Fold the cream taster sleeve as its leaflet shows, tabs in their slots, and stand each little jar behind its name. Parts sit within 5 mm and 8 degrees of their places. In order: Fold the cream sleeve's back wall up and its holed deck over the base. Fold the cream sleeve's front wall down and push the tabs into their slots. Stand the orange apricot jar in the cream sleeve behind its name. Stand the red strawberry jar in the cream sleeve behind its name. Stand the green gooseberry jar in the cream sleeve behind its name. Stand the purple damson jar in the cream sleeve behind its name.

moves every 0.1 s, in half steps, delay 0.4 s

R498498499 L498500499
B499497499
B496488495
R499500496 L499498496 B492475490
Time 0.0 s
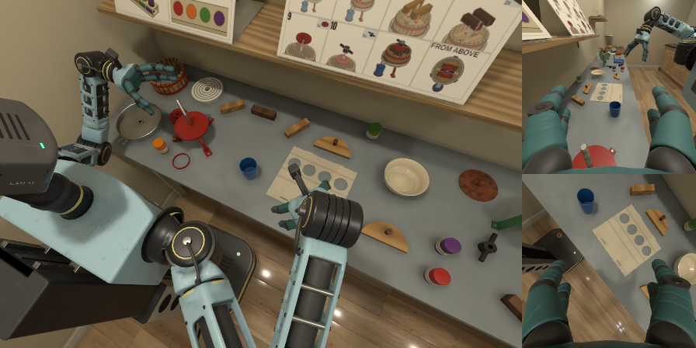C564 R513633294494592540590488542112t519434631i519566631m481566631r481434631e488610207 L416622377592516463462502407112t519566631i519434631m481434631r481566631e334671359

B489463485
B486454482
B483446479
B481442477
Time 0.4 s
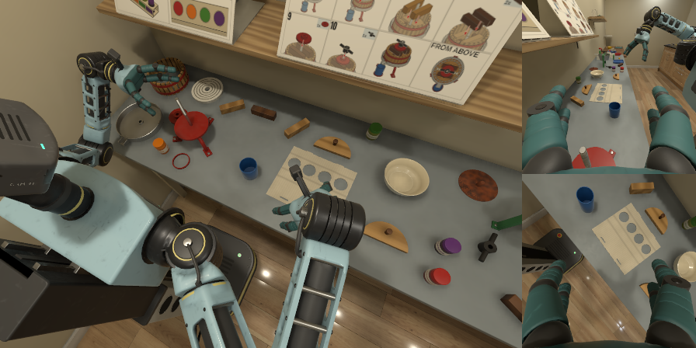C564 R515632292495592539590488542112t519434631i519566631m481566631r481434631e489610205 L418623376591516462462501408112t519566631i519434631m481434631r481566631e336671358

B481440476
B481442476
B483445478
B485452481
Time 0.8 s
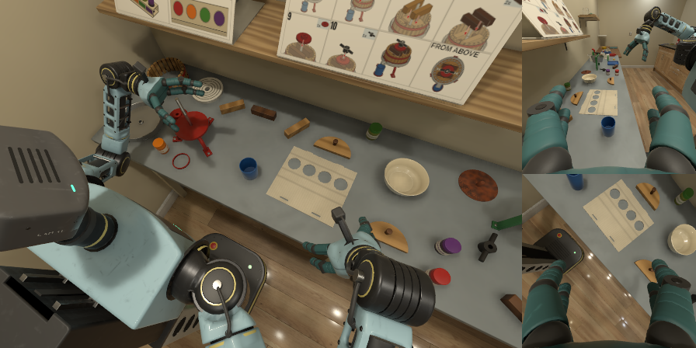C564 R532633269496592540592488536112t519434631i519566631m481566631r481434631e500610187 L441622359589516457456502410112t519566631i519434631m481434631r481566631e355671348

B488461484
B491471488
B495483493
hold
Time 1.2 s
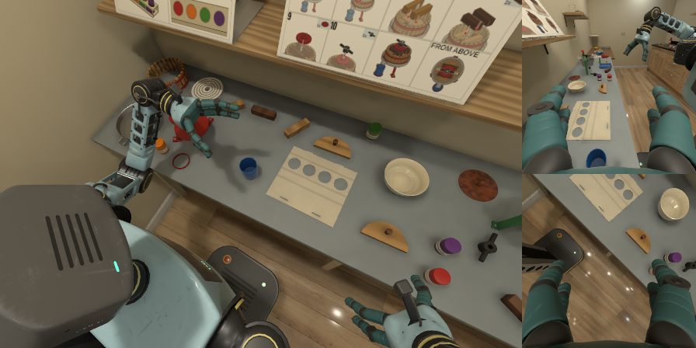C564 R551633242499591540595488530112t519434631i519566631m481566631r481434631e513610162 L466622338586517451450502413112t519566631i519434631m481434631r481566631e379671333

hold
hold
hold
hold
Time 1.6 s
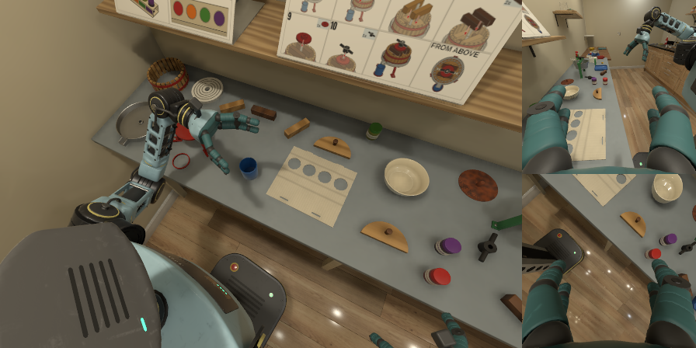C564 R558633230500591540596488527112t519434631i519566631m481566631r481434631e519610148 L476622328584517449448502415112t519566631i519434631m481434631r481566631e391671324

hold
hold
hold
hold
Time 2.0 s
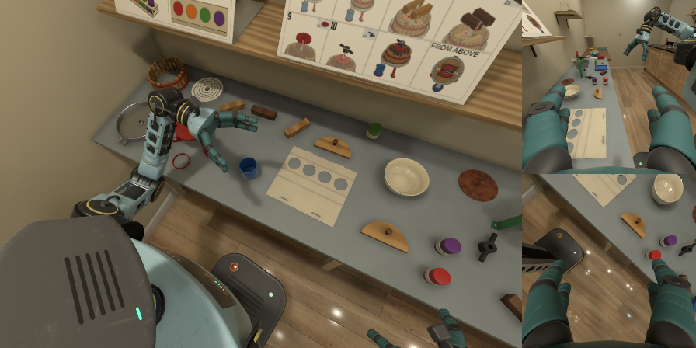C564 R557633231500592540595488527112t519434631i519566631m481566631r481434631e519610149 L475622329584516449448502415112t519566631i519434631m481434631r481566631e392671325

L497498497498500499500
L499492489493504502500
L498484477486508506500e495490511
L498476462474514511500e491482518
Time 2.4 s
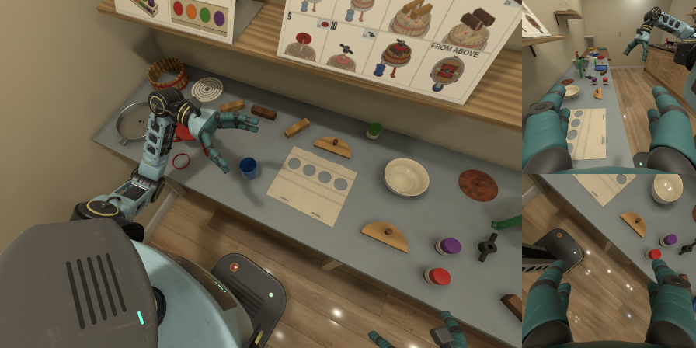C564 R558633231500592540595488527112t519434631i519566631m481566631r481434631e519610148 L475622329584516449448502415112t519566631i519434631m481434631r481566631e392671324

L496468447462518518500e483474524
L492460435449524527500e482466528
L486454425437528538500e478458533
L482448418423534551500e473450536
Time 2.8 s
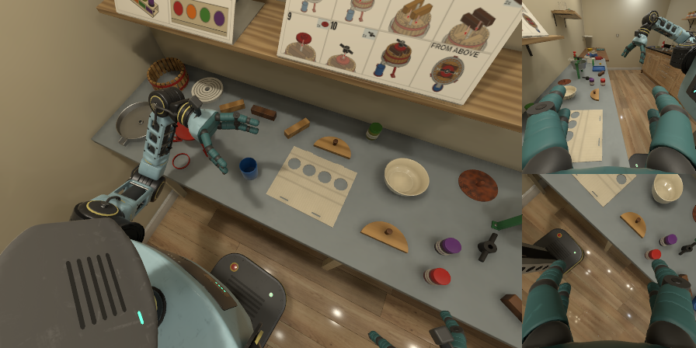C564 R558633231500592540595488527112t519434631i519566631m481566631r481434631e519610148 L476621327583516446446497416112t519566631i519434631m481434631r481566631e392671325

L478444417410536566500e469444537
L474440422399538583500e462436537
L473436434388538601500e457428535
L476432452377538619500e449422531
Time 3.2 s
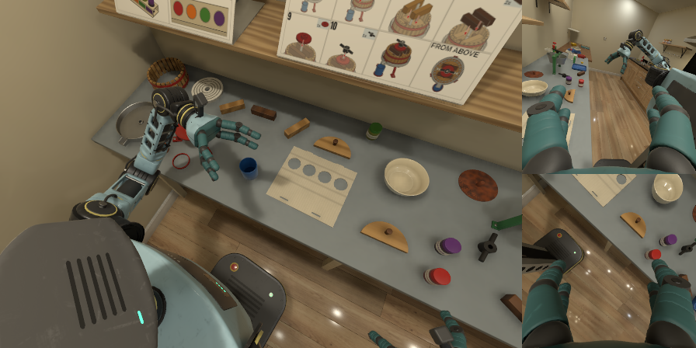C564 R558633231500592540595488527112t519434631i519566631m481566631r481434631e519610148 L475615317573510432439466429112t519566631i519434631m481434631r481566631e389666329

L484428475366536634500e445418526
L499422504352536645500e444416519
L518414538338534651500e442414513
L544408579319530654500e450418507
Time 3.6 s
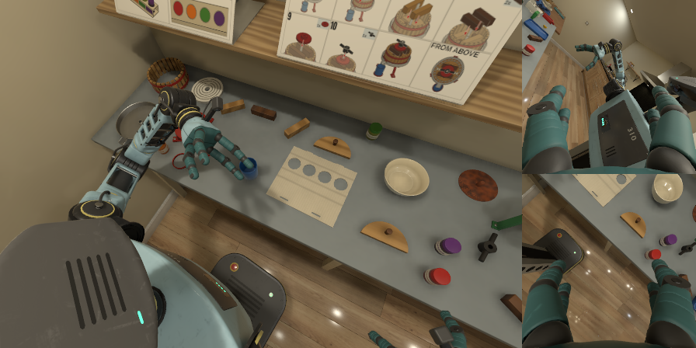C564 R558633231500592540595488527112t519434631i519566631m481566631r481434631e519610148 L471605304556497417457413475112t519566631i519434631m481434631r481566631e383656335

L574406621299528650500e461424505
L603416650285522640500e485432510
L622442654285516628500e512442516
L633480632296510618500e533450522
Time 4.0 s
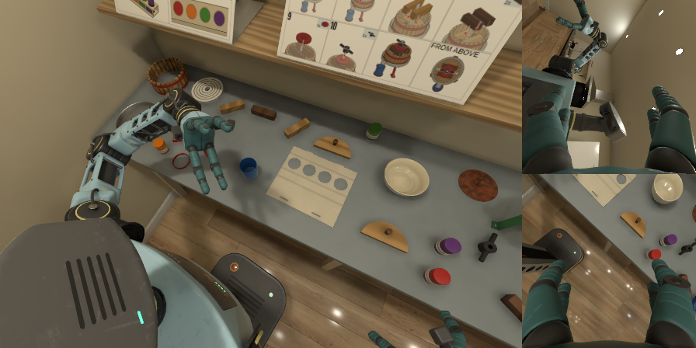C564 R558633231500592540595488527112t519434631i519566631m481566631r481434631e519610148 L471592304552469420532420551112t519566631i519434631m481434631r481566631e375643339

L632522592312504613500e549450524
L618562546326500613500e557448525
L595598502342498615500e562444522
Re498498499 L564626464358494619500e562442518
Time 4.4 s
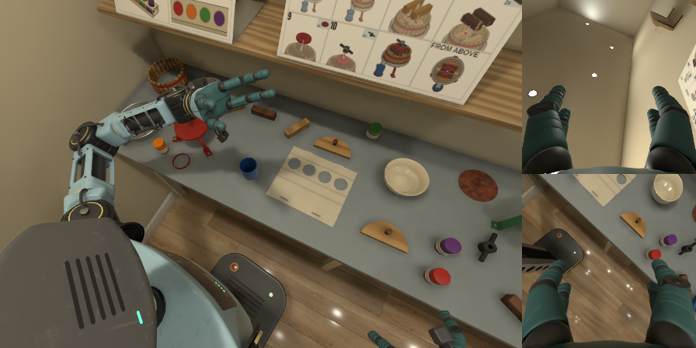C564 R557633231500592540595488527112t519434631i519566631m481566631r481434631e519610148 L488578328578450464559542569112t519566631i519434631m481434631r481566631e372631341

L529640435374488622500e559436513
L491646414392482623500e554430507
L456638406411476622500e551428502
L425626406428472621500e549428497
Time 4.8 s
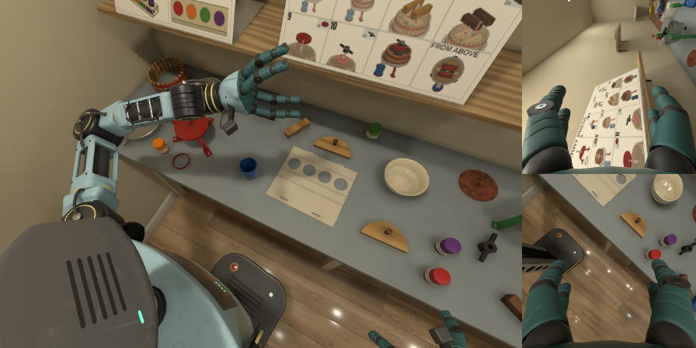C564 R558633231500592540595488527112t519434631i519566631m481566631r481434631e519610148 L507588337599487496513599494112t519566631i519434631m481434631r481566631e380623344

L400606413446470618500e543430494
L384584425460470609500e540436491
L378562438476470599500e534442489
L383544452485472587500e531450488
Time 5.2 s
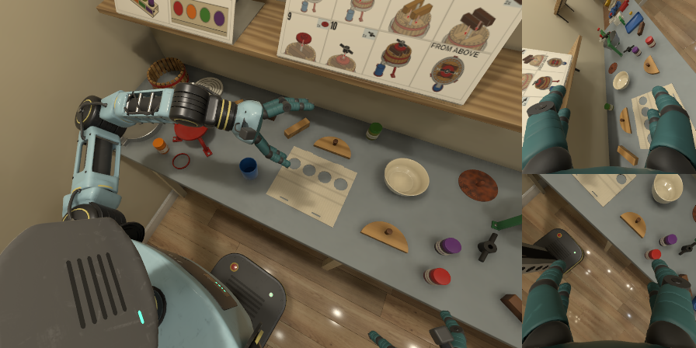C564 R558633231500592540595488527112t519434631i519566631m481566631r481434631e518610148 L506612325587548495459567438112t519566631i519434631m481434631r481566631e388613346

L392528463493476577500e529454487
L408516474498480564500
L426506481500486550500
L448502487503490534500
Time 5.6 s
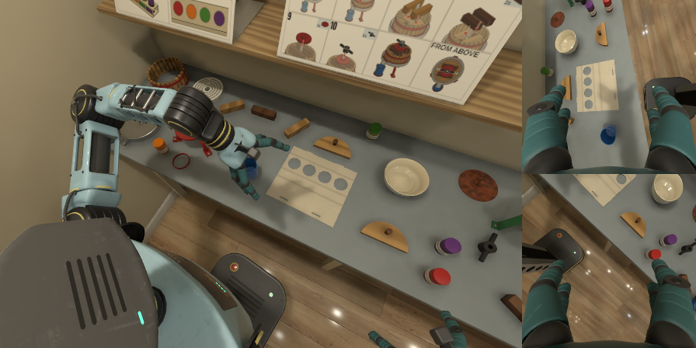C564 R558633231500592540595488527112t519434631i519566631m481566631r481434631e519610148 L489627313549587490445522419112t519566631i519434631m481434631r481566631e394604345

L469500493
L484500498501498511500
L492498498501500504500
L496498499
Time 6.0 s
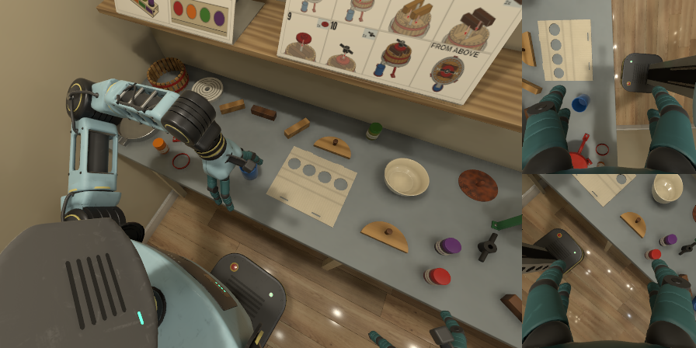C564 R558633231500592540595488527112t519434631i519566631m481566631r481434631e519610148 L474630308518598492450502413112t519566631i519434631m481434631r481566631e397597343

hold
hold
hold
hold
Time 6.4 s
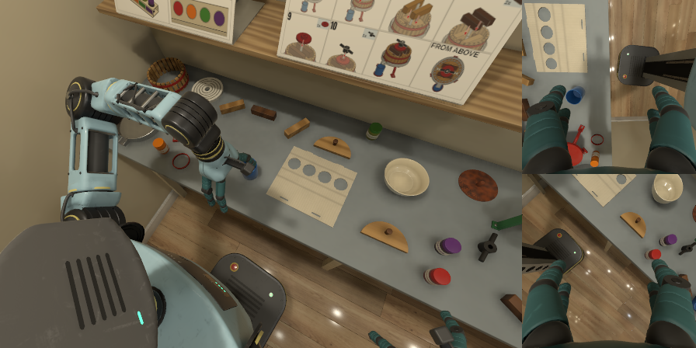C564 R558633231500592540595488527112t519434631i519566631m481566631r481434631e519610148 L471630308512599493452500412112t519566631i519434631m481434631r481566631e398596343

L496500499
L494500498
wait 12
R492510521498504501500t500506500i500494500m500494500r500506500 L512504522
R485524546493510502500t500512500i500488500m500488500r500512500 L530508548
R477542579489516503500t500512500 L552516579
R473554602486520504500t500511500i500489500m500489500r500511500 L568520603
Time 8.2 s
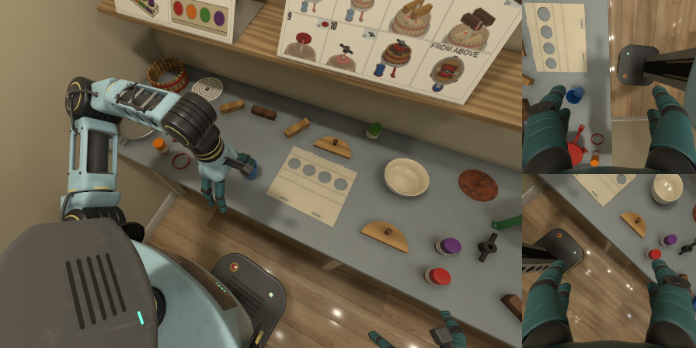C564 R558633231500592540595488527112t519434631i519566631m481566631r481434631e519610148 L471630308512599493452500413112t519566631i519434631m481434631r481566631e398596343

R468562618484524506500t500511500i500489500m500489500r500511500 L577524618e541518503
R467566624484524506500t500511495i500489498m500489498r500511498 L581526623e550514500
R464568625484526506500t500511490i500489493m500489493r500511493 L581526625
R464568625486526506500t500517482i500488486m500488486r500512486 L579526623
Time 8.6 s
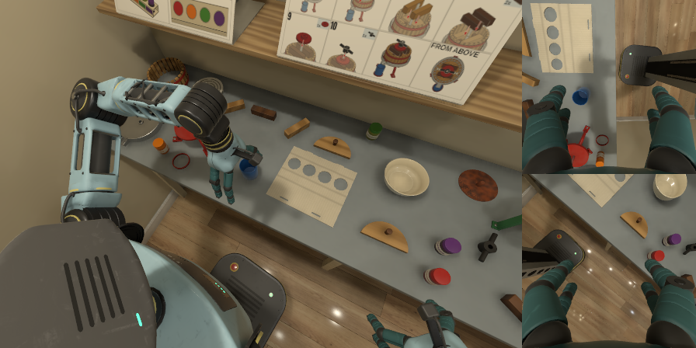C564 R556637238501593536597490522093t519446631i519555632m481555632r481445632e523607150 L476631315512599493451500413112t519566631i519434631m481434631r481566631e400597343

R464568625486526506500t500514485i500485483m500485483r500515483 L571524610
R466568626488526507500t500511488i500487485m500487485r500513485e606652695 L559520592
R464568627486528506500t500503495i500490489m500490489r500510489e569642701 L537514560
R462568626484526504500t500502498i500496496m500496496r500504496 L518506532
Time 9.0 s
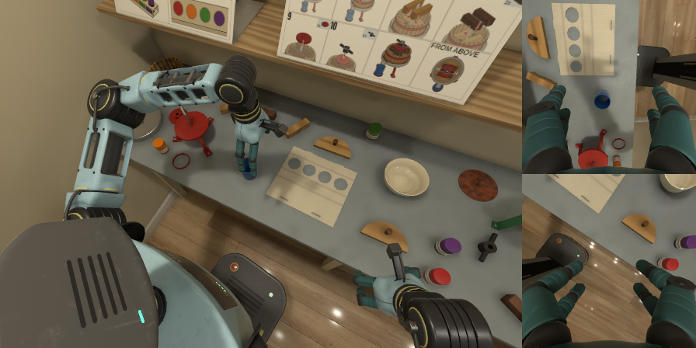C564 R551648257503596526599494510065t519461625i519542628m481542628r481458628e544606164 L489635334511599492451499413112t519566631i519434631m481434631r481566631e408600344

R460566626482526503500t500501499i500498497m500498497r500502497e513580680
R462566626482526503500t500502498i500497499m500497499r500503499e499542662
R464568627484526504500t500506496i500491496m500491496r500509496e488520651
R468568626485526502500t500502499i500496498m500496498r500504498e478512643
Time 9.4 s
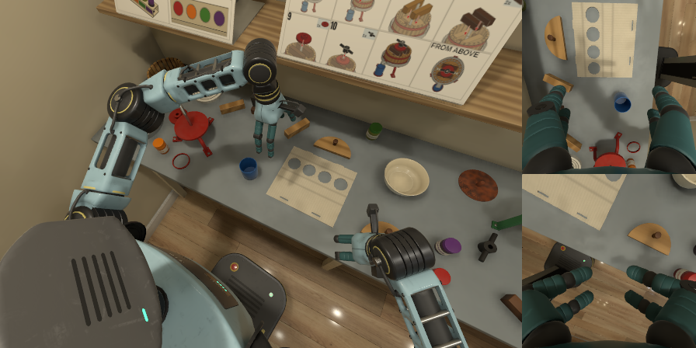C564 R547659276501598518600499496037t519474611i519527611m481527611r481473611e563627192 L498639348511599492452499413112t519566631i519434631m481434631r481566631e417602342

R469568624485526502500t500498501i500502500m500502500r500498500
R469566624485526502500
R469568624485526502500
R469568624485526502500
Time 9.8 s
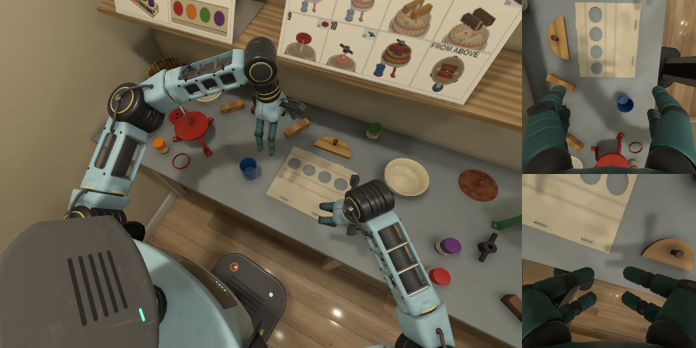C564 R541669296500600508598502482028t519477608i519522609m481522609r481478609e564637219 L499639349512599493452500413112t519566631i519434631m481434631r481566631e418602342

R471568625487526502500
R469566622487526502500
R473558609489522503500
R479546590491518502500
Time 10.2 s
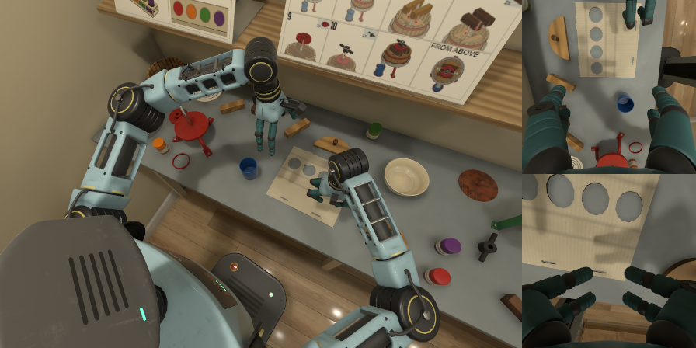C564 R536680316498600499595501468034t519475610i519525609m481525609r481475609e557640241 L499639349512599493452500413112t519566631i519434631m481434631r481566631e418602342

R486530556496512501500
hold
hold
hold
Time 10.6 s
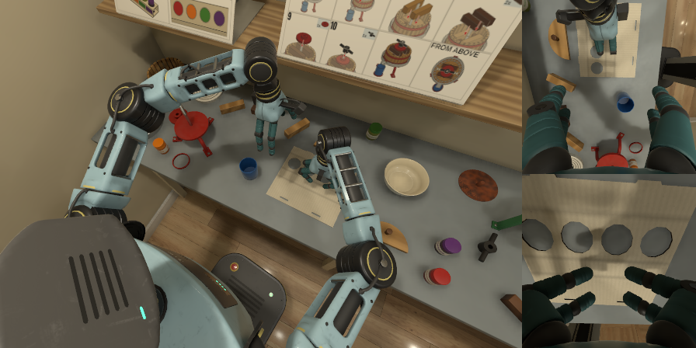C564 R531690335494599490590501456034t519475610i519525610m481525610r481475610e543639261 L499639349512599493452500412112t519566631i519434631m481434631r481566631e418602342

hold
hold
hold
hold
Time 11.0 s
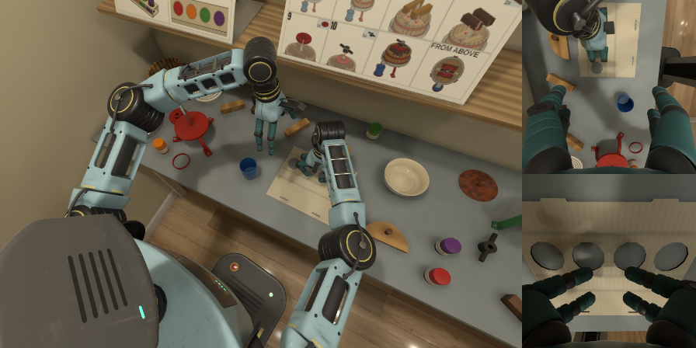C564 R530693340494599489588500452034t519475610i519525610m481525610r481475610e534638269 L498638349512599493452500413112t519566631i519434631m481434631r481566631e418602342

R499498496
R498496493 L501498496
hold
hold
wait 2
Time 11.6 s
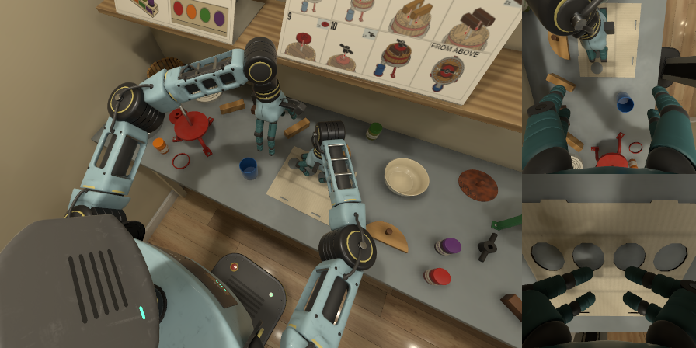C564 R530693340494599489588500452034t519475610i519525610m481525610r481475610e534638269 L498639349512599493452500413112t519566631i519434631m481434631r481566631e418602342

R499514498500502500500t500505500i500495500m500495500r500504500 Lt500488500i500512500m500512500r500488500
R498530499
R498540499r500504500 Lt500489500i500511500m500511500r500489500
R499540498t500506500i500494500m500494500r500505500 Lt500489499i500510499m500510499r500490499
R499532498i500495500m500495500r500505500 Lt500489500i500511500m500511500r500489500
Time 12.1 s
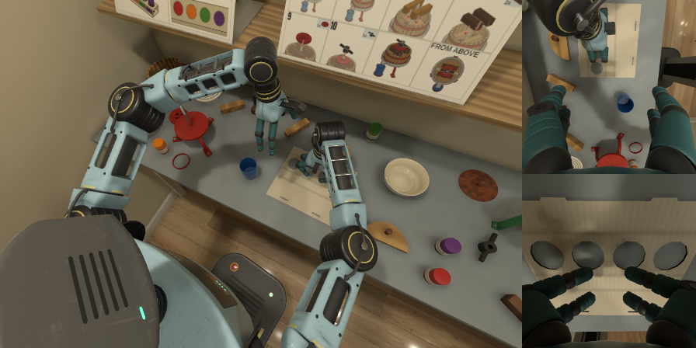C564 R530693340494599489588500452034t519475610i519525610m481525610r481475610e534638268 L499638349512599493452500413112t519566631i519434631m481434631r481566631e418602342

R499524496t500505500i500495500m500495500r500505500 Lt500489500i500511500m500511500r500489500
Rt500506500i500495500m500495500r500505500 Lt500488500i500512500m500512500r500488500
Rt500505500i500495500m500495500r500505500 Lt500488500i500511500m500511500r500489500
R501504496t500505500i500495500m500495500r500505500 Lt500488500i500511500m500511500r500489500
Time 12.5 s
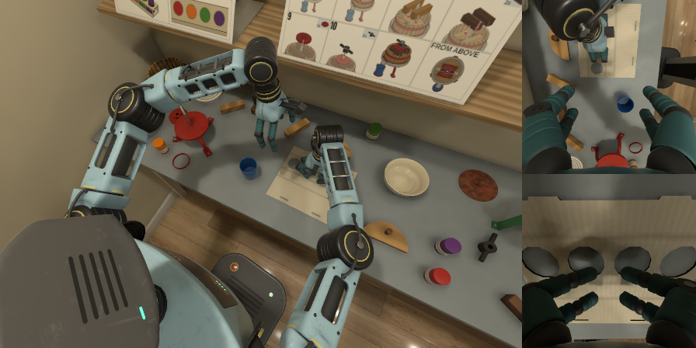C564 R530698340493599489587500451023t519480610i519520610m481520610r481479609e533639269 L499638349512599493452500413088t519552631i519447631m481447631r481553631e418602342

R501504496t500505500i500495500m500495500r500505500 Lt500488500i500512500m500512500r500488500
Rt500505500i500495500m500495499r500505499 Lt500488500i500512500m500512500r500488500
R501504496t500499500i500501500m500495499r500505499 Lt500489500i500512500m500512500r500488500
R501506496m500495500r500505500 Lt500494500i500511500m500511500r500489500
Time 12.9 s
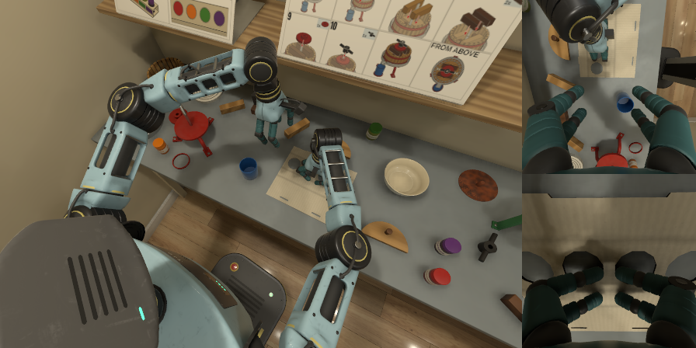C564 R529701340494599489587500451010t519488609i519514609m481514609r481485609e532640269 L499638349512599493452500413060t519537631i519460631m481460631r481540631e418602342

Rm500496500r500505500 Lt500497500i500506500m500506500r500494500
Rt500501500i500499500m500500499r500500499 Lt500498499i500503499m500503499r500497499
Rt500502499i500497499m500498497r500502497 Lt500499500i500502500m500502500r500498500
Rt500503500
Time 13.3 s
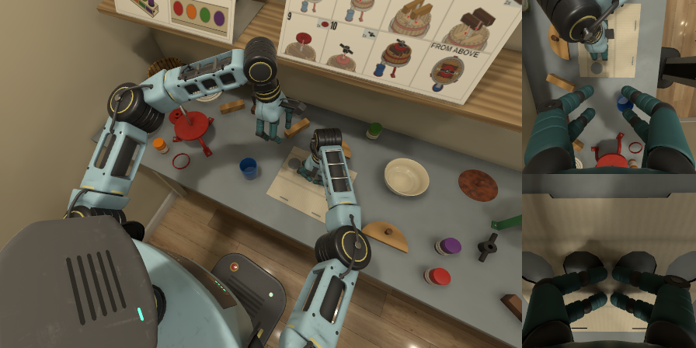C564 R529701340494599490587500451004t519491609i519511609m481508609r481491609e532640269 L499638349512599493452500413033t519522631i519473631m481474632r481527631e418602342

R501502496 Li500501500m500501500r500499500
R499494496503500497500i500496499
R499484496508500494500t500502499m500497498r500503498
R500472494515500490500
R496460493525500486500t500503498i500495497
R495452488532500482500
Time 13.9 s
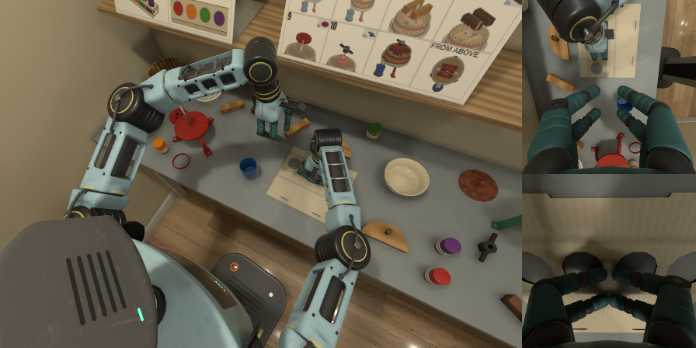C564 R529701340494599490587500451004t519491608i519511608m481506608r481493608e532640269 L499638349512599493452500413022t519519631i519481631m481481631r481519631e418602342

R492448485537500479500
R490446483540500478500
R487446480542500477500
R486448477542500477500e541510445 L501500496
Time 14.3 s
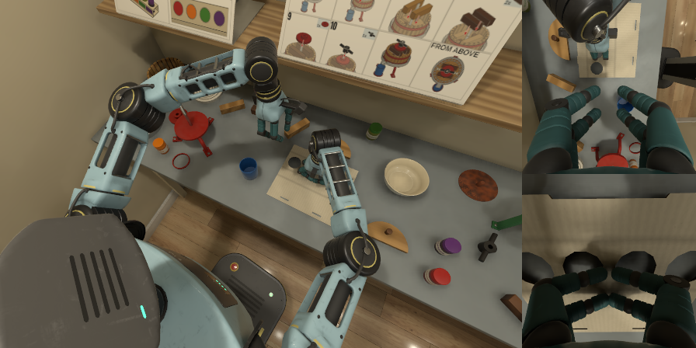C564 R530698340499600497587500451003t519491609i519510609m481506608r481493608e538641265 L499639349512599493452500413022t519519631i519481631m481481631r481519631e418602342

R482448474542500477500e536508448 L504502493501500502500
R482450470542500477500 L510502488503500505500
R482454468543500475500 L515504485504500507500
R480456467543500475500 L520506481506500508500
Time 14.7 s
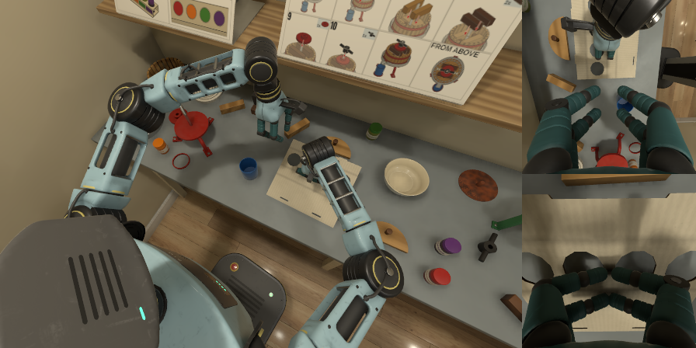C564 R529690338511598518587500451003t519491609i519510609m481506608r481493608e547642255 L499638349512599493452500413022t519519631i519481631m481481631r481519631e418602342

R479458465543498475500 L523508479507500510500
R476462462540498476500 L523508477507500510500
R474464459540500476500 L523508479507500510500
R472466459542500477500e514504466 L521508479505502510500
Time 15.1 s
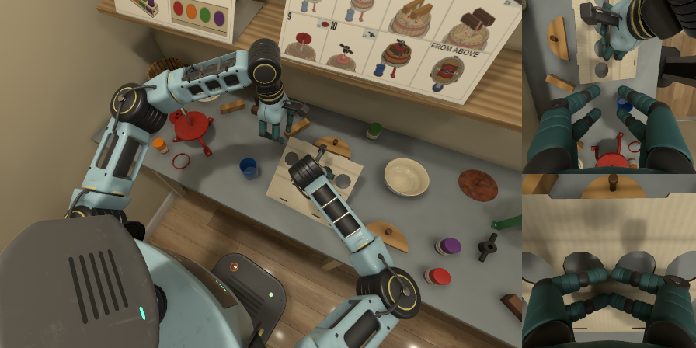C564 R527681335523588541587500451003t519491609i519510609m481506608r481493608e553643247 L500639348510599494452500413022t519519631i519481631m481481631r481519631e421602341

R472468459542500477500e520466481 L518508482506502508500
R474474466535500481500e522426502 L509514482
R483484472525500484500e518402518 L501522484
R493492481t500502499e512418516 L492536483
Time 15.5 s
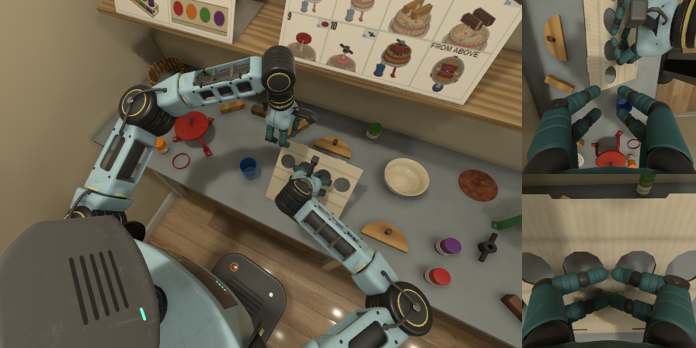C564 R524675330534573560587500451003t519491609i519510609m481506608r481493608e556643240 L504640345504600498452500413022t519519631i519481631m481481631r481519631e427601339

Ri500496497m500498499r500502499 L488544482
L488546482e488516511
Rt500501500i500497498m500499500r500501500 L488540482e489512509
R499498498500500500500 L491526487
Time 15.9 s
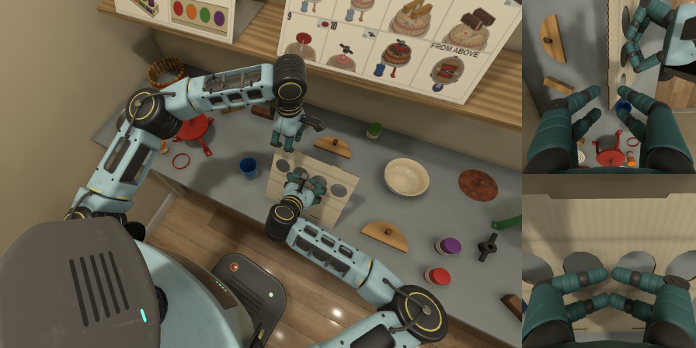C564 R521670324541555573587500451003t519491609i519510609m481506608r481493608e559636239 L506642342500600500451500413022t519519631i519481631m481481631r481519631e431601337

hold
R498498499
hold
L499500498
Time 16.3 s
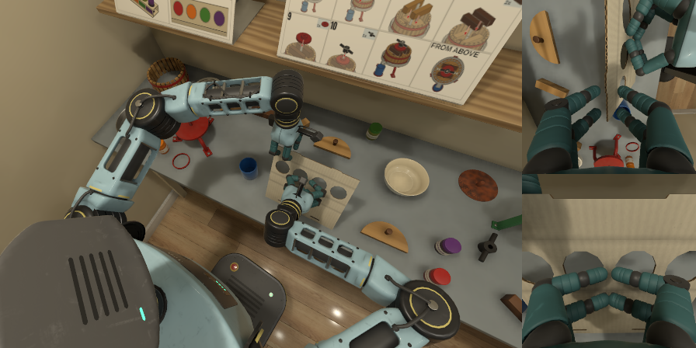C564 R521670323542552574587500451003t519491609i519510609m481506608r481493608e560629240 L505649340501600500451501413022t519519631i519481631m481481631r481519631e428604339

hold
hold
hold
R498500499
R498500501
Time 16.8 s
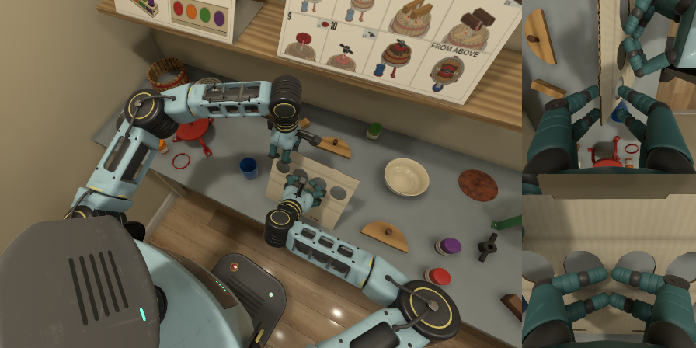C564 R521670323542552575587500451003t519491609i519510609m481506608r481493608e560629240 L504651339501600500451500413022t519519631i519481631m481481631r481519631e428604339

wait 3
Ri500498498 Lt500495500i500505500m500505500r500495500
Ri500499500m500499500r500501500
Rt500499500i500501500m500501500r500499500 Lt500494500i500505500m500505500r500495500
Rt500496500i500503500m500503500r500497500 Lt500494500i500505500m500505500r500495500
Rt500494500i500506500m500506500r500494500 Lt500495500i500505500m500505500r500495500
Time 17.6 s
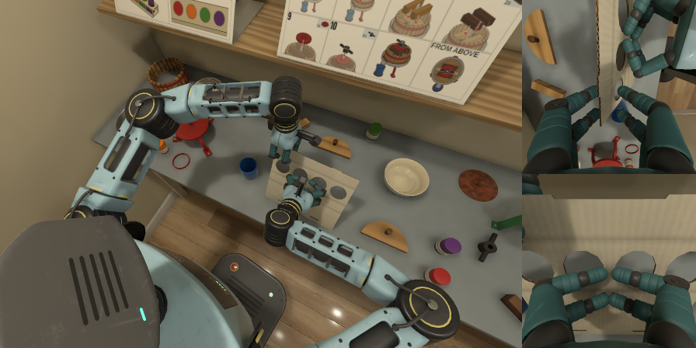C564 R521670324542552575587500451003t519491609i519510609m481506608r481493608e560629240 L504651339501600500451500413022t519519631i519481631m481481631r481519631e428604339

Rt500485501i500515502m500517501r500483501 Lt500494500i500505500m500505500r500495500
Rt500476510i500526514m500528511r500473511 Lt500494500i500505500m500505500r500495500
Rt500473520i500526521m500532522r500467523 Li500503500m500505500r500495500
Rt500481518i500518517r500470521 Lt500500499i500501500m500501500r500495500
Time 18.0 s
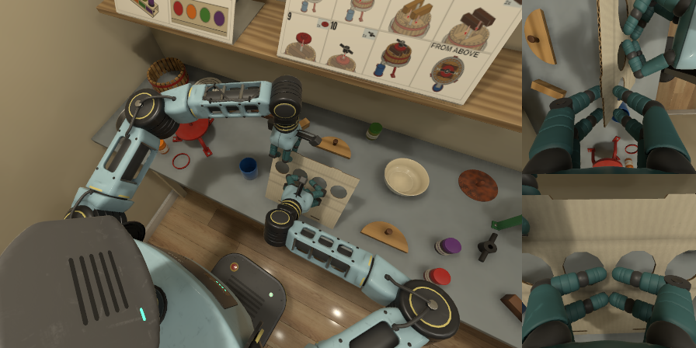C564 R520670324542552575587500451007t519489609i519512609m481508609r481491609e560629240 L504651339501600500451500413008t519511631i519487631m481487631r481513631e428604339

Ri500512510r500476514 Lt500493497i500512495m500510496r500491496
Rt500496504r500484506 Lt500482490i500529483m500527484r500475484
Ri500503502 L499500498499500502500t500474482i500542468m500539469r500463470
Rr500495501 Lt500473480i500543464m500541464r500461466
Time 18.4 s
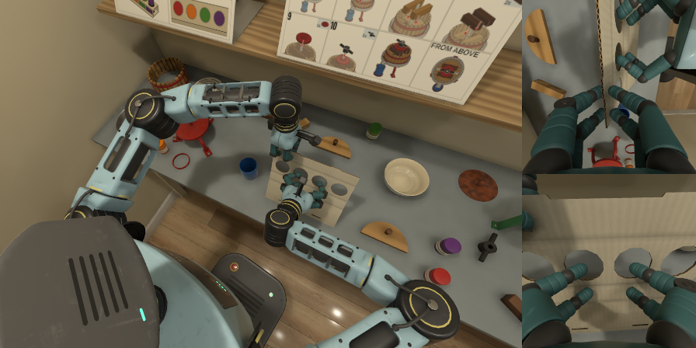C564 R520670323542552575587500451058t519462624i519537625m481536624r481466624e560629240 L504651339501600500451500413001t519506632i519488632m481491632r481508631e428604339

R500500500t500502501i500498501m500497501r500492499 Lt500475481i500543464r500463467
R498500499t500509500i500486500m500485500r500508500 Lt500475482r500463468
R495496495t500518498i500474497m500473497r500523499
R495492490498500499500t500524495i500464491m500464491r500538496
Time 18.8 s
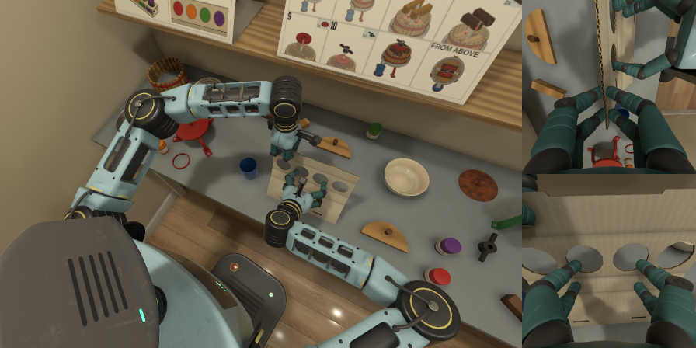C564 R520669323541552575588500452072t519456631i519544631m481545631r481449634e560629240 L504651339500600500451500413000t519502629i519490631m481492631r481505630e428604339

R494490486491492504500t500516497i500474493m500474493r500532497 L500502500
R494490484483482510500t500483502i500523502m500523502r500491497 L501506504
R496496484475474514500 L505516512505500497500
R503504490472468517500t500480502 L511526520510500495500
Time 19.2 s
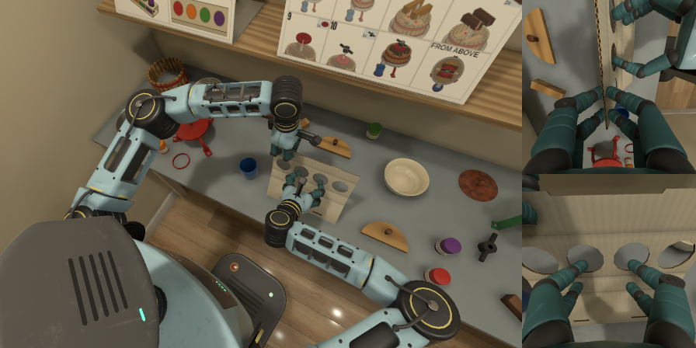C564 R520669323541552575588500452043t519468630i519527630m481528630r481457634e560629240 L504651339500600500451500413000t519502629i519490631m481492631r481504630e428604339

R506514493471466515500r500490499 L519544535517500490500
R509520496473464513500r500496500 L526560547525500486500
R511526497478460510500 L532580557530500482500t500476483r500464470
R513534498483458508500 L532594561535500479500
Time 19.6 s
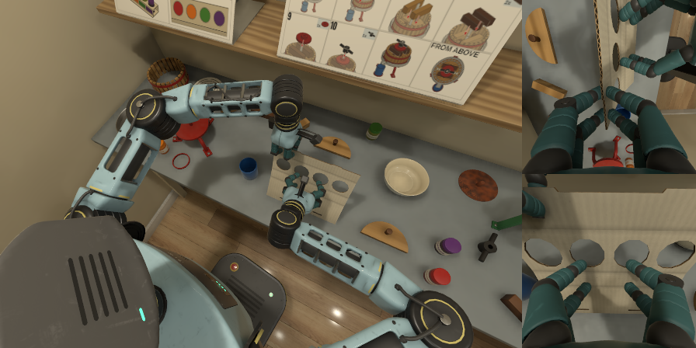C564 R519669321532561573592500460060t519459631i519536631m481536631r481462631e562627236 L505652341500600501451501413000t519502629i519490631m481492631r481504630e428604339

R516540496492454506500 L530606561540500476500e495538509
R518542497501454504500 L530614556545500473500t500477484i500544463r500466472e498540508
R518542495512456503500 L526616549548500472500e498538506
R516540494520458504500 L520612539548502472500
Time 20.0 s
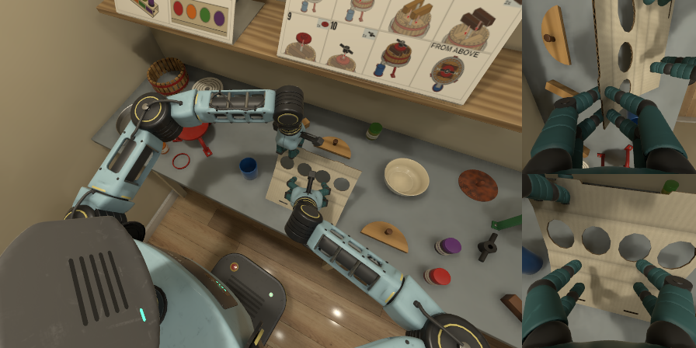C564 R520673320514573567598501479072t519456631i519544631m481544631r481455631e564624228 L510661348507599513452515414000t519501628i519489632m481491631r481503629e429607339

R514534494528462504500 L515604527545502473500
R512530495532464505500 L510590517543502473500
R510524495533466507500 L504570507541502474500
R507520496535468508500 L498548499536502477500i500544461m500543462
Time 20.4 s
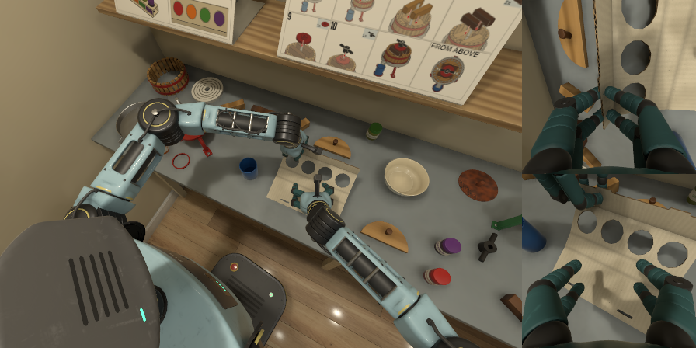C564 R523680320495573568600503504073t519455631i519544631m481544631r481455631e566625220 L515678358518592535456539420000t519501628i519489632m481491631r481503629e429613340

R505514497537470510500 L497528495526502482500
R505508497536472512500
R504504499526480510500
Li500544462r500467474
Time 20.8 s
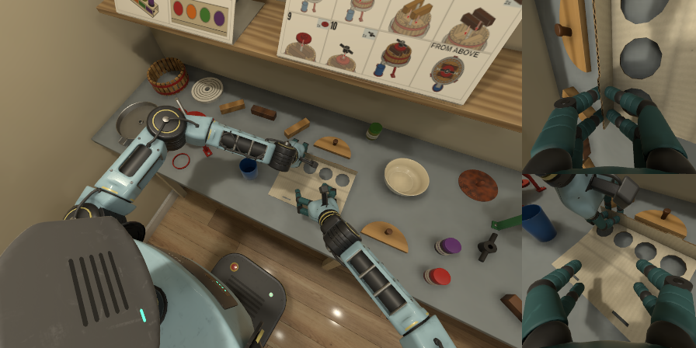C564 R525684320478561576597504525073t519455631i519544631m481544631r481455631e566628211 L517691361529579554461562431000t519501628i519489632m481491631r481503629e429620341

hold
R498498499
hold
Lt500477485i500545461
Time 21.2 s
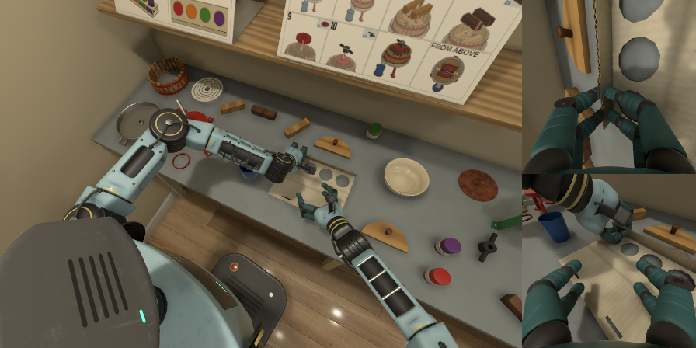C564 R525686319464546581592504539073t519455631i519544631m481544631r481455631e566625210 L517694361534572560464569437000t519501628i519489632m481491631r481503629e429622341

R498502501
R510514517500496500500 L501498502501494498500
R524526532500492500500 L503496505502490499500
R526532534500490500500 L505496505
R519532526501494498500 L501496504503494497500
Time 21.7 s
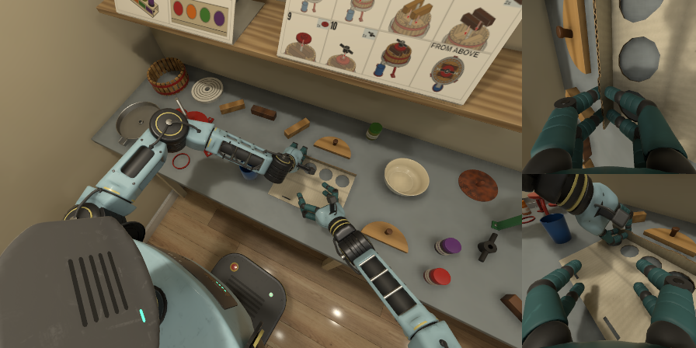C564 R525686319462544582592504540073t519455631i519544631m481544631r481455631e566624210 L517694361534572560464569437000t519501628i519489632m481491631r481503629e429622341

R509522513 L498488499505498495500
R503514503 L494476492510498493500e502484501
R500508500 L491466487513500491500i500544461m500543461r500468475e495480503
L488462482515500490500
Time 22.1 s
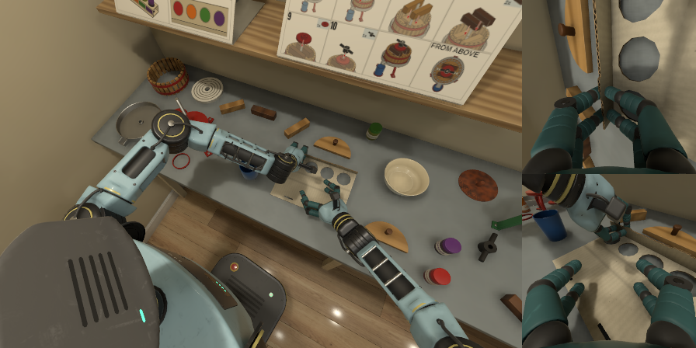C564 R528690324459544580590505544073t519455631i519544631m481544631r481455631e566620218 L517693362532572562467569436000t519501628i519489632m481491631r481503629e431622340

R498504499 L487462480515500490500
R497502497m500503500 L488464478515500490500
R491494487m500504500 L489472480513502491500t500477485i500544460m500543460r500468476
R483488472m500505500 L490480483510502493500
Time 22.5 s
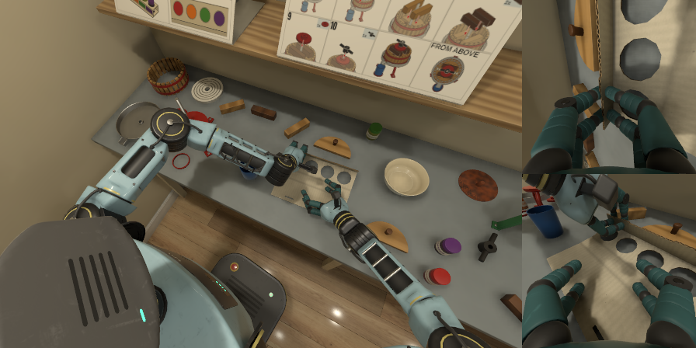C564 R529692325459544580590503544073t519455631i519544631m481543631r481455631e566620221 L517690361533568566469574440000t519501629i519490632m481491631r481503629e431621340

R471484450m500505500
R462488431m500505500 L494492492505502495500
R456498423 L495494495
R457508425 L497496495
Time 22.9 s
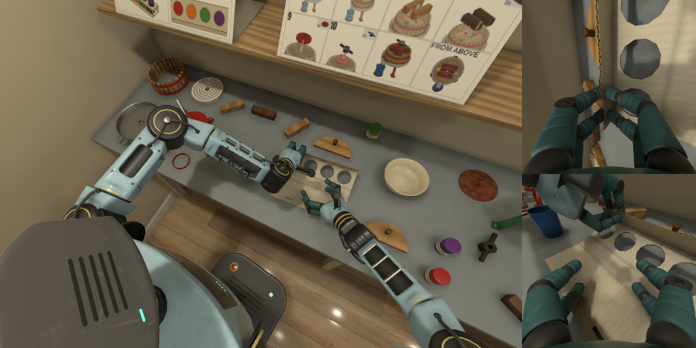C564 R529691324459544580590503544073t519455631i519544631m481542631r481455631e566621221 L515685358535561571472579446000t519502629i519490632m481491631r481503629e430618340

R466516444m500499500 L496496499
R477522464m500498500 L497496497501498496500
R487520482m500497501 Li500544459r500469477
Rm500495501 L498498499
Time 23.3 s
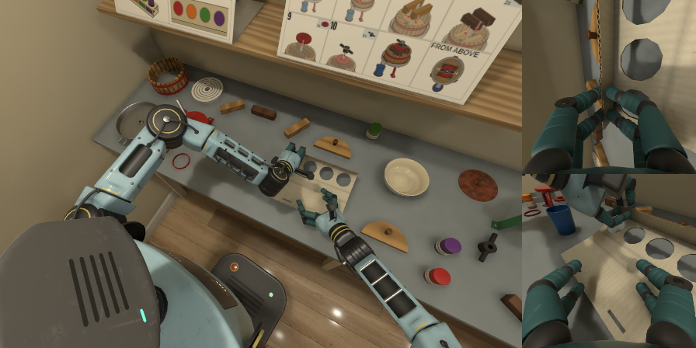C564 R524690314460544580590503544073t519455631i519544631m481548631r481455631e566622210 L515683357536559572473581448000t519502629i519490632m481491631r481503629e430618340

Rm500494501
Rm500494501
hold
Rm500494500
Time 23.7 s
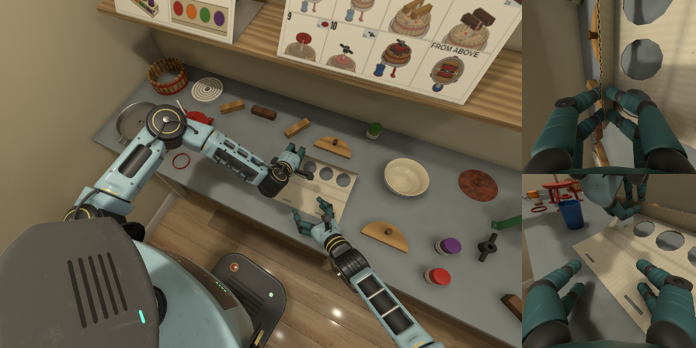C564 R521691308459543580590502544073t519455631i519544631m481549631r481455631e565627203 L515683356536558573473581448000t519502629i519490632m481491631r481503629e430618340

Rm500494500 L498494499
R494508498m500493500 L491482487503498497500r500469479
R495506496 L483466472503496497500e498480499
Rm500493501 L471454448505496495500e498474499
Rm500493501 L461448426506498493500e499468498
R494506498 L454454408509498492500
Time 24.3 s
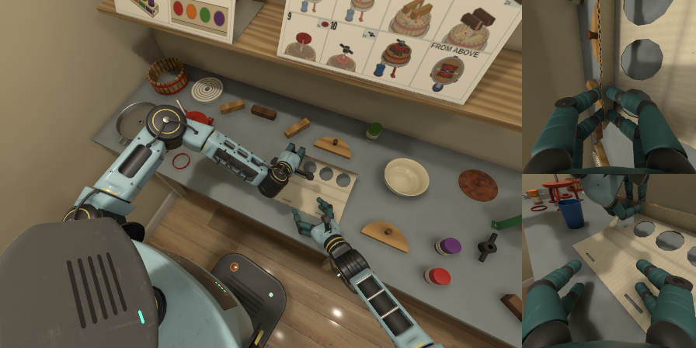C564 R521692308460543581590501544073t519455631i519544631m481547631r481455631e565627202 L515683356536558573473581448000t519502629i519490632m481491631r481503629e430618340

L450466400512500493500m500543458r500469477
L451482401515500492500
Rm500501500 L452498407517500490500m500542460r500468477e537512481
Rm500503500 L457510417515500490500e539516480
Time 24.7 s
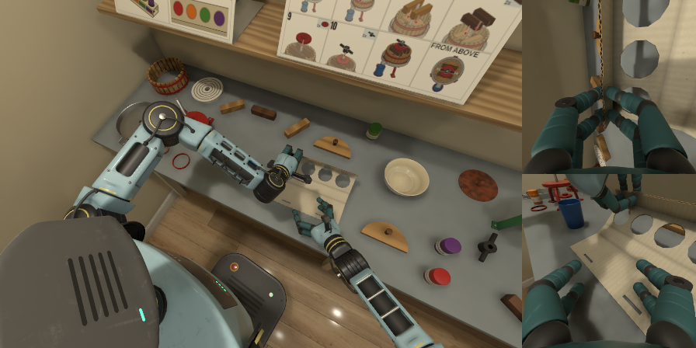C564 R521692308460544580590501544073t519455631i519544631m481543631r481455631e565627202 L511677350536556575475583450000t519502629i519491632m481492631r481504629e429614340

Rm500504500 L462518429513500491500e540520478
Rm500506500 L471520450t500474482i500542460r500467476
R496500501m500507500 L480520469
R496492499498498501500m500507500 Lt500473480i500541462m500540463r500466474
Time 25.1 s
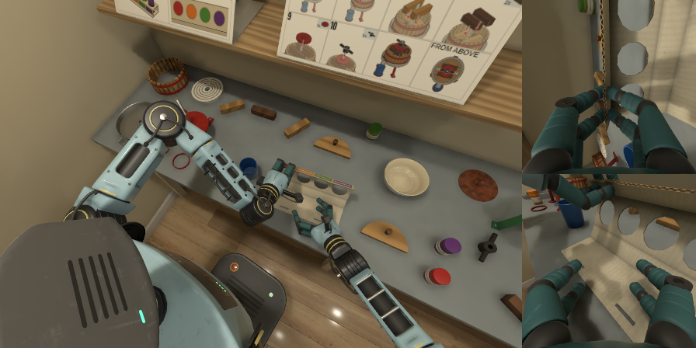C564 R521692308460544580590502544073t519455631i519544631m481538631r481455631e565627202 L504673336538548579479588457000t519503630i519491631m481492630r481504630e432613339

R495484496498496501500m500508500 Lt500471479i500539467m500539469r500462466
R494484492490494497500
R494488486484496491500m500501500
R494492484481496488500m500499500
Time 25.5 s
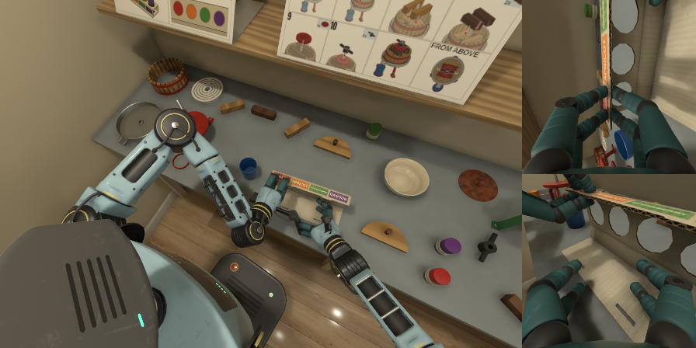C564 R521692308459544580590503544073t519455631i519544631m481540631r481455631e565627203 L500673326539541582482591463000t519505631i519493630m481494629r481506631e438615335

R500494485479498486500m500498500
R500496485479498486500e498448516
R498498485479498486500e498476501
R495496480475498487500e498492487
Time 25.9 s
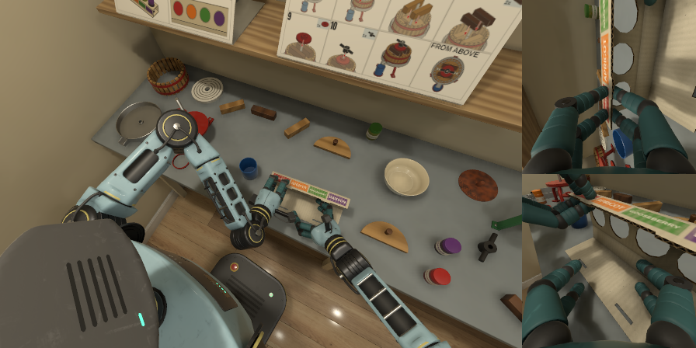C564 R521690306458547577589504546073t519455631i519544631m481547631r481455631e566621204 L500674326539541583483591463000t519505631i519493630m481493629r481506631e438616335

R496490472467498484500e497504474
R497482468462500481500e497504474
R502476465456504479500e497506480
R506470466454510479500e500500492
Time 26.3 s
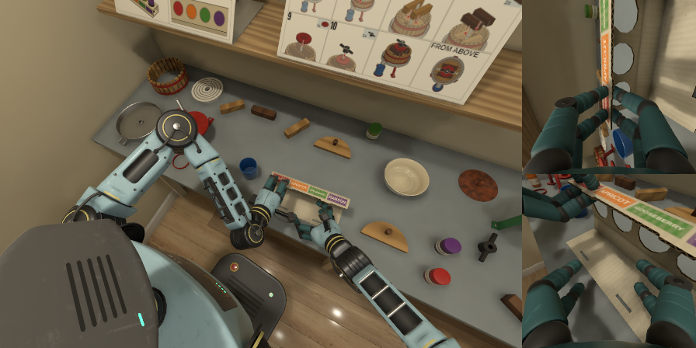C564 R521690304462558572589501546073t519455631i519544631m481545631r481455631e566614206 L500674326539541583483591463000t519505631i519493630m481493629r481506631e438616335

R511462468456514481500e501496498
R515456471456520481500e501490513
R514454473455522483500e501476525
R515452477456524485500
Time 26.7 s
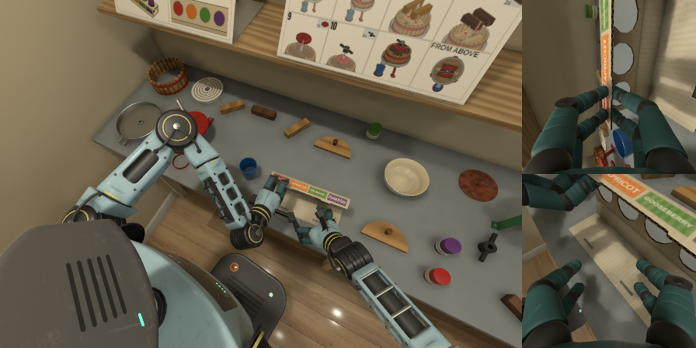C564 R521688298468574559589502546073t519455631i519544631m481545631r481455631e565615202 L500674325539541583483591463000t519505631i519493630m481493629r481506631e438616335

R516450486456526485500
R518452495458528488500
R517452507460530488500
R517454520461534491500
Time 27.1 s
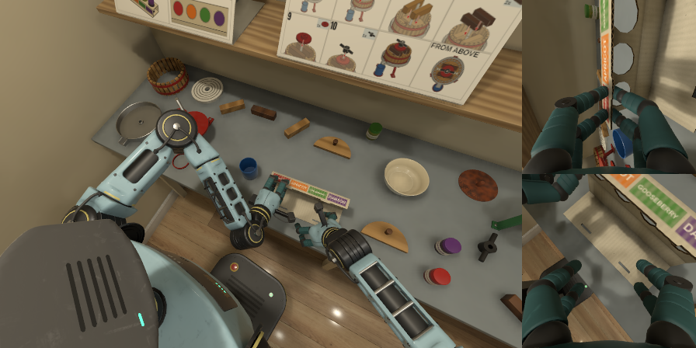C564 R524682293481589542593502537073t519455631i519544631m481545631r481455631e565613203 L500674325539540583483591463000t519505631i519493630m481493629r481506631e438616335

R516454532462536493500
R514458546466538494500
R513462556470540498500
R512470562478544498500
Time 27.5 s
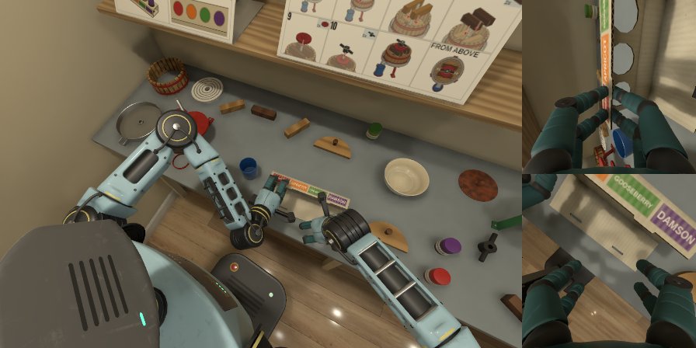C564 R528675290493597522597502523073t519455631i519544631m481545631r481455631e565607211 L500674326539541583483591463000t519505631i519493630m481493629r481506631e438616335

R509480563486548498500
R508490560495550496500
R504500557504550495500
R502506552510546495500
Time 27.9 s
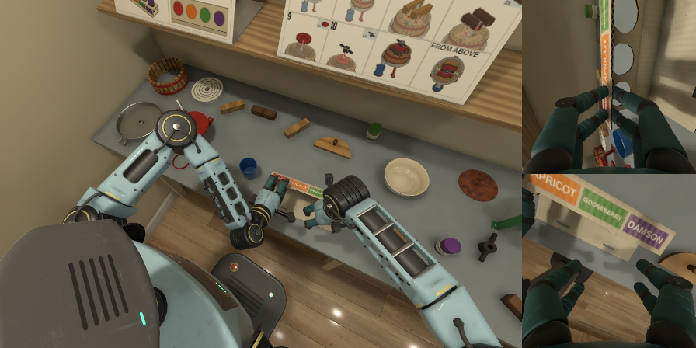C564 R531669296498600504600501502073t519455631i519544631m481545631r481455631e562600225 L500674326539541583483591463000t519505631i519493630m481493629r481506631e438616335

R500510544514540494500
R499508533514530496500
R499506518509518496500
hold
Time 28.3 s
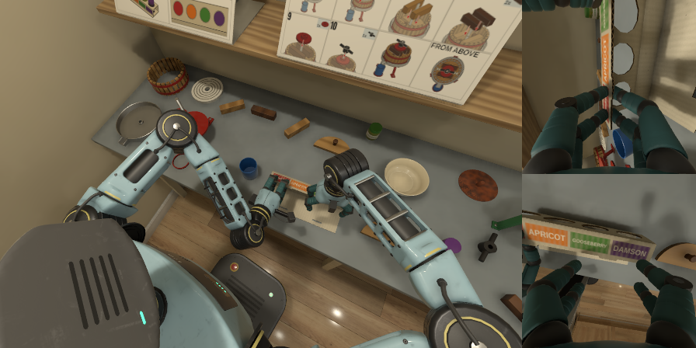C564 R532666305500600499597500475073t519455631i519544631m481545631r481455631e558598235 L500674326539541583483591463000t519505631i519493630m481493629r481506631e438616335

hold
hold
hold
hold
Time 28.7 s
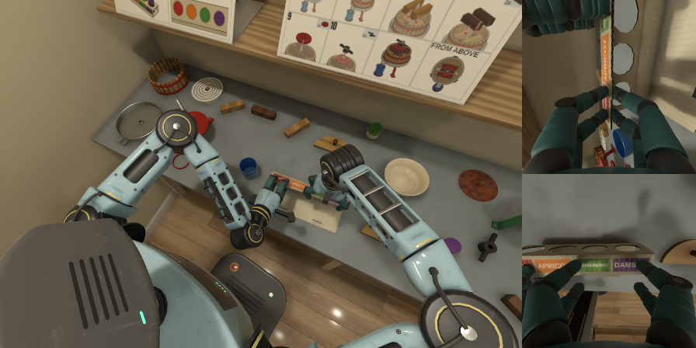C564 R532668311502600505591500458073t519455631i519544631m481545631r481455631e557598238 L500674326539541583483591463000t519505631i519493630m481493629r481506631e438616335

hold
R497500503
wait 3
L493512496496498501500
R498502499 L491512489495496503500
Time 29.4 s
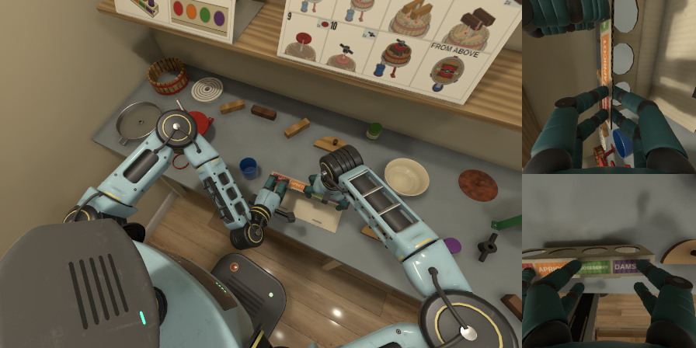C564 R532668312503600506590500457073t519455631i519544631m481545631r481455631e557598238 L500674326539541583483591463000t519505631i519493630m481493629r481506631e438616335

R497508497498500501500 L485514479
R493514494493500502500e498498508 L482516470
R491522489488500505500 L477520462493498502500
R490530485486498506500 L476526460
R490538483483498508500 L476534462493498502500
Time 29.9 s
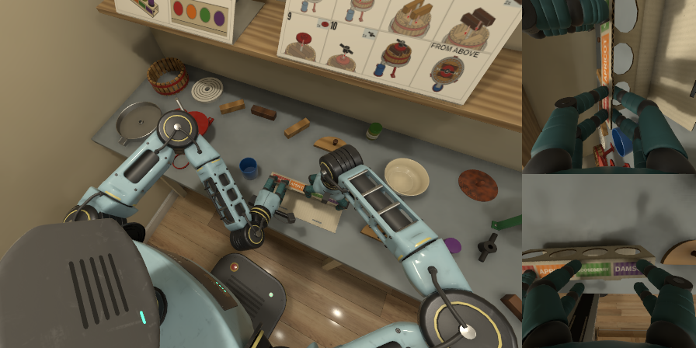C564 R532668312503600506590500457073t519455631i519544631m481545631r481455631e557598238 L499674325538541583483591463000t519505631i519493630m481493629r481506631e439617335

R491544481481498509500 L478540467493500504500
R491548481481498509500m500499500 L482542474e514524487
R490546483483498510500r500501500 L488538482
R490536483487498509500 L491526487
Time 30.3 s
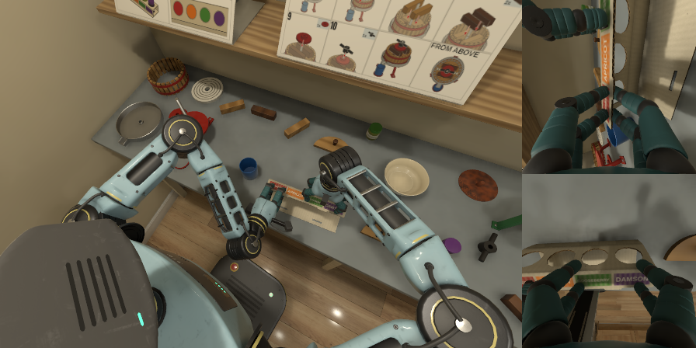C564 R531671309501600500590499457073t519455631i519544631m481545631r481455631e557598240 L497675318538542583483591462000t519506631i519493630m481493629r481506631e441619333

R490526485490498505500 L493514490
R493518488495498505500 L494506492t500470478i500538469m500537470r500460465
hold
hold
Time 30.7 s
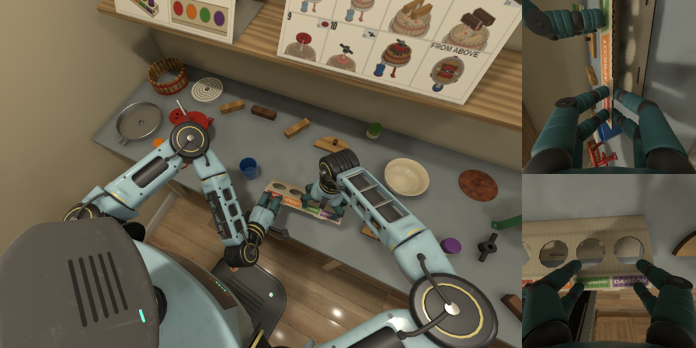C564 R530678307496599489591499458073t519455631i519544631m481545631r481455631e557602242 L494681315537544582481590460000t519506631i519494629m481494629r481506631e444623331

Rm500499501r500501501
hold
hold
hold
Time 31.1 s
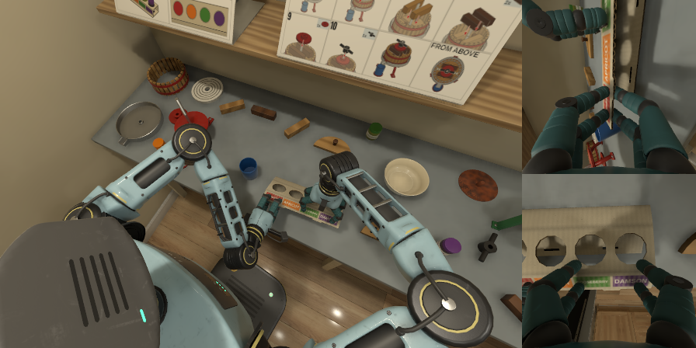C564 R529680305493599486591500459073t519455631i519544631m481545631r481455631e557603243 L494682313537545581481589460000t519506631i519494629m481494629r481506631e444624330

hold
L498498501
hold
Rr500502500
L498498501
hold
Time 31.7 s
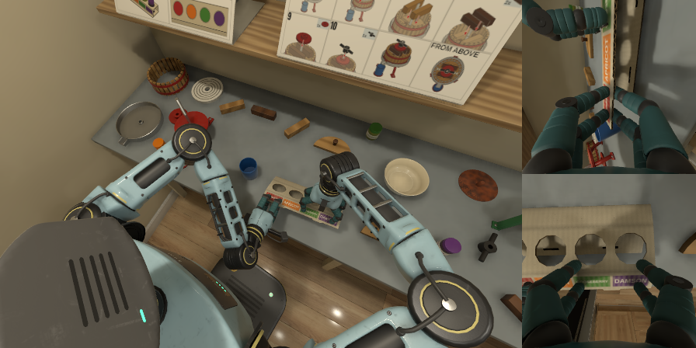C564 R529680305493599486591501458073t519455631i519544631m481545631r481455631e557604243 L494682313537545581481589460000t519507631i519494629m481494629r481506631e444624330

hold
Rm500499500 Lt500498497i500505496m500506496r500492494
Lt500521502i500488502m500488502r500512501
Lt500534505i500482505m500482505r500519504
Lt500534504i500482505m500482505r500519504
Lt500535499i500481504m500481504r500519503
Rr500499500 Lt500527495i500481502m500481502r500519501
Lt500516496i500481501m500481501r500519500
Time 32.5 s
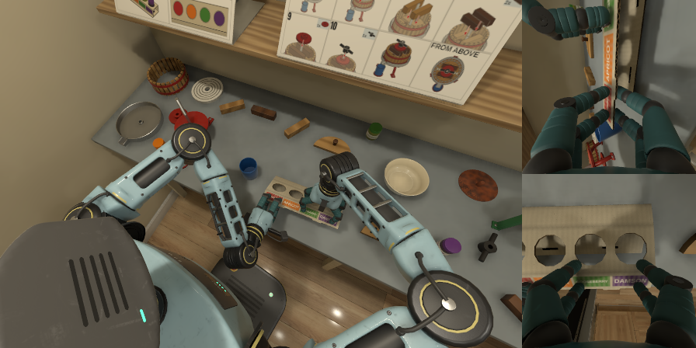C564 R529680305493599486591501459073t519455631i519544631m481544631r481455631e557604243 L494682314537545581481589459010t519517632i519491629m481491629r481512631e444624331

Rm500501500 Lt500505498i500481500m500481500r500520499
Li500481498m500481498r500519497
Li500483498m500484498r500516497
Li500486498m500487498r500511497
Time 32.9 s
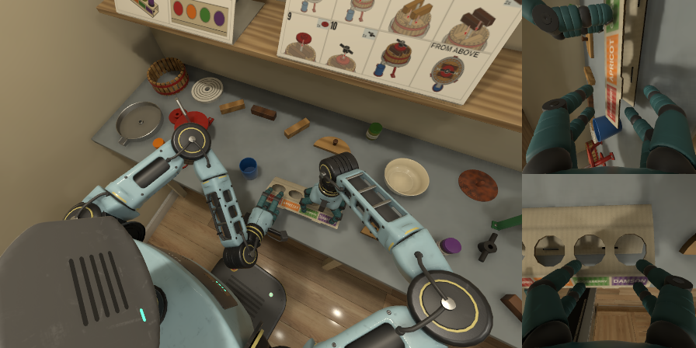C564 R529681305493599486591500459072t519455631i519544631m481544631r481456631e557604243 L494682314537545581481589459074t519558633i519468635m481468634r481535635e444624331

Ri500501500 Li500490499m500491499
Li500491498m500493499
Rm500501499 Li500492498m500493499
L498498499498500501500t500506499m500493498r500507499
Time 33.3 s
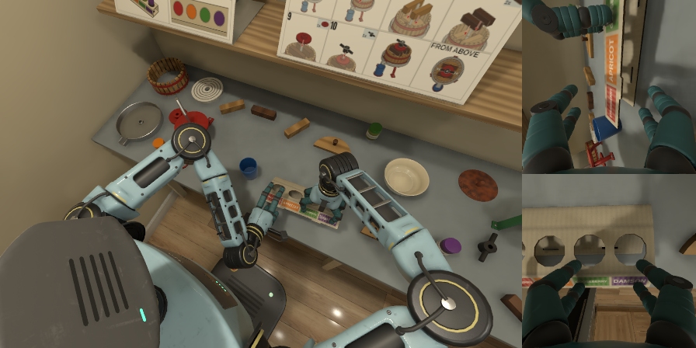C564 R529681305494599486591500459072t519455631i519544631m481544631r481456631e557604243 L494682314537545581481589459097t519560632i519447634m481447633r481555633e444624331

R498500499501500498500 L499488504486498506500e483480516
R498500499503500497500e499500504 L501478511471496513500e468456526
R497502497507500496500m500500501e502496492 L501474517460496518500t500501500m500498500r500502500e452450538
R497502497512500495500 L501476519455498520500e440458541
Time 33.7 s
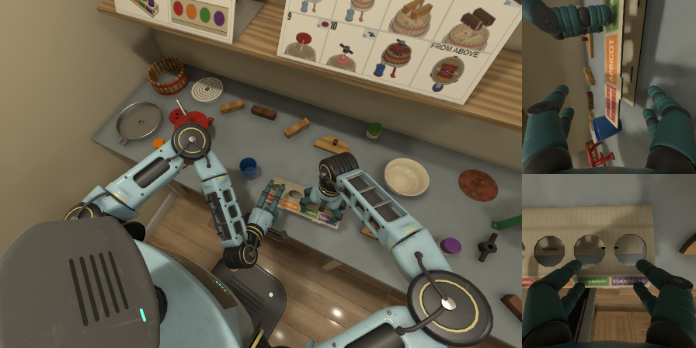C564 R529681305494599486591500459073t519455631i519544631m481544631r481456631e557604243 L494682314537545581481589459108t519560632i519436632m481438632r481560632e444624331

R497502495516500494500 L501478519453500520500
R495502495519500493500 L503482520453500520500
R495502495521500491500m500499500 L503488520453500520500
R495504495524500490500 L503492520453500520500
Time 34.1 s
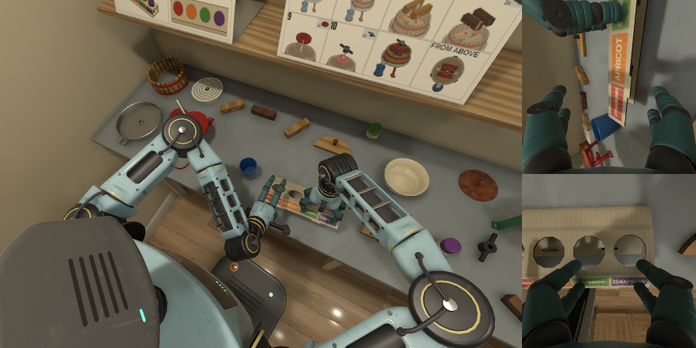C564 R529681305495599488591500459073t519455631i519545631m481545631r481456631e557603243 L494680315532559574476581446112t519566631i519434631m481434631r481566631e440619334

R495504495524500490500 L501498519453500520500
R495504496524500488500 L501502519453500520500
R497504497524500490500 L501508519453500520500
R497504495522500490500 L501512519453500520500
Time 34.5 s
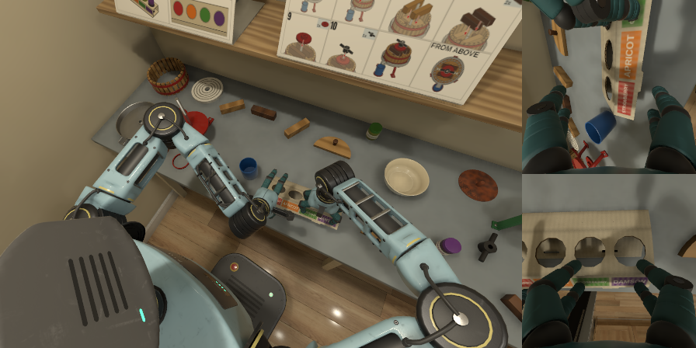C564 R529681304499600498591500459073t519455631i519545631m481545631r481456631e558602239 L494678318524579556468561427112t519566631i519434631m481434631r481566631e430616340

R497504495519500491500 L503516520453500520500
R497502497517500492500 L505520518453500520500
R497502497514500494500 L505524518453500520500
Ri500499500 L506526516453500520500
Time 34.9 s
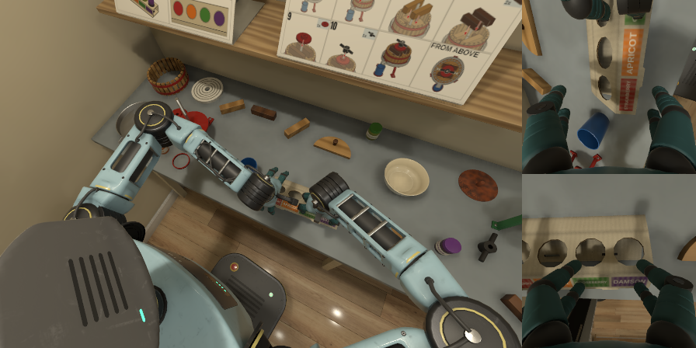C564 R529682304505599511591500459073t519455631i519545631m481545631r481455631e560601235 L494679321514593533463536415112t519566631i519434631m481434631r481566631e423618343

R497502497 L506536516450502521500m500503501
L508542517452502522500i500507503m500508503
L507540519455500518500i500509504m500509503
L508532517462500516500i500508503m500507502
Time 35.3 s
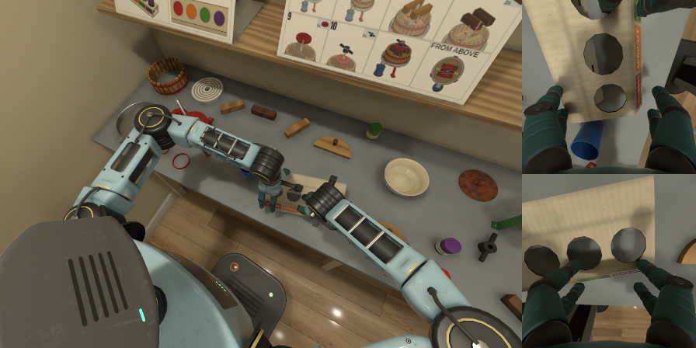C564 R529682304509597521591500459072t519456631i519545631m481545631r481455631e561601232 L495682323504600509461510409112t519566631i519429629m481429629r481566631e421622344

L503526511471500513500i500507503m500503501
L502520507481500509500m500499500
L499514504
hold
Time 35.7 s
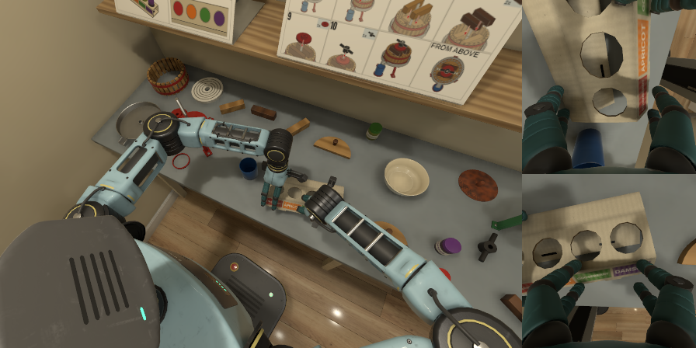C564 R529682304510597522591500459073t519455631i519545631m481544631r481455631e561601231 L496688326493598484461482410112t519566631i519433630m481434631r481566631e423628343

Li500502501m500499500r500498501
Li500501501
Lr500497501
hold
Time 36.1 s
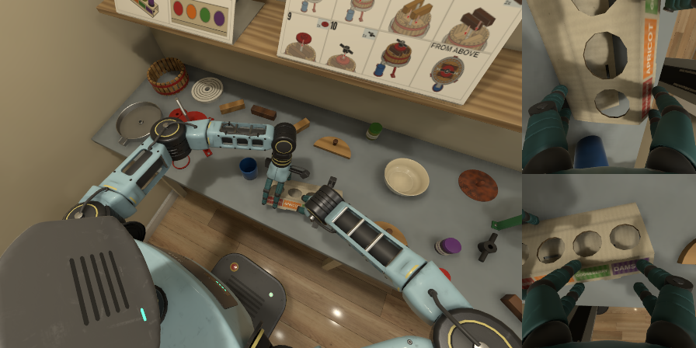C564 R529682304509597522591500459073t519455631i519544631m481544631r481455631e561601231 L497691327488595473462470412112t519566631i519436632m481435631r481567630e427632341

Li500500499
Lr500497501
hold
R499498498 Li500499499
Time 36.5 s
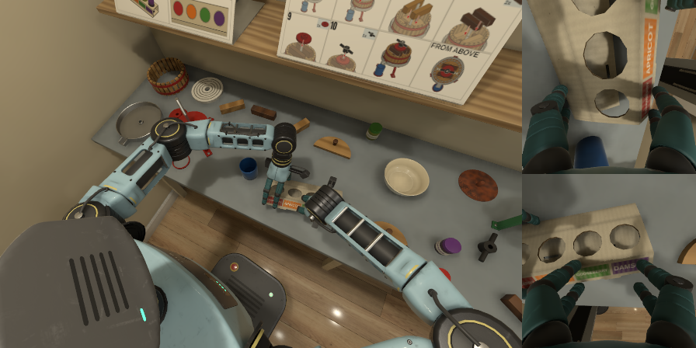C564 R529682304509597522591500459073t519455631i519544631m481544631r481455631e561601231 L497691327488595473462470412112t519566631i519436632m481434631r481567631e427632341

hold
Li500499500r500497502
Li500499500
Lr500496502
hold
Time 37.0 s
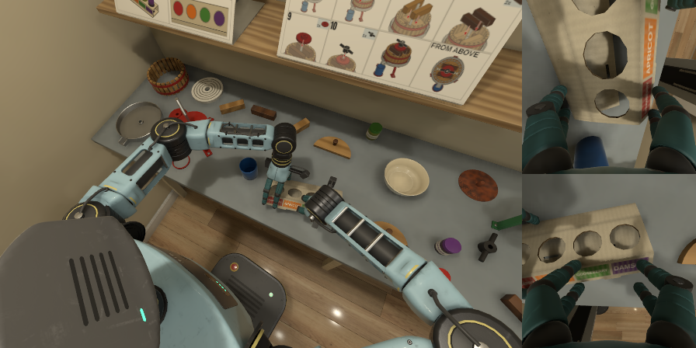C564 R529682304509597522591500459073t519455631i519544631m481544631r481455631e561601231 L497691327488595473462470412112t519566631i519435631m481434631r481567631e427632341

hold
L499502502t500494500i500505500m500505500r500498500
L501504504r500499500
R498496499496500501500 L501506504t500495500i500505500
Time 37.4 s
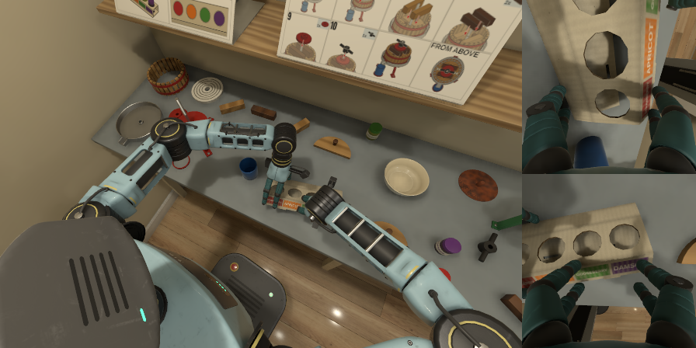C564 R529682304509597522591500459073t519455631i519544631m481544631r481455631e561601231 L497691327488595473462470412112t519566631i519434631m481434631r481567631e427632341

R500492500490500505500 L501506504t500498500i500501500m500501500r500498500
R499486502483500508500 Lt500493503i500509503m500508503r500489504
R499482502478500510500 Lt500491502i500510502m500509502r500487503
R499482504476500510500 L499502502i500510502
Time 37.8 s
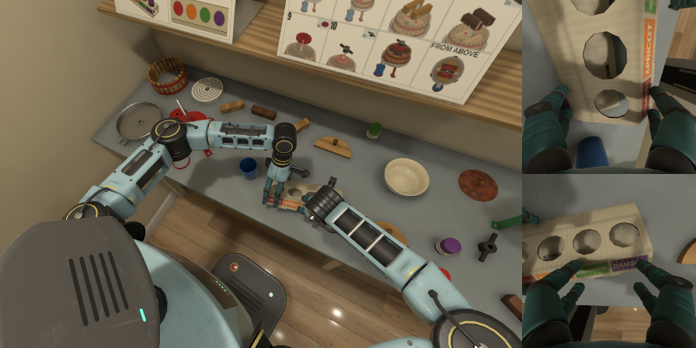C564 R529682304509597521591500459073t519455631i519544631m481544631r481455631e561601231 L497691328488595473462470412108t519562631i519438631m481438631r481567631e427632341

R499484504478500510500 Lt500494501r500491502
R498488501 Li500510502m500505501r500492502
Re495494509 Lt500496501i500510502r500492502
hold
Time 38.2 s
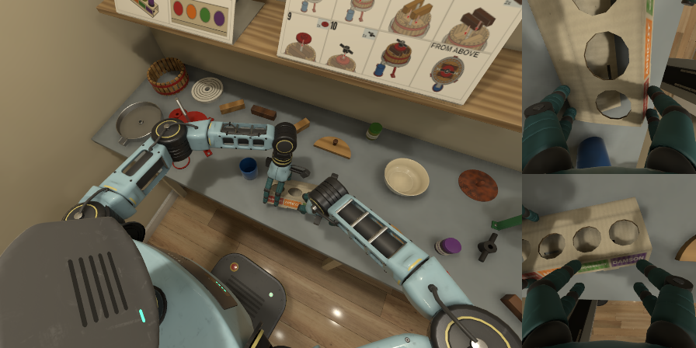C564 R529680304506599513591500459073t519455631i519544631m481544631r481455631e560601233 L497691328488596473462471412102t519558632i519440631m481444633r481563632e427632340

hold
hold
hold
R516496517501488498500
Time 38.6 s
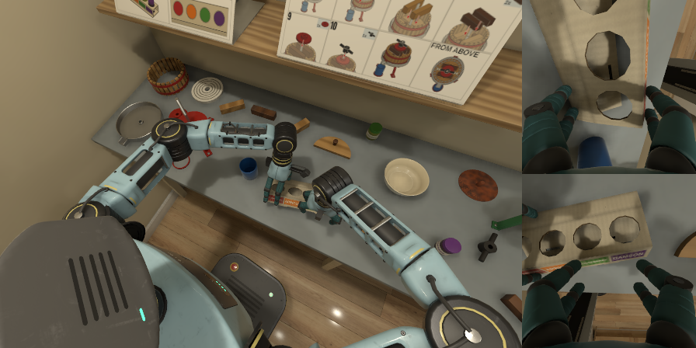C564 R529679304502600505591500459073t519455631i519544631m481544631r481455631e559600235 L497691328488596473462471412098t519557632i519442632m481446633r481561632e427632340

R531490538502478499500
R546490563509472496500 Lm500503500
R552496581514472496500
R549516597519480493500
R540534607519488493500
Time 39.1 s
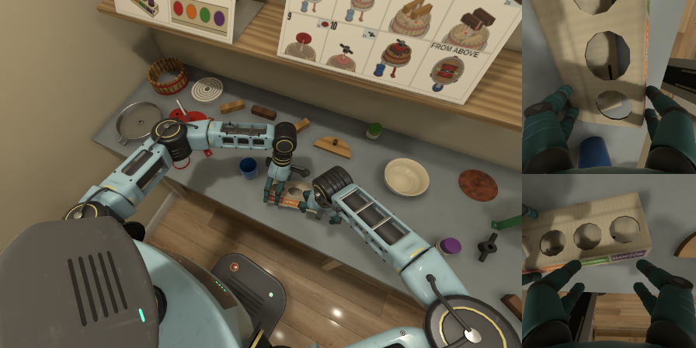C564 R529678304502600505592500460073t519455631i519544631m481544631r481455631e559600236 L497691328488596473462471412098t519556632i519442632m481446633r481561632e427632340

R528550606519496493500
R516560596516498494500e469540570
R508562573
R502558551
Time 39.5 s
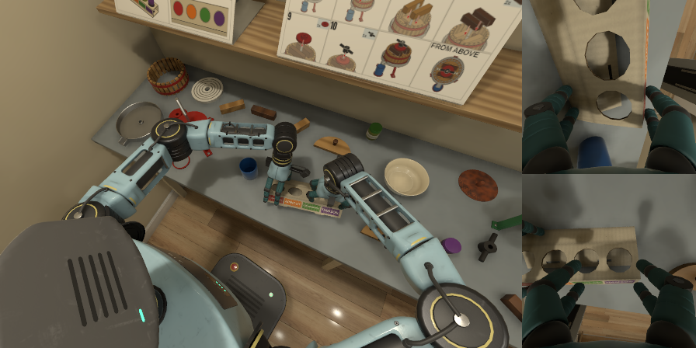C564 R536678316502599510596500474073t519455631i519544631m481544631r481455631e558602240 L497691328488596473462471412098t519556632i519442632m481447633r481561632e427632340

R500548529
R498540514504500499500
R498530506
R500522500 Lt500496500
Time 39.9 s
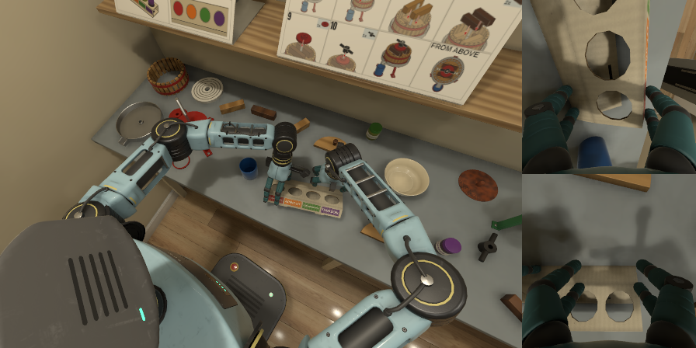C564 R540686332505598518597500476073t519455631i519544631m481544631r481455631e554608251 L497691328488596473462471412097t519556632i519443632m481447633r481561632e427632340

hold
R499508498
Lt500497500i500506501m500501500r500495501
Lt500499500i500505501m500499500r500497500
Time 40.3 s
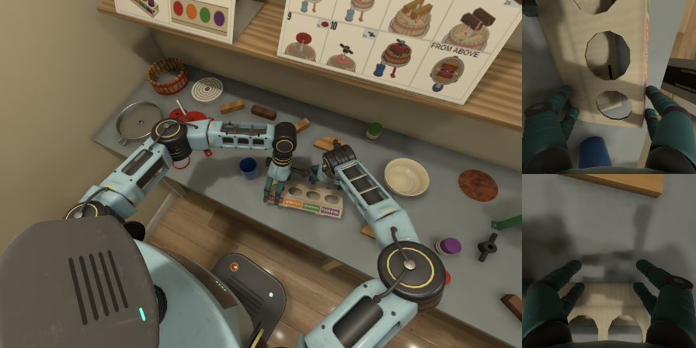C564 R540693336505598519597500476073t519455631i519544631m481544631r481455631e552612254 L497691328488596473462471412097t519556632i519443632m481447633r481561632e427632340

Li500503500m500498499r500498500
Lt500500501m500497499r500498500
Lt500499500i500497500m500496500r500499500
Lt500499500i500501502m500499501r500499500
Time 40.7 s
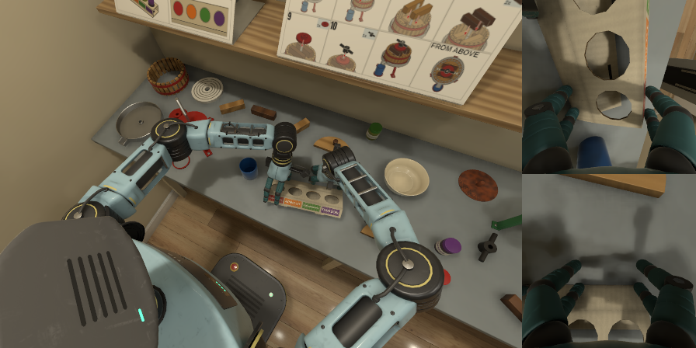C564 R540694336505598520597500476073t519455631i519544631m481544631r481455631e552613255 L497691328489596473462471412097t519556631i519443632m481447633r481561632e427632340

Rr500501501 Li500505504m500499502
Li500507504m500498501
Lm500496500
Li500502502m500494499r500498501
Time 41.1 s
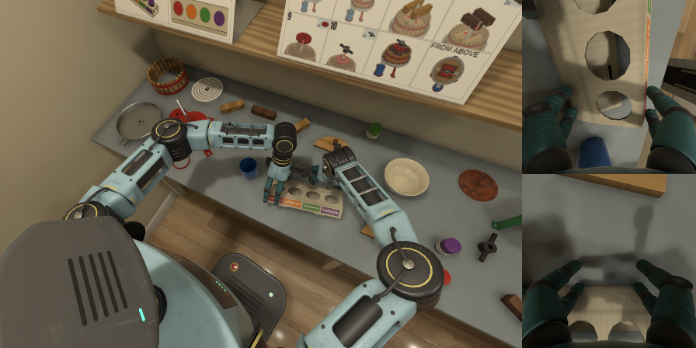C564 R540694336504598520597501476073t519455631i519544631m481544631r481455631e552613254 L497691328488596473462471412100t519558631i519442631m481444632r481562631e427632340

Li500498501m500494499
hold
hold
Li500493496m500497499
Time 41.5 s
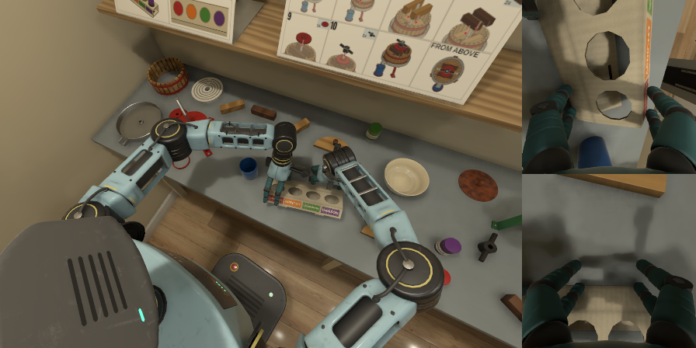C564 R540694336504598520597501476073t519455631i519544631m481545631r481455631e552613254 L497691328489596473462471412101t519558631i519441633m481441633r481563630e427632341

hold
Li500493496
Li500495497
Li500499500
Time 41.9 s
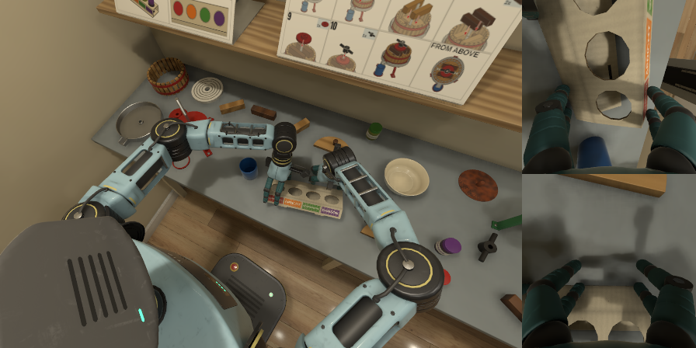C564 R540695336504598520597501476073t519455631i519544631m481545631r481455631e552613254 L497691328489596473462471412104t519558630i519438634m481435632r481563631e427632341

Rr500500499 Li500502501
hold
R499498498 L498502499500500500500
R500492500r500498500 L498502499498500501500
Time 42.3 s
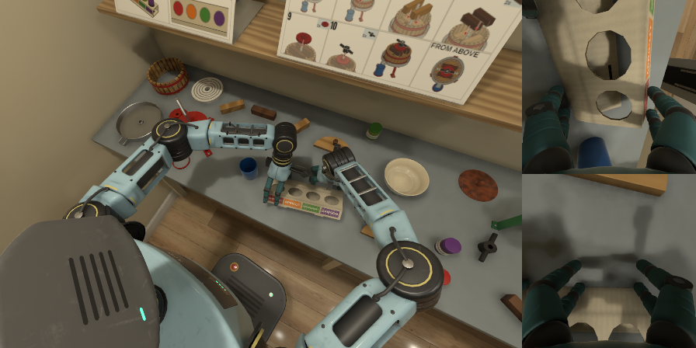C564 R540695336505598520597500476073t519455631i519544631m481544631r481456632e552613255 L497692328488595473462470413111t519558630i519431630m481434632r481563631e427632340

R501482498 L498502499496500501500
R499468496 L499502498495500503500
R498448479498500499500
R498426458 L499504498i500502501
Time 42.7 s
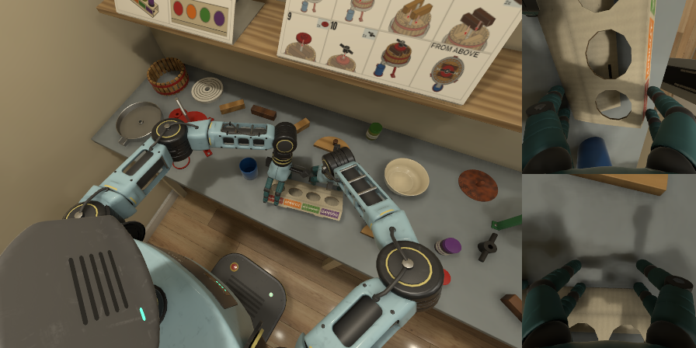C564 R540695336505598520597500476073t519455631i519544631m481544631r481457631e552613255 L497692328488595473462470413110t518558630i519432630m481433632r481563631e427632340

R492420427496504501500
R487424399493510502500 Li500504502
R473444384493514504500e528450417 Li500505502
R456464383493514504500e521460427 Li500507503m500499500
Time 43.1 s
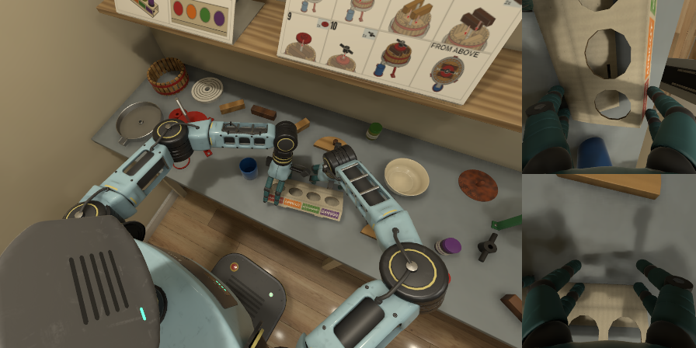C564 R540691335505598520597500476073t519455631i519544631m481544631r481455631e552611253 L497692328487595470462468413110t518558630i519432630m481433631r481563631e428632340

R451484403493512502500e513474448 Li500507503
R458498430
R472504459
R485504479
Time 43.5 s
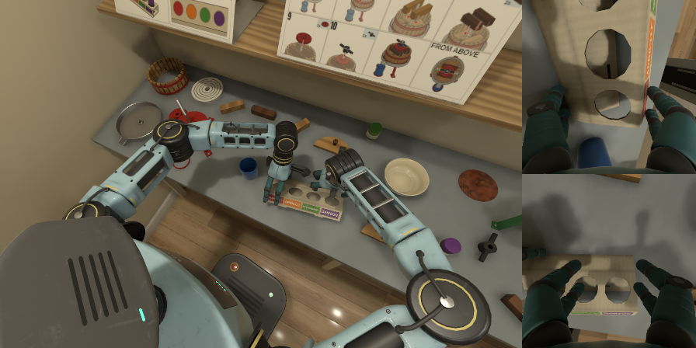C564 R539679322506598518596500472073t519455631i519544631m481544631r481455631e558603242 L497692328487595471462468413110t518558630i519432631m481433631r481563631e428632340

R492502491498500501500
R497500497
hold
hold
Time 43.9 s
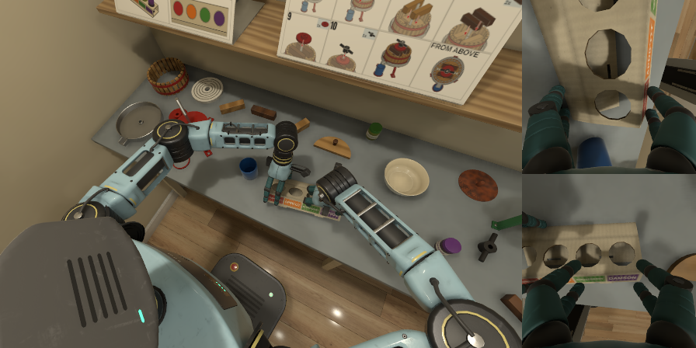C564 R533678309506599516595500467073t519455631i519544631m481544631r481455631e560600234 L497692328487595471462468413109t518558630i519433631m481433632r481563631e428632340

Lt500486500i500501499m500500499r500495500
Lt500477500r500492501
Li500501499m500498498
Li500506502m500500499
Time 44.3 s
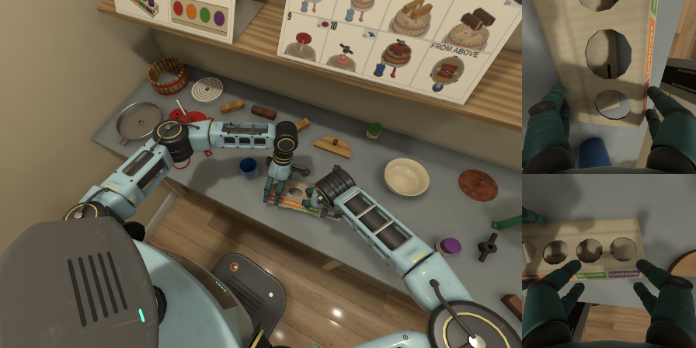C564 R532678308505599515595500467073t519455631i519544631m481544631r481455631e560600234 L497692328487595471462468413109t518558630i519433631m481433632r481563631e428632340

Li500511505m500502501
Li500512506m500506503
Li500511505m500507504
hold
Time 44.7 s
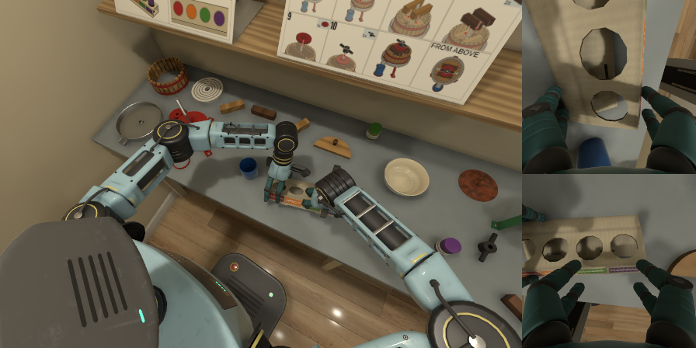C564 R532678308505599515595500467073t519455631i519544631m481544631r481455631e560600234 L497692328487595471462468413102t518547630i519429628m481431630r481557632e428633340

hold
Lt500485501i500507503m500502501r500493500
Lt500478500i500510504m500503501r500484501
Li500514505m500505501r500484501
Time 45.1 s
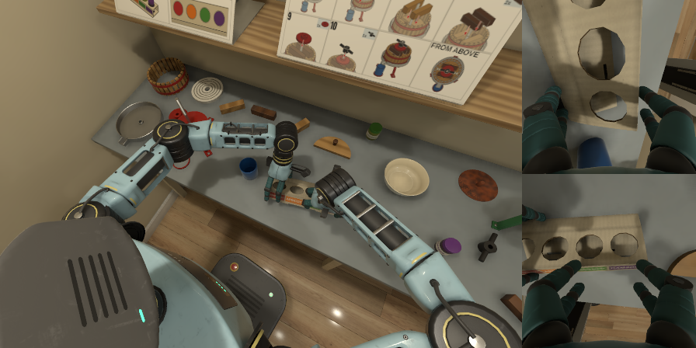C564 R532678308505599515595500467073t519455631i519544631m481544631r481455631e560600234 L497692328487595471462468413099t518545630i519429629m481431630r481555632e428632340

Li500518506m500507502r500486500
Li500519507m500509503r500489499
Lm500509504r500488499
Li500519506m500509504r500485498
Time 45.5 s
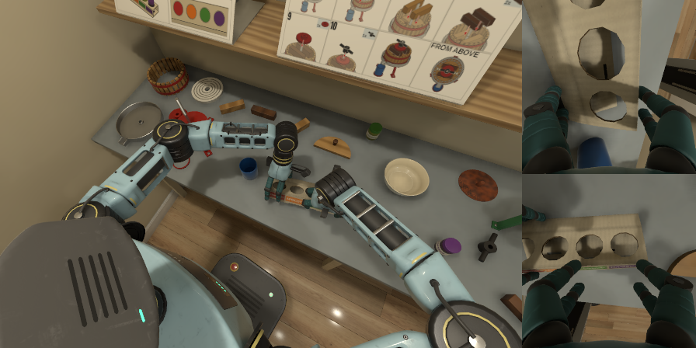C564 R532678308505599515595500467073t519455631i519544631m481544631r481455631e560600234 L497692328487595471462468413095t518540631i519429629m481431631r481549632e428632340

hold
hold
Lt500491499i500503501m500499500r500494499
Lt500488498i500504501m500498499r500491498
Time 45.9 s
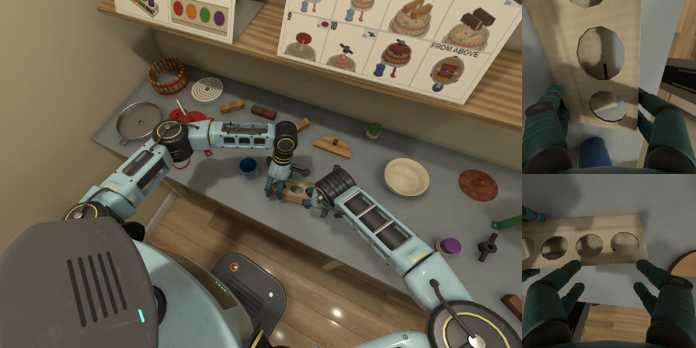C564 R532678308505599515595500467073t519455631i519544631m481544631r481455631e560600234 L497692328488595471462468413086t518533632i519430630m481433631r481538632e428632340

Li500506502r500489497
Li500511504r500489497
Li500515506m500503501r500491498
Lm500505502r500494500
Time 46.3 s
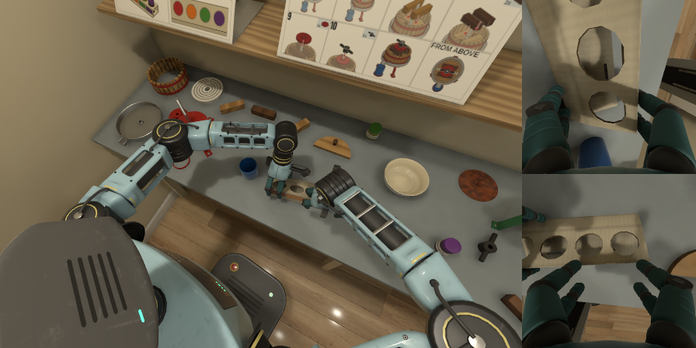C564 R532678308505599515595500467073t519455631i519544631m481544631r481455631e560600234 L497691328488595471462469413082t518530632i519431630m481433632r481535632e428632340

hold
hold
hold
R495502496 L493504496 B502499500
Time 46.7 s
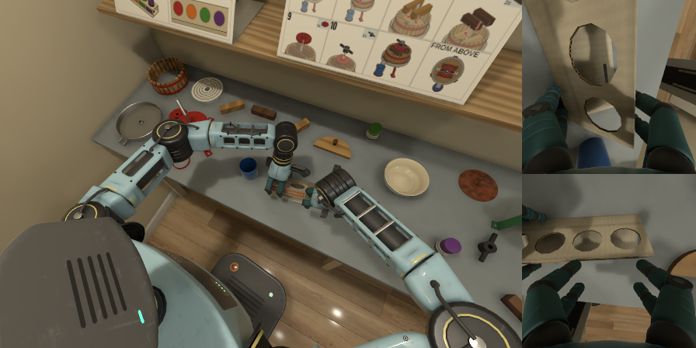C564 R532678308505599515595500467073t519455631i519544631m481544631r481455631e560600234 L497692328488595471462469413077t518522630i519429629m481431630r481528630e428632340

R490502493 L488504492 B504498500
R484502489t499501500 L482506489 B507497500
R479502486 L477506485 B510496500
R474502482 L472506482 B512495500
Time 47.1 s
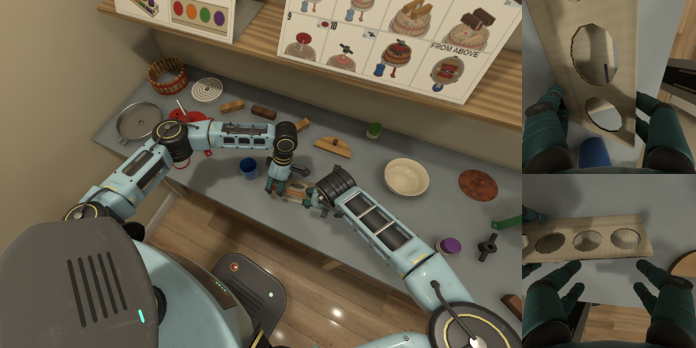C564 R532678308505599515595500467073t519455631i519544631m481544631r481455631e560600234 L497692328488595472462469413075t518522630i519430630m481432631r481528630e428632340

R472502482 L471506479 B512495500
R472504482t500502500 L471504479 B512495500
R476504483 L473504480i500501500m500498500r500505501 B510496500
R481504486t501503500 L478504483m500497499r500509501 B507497500
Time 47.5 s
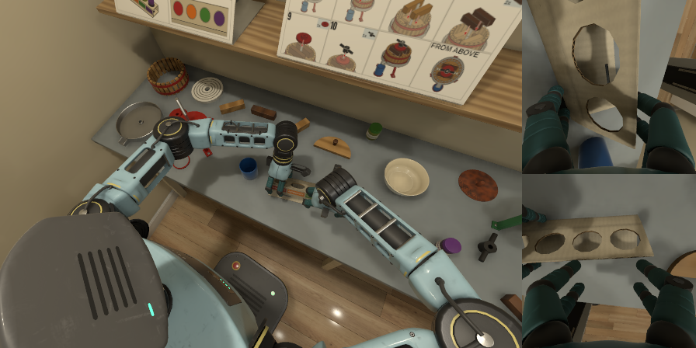C564 R532678309505599515595500467073t518455631i519544631m481544631r481455631e562600235 L498692329488595472462469413074t518522630i519432630m481433631r481528631e428633343

R486502490 Li500503501m500497499r500511501 B504498500
Rt501503501 L490504493i500506502r500505500
Li500510504m500501500r500498500
Li500514506
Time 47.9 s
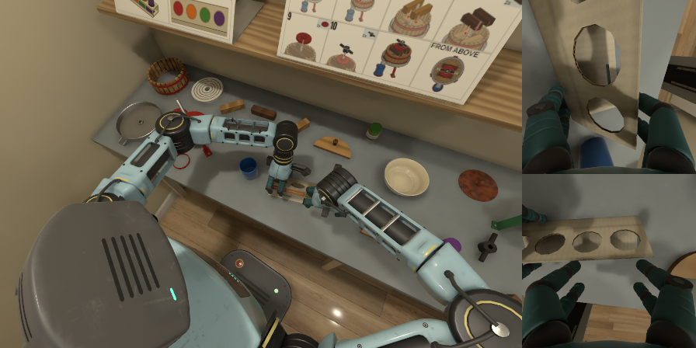C564 R532678309505599515595501468074t518454631i519544631m481544631r481455631e567599237 L498692329488595472462469413074t518522630i519431630m481433632r481529631e428633347

L496504499
Li500501501m500502501r500497500
Rt500499500 Li500501500m500503501r500497499
R498502499 Lm500504502r500496499
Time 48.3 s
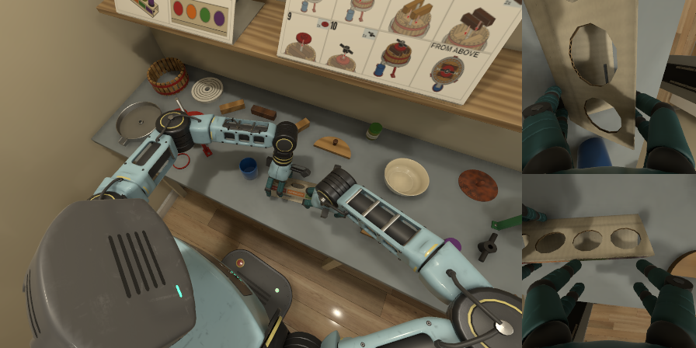C564 R532678308505599515595500467072t519456631i519544631m481544631r481455631e568599238 L497692328488595471462469413076t518522630i519429629m481430630r481535631e428633348

Li500502500m500506503r500495499
Li500504500m500507503r500496499
Li500505501m500508503
Li500506502m500509503r500499500
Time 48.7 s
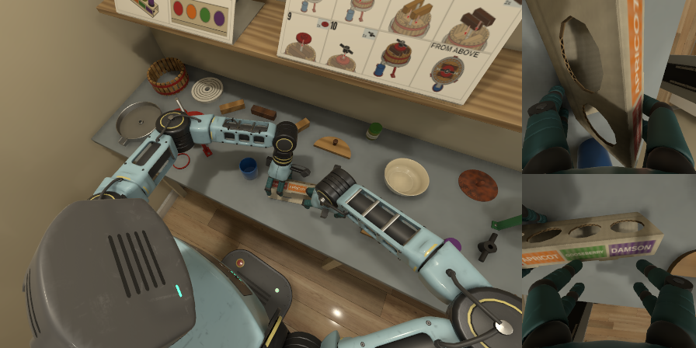C564 R532678308505599515595500468071t519457631i519544631m481544631r481455631e568599238 L497692328487595471462468413070t518518630i519432631m481432631r481532631e428633348

Rt499499500
hold
R498500499500500500500t499498499 L498500499500500500500t500510502i500498499m500498499r500507500
Lt500527502i500496498m500495498r500519500
Lt500532502i500494497m500493497r500516501
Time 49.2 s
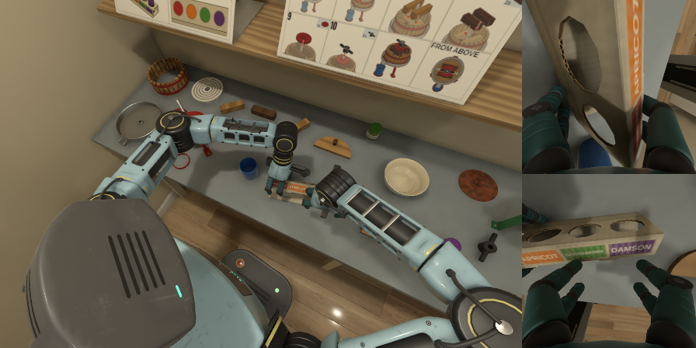C564 R532678308505599515595500468072t519456631i519544631m481544631r481455631e568599238 L497692329487595471462469413069t518518630i519433630m481434632r481529630e428633348

Rt501499500 Lt500524501i500495498m500491496
R498500499 Lt500516500i500499500r500507501
Rt501500501 Lt500513500i500502501m500497499r500506501
Lt500513499m500503502r500506501
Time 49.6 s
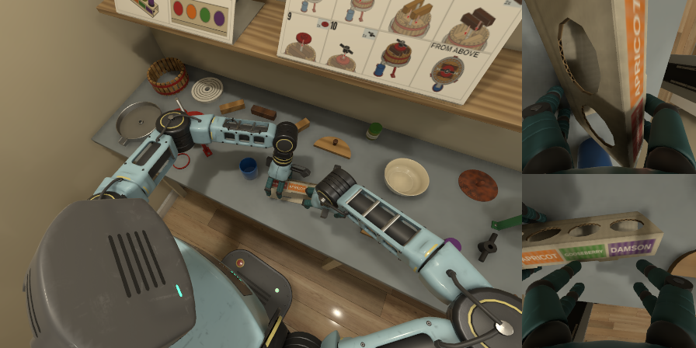C564 R532678308505599515595501468073t518455630i519544631m481544631r481455631e568599238 L497692329487595472462469413088t518535632i519431629m481433631r481539631e428633348

Lt500510499i500505502m500506503r500506501
Rt500501501 Lt500505499i500507503m500505502r500506500
Li500509503m500502500r500506499
Li500511504r500507500
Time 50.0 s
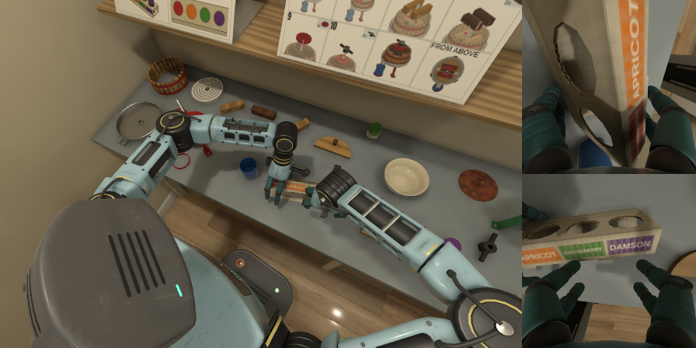C564 R532678308505599515595501468074t519454631i519544631m481544631r481455631e568599238 L497692329487595472462469413112t518559632i519428628m481426628r481549632e428633348

Rt501501500 Li500512504m500502500r500506500
Lm500502501r500505500
Li500508503r500506499
Li500505502
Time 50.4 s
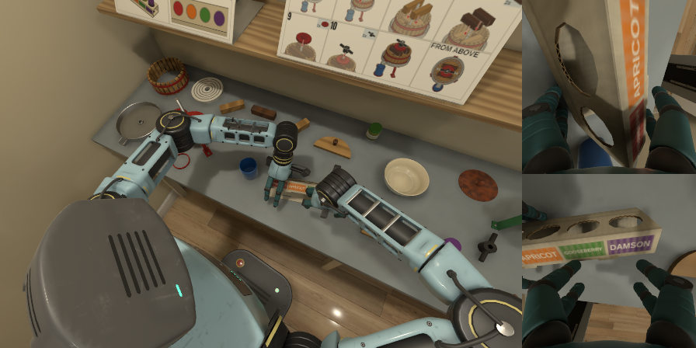C564 R532678308504599515595501468073t518455632i519544631m481544631r481455631e568599238 L497692329487595472462469413112t518566631i519431629m481430630r481556632e428633348

Rt500502497i500497495m500497495r500503495 L498496499i500501501r500503499
Rt500511486i500486483m500486483r500514483 L500478506i500498500
Rt500512490i500489494m500489494r500512494 L503452518i500495499
R500500494501492498500t499512498i500482496m500482497r500518498 L504422522509500496500i500494498
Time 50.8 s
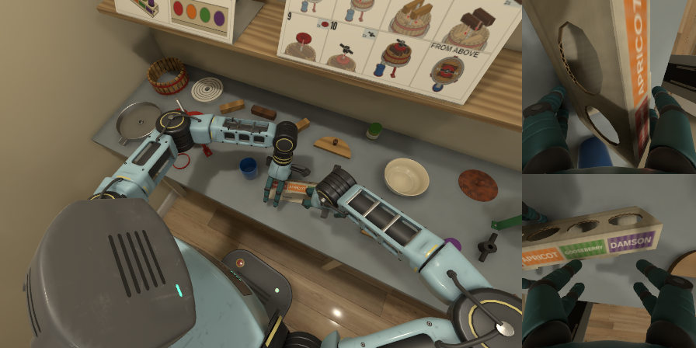C564 R532678308504599515595501468072t519456631i519544631m481544631r481455631e568599238 L497692329487595472463469413112t518566631i519435630m481432631r481563632e428633348

R501500490502484499500t499517494i500474488m500474489r500526490 L505400520520500495500i500497499
R501500482506472500500t500522490i500467479m500466480r500534480 L501394511534500491500i500500499m500499500
R500500477508462500500t500495494i500509495m500509494r500491494 L498400499541500489500i500501500m500499499r500501500
R501502473510456501500t500490496i500517500m500517499r500483498 L496416491545498488500
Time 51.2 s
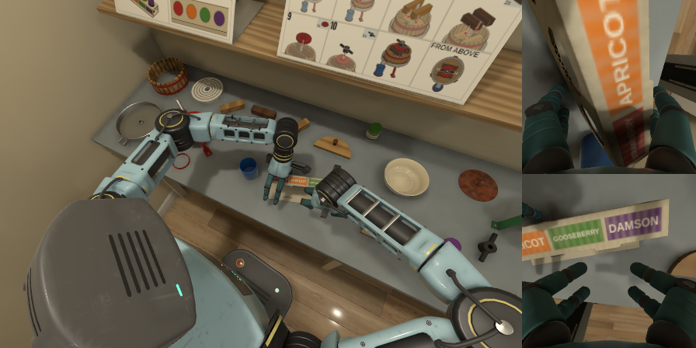C564 R532678308505599515595501468050t519467621i519533622m481533622r481467622e568599238 L498688330487595472462469413112t518566631i519432630m481432631r481565631e428632348

R501502473510454501500t499501494i500507499m500508498r500493497 L496434484546496486500e496442501
R501504475510454501500t500500495i500506497m500506497r500494496 L495452480546494484500e498452499
R502504478512454501500t500495501i500507501m500507501r500493501 L494462477546494484500e503458497
R500504479514454502500t500491503r500491503 L493470475547492482500e505464495
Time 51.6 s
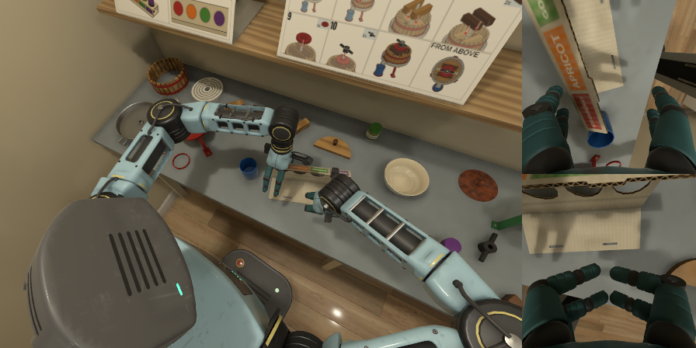C564 R532678306502598519598501483020t519478616i519514612m481514613r481485613e569600234 L498672333492599489461486409112t518566631i519431629m481432631r481566631e427624350

R500506479516454502500 L493474473545492482500i500500501e510464493
R499508481518454503500 L493478473545492482500e517468490
R496508484519458506500m500501500 L495480474542492483500
R497506489515470504500 L495488480533494487500i500501500
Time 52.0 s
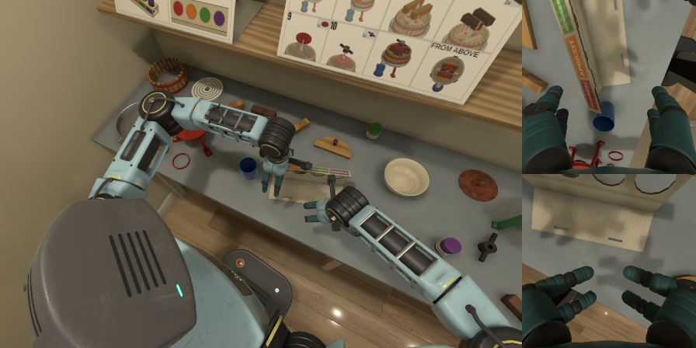C564 R533679302496597524600502508037t519473613i519526612m481526613r481474612e571603226 L498664330500599514464513408112t518566631i519431629m481431630r481566631e427616350

R498504493510482503500
hold
L496498499
hold
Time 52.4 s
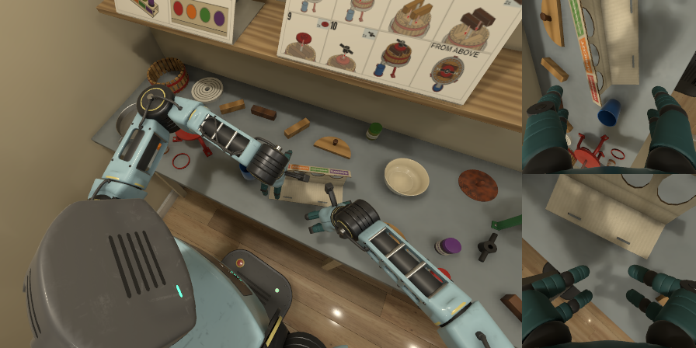C564 R533680300487594531595502532044t519470614i519530614m481530614r481470614e573607217 L498661327508592538471539412112t518566631i519430630m481431630r481566631e429610348

hold
hold
hold
R494504498509488505500 L496496491514498494500t500489500i500514501m500513501r500489500e511478491
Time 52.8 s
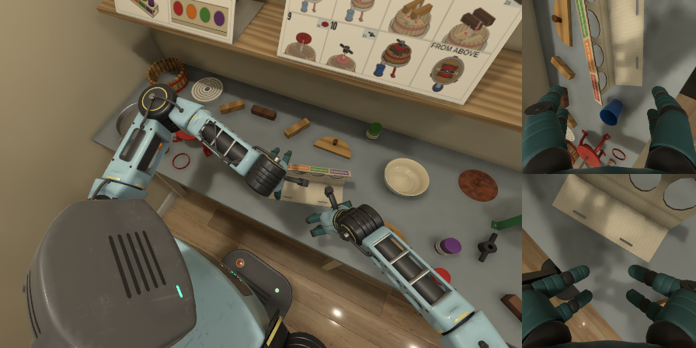C564 R533680299485593533593502537044t519470614i519530614m481530614r481470614e573609214 L498660326510590543473544415112t518566631i519431630m481431630r481566631e431609347

R492510498517478507500 L495492482528496489500t500488500i500515501m500515501r500488500e524454480
R490516499526470512500 L493490473540494484500t500490500i500514501r500489500e538436467
R489518501531470515500e499542458 L494490471542492483500t500490499i500512500m500511499r500490499e546432457
R488522507534472518500e499544460 L495492476535494485500t500490500i500512500m500511500r500489500e541440458
R486522513536476521500 L495494482529494487500t500490500i500512500m500511500r500489500e536456462
R486520519538478521500 Lt500489500i500512500m500512500r500488500e524472474
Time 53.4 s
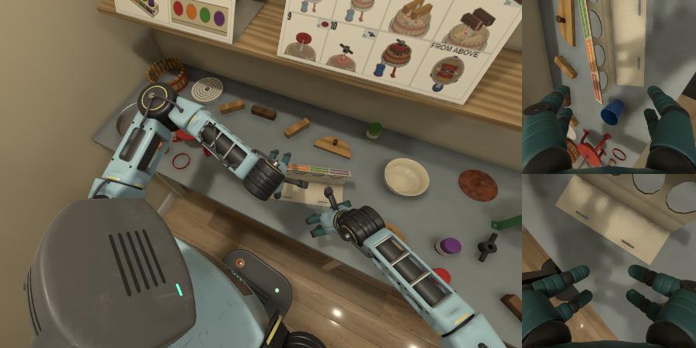C564 R532681299481592535591502542044t519470614i519530614m481530614r481470614e573610212 L497660325511587548474549417100t518557632i519441631m481440631r481558632e432606346

R488516521539482524500 Lt500489500i500512500m500512500r500489500
R489514524539486524500 L496498499t500489500i500512500m500512500r500489500
R492510527538492526500 Lt500488500i500512500m500512500r500488500
R493508531538496526500 Lt500489500i500511500m500512500r500488500
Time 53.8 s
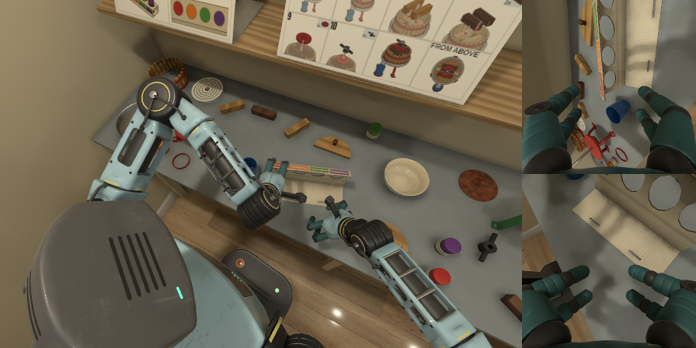C564 R530684300466582545582503557044t519470614i519530614m481530614r481470614e573616206 L497658322516574566482567428075t518546631i519455631m481453631r481546631e439597340

R495504532538498526500 Lt500496499i500506499m500506499r500494499
R496502530533500522500e494556498 Lt500485496i500522494m500522494r500478494
R497500524526502518500e492556491 Lt500494498i500508498m500508498r500492498
Lt500485496i500521493m500521493r500479493
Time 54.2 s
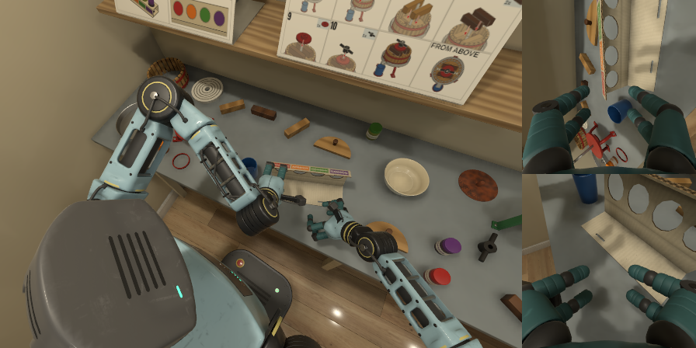C564 R527686304451566556576502564044t519470614i519530614m481530614r481470614e573621204 L497658321516571568484570431048t518532632i519468631m481467631r481534631e440595338

Lt500505502i500492503m500493503r500507503
R498498501 Li500490503m500491503
Lr500512504
hold
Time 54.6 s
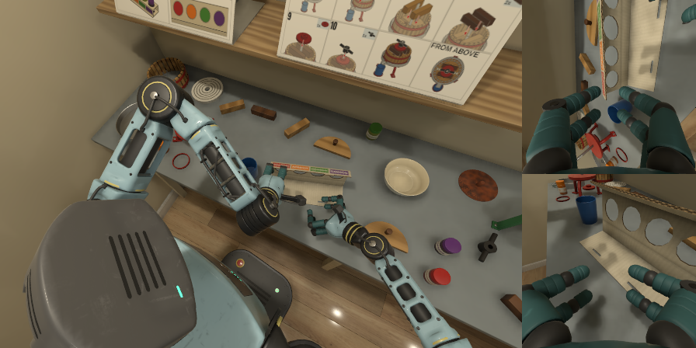C564 R526686309442548566575501566044t519470614i519530614m481530614r481470614e572629204 L497658321516571568484570431019t518519629i519484629m481483628r481517629e440595338

hold
hold
R500498500 L500500500 B499500502
R502498499500502500500 L504500501502502501500 B498499504
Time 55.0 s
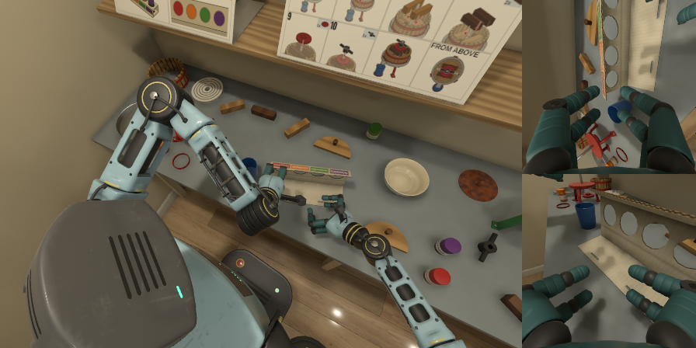C564 R527686310442544568576500565044t519470614i519530614m481530614r481470614e571632203 L497658321516571568484570431028t518523631i519479631m481478631r481522631e440595338

R507498498500504500500 L508500502502504501500 B496498507
R513500498500506500500 L514498502500506500500 B495497511
R518500497500506500500 L520498504500506500500 B493497514
R521500498500508500500 L526498505501508498500 B492497516
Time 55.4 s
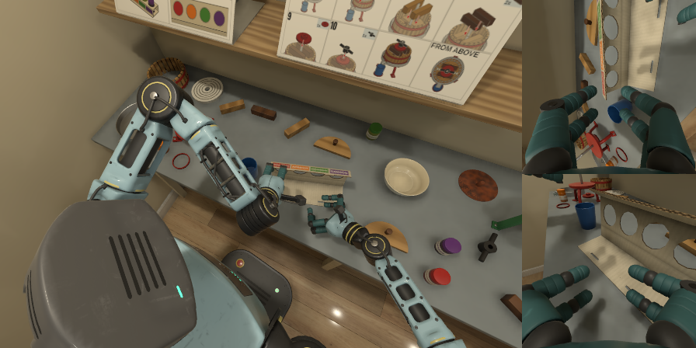C564 R526686310441544568576500565044t519470614i519530614m481530614r481470614e571632203 L497658321516571568484570431031t518524631i519476631m481476631r481524631e440595338

R524498496500510500500 L529500508501510498500 B491496518
R528498496501510498500 L531498507501512498500 B490496520
R533498495501512498500 L535500508500512500500 B489495521
R533498495500512500500 L537498509500512500500 B489495522
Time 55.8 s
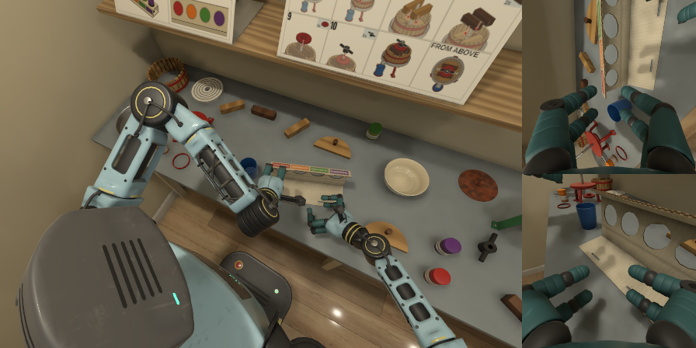C564 R526686310441544568575500566044t519470614i519530614m481530614r481470614e572632203 L496658321515571569484570431031t518524631i519476631m481476631r481524631e437595335

R535498495500512500500 L539498509500512500500 B489495523
R535500495500512500500 L539500509500512500500 B489495523
R534500497500512500500 L538500511501514498500 B489495523
R532498497500512500500 L537500509501514498500 B489495522
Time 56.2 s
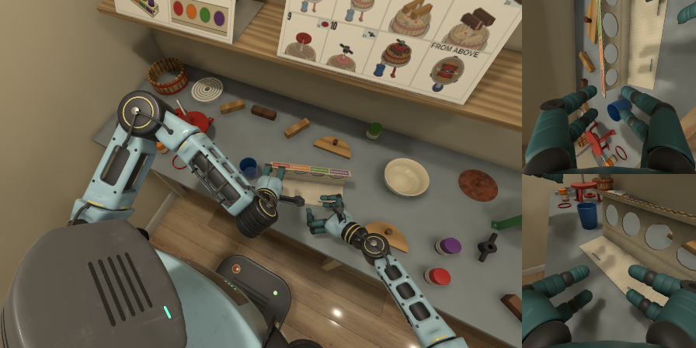C564 R525686310441544568575500566044t519470614i519530614m481530614r481470614e572631204 L496658321515571569484571431031t518524631i519476631m481476631r481524631e432595330

R532498497500512500500 L535498508501512498500 B490495520
R528498496500510500500 L533498507500510500500 B491496518
R528500498501510498500 L531498509500510500500 B492496517
R523500498501508498500 L525500507500510500500 B492497515
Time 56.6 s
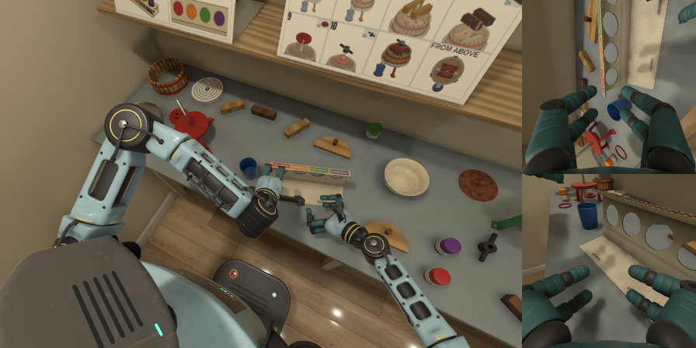C564 R525686310440544567575500566044t519470614i519530614m481530614r481470614e573631204 L496658321515571569484571431031t518524631i519476631m481476631r481524631e426596323

R517498499501508498500 L519498506 B494497512
R513498498500506500500 L514498502501506498500 B496498508
R509498498 L510498501 B497499505
L506500502
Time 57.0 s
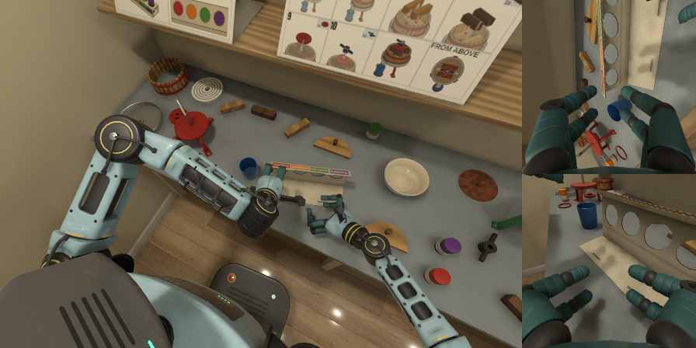C564 R526686310441544567575500566044t519470614i519530614m481530614r481470614e574631204 L496658321515571569484570431031t518524631i519476631m481476631r481524631e423597317

hold
L498498499
hold
hold
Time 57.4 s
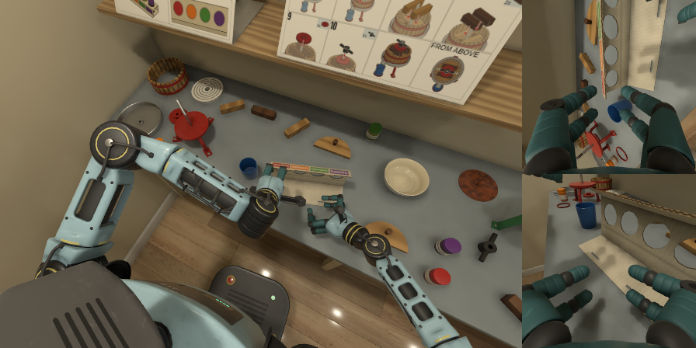C564 R526686310441544568576500565044t519470614i519530614m481530614r481470614e574631204 L497658321516571569484571431031t518524631i519476631m481476631r481524631e421598314

hold
R498500516500506500500t500493505i500507506m500507506r500492506 L500508506509498498500t500497500i500503500m500503500r500497500
R496504534500512500500t500487515i500514517m500514517r500485517 L504518514518496497500t500493498i500510497m500510497r500489497
R496508551500518500500t500488516 L509534526527492493500t500498500i500503500m500503500r500498500
R496510557501522498500 L513542533533490493500t500491498i500513496m500513496r500486496
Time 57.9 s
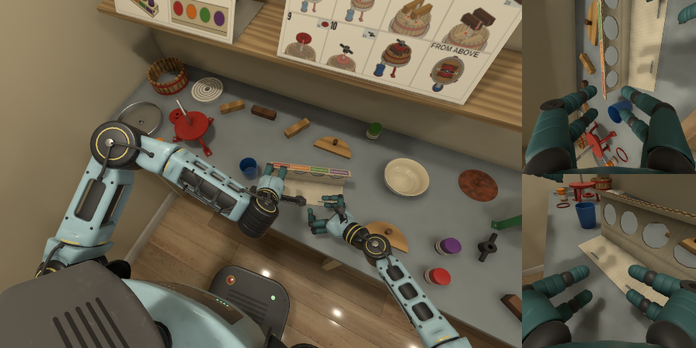C564 R527686310441544568576500565044t519470614i519530614m481530614r481470614e574631204 L497658321516571569484571431031t518524631i519476631m481476631r481524631e421598314

R496508557502522499500t500497504 L514544539531490492500t500502501i500497501m500497501r500503501
R497510553502520499500t500499501 L511540543527492493500
R497516539 L508534546518496497500
R497520524500508500500 L506530545e511516499
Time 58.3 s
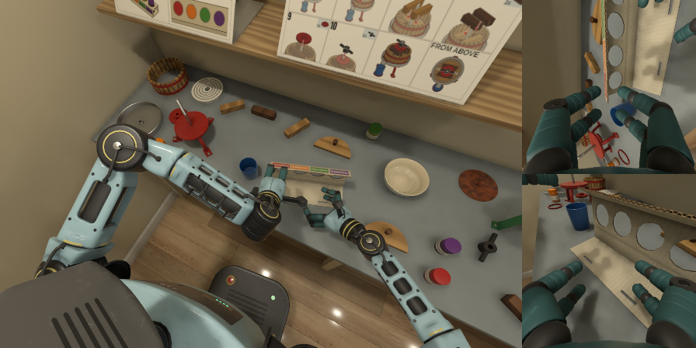C564 R527687315446544571580501560070t518457629i519543629m481543629r481456629e574633207 L498661324516564576487577438022t518519630i519482630m481482630r481518630e424599313

R497522512 L504524543
R499520504 L504520537
R498514501 L503514526
R498508499501502498500
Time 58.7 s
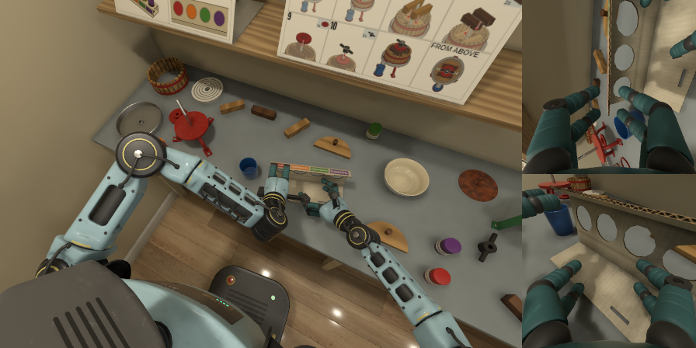C564 R526689324453544577585500552073t518455631i519544631m481544631r481455631e574634214 L500667331514552584491585448024t518520631i519480631m481480630r481520631e429604312

hold
Rr500501500
R498506499
hold
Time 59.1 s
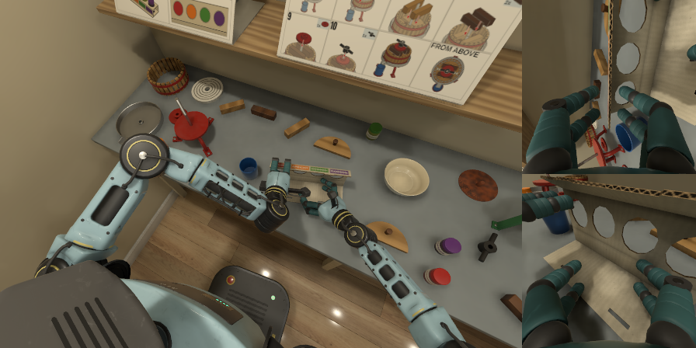C564 R526692325454544577586500551073t518455631i519544631m481544631r481455631e574637215 L501670337514552585491586449025t518521631i519479631m481479631r481520631e430605312

Lt500495500i500504500m500504500r500495500
hold
Lt500495500
Lt500495500i500504500m500504500r500495500
Lt500495500i500504500m500504500r500495500
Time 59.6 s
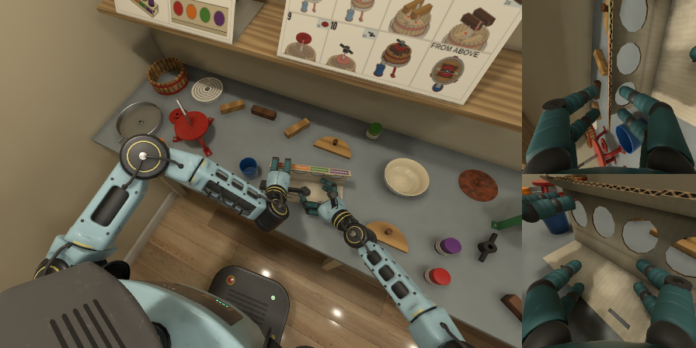C564 R526692325454544578586500551073t518455631i519544631m481544631r481455631e574636216 L501671337514552585491586449025t518521631i519479631m481479631r481520631e430606312

Rr500502501 Lt500495500i500504500
Rm500501500 Lt500495500i500504500m500504500r500495500
Lt500495500i500504500m500504500r500495500
Lt500495500i500504500r500495500
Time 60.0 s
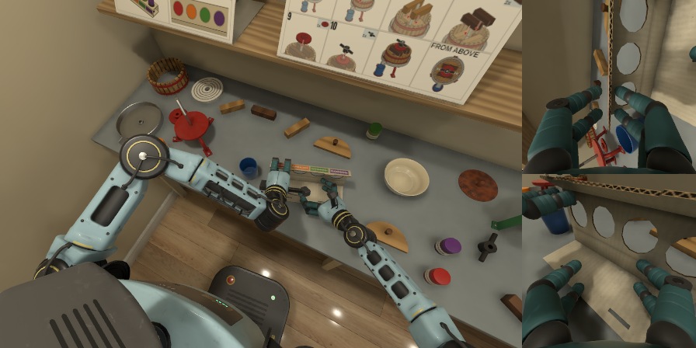C564 R526692325454544578586500551073t518455631i519544631m481544631r481455631e574636216 L501671337514552585491586449014t518514631i519484631m481484631r481515631e430606312

Lt500495500i500504500m500504500r500495500
Li500504500m500504500r500496500
Lt500500499i500499500m500501500
L498498499t500488493i500517491m500516492r500484491
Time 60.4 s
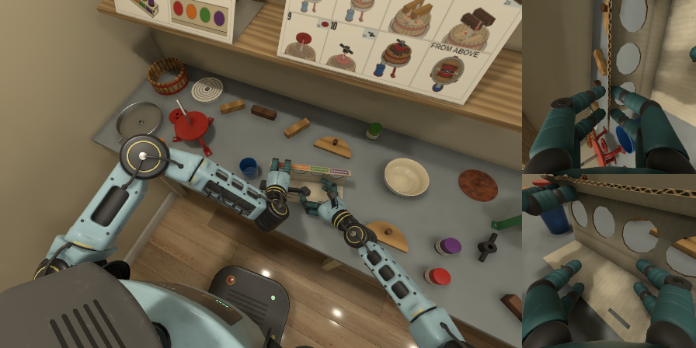C564 R526692325454544577586500551073t518455631i519544631m481544631r481455631e574636216 L501671337514552584491586449004t518508631i519488631m481488631r481509631e430606312

Lt500477486i500532479m500531480r500469478
Rr500502501 Lt500471479i500541466m500540467r500461465
Lt500472480i500540467r500462466
Rm500501499
Rr500503500 Lt500473481r500463467
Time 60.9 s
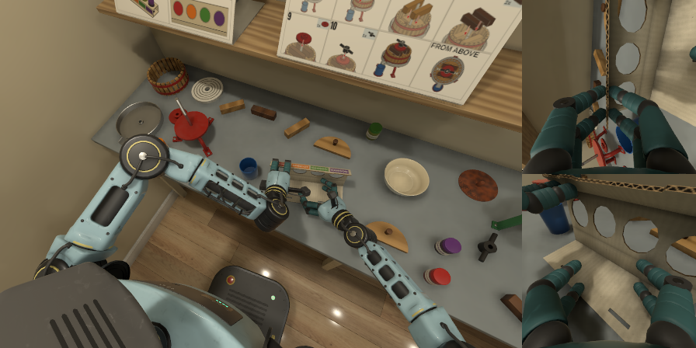C564 R526692325454544577586500551073t518455631i519544631m481544631r481455631e574636216 L501671337514552584491586449000t518505631i519490631m481490631r481505631e430606312

L497498503
L500500521496500499500
L505504541492500500500
L508508560485500502500
Rm500500501 L509516569480500503500
R498506499501500498500 L511522572476500504500e487520511
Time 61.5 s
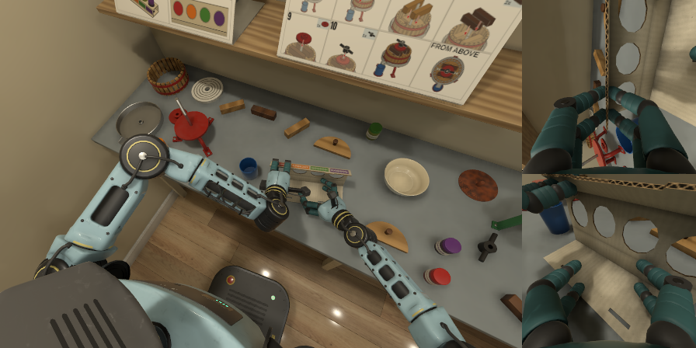C564 R526692325454544577586500551073t518455631i519544631m481545630r481455631e574636216 L501671337514552584491586449000t518504630i519492630m481492630r481504630e430606312

Rm500499501 L509528571474500503500e491520508
L509536569472500504500
L508542565472500504500
L508550559472500504500
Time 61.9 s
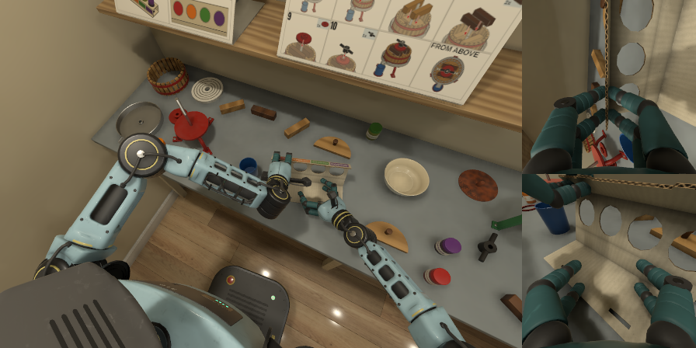C564 R526692325454544577586501551073t518455631i519544631m481545630r481456631e574636216 L503672345513557581490582443000t518504630i519492630m481492630r481504630e427607314

L506556552474500503500
L504556543476500504500
L502552536480500503500
L501538525487500501500t500474482i500540466m500540466r500464468
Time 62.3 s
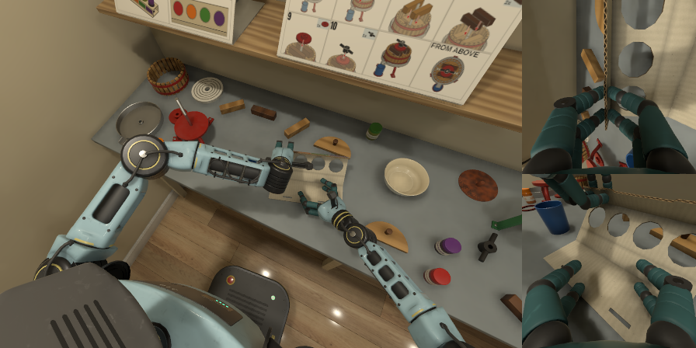C564 R526692325454543578586500551073t518455631i519544631m481545631r481456631e574637216 L504677355511570571488572431000t518503629i519491630m481491630r481504630e427611315

Rm500498500 L500522515494500500500
Rr500502501 L498510508
Lt500475483m500540466r500465470
hold
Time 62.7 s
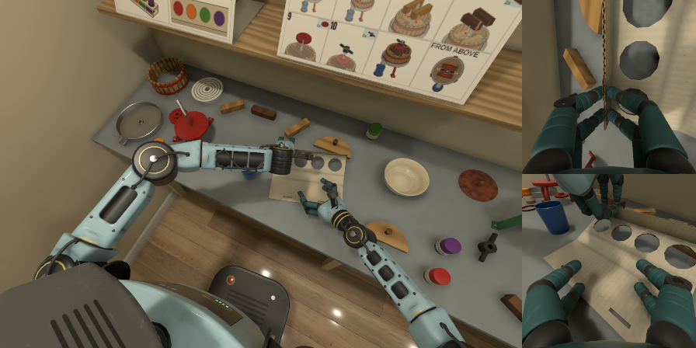C564 R526692325454543578586500551073t518455631i519544631m481545631r481456631e574637216 L506686362510579560487561422000t518503629i519491630m481491630r481503629e429619314

hold
R502496509499490498500 L498500501
R507488521499482498500r500501500 L496500499
R515484535501470498500
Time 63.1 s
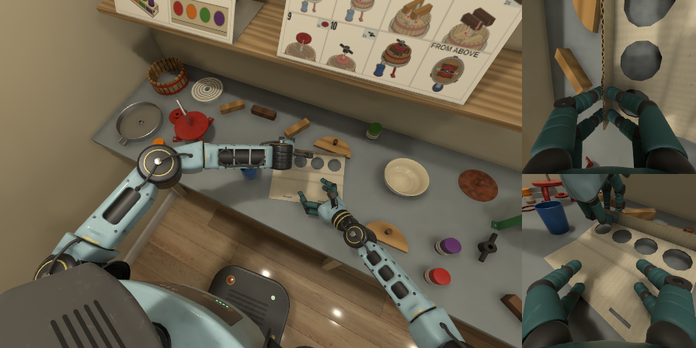C564 R526692325454543578586500551073t518455631i519544631m481545631r481456631e574637216 L506689363510581557486558420000t518503629i519491630m481491630r481503629e429621314

R518484545502464499500m500500501 Lt500475484i500541465m500541465
R515492542502468501500m500501500r500501499
R511502534499476502500 L499502498
R506512523497488503500
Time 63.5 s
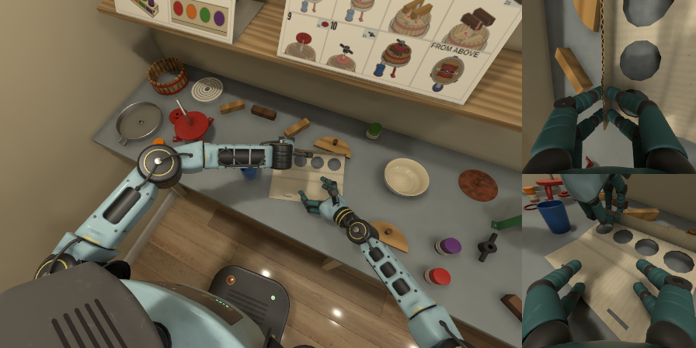C564 R527692327450544575583500555073t518455631i519544631m481544631r481456632e573638216 L506689364510581558487558420000t518503629i519491631m481491630r481503629e429621314

R502520513496496505500 L499504498
R500520506r500501500
Rr500501500
Rm500503500
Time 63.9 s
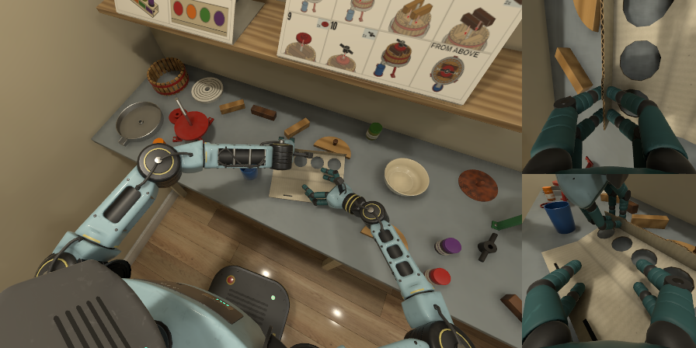C564 R529691333438544565573501568073t518455631i519544631m481544631r481456631e571643223 L506689364510581558487559420000t518503629i519491631m481491630r481503629e429621314

Rm500504501
R496514501495500503500m500505501 Lt500476484i500541464m500541464r500465471
Rm500506501r500502501
R496514501m500507501
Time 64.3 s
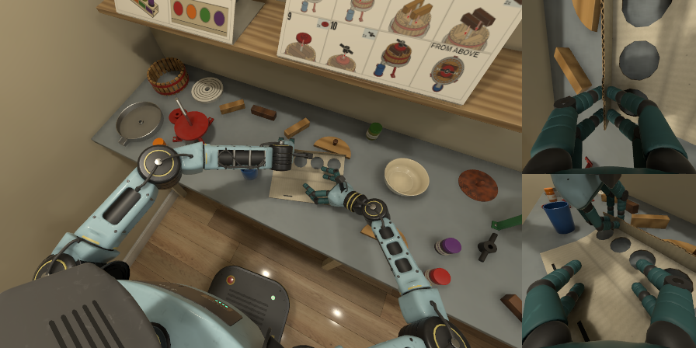C564 R530691334437543565572502569073t518455631i519544631m481541631r481455631e570645225 L506689364510581558487559420000t518503629i519491631m481491630r481503629e430621314

R496512501m500507501
R495504503m500508501
R497494503m500509500
R498490508497498503500
R499492512m500509500
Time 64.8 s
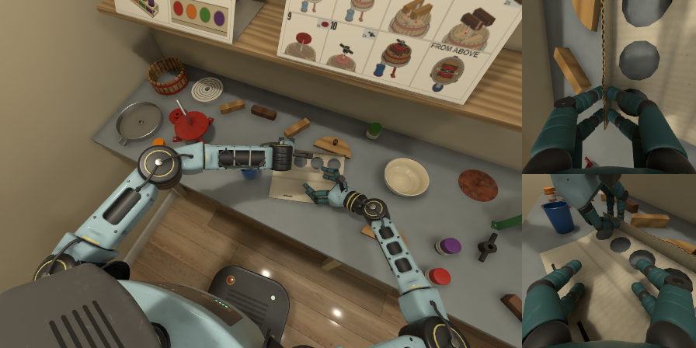C564 R530692334437543565572502569073t518455631i519544631m481541631r481455631e570645225 L506690364510581558487559420000t518503629i519491631m481491630r481503629e430622314

R497500510
R498510506 Lt500476485i500542463m500541463r500465472
R497516503m500503500
R497520503m500503499 L499498498
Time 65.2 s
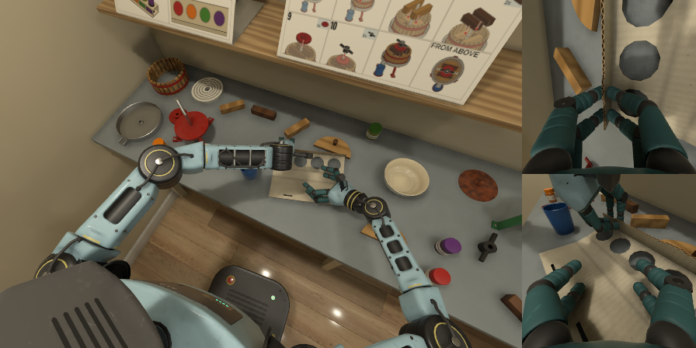C564 R530691335437544564572503569073t518455631i519544631m481545631r481456631e570645226 L506690364510581558487559420000t518503629i519491631m481491630r481503629e430622314

R497520503m500502499 L497492495507500498500
R498518501498500499500 L496484491515498498500
Rm500502500r500501500 L494476484522498496500e495474503
L494472477528498496500e496470501
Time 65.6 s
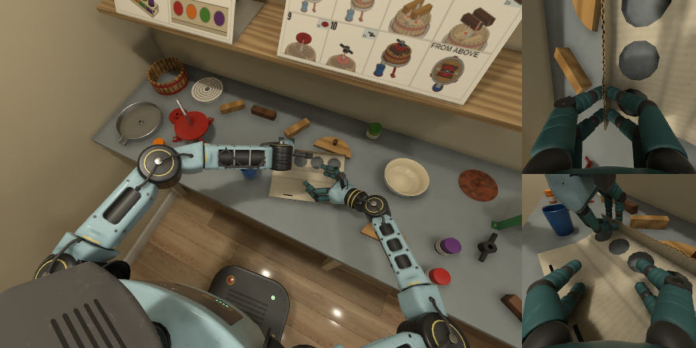C564 R530691335436543564572503569073t518455631i519544631m481547632r481456631e570645227 L506689364510581558487559420000t518503629i519491630m481491630r481503629e429621314

L493470473531500494500e496468501
Rm500502501 L492472471531500494500e501470498
L492474469529500494500e505478497
L493476467528500496500
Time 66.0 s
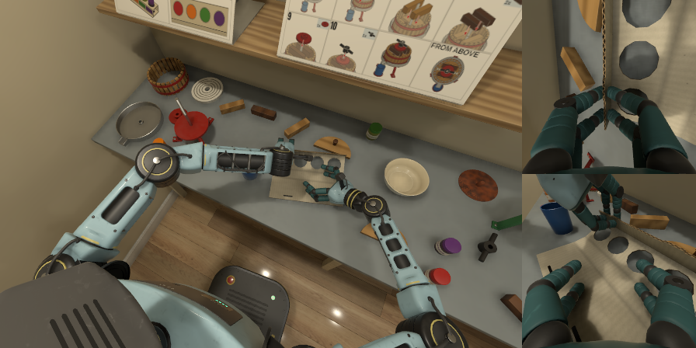C564 R530691336437543564572502569073t518455631i519544631m481545630r481455631e569646227 L505687362510576564488565425000t518503630i519491630m481491630r481503629e429620314

L494480469526500495500
Rr500502499 L496482472522500496500
L495488480
R496516501m500504501
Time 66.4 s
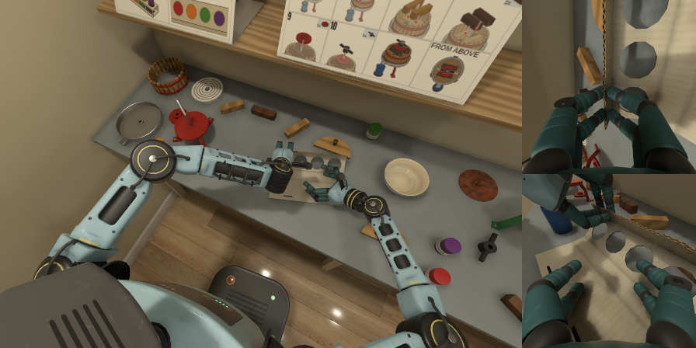C564 R530691336437543564572501569073t518455631i519544631m481544631r481455631e569646227 L504683358512564576490577436000t518503630i519491630m481491630r481503629e429615314

Rm500505501 L499494496504502499500
Rm500506501
Rr500501501
Rm500507501
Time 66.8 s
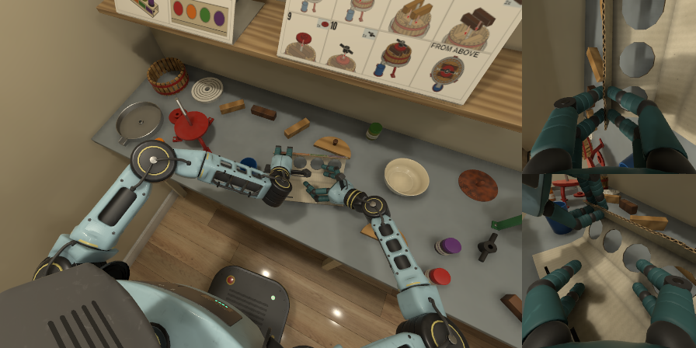C564 R530691336437543565572500569073t518455631i519544631m481543631r481456630e570645227 L504681354512555582492583445000t518503630i519491630m481491630r481504630e430614313

Rm500508501 L499496498
L498494493500500500500t500476485i500542462
Rm500509501 L495490488502498501500
L494488484
R494514498m500509500r500499500 L493488481504498499500
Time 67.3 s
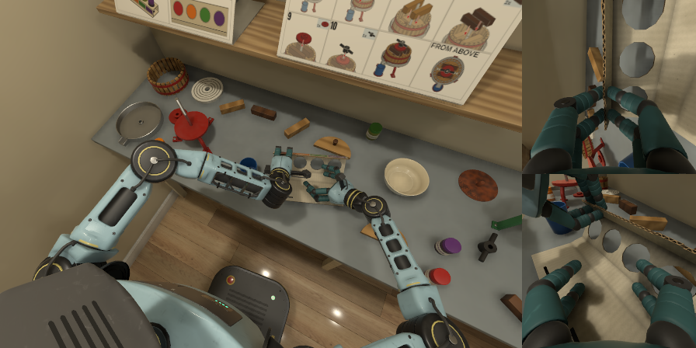C564 R530691336438543565572500569073t518455631i519544631m481542631r481456631e570645227 L504680354513554583492584446000t518503630i519491630m481491630r481504630e430614313

R493508496495496503500
R493502490498494501500
R490500478500498500500m500509500r500498500 L496492499
R487498467501506498500 L496490499
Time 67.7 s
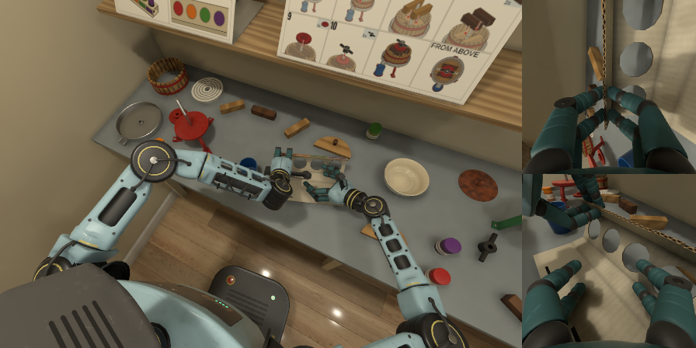C564 R530691336438543565572501569073t518455631i519544631m481543632r481457631e570645227 L503680352512554583492584446000t518504630i519491630m481491630r481504630e430613313

R482502453499520498500r500498500 L495484495
R481504443498530499500m500502500r500498500 L494478484
R480506440498530501500m500499500 L491474466e504478495
R482504445497522503500m500496500 L490472449
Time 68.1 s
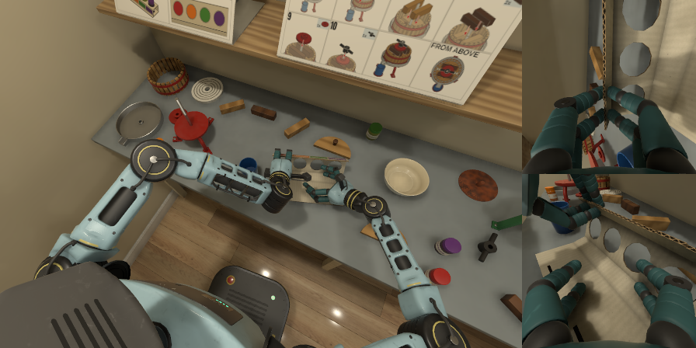C564 R530691335437543564571500570073t518455631i519544631m481547632r481457631e570645226 L503679351511553584493585447000t518504630i519491630m481491630r481504630e430613313

R487498451497504503500m500494500r500500499 L488476432502500499500
R493494452496488505500m500494500r500501500 L488480426
R497492451496476505500 L487490428504500499500
R499494454496472507500m500497500 L489498437506500500500
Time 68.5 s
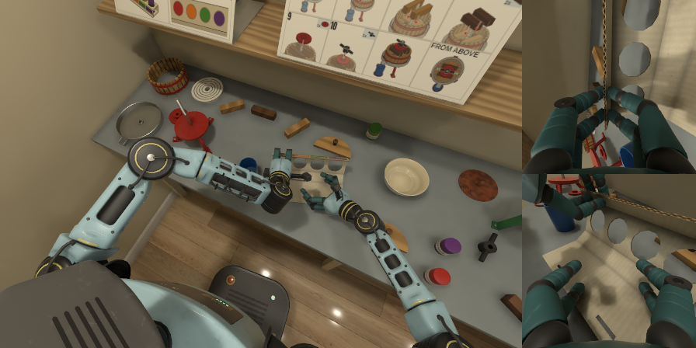C564 R528691327446544571579498561073t518455631i519544631m481552631r481455631e572641217 L503676349511553584493585448000t518504630i519491630m481491630r481504630e429610313

R500500463496476505500m500498500 L491502452
R499508473499482504500 L493504467e515500490
R498512485
R498514493
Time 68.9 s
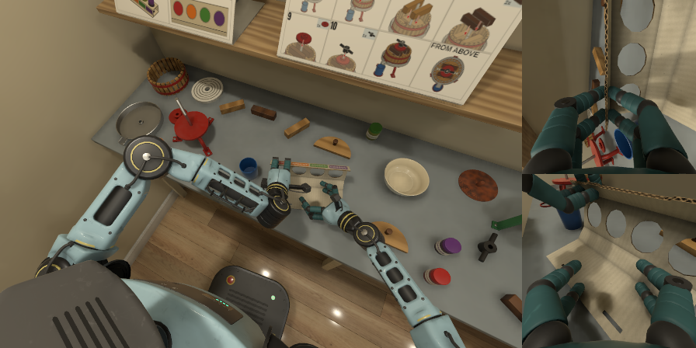C564 R527691320444544570578501562073t518455631i519544631m481547631r481455631e573639211 L501672339512552585493586449000t518504630i519492630m481492630r481504630e430607312

hold
R497510497498500499500
Rm500499500
Rm500498500
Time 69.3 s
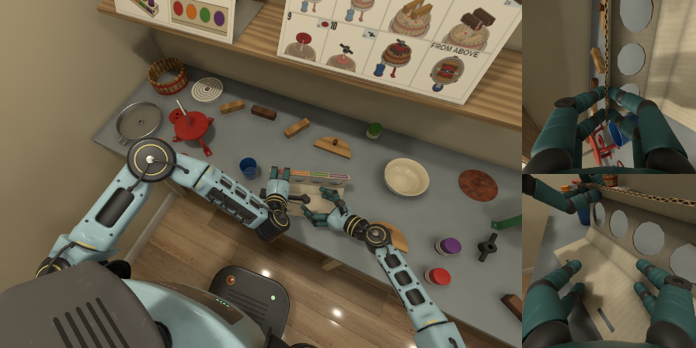C564 R527692315435544563571504570073t518455631i519544631m481545631r481456631e573639209 L501673332512550586493587451000t518504630i519492630m481492630r481504630e432607311

hold
Lt500476486i500541462m500540463r500465472
hold
Rm500497500
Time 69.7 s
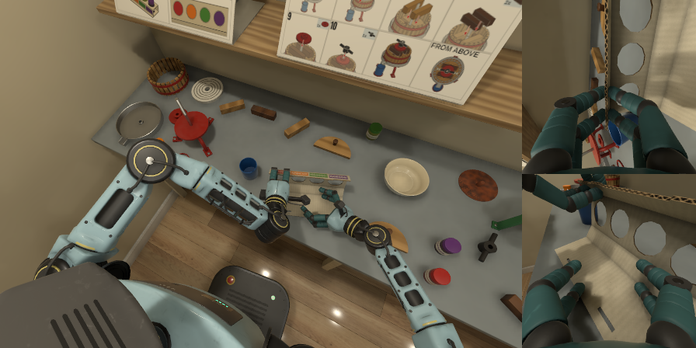C564 R527692314435543563570502571073t518455631i519544631m481546631r481456631e573640209 L500673332512550586493587451000t518504630i519492630m481492630r481504630e433607310

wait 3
R499508502495502503500m500497501 L499500502
R500508508495504503500 L501500504
R501508517495506503500m500497501 L504498509500502500500
R501508525495510503500 L504496514500506500500
R503508534497510503500 L507496519500508500500
R502508538497512503500 L507496519500510500500
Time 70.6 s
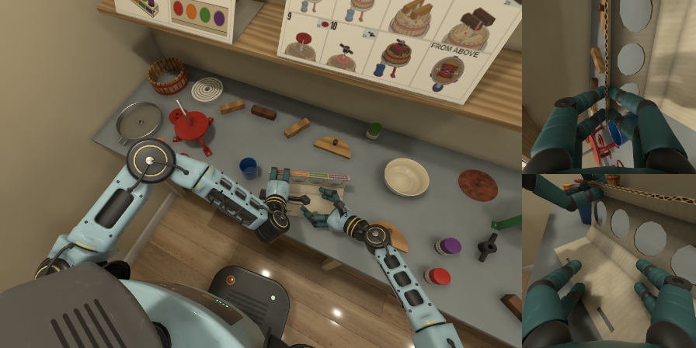C564 R527692315435543563570501571073t518455631i519544631m481545631r481456631e573640209 L500673332512550586493587451000t518504630i519492630m481492630r481504630e433607310

R502508538497510503500m500503501 L507498519500510500500
R501508534497510503500m500504501 L506498514500510500500
R499508525m500505501 L505500512
R499506518m500506501
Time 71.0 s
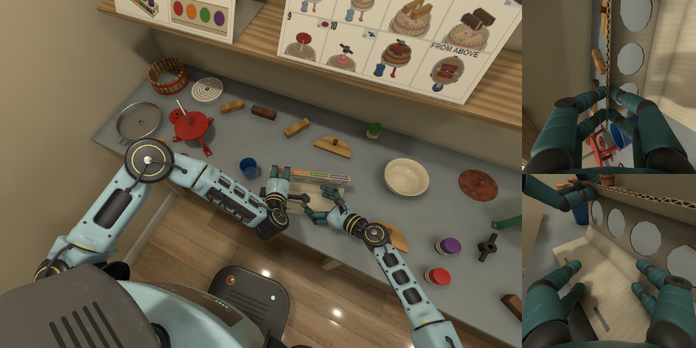C564 R528692317438544565573502568073t518455631i519544631m481541631r481456631e572641211 L501673334514550585492587451000t518504631i519492630m481492630r481504630e432607311

R497496512m500507501 L503500503500502500500
R496482505497498503500m500508501 L502500501
R493470494m500508501 Lt501475484m500539464r500464471
R491462479499496502500m500506500
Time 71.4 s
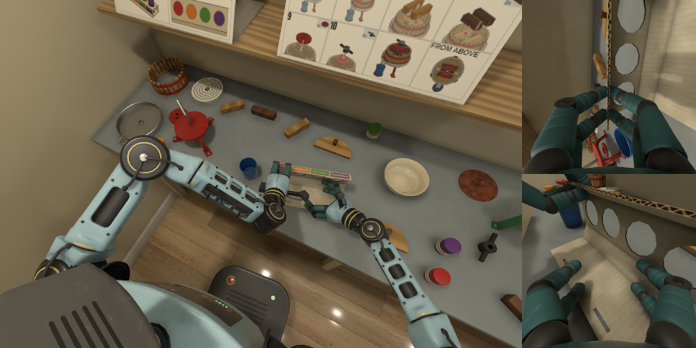C564 R529692322442544569577502564073t518455631i519544631m481540631r481456631e572642213 L502672336518550585490587451000t518505631i519493630m481492629r481504630e430606312

R487468459m500503500
R484482446m500498499
R486502448m500497499
R487522459500500500500m500497499
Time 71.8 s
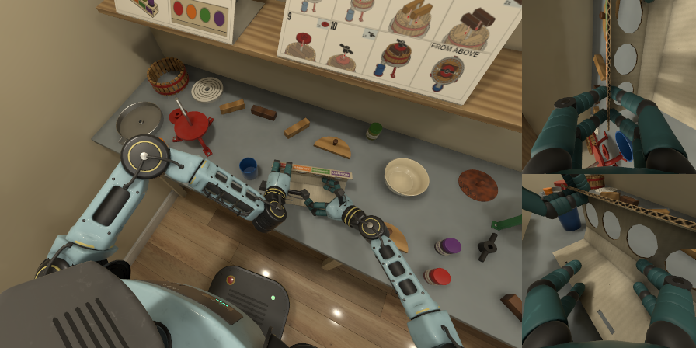C564 R529690324442544568577504564073t518455631i519544631m481546632r481456631e572641214 L503672337519550585489587451000t518505631i519493630m481493629r481505630e429606312

R491534474
R494538486
R496528493
R497516495
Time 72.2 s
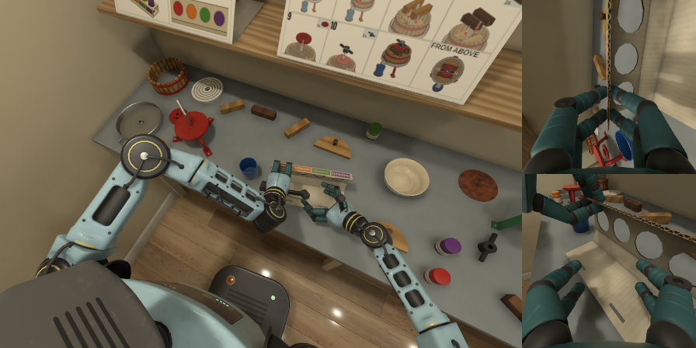C564 R527687316441544568576504564073t518455631i519544631m481546631r481456631e573637208 L503672337519550585489587451000t519505631i519493630m481493629r481505630e429606312

hold
hold
Rm500499501
hold
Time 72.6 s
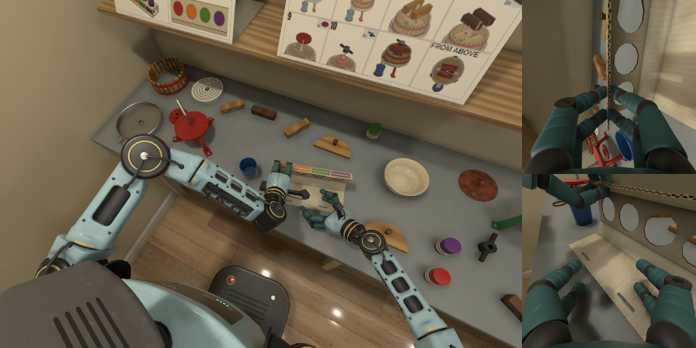C564 R526692314441544568576503564073t518455631i519544631m481545631r481456631e573638207 L503672337519550584489587451000t519505631i519493630m481493629r481505630e429606312

Rm500498501 L498500501
R499510498 L498502506493500502500t500475484i500540463m500539465r500463470
L501504513484498504500
L501510517476496505500
L501518519471496506500
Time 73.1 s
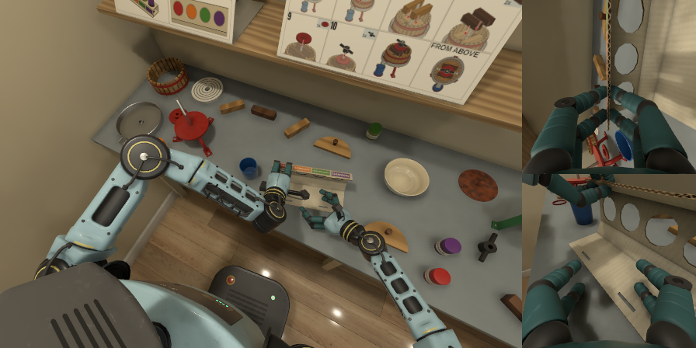C564 R526692313441543568576501565073t518455631i519544631m481545631r481456631e573638206 L503672337519550584489587451000t519505631i519493630m481493629r481505630e430606312

R498510499 L499526510474498505500e491512508
L496532499480498505500e495510505
L494534486t500474483i500539465m500538466r500462469e504508499
Rm500498500 L492536477496500501500e509516498
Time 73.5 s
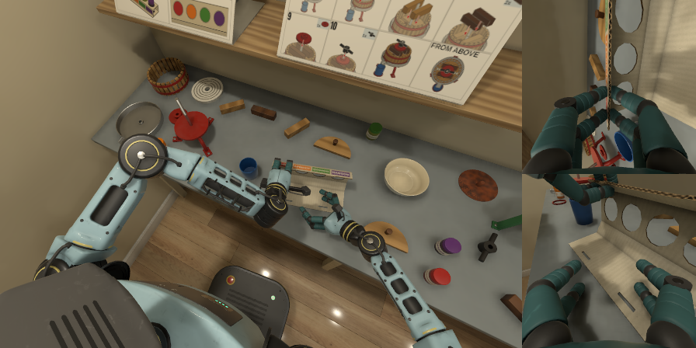C564 R526692313441543568576501565073t518455631i519544631m481545631r481456631e573638206 L503673339517557580488582444000t519505631i519493629m481493629r481505630e428607313

L490538470502500501500i500537467m500537468r500461467e514516496
L490538468504500499500
Rm500497501 L490536470509500498500
L491530473509500498500
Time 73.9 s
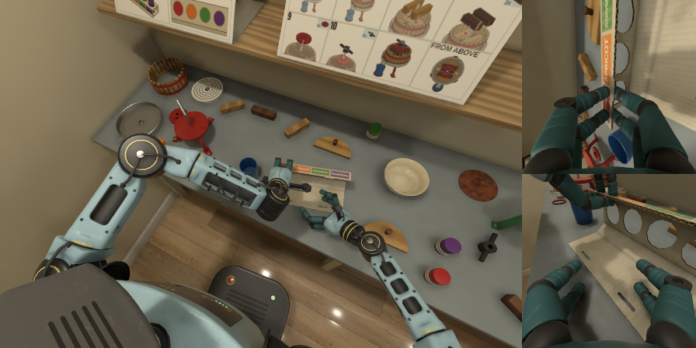C564 R526692313442543569576501565073t518455631i519544631m481545631r481456631e573638207 L503676338515564575487577437000t519506631i519494628m481494628r481506631e427608314

L493522481507500498500t500472481i500537468m500536469r500461466
L495516490
hold
hold
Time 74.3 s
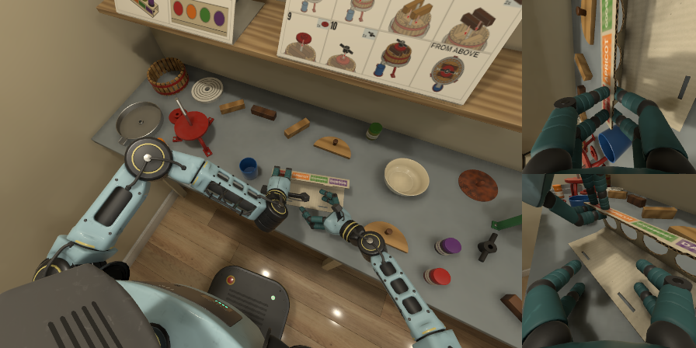C564 R526692313442543569576501565073t518455631i519544631m481545631r481456631e573638207 L502681334516561578488580441000t519506631i519494628m481494628r481506631e429610313

hold
L498506501
Li500536469m500536470r500460465
L496498499504500499500
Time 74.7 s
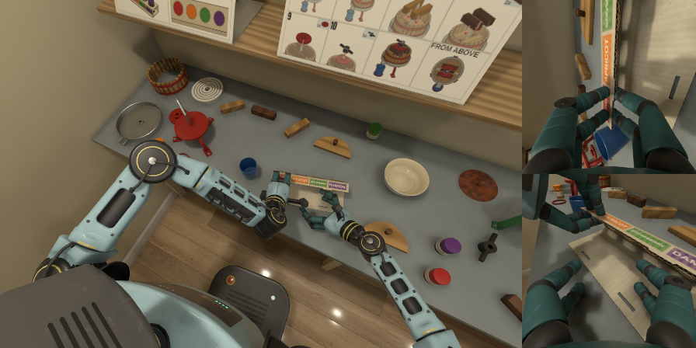C564 R526692313442543569576501565073t518455631i519544631m481545631r481456631e573638207 L502682332517558580489582443000t519506631i519494628m481494628r481506631e431611312

L496492493511500497500
Rm500497500 L494482486520500495500
Rm500497500 L492476477524500496500
L490476470522500496500
R497508497 L489480466518500497500i500536470m500535471r500460464e521490483
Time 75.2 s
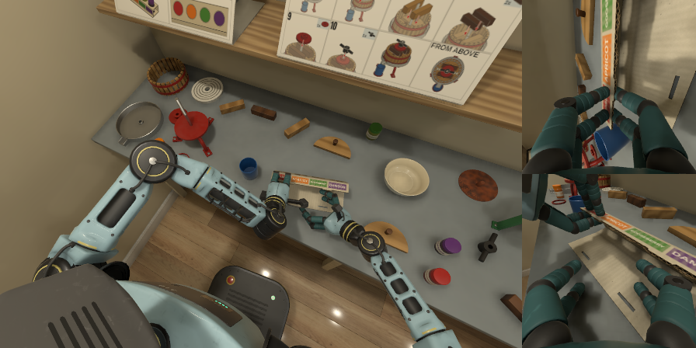C564 R526692313442543569576501565073t518455631i519544631m481545631r481456631e573638207 L501682332517557580489582444000t519506631i519494628m481494628r481506631e431611312

R496498493495498505500 L491486473
R495488488493496504500
R497488482488496497500
R498492477484494489500
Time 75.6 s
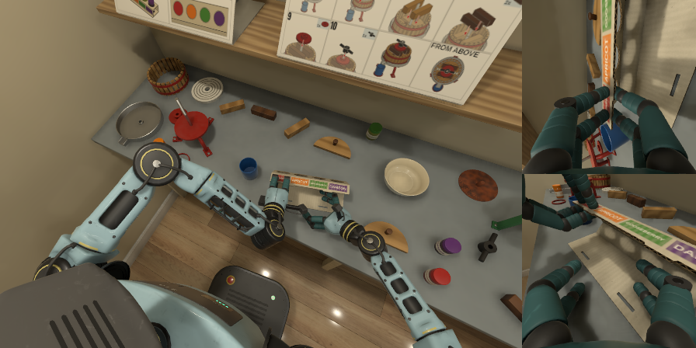C564 R526692313442543569576501565073t518455631i519544631m481544631r481456631e573638207 L501678328518547586490588454000t519506631i519494628m481494628r481506631e434611311

R501494469477494479500m500501500
R502494463471494471500m500502500 Lt500471480i500536471m500535472r500460463
R505490460466496467500 L497500495
R507486460464500467500 L498502493
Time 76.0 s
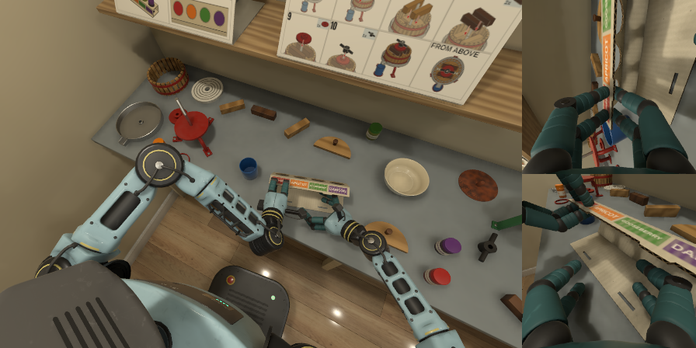C564 R526691312441546566575503566073t518455631i519544631m481543631r481456631e573637206 L500677326518544588491590457000t519506631i519494628m481494628r481506631e435609309

R513478462462504466500 L495504488
R516472465462510466500 L496504486
R520464468461514468500 L494504484
R523460471461518470500 L494504486
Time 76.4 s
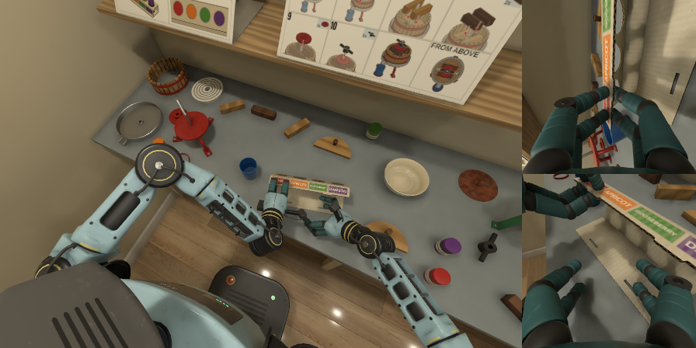C564 R527691306447564556573502568073t518455631i519544631m481544631r481456631e574631205 L500677325518544588491590457000t518506631i519494628m481494628r481506631e436609309

R522454475460522472500 L495504490m500535473r500459462
R523452477462524474500
R519450485462526474500
R517452490461526476500
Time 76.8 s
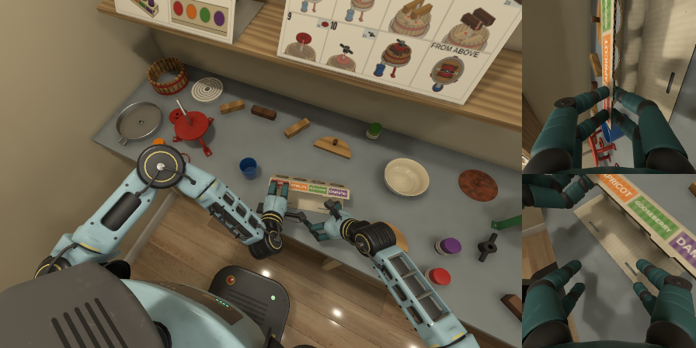C564 R530687300463582543577502564073t518455631i519544631m481544631r481456631e575628205 L500678323519544588491590457000t518506631i519494628m481494628r481506631e436610309

R514452502462528479500
R513452514462530481500
R507454527463532483500 Lt500471479i500536472r500459461
R504456538465536486500
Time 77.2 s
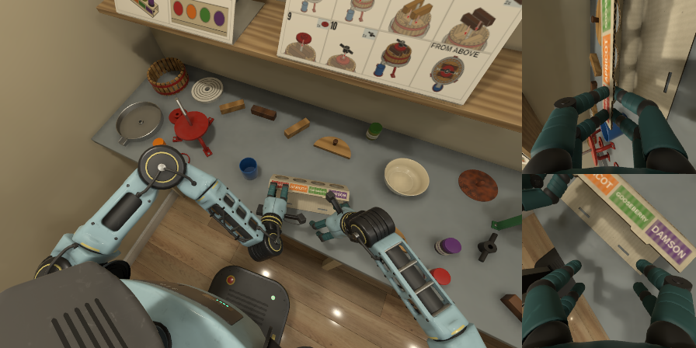C564 R535680297480594529585502552073t518455631i519544631m481544631r481456631e575627209 L500678323519543588491590457000t518506631i519494628m481494628r481506631e437610308

R500462550470540489500
R496466557476542491500
R493474560483546493500 Lm500535474
R491482562491548495500
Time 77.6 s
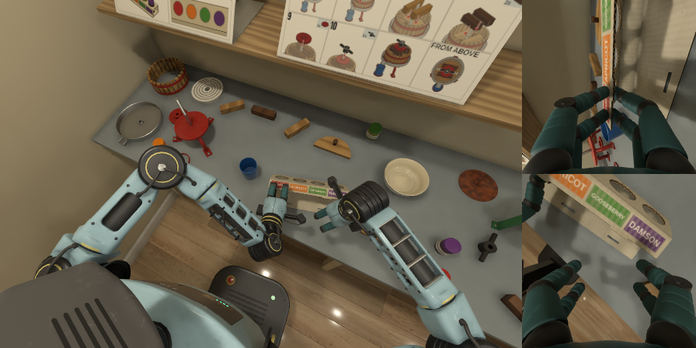C564 R538673299494599512593501537073t518455631i519544631m481544631r481456631e575629222 L500678323518543588491590457000t518506631i519494629m481494628r481506631e437610308

R490494557501550496500
R489502553507548496500
R489508545513544498500
R490510537515536498500
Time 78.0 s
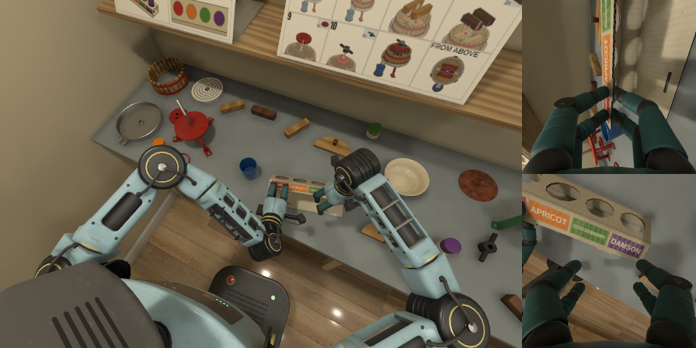C564 R538668307499600499599501514073t518455631i519544631m481544631r481456631e570630238 L500678323518543588491590457000t518506631i519494629m481494628r481506631e437610308

R491508523513524499500 Li500535473m500534474r500459460
hold
hold
hold
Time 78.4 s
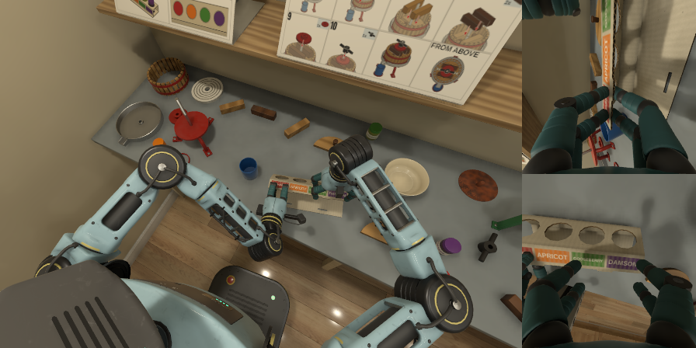C564 R537668316501600502599500488073t518455631i519544631m481544631r481456631e567630246 L500678323518543588491590457000t518506631i519494629m481494628r481506631e437610308

hold
R497506497496500499500 L497502495
R495514496492500500500 L495504488502502501500
R494526492485500502500 L493510479500502500500
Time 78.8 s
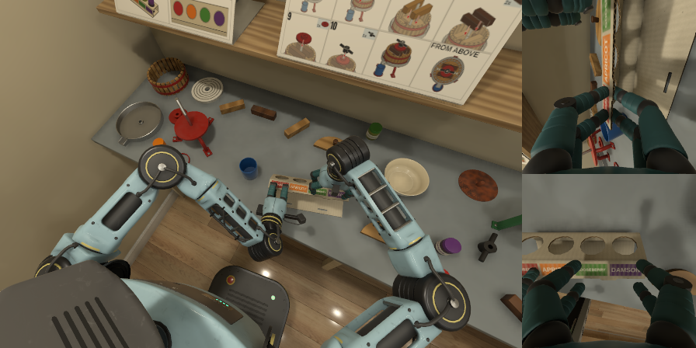C564 R536669318501600507598500480073t518455631i519544631m481544631r481456631e566631246 L500678323519543588491590457000t518506631i519494629m481493628r481505631e437610308

R495536490480500505500 L492516471t500471479m500534475r500459459
R493544488477502506500 L491520466496500501500
R493546488476502505500 L491524466
R493540488478500504500 L491522473496500501500
R495532490482500503500 L491520479
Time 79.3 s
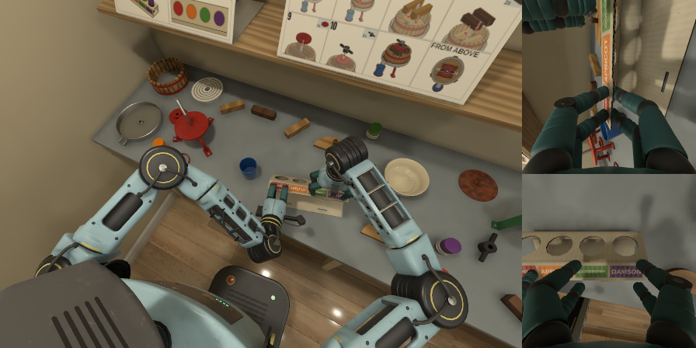C564 R536671318501600503598500480073t518455631i519544631m481544631r481456631e566631247 L499679321519543588491590458000t518506631i519494629m481493628r481505631e437611308

R495520495489500503500 L494514486
R495514496 L496506491498500501500e505502495
Li500535474m500534476r500459458e503496497
hold
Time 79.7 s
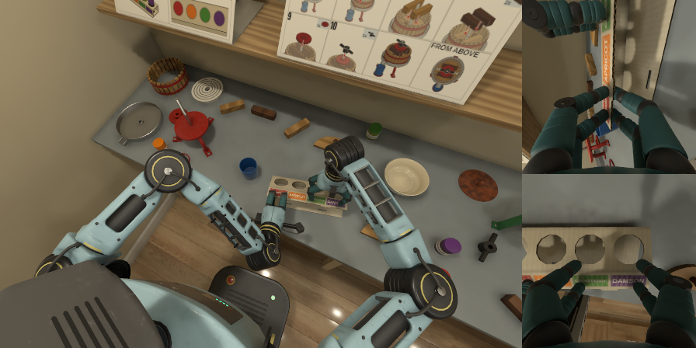C564 R535678316498599490598500479073t518455631i519544631m481544631r481456631e564634250 L498682317519544588491590457000t518506631i519494629m481493628r481505631e439614307

R498504499500500500500r500499500
hold
hold
hold
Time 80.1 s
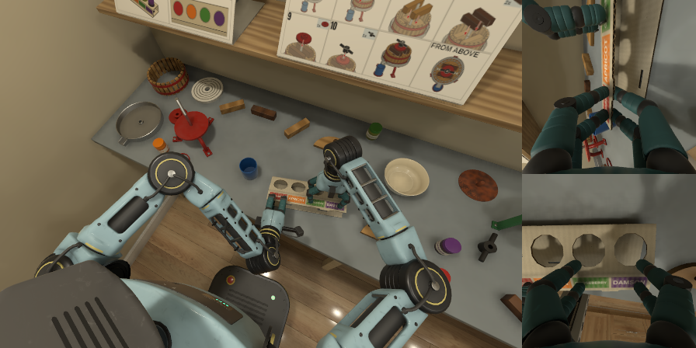C564 R535680315497599485598500479073t518455631i519544631m481545631r481456631e563635252 L498684315519545587491589456000t518506631i519494629m481493628r481505631e440615306

hold
Rr500498500
hold
L497498497
hold
Rm500499500 Lt500470478i500534475m500533477r500458457
hold
Rr500498500
hold
Lt500485490i500519489m500518490r500470477
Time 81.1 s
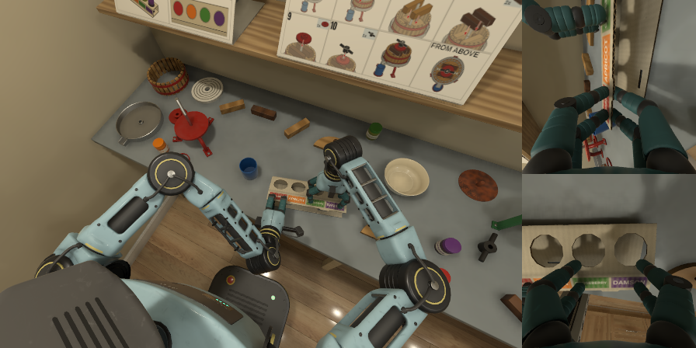C564 R535681315497599484598500479073t518455631i519544631m481545631r481456631e562635252 L498684315518545587491589456000t518505631i519493629m481493629r481505631e440614306

Lt500516501i500490501m500490501r500509501
Lt500526504i500484504m500484504r500517504
Lt500534506i500482505m500482505r500519505
Rr500499500 Lt500534502i500482504m500482504r500519504
Rr500501500 L498498499t500533496i500481502m500481502r500519502
Lt500521495i500481501m500481501r500520500
Li500481500m500481500r500520500
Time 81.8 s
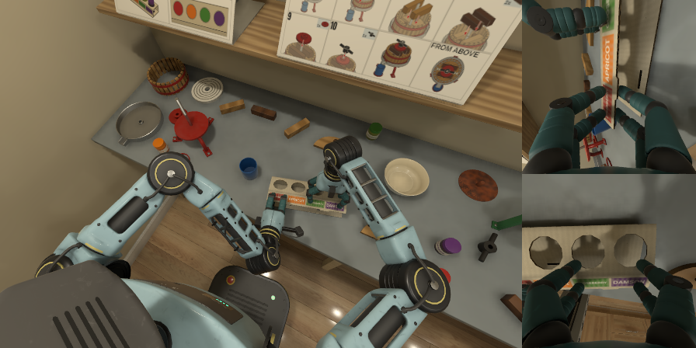C564 R535681315497599484598500479073t518455631i519544631m481544631r481455631e562635252 L498684315519545587491589456023t518523634i519484631m481484631r481515633e440614306

Lt500503499i500481499m500481499r500517498
Li500483497m500482497r500515497
Li500487497r500512496
Ri500501500 Lr500511496
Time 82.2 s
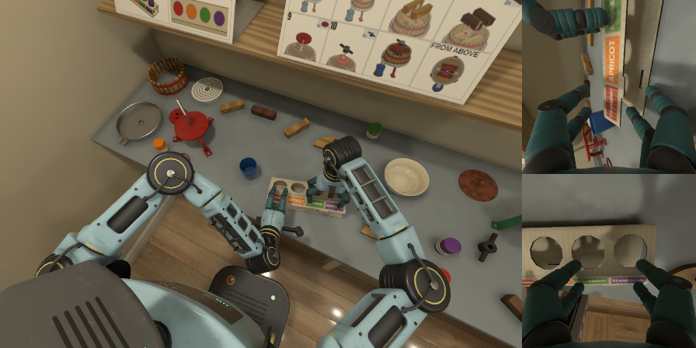C564 R535681315497599485598500479073t518455631i519544631m481544631r481455631e562635252 L498684315519545587490589456080t518559632i519463634m481463634r481537636e440614306

hold
hold
R497500495502500501500 L496502499487500502500
R497500495504500499500 L496502499474498505500
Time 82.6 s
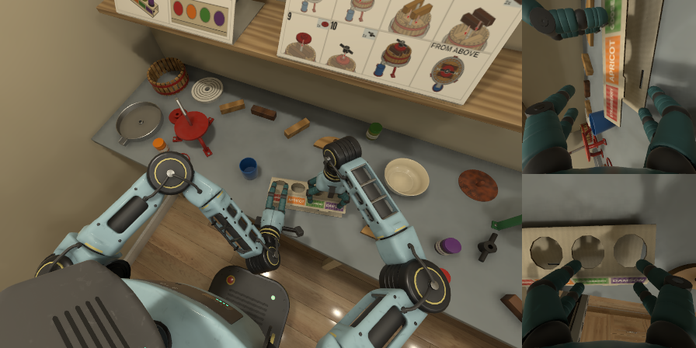C564 R535681315497599485598500479072t518455631i519544631m481544631r481455631e562635252 L498683315519545587490589456099t518560632i519445632m481445632r481555633e440614306

R496502493506500500500 L494502500460498507500
R494502492507500498500 L493498504454498510500
R495504490509500498500 L492494506451500511500e444488536
R496504491509500498500 L493490509449500510500e445488532
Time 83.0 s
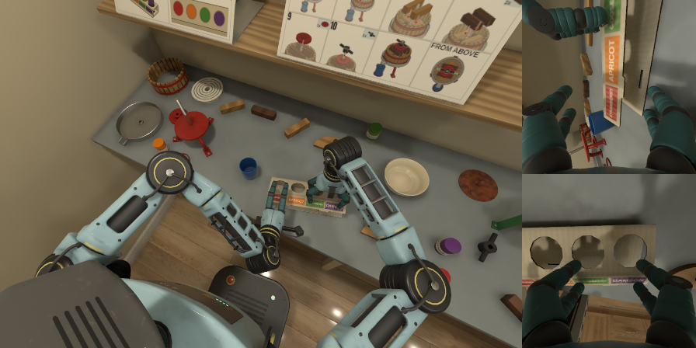C564 R535681315497599485598500479073t518455631i519544631m481544631r481455631e563635251 L498684315518548586490588453102t518560632i519443631m481443631r481560631e439614307

R497504489511500499500 L495484511449500510500
R497504489511500497500 L496482513449500510500
R495504488513500498500 L497480518447500510500
R495504488513500498500 L498484522447500510500
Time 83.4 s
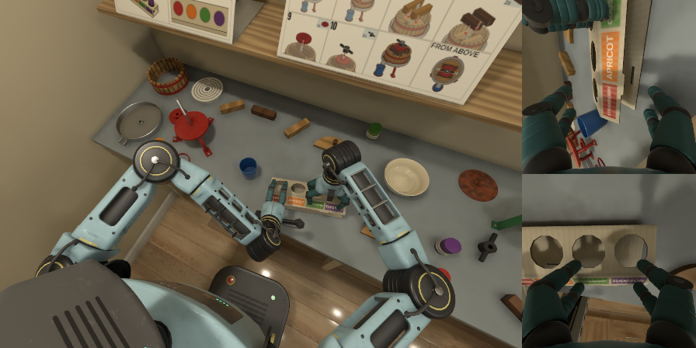C564 R534681314498599490598500479074t518455631i519545631m481544631r481455631e564635249 L497684315514569571486573433102t518560632i519443631m481443631r481560631e432613312

R495506488513500498500i500499500 L500488529448500508500
R495508488516500496500 L503496532450500508500
R496508491520500495500 L503508532450500508500
R496508491524500496500 L504518530452500509500
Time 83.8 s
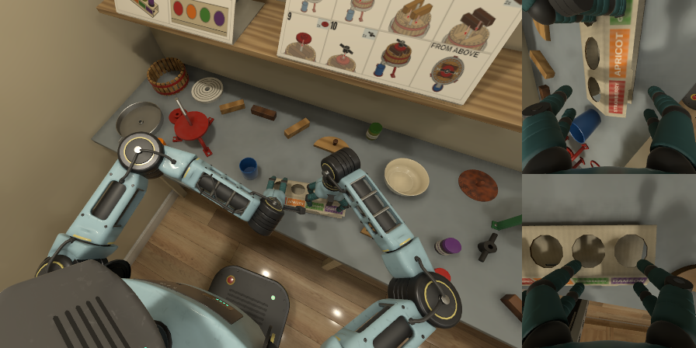C564 R534682313500600496598500479074t518455631i519545631m481544631r481455631e566636246 L496682317509587549483550415102t518560632i519443631m481443631r481560631e424612316

R496508491526500495500 L504528524459500507500
R496506491526500495500 L504534516469500506500
R496506491524500495500 L502538509e512522495
R496506493523500494500 L499540502
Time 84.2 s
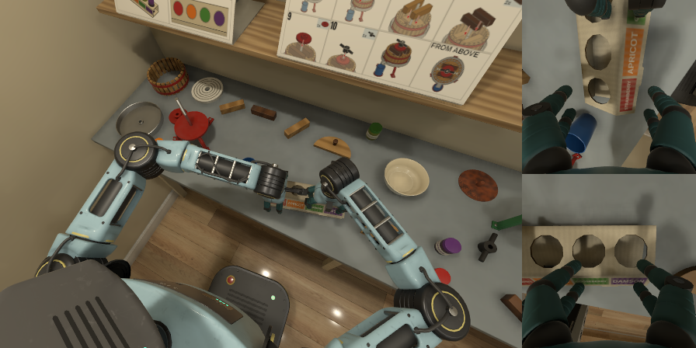C564 R534683311502600506598500479073t518455631i519545631m481544631r481455631e568636241 L497682321504597523481524405102t518560632i519443631m481443631r481560631e419615318

R495504495524500495500m500501500 L498542499
R497506495529500494500 L497542497
R497508495536500492500 L497538497
R497508495540500491500 L497530497
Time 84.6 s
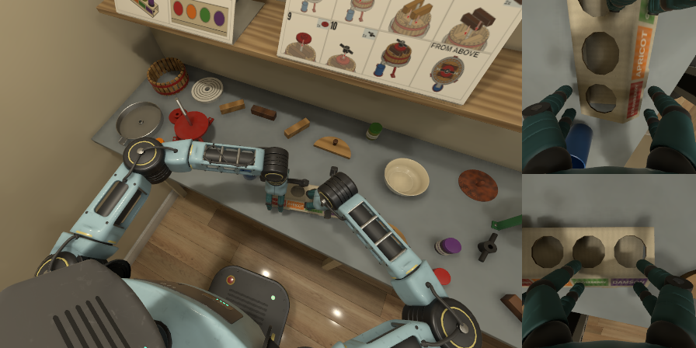C564 R534684310504598520598500479073t518455631i519545631m481544631r481455631e570636235 L498688324501600507480507402102t518560632i519443631m481443631r481560631e421621318

R497506497533500493500 L497520497
Li500501500
Li500503501
Li500504501
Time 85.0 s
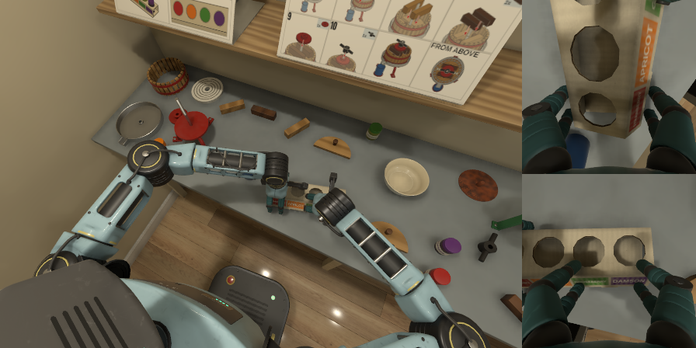C564 R534685310508593535598500479073t518455631i519544631m481545631r481455631e572636228 L498694324501600506480506402102t518560632i519442631m481442631r481560631e422624318

R498500499500500500500 Lt501500499i500505502
Li500506502
Lt501499498
Lt500499499r500499501
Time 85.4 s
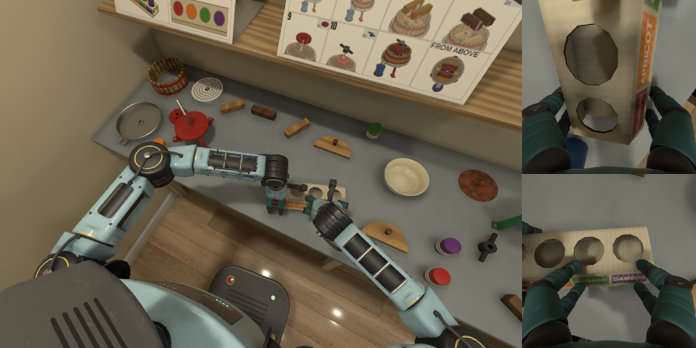C564 R534686310510588546598500479073t518455631i519544631m481545631r481456631e573636223 L498696323501600506481507402103t518560632i519442631m481442631r481560631e422625318

L498500499500502500500t499500500i500502500
L498502499i500500499r500498501
Lt500500501i500498499
L498502499500500500500t500500501i500497499r500497501
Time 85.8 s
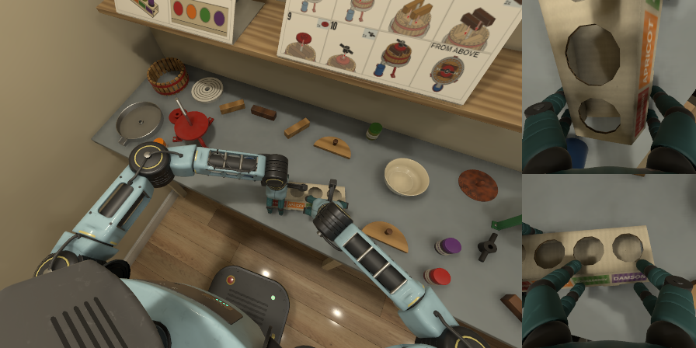C564 R534686310509588546598500479073t518455631i519544631m481545631r481456631e573636223 L497696323501600506481506402099t519560630i519445632m481442631r481561631e422625318

Rr500499500 Li500496499
Lr500497500
Li500499500
Rr500499501 Li500501501r500497500
hold
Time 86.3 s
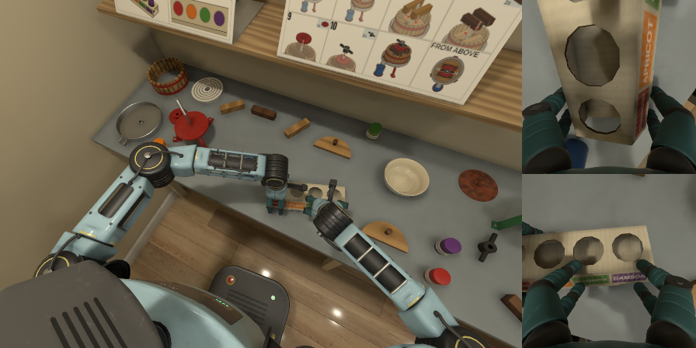C564 R534686310510588546598500479073t518455631i519544631m481545631r481456631e573636223 L498696323501600506480506402101t519560631i519443631m481442631r481561631e422625317

L496498499
Rr500499500 L496494499i500501500r500499500
Li500502500r500501501
L498496499
Lr500502500
hold
Li500501500
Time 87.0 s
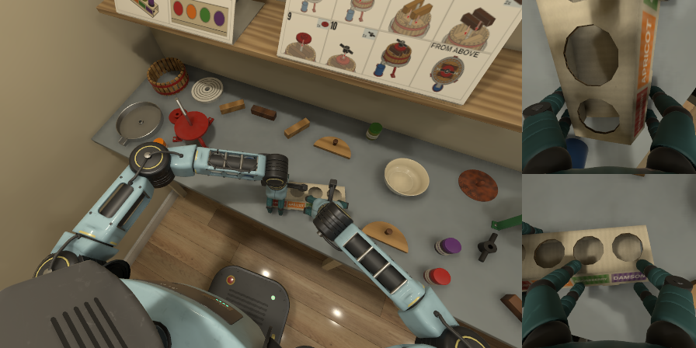C564 R534686310509588546598500479073t518455631i519544631m481545631r481455632e573636223 L497696323501600506480506402102t519560631i519442631m481442631r481558631e422625317

Rr500499499
Lt500492500r500495500
Lt500481501r500488502
Rr500501500 Lt500481500
Rr500501500 Lt500481498r500485501
Lt500480497i500502501r500485501
Lt500477496i500505503r500484501
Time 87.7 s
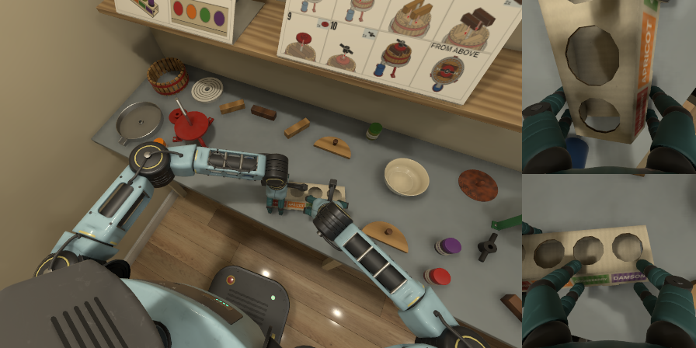C564 R534686310510588546598500479073t518455631i519544631m481545631r481455631e573636223 L498696323501600506480506402099t519559631i519443631m481442631r481560631e422625317

Lt501477495i500509503m500503501r500485500
Lt501481496i500514504m500506502
Lt501487499i500519504m500509503
hold
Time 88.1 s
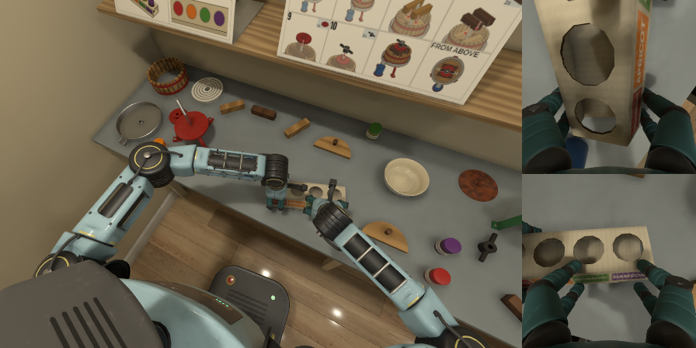C564 R534685310510588546598500479073t519455631i519545631m481545631r481455631e573636223 L497696323501600506480506402085t518541630i519439630m481441631r481547633e422625317

Ri500499501
hold
Ri500498501
hold
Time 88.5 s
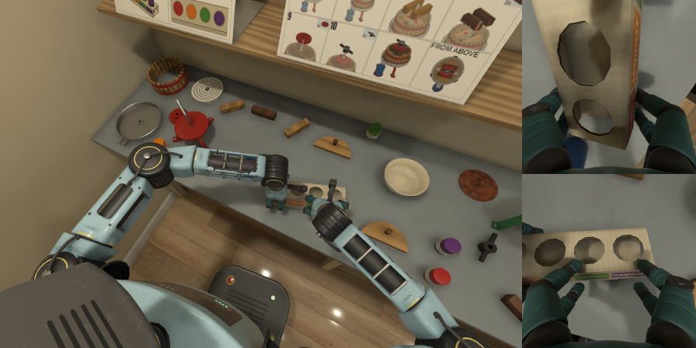C564 R534685310510588547598500479073t519456631i519545631m481545631r481455631e573636223 L497696323501600506479506403077t519532629i519438630m481440631r481541633e422625317

hold
R498510499
R498512501i500497501
R499514502
R499514502
R499514504 L499498502499498498500
R499512504i500497501 L499498502496498499500
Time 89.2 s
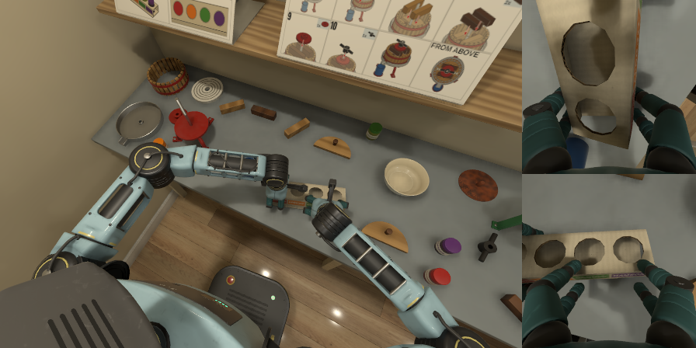C564 R534685310511588547598499479074t519455631i519546631m481545631r481455631e573636223 L497696323501600506479506402074t519532631i519442631m481443632r481540633e422625317

R497512503 L498496501492498500500
R498512501i500497501 L498494499489498501500
R498510501i500497501 L498494499487498501500t499514500m500498498
Lt498525499m500495497r500496500
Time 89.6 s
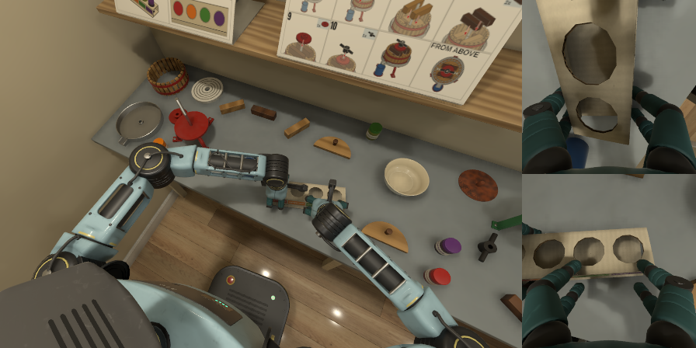C564 R534686310511588546598499479074t519455631i519545631m481545631r481455631e573636223 L497696323501600506479506402073t519531631i519442631m481444632r481539633e422625317

R496504499 L497496497494500500500t498531497
L497498497t499508499i500509501m500498499r500493499
Ri500496500 Lt501491501m500501501r500492499
Lt501484502
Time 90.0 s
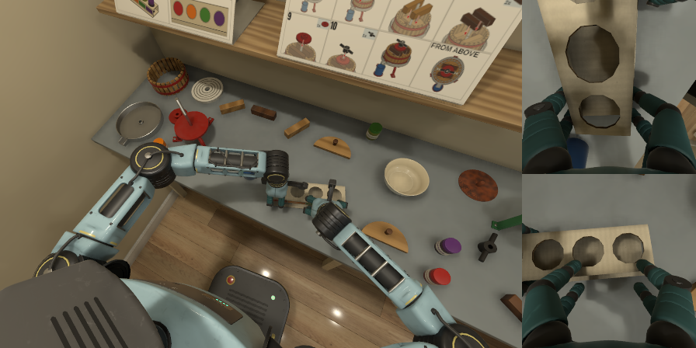C564 R534688311510588546598499479073t519455631i519545632m481545631r481455631e573637223 L498695324500600501480501402070t519531631i519445632m481446632r481534633e422626317

hold
hold
R496502499
R496504499
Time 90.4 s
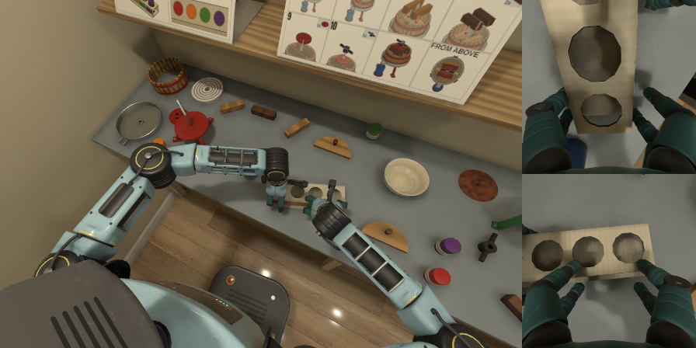C564 R534688311510588546598500479073t519455631i519545632m481545631r481455631e573637223 L497695323500600499481499402088t518550630i519446632m481441630r481537633e422626317

Ri500496499
hold
hold
Ri500496500 Lt500483500r500484498
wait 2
Lt500484498i500512502r500489498
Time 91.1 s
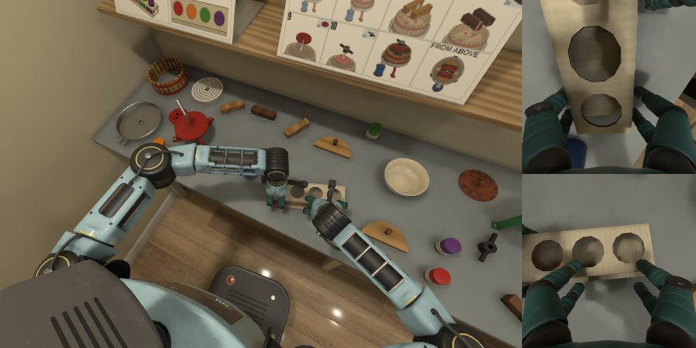C564 R534688311510588546598500479072t519455631i519544631m481545631r481455631e573637223 L497695323500600499481499402078t518540631i519446632m481443631r481537633e422626317

Ri500498501 Lt501479496i500514502r500493499
Lt501476494r500495499
Lt501475492r500497499
Ri500499501 Lt500498499
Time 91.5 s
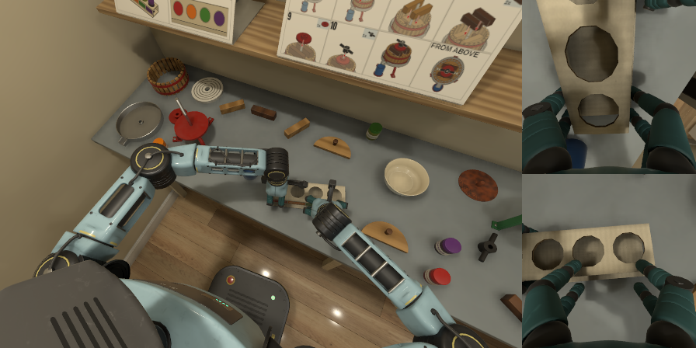C564 R534688311510588546598500479072t519455631i519543630m481545631r481455631e573637223 L497695323500600498480498402070t518529632i519443631m481443631r481531633e422626317

Lt500499498m500505501r500495499
R498502499i500500501 Lt499499497m500507502r500492498
Lt499495496i500515503r500488497
Lt499492496m500505502
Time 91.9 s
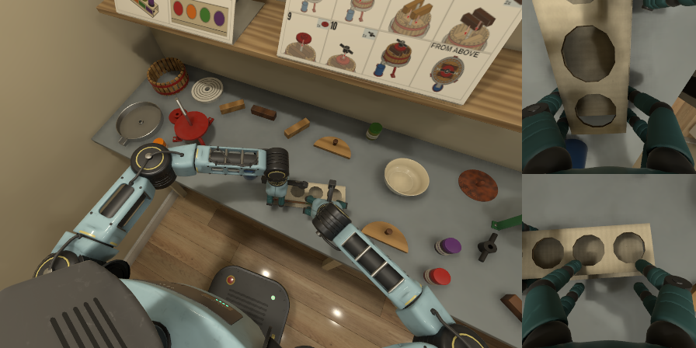C564 R534688311510588546598500479071t519455631i519543631m481545631r481455631e573637223 L497695323500600498479498402067t519522632i519439630m481440630r481527632e422626317

Ri500501500 Lt500488496m500505501
Lt501486498
Lt500509500i500496500m500496500r500509500
Lt499527501i500497501m500499502r500519501
Ri500502499 Lt498534499i500499501m500502502r500519500
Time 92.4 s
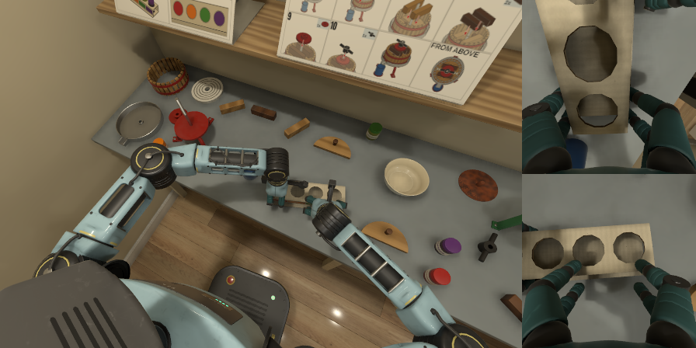C564 R534688311510588546598500479071t519455631i519543632m481545631r481455631e573637223 L498695323500600499480499402068t518525630i519441630m481442631r481527632e422626317

Lt499531497i500499501m500498501r500519499
R498502499 Lt500509499i500499500m500497499r500515498
Ri500502500 Lt501496501r500509500
Lr500503500
Ri500502500 Lt501495501
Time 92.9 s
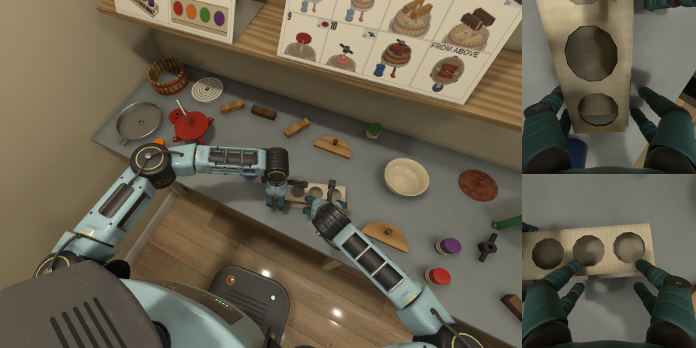C564 R534688311510588546598500479072t519455631i519543631m481545631r481455631e573637223 L497695323500600499480499402098t517552631i519438631m481441633r481543632e422626317

hold
Lt501500500m500499500
hold
Ri500503500
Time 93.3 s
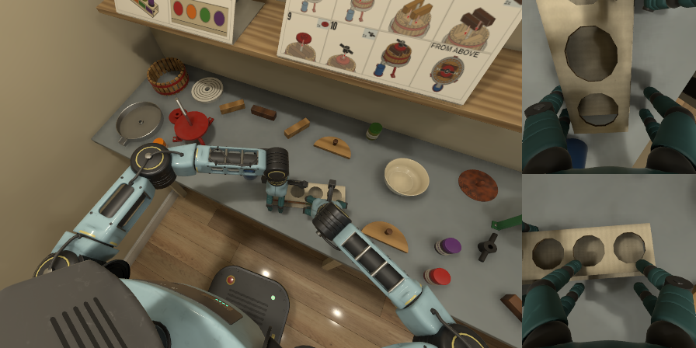C564 R534688311510588546598500479072t519455631i519544631m481545631r481455631e573637223 L497695323500600499480499402101t518554631i519437631m481438632r481554632e422626317

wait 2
R498506499 L498492499
R498508499 L498482499
R498512499 L498470499
R498514499i500502501 L498460499
L498452499
R501512498i500501501 L500448500
R500504500 L500452500
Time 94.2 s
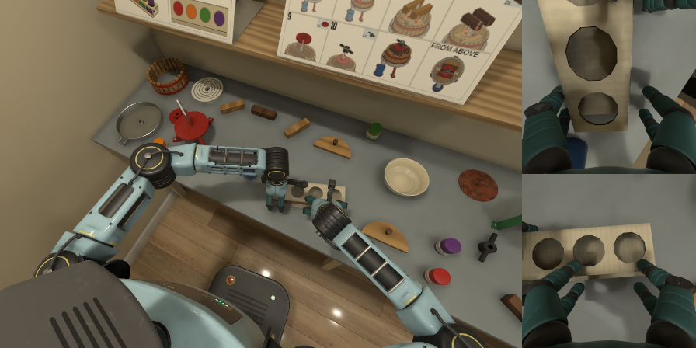C564 R534688311510588546598500479073t519456631i519545631m481545631r481455631e573637223 L497694323500600499480499402100t519553631i519437631m481437631r481553632e422626317

R500492500 L500460500
R500482500 L500470500
R498472499 L498480499
R497472497i500499500 L497486497
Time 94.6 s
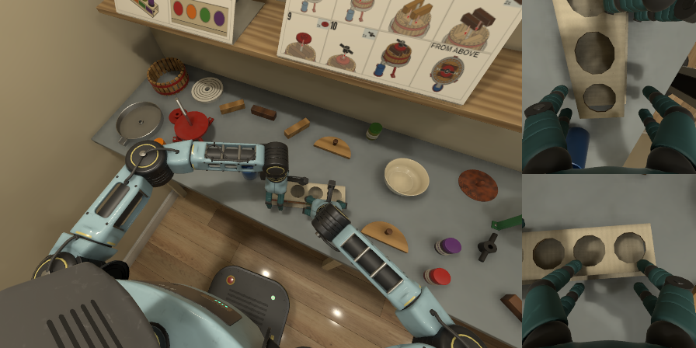C564 R534688311510588547598500479073t519456631i519545631m481545631r481455631e573637223 L497687323500600499480499402100t519553631i519437631m481437631r481553632e422623318

hold
hold
hold
L498500499
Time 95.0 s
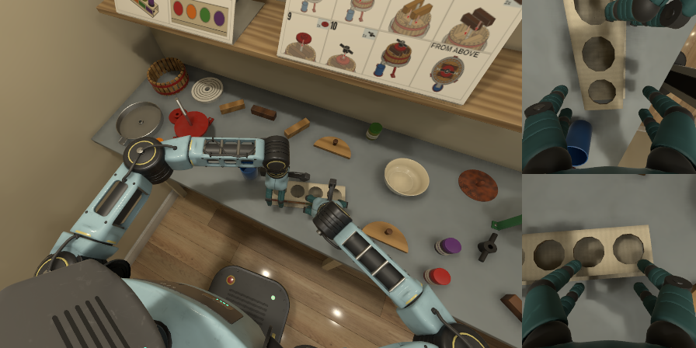C564 R534687311510588546598500479075t519455631i519546632m481545631r481455631e573637223 L498682324500600499480499402100t519553631i519437631m481437631r481553632e421620318

hold
hold
hold
R501478490502498499500t500499500i500501499m500501500r500499500 L475488507502494494500t500494500i500512500m500511500r500496500
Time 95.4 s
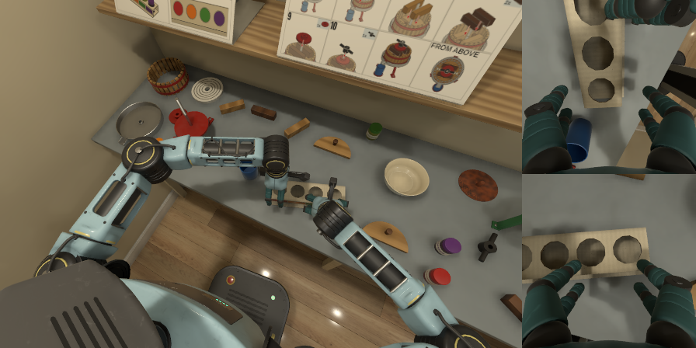C564 R534685311510588546598500479074t519455631i519545631m481545631r481455631e573636223 L497681323500600499480499402100t519553631i519437631m481437631r481553632e421620318

R506460481506494500500 L449476519503488488500e431478522
R520450473514484502500i500501500 L416462532507480481500t500494500i500511499m500511499e389476531
R535452466520476502500t500499500m500501500 L393454540509472476500i500509499m500510499r500496499e355474527
R548460462527470501500 L377450544510468472500i500504500m500504500r500496500e333482517
R555466462529468502500 L370452548510466472500i500504500m500505500e329484501
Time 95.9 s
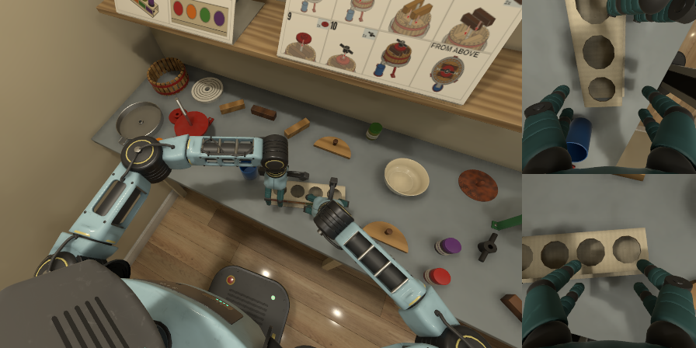C564 R534683310509588546598500480074t519455631i519545631m481545631r481455631e573636223 L496681324501600499481499402092t519550631i519442632m481441632r481551631e420620318

R559470461530466502500 L367456549512466472500
R559472463531466501500 L365460551512464472500
R560472463531466501500 L362464552513464470500m500501500
R560470463531466501500 L362470552513464470500
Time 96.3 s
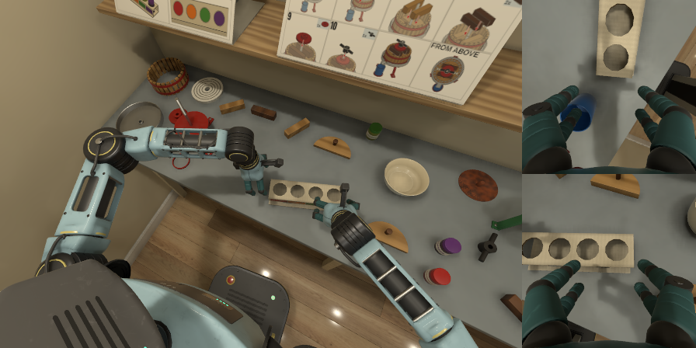C564 R540676306502583556600503492076t519454631i519546631m481546631r481455631e575629210 L481674330514599505496506400078t519546631i519452631m481451631r481547631e400616322

R562470464533468501500 L360474552513464470500
R564470466533470501500 L360480552513464470500
R560474471529474500500 L362482552513464470500
R548478476525478499500 L362488552513464470500
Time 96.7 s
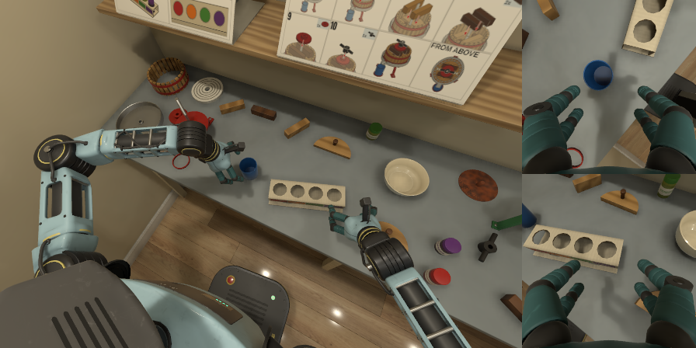C564 R548672300489573567599504513076t519454631i519546631m481546631r481455631e572618191 L460667339528595516517512402077t519546631i519453631m481454631r481546631e372615318

R529484485 L362492552513464470500
L362496552513464470500
R503496497504496499500 L362500552513464470500
L362504552513462470500
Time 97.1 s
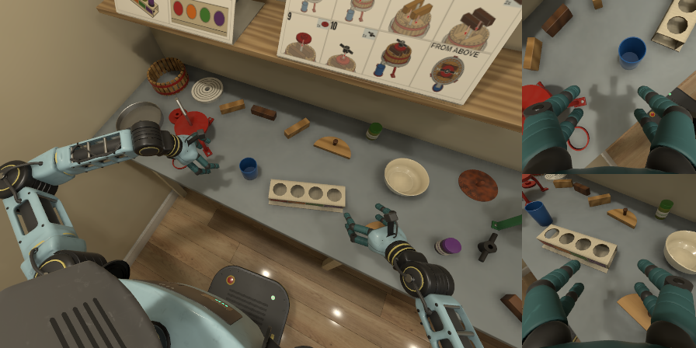C564 R557668295476562575596502530076t519454631i519546631m481546631r481455631e567612181 L439664347539587529537514408076t519546631i519453631m481454631r481546631e349619304

Re501502498 L362510552513462468500e459506397
L362514552513462468500e469506406
L364520553515464469500e478508419
L369526550515464471500e487508438
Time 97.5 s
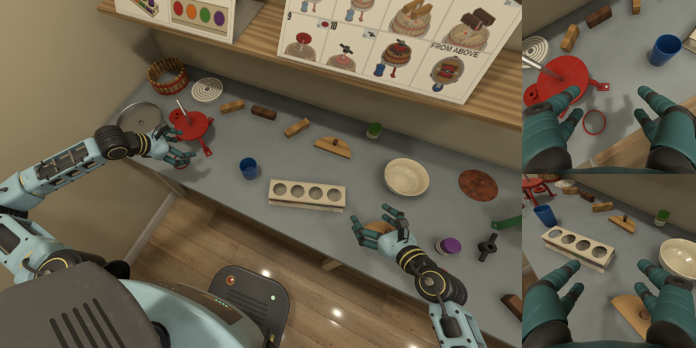C564 R560667294472558577594500534076t519454631i519546631m481546631r481455631e565613179 L418663356546578543557512418076t519546631i519453631m481454631r481546631e335620285

L383528544512468474500
L402524536510472480500
L433516522
L464508510504490495500
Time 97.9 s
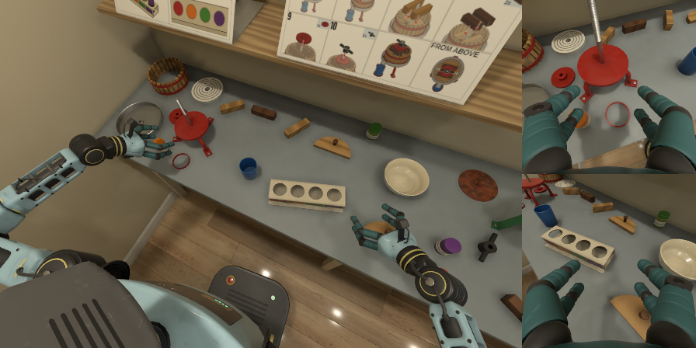C564 R560667294472557577594500535076t519454631i519546631m481546631r481455631e565614179 L396665364548566557573506432076t519546631i519453631m481454631r481546631e329621270

R501498498
hold
L498500499
hold
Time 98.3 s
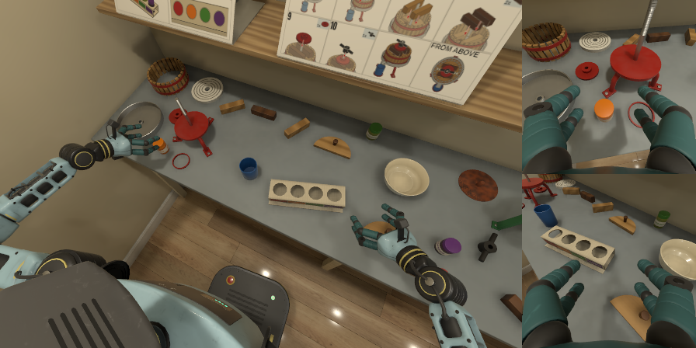C564 R560667294472557577594500535076t519454631i519546631m481546631r481455631e565614179 L382669370547558567582500443076t519546631i519453631m481454631r481546631e328622264

hold
hold
L501500496
L503500497
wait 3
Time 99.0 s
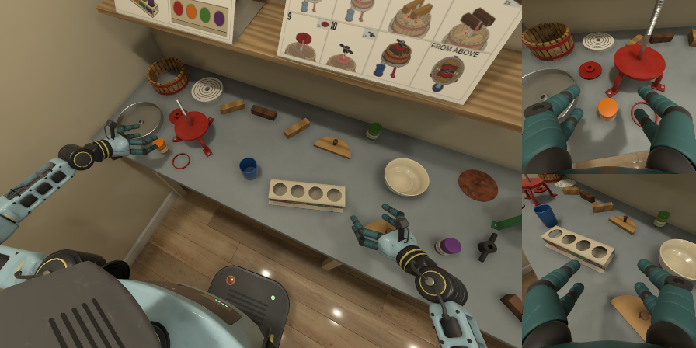C564 R560667294472557577594500535076t519454631i519546631m481546631r481455631e565614179 L381669371546558568583500444076t519546631i519453631m481454631r481546631e328622264

L506518508t500494500i500507500m500506500r500495500
L512536518t500487500i500513500m500512500r500489500
L515554527t500488500m500512500r500489500
L516560530t500488500i500512500m500512500r500489500
L516558523t500488500i500512500m500512500r500488500
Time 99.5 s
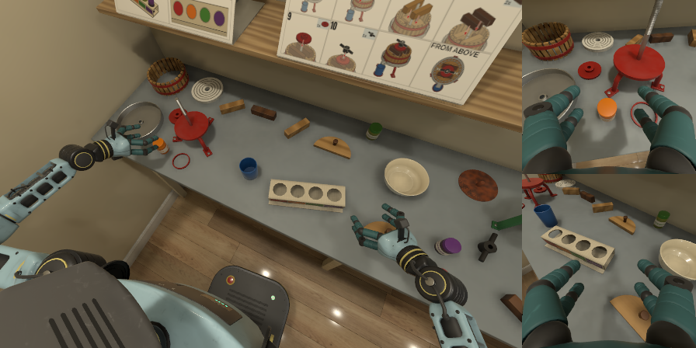C564 R560667294472557577594500535076t519454631i519546631m481546631r481455631e565614179 L381669371546558568583500444076t519546631i519453631m481454631r481546631e328622264

L512548516t500496500i500508500m500508500r500491500
L506530508t500492498i500513497m500514497r500486497
Lt500497500i500504500m500501500r500495500
L500506500t500490498i500513497m500515496r500485496
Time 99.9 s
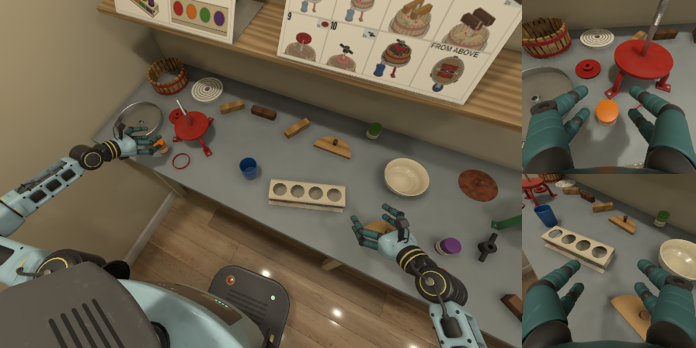C564 R560667294472557577594500535076t519454631i519546631m481546631r481455631e565614179 L383676374546558567582500443051t519533631i519466631m481465631r481535631e329622270

Lt500481493i500527489m500532487r500468487
Lt500475488i500537479m500543477r500458477
Lt500507502i500490503m500503500r500498500
Lt500515506m500503500
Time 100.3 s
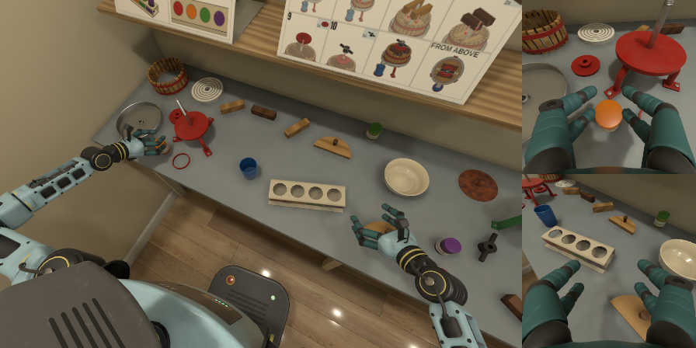C564 R560667294472557577594500535076t519454631i519546631m481546631r481455631e565614179 L385682376546557568582500443030t519524630i519477630m481473631r481527631e330622274

Lm500504501r500497501
Lm500506500
Lm500507500r500494500
Lr500493499
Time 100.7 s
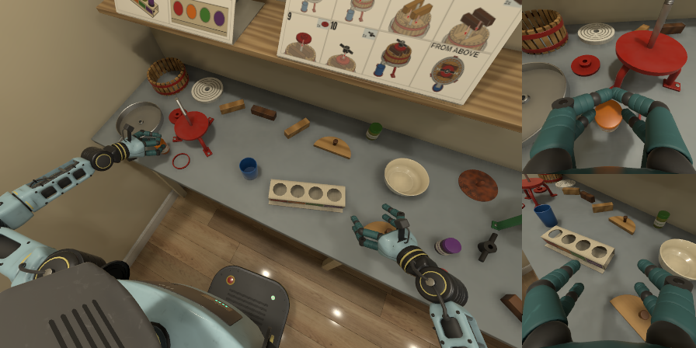C564 R560667294472557577594500535076t519454631i519546631m481546631r481455631e565614179 L385683377546557568583500444000t519510625i519497623m481474631r481525631e330623275

Lm500508499
Lr500492498
Lm500509498
Lm500510498r500491497
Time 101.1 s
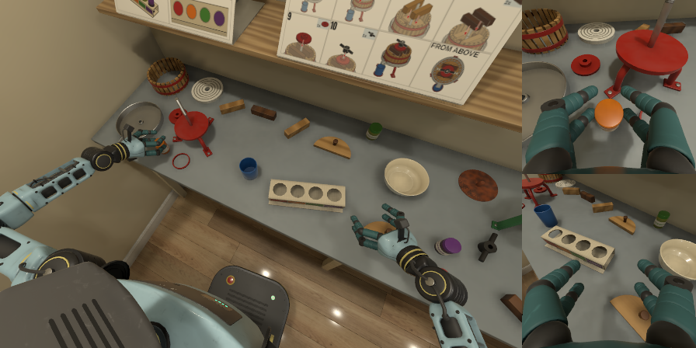C564 R560667294472557577594500535076t519454631i519546631m481546631r481455631e565614179 L385683377546558568583500444030t519523631i519477631m481473632r481527632e330623275

Lr500490497
Rt500494500i500505500m500506500r500494500 Lt500507500i500493500m500504498r500496498
Rt500482500i500517500m500518500r500482500 Lt500511500i500489500m500499498r500502498
Rt500482500i500519500m500519500r500480500 Lm500497498r500503498
Rt500487500 Li500494500m500497499r500504499
Lm500496500r500504500
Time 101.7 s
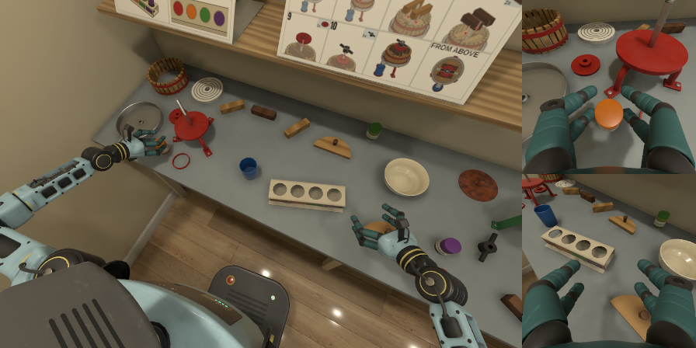C564 R560667294472557577594500535076t519454631i519546631m481546631r481454631e565614179 L385683377546558568583500444031t519523631i519476631m481473632r481527632e330623275

Lm500496501r500504501
Rm500501500 Lm500496501
Lr500502501
L499492498
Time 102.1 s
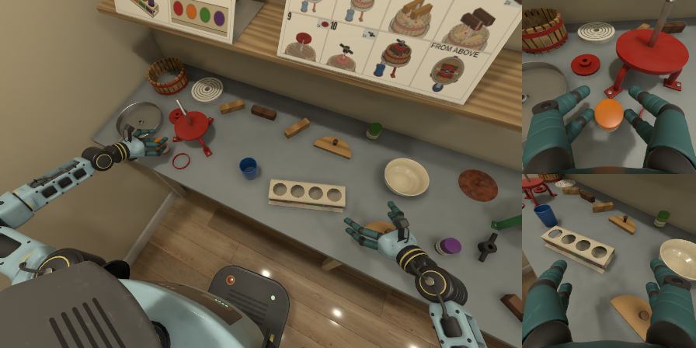C564 R560667294472557577594500535112t519435631i519565631m481565631r481435631e565614179 L385683377546558568583500444051t519534631i519467631m481470630r481530630e330623275

L497472495
L501448488500502500500
L527432477498508506500
L560428463494516513500
R501498498 L593436452492522521500
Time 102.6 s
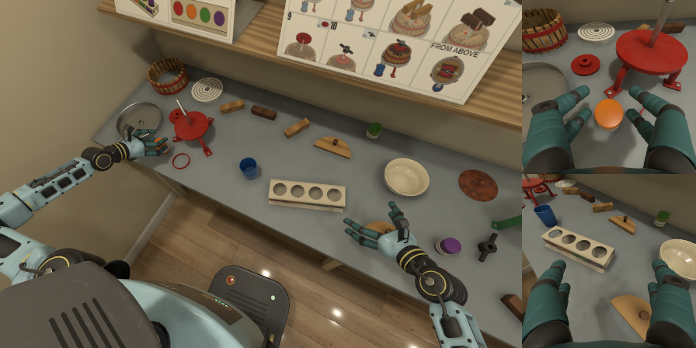C564 R560667294472557577594500535112t519434631i519566631m481566631r481434631e565614179 L385683377546558568583500444051t519534631i519466631m481466631r481534631e330623275

R499500498 L616448444488528526500
R486504498500490500500 L627460441488530528500
R471512498498480499500 L632470438487532530500
R453518497498468499500 L635478437487534530500
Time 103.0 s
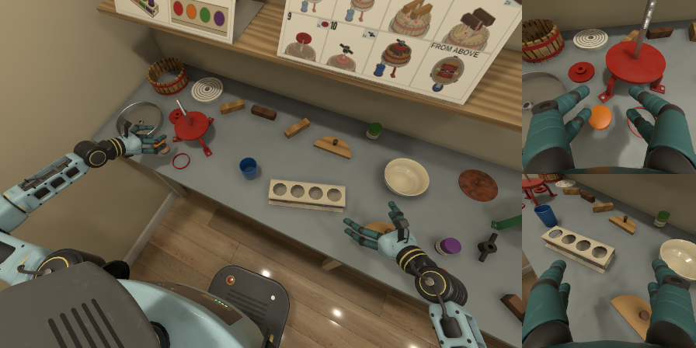C564 R560667294472557577594500535112t519434631i519566631m481566631r481434631e565614179 L390673373547560564580502440052t519534631i519466631m481466631r481534631e329622272

R438524497498458499500 L637486437487534530500
R430526497498452499500e515514521 L639492436487534530500e561490605
R428526498498448499500 L639496436487534530500e576486611
R426526496496448499500 L637500435487534530500e595478612
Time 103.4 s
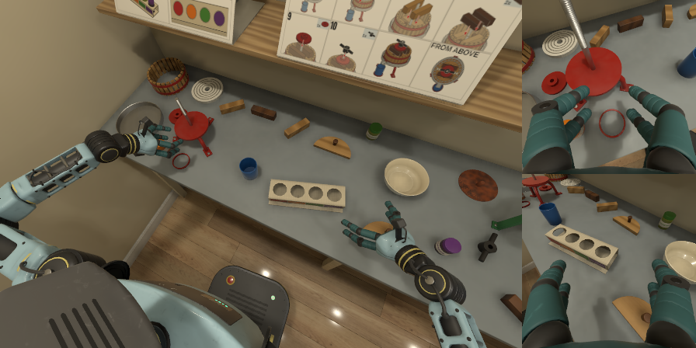C564 R558668294468558575592500540112t519434631i519566631m481566631r481434631e566614179 L410667364546572552568509427052t519534631i519466631m481466631r481534631e331621278

R426526497496448499500 L637504435487534532500e608474610
R426526497496448499500 L637506435487534530500e622474604
R426528497498448499500 L637508435487534530500
R424526497498448499500 L637512435487534530500
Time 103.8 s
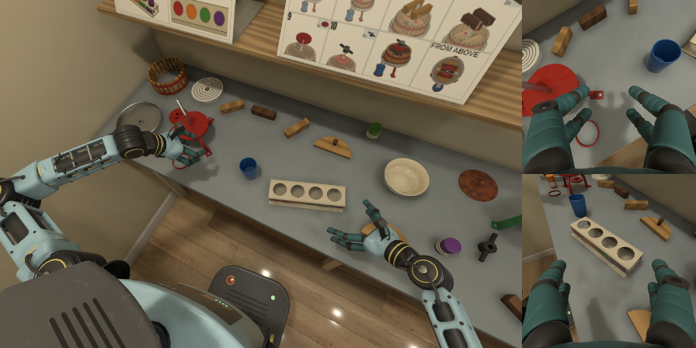C564 R547672293450559564579500562112t519434631i519566631m481566631r481434631e568617184 L432666354542582538552513415052t519534631i519466631m481466631r481534631e340620294

R424528497498448499500 L637518435487534530500
R424526497496448499500 L637522435487534530500
R426526497496448499500 L637526435488534528500e677492536
R432524497496454499500 L637532435488532528500
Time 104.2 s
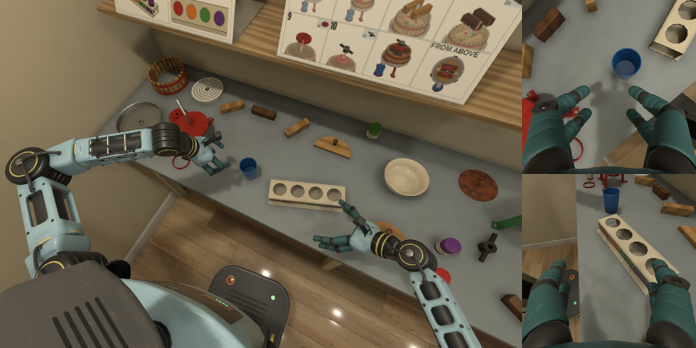C564 R535676293435560546558500581112t519434631i519566631m481566631r481434631e572621192 L454667345533591525533514407052t519534631i519466631m481466631r481534631e358616311

R442520498498462499500 L635536435488532528500
R459512497498476499500 L633542436488532526500
R478506498500486500500 L628544437488532526500
L614544443490528522500
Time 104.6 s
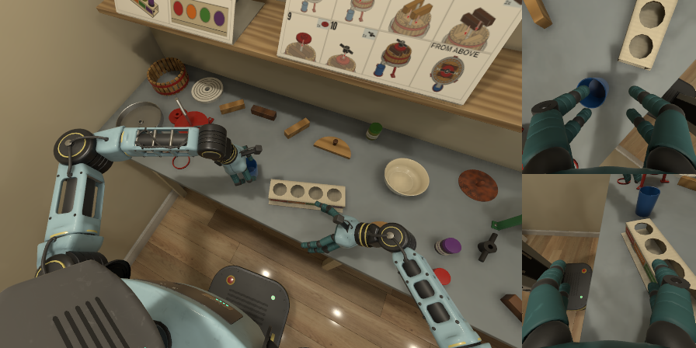C564 R523681292425561525533502594112t519434631i519566631m481566631r481434631e575625203 L475671335521597513513510401052t519534631i519466631m481466631r481534631e384615321

L593538452493524519500
R496498499 L559526469495516511500
L530514484
hold
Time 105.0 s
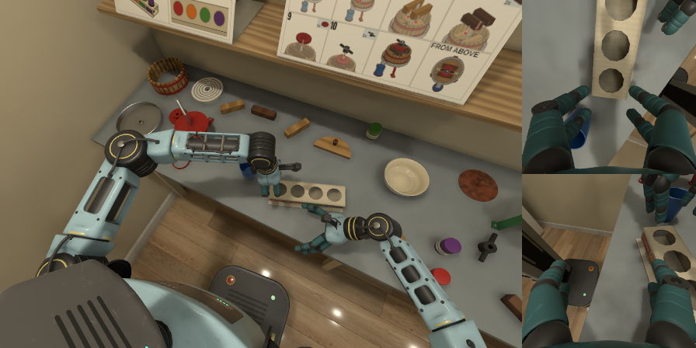C564 R517683291423562514520502598112t519434631i519566631m481566631r481434631e575629210 L496678326506600503495504400052t519534631i519466631m481466631r481534631e413616321

hold
hold
hold
hold
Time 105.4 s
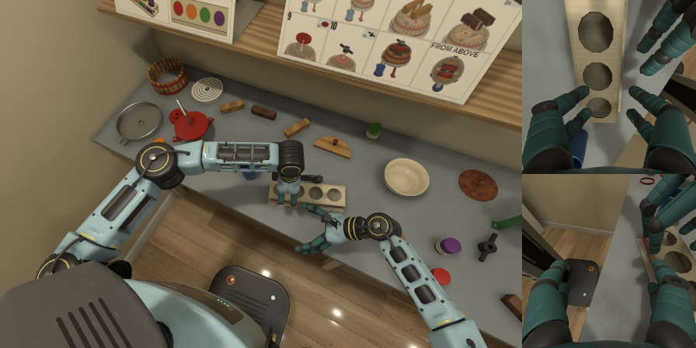C564 R517683291422562514519502598112t519434631i519566631m481566631r481434631e575629211 L506682321499600500486500401052t519534631i519466631m481466631r481534631e430620314

hold
L496498501
hold
L496500501
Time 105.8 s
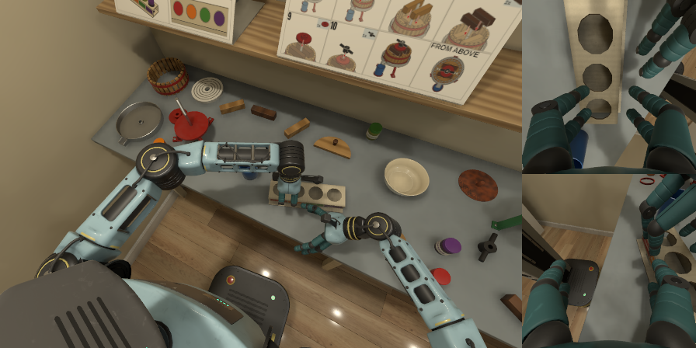C564 R517683291422562514519502598112t519434631i519566631m481566631r481434631e575629211 L506682321500600500486500401052t519534631i519466631m481466631r481534631e430620314

hold
hold
L496498499t500497500i500511500m500511500r500497500
L496498499
hold
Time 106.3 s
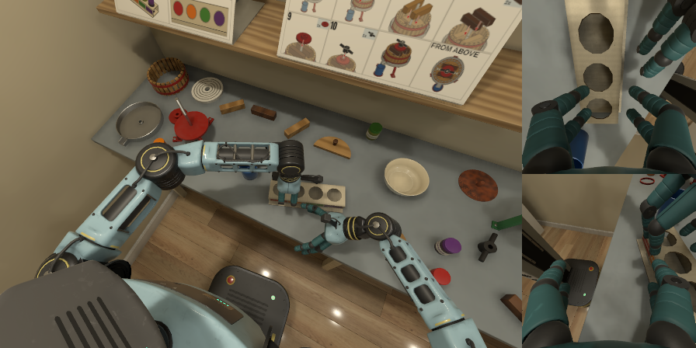C564 R517683291422562514519502598112t519434631i519566631m481566631r481434631e575629211 L506682321500600500486500401052t519534631i519466631m481466631r481534631e430620314

hold
hold
hold
hold
hold
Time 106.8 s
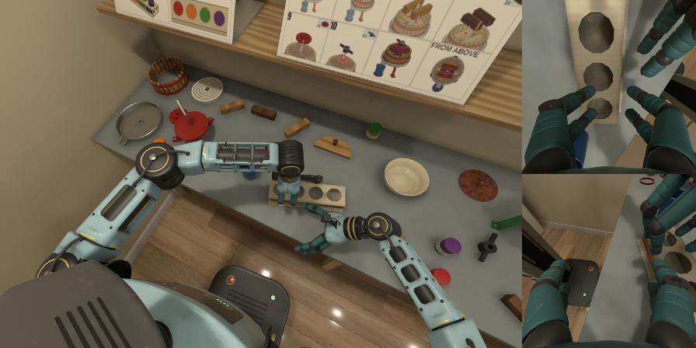C564 R517683291422562514519502598112t519434631i519566631m481566631r481434631e575629211 L506682321500600500486500401040t519531631i519475631m481475631r481532631e430620314

hold
Ri500498499
Ri500492502
Ri500491502
Ri500490502
Ri500492501
Ri500493500
Ri500493500
Ri500493500
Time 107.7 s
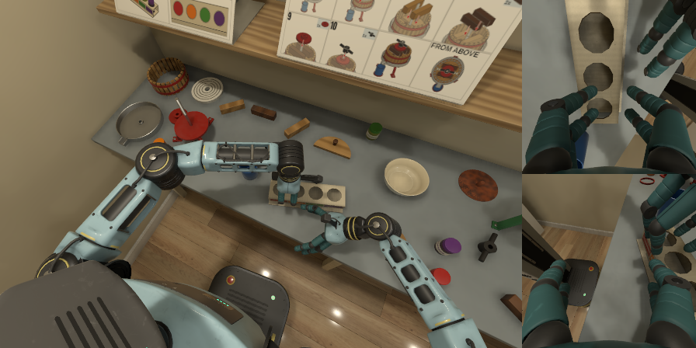C564 R517683291422562514519502598110t519434631i519560632m481566631r481434631e575629211 L506682321500600500486500401038t519531631i519477631m481477631r481531631e430620314

Ri500493499
Ri500493499
Ri500493499
Ri500493499
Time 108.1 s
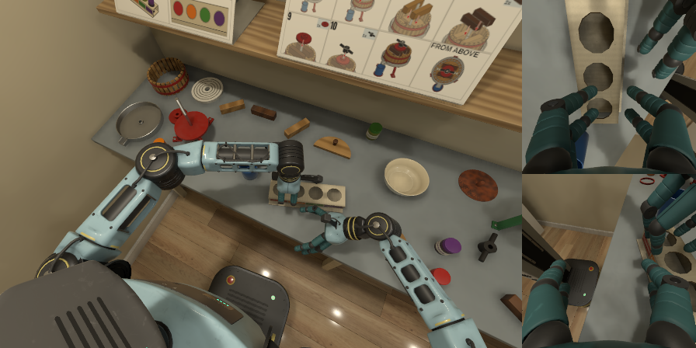C564 R517683291422562514519502598101t519434631i519551633m481566631r481434631e575629211 L506682321500600500486500401038t519531631i519477631m481477631r481531631e430620314

Ri500494499
hold
R498502501
R501516513
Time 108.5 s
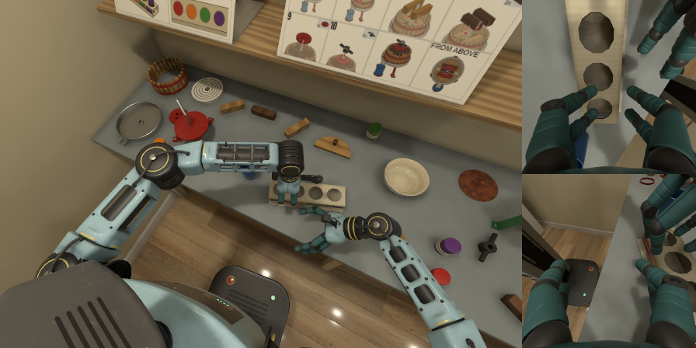C564 R517683291422562514519502598093t519434631i519543632m481566631r481434631e575629211 L506682321500600500486500401038t519531631i519477631m481477631r481531631e430620314

R501532525e495536526
R502542528e492548529
R502546523e488558521 L498500499
R501542513e488550511 L498512499
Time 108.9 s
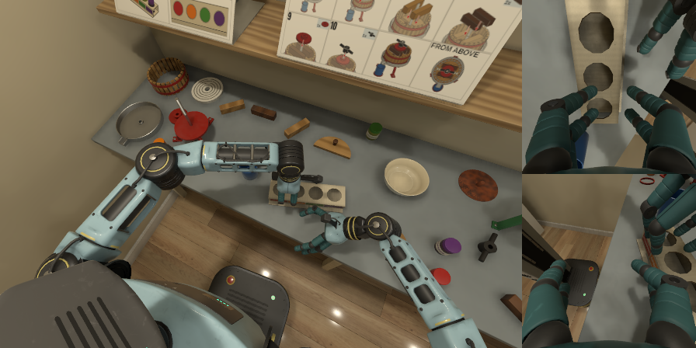C564 R517683291422562514519502598087t519434631i519538631m481566631r481434631e575629211 L506682321500600500486500401038t519531631i519477631m481477631r481531631e430620314

R499534504e489542503 L497524497
R498522499e492528500 L496532493
L495534488
R498506499 L496532486
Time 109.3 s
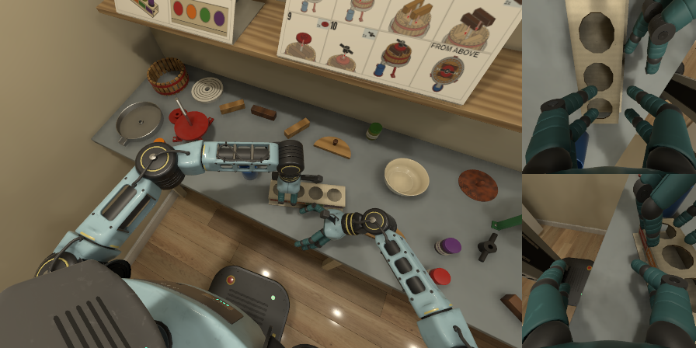C564 R518690296422561513519502598087t519434631i519538631m481566631r481434631e574635215 L506682321500600500486500401038t519531631i519477631m481477631r481531631e430620314

Rm500498501 L496532484
Rm500497501 L496532484
Rm500496502 L496530486
Rm500496502 L496520491
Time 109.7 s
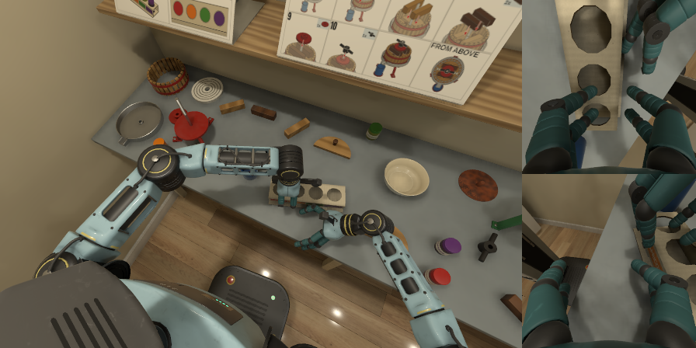C564 R518693296422561514519501598087t519434631i519537631m481567631r481434631e573640215 L506687320500600500486500401038t519531631i519477631m481477631r481531631e430622314

Rm500496502
hold
Rm500496501
L498500499
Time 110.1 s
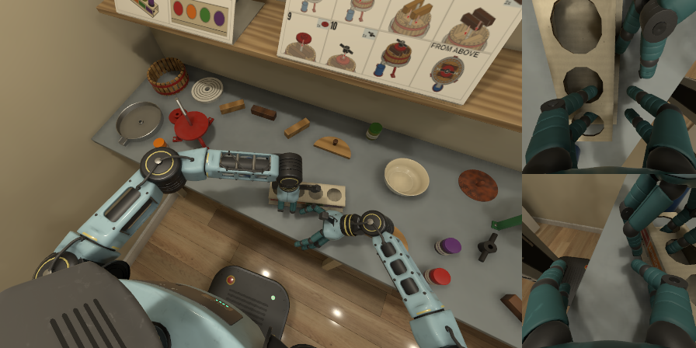C564 R518693296423561515519500598087t519434631i519537631m481566631r481434631e573640214 L506692318500600500486500401038t519531631i519477631m481477631r481531631e430625313

hold
Rm500497501 Lt500495500i500505500m500506500r500495500
R496504499494502500500
R496506499491502502500m500497501 Lt500495500r500495500
R496508501491504502500m500498501 Lt500495500i500505500m500506500r500495500
R496510501489504501500 Lt500495500i500505500m500506500r500495500
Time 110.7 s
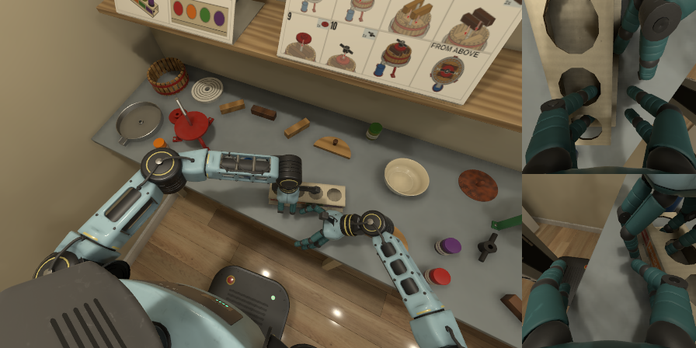C564 R518693296423561515520500598087t519434631i519537631m481566631r481434631e573640214 L506693317500600500486500401038t519531631i519477631m481477631r481531631e430626313

Lt500496500m500506500r500495500
R498512501m500497501 Lt500496500i500505500m500506500r500495500
Lt500496500i500505500m500501499r500495500
Rm500497502 Lt500496500i500505500r500495500
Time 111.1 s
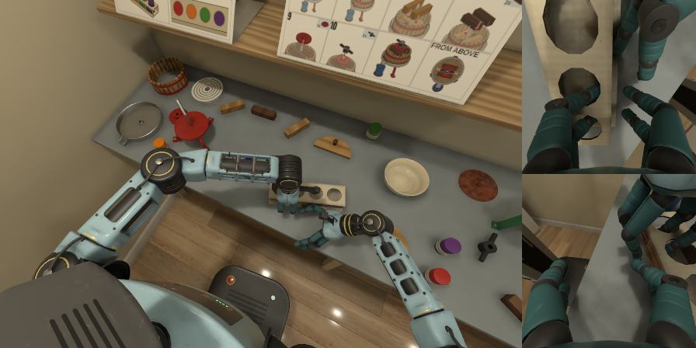C564 R518693296423562515520501598087t519434631i519537631m481566631r481434631e573640215 L506693317500600500486500401027t519525631i519482631m481483631r481526631e430626313

Lt500496500i500499500m500500499r500495500
R498512499489500503500m500499502 L498498499t500496500r500495500
Rm500499501 Lt500496500r500495500
Rm500500499 Lt500496501r500495500
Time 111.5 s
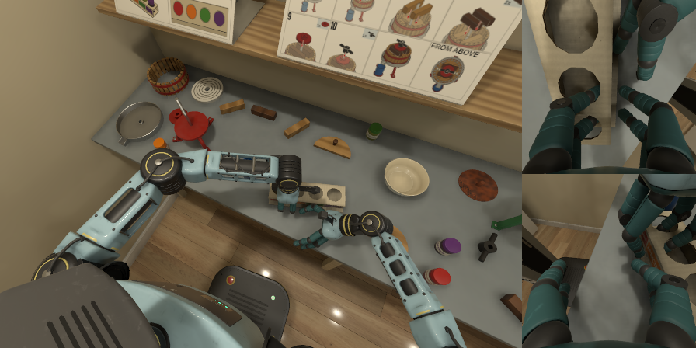C564 R517693297423562516522501598087t519434631i519537631m481566631r481434631e573640215 L505693317500600500486500401017t519520631i519487631m481487632r481520631e430626313

L499498502t500496500r500495500
Rm500503498 Lt500495500r500495500
Rm500502498 Lt500494500r500495500
Lt500495500r500495500
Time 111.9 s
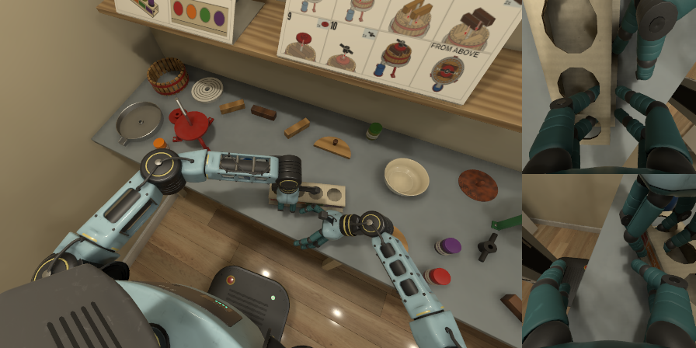C564 R518692297423562516522501598087t519434631i519537631m481565632r481434631e573640214 L505693317500600500486500401014t519515631i519485632m481485631r481515631e430626313

Rm500502499 Lt500495500r500495500
R498512499m500502501 Lt500490494i500518492m500518492r500484491
Rm500496503 Lt500480487i500534480m500534480r500469478
Rm500493504 Lt500473480i500543467m500544466r500461465
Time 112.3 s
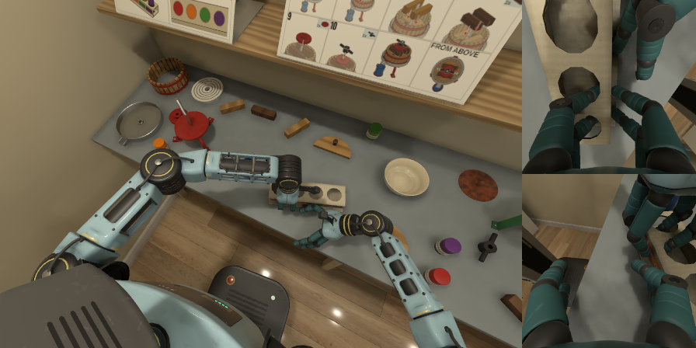C564 R517693297423562516522502598087t519434631i519537631m481566631r481434631e573640215 L505693317500600500486500401008t519509631i519485631m481485631r481509631e430626313

Rm500493504 Lt500479486i500532478m500533477r500468475
Rm500492504 Lt500482489i500525484m500527483r500472480
Rm500491504 L499494502t500479487i500529481m500530480r500469476
Rm500491503 L501494504t500482489i500525485m500526484r500472480e504486499
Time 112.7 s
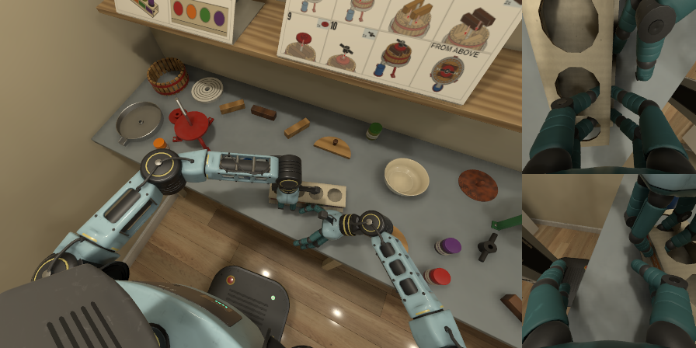C564 R517692297423562516522501598087t519434631i519537631m481568630r481434631e573640215 L505693317500600500486500401000t519505630i519491629m481490630r481504630e430626313

Rm500494502 Le504486499
Rm500499500 Lt500479487i500529481m500530480r500469476
Rm500502498 Lt500476484i500532477m500534476r500466471
Rm500504497 Lt500474481i500535473m500537472r500463467
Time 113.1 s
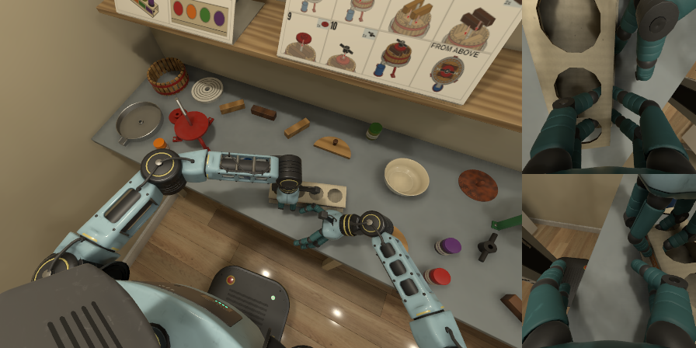C564 R517692297423562517522501598087t519434631i519537631m481567632r481434631e573640214 L505693317500600499486499401000t519505629i519492629m481491629r481504630e430626313

Rm500503497
Rm500499499 Li500535474
Rm500496502 L500494500500498500500t500474482
Rm500492504 L500492500496498501500
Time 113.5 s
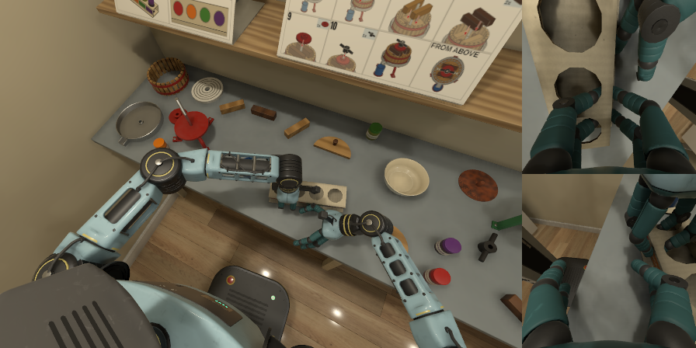C564 R517692297423562517522501598087t519434631i519537631m481568631r481434631e573640214 L506693317500600499486499401000t519505629i519492629m481491629r481504630e431624313

Rm500493505 L500490500492498500500
L500490500487500501500
L499492502483500501500
Rm500490505 L499490502482500503500
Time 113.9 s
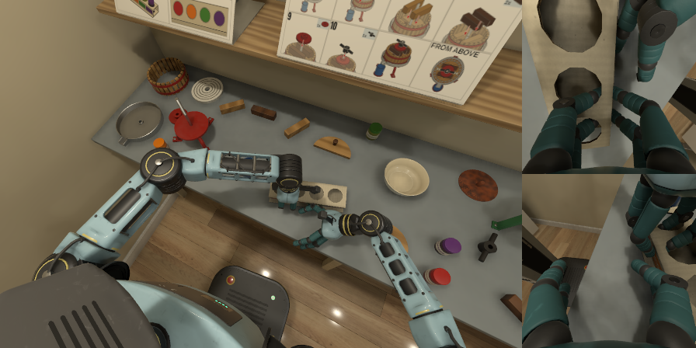C564 R517693297423562516521501598087t519434631i519537631m481569628r481434631e573641215 L506693317500600499486499401000t519505629i519492629m481491629r481504630e431624313

Rm500488505 L499490502480498503500
Rm500488504 L499490502483498501500
Rm500495501 L499492502483498501500
Rm500501499 L501492502
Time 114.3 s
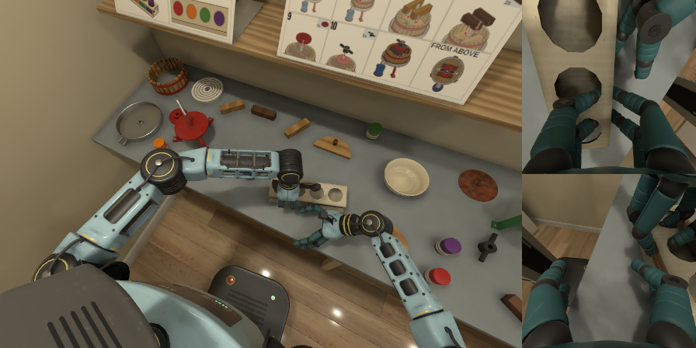C564 R517692297423562517522501598087t519434631i519537631m481568631r481434631e573640215 L506691317499600493486493401000t519505629i519492629m481491629r481504630e431625313

Rm500503498 L499494502492500500500
Rm500502498
hold
R500514500489502503500m500498500
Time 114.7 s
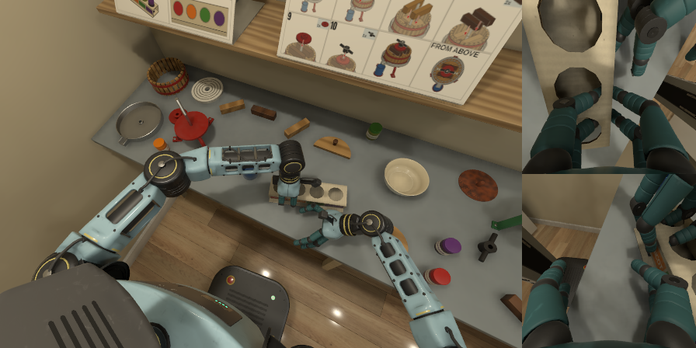C564 R517692297423562517522500598087t519434631i519537631m481567631r481434631e573640214 L506690317497598483486483403000t519505629i519492629m481491629r481504630e433626312

Rm500495502
Rm500492504
Rm500489505
Rm500491505
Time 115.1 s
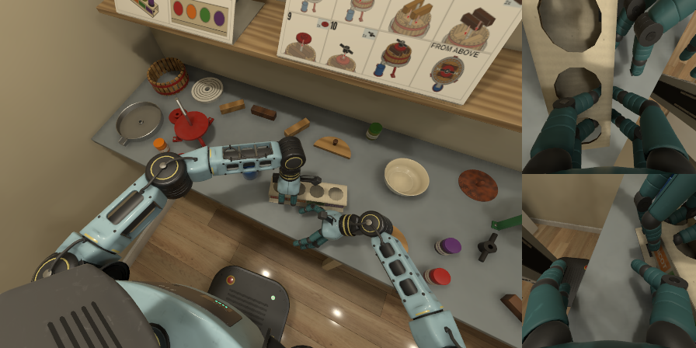C564 R517693297423562516521501598087t519434631i519537631m481570629r481434631e573640215 L506689317497598479486479403000t519505629i519492629m481491629r481504630e433627311

Rm500491505
Rm500489505 L500502500
Rm500487505
Rm500489504 Li500534475r500463466
Rm500494502 L500502500
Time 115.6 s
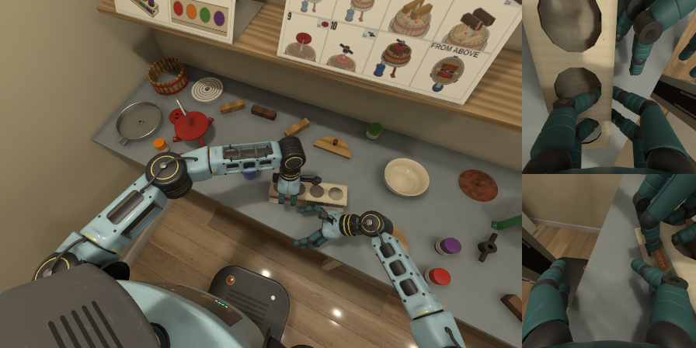C564 R517692297423562517522500598087t519434631i519537631m481568631r481434631e573640214 L506689317497598479486479403000t519505629i519492629m481491629r481504630e433627311

Rm500498500
Rm500502498
Rm500503498
Rt500506500i500507500m500491501r500507501 L500500500500498500500
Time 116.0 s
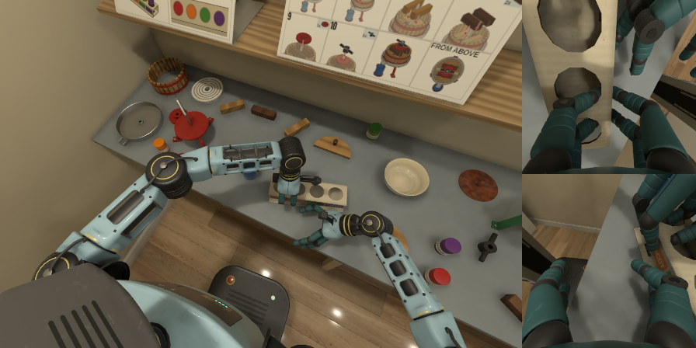C564 R517692297423562517522500598087t519434631i519537631m481567631r481434631e573640214 L506689317497598479486479403000t519505629i519492629m481491629r481504630e433627311

Rt500512500m500485502r500513501 L499500502496498501500
R500512500m500484502r500512500 L499502502491498502500
Rt500510499m500483502r500510499 L499502502485500502500
R500508494t500510499m500481502r500510499 L500502500483500501500
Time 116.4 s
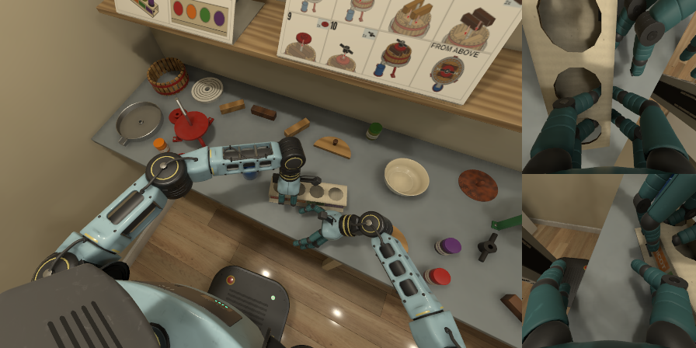C564 R517693296423562517522501598087t519434632i519538631m481569629r481434631e573640214 L506690317497598479486479403000t519505629i519492629m481491629r481504630e433627311

R498492487t500509500m500480504r500509500 L500500500481500501500
R497474480t500505500m500480504r500505500 L500500500483498501500
R496458470489510501500t500504500i500495500m500487504r500505500
R499450466490520497500t500513499i500480498m500479501r500520499 L496500499494500500500t500477484i500531479m500533477r500465470
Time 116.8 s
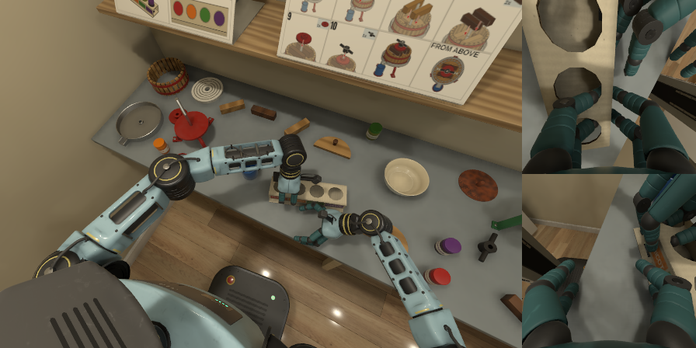C564 R517693297423562517522501598079t519448631i519544631m481566628r481448631e573641215 L506690318496596473486473405000t519505629i519492629m481491629r481504630e435628310

R502458471489532495500t500501500i500501500m500496500r500501500 Lt500482489i500525486m500527484r500471478
R507470483490540493500t500497500 Li500524486m500526484
R511478497488544492500
R515484504488546490500
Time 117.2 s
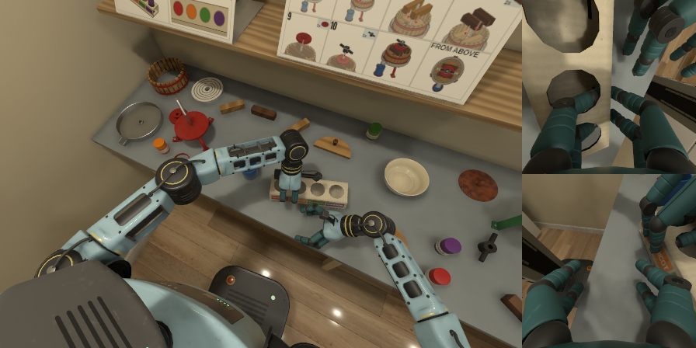C564 R518689294423562516525505597070t519456631i519542631m481548632r481455631e573639213 L506690318495594465487465407000t519505629i519492629m481492629r481504629e438629308

R516486509488548490500
R516488509490548491500
R516488509490548491500
R514488508488548490500
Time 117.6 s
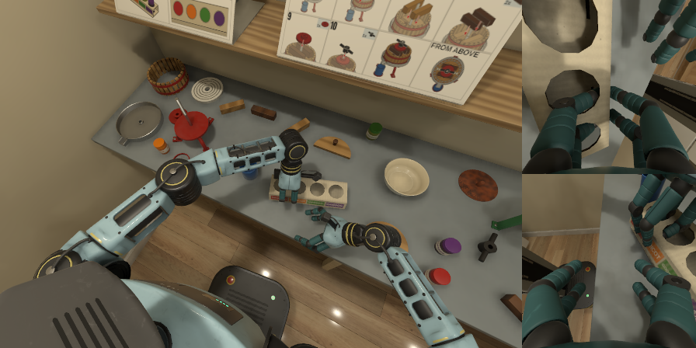C564 R519684292431567528545509589071t519456631i519543631m481544632r481456631e574631205 L506690318495593465487464408000t519504629i519491629m481491629r481504629e438629307

R514488508488546490500
R514488508488546490500
R516488509490548491500
R516488511490548491500
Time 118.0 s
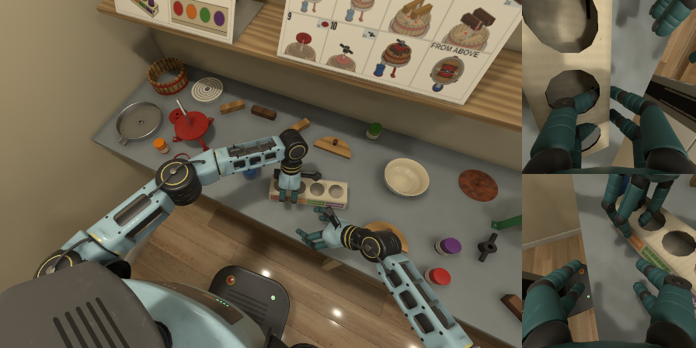C564 R523683294444572540567511574072t519456631i519544631m481544631r481456631e574626200 L506690318495593465487464408000t519504629i519491629m481491629r481504629e438629307

R514488510488548490500
R514490510488548490500
R514490510489548488500
R515488513489548488500
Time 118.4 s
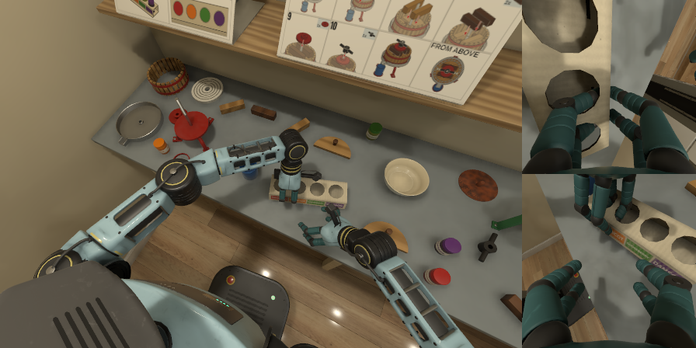C564 R526681296459578548584511553072t519456631i519544631m481544631r481456631e574624199 L506690318495593465487464408000t519504629i519491629m481491629r481504629e438629307

R515488513489548488500
R515488513488548490500
R516492517488548490500
R517494521491548489500
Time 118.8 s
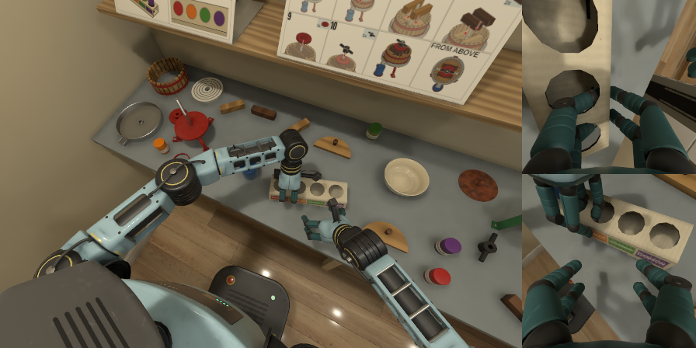C564 R529680298477583551595509529072t519456631i519544631m481544631r481456631e574625200 L506690318495593465487464408000t519504629i519491629m481491629r481504629e438629307

R517500534491542489500e499538570
R516508546492536491500
R514516554495524495500
R510520553 Lt500483490
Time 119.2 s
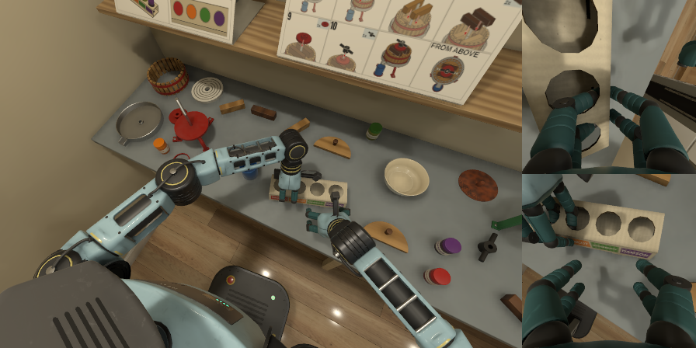C564 R532679300494587550600505503072t519456631i519544631m481544631r481455631e575629206 L506690318495593465487464408000t519504629i519491629m481491629r481504629e438629307

R506516537
R503508520501502498500
Lt500480488i500529482m500530480r500468474
Lt500478486i500532478m500534476r500465470
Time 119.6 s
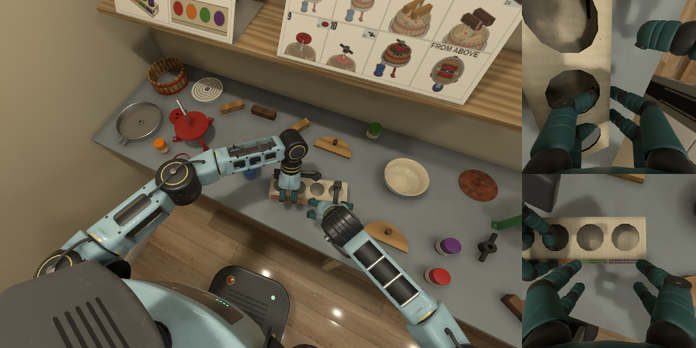C564 R535680307507588546599501484072t519456631i519544631m481544631r481455631e574635217 L506690318495593465487464408000t519504629i519491629m481491629r481504629e438629307

Lt500482490i500526485m500528483r500470477
Lt500483490i500525485m500527484r500471478
hold
hold
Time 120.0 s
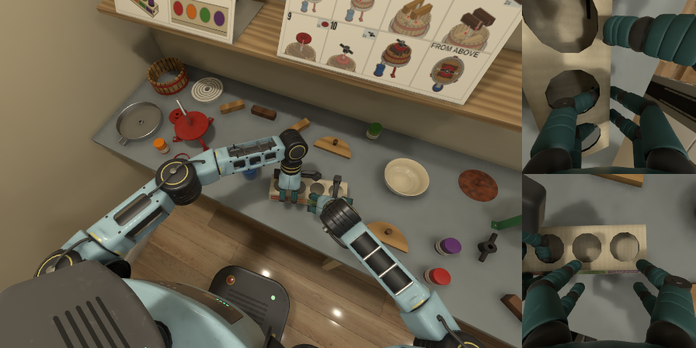C564 R536682311508588546599500483072t519456631i519544631m481544631r481455631e573638221 L506690318495593465487464408000t519504629i519492629m481491629r481504629e438629307

L497500497
L495500495
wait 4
R497506503
R498514506
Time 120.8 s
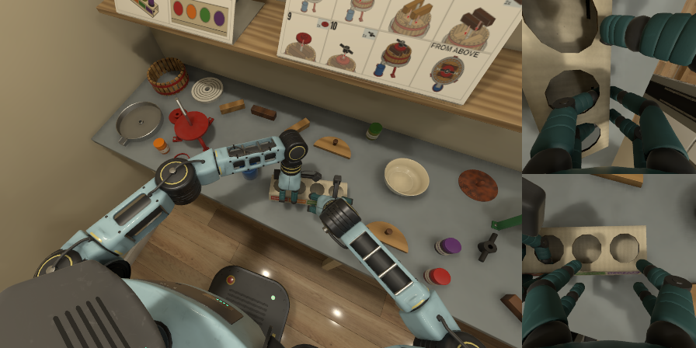C564 R536682311508588546599500483072t519456631i519544631m481544631r481455631e573638221 L506690317495593465487464408000t519504629i519491629m481491629r481504629e438629308

R498518506
R499516504
hold
hold
hold
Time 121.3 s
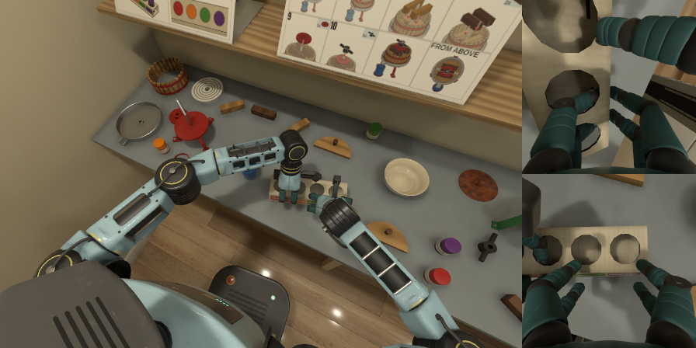C564 R536683312508588546599500483072t519456631i519544631m481544631r481455631e573638222 L506690317495593465487464408000t519504629i519491629m481491629r481504629e438629308

Lt500501500i500508495m500509495r500489494
Lt500519502i500493498m500493498r500511501
Lt500517500r500509500
L496498499t500517500i500493498m500493498r500509499
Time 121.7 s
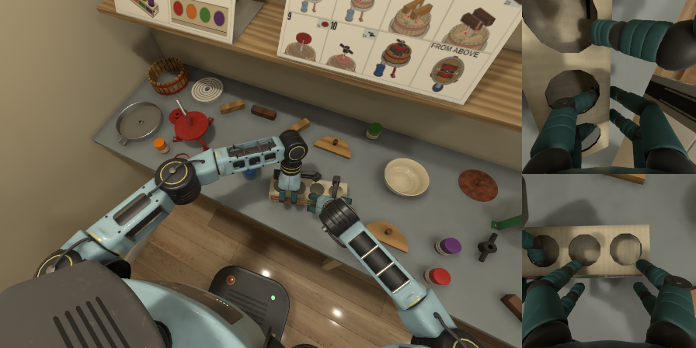C564 R536685312508588546599500483072t519456631i519544631m481544631r481455631e573639222 L506690317495593465487464408000t519504629i519491629m481491629r481504629e438629308

Lt500518500i500492499m500491499r500511501
Ri500500499 Lt500512501i500489500m500495501r500514502
Lt500506501i500487502m500498502r500515502
Lt500499501i500497503m500501503
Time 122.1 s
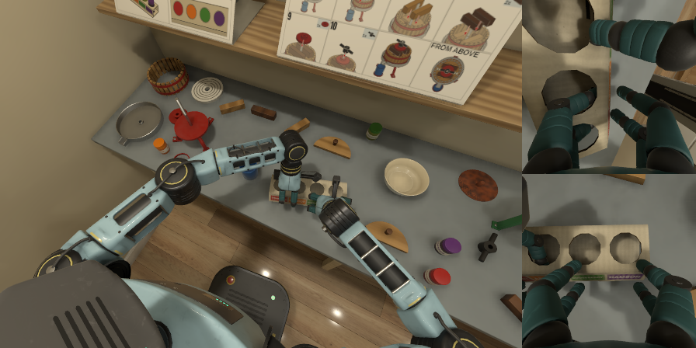C564 R536685312508588546599500483073t519456631i519544631m481544631r481455631e573639222 L506690317495593465487464408017t519520630i519486628m481486628r481511630e438629308

Li500503502
Ri500500501 Li500507501
Lt500499500i500505501
Li500503501r500501500
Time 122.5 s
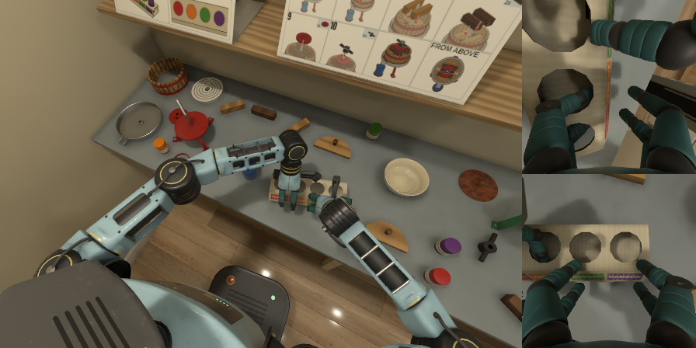C564 R536685312508588546599500483072t519456631i519544631m481544631r481455631e573639222 L506690317495593465487464408041t519533631i519475628m481480629r481525631e438629308

hold
hold
L498488508
L501478519
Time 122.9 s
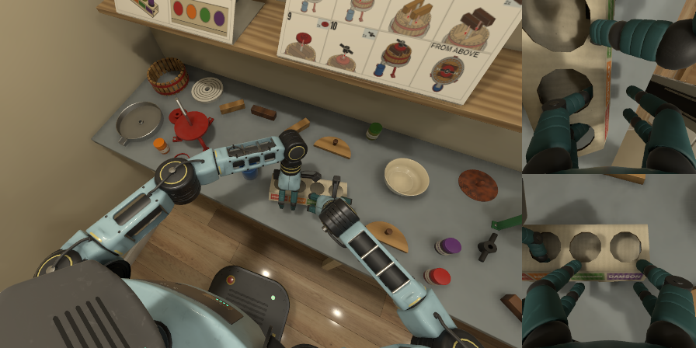C564 R536685312508588546599500483073t519455631i519544631m481544631r481455631e573639222 L506690317495593465487464408034t519531631i519480630m481481630r481529631e438629308

L502468530
L501464532
Ri500500499 L499458531502500501500m500500501
L496452530509500498500
L486462527521500498500
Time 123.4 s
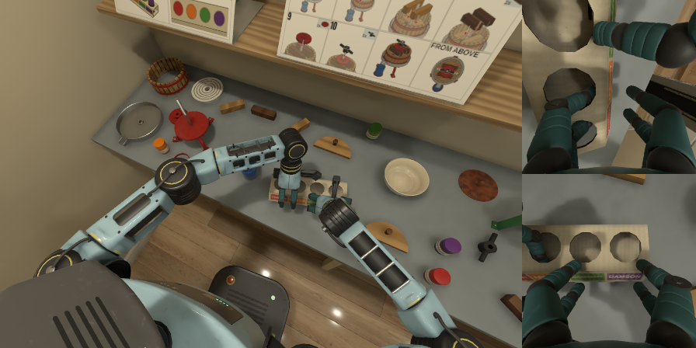C564 R536685312508588546599500483073t519455631i519544631m481544631r481455631e573639222 L506689319495593465487464408033t519530631i519481631m481481630r481529631e438629307

Ri500501500 L473478523533502495500
R497500503 L461494520541504493500e407472569
R498500508 L458504517546504492500
R499500510 L461506512541504493500
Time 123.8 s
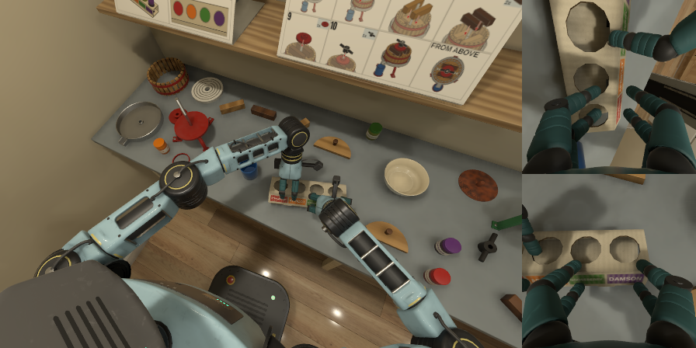C564 R536685312508588546599500483072t519455631i519544631m481544631r481455631e573639222 L507683324495594465487465407033t519530631i519481631m481481631r481529631e443626304

R501500513 L469506508531502492500
R502500513 L480504505520502495500
R501500511
R500498508i500499501
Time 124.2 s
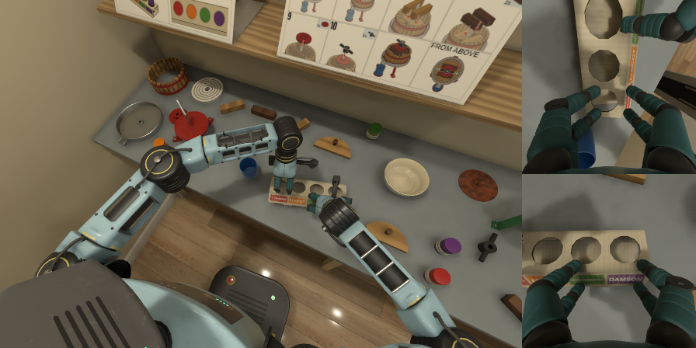C564 R536685313508588546599500483073t519455631i519545631m481544631r481455631e573639222 L502681328497599485485485402033t519530631i519481631m481481631r481529631e430621313

hold
hold
Ri500499500
hold
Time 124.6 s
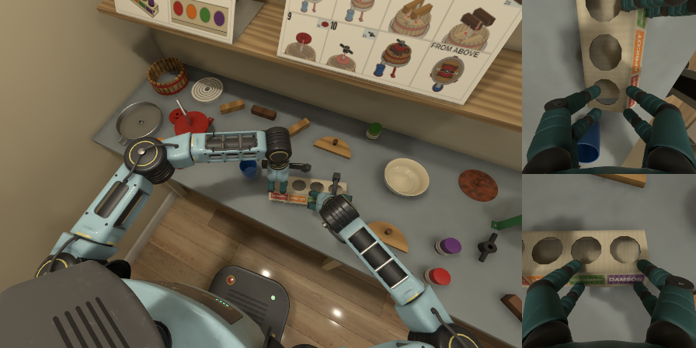C564 R537685315508588546599500483073t519455631i519545631m481544631r481455631e572640224 L499681330500600500483500401033t519530631i519481631m481481631r481529631e423619317

hold
Lt500518500i500486501m500487500r500518500
R498500499 Li500481502m500481502r500519500
Li500481502m500481502
Rm500500499 Li500481500m500481500
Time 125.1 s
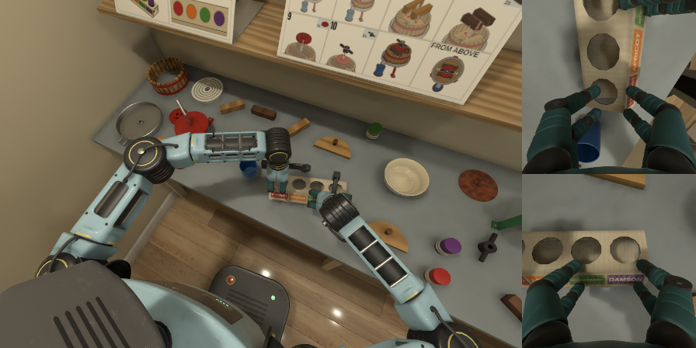C564 R537685315508588546599500483073t519455631i519545631m481544631r481455631e572640224 L499682330500600500483500401033t519530631i519481631m481481631r481529631e423619317

Li500481499m500481499
Li500483499m500482498
Ri500499500 Li500487499m500486499
Rr500501500 Li500492499m500492499
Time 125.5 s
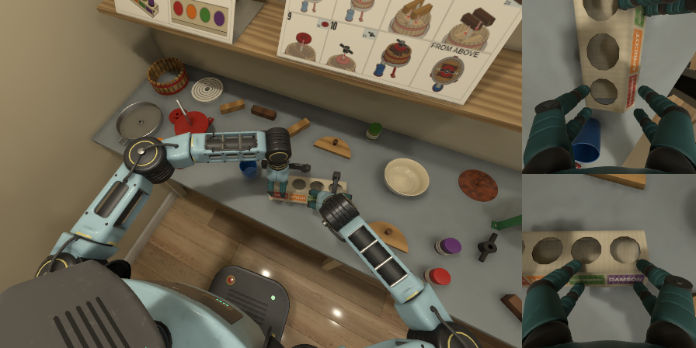C564 R537685315508588546599500483073t519455631i519545631m481544631r481455631e572640224 L499682330500600500483500401067t519548631i519464633m481464633r481546632e423619317

Rm500500501
hold
hold
R498502499 L497516495
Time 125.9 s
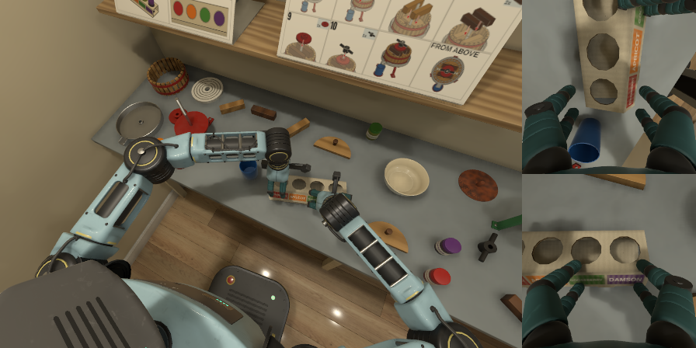C564 R537685315508588546599500483073t519455631i519545631m481544631r481455631e572640224 L499682330500600500483500401086t519548631i519446632m481445632r481548631e423619317

R498504499 L496532493
L496540493
R498506499 L497538495
L499534496
L497534497500498500500
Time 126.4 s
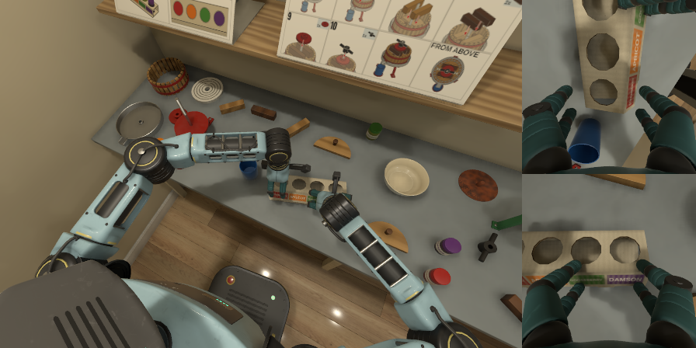C564 R537685315508588546599500483073t519455631i519545631m481544631r481455631e572640224 L499683330500600500483500401089t519548631i519443631m481443632r481548631e423619317

L497530497
L497524497
L497516497
L499510498
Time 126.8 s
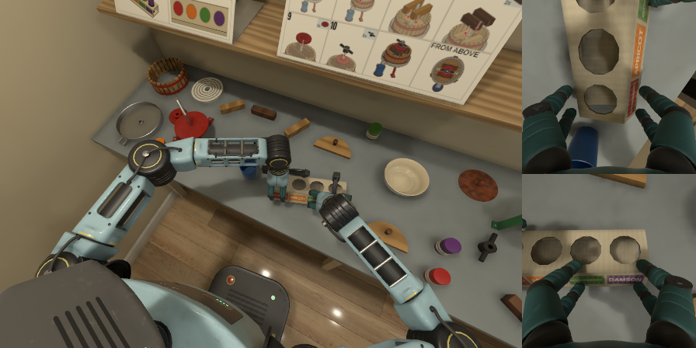C564 R537686315508588546599500483073t519455631i519544631m481544631r481456631e572640224 L499689329500600500483500401089t519548631i519443631m481443631r481548631e423622317

Ri500501500
hold
Lt499500500
Lm500500499r500500499
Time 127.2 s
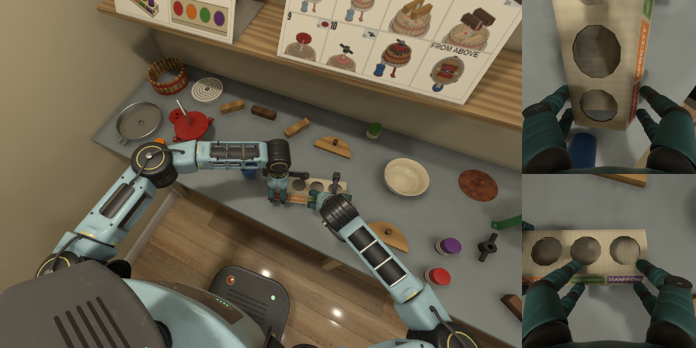C564 R537686315508588546599500483072t519455631i519544631m481544631r481456631e572640224 L499693329500600500484500401090t519549631i519443631m481443631r481549631e424624317

L496500499
hold
Lt501499500r500499501
Lt501491500m500500501r500492501
Lt501481499r500481500
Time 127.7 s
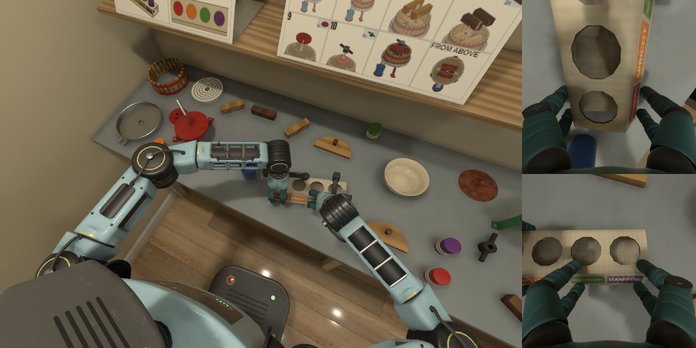C564 R537686315508588546599500483073t519455631i519545631m481544631r481456631e572640224 L499693329500600500484500401090t518549631i519443631m481442631r481549631e424625317

Li500501500m500501501r500481500
Li500503501m500503501r500481499
Lt500493500i500506502m500506502r500482498
Li500508502m500508502r500483497
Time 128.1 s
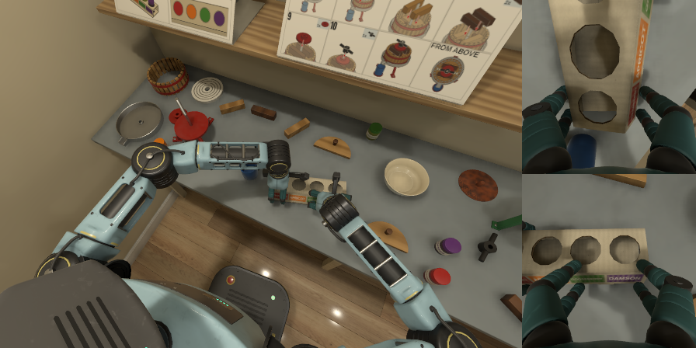C564 R537686315508588546599500483073t519455631i519545631m481544631r481456631e572640224 L499693329500600500484500401088t519546631i519442631m481442631r481547631e424625317

Li500510502m500510502
Li500512502m500512502r500490498
Ri500499500
hold
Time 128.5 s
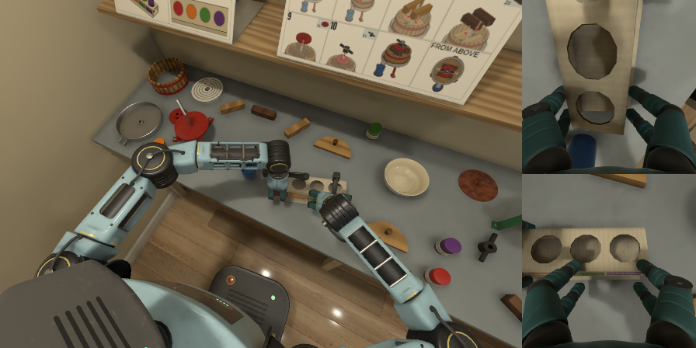C564 R537686315508588546599500483073t519455631i519545631m481544631r481456631e572640224 L499693329500600500484500401076t519532631i519440631m481440631r481532631e424625317

hold
hold
R499504498511500499500 L499500498
R497510497524500496500 L497504495
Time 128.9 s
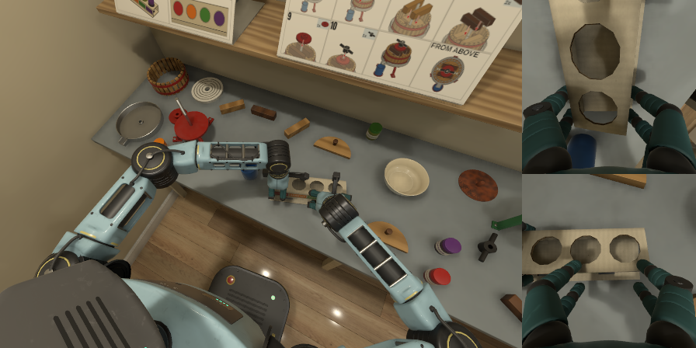C564 R537686315508588546599500483073t519455631i519545631m481544631r481456631e572640224 L498693329500600500484500401070t519531631i519445631m481445632r481530631e424625317

R497514495535500493500 L498506493
R495516495540500493500 L498506493
R495514495535498495500 L497506495
R495512495526498497500 L497506495
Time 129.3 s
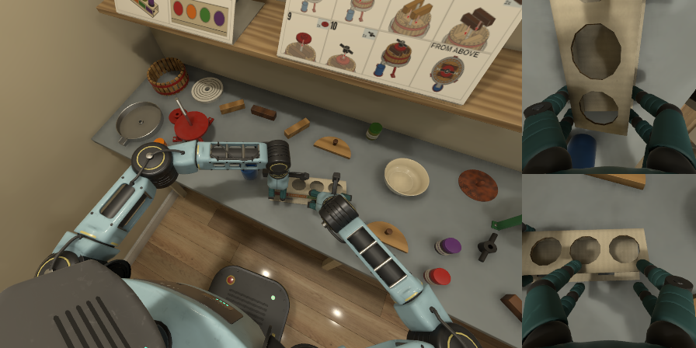C564 R537686316509587549598500483073t519455631i519544631m481544631r481456631e572640224 L499693329500600500485500401069t519531631i519446632m481446632r481530631e424625317

R497508497515498498500
hold
hold
R496502499
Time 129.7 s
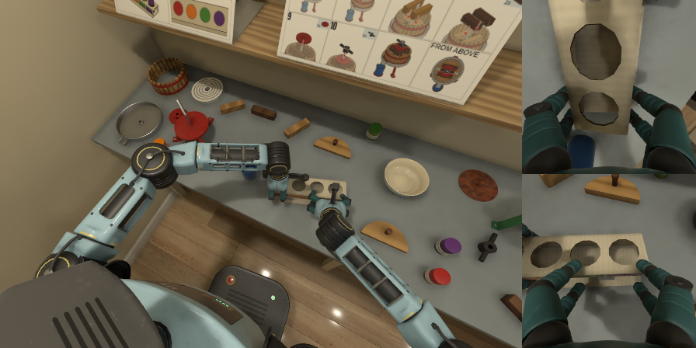C564 R537687315512575565598500483073t519455631i519544631m481544631r481456631e573640217 L499694328500600501484501401069t519531631i519446632m481446632r481530631e424625317

hold
hold
Lt500504500i500496499m500495499r500502500
Lt500507500i500493499m500492498r500503500
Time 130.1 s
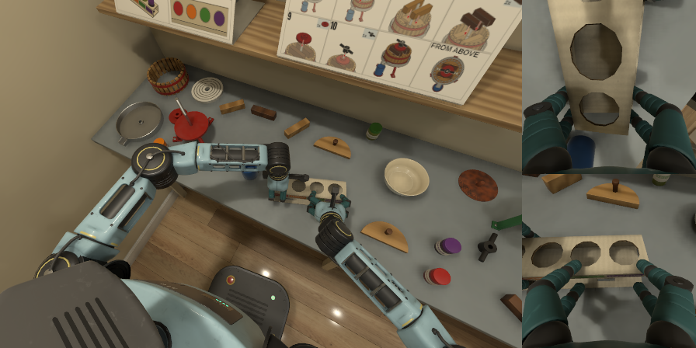C564 R537688315512572568599500483073t519456631i519545631m481544631r481456631e573640214 L499694328500600501484501401069t519531631i519446632m481446632r481530631e424625317

Lt500509500i500491499m500490498r500504500
Lt500504500i500494499m500492498r500500499
Lt500498500i500499500m500497500r500496500
Lt500496500i500506501m500503501r500491500
Lt500496500i500509502m500506502r500488500
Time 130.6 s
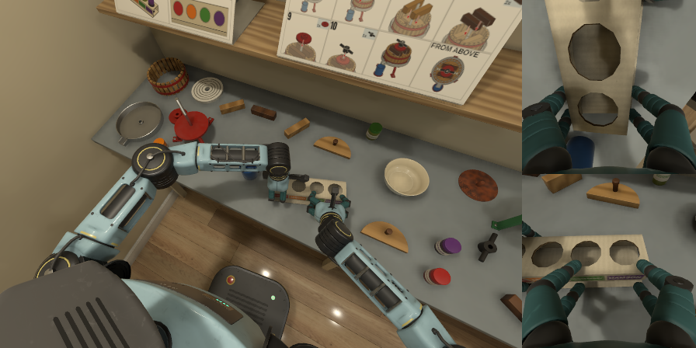C564 R537688315512572568599500483073t519456631i519545631m481544631r481456631e573640214 L499694328500600501484500401079t519536631i519440631m481441631r481534631e424625317

Lt500497500m500510502r500485499
Lt500496500i500507501m500512502r500484498
Lt500498500m500513502r500484497
Lm500514502
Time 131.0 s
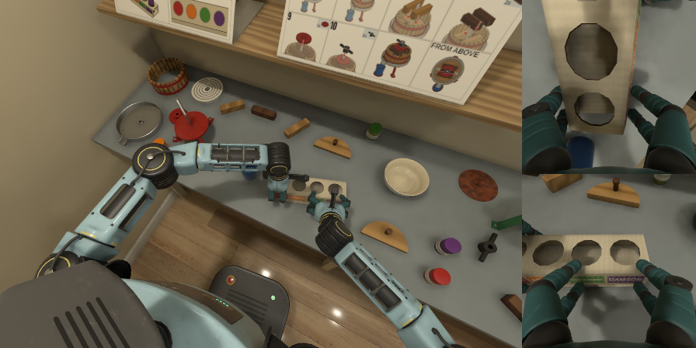C564 R537688315511572568599500483072t519455631i519544631m481544631r481456631e573640214 L499694328500600500484500401082t519536631i519437630m481436630r481534631e424625317

Ri500501500
hold
Lt500501500m500498501r500503500
Lm500496501r500506499
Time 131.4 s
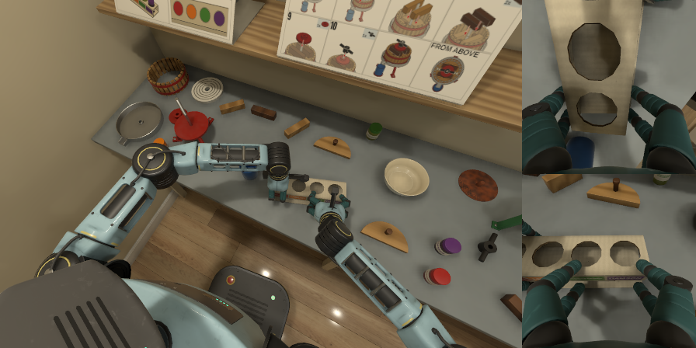C564 R537688315511572568599500483072t519455631i519544631m481544631r481456631e573640214 L498695328500600500484500401075t519533631i519442631m481442631r481530632e424625317

Lr500507499
Lm500498500r500503498
Lm500501500r500498499
Lt500497500m500502500r500493499
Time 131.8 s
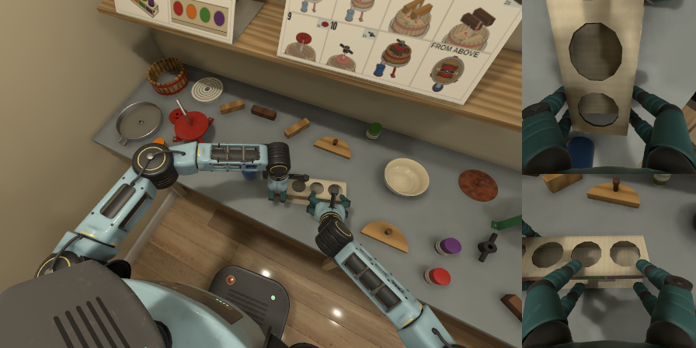C564 R537688315511572568599500483073t519455631i519544631m481544631r481456631e573640214 L498695328500600500484500401074t519533631i519443631m481443631r481531632e424625317

hold
R498502499
R498504499 Lt500498500m500503500r500496501
R498506499 L496502499m500505500r500493502
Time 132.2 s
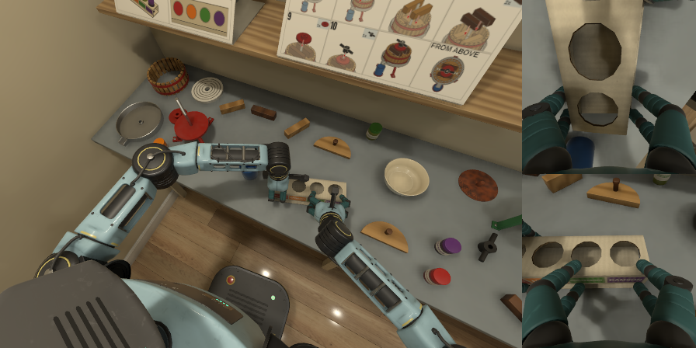C564 R537688315512572568599500483073t519455631i519545631m481544631r481456631e573640214 L498695328500600500484500401077t519535631i519443631m481440631r481535630e424625317

R498508499 Lt500497499r500491502
Lt500496499m500506500r500490502
Lt500495499m500506501r500487500
Lm500506501r500487497
hold
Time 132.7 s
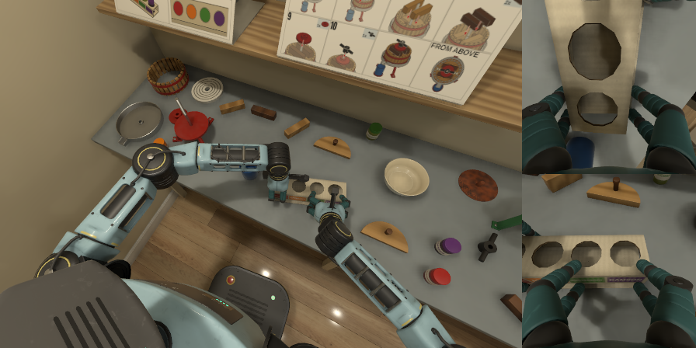C564 R537689315511572568599500483073t519455631i519545631m481544631r481456631e573640214 L498695328500600500484500401076t519535631i519442630m481442631r481534632e424626317

hold
L498498499
hold
Ri500499500
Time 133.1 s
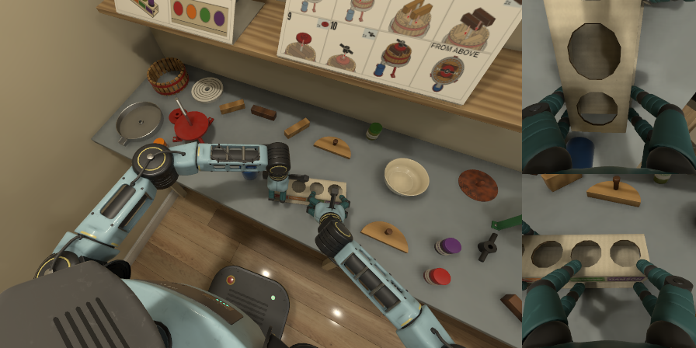C564 R537689315511572568599500483073t519455631i519545631m481544631r481456631e573641214 L498695328500600500484500401074t519532630i519442630m481443630r481531633e424626317

hold
R498504499
R498508499
R498510499
R498510499 Lt500506501m500500501r500504498
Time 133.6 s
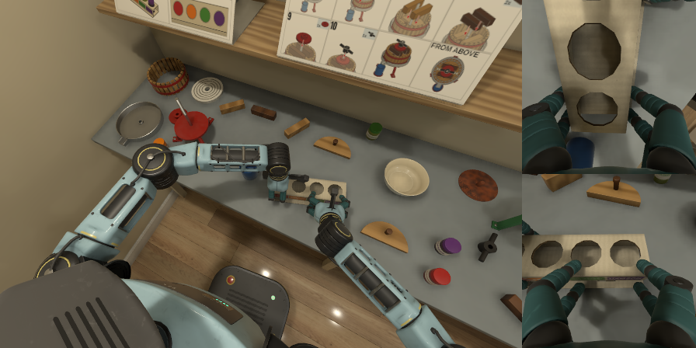C564 R537689315511572568599500483073t519455631i519545631m481544631r481456631e573641214 L498695328500600500484500401073t519531630i519442630m481443630r481530632e424626317

Lt500508501m500500502r500505497
Lm500502503r500507497
Lt500501500r500503498
Rt499500501 Lt500497500m500503502r500499501
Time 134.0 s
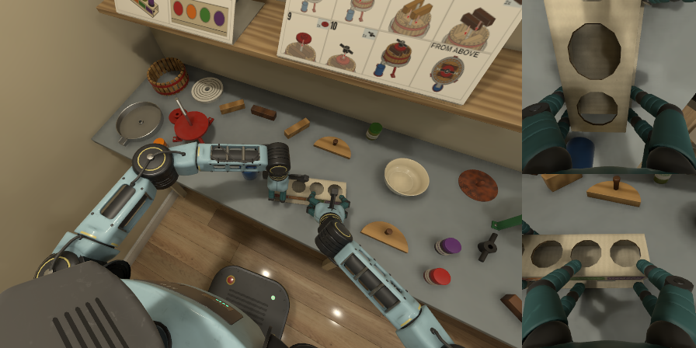C564 R537690315511572569599500483073t519455631i519545631m481544631r481456631e573641214 L498695328500600500484500401073t519531630i519442630m481443630r481530632e424626317

Lm500504500r500497502
Lm500501499r500497502
Lt500505500i500496500m500499499r500505501
Lt500518500i500498501m500497501r500516500
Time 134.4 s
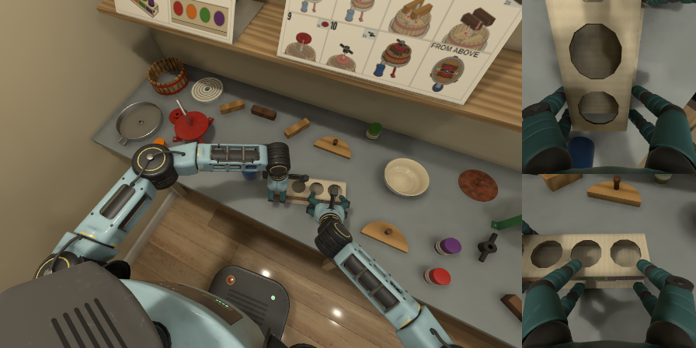C564 R537690315511572569599500484073t519455631i519545631m481544631r481456631e573641214 L498695328500600500484500401078t519537631i519443631m481442632r481535629e424626317

Rt499500500 Li500500502m500503503r500516500
Ri500498501 Li500498501m500507504r500513500
Li500495500m500507504r500509500
Li500493499m500504503
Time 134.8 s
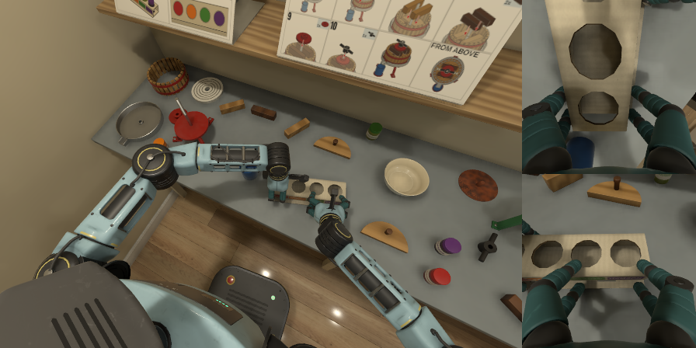C564 R537690315511571569599500484073t519456631i519545631m481544631r481456631e573641214 L498695328500600500484500401080t519537631i519441631m481441632r481535631e424626317

Li500497499m500500501
Rt499500500 Li500500499m500498500
Li500502500m500496497
Lm500493496
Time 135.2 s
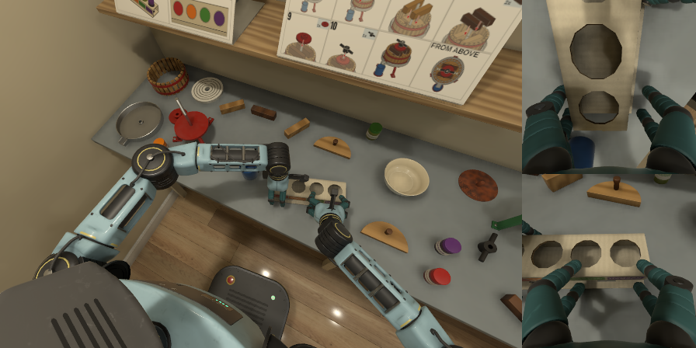C564 R537690315511571569599500484073t519455631i519545631m481544631r481456631e573641214 L498695328500600500484500401099t519552631i519437632m481441634r481551631e424626317

Lm500493496
Lm500499498
Lm500503500
Lm500505501
hold
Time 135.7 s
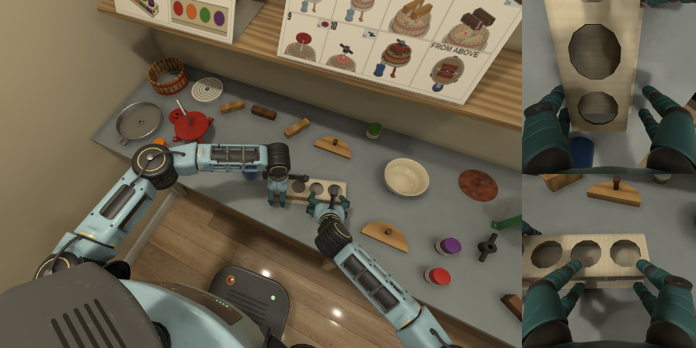C564 R537690315512571569599500483073t519455631i519545631m481544631r481456631e573641214 L498695328500600500484500401100t519552631i519437631m481434631r481553631e424626317

hold
Ri500498500
hold
L499500502
Rt499501500
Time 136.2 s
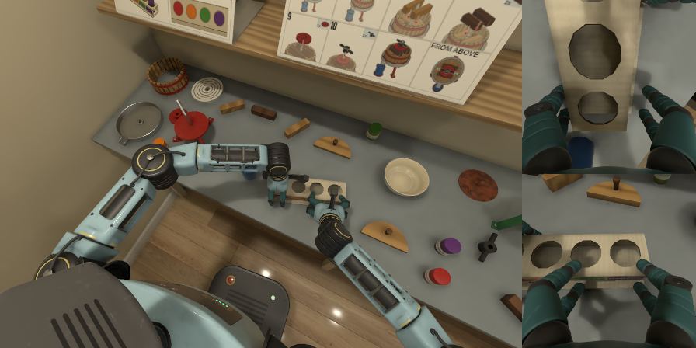C564 R537690315512571569599500483073t519455631i519545631m481544631r481456631e573641214 L498695328500600500484500401100t519552631i519437631m481437631r481553631e424626317

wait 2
L498492499
L498482499
R498506499 L498468499
R498504499 L498458499e499474502
R498498499 L498452499
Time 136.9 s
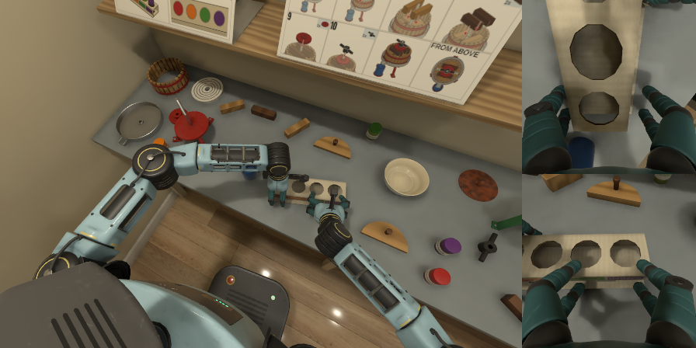C564 R537690315511571569599500483073t519455631i519545631m481544631r481456631e573641214 L498695328500600500484500401100t519552631i519437631m481437631r481553631e424626316

R498492499i500497501 L498448499
R498484499 L498452499
R498476499t500501500 L498458499
R499474498i500501500 L499470498
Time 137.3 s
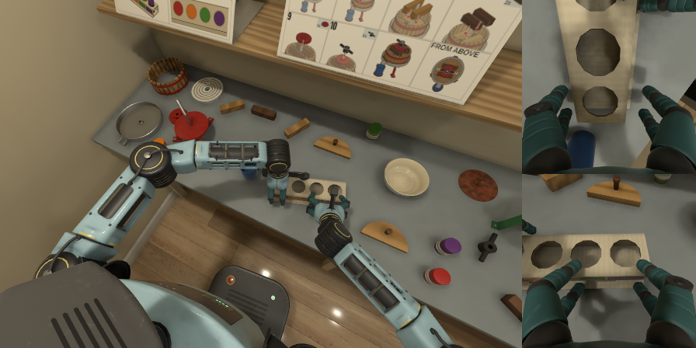C564 R537690315511572569599500483073t518455631i519545631m481544631r481456631e573641214 L498690328500600500484500401100t519552631i519437631m481437631r481553631e424624317

R499478498t501500500 L497480497
Ri500502499
L496494499
Rt500499500
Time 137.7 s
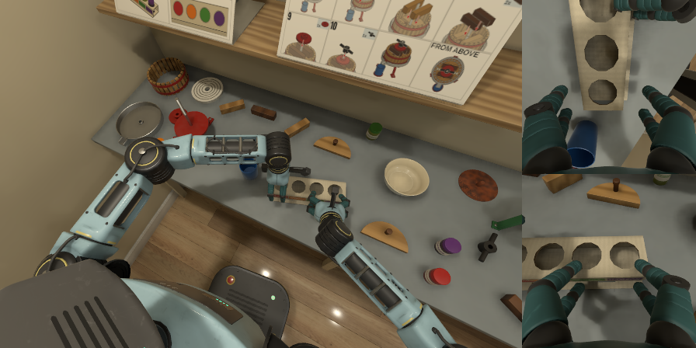C564 R537688315511572568599500483070t518456631i519542632m481544631r481456631e573640214 L499683328500600500484500401100t519552631i519437631m481437631r481553631e423620317

hold
hold
hold
hold
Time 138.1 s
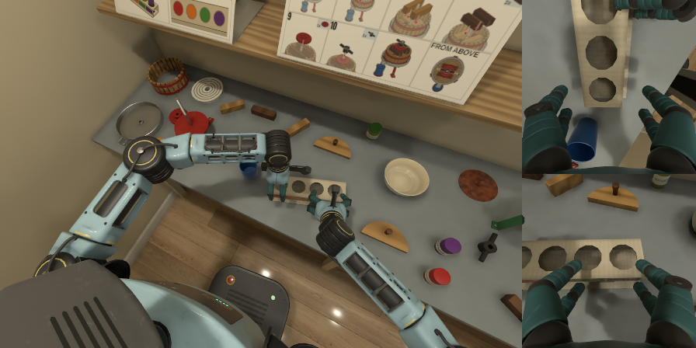C564 R537686315511572568599500483072t519456631i519544631m481544631r481456631e573639214 L499681328500600500484500401100t519552631i519437631m481437631r481553631e423619317

hold
L497500497
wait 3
R498476493502498501500t500499500i500502500m500502500r500498500 L475488507502494494500t500495500i500506500m500506500r500496500
R502454484502496501500 L449476517503488488500i500512500m500512500
R518432472506486500500t500499500 L416462530507480481500i500512500m500512500r500496500e389476533
R534422460510476501500 L391454538509474476500t500497500i500511500m500511500r500496500
R552424450513468499500 L376450541512470474500t500495500i500504501m500504501r500493500
R562432445514462502500 L369450544512468472500t500483499i500521501m500521501r500475499
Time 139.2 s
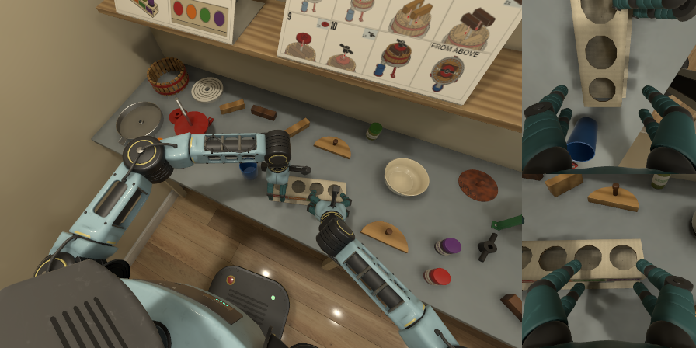C564 R537685315511572568599500483073t519455631i519544631m481544631r481456631e573638214 L498681328500600500484500401098t519552631i519438631m481438631r481552631e422618318

R565444442516460502500 L366454545512468472500t500497500i500505500m500505500r500495500
R568456443518460501500 L364460546511466470500t500504500i500501499m500500499r500505500e332494471
R572466446518462501500e460430420 L363466548511466470500
R575476449519464499500 L361470550511466470500i500496499m500496499
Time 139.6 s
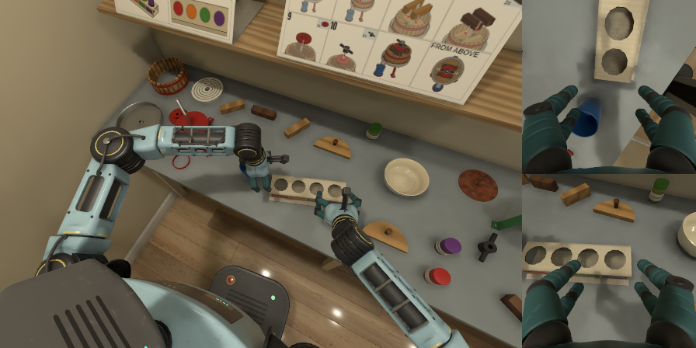C564 R541675310504570572600501494075t519454631i519546631m481546631r481454631e574627203 L484675334512599506497506400079t519546631i519451631m481451631r481547631e401615322

R569486455519470499500 L361476550513466470500
R554492463516474501500 L361478550513466470500
R532496476512482501500 L363484548513464470500
L362488548513464470500
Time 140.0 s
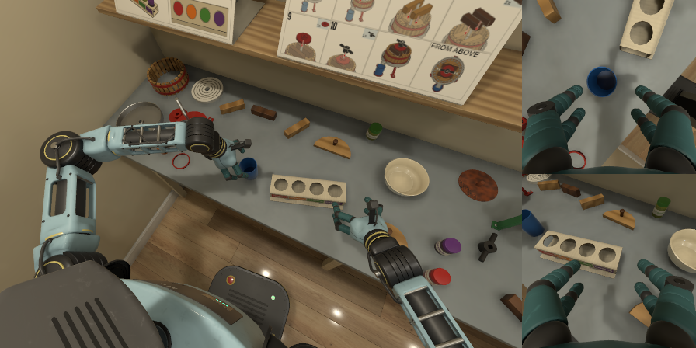C564 R551668301485565575598502518075t519454631i519546631m481546631r481454631e569611186 L464668341526595516517512402072t519544631i519456632m481456632r481543632e374614319

L362492548513464470500
L361496550513466470500
R499500498 L361500550513464470500
L361506550513464470500
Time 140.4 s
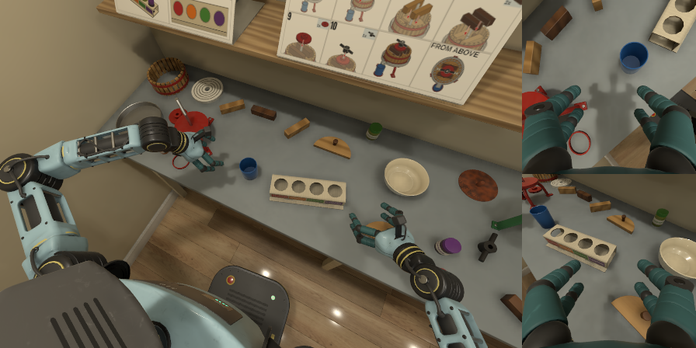C564 R560666295473558577595500532075t519454631i519546631m481546631r481454631e566611179 L442664349537588528537514408075t519545631i519454631m481454631r481546632e350617306

L361510550515464471500
L363516548515464471500e466510407
Re501506498 L363522548515466471500e475510420
L368526546513466470500e483512435
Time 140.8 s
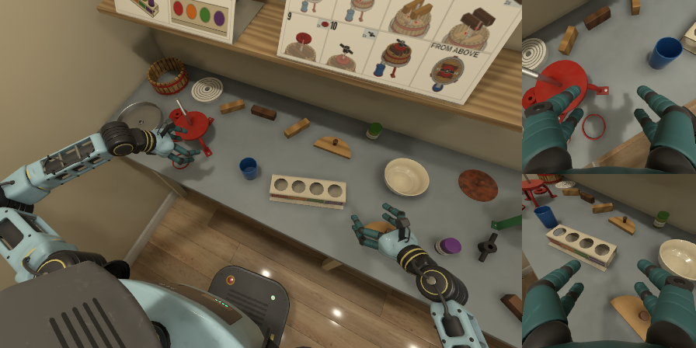C564 R560666294472557577594500534075t519454631i519546631m481546631r481454631e565612179 L421663357545579542556512418075t519545631i519454631m481454631r481546631e336620287

L382526541512470474500
L401526534510474478500
L434518521
L464508510504490493500
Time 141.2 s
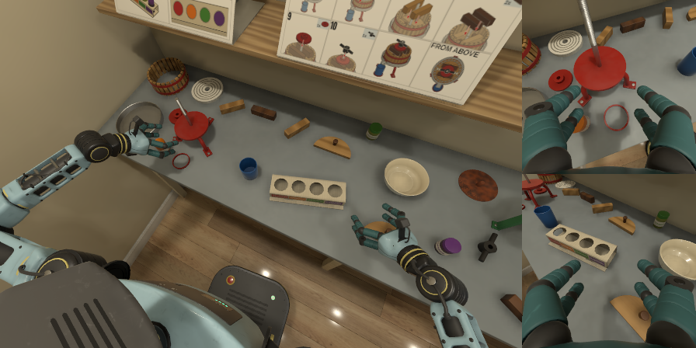C564 R560666294472557577594500534075t519454631i519546631m481546631r481454631e565613179 L400665365547568556572507431075t519545631i519454631m481454631r481546631e329622272

hold
hold
hold
hold
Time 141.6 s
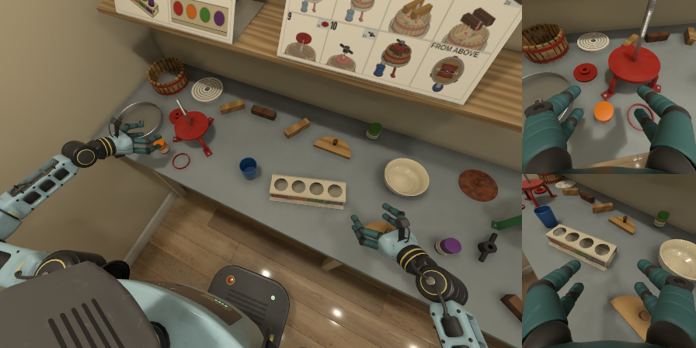C564 R560666294472557577594500534075t519454631i519546631m481546631r481454631e566613179 L383669372547558566581500442075t519545631i519454631m481454631r481546631e328623266

hold
L501500498
R501498496 L503500497
hold
L503498497
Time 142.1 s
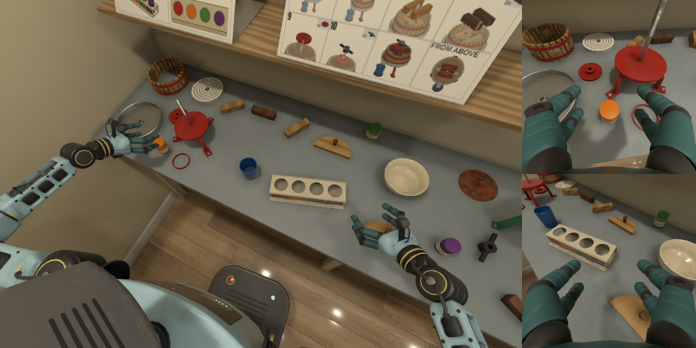C564 R560666294472557577594500534075t519454631i519546631m481546631r481454631e566613179 L381669372546557568583500443075t519545631i519454631m481454631r481546631e328623265

hold
L501498498
hold
hold
L505518505t500488500i500512500m500512500r500489500
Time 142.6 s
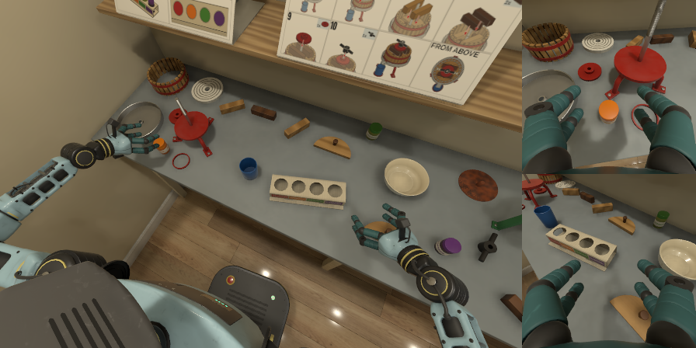C564 R560666294472557577594500534075t519454631i519546631m481546631r481454631e565613179 L382670372546557568583500444075t519545631i519454631m481454631r481546631e328623265

L511538512
L516556517t500489500i500512500m500512500r500489500
L517560520t500488500i500512500m500512500r500489500
L513556518t500489500i500512500m500512500r500488500
L511546513t500495500i500505500m500505500r500489500
L504530507t500496500i500505500m500506500r500494500
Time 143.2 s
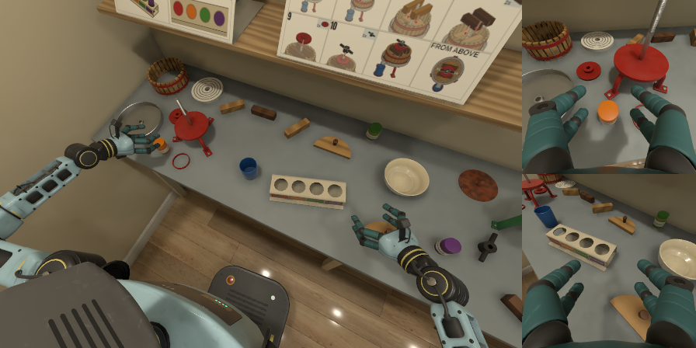C564 R560666294472557577594500534075t519454631i519546631m481546631r481454631e565613179 L383673373546557567582500443056t519535631i519463631m481463631r481538632e328623267

L502516501t500496499i500505499m500505499r500496499
Lt500492498i500511497m500513497r500490497
Lt500493498i500511497m500514497r500488497
Lt500502501i500499501m500505500r500497500
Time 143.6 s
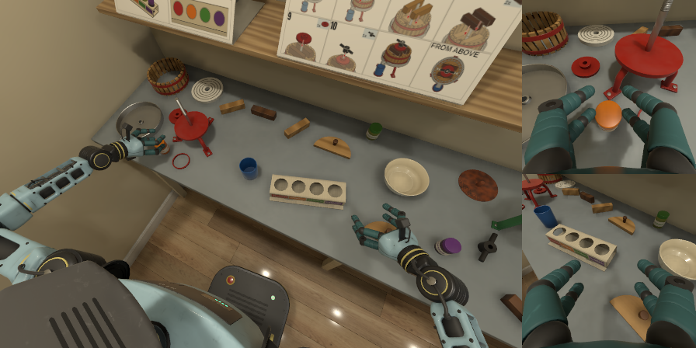C564 R560666294472557577594500534075t519454631i519546631m481546631r481454631e565613179 L385681376547557568582500443036t519525631i519473631m481472631r481527632e330623273

Lr500496500
Lt500505501i500494502m500506499r500496499
Lm500507499r500495499
Lm500508499r500494499
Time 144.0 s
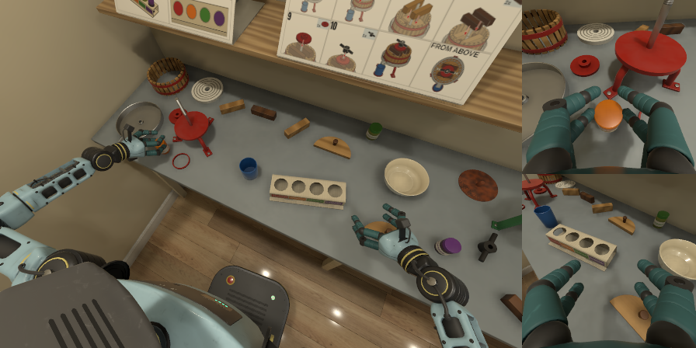C564 R560666294472557577594500534075t519454631i519546631m481546631r481454631e565613179 L385683377546557568582500443019t519518630i519483629m481473631r481526631e330623275

Lm500508499r500493499
Lm500509498r500493498
Lm500510498r500492498
hold
Lm500511498r500491498
Lm500511497r500490498
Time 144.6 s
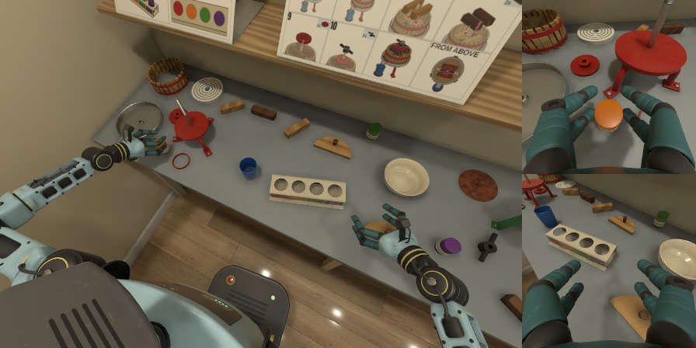C564 R560666294472557577594500534075t519454631i519546631m481546631r481454631e565613179 L385683377546557568583500443030t519524631i519477631m481473632r481527632e330623275

Lm500512497
L501496498m500513497r500489498
L503472497
L507442496m500513497r500488497
L522408488500502500500m500514496r500487497
L540386476500506500500r500486497
L557376468500508500500m500514496r500486496
L569374464502510501500m500515496r500485496e499502489
L584386455500512500500r500484496
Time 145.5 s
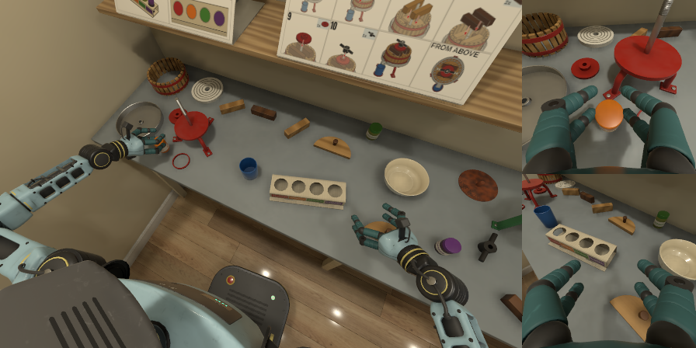C564 R560666294472557577594500534075t519454631i519546631m481546631r481454631e565613179 L386678376546557567582500443030t519524631i519477631m481474632r481527632e330623274

L598400449500514500500m500516496
L610416442501516498500m500516495r500483495
L620432437501516498500
L625446434502516499500m500517495r500482495
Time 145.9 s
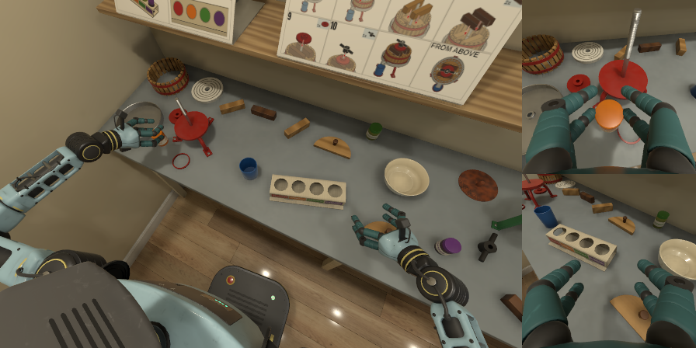C564 R560666294472557577594500534075t519454631i519546631m481546631r481454631e565613179 L395659372549558566580500440030t519524631i519477631m481474632r481527632e329622270

L628456432500518500500
L630466431500518500500m500518495r500481495
L632472432500518500500r500481494
L632478430501518498500m500519494r500480494e546482580
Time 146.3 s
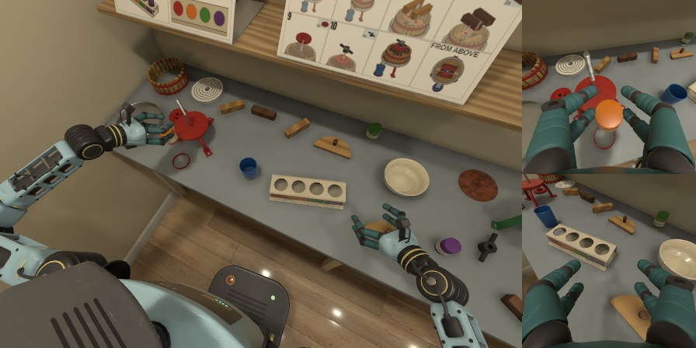C564 R560666294472557577594500534075t519454631i519546631m481546631r481454631e565613179 L412646364554558562575500434030t519524631i519477631m481474631r481527632e330621274

L632482430501520498500e556478587
L632488430501520498500r500479494e564476589
L632494430500520500500m500520494e577476593
L632502430500518500500r500478493e590474592
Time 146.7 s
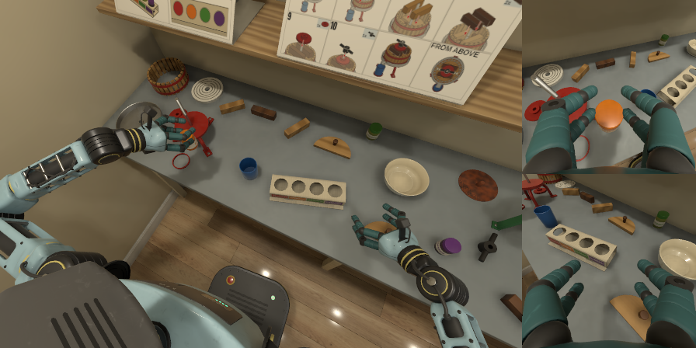C564 R560666294472557577594500534075t519454631i519546631m481546631r481454631e565613179 L433641353559558556569500428030t519524631i519477631m481474631r481527632e334620284

L632510430500518500500m500521493
L632520430501518498500r500477493
L630530431501518498500
L625544434501518498500m500522493r500476492
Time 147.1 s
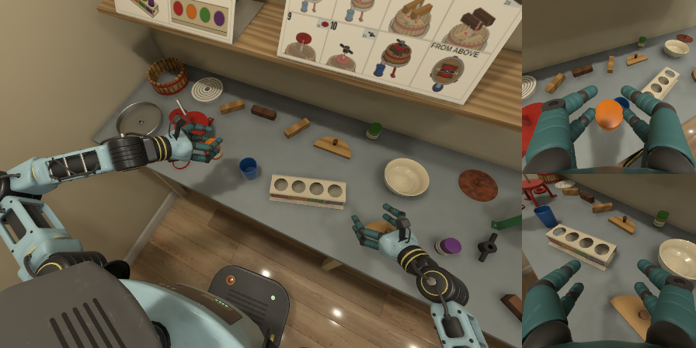C564 R560666294472557577594500534075t519454631i519546631m481546631r481454631e565613179 L455640343565558550561500421030t519524631i519477631m481474631r481526632e343616298

L618560436501518498500e619516555
L608578442501516498500m500523492r500475492e612534545
L598590447501514498500e605544534
L579592456500512500500r500475491e585560522
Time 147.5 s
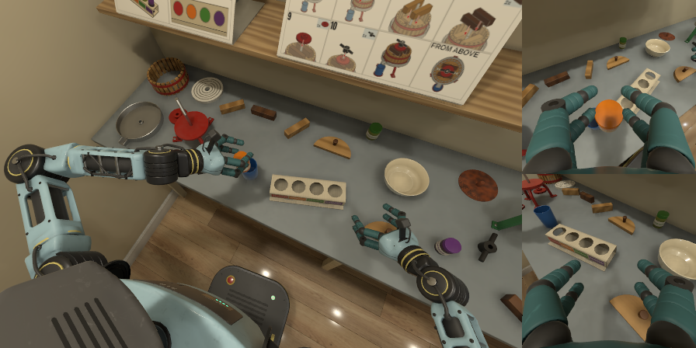C564 R560666294472557577594500534075t519454631i519546631m481546631r481454631e565613179 L476643333569558544554500416030t519524631i519477631m481474631r481526632e359614312

L560584465500510500500m500524492r500474491e568572511
L536558477e538558505
Lm500525491e516540501
Lr500473490
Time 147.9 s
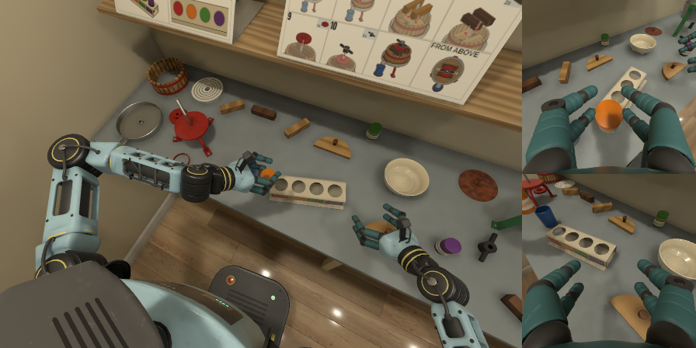C564 R561666294472557577594500534075t519454631i519546631m481546631r481454631e565613179 L494655324572557538546500411030t519524631i519477631m481474631r481526632e378618320

Lm500526491
Lr500472490
hold
Lm500527490r500471489
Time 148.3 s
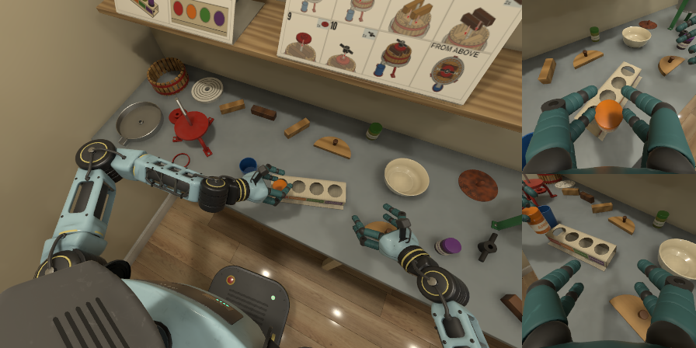C564 R561666294472557577594500534075t519454631i519546631m481546631r481454631e565613178 L501664320574557536543500410030t519524631i519477631m481474631r481526632e386627322

hold
L496498501
L494498500m500528489r500470488
hold
Lm500529489
Lr500469488
hold
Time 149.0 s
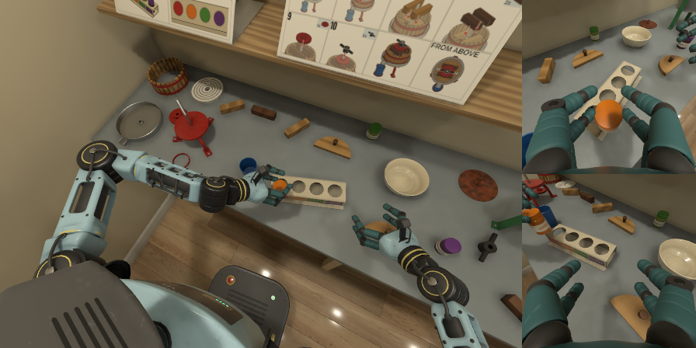C564 R561666294472557577594500534075t519454631i519546631m481546631r481454631e565613179 L500664320574557536543500410030t519524631i519477631m481474631r481526632e386628322

Lm500530488r500469487
Lr500468487
L511502505
L534506518m500531488
L560512532m500531487r500467486
L580516542m500532487e574504503
L578526539e571510499
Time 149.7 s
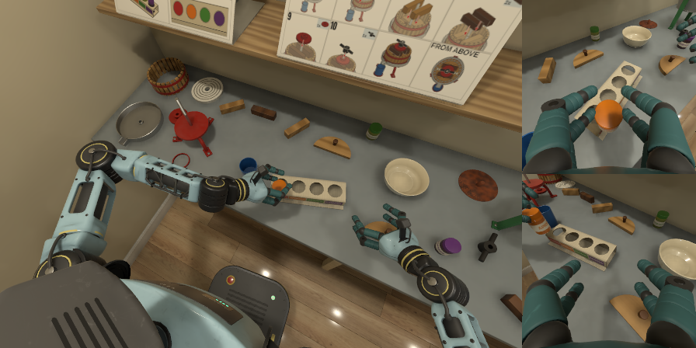C564 R561666294472557577594500534075t519454631i519546631m481546631r481454631e565613179 L500664321574557536543500410030t519524631i519477631m481474631r481526631e386628322

L560538530e559518496
L535552516m500533486r500466485e533528495
L514564508501500498500e515544492
L503566503e508558488
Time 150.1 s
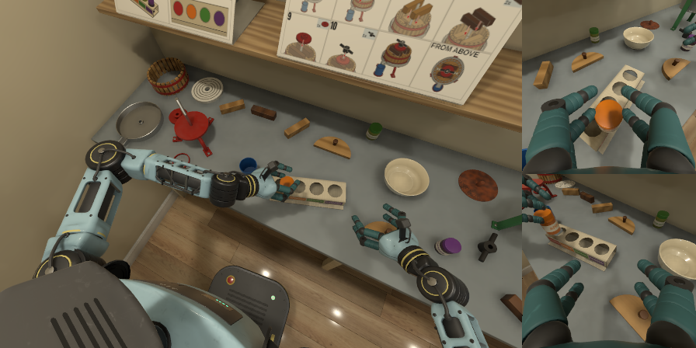C564 R561666294472557577594500534075t519454631i519546631m481546631r481454631e565613179 L508666325573558536543500410030t519524631i519477631m481474631r481526631e393629322

L500564500r500465484e502560486
L499550498m500534485
hold
L496514499m500535485
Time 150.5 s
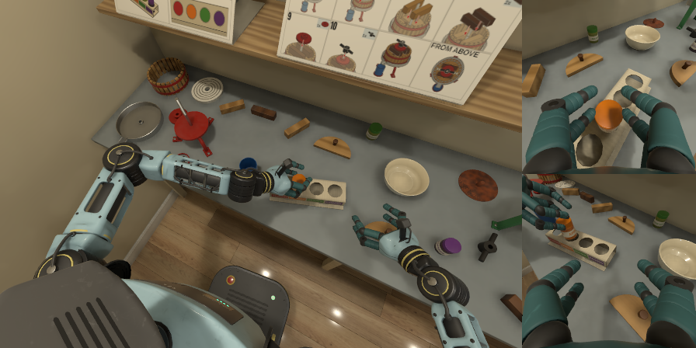C564 R561666294472557577594500534075t519454631i519546631m481546631r481454631e565613178 L516673329574558536543500410030t519524631i519477631m481474631r481526631e400632322

Lm500535484r500464484
hold
Lm500536484r500464483
hold
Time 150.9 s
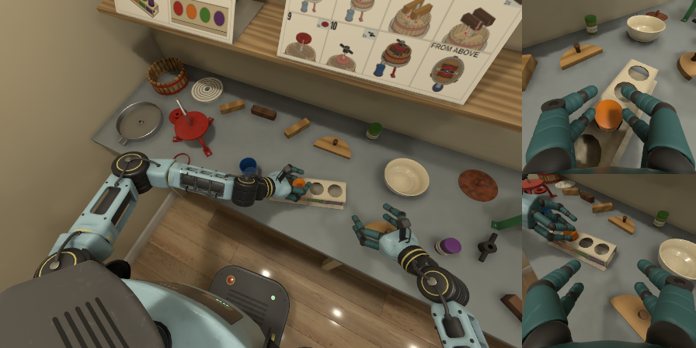C564 R561666294472557577594500534075t519454631i519546631m481546631r481454631e565613178 L516682329574557535543500410030t519524631i519477631m481474631r481525631e400640320

Rt500499500i500501500m500501500r500499500 Lm500536483r500463483
Rt500494501i500506501m500506501r500494501 Lm500537483
Rt500487501i500513501m500513501r500487501 Lr500463482
Rt500484500i500517500m500517500r500483500 Lr500462482
Rt500486499i500515499m500515499r500485499 Lm500538482
Ri500509499
Rm500504499
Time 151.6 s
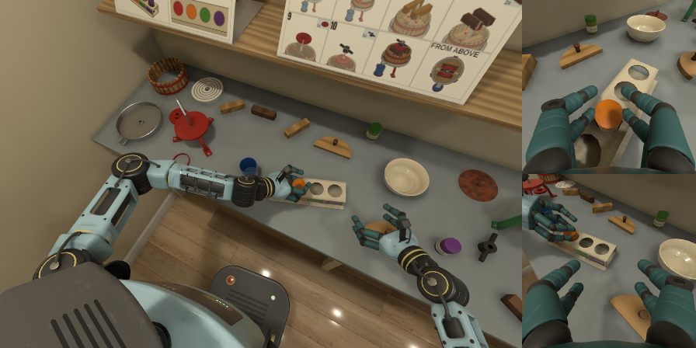C564 R561666294472557577594500534078t519453631i519547631m481547632r481453631e565613179 L516682329574557536543500410030t519524631i519477631m481474631r481525631e400640320

Lr500461481
Lm500539481
R507500491501504498500t500512500i500487500m500488500r500513500 Lt500512500i500487500m500528487r500472487
R521500479501512498500 Lt500522500i500477500m500517493r500483493
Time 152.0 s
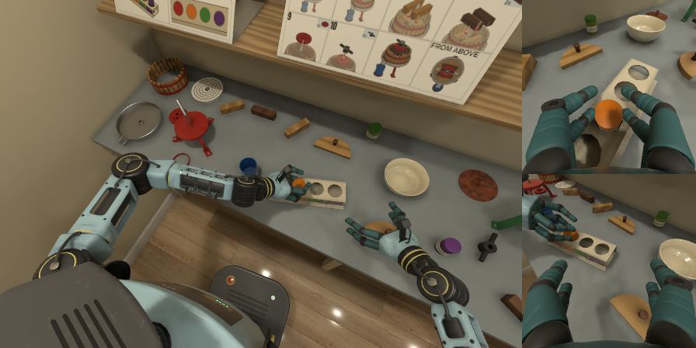C564 R561666294472557577594500534112t519435631i519565631m481565632r481435631e565613179 L516682329574557536543500410030t519524631i519477631m481474631r481525631e400640320

R541500460500522500500t500511500i500488500m500489500r500512500 Lt500520500m500513495r500486495
R560502442500532500500t500511500i500489500m500490500r500511500 Lm500510496r500490496
R575502428500540500500t500503501i500495501m500496501r500505501 L494488498m500506498r500493498
R581502421500544500500t500515500i500478500m500478500r500522500 L489466495m500503499r500497499
R584502418498546499500t500503499i500497499m500497499r500504499 L469446499m500499500r500501500
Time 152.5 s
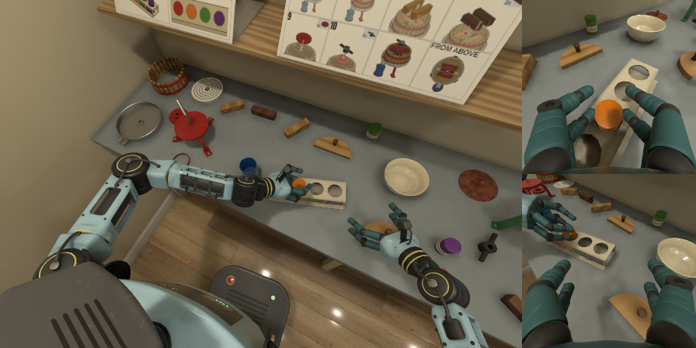C564 R562666293474557578595500532098t519443631i519557631m481558632r481442632e565612178 L516682329574557536543500410050t519534631i519468632m481474631r481526631e400640320

R586502417498548499500i500500499m500499499 L436440505m500496500r500504500e439464510
R586502417499548498500m500505499r500494499 L401450513500498500500m500493501r500507501e403464505
R586502417501548498500t500498500 L374468520m500488501r500513501e379468494
R586502418501546498500 L360482524500496500500m500486501r500515501e364474482
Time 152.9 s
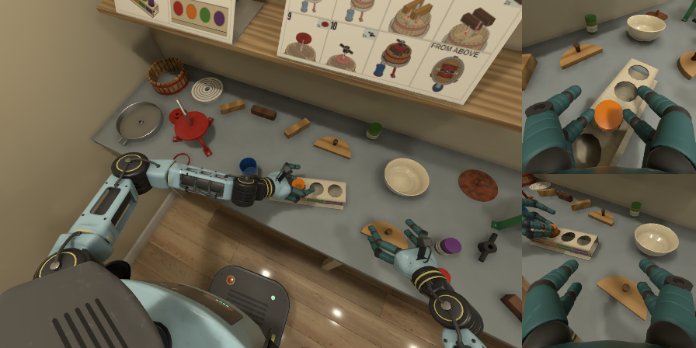C564 R573667284488557581599500514077t519453632i519546632m481548632r481454632e558609170 L516681329574557536543500410075t519545631i519455631m481473630r481527630e400640320

R586502418500546500500 L353488527m500488500r500512500e357472467
R580502423498542499500 L351492528500496500500m500492500r500508500e353468454
R569502432498538499500 L351492528
R550500450499528498500 L351492528
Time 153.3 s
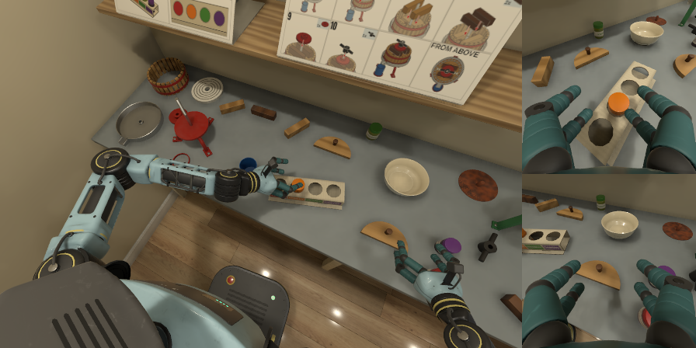C564 R588668271510557581599500488075t519454631i519545631m481546631r481455631e551605163 L504673330574557536544500410075t519546631i519454631m481466631r481533631e387635321

R529500471 L351492528499496502500
L349492527
R504500495500504500500 L349492527
L349492527498496499500
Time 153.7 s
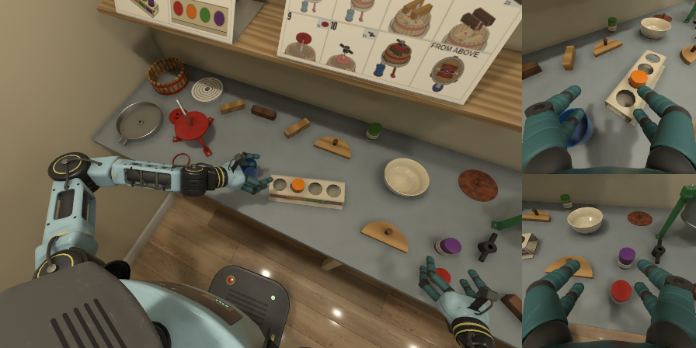C564 R601668259528557577594500466076t519454631i519546631m481546631r481454631e546602161 L481671335573557538545500411075t519546631i519454631m481455631r481545631e364630314

L351492528
L350492530501496498500
L350492530500496500500
R499498498 L348490531500496500500e456488385
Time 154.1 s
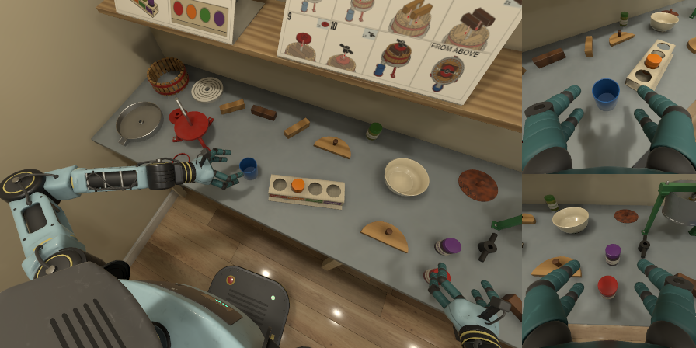C564 R605668256534557575591500459076t519454631i519546631m481546631r481454631e546600161 L457670339572558538547501412075t519546631i519454631m481454631r481546631e344625300

Re500502500 L348490531500496500500e466496393
L359490528
L377492523501496498500
R498500499 L408494515
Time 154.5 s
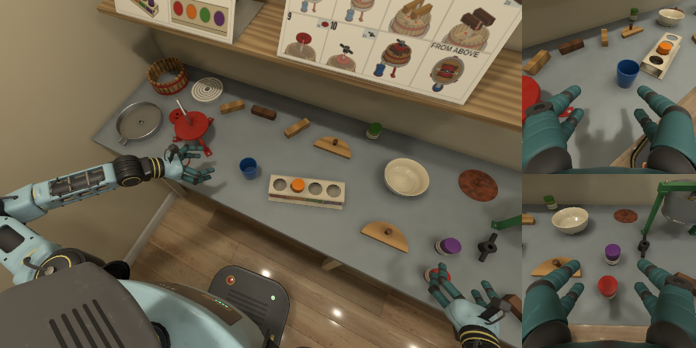C564 R605668256534557575591500459076t519454631i519546631m481546631r481454631e546600161 L434669343572558539548500412075t519546631i519454631m481454631r481546631e332622280

L445496509
hold
hold
hold
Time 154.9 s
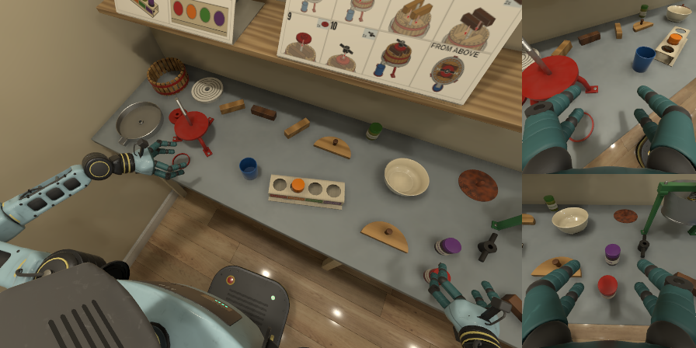C564 R605668256534557575591500459076t519454631i519546631m481546631r481454631e546600161 L412668347571558540550500413075t519546631i519454631m481454631r481546631e328622265

hold
hold
hold
hold
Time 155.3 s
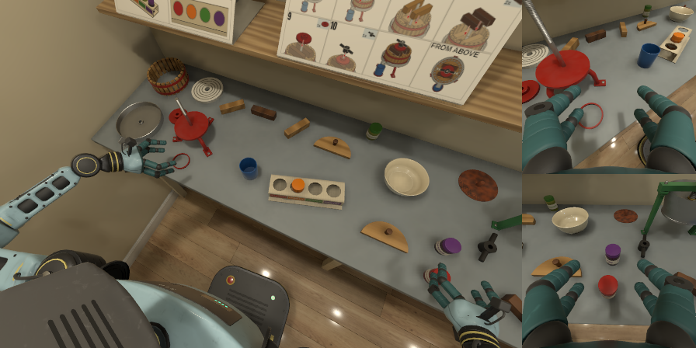C564 R605668256534557574591500459076t519454631i519546631m481546631r481454631e546600161 L405668349571557541550500414075t519546631i519454631m481454631r481546631e327622262

L500502500
hold
hold
L501500498
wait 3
R502520507t500512500i500488500m500489500r500512500
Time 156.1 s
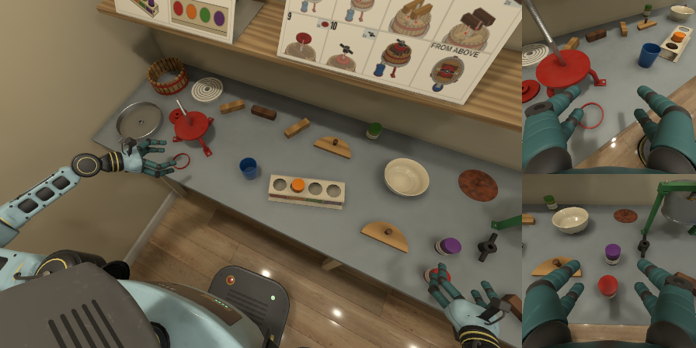C564 R605668256534557574591500459076t519454631i519546631m481546631r481454631e546600161 L405668349571557541550500414075t519546631i519454631m481454631r481546631e327622262

R502540513
R505558520t500512500i500488500m500489500r500512500
R506564523t500512500i500488500m500488500r500512500
R507558521t500511500i500488500m500488500r500512500
R504548516t500504499i500494499m500494499r500506499
R502530509t500514496i500478494m500478494r500522494
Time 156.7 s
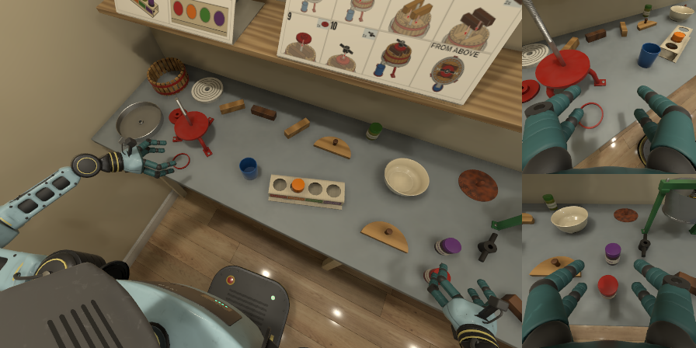C564 R605671257534557575591500459060t519462631i519539631m481539631r481462631e547601162 L405668349571557541550500414075t519546631i519454631m481454631r481546631e327622262

Rt500505499i500492498m500492498r500507498
R500508500t500515496i500478493m500475492r500524492
Rt500519492i500472485m500461481r500538482
Rt500494502i500509503m500496500r500502501
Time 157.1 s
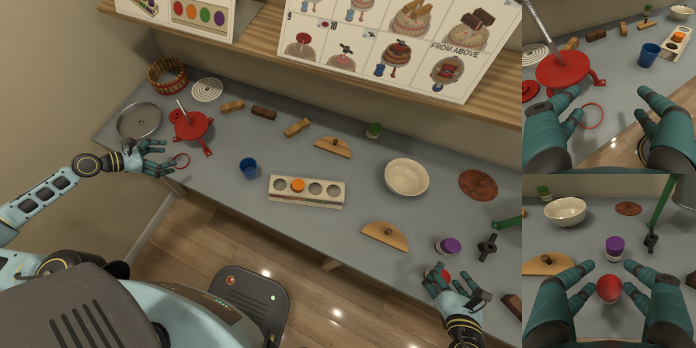C564 R606680260534557575591500459036t519474631i519527631m481527631r481474631e553606165 L405668349571557541550500414075t519546631i519454631m481454631r481546631e327622262

hold
Rm500496501
Rm500494500 L502498501
Rm500493500r500505500
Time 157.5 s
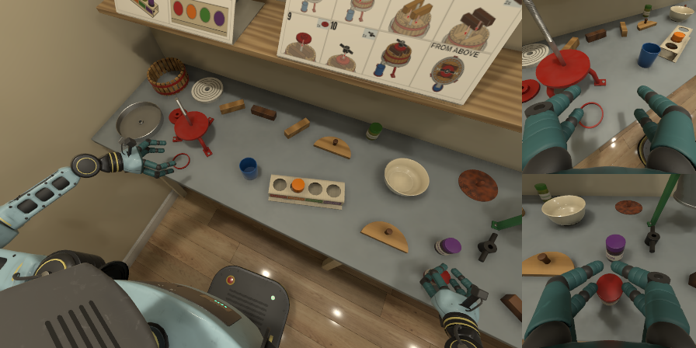C564 R606681261534557575591500458000t519490626i519505625m481526631r481476630e554607166 L405668348571557541550500414075t519546631i519454631m481454631r481546631e327622262

Rm500493499
Rm500492499r500507499
hold
Rm500491498r500508498
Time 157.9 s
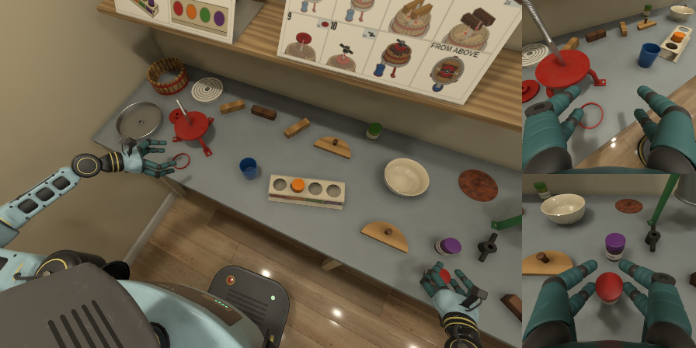C564 R607682261534557575591500459028t519477631i519522631m481527632r481473632e554607166 L405668349571557541550500414075t519546631i519454631m481454631r481546631e327622262

hold
Rm500490497r500509498 L500500500
Rm500489497
R498496499r500510497
R495472503500498500500m500489497
R487444509500494500500m500488497r500511497
R464420523500486500500
R435410540500476500500m500487497r500512497
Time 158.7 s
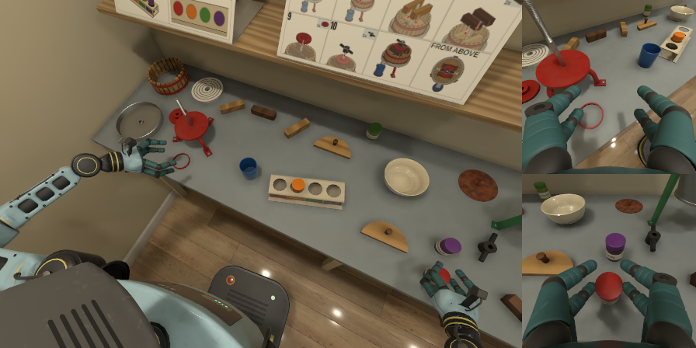C564 R607682261534557575591500459030t519477631i519523631m481526632r481473632e554607166 L405668349571557541550500414075t519546631i519454631m481454631r481546631e327622262

R409414557500464500500m500487496r500513496
R393424567500458500500m500486496e487476501
R383438573500454500500r500514496e498486506
R378452577502450501500m500486496e511496512
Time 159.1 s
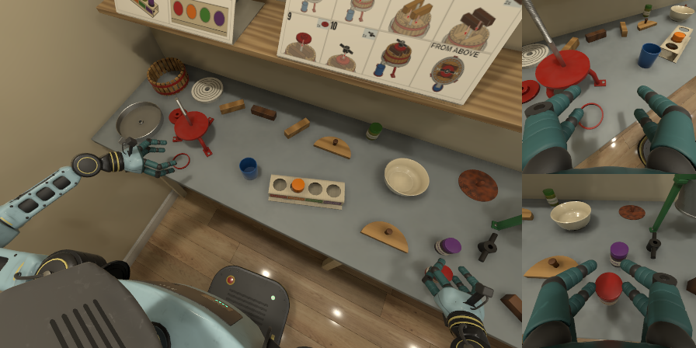C564 R604674263531558576593500462030t519477631i519523631m481526632r481473632e552603166 L405668349571558541550500414075t519546631i519454631m481454631r481546631e327622262

R373466580502448501500m500485496r500515496e526508520
R371476582502448501500
R371488582502448501500r500516496
R371500582502448501500m500484495r500517496
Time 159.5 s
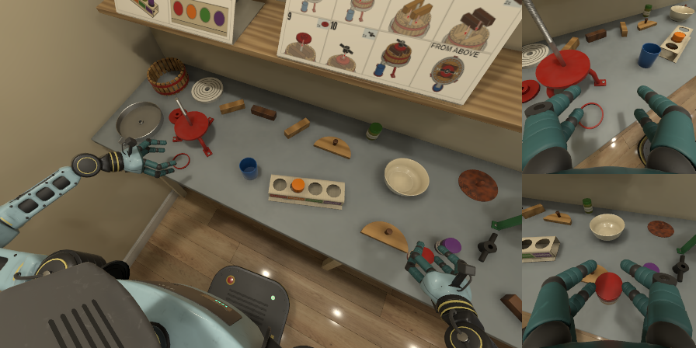C564 R587662273514558580599500483030t519476631i519523631m481526632r481473631e550597166 L405668349571557541550500414075t519546631i519454631m481454631r481546631e327622262

R371514582502448501500
R376528579502450501500m500483495r500518495
R388536570501456502500
R409536557501464502500r500519495
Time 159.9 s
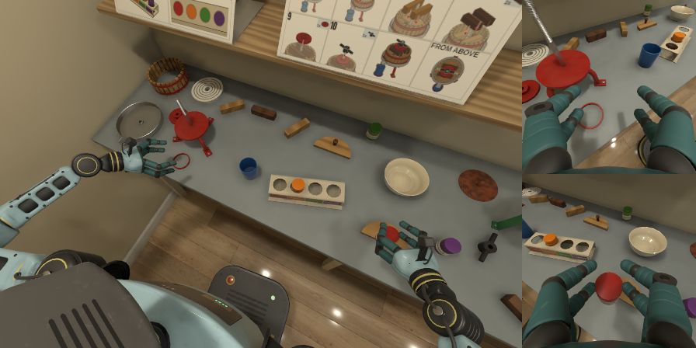C564 R566659285492558581599499510030t519476631i519523631m481526632r481474631e554597170 L405668349571557541550500414075t519546631i519454631m481454631r481546631e327622262

R440526537502476501500m500482494
Rr500520494
R486504506m500481494
hold
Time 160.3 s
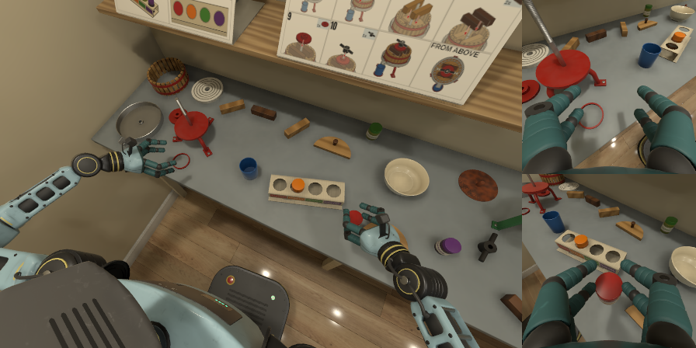C564 R547663297471558576593500535030t519476631i519523631m481526631r481474631e565603181 L405668349571558541550500414075t519546631i519454631m481454631r481546631e327622262

Rr500521494
Rm500480493
Rr500522493 B500499501
Rm500479493 B499494510
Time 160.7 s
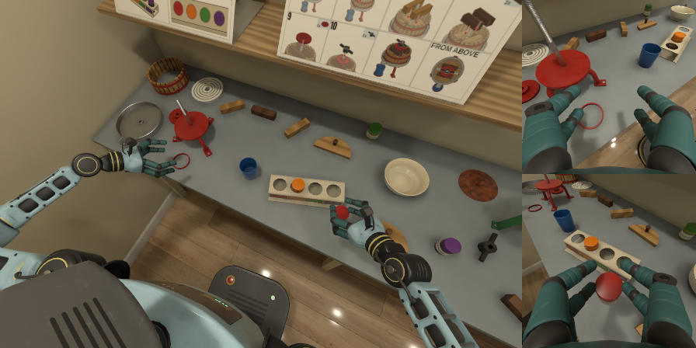C564 R541666300465557574590499543030t519476631i519523631m481526631r481474632e569609187 L405668349571557541550500414075t519546631i519454631m481454631r481546631e327622262

Rr500523493 B498485527
B497475545
Rm500478493r500523492 B497468556
Rr500524492 B497467559
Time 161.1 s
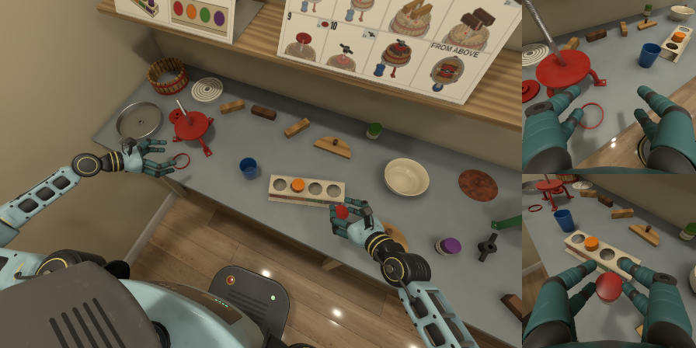C564 R541666300465557574590499543030t519476631i519523631m481526631r481474632e569609187 L405668349571557541551500414075t519546631i519454631m481454631r481546631e328622262

B497470553
Rm500477492 B497477540
Rr500525491 B498488522
Rm500476492
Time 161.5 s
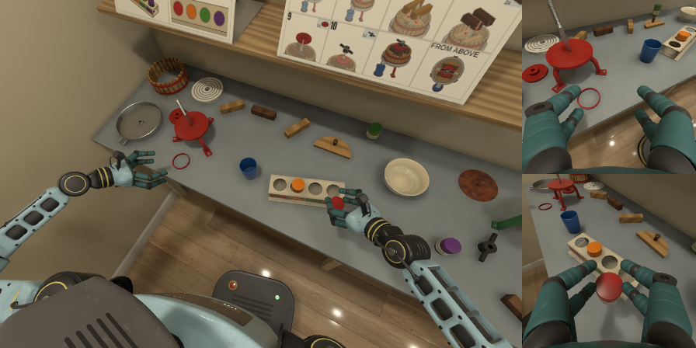C564 R539666308455557569584499555030t519476631i519523631m481526631r481474632e580609198 L398668337564557551562500421075t519546631i519454631m481454631r481546631e332622244

Rr500526491
hold
Rm500475491
Rr500527490
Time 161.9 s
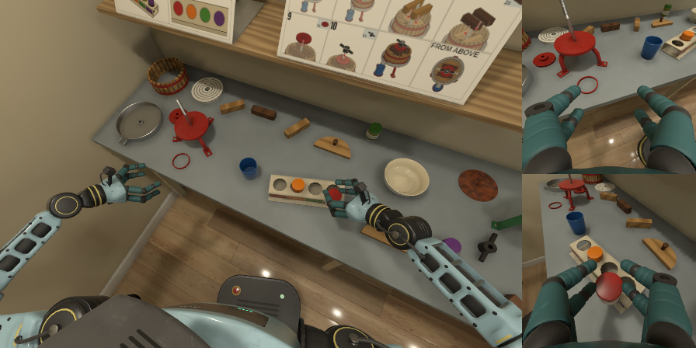C564 R538666313448557564578500563030t519476631i519523631m481526631r481474632e591609210 L394668328559558557570500428075t519546631i519454631m481454631r481546631e338622225

hold
Rm500474491
R499498498r500528490
hold
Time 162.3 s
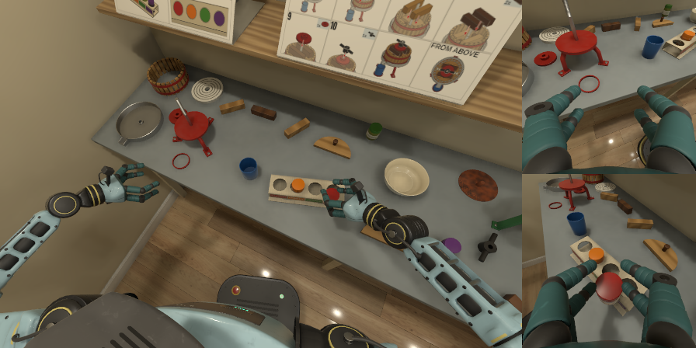C564 R537666313449557564578499563030t519476631i519523631m481526631r481474632e591609210 L393668329559557557569500428075t519546631i519454631m481454631r481546631e338622225

Rm500473490r500528489
Rr500528489
Rm500472490r500529489
hold
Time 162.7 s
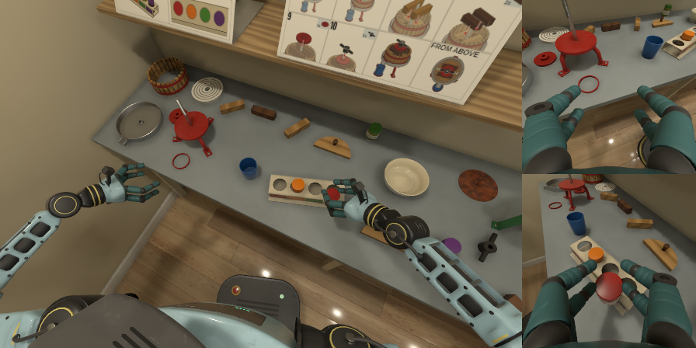C564 R537666313449557564578499563030t519476631i519523631m481526631r481474632e591609210 L393668329559557557569500428075t519546631i519454631m481454631r481546631e338622225

R494498500500498500500m500472489r500529488
R473496509500490500500m500471489r500530488
R445492518500480500500
R412488531500468500500
R391486538499460502500m500470488
R391486539499462502500r500531487
R407486534500468500500
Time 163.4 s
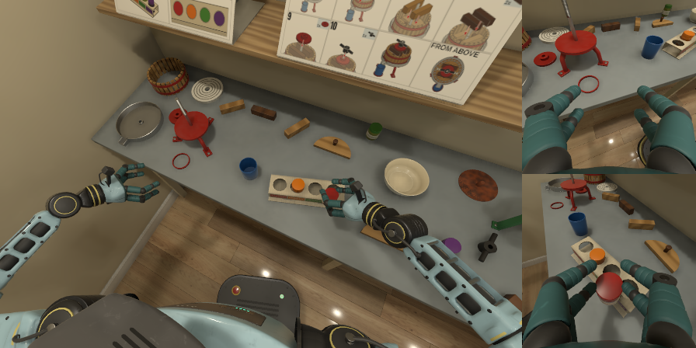C564 R535666314447557562576500565030t519476631i519523631m481526631r481475631e591610211 L393668328559557557569500428075t519546631i519454631m481454631r481546631e338622225

R438490520500478500500m500469488
hold
R487496501m500469487r500532486
Rm500468487
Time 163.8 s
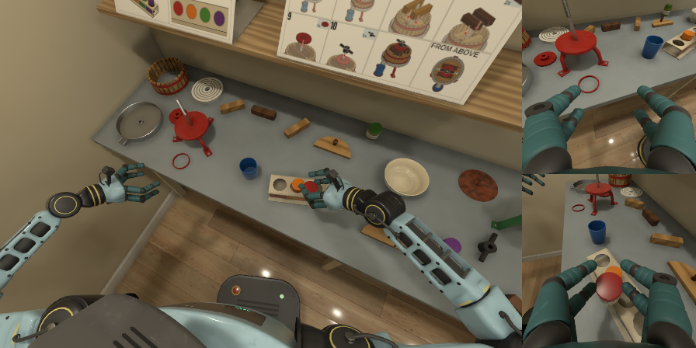C564 R519664320436558551562500578030t519476631i519523631m481526631r481475631e592625223 L393668329559558557569500428075t519546631i519454631m481454631r481546631e338622225

hold
Rr500533486
R496500501m500467486
R480500511
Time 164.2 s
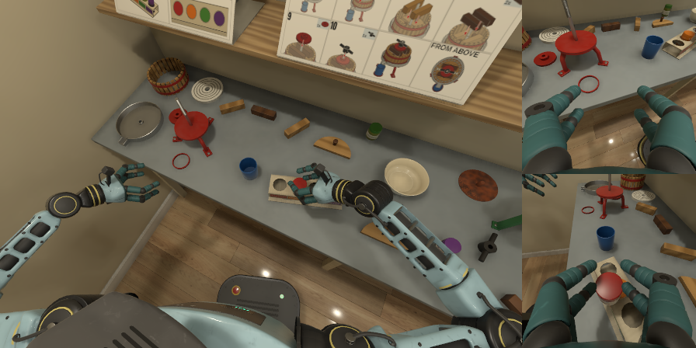C564 R513663321432558546556500583030t519476631i519523631m481526631r481475631e591633231 L393668328559557557569500428075t519546631i519454631m481454631r481546631e338622225

R460504524r500533485
R439506539m500466486
R427512546r500534485
R432522541m500466485
R448534531m500465485
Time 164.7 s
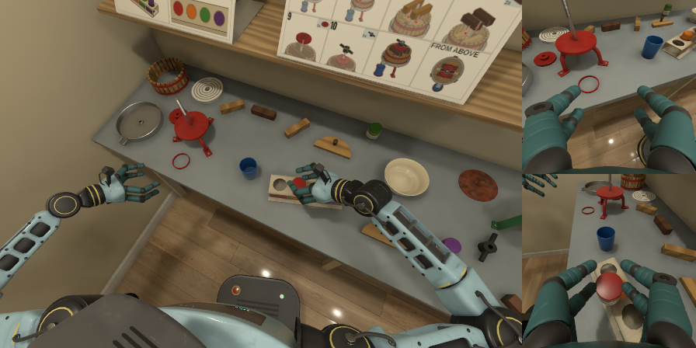C564 R512663322432558546556500583030t519476631i519523631m481526631r481475631e590634232 L393668328559557557569500428075t519546631i519454631m481454631r481546631e338622225

R468542516r500534484
R486548506r500535484
R496556501m500464484
R499562498e495514496
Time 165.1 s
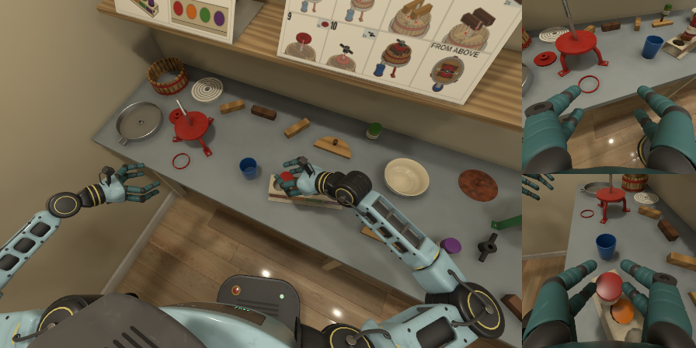C564 R502665329432558546556500583030t519476631i519523631m481526631r481475631e585642242 L393668329559558557569500428075t519546631i519454631m481454631r481546631e338622225

R501558498
R501548498r500536483
R501532496m500463483
R501516496
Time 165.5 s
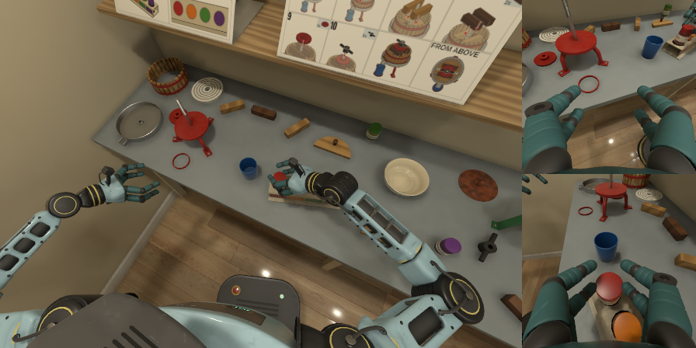C564 R498672331432558546556500583030t519476631i519523631m481526631r481475631e583647245 L393668328559557557569500428075t519546631i519454631m481454631r481546631e338622225

hold
Rm500462483r500537483
Rm500462482
Rr500537482
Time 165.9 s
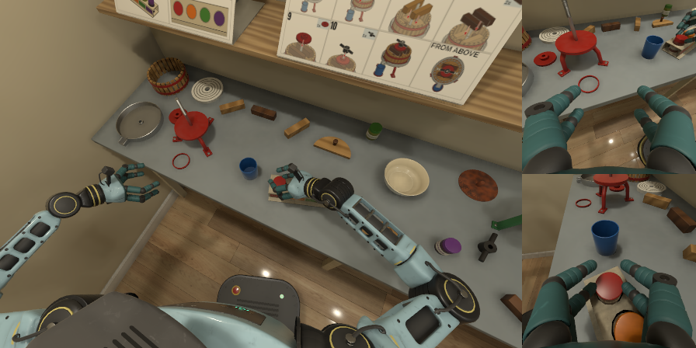C564 R498681331432557546556500583030t519476631i519523631m481526631r481475631e582649245 L393668329559557557569500428075t519546631i519454631m481454631r481546631e338622225

Rt500492500i500508500m500468485r500531485
Rt500480500i500520500m500480492r500519492
Rt500479500i500522500m500486495r500513495
Rm500489496r500509496
Rm500493498r500506498
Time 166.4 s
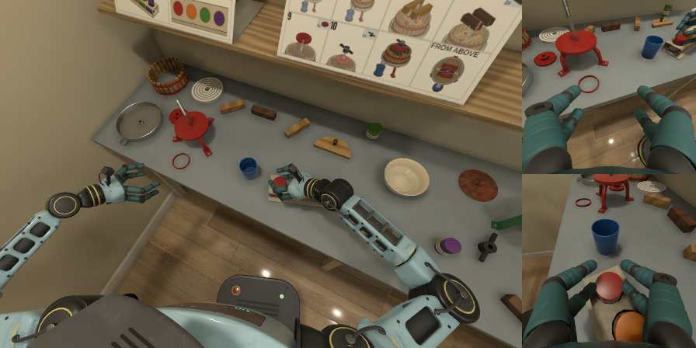C564 R498681331432557546556500583031t519476631i519523631m481526631r481475631e582649245 L393668328559557557569500428075t519546631i519454631m481454631r481546631e338622225

Rm500497499r500502499
Rm500500499r500499500
Rm500504500r500496500
Rm500507500r500492501
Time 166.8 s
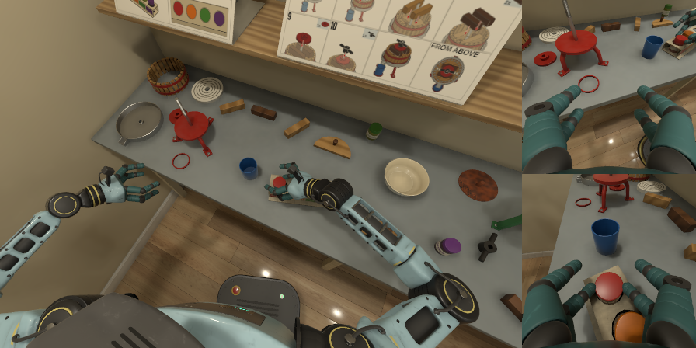C564 R498681331432557546556500583072t519455631i519544631m481526630r481474630e582649245 L393668328559557557569500428075t519546631i519454631m481454631r481546631e338622225

Rm500510501r500489501
Rm500514501r500486501
Rm500513500r500488500
Rm500509500
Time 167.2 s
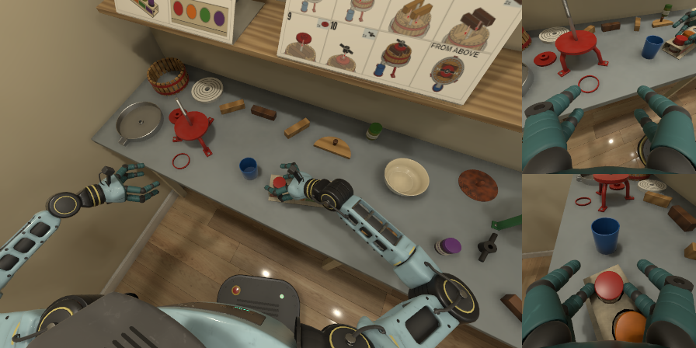C564 R498682331432558546556500583075t519454631i519546631m481529630r481471630e582649244 L393668329559557557569500428075t519546631i519454631m481454631r481546631e338622225

Rm500505500
hold
hold
R502492499m500501500
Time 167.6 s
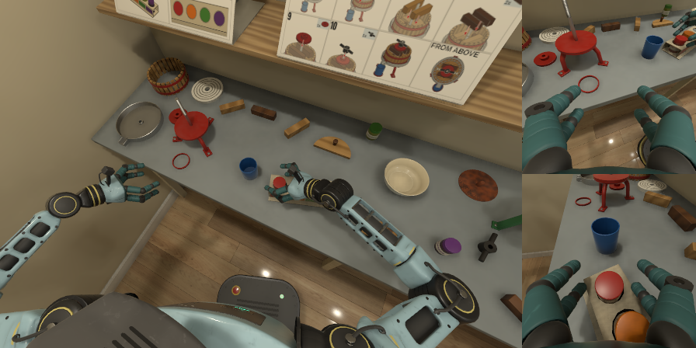C564 R498682331432558546556500583075t519454631i519546631m481542631r481457631e582649244 L393668328559557557569500428075t519546631i519454631m481454631r481546631e338622225

R505472495
R513452498500502500500
R535444508500514500500
R560446523500526500500
R583462536500536500500
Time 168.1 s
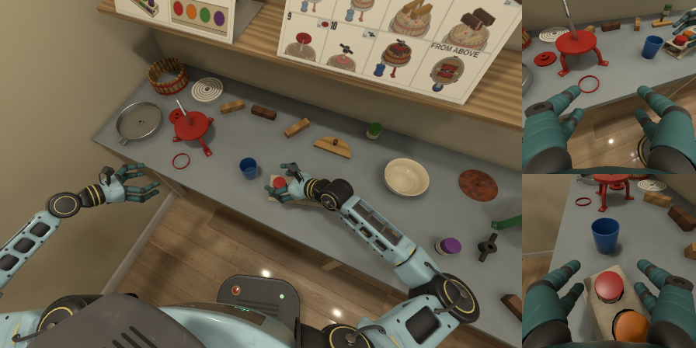C564 R498681331432558546556500583075t519454631i519546631m481545631r481455631e582649244 L393668328559557557569500428075t519546631i519454631m481454631r481546631e338622225

R595478546500542500500
R600488551502546501500
R601494554502548501500
R603494554502550499500
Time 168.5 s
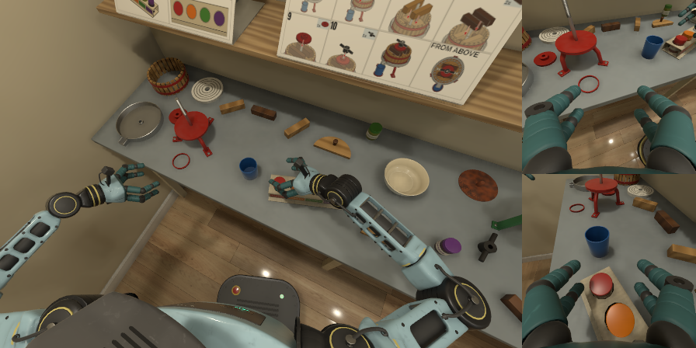C564 R504673333436558551563500578075t519454631i519546631m481546631r481455631e584645243 L393668328559557557569500428075t519546631i519454631m481454631r481546631e338622225

R603494554501550498500
R603494554501550498500
R601496556500550500500
R602496556500550500500
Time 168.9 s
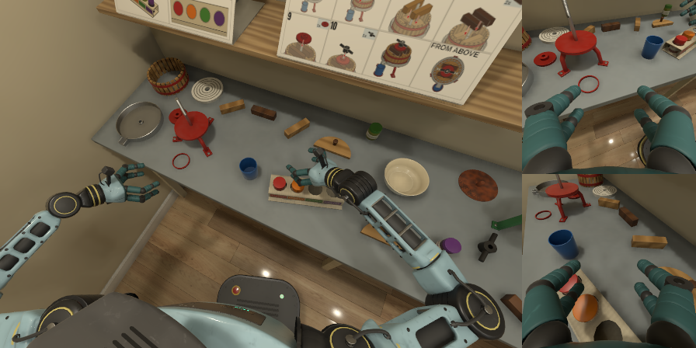C564 R520671342451557565580500560075t519454631i519546631m481546631r481455631e586642240 L393668328559557557569500428075t519546631i519454631m481454631r481546631e338622225

R602496556500550500500
R602494556501550498500
R601494556501550498500
R601494556501550498500
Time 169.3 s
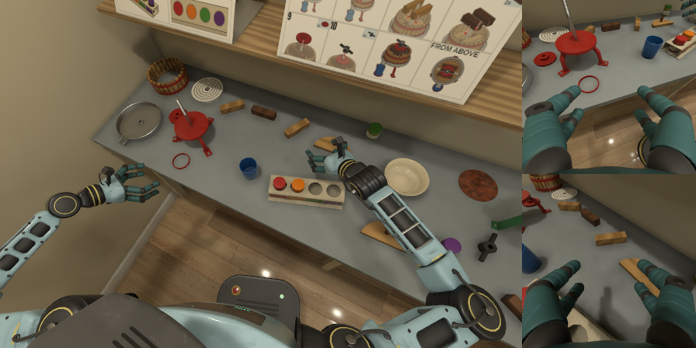C564 R536670351470558576593500537075t519454631i519546631m481546631r481455631e586642240 L393668328559557557569500428075t519546631i519454631m481454631r481546631e338622225

R601496556501550498500
R600496558501550498500
R600496558501552498500
R600494558501552498500
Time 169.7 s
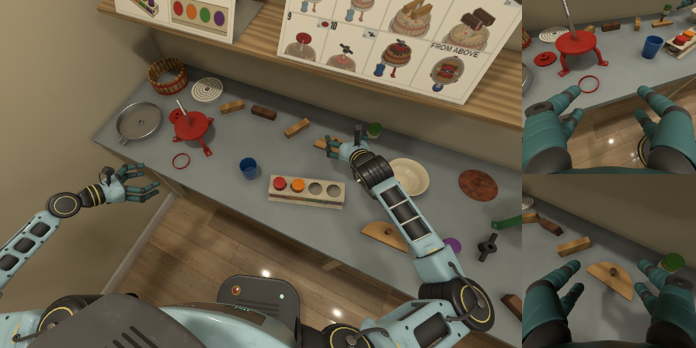C564 R553670361491558581599500511075t519454631i519546631m481546631r481455631e585644244 L393668328559557557569500428075t519546631i519454631m481454631r481546631e338622225

R599494555501550498500
R586494550501544498500
R570496539501536498500
R545498525
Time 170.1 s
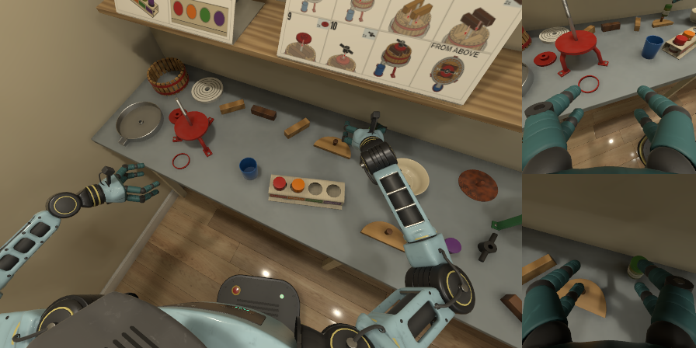C564 R569669371513558580599500484075t519454631i519546631m481546631r481455631e580646251 L393668328559558557569500428075t519546631i519454631m481454631r481546631e338622225

hold
hold
hold
R501498498
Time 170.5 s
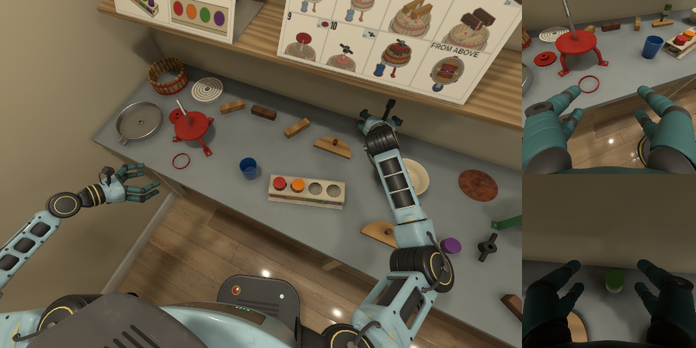C564 R583669378531558575593500462075t519454631i519546631m481546631r481455631e574646260 L393668329559558557569500428075t519546631i519454631m481454631r481546631e338622225

hold
R500502500t500508500i500493500m500493500r500508500
R507520506t500512500i500488500m500488500r500513500
R511538512t500512500i500488500m500488500r500513500
R516556517t500512500i500488500m500488500r500512500
R515560519t500512500i500488500m500488500r500512500
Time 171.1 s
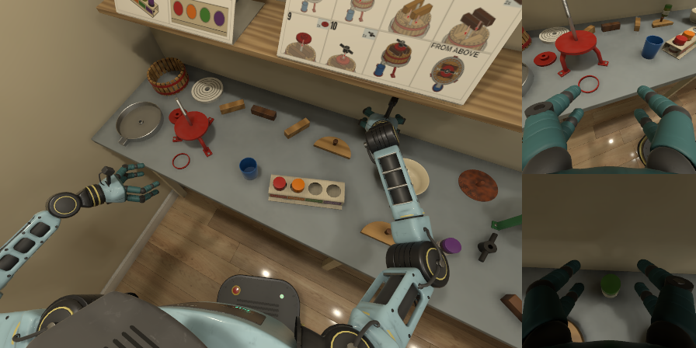C564 R584669380534558575591500459075t519454631i519546631m481546631r481455631e573646262 L393668328559557557569500428075t519546631i519454631m481454631r481546631e338622225

R514556516502502501500t500501500i500498500m500498500r500502500
R511544513t500510497i500484496m500484496r500516496
R507528506t500503500i500495500m500495500r500504500
R504514501500500500500t500511498i500484496m500484496r500516496
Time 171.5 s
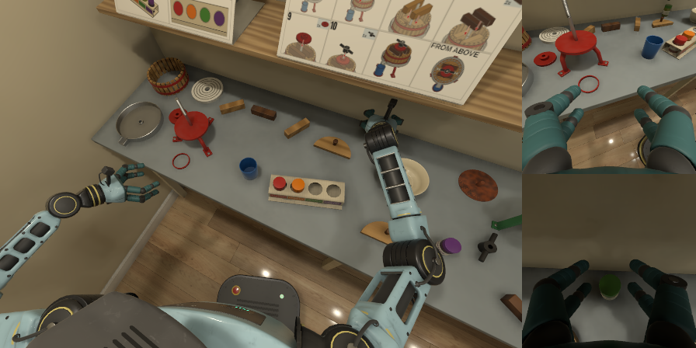C564 R586673381533558574591500459050t519467631i519534631m481534631r481467631e571647264 L393668328559557557569500428075t519546631i519454631m481454631r481546631e338622225

Rt500518493i500473488m500468487r500532487
R504510501t500524489i500465480m500458478r500542478
Rt500492503i500511504m500497501r500502501
Rm500497501
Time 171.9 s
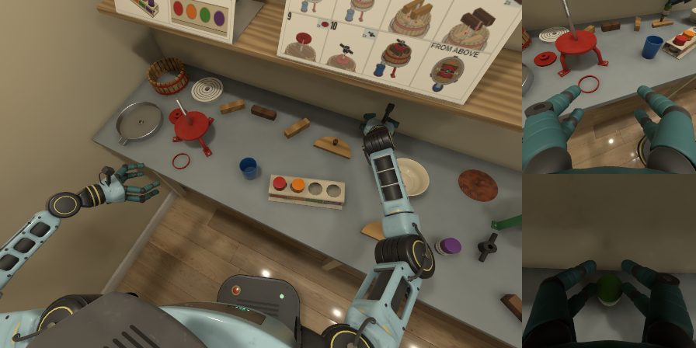C564 R587680384534557575591500459029t519477630i519522630m481527631r481475630e568648266 L393668328559557557569500428075t519546631i519454631m481454631r481546631e338622225

Rm500496501
Rr500504500
Rm500494499
Rm500493499r500506499
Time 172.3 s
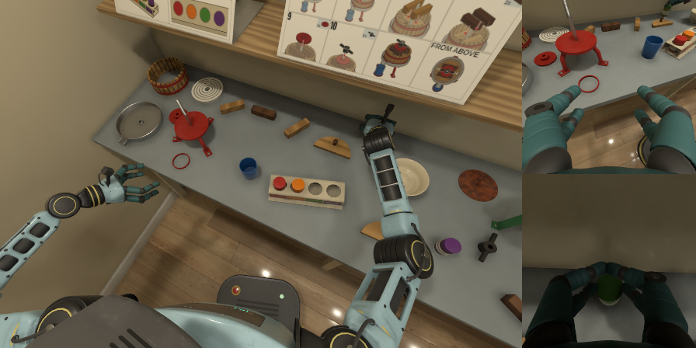C564 R587681384534557575591500459000t519490626i519503623m481526631r481475631e567648267 L393668328559557557569500428075t519546631i519454631m481454631r481546631e338622225

Rm500492499r500507499
Rr500508499
Rm500491498
Rr500509498
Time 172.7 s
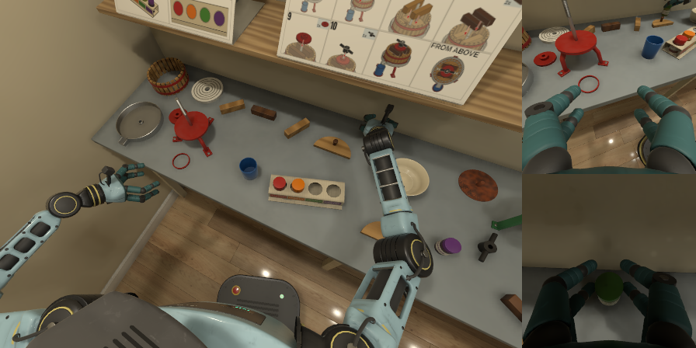C564 R588682385534558575591500459030t519477631i519523631m481527632r481473632e567649267 L393668329559557557569500428075t519546631i519454631m481454631r481546631e338622225

R499494498m500490497r500510498
R498472493500498500500
R490450483500492500500m500489497r500511497
R470442452502480501500r500512497
R448450421502468501500r500513497
R432462395500458500500m500488497
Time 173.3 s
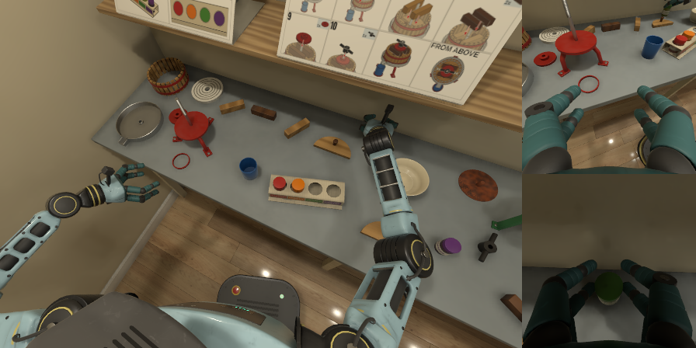C564 R588682384534558574591500459031t519476631i519523631m481526632r481473632e567649266 L393668328559557557569500428075t519546631i519454631m481454631r481546631e338622225

R423472382500452500500r500514496
R418480379498450501500m500487496
R416482378498448501500r500515496
R414482378498448501500m500486496r500515496
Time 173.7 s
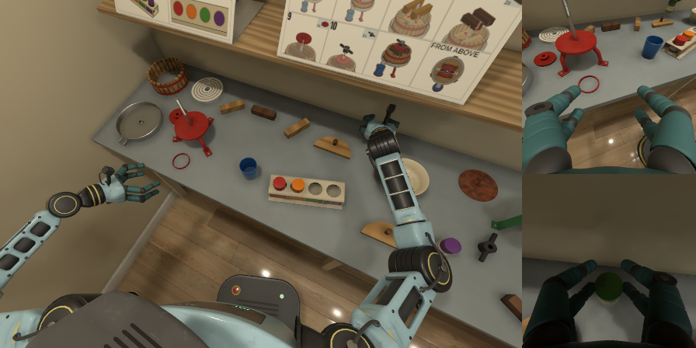C564 R583674377526557578595500469031t519476631i519524631m481526632r481473632e574648260 L393668329559557557569500428075t519546631i519454631m481454631r481546631e338622225

R416480378499448502500m500485496
R416480378499448502500r500516495
R418480379499448502500m500484495
R418480379499450502500r500517495
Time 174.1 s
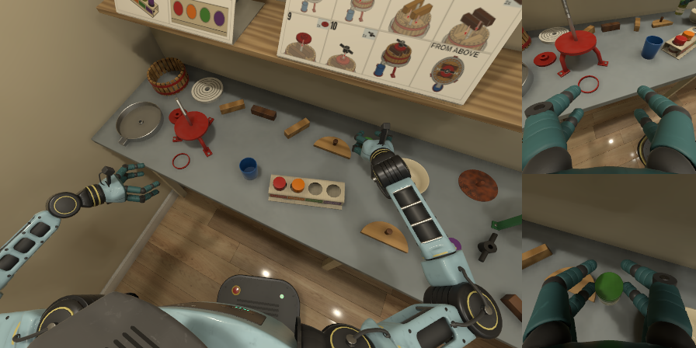C564 R571670359505557582600499494031t519476631i519524631m481527632r481474632e586642241 L393668328559557557569500428075t519546631i519454631m481454631r481546631e338622225

R418478379499450502500m500483495r500517495
R418478381499450502500r500518495
R422478386499452502500m500482495
R431482399500458500500r500519494
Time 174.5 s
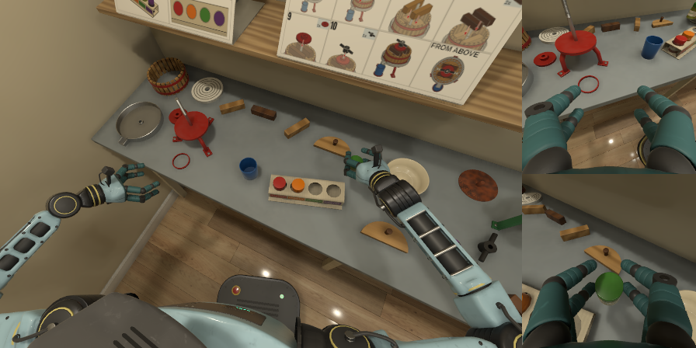C564 R557668340482557580598499522031t519476631i519524631m481526631r481474631e592628225 L393668328559557557569500428075t519546631i519454631m481454631r481546631e338622225

R445484418500464500500m500481494
R463490448m500480494
R479492471499486502500r500520494
Rm500479494
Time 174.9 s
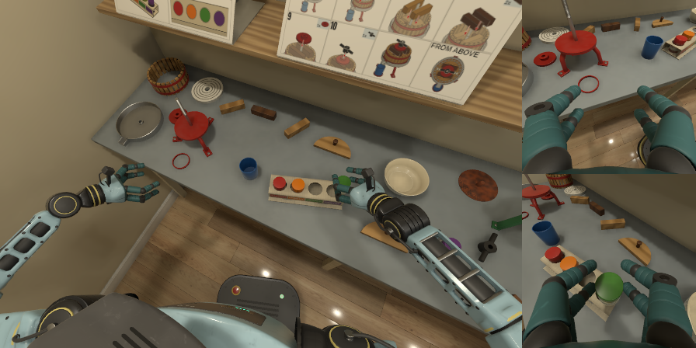C564 R544665321462557572588500547031t519476631i519524631m481526631r481474631e591611214 L393668328559557557569500428075t519546631i519454631m481454631r481546631e338622225

Rr500521493
Rm500478493
Rr500522493
R497500503
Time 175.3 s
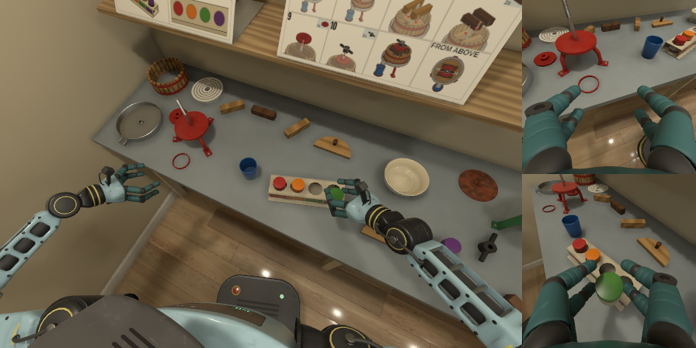C564 R538663313453558567582500558031t519476631i519524631m481526631r481474631e590606208 L393668328559557557569500428075t519546631i519454631m481454631r481546631e338622225

R481504522m500477493
R463510543500498500500r500523492
R446518564m500476492
R444524573r500524492
R455536562m500475492
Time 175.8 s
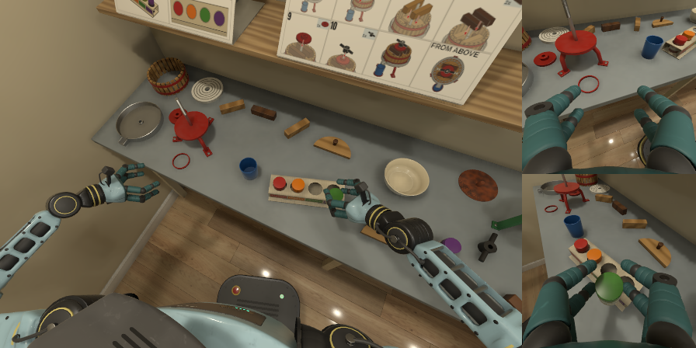C564 R538663312452557566581500558031t519476631i519524631m481526631r481474631e590606208 L393668328559557557569500428075t519546631i519454631m481454631r481546631e338622225

R471546542
R484558520r500525491
R492566506m500474491
R498564499r500526491
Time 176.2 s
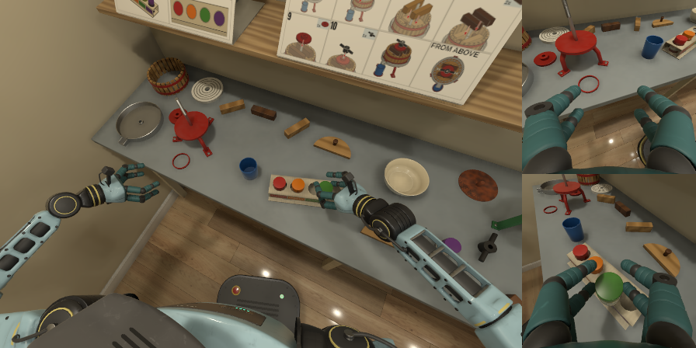C564 R531666321451558565580500560031t519476631i519524631m481526631r481474631e592617218 L393668328559558557569500428075t519546631i519454631m481454631r481546631e338622225

R501556498m500473491
R499538498
R501520498r500527490
Rm500472490
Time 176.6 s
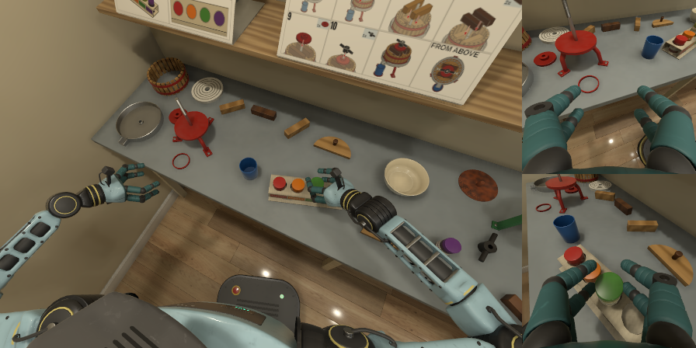C564 R527674326452557566581500559031t519476631i519524631m481526631r481474631e592629224 L393668328559557557569500428075t519546631i519454631m481454631r481546631e338622225

Rr500528490
hold
Rm500471489r500529489
Rt500493500i500507500m500478492r500522492
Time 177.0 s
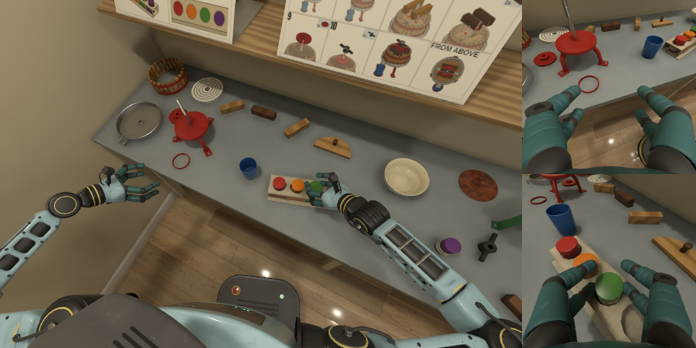C564 R527681327452557566581500559031t519476631i519524631m481526632r481474631e591633225 L393668328559558557569500428075t519546631i519454631m481454631r481546631e338622225

Rt500481500i500519500m500491496r500509496
Rt500479500i500521500m500497498r500503498
Rm500501499r500499499
Rm500504500r500496500
Rm500507500r500493500
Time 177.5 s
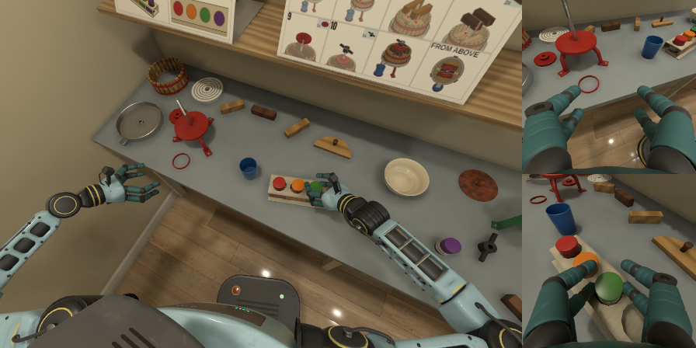C564 R527681326452557566581500559033t519475631i519525631m481526631r481474631e591633225 L393668328559557557569500428075t519546631i519454631m481454631r481546631e338622225

Rm500510500r500490500
Rm500514501r500486501
Rm500513501r500488501
Rm500509500r500491500
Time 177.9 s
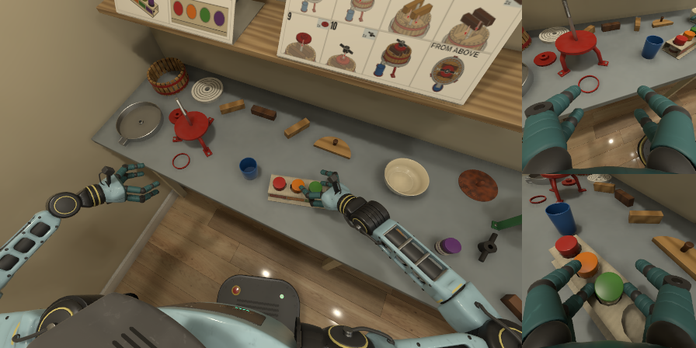C564 R527682326452557566581500559073t519455631i519544631m481528631r481471630e591633225 L393668328559557557569500428075t519546631i519454631m481454631r481546631e338622225

Ri500501500
hold
Rm500501500
hold
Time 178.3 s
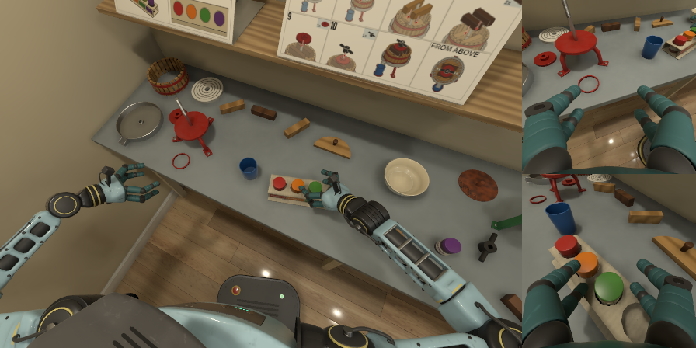C564 R527682326452557566581500559075t519454631i519545631m481541631r481459631e591633225 L393668328559557557569500428075t519546631i519454631m481454631r481546631e338622225

R501492496
R504470493
R515448485500504500500
R542440468500514500500
R574448453500524500500e500378442
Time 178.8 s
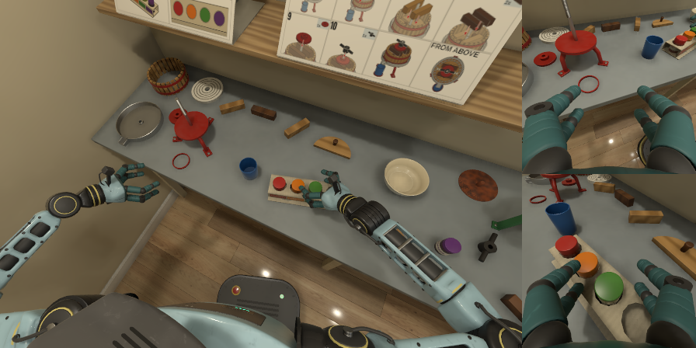C564 R527682326452557566581500559075t519454631i519546631m481546631r481454631e591633225 L393668328559557557569500428075t519546631i519454631m481454631r481546631e338622225

R601464437500534500500e488358426
R617478427500540500500e475370412
R626486422500544500500
R629490420500544500500
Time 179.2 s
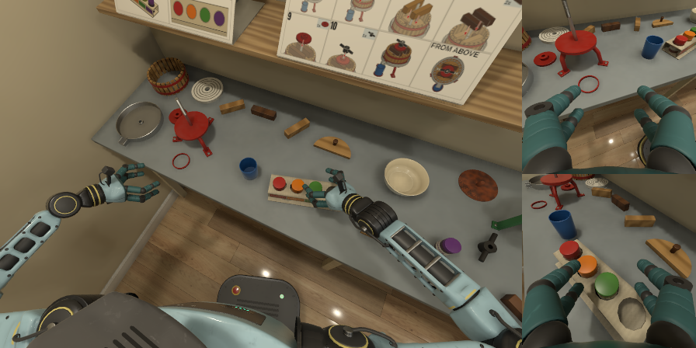C564 R531675324455557568583500555075t519454631i519546631m481546631r481454631e592627222 L393668329559557557569500428075t519546631i519454631m481454631r481546631e338622225

R631492421500546500500
R631494421500546500500
R631496421500546500500
R631496421500546500500
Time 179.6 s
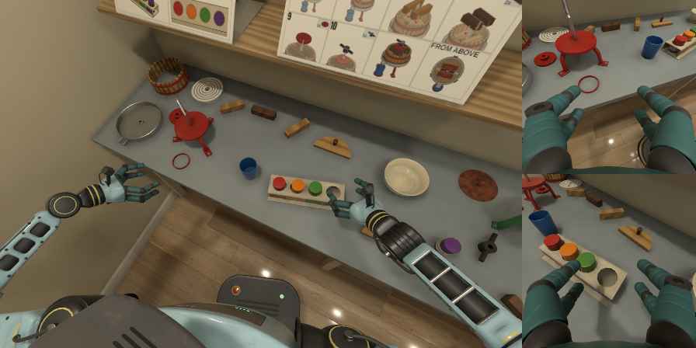C564 R550671314470558576593500537075t519454631i519546631m481546631r481454631e590606210 L393668328559557557569500428075t519546631i519454631m481454631r481546631e338622225

R631496421500546500500
R631494421500546500500
R633494422500546500500
R632494423500546500500
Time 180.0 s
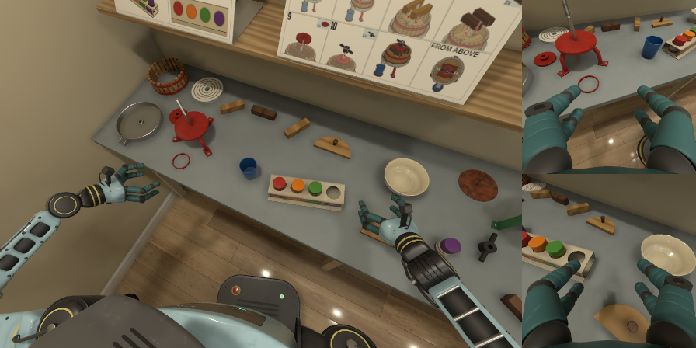C564 R571670302489557581599500513075t519454631i519546631m481546631r481454631e583600193 L393668328559557557569500428075t519546631i519454631m481454631r481546631e338622225

R632494423500546500500
R627494426500546500500
R615496433498540499500
R593496443498534499500
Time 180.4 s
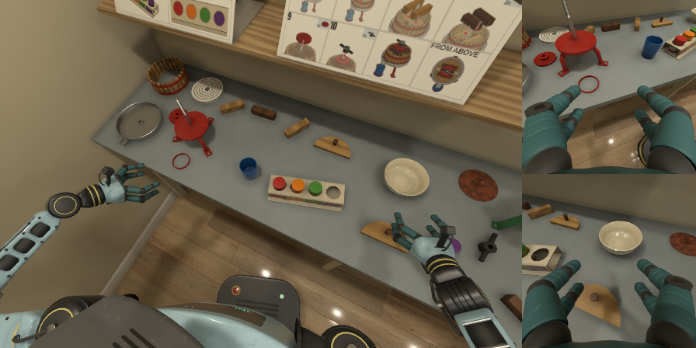C564 R592669290509557581599500489075t519454631i519546631m481546631r481454631e575597183 L393668328559557557569500428075t519546631i519454631m481454631r481546631e338622225

R560496463499522498500
R533498480
hold
R503500497500502500500
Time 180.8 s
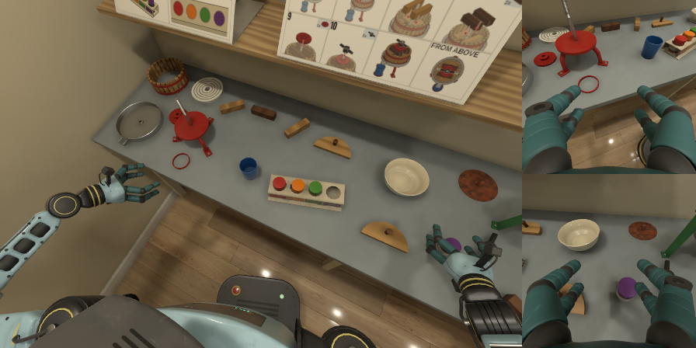C564 R612669279528557577594501466075t519454631i519546631m481546631r481454631e571597177 L393668328559557557569500428075t519546631i519454631m481454631r481546631e338622225

R500498500
hold
hold
R504520507t500507500i500494500m500493500r500508500
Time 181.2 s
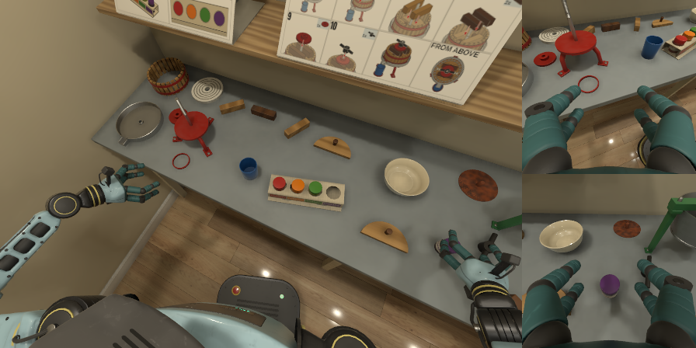C564 R618668276534557575591500459075t519454631i519546631m481546631r481454631e570598176 L393668328559557557569500428075t519546631i519454631m481454631r481546631e338622225

R508540515t500512500i500489500m500488500r500513500
R511558520t500511500i500489500m500488500r500513500
R512564522t500512500i500489500m500488500r500512500
R509560519t500512500i500488500m500488500r500512500
R506548516t500504500i500492500m500493500r500503500
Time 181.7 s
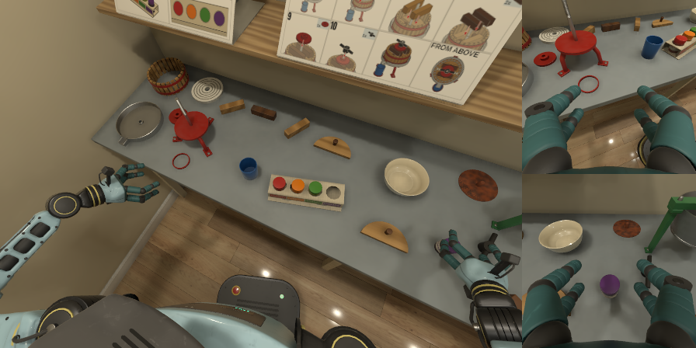C564 R618670277534557575591500459070t519458631i519544631m481543631r481457631e570599176 L393668328559557557569500428075t519546631i519454631m481454631r481546631e338622225

R503532511t500509498i500486497m500486497r500514497
Rt500503500i500495500m500496500r500504500
R499506502t500510497i500486496m500485496r500515496
Rt500518493i500473488m500468487r500531488
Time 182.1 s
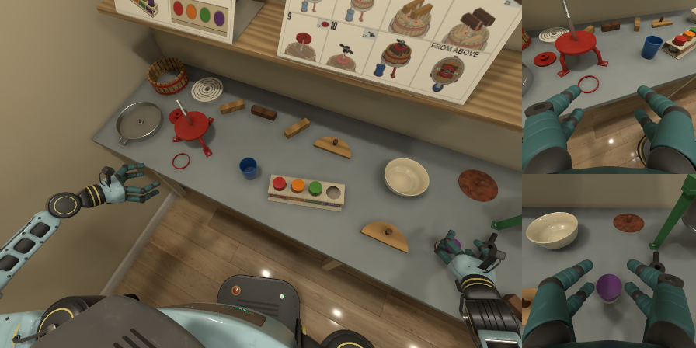C564 R620679280534557575591500459041t519473631i519530632m481529631r481472631e574611176 L393668328559557557569500428075t519546631i519454631m481454631r481546631e338622225

Rt500523490i500467483m500460481r500538482
Rt500493503i500510503m500497500r500502501
Rt500485506m500496500r500502501
Rr500503501
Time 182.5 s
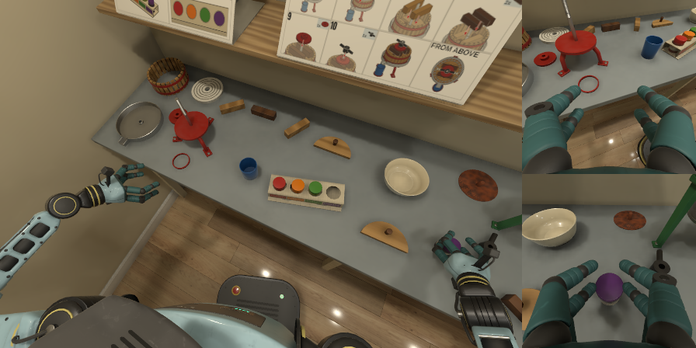C564 R620682281534557575591500459022t519480630i519518629m481527631r481474631e576616177 L393668328559557557569500428075t519546631i519454631m481454631r481546631e338622225

Rm500494500
Rr500506499
Rm500493500
Rm500492499r500507499
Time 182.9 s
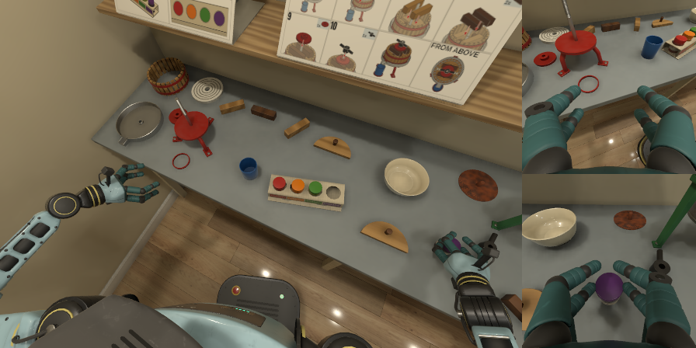C564 R620682281534557575591500459021t519480630i519517629m481527631r481473632e576616177 L393668328559557557569500428075t519546631i519454631m481454631r481546631e338622225

Rr500507498
Rm500491498r500508498
Rr500509498
Rm500490497
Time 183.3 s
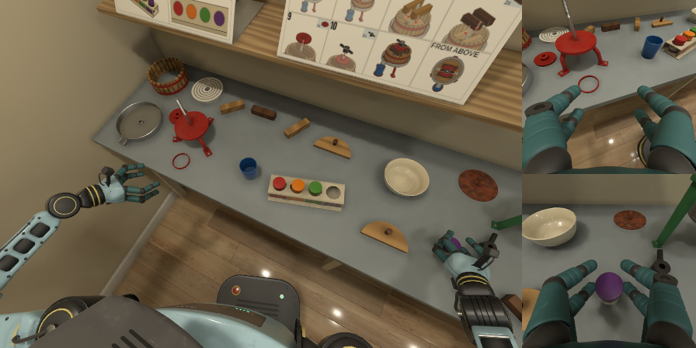C564 R620682281534557575591500459030t519477631i519523631m481527632r481473632e576616177 L393668328559557557569500428075t519546631i519454631m481454631r481546631e338622225

R500498500m500489497r500510498
R496476501500498500500
R488450505500494500500m500489497r500511497
R458432517500484500500m500488497
R425428529500474500500r500512497
R397436541500462500500m500487497r500513497
R382444547502456501500
R373456551502452501500m500486496r500514496
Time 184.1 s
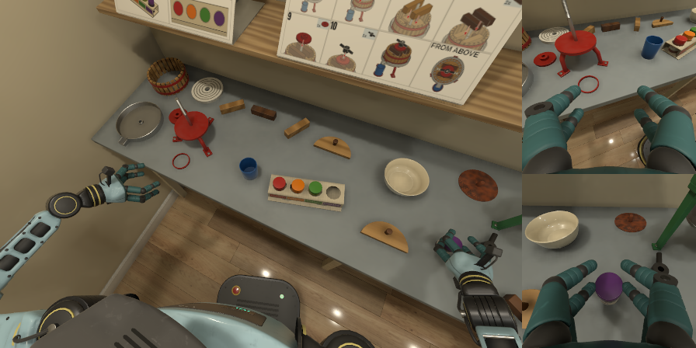C564 R620678281533558575592500460030t519477631i519523631m481526632r481473632e575613177 L393668328559558557569500428075t519546631i519454631m481454631r481546631e338622225

R368464554502452501500
R366472553500450500500m500485496r500515496e499438556
R364476553500450500500e504452557
R362482552500450500500m500484496r500516496
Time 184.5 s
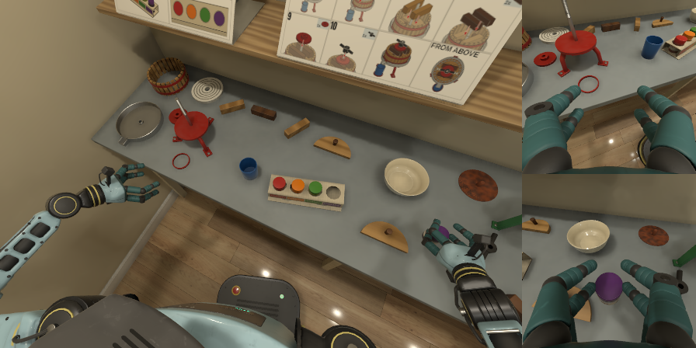C564 R604668287518558580598500478030t519477631i519523631m481526632r481473632e574596182 L393668328559557557569500428075t519546631i519454631m481454631r481546631e338622225

R362486552501450502500
R364492553501448502500m500483495r500517495
R367498551501450502500
R381502545502454501500r500518495
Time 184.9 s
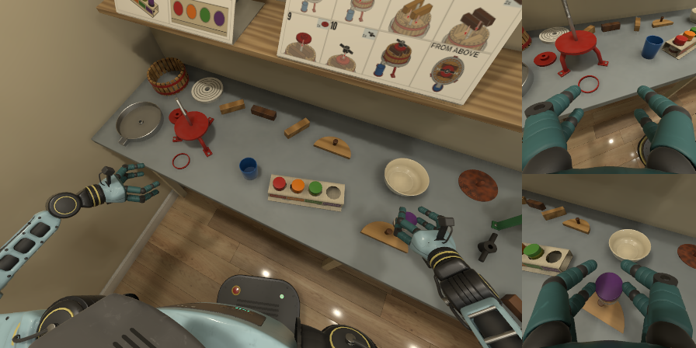C564 R583663295497558581600499504030t519477631i519523631m481526632r481474632e573585190 L393668328559557557569500428075t519546631i519454631m481454631r481546631e338622225

R402504536502462501500m500482495
R435502523r500519494
R466500511m500481494
Rr500520494
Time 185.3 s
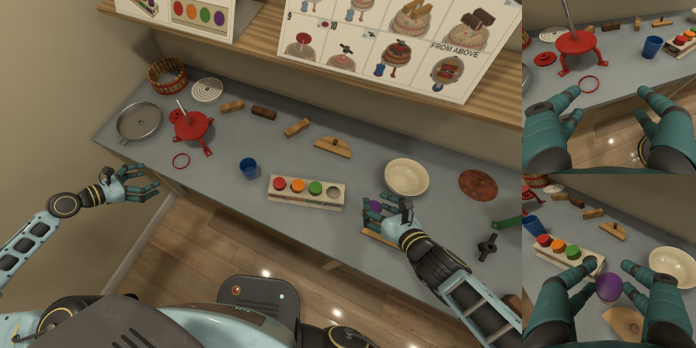C564 R561662304475558578595500531030t519477631i519523631m481526632r481474632e576581201 L393668328559558557569500428075t519546631i519454631m481454631r481546631e338622225

hold
R499498498500498500500m500480494r500520494
Rr500521494
Rm500479493r500521493
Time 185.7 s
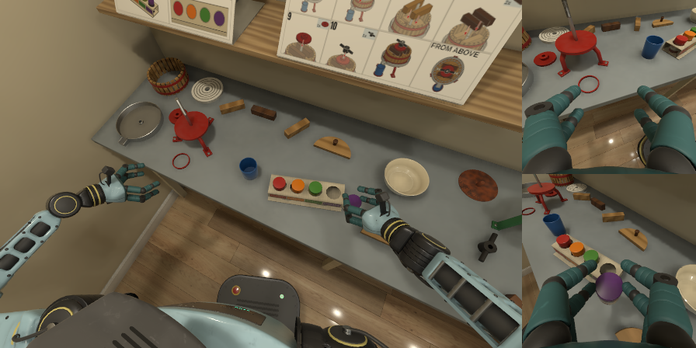C564 R550663307465558574591500543030t519477631i519523631m481526632r481474631e579582208 L393668329559558557569500428075t519546631i519454631m481454631r481546631e338622225

Rr500522493
R499500502m500478493
R490504522
R476510547r500523493
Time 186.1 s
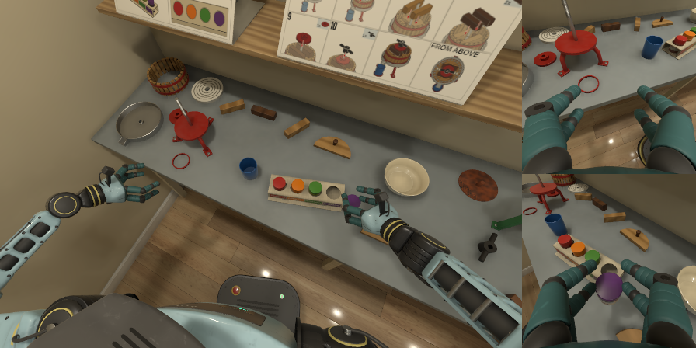C564 R550663307465558574590500543030t519477631i519523631m481526632r481474631e579582209 L393668328559557557569500428075t519546631i519454631m481454631r481546631e338622225

R465518571m500477492r500523492
R458524582
R466536569m500476492r500524492
R479546546
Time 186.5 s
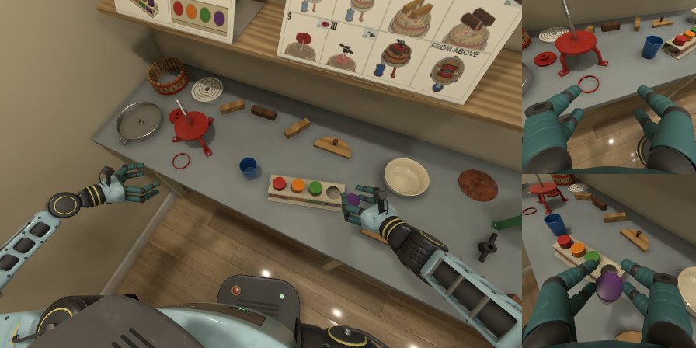C564 R549663309465558574590500544030t519477631i519523631m481526632r481474631e580583210 L393668328559557557569500428075t519546631i519454631m481454631r481546631e338622225

R490558522
R496564507m500475491r500525491
R498564499
R499558498r500526491
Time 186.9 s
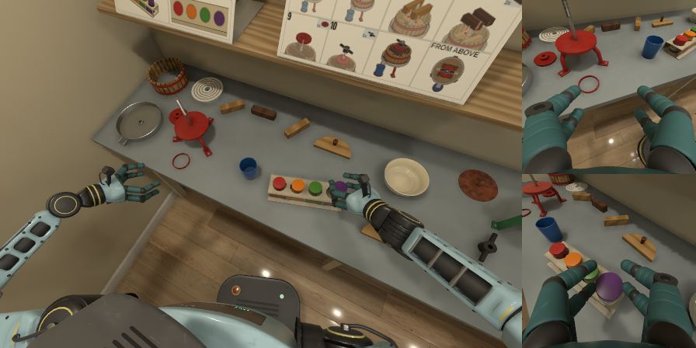C564 R543668321464558573590500544030t519477631i519523631m481526632r481474631e587593219 L393668329559558557569500428075t519546631i519454631m481454631r481546631e338622225

R501540498m500474491e505540505
Rm500474490e503514503
Rm500473490r500527490
hold
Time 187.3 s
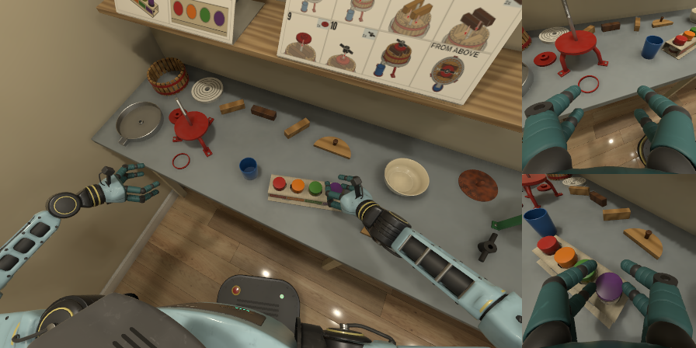C564 R542678323465557574590500543030t519477631i519523631m481526631r481474631e591608222 L393668328559557557569500428075t519546631i519454631m481454631r481546631e338622225

hold
Rm500472490r500528490
Rt500493500i500507501m500478492r500522492
Rt500482500i500519500m500491496r500509496
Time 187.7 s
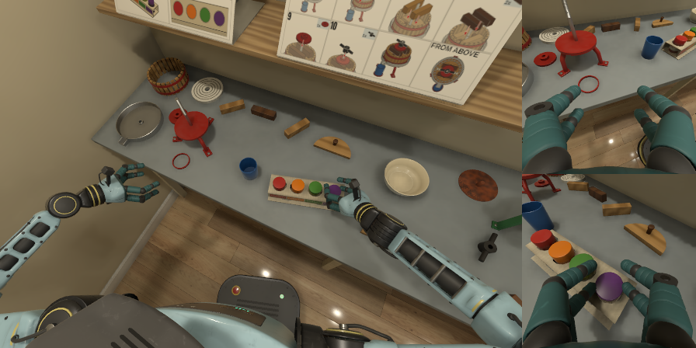C564 R543681323465557574590499543030t519477631i519523631m481526631r481474631e592613222 L393668328559557557569500428075t519546631i519454631m481454631r481546631e338622225

Rt500479500i500522500m500498498r500502498
Rm500502499r500498499
Rm500505500r500495500
Rm500508500r500492500
Rt500499500m500512501r500488501
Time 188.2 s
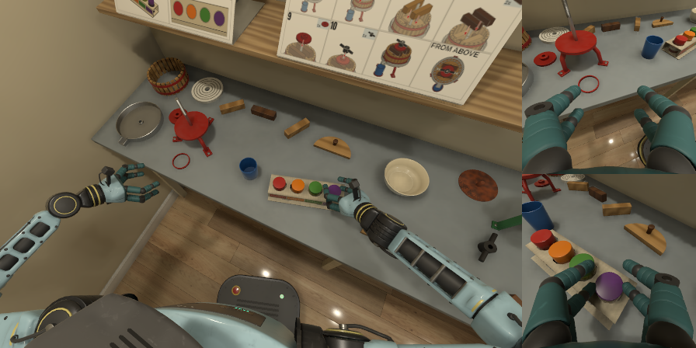C564 R542681323465557574590499543043t519470631i519529631m481526631r481474631e592613222 L393668328559557557569500428075t519546631i519454631m481454631r481546631e338621226

R499498498m500514501r500486501
Rm500512500r500488500
Rr500492500
Rm500504500
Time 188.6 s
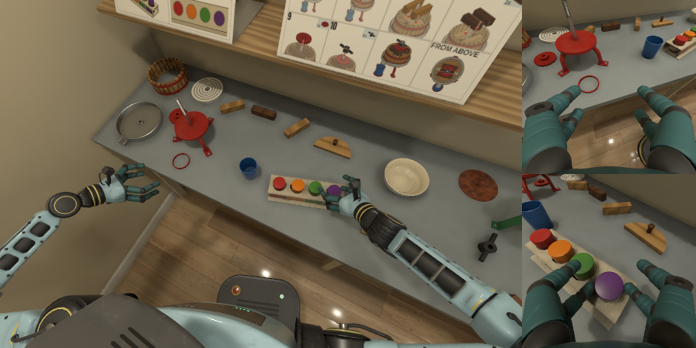C564 R543682323465557574590500543075t519455631i519545631m481531630r481470630e592613222 L393668328559557557569500428075t519546631i519454631m481454631r481546631e338621226

hold
R501494498
R502476494
R503450488
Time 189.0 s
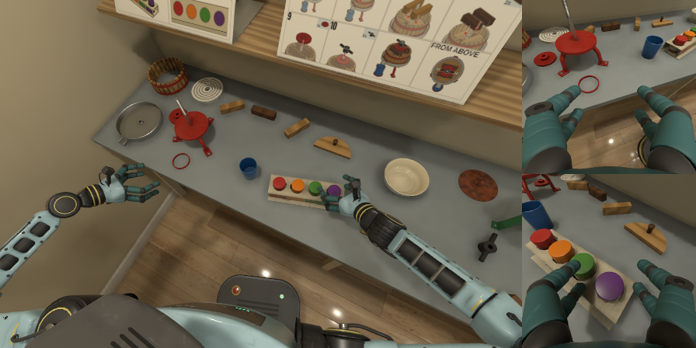C564 R542681323465557574590500543075t519454631i519546631m481544631r481456631e592613222 L393668328559557557569500428075t519546631i519454631m481454631r481546631e338621225

R511424476
R517406463
R525394449
R530392440
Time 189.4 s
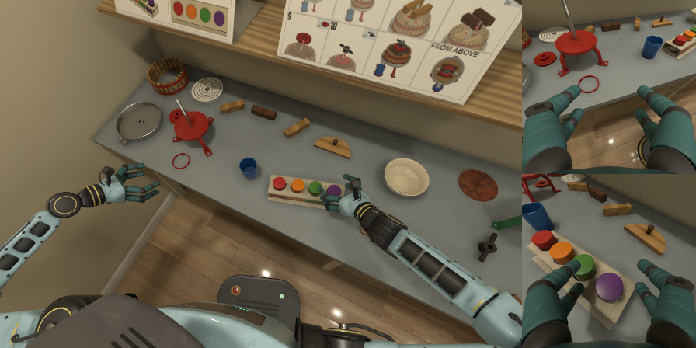C564 R543680323465557574590500543075t519454631i519546631m481546631r481454631e592612222 L393668328559557557569500428075t519546631i519454631m481454631r481546631e338621225

R529406442e406358450
R522426452
R513452470
hold
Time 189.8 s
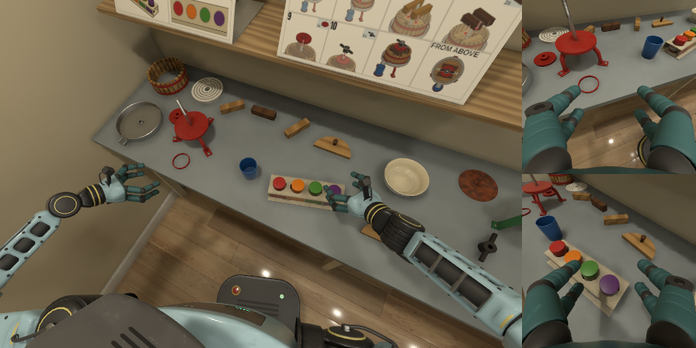C564 R545666317465557574590500543075t519454631i519546631m481546631r481454631e588595218 L393668328559557557569500428075t519546631i519454631m481454631r481546631e338621225

R504490493
hold
hold
hold
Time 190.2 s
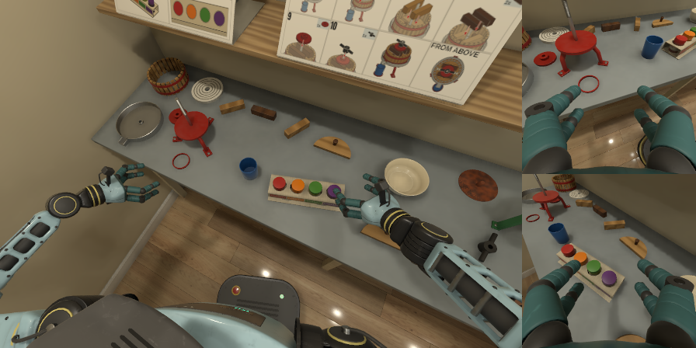C564 R548655310465558574590500543075t519454631i519546631m481546631r481454631e575576211 L393668328559557557569500428075t519546631i519454631m481454631r481546631e338622225

hold
hold
hold
hold
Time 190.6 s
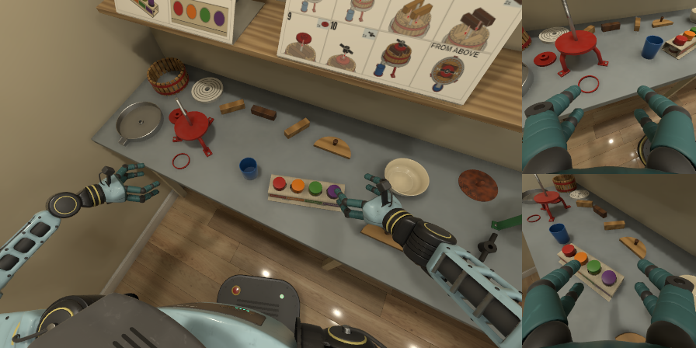C564 R549654310465558574590500543075t519454631i519546631m481546631r481454631e573574210 L393668328559557557569500428075t519546631i519454631m481454631r481546631e338622225

hold
hold
hold
hold
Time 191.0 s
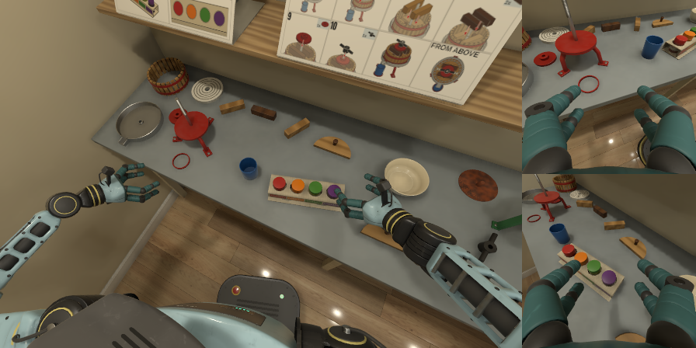C564 R549654310465558574590500543075t519454631i519546631m481546631r481454631e573574210 L393668328559557557569500428075t519546631i519454631m481454631r481546631e338622225

hold
hold
hold
hold
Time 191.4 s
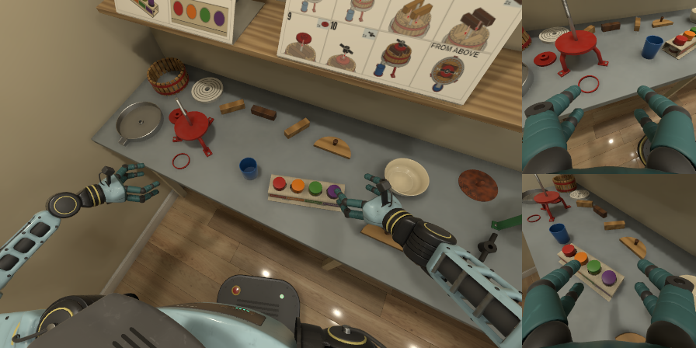C564 R549654310465558574590500543075t519454631i519546631m481546631r481454631e573574210 L393668328559557557569500428075t519546631i519454631m481454631r481546631e338622225

done
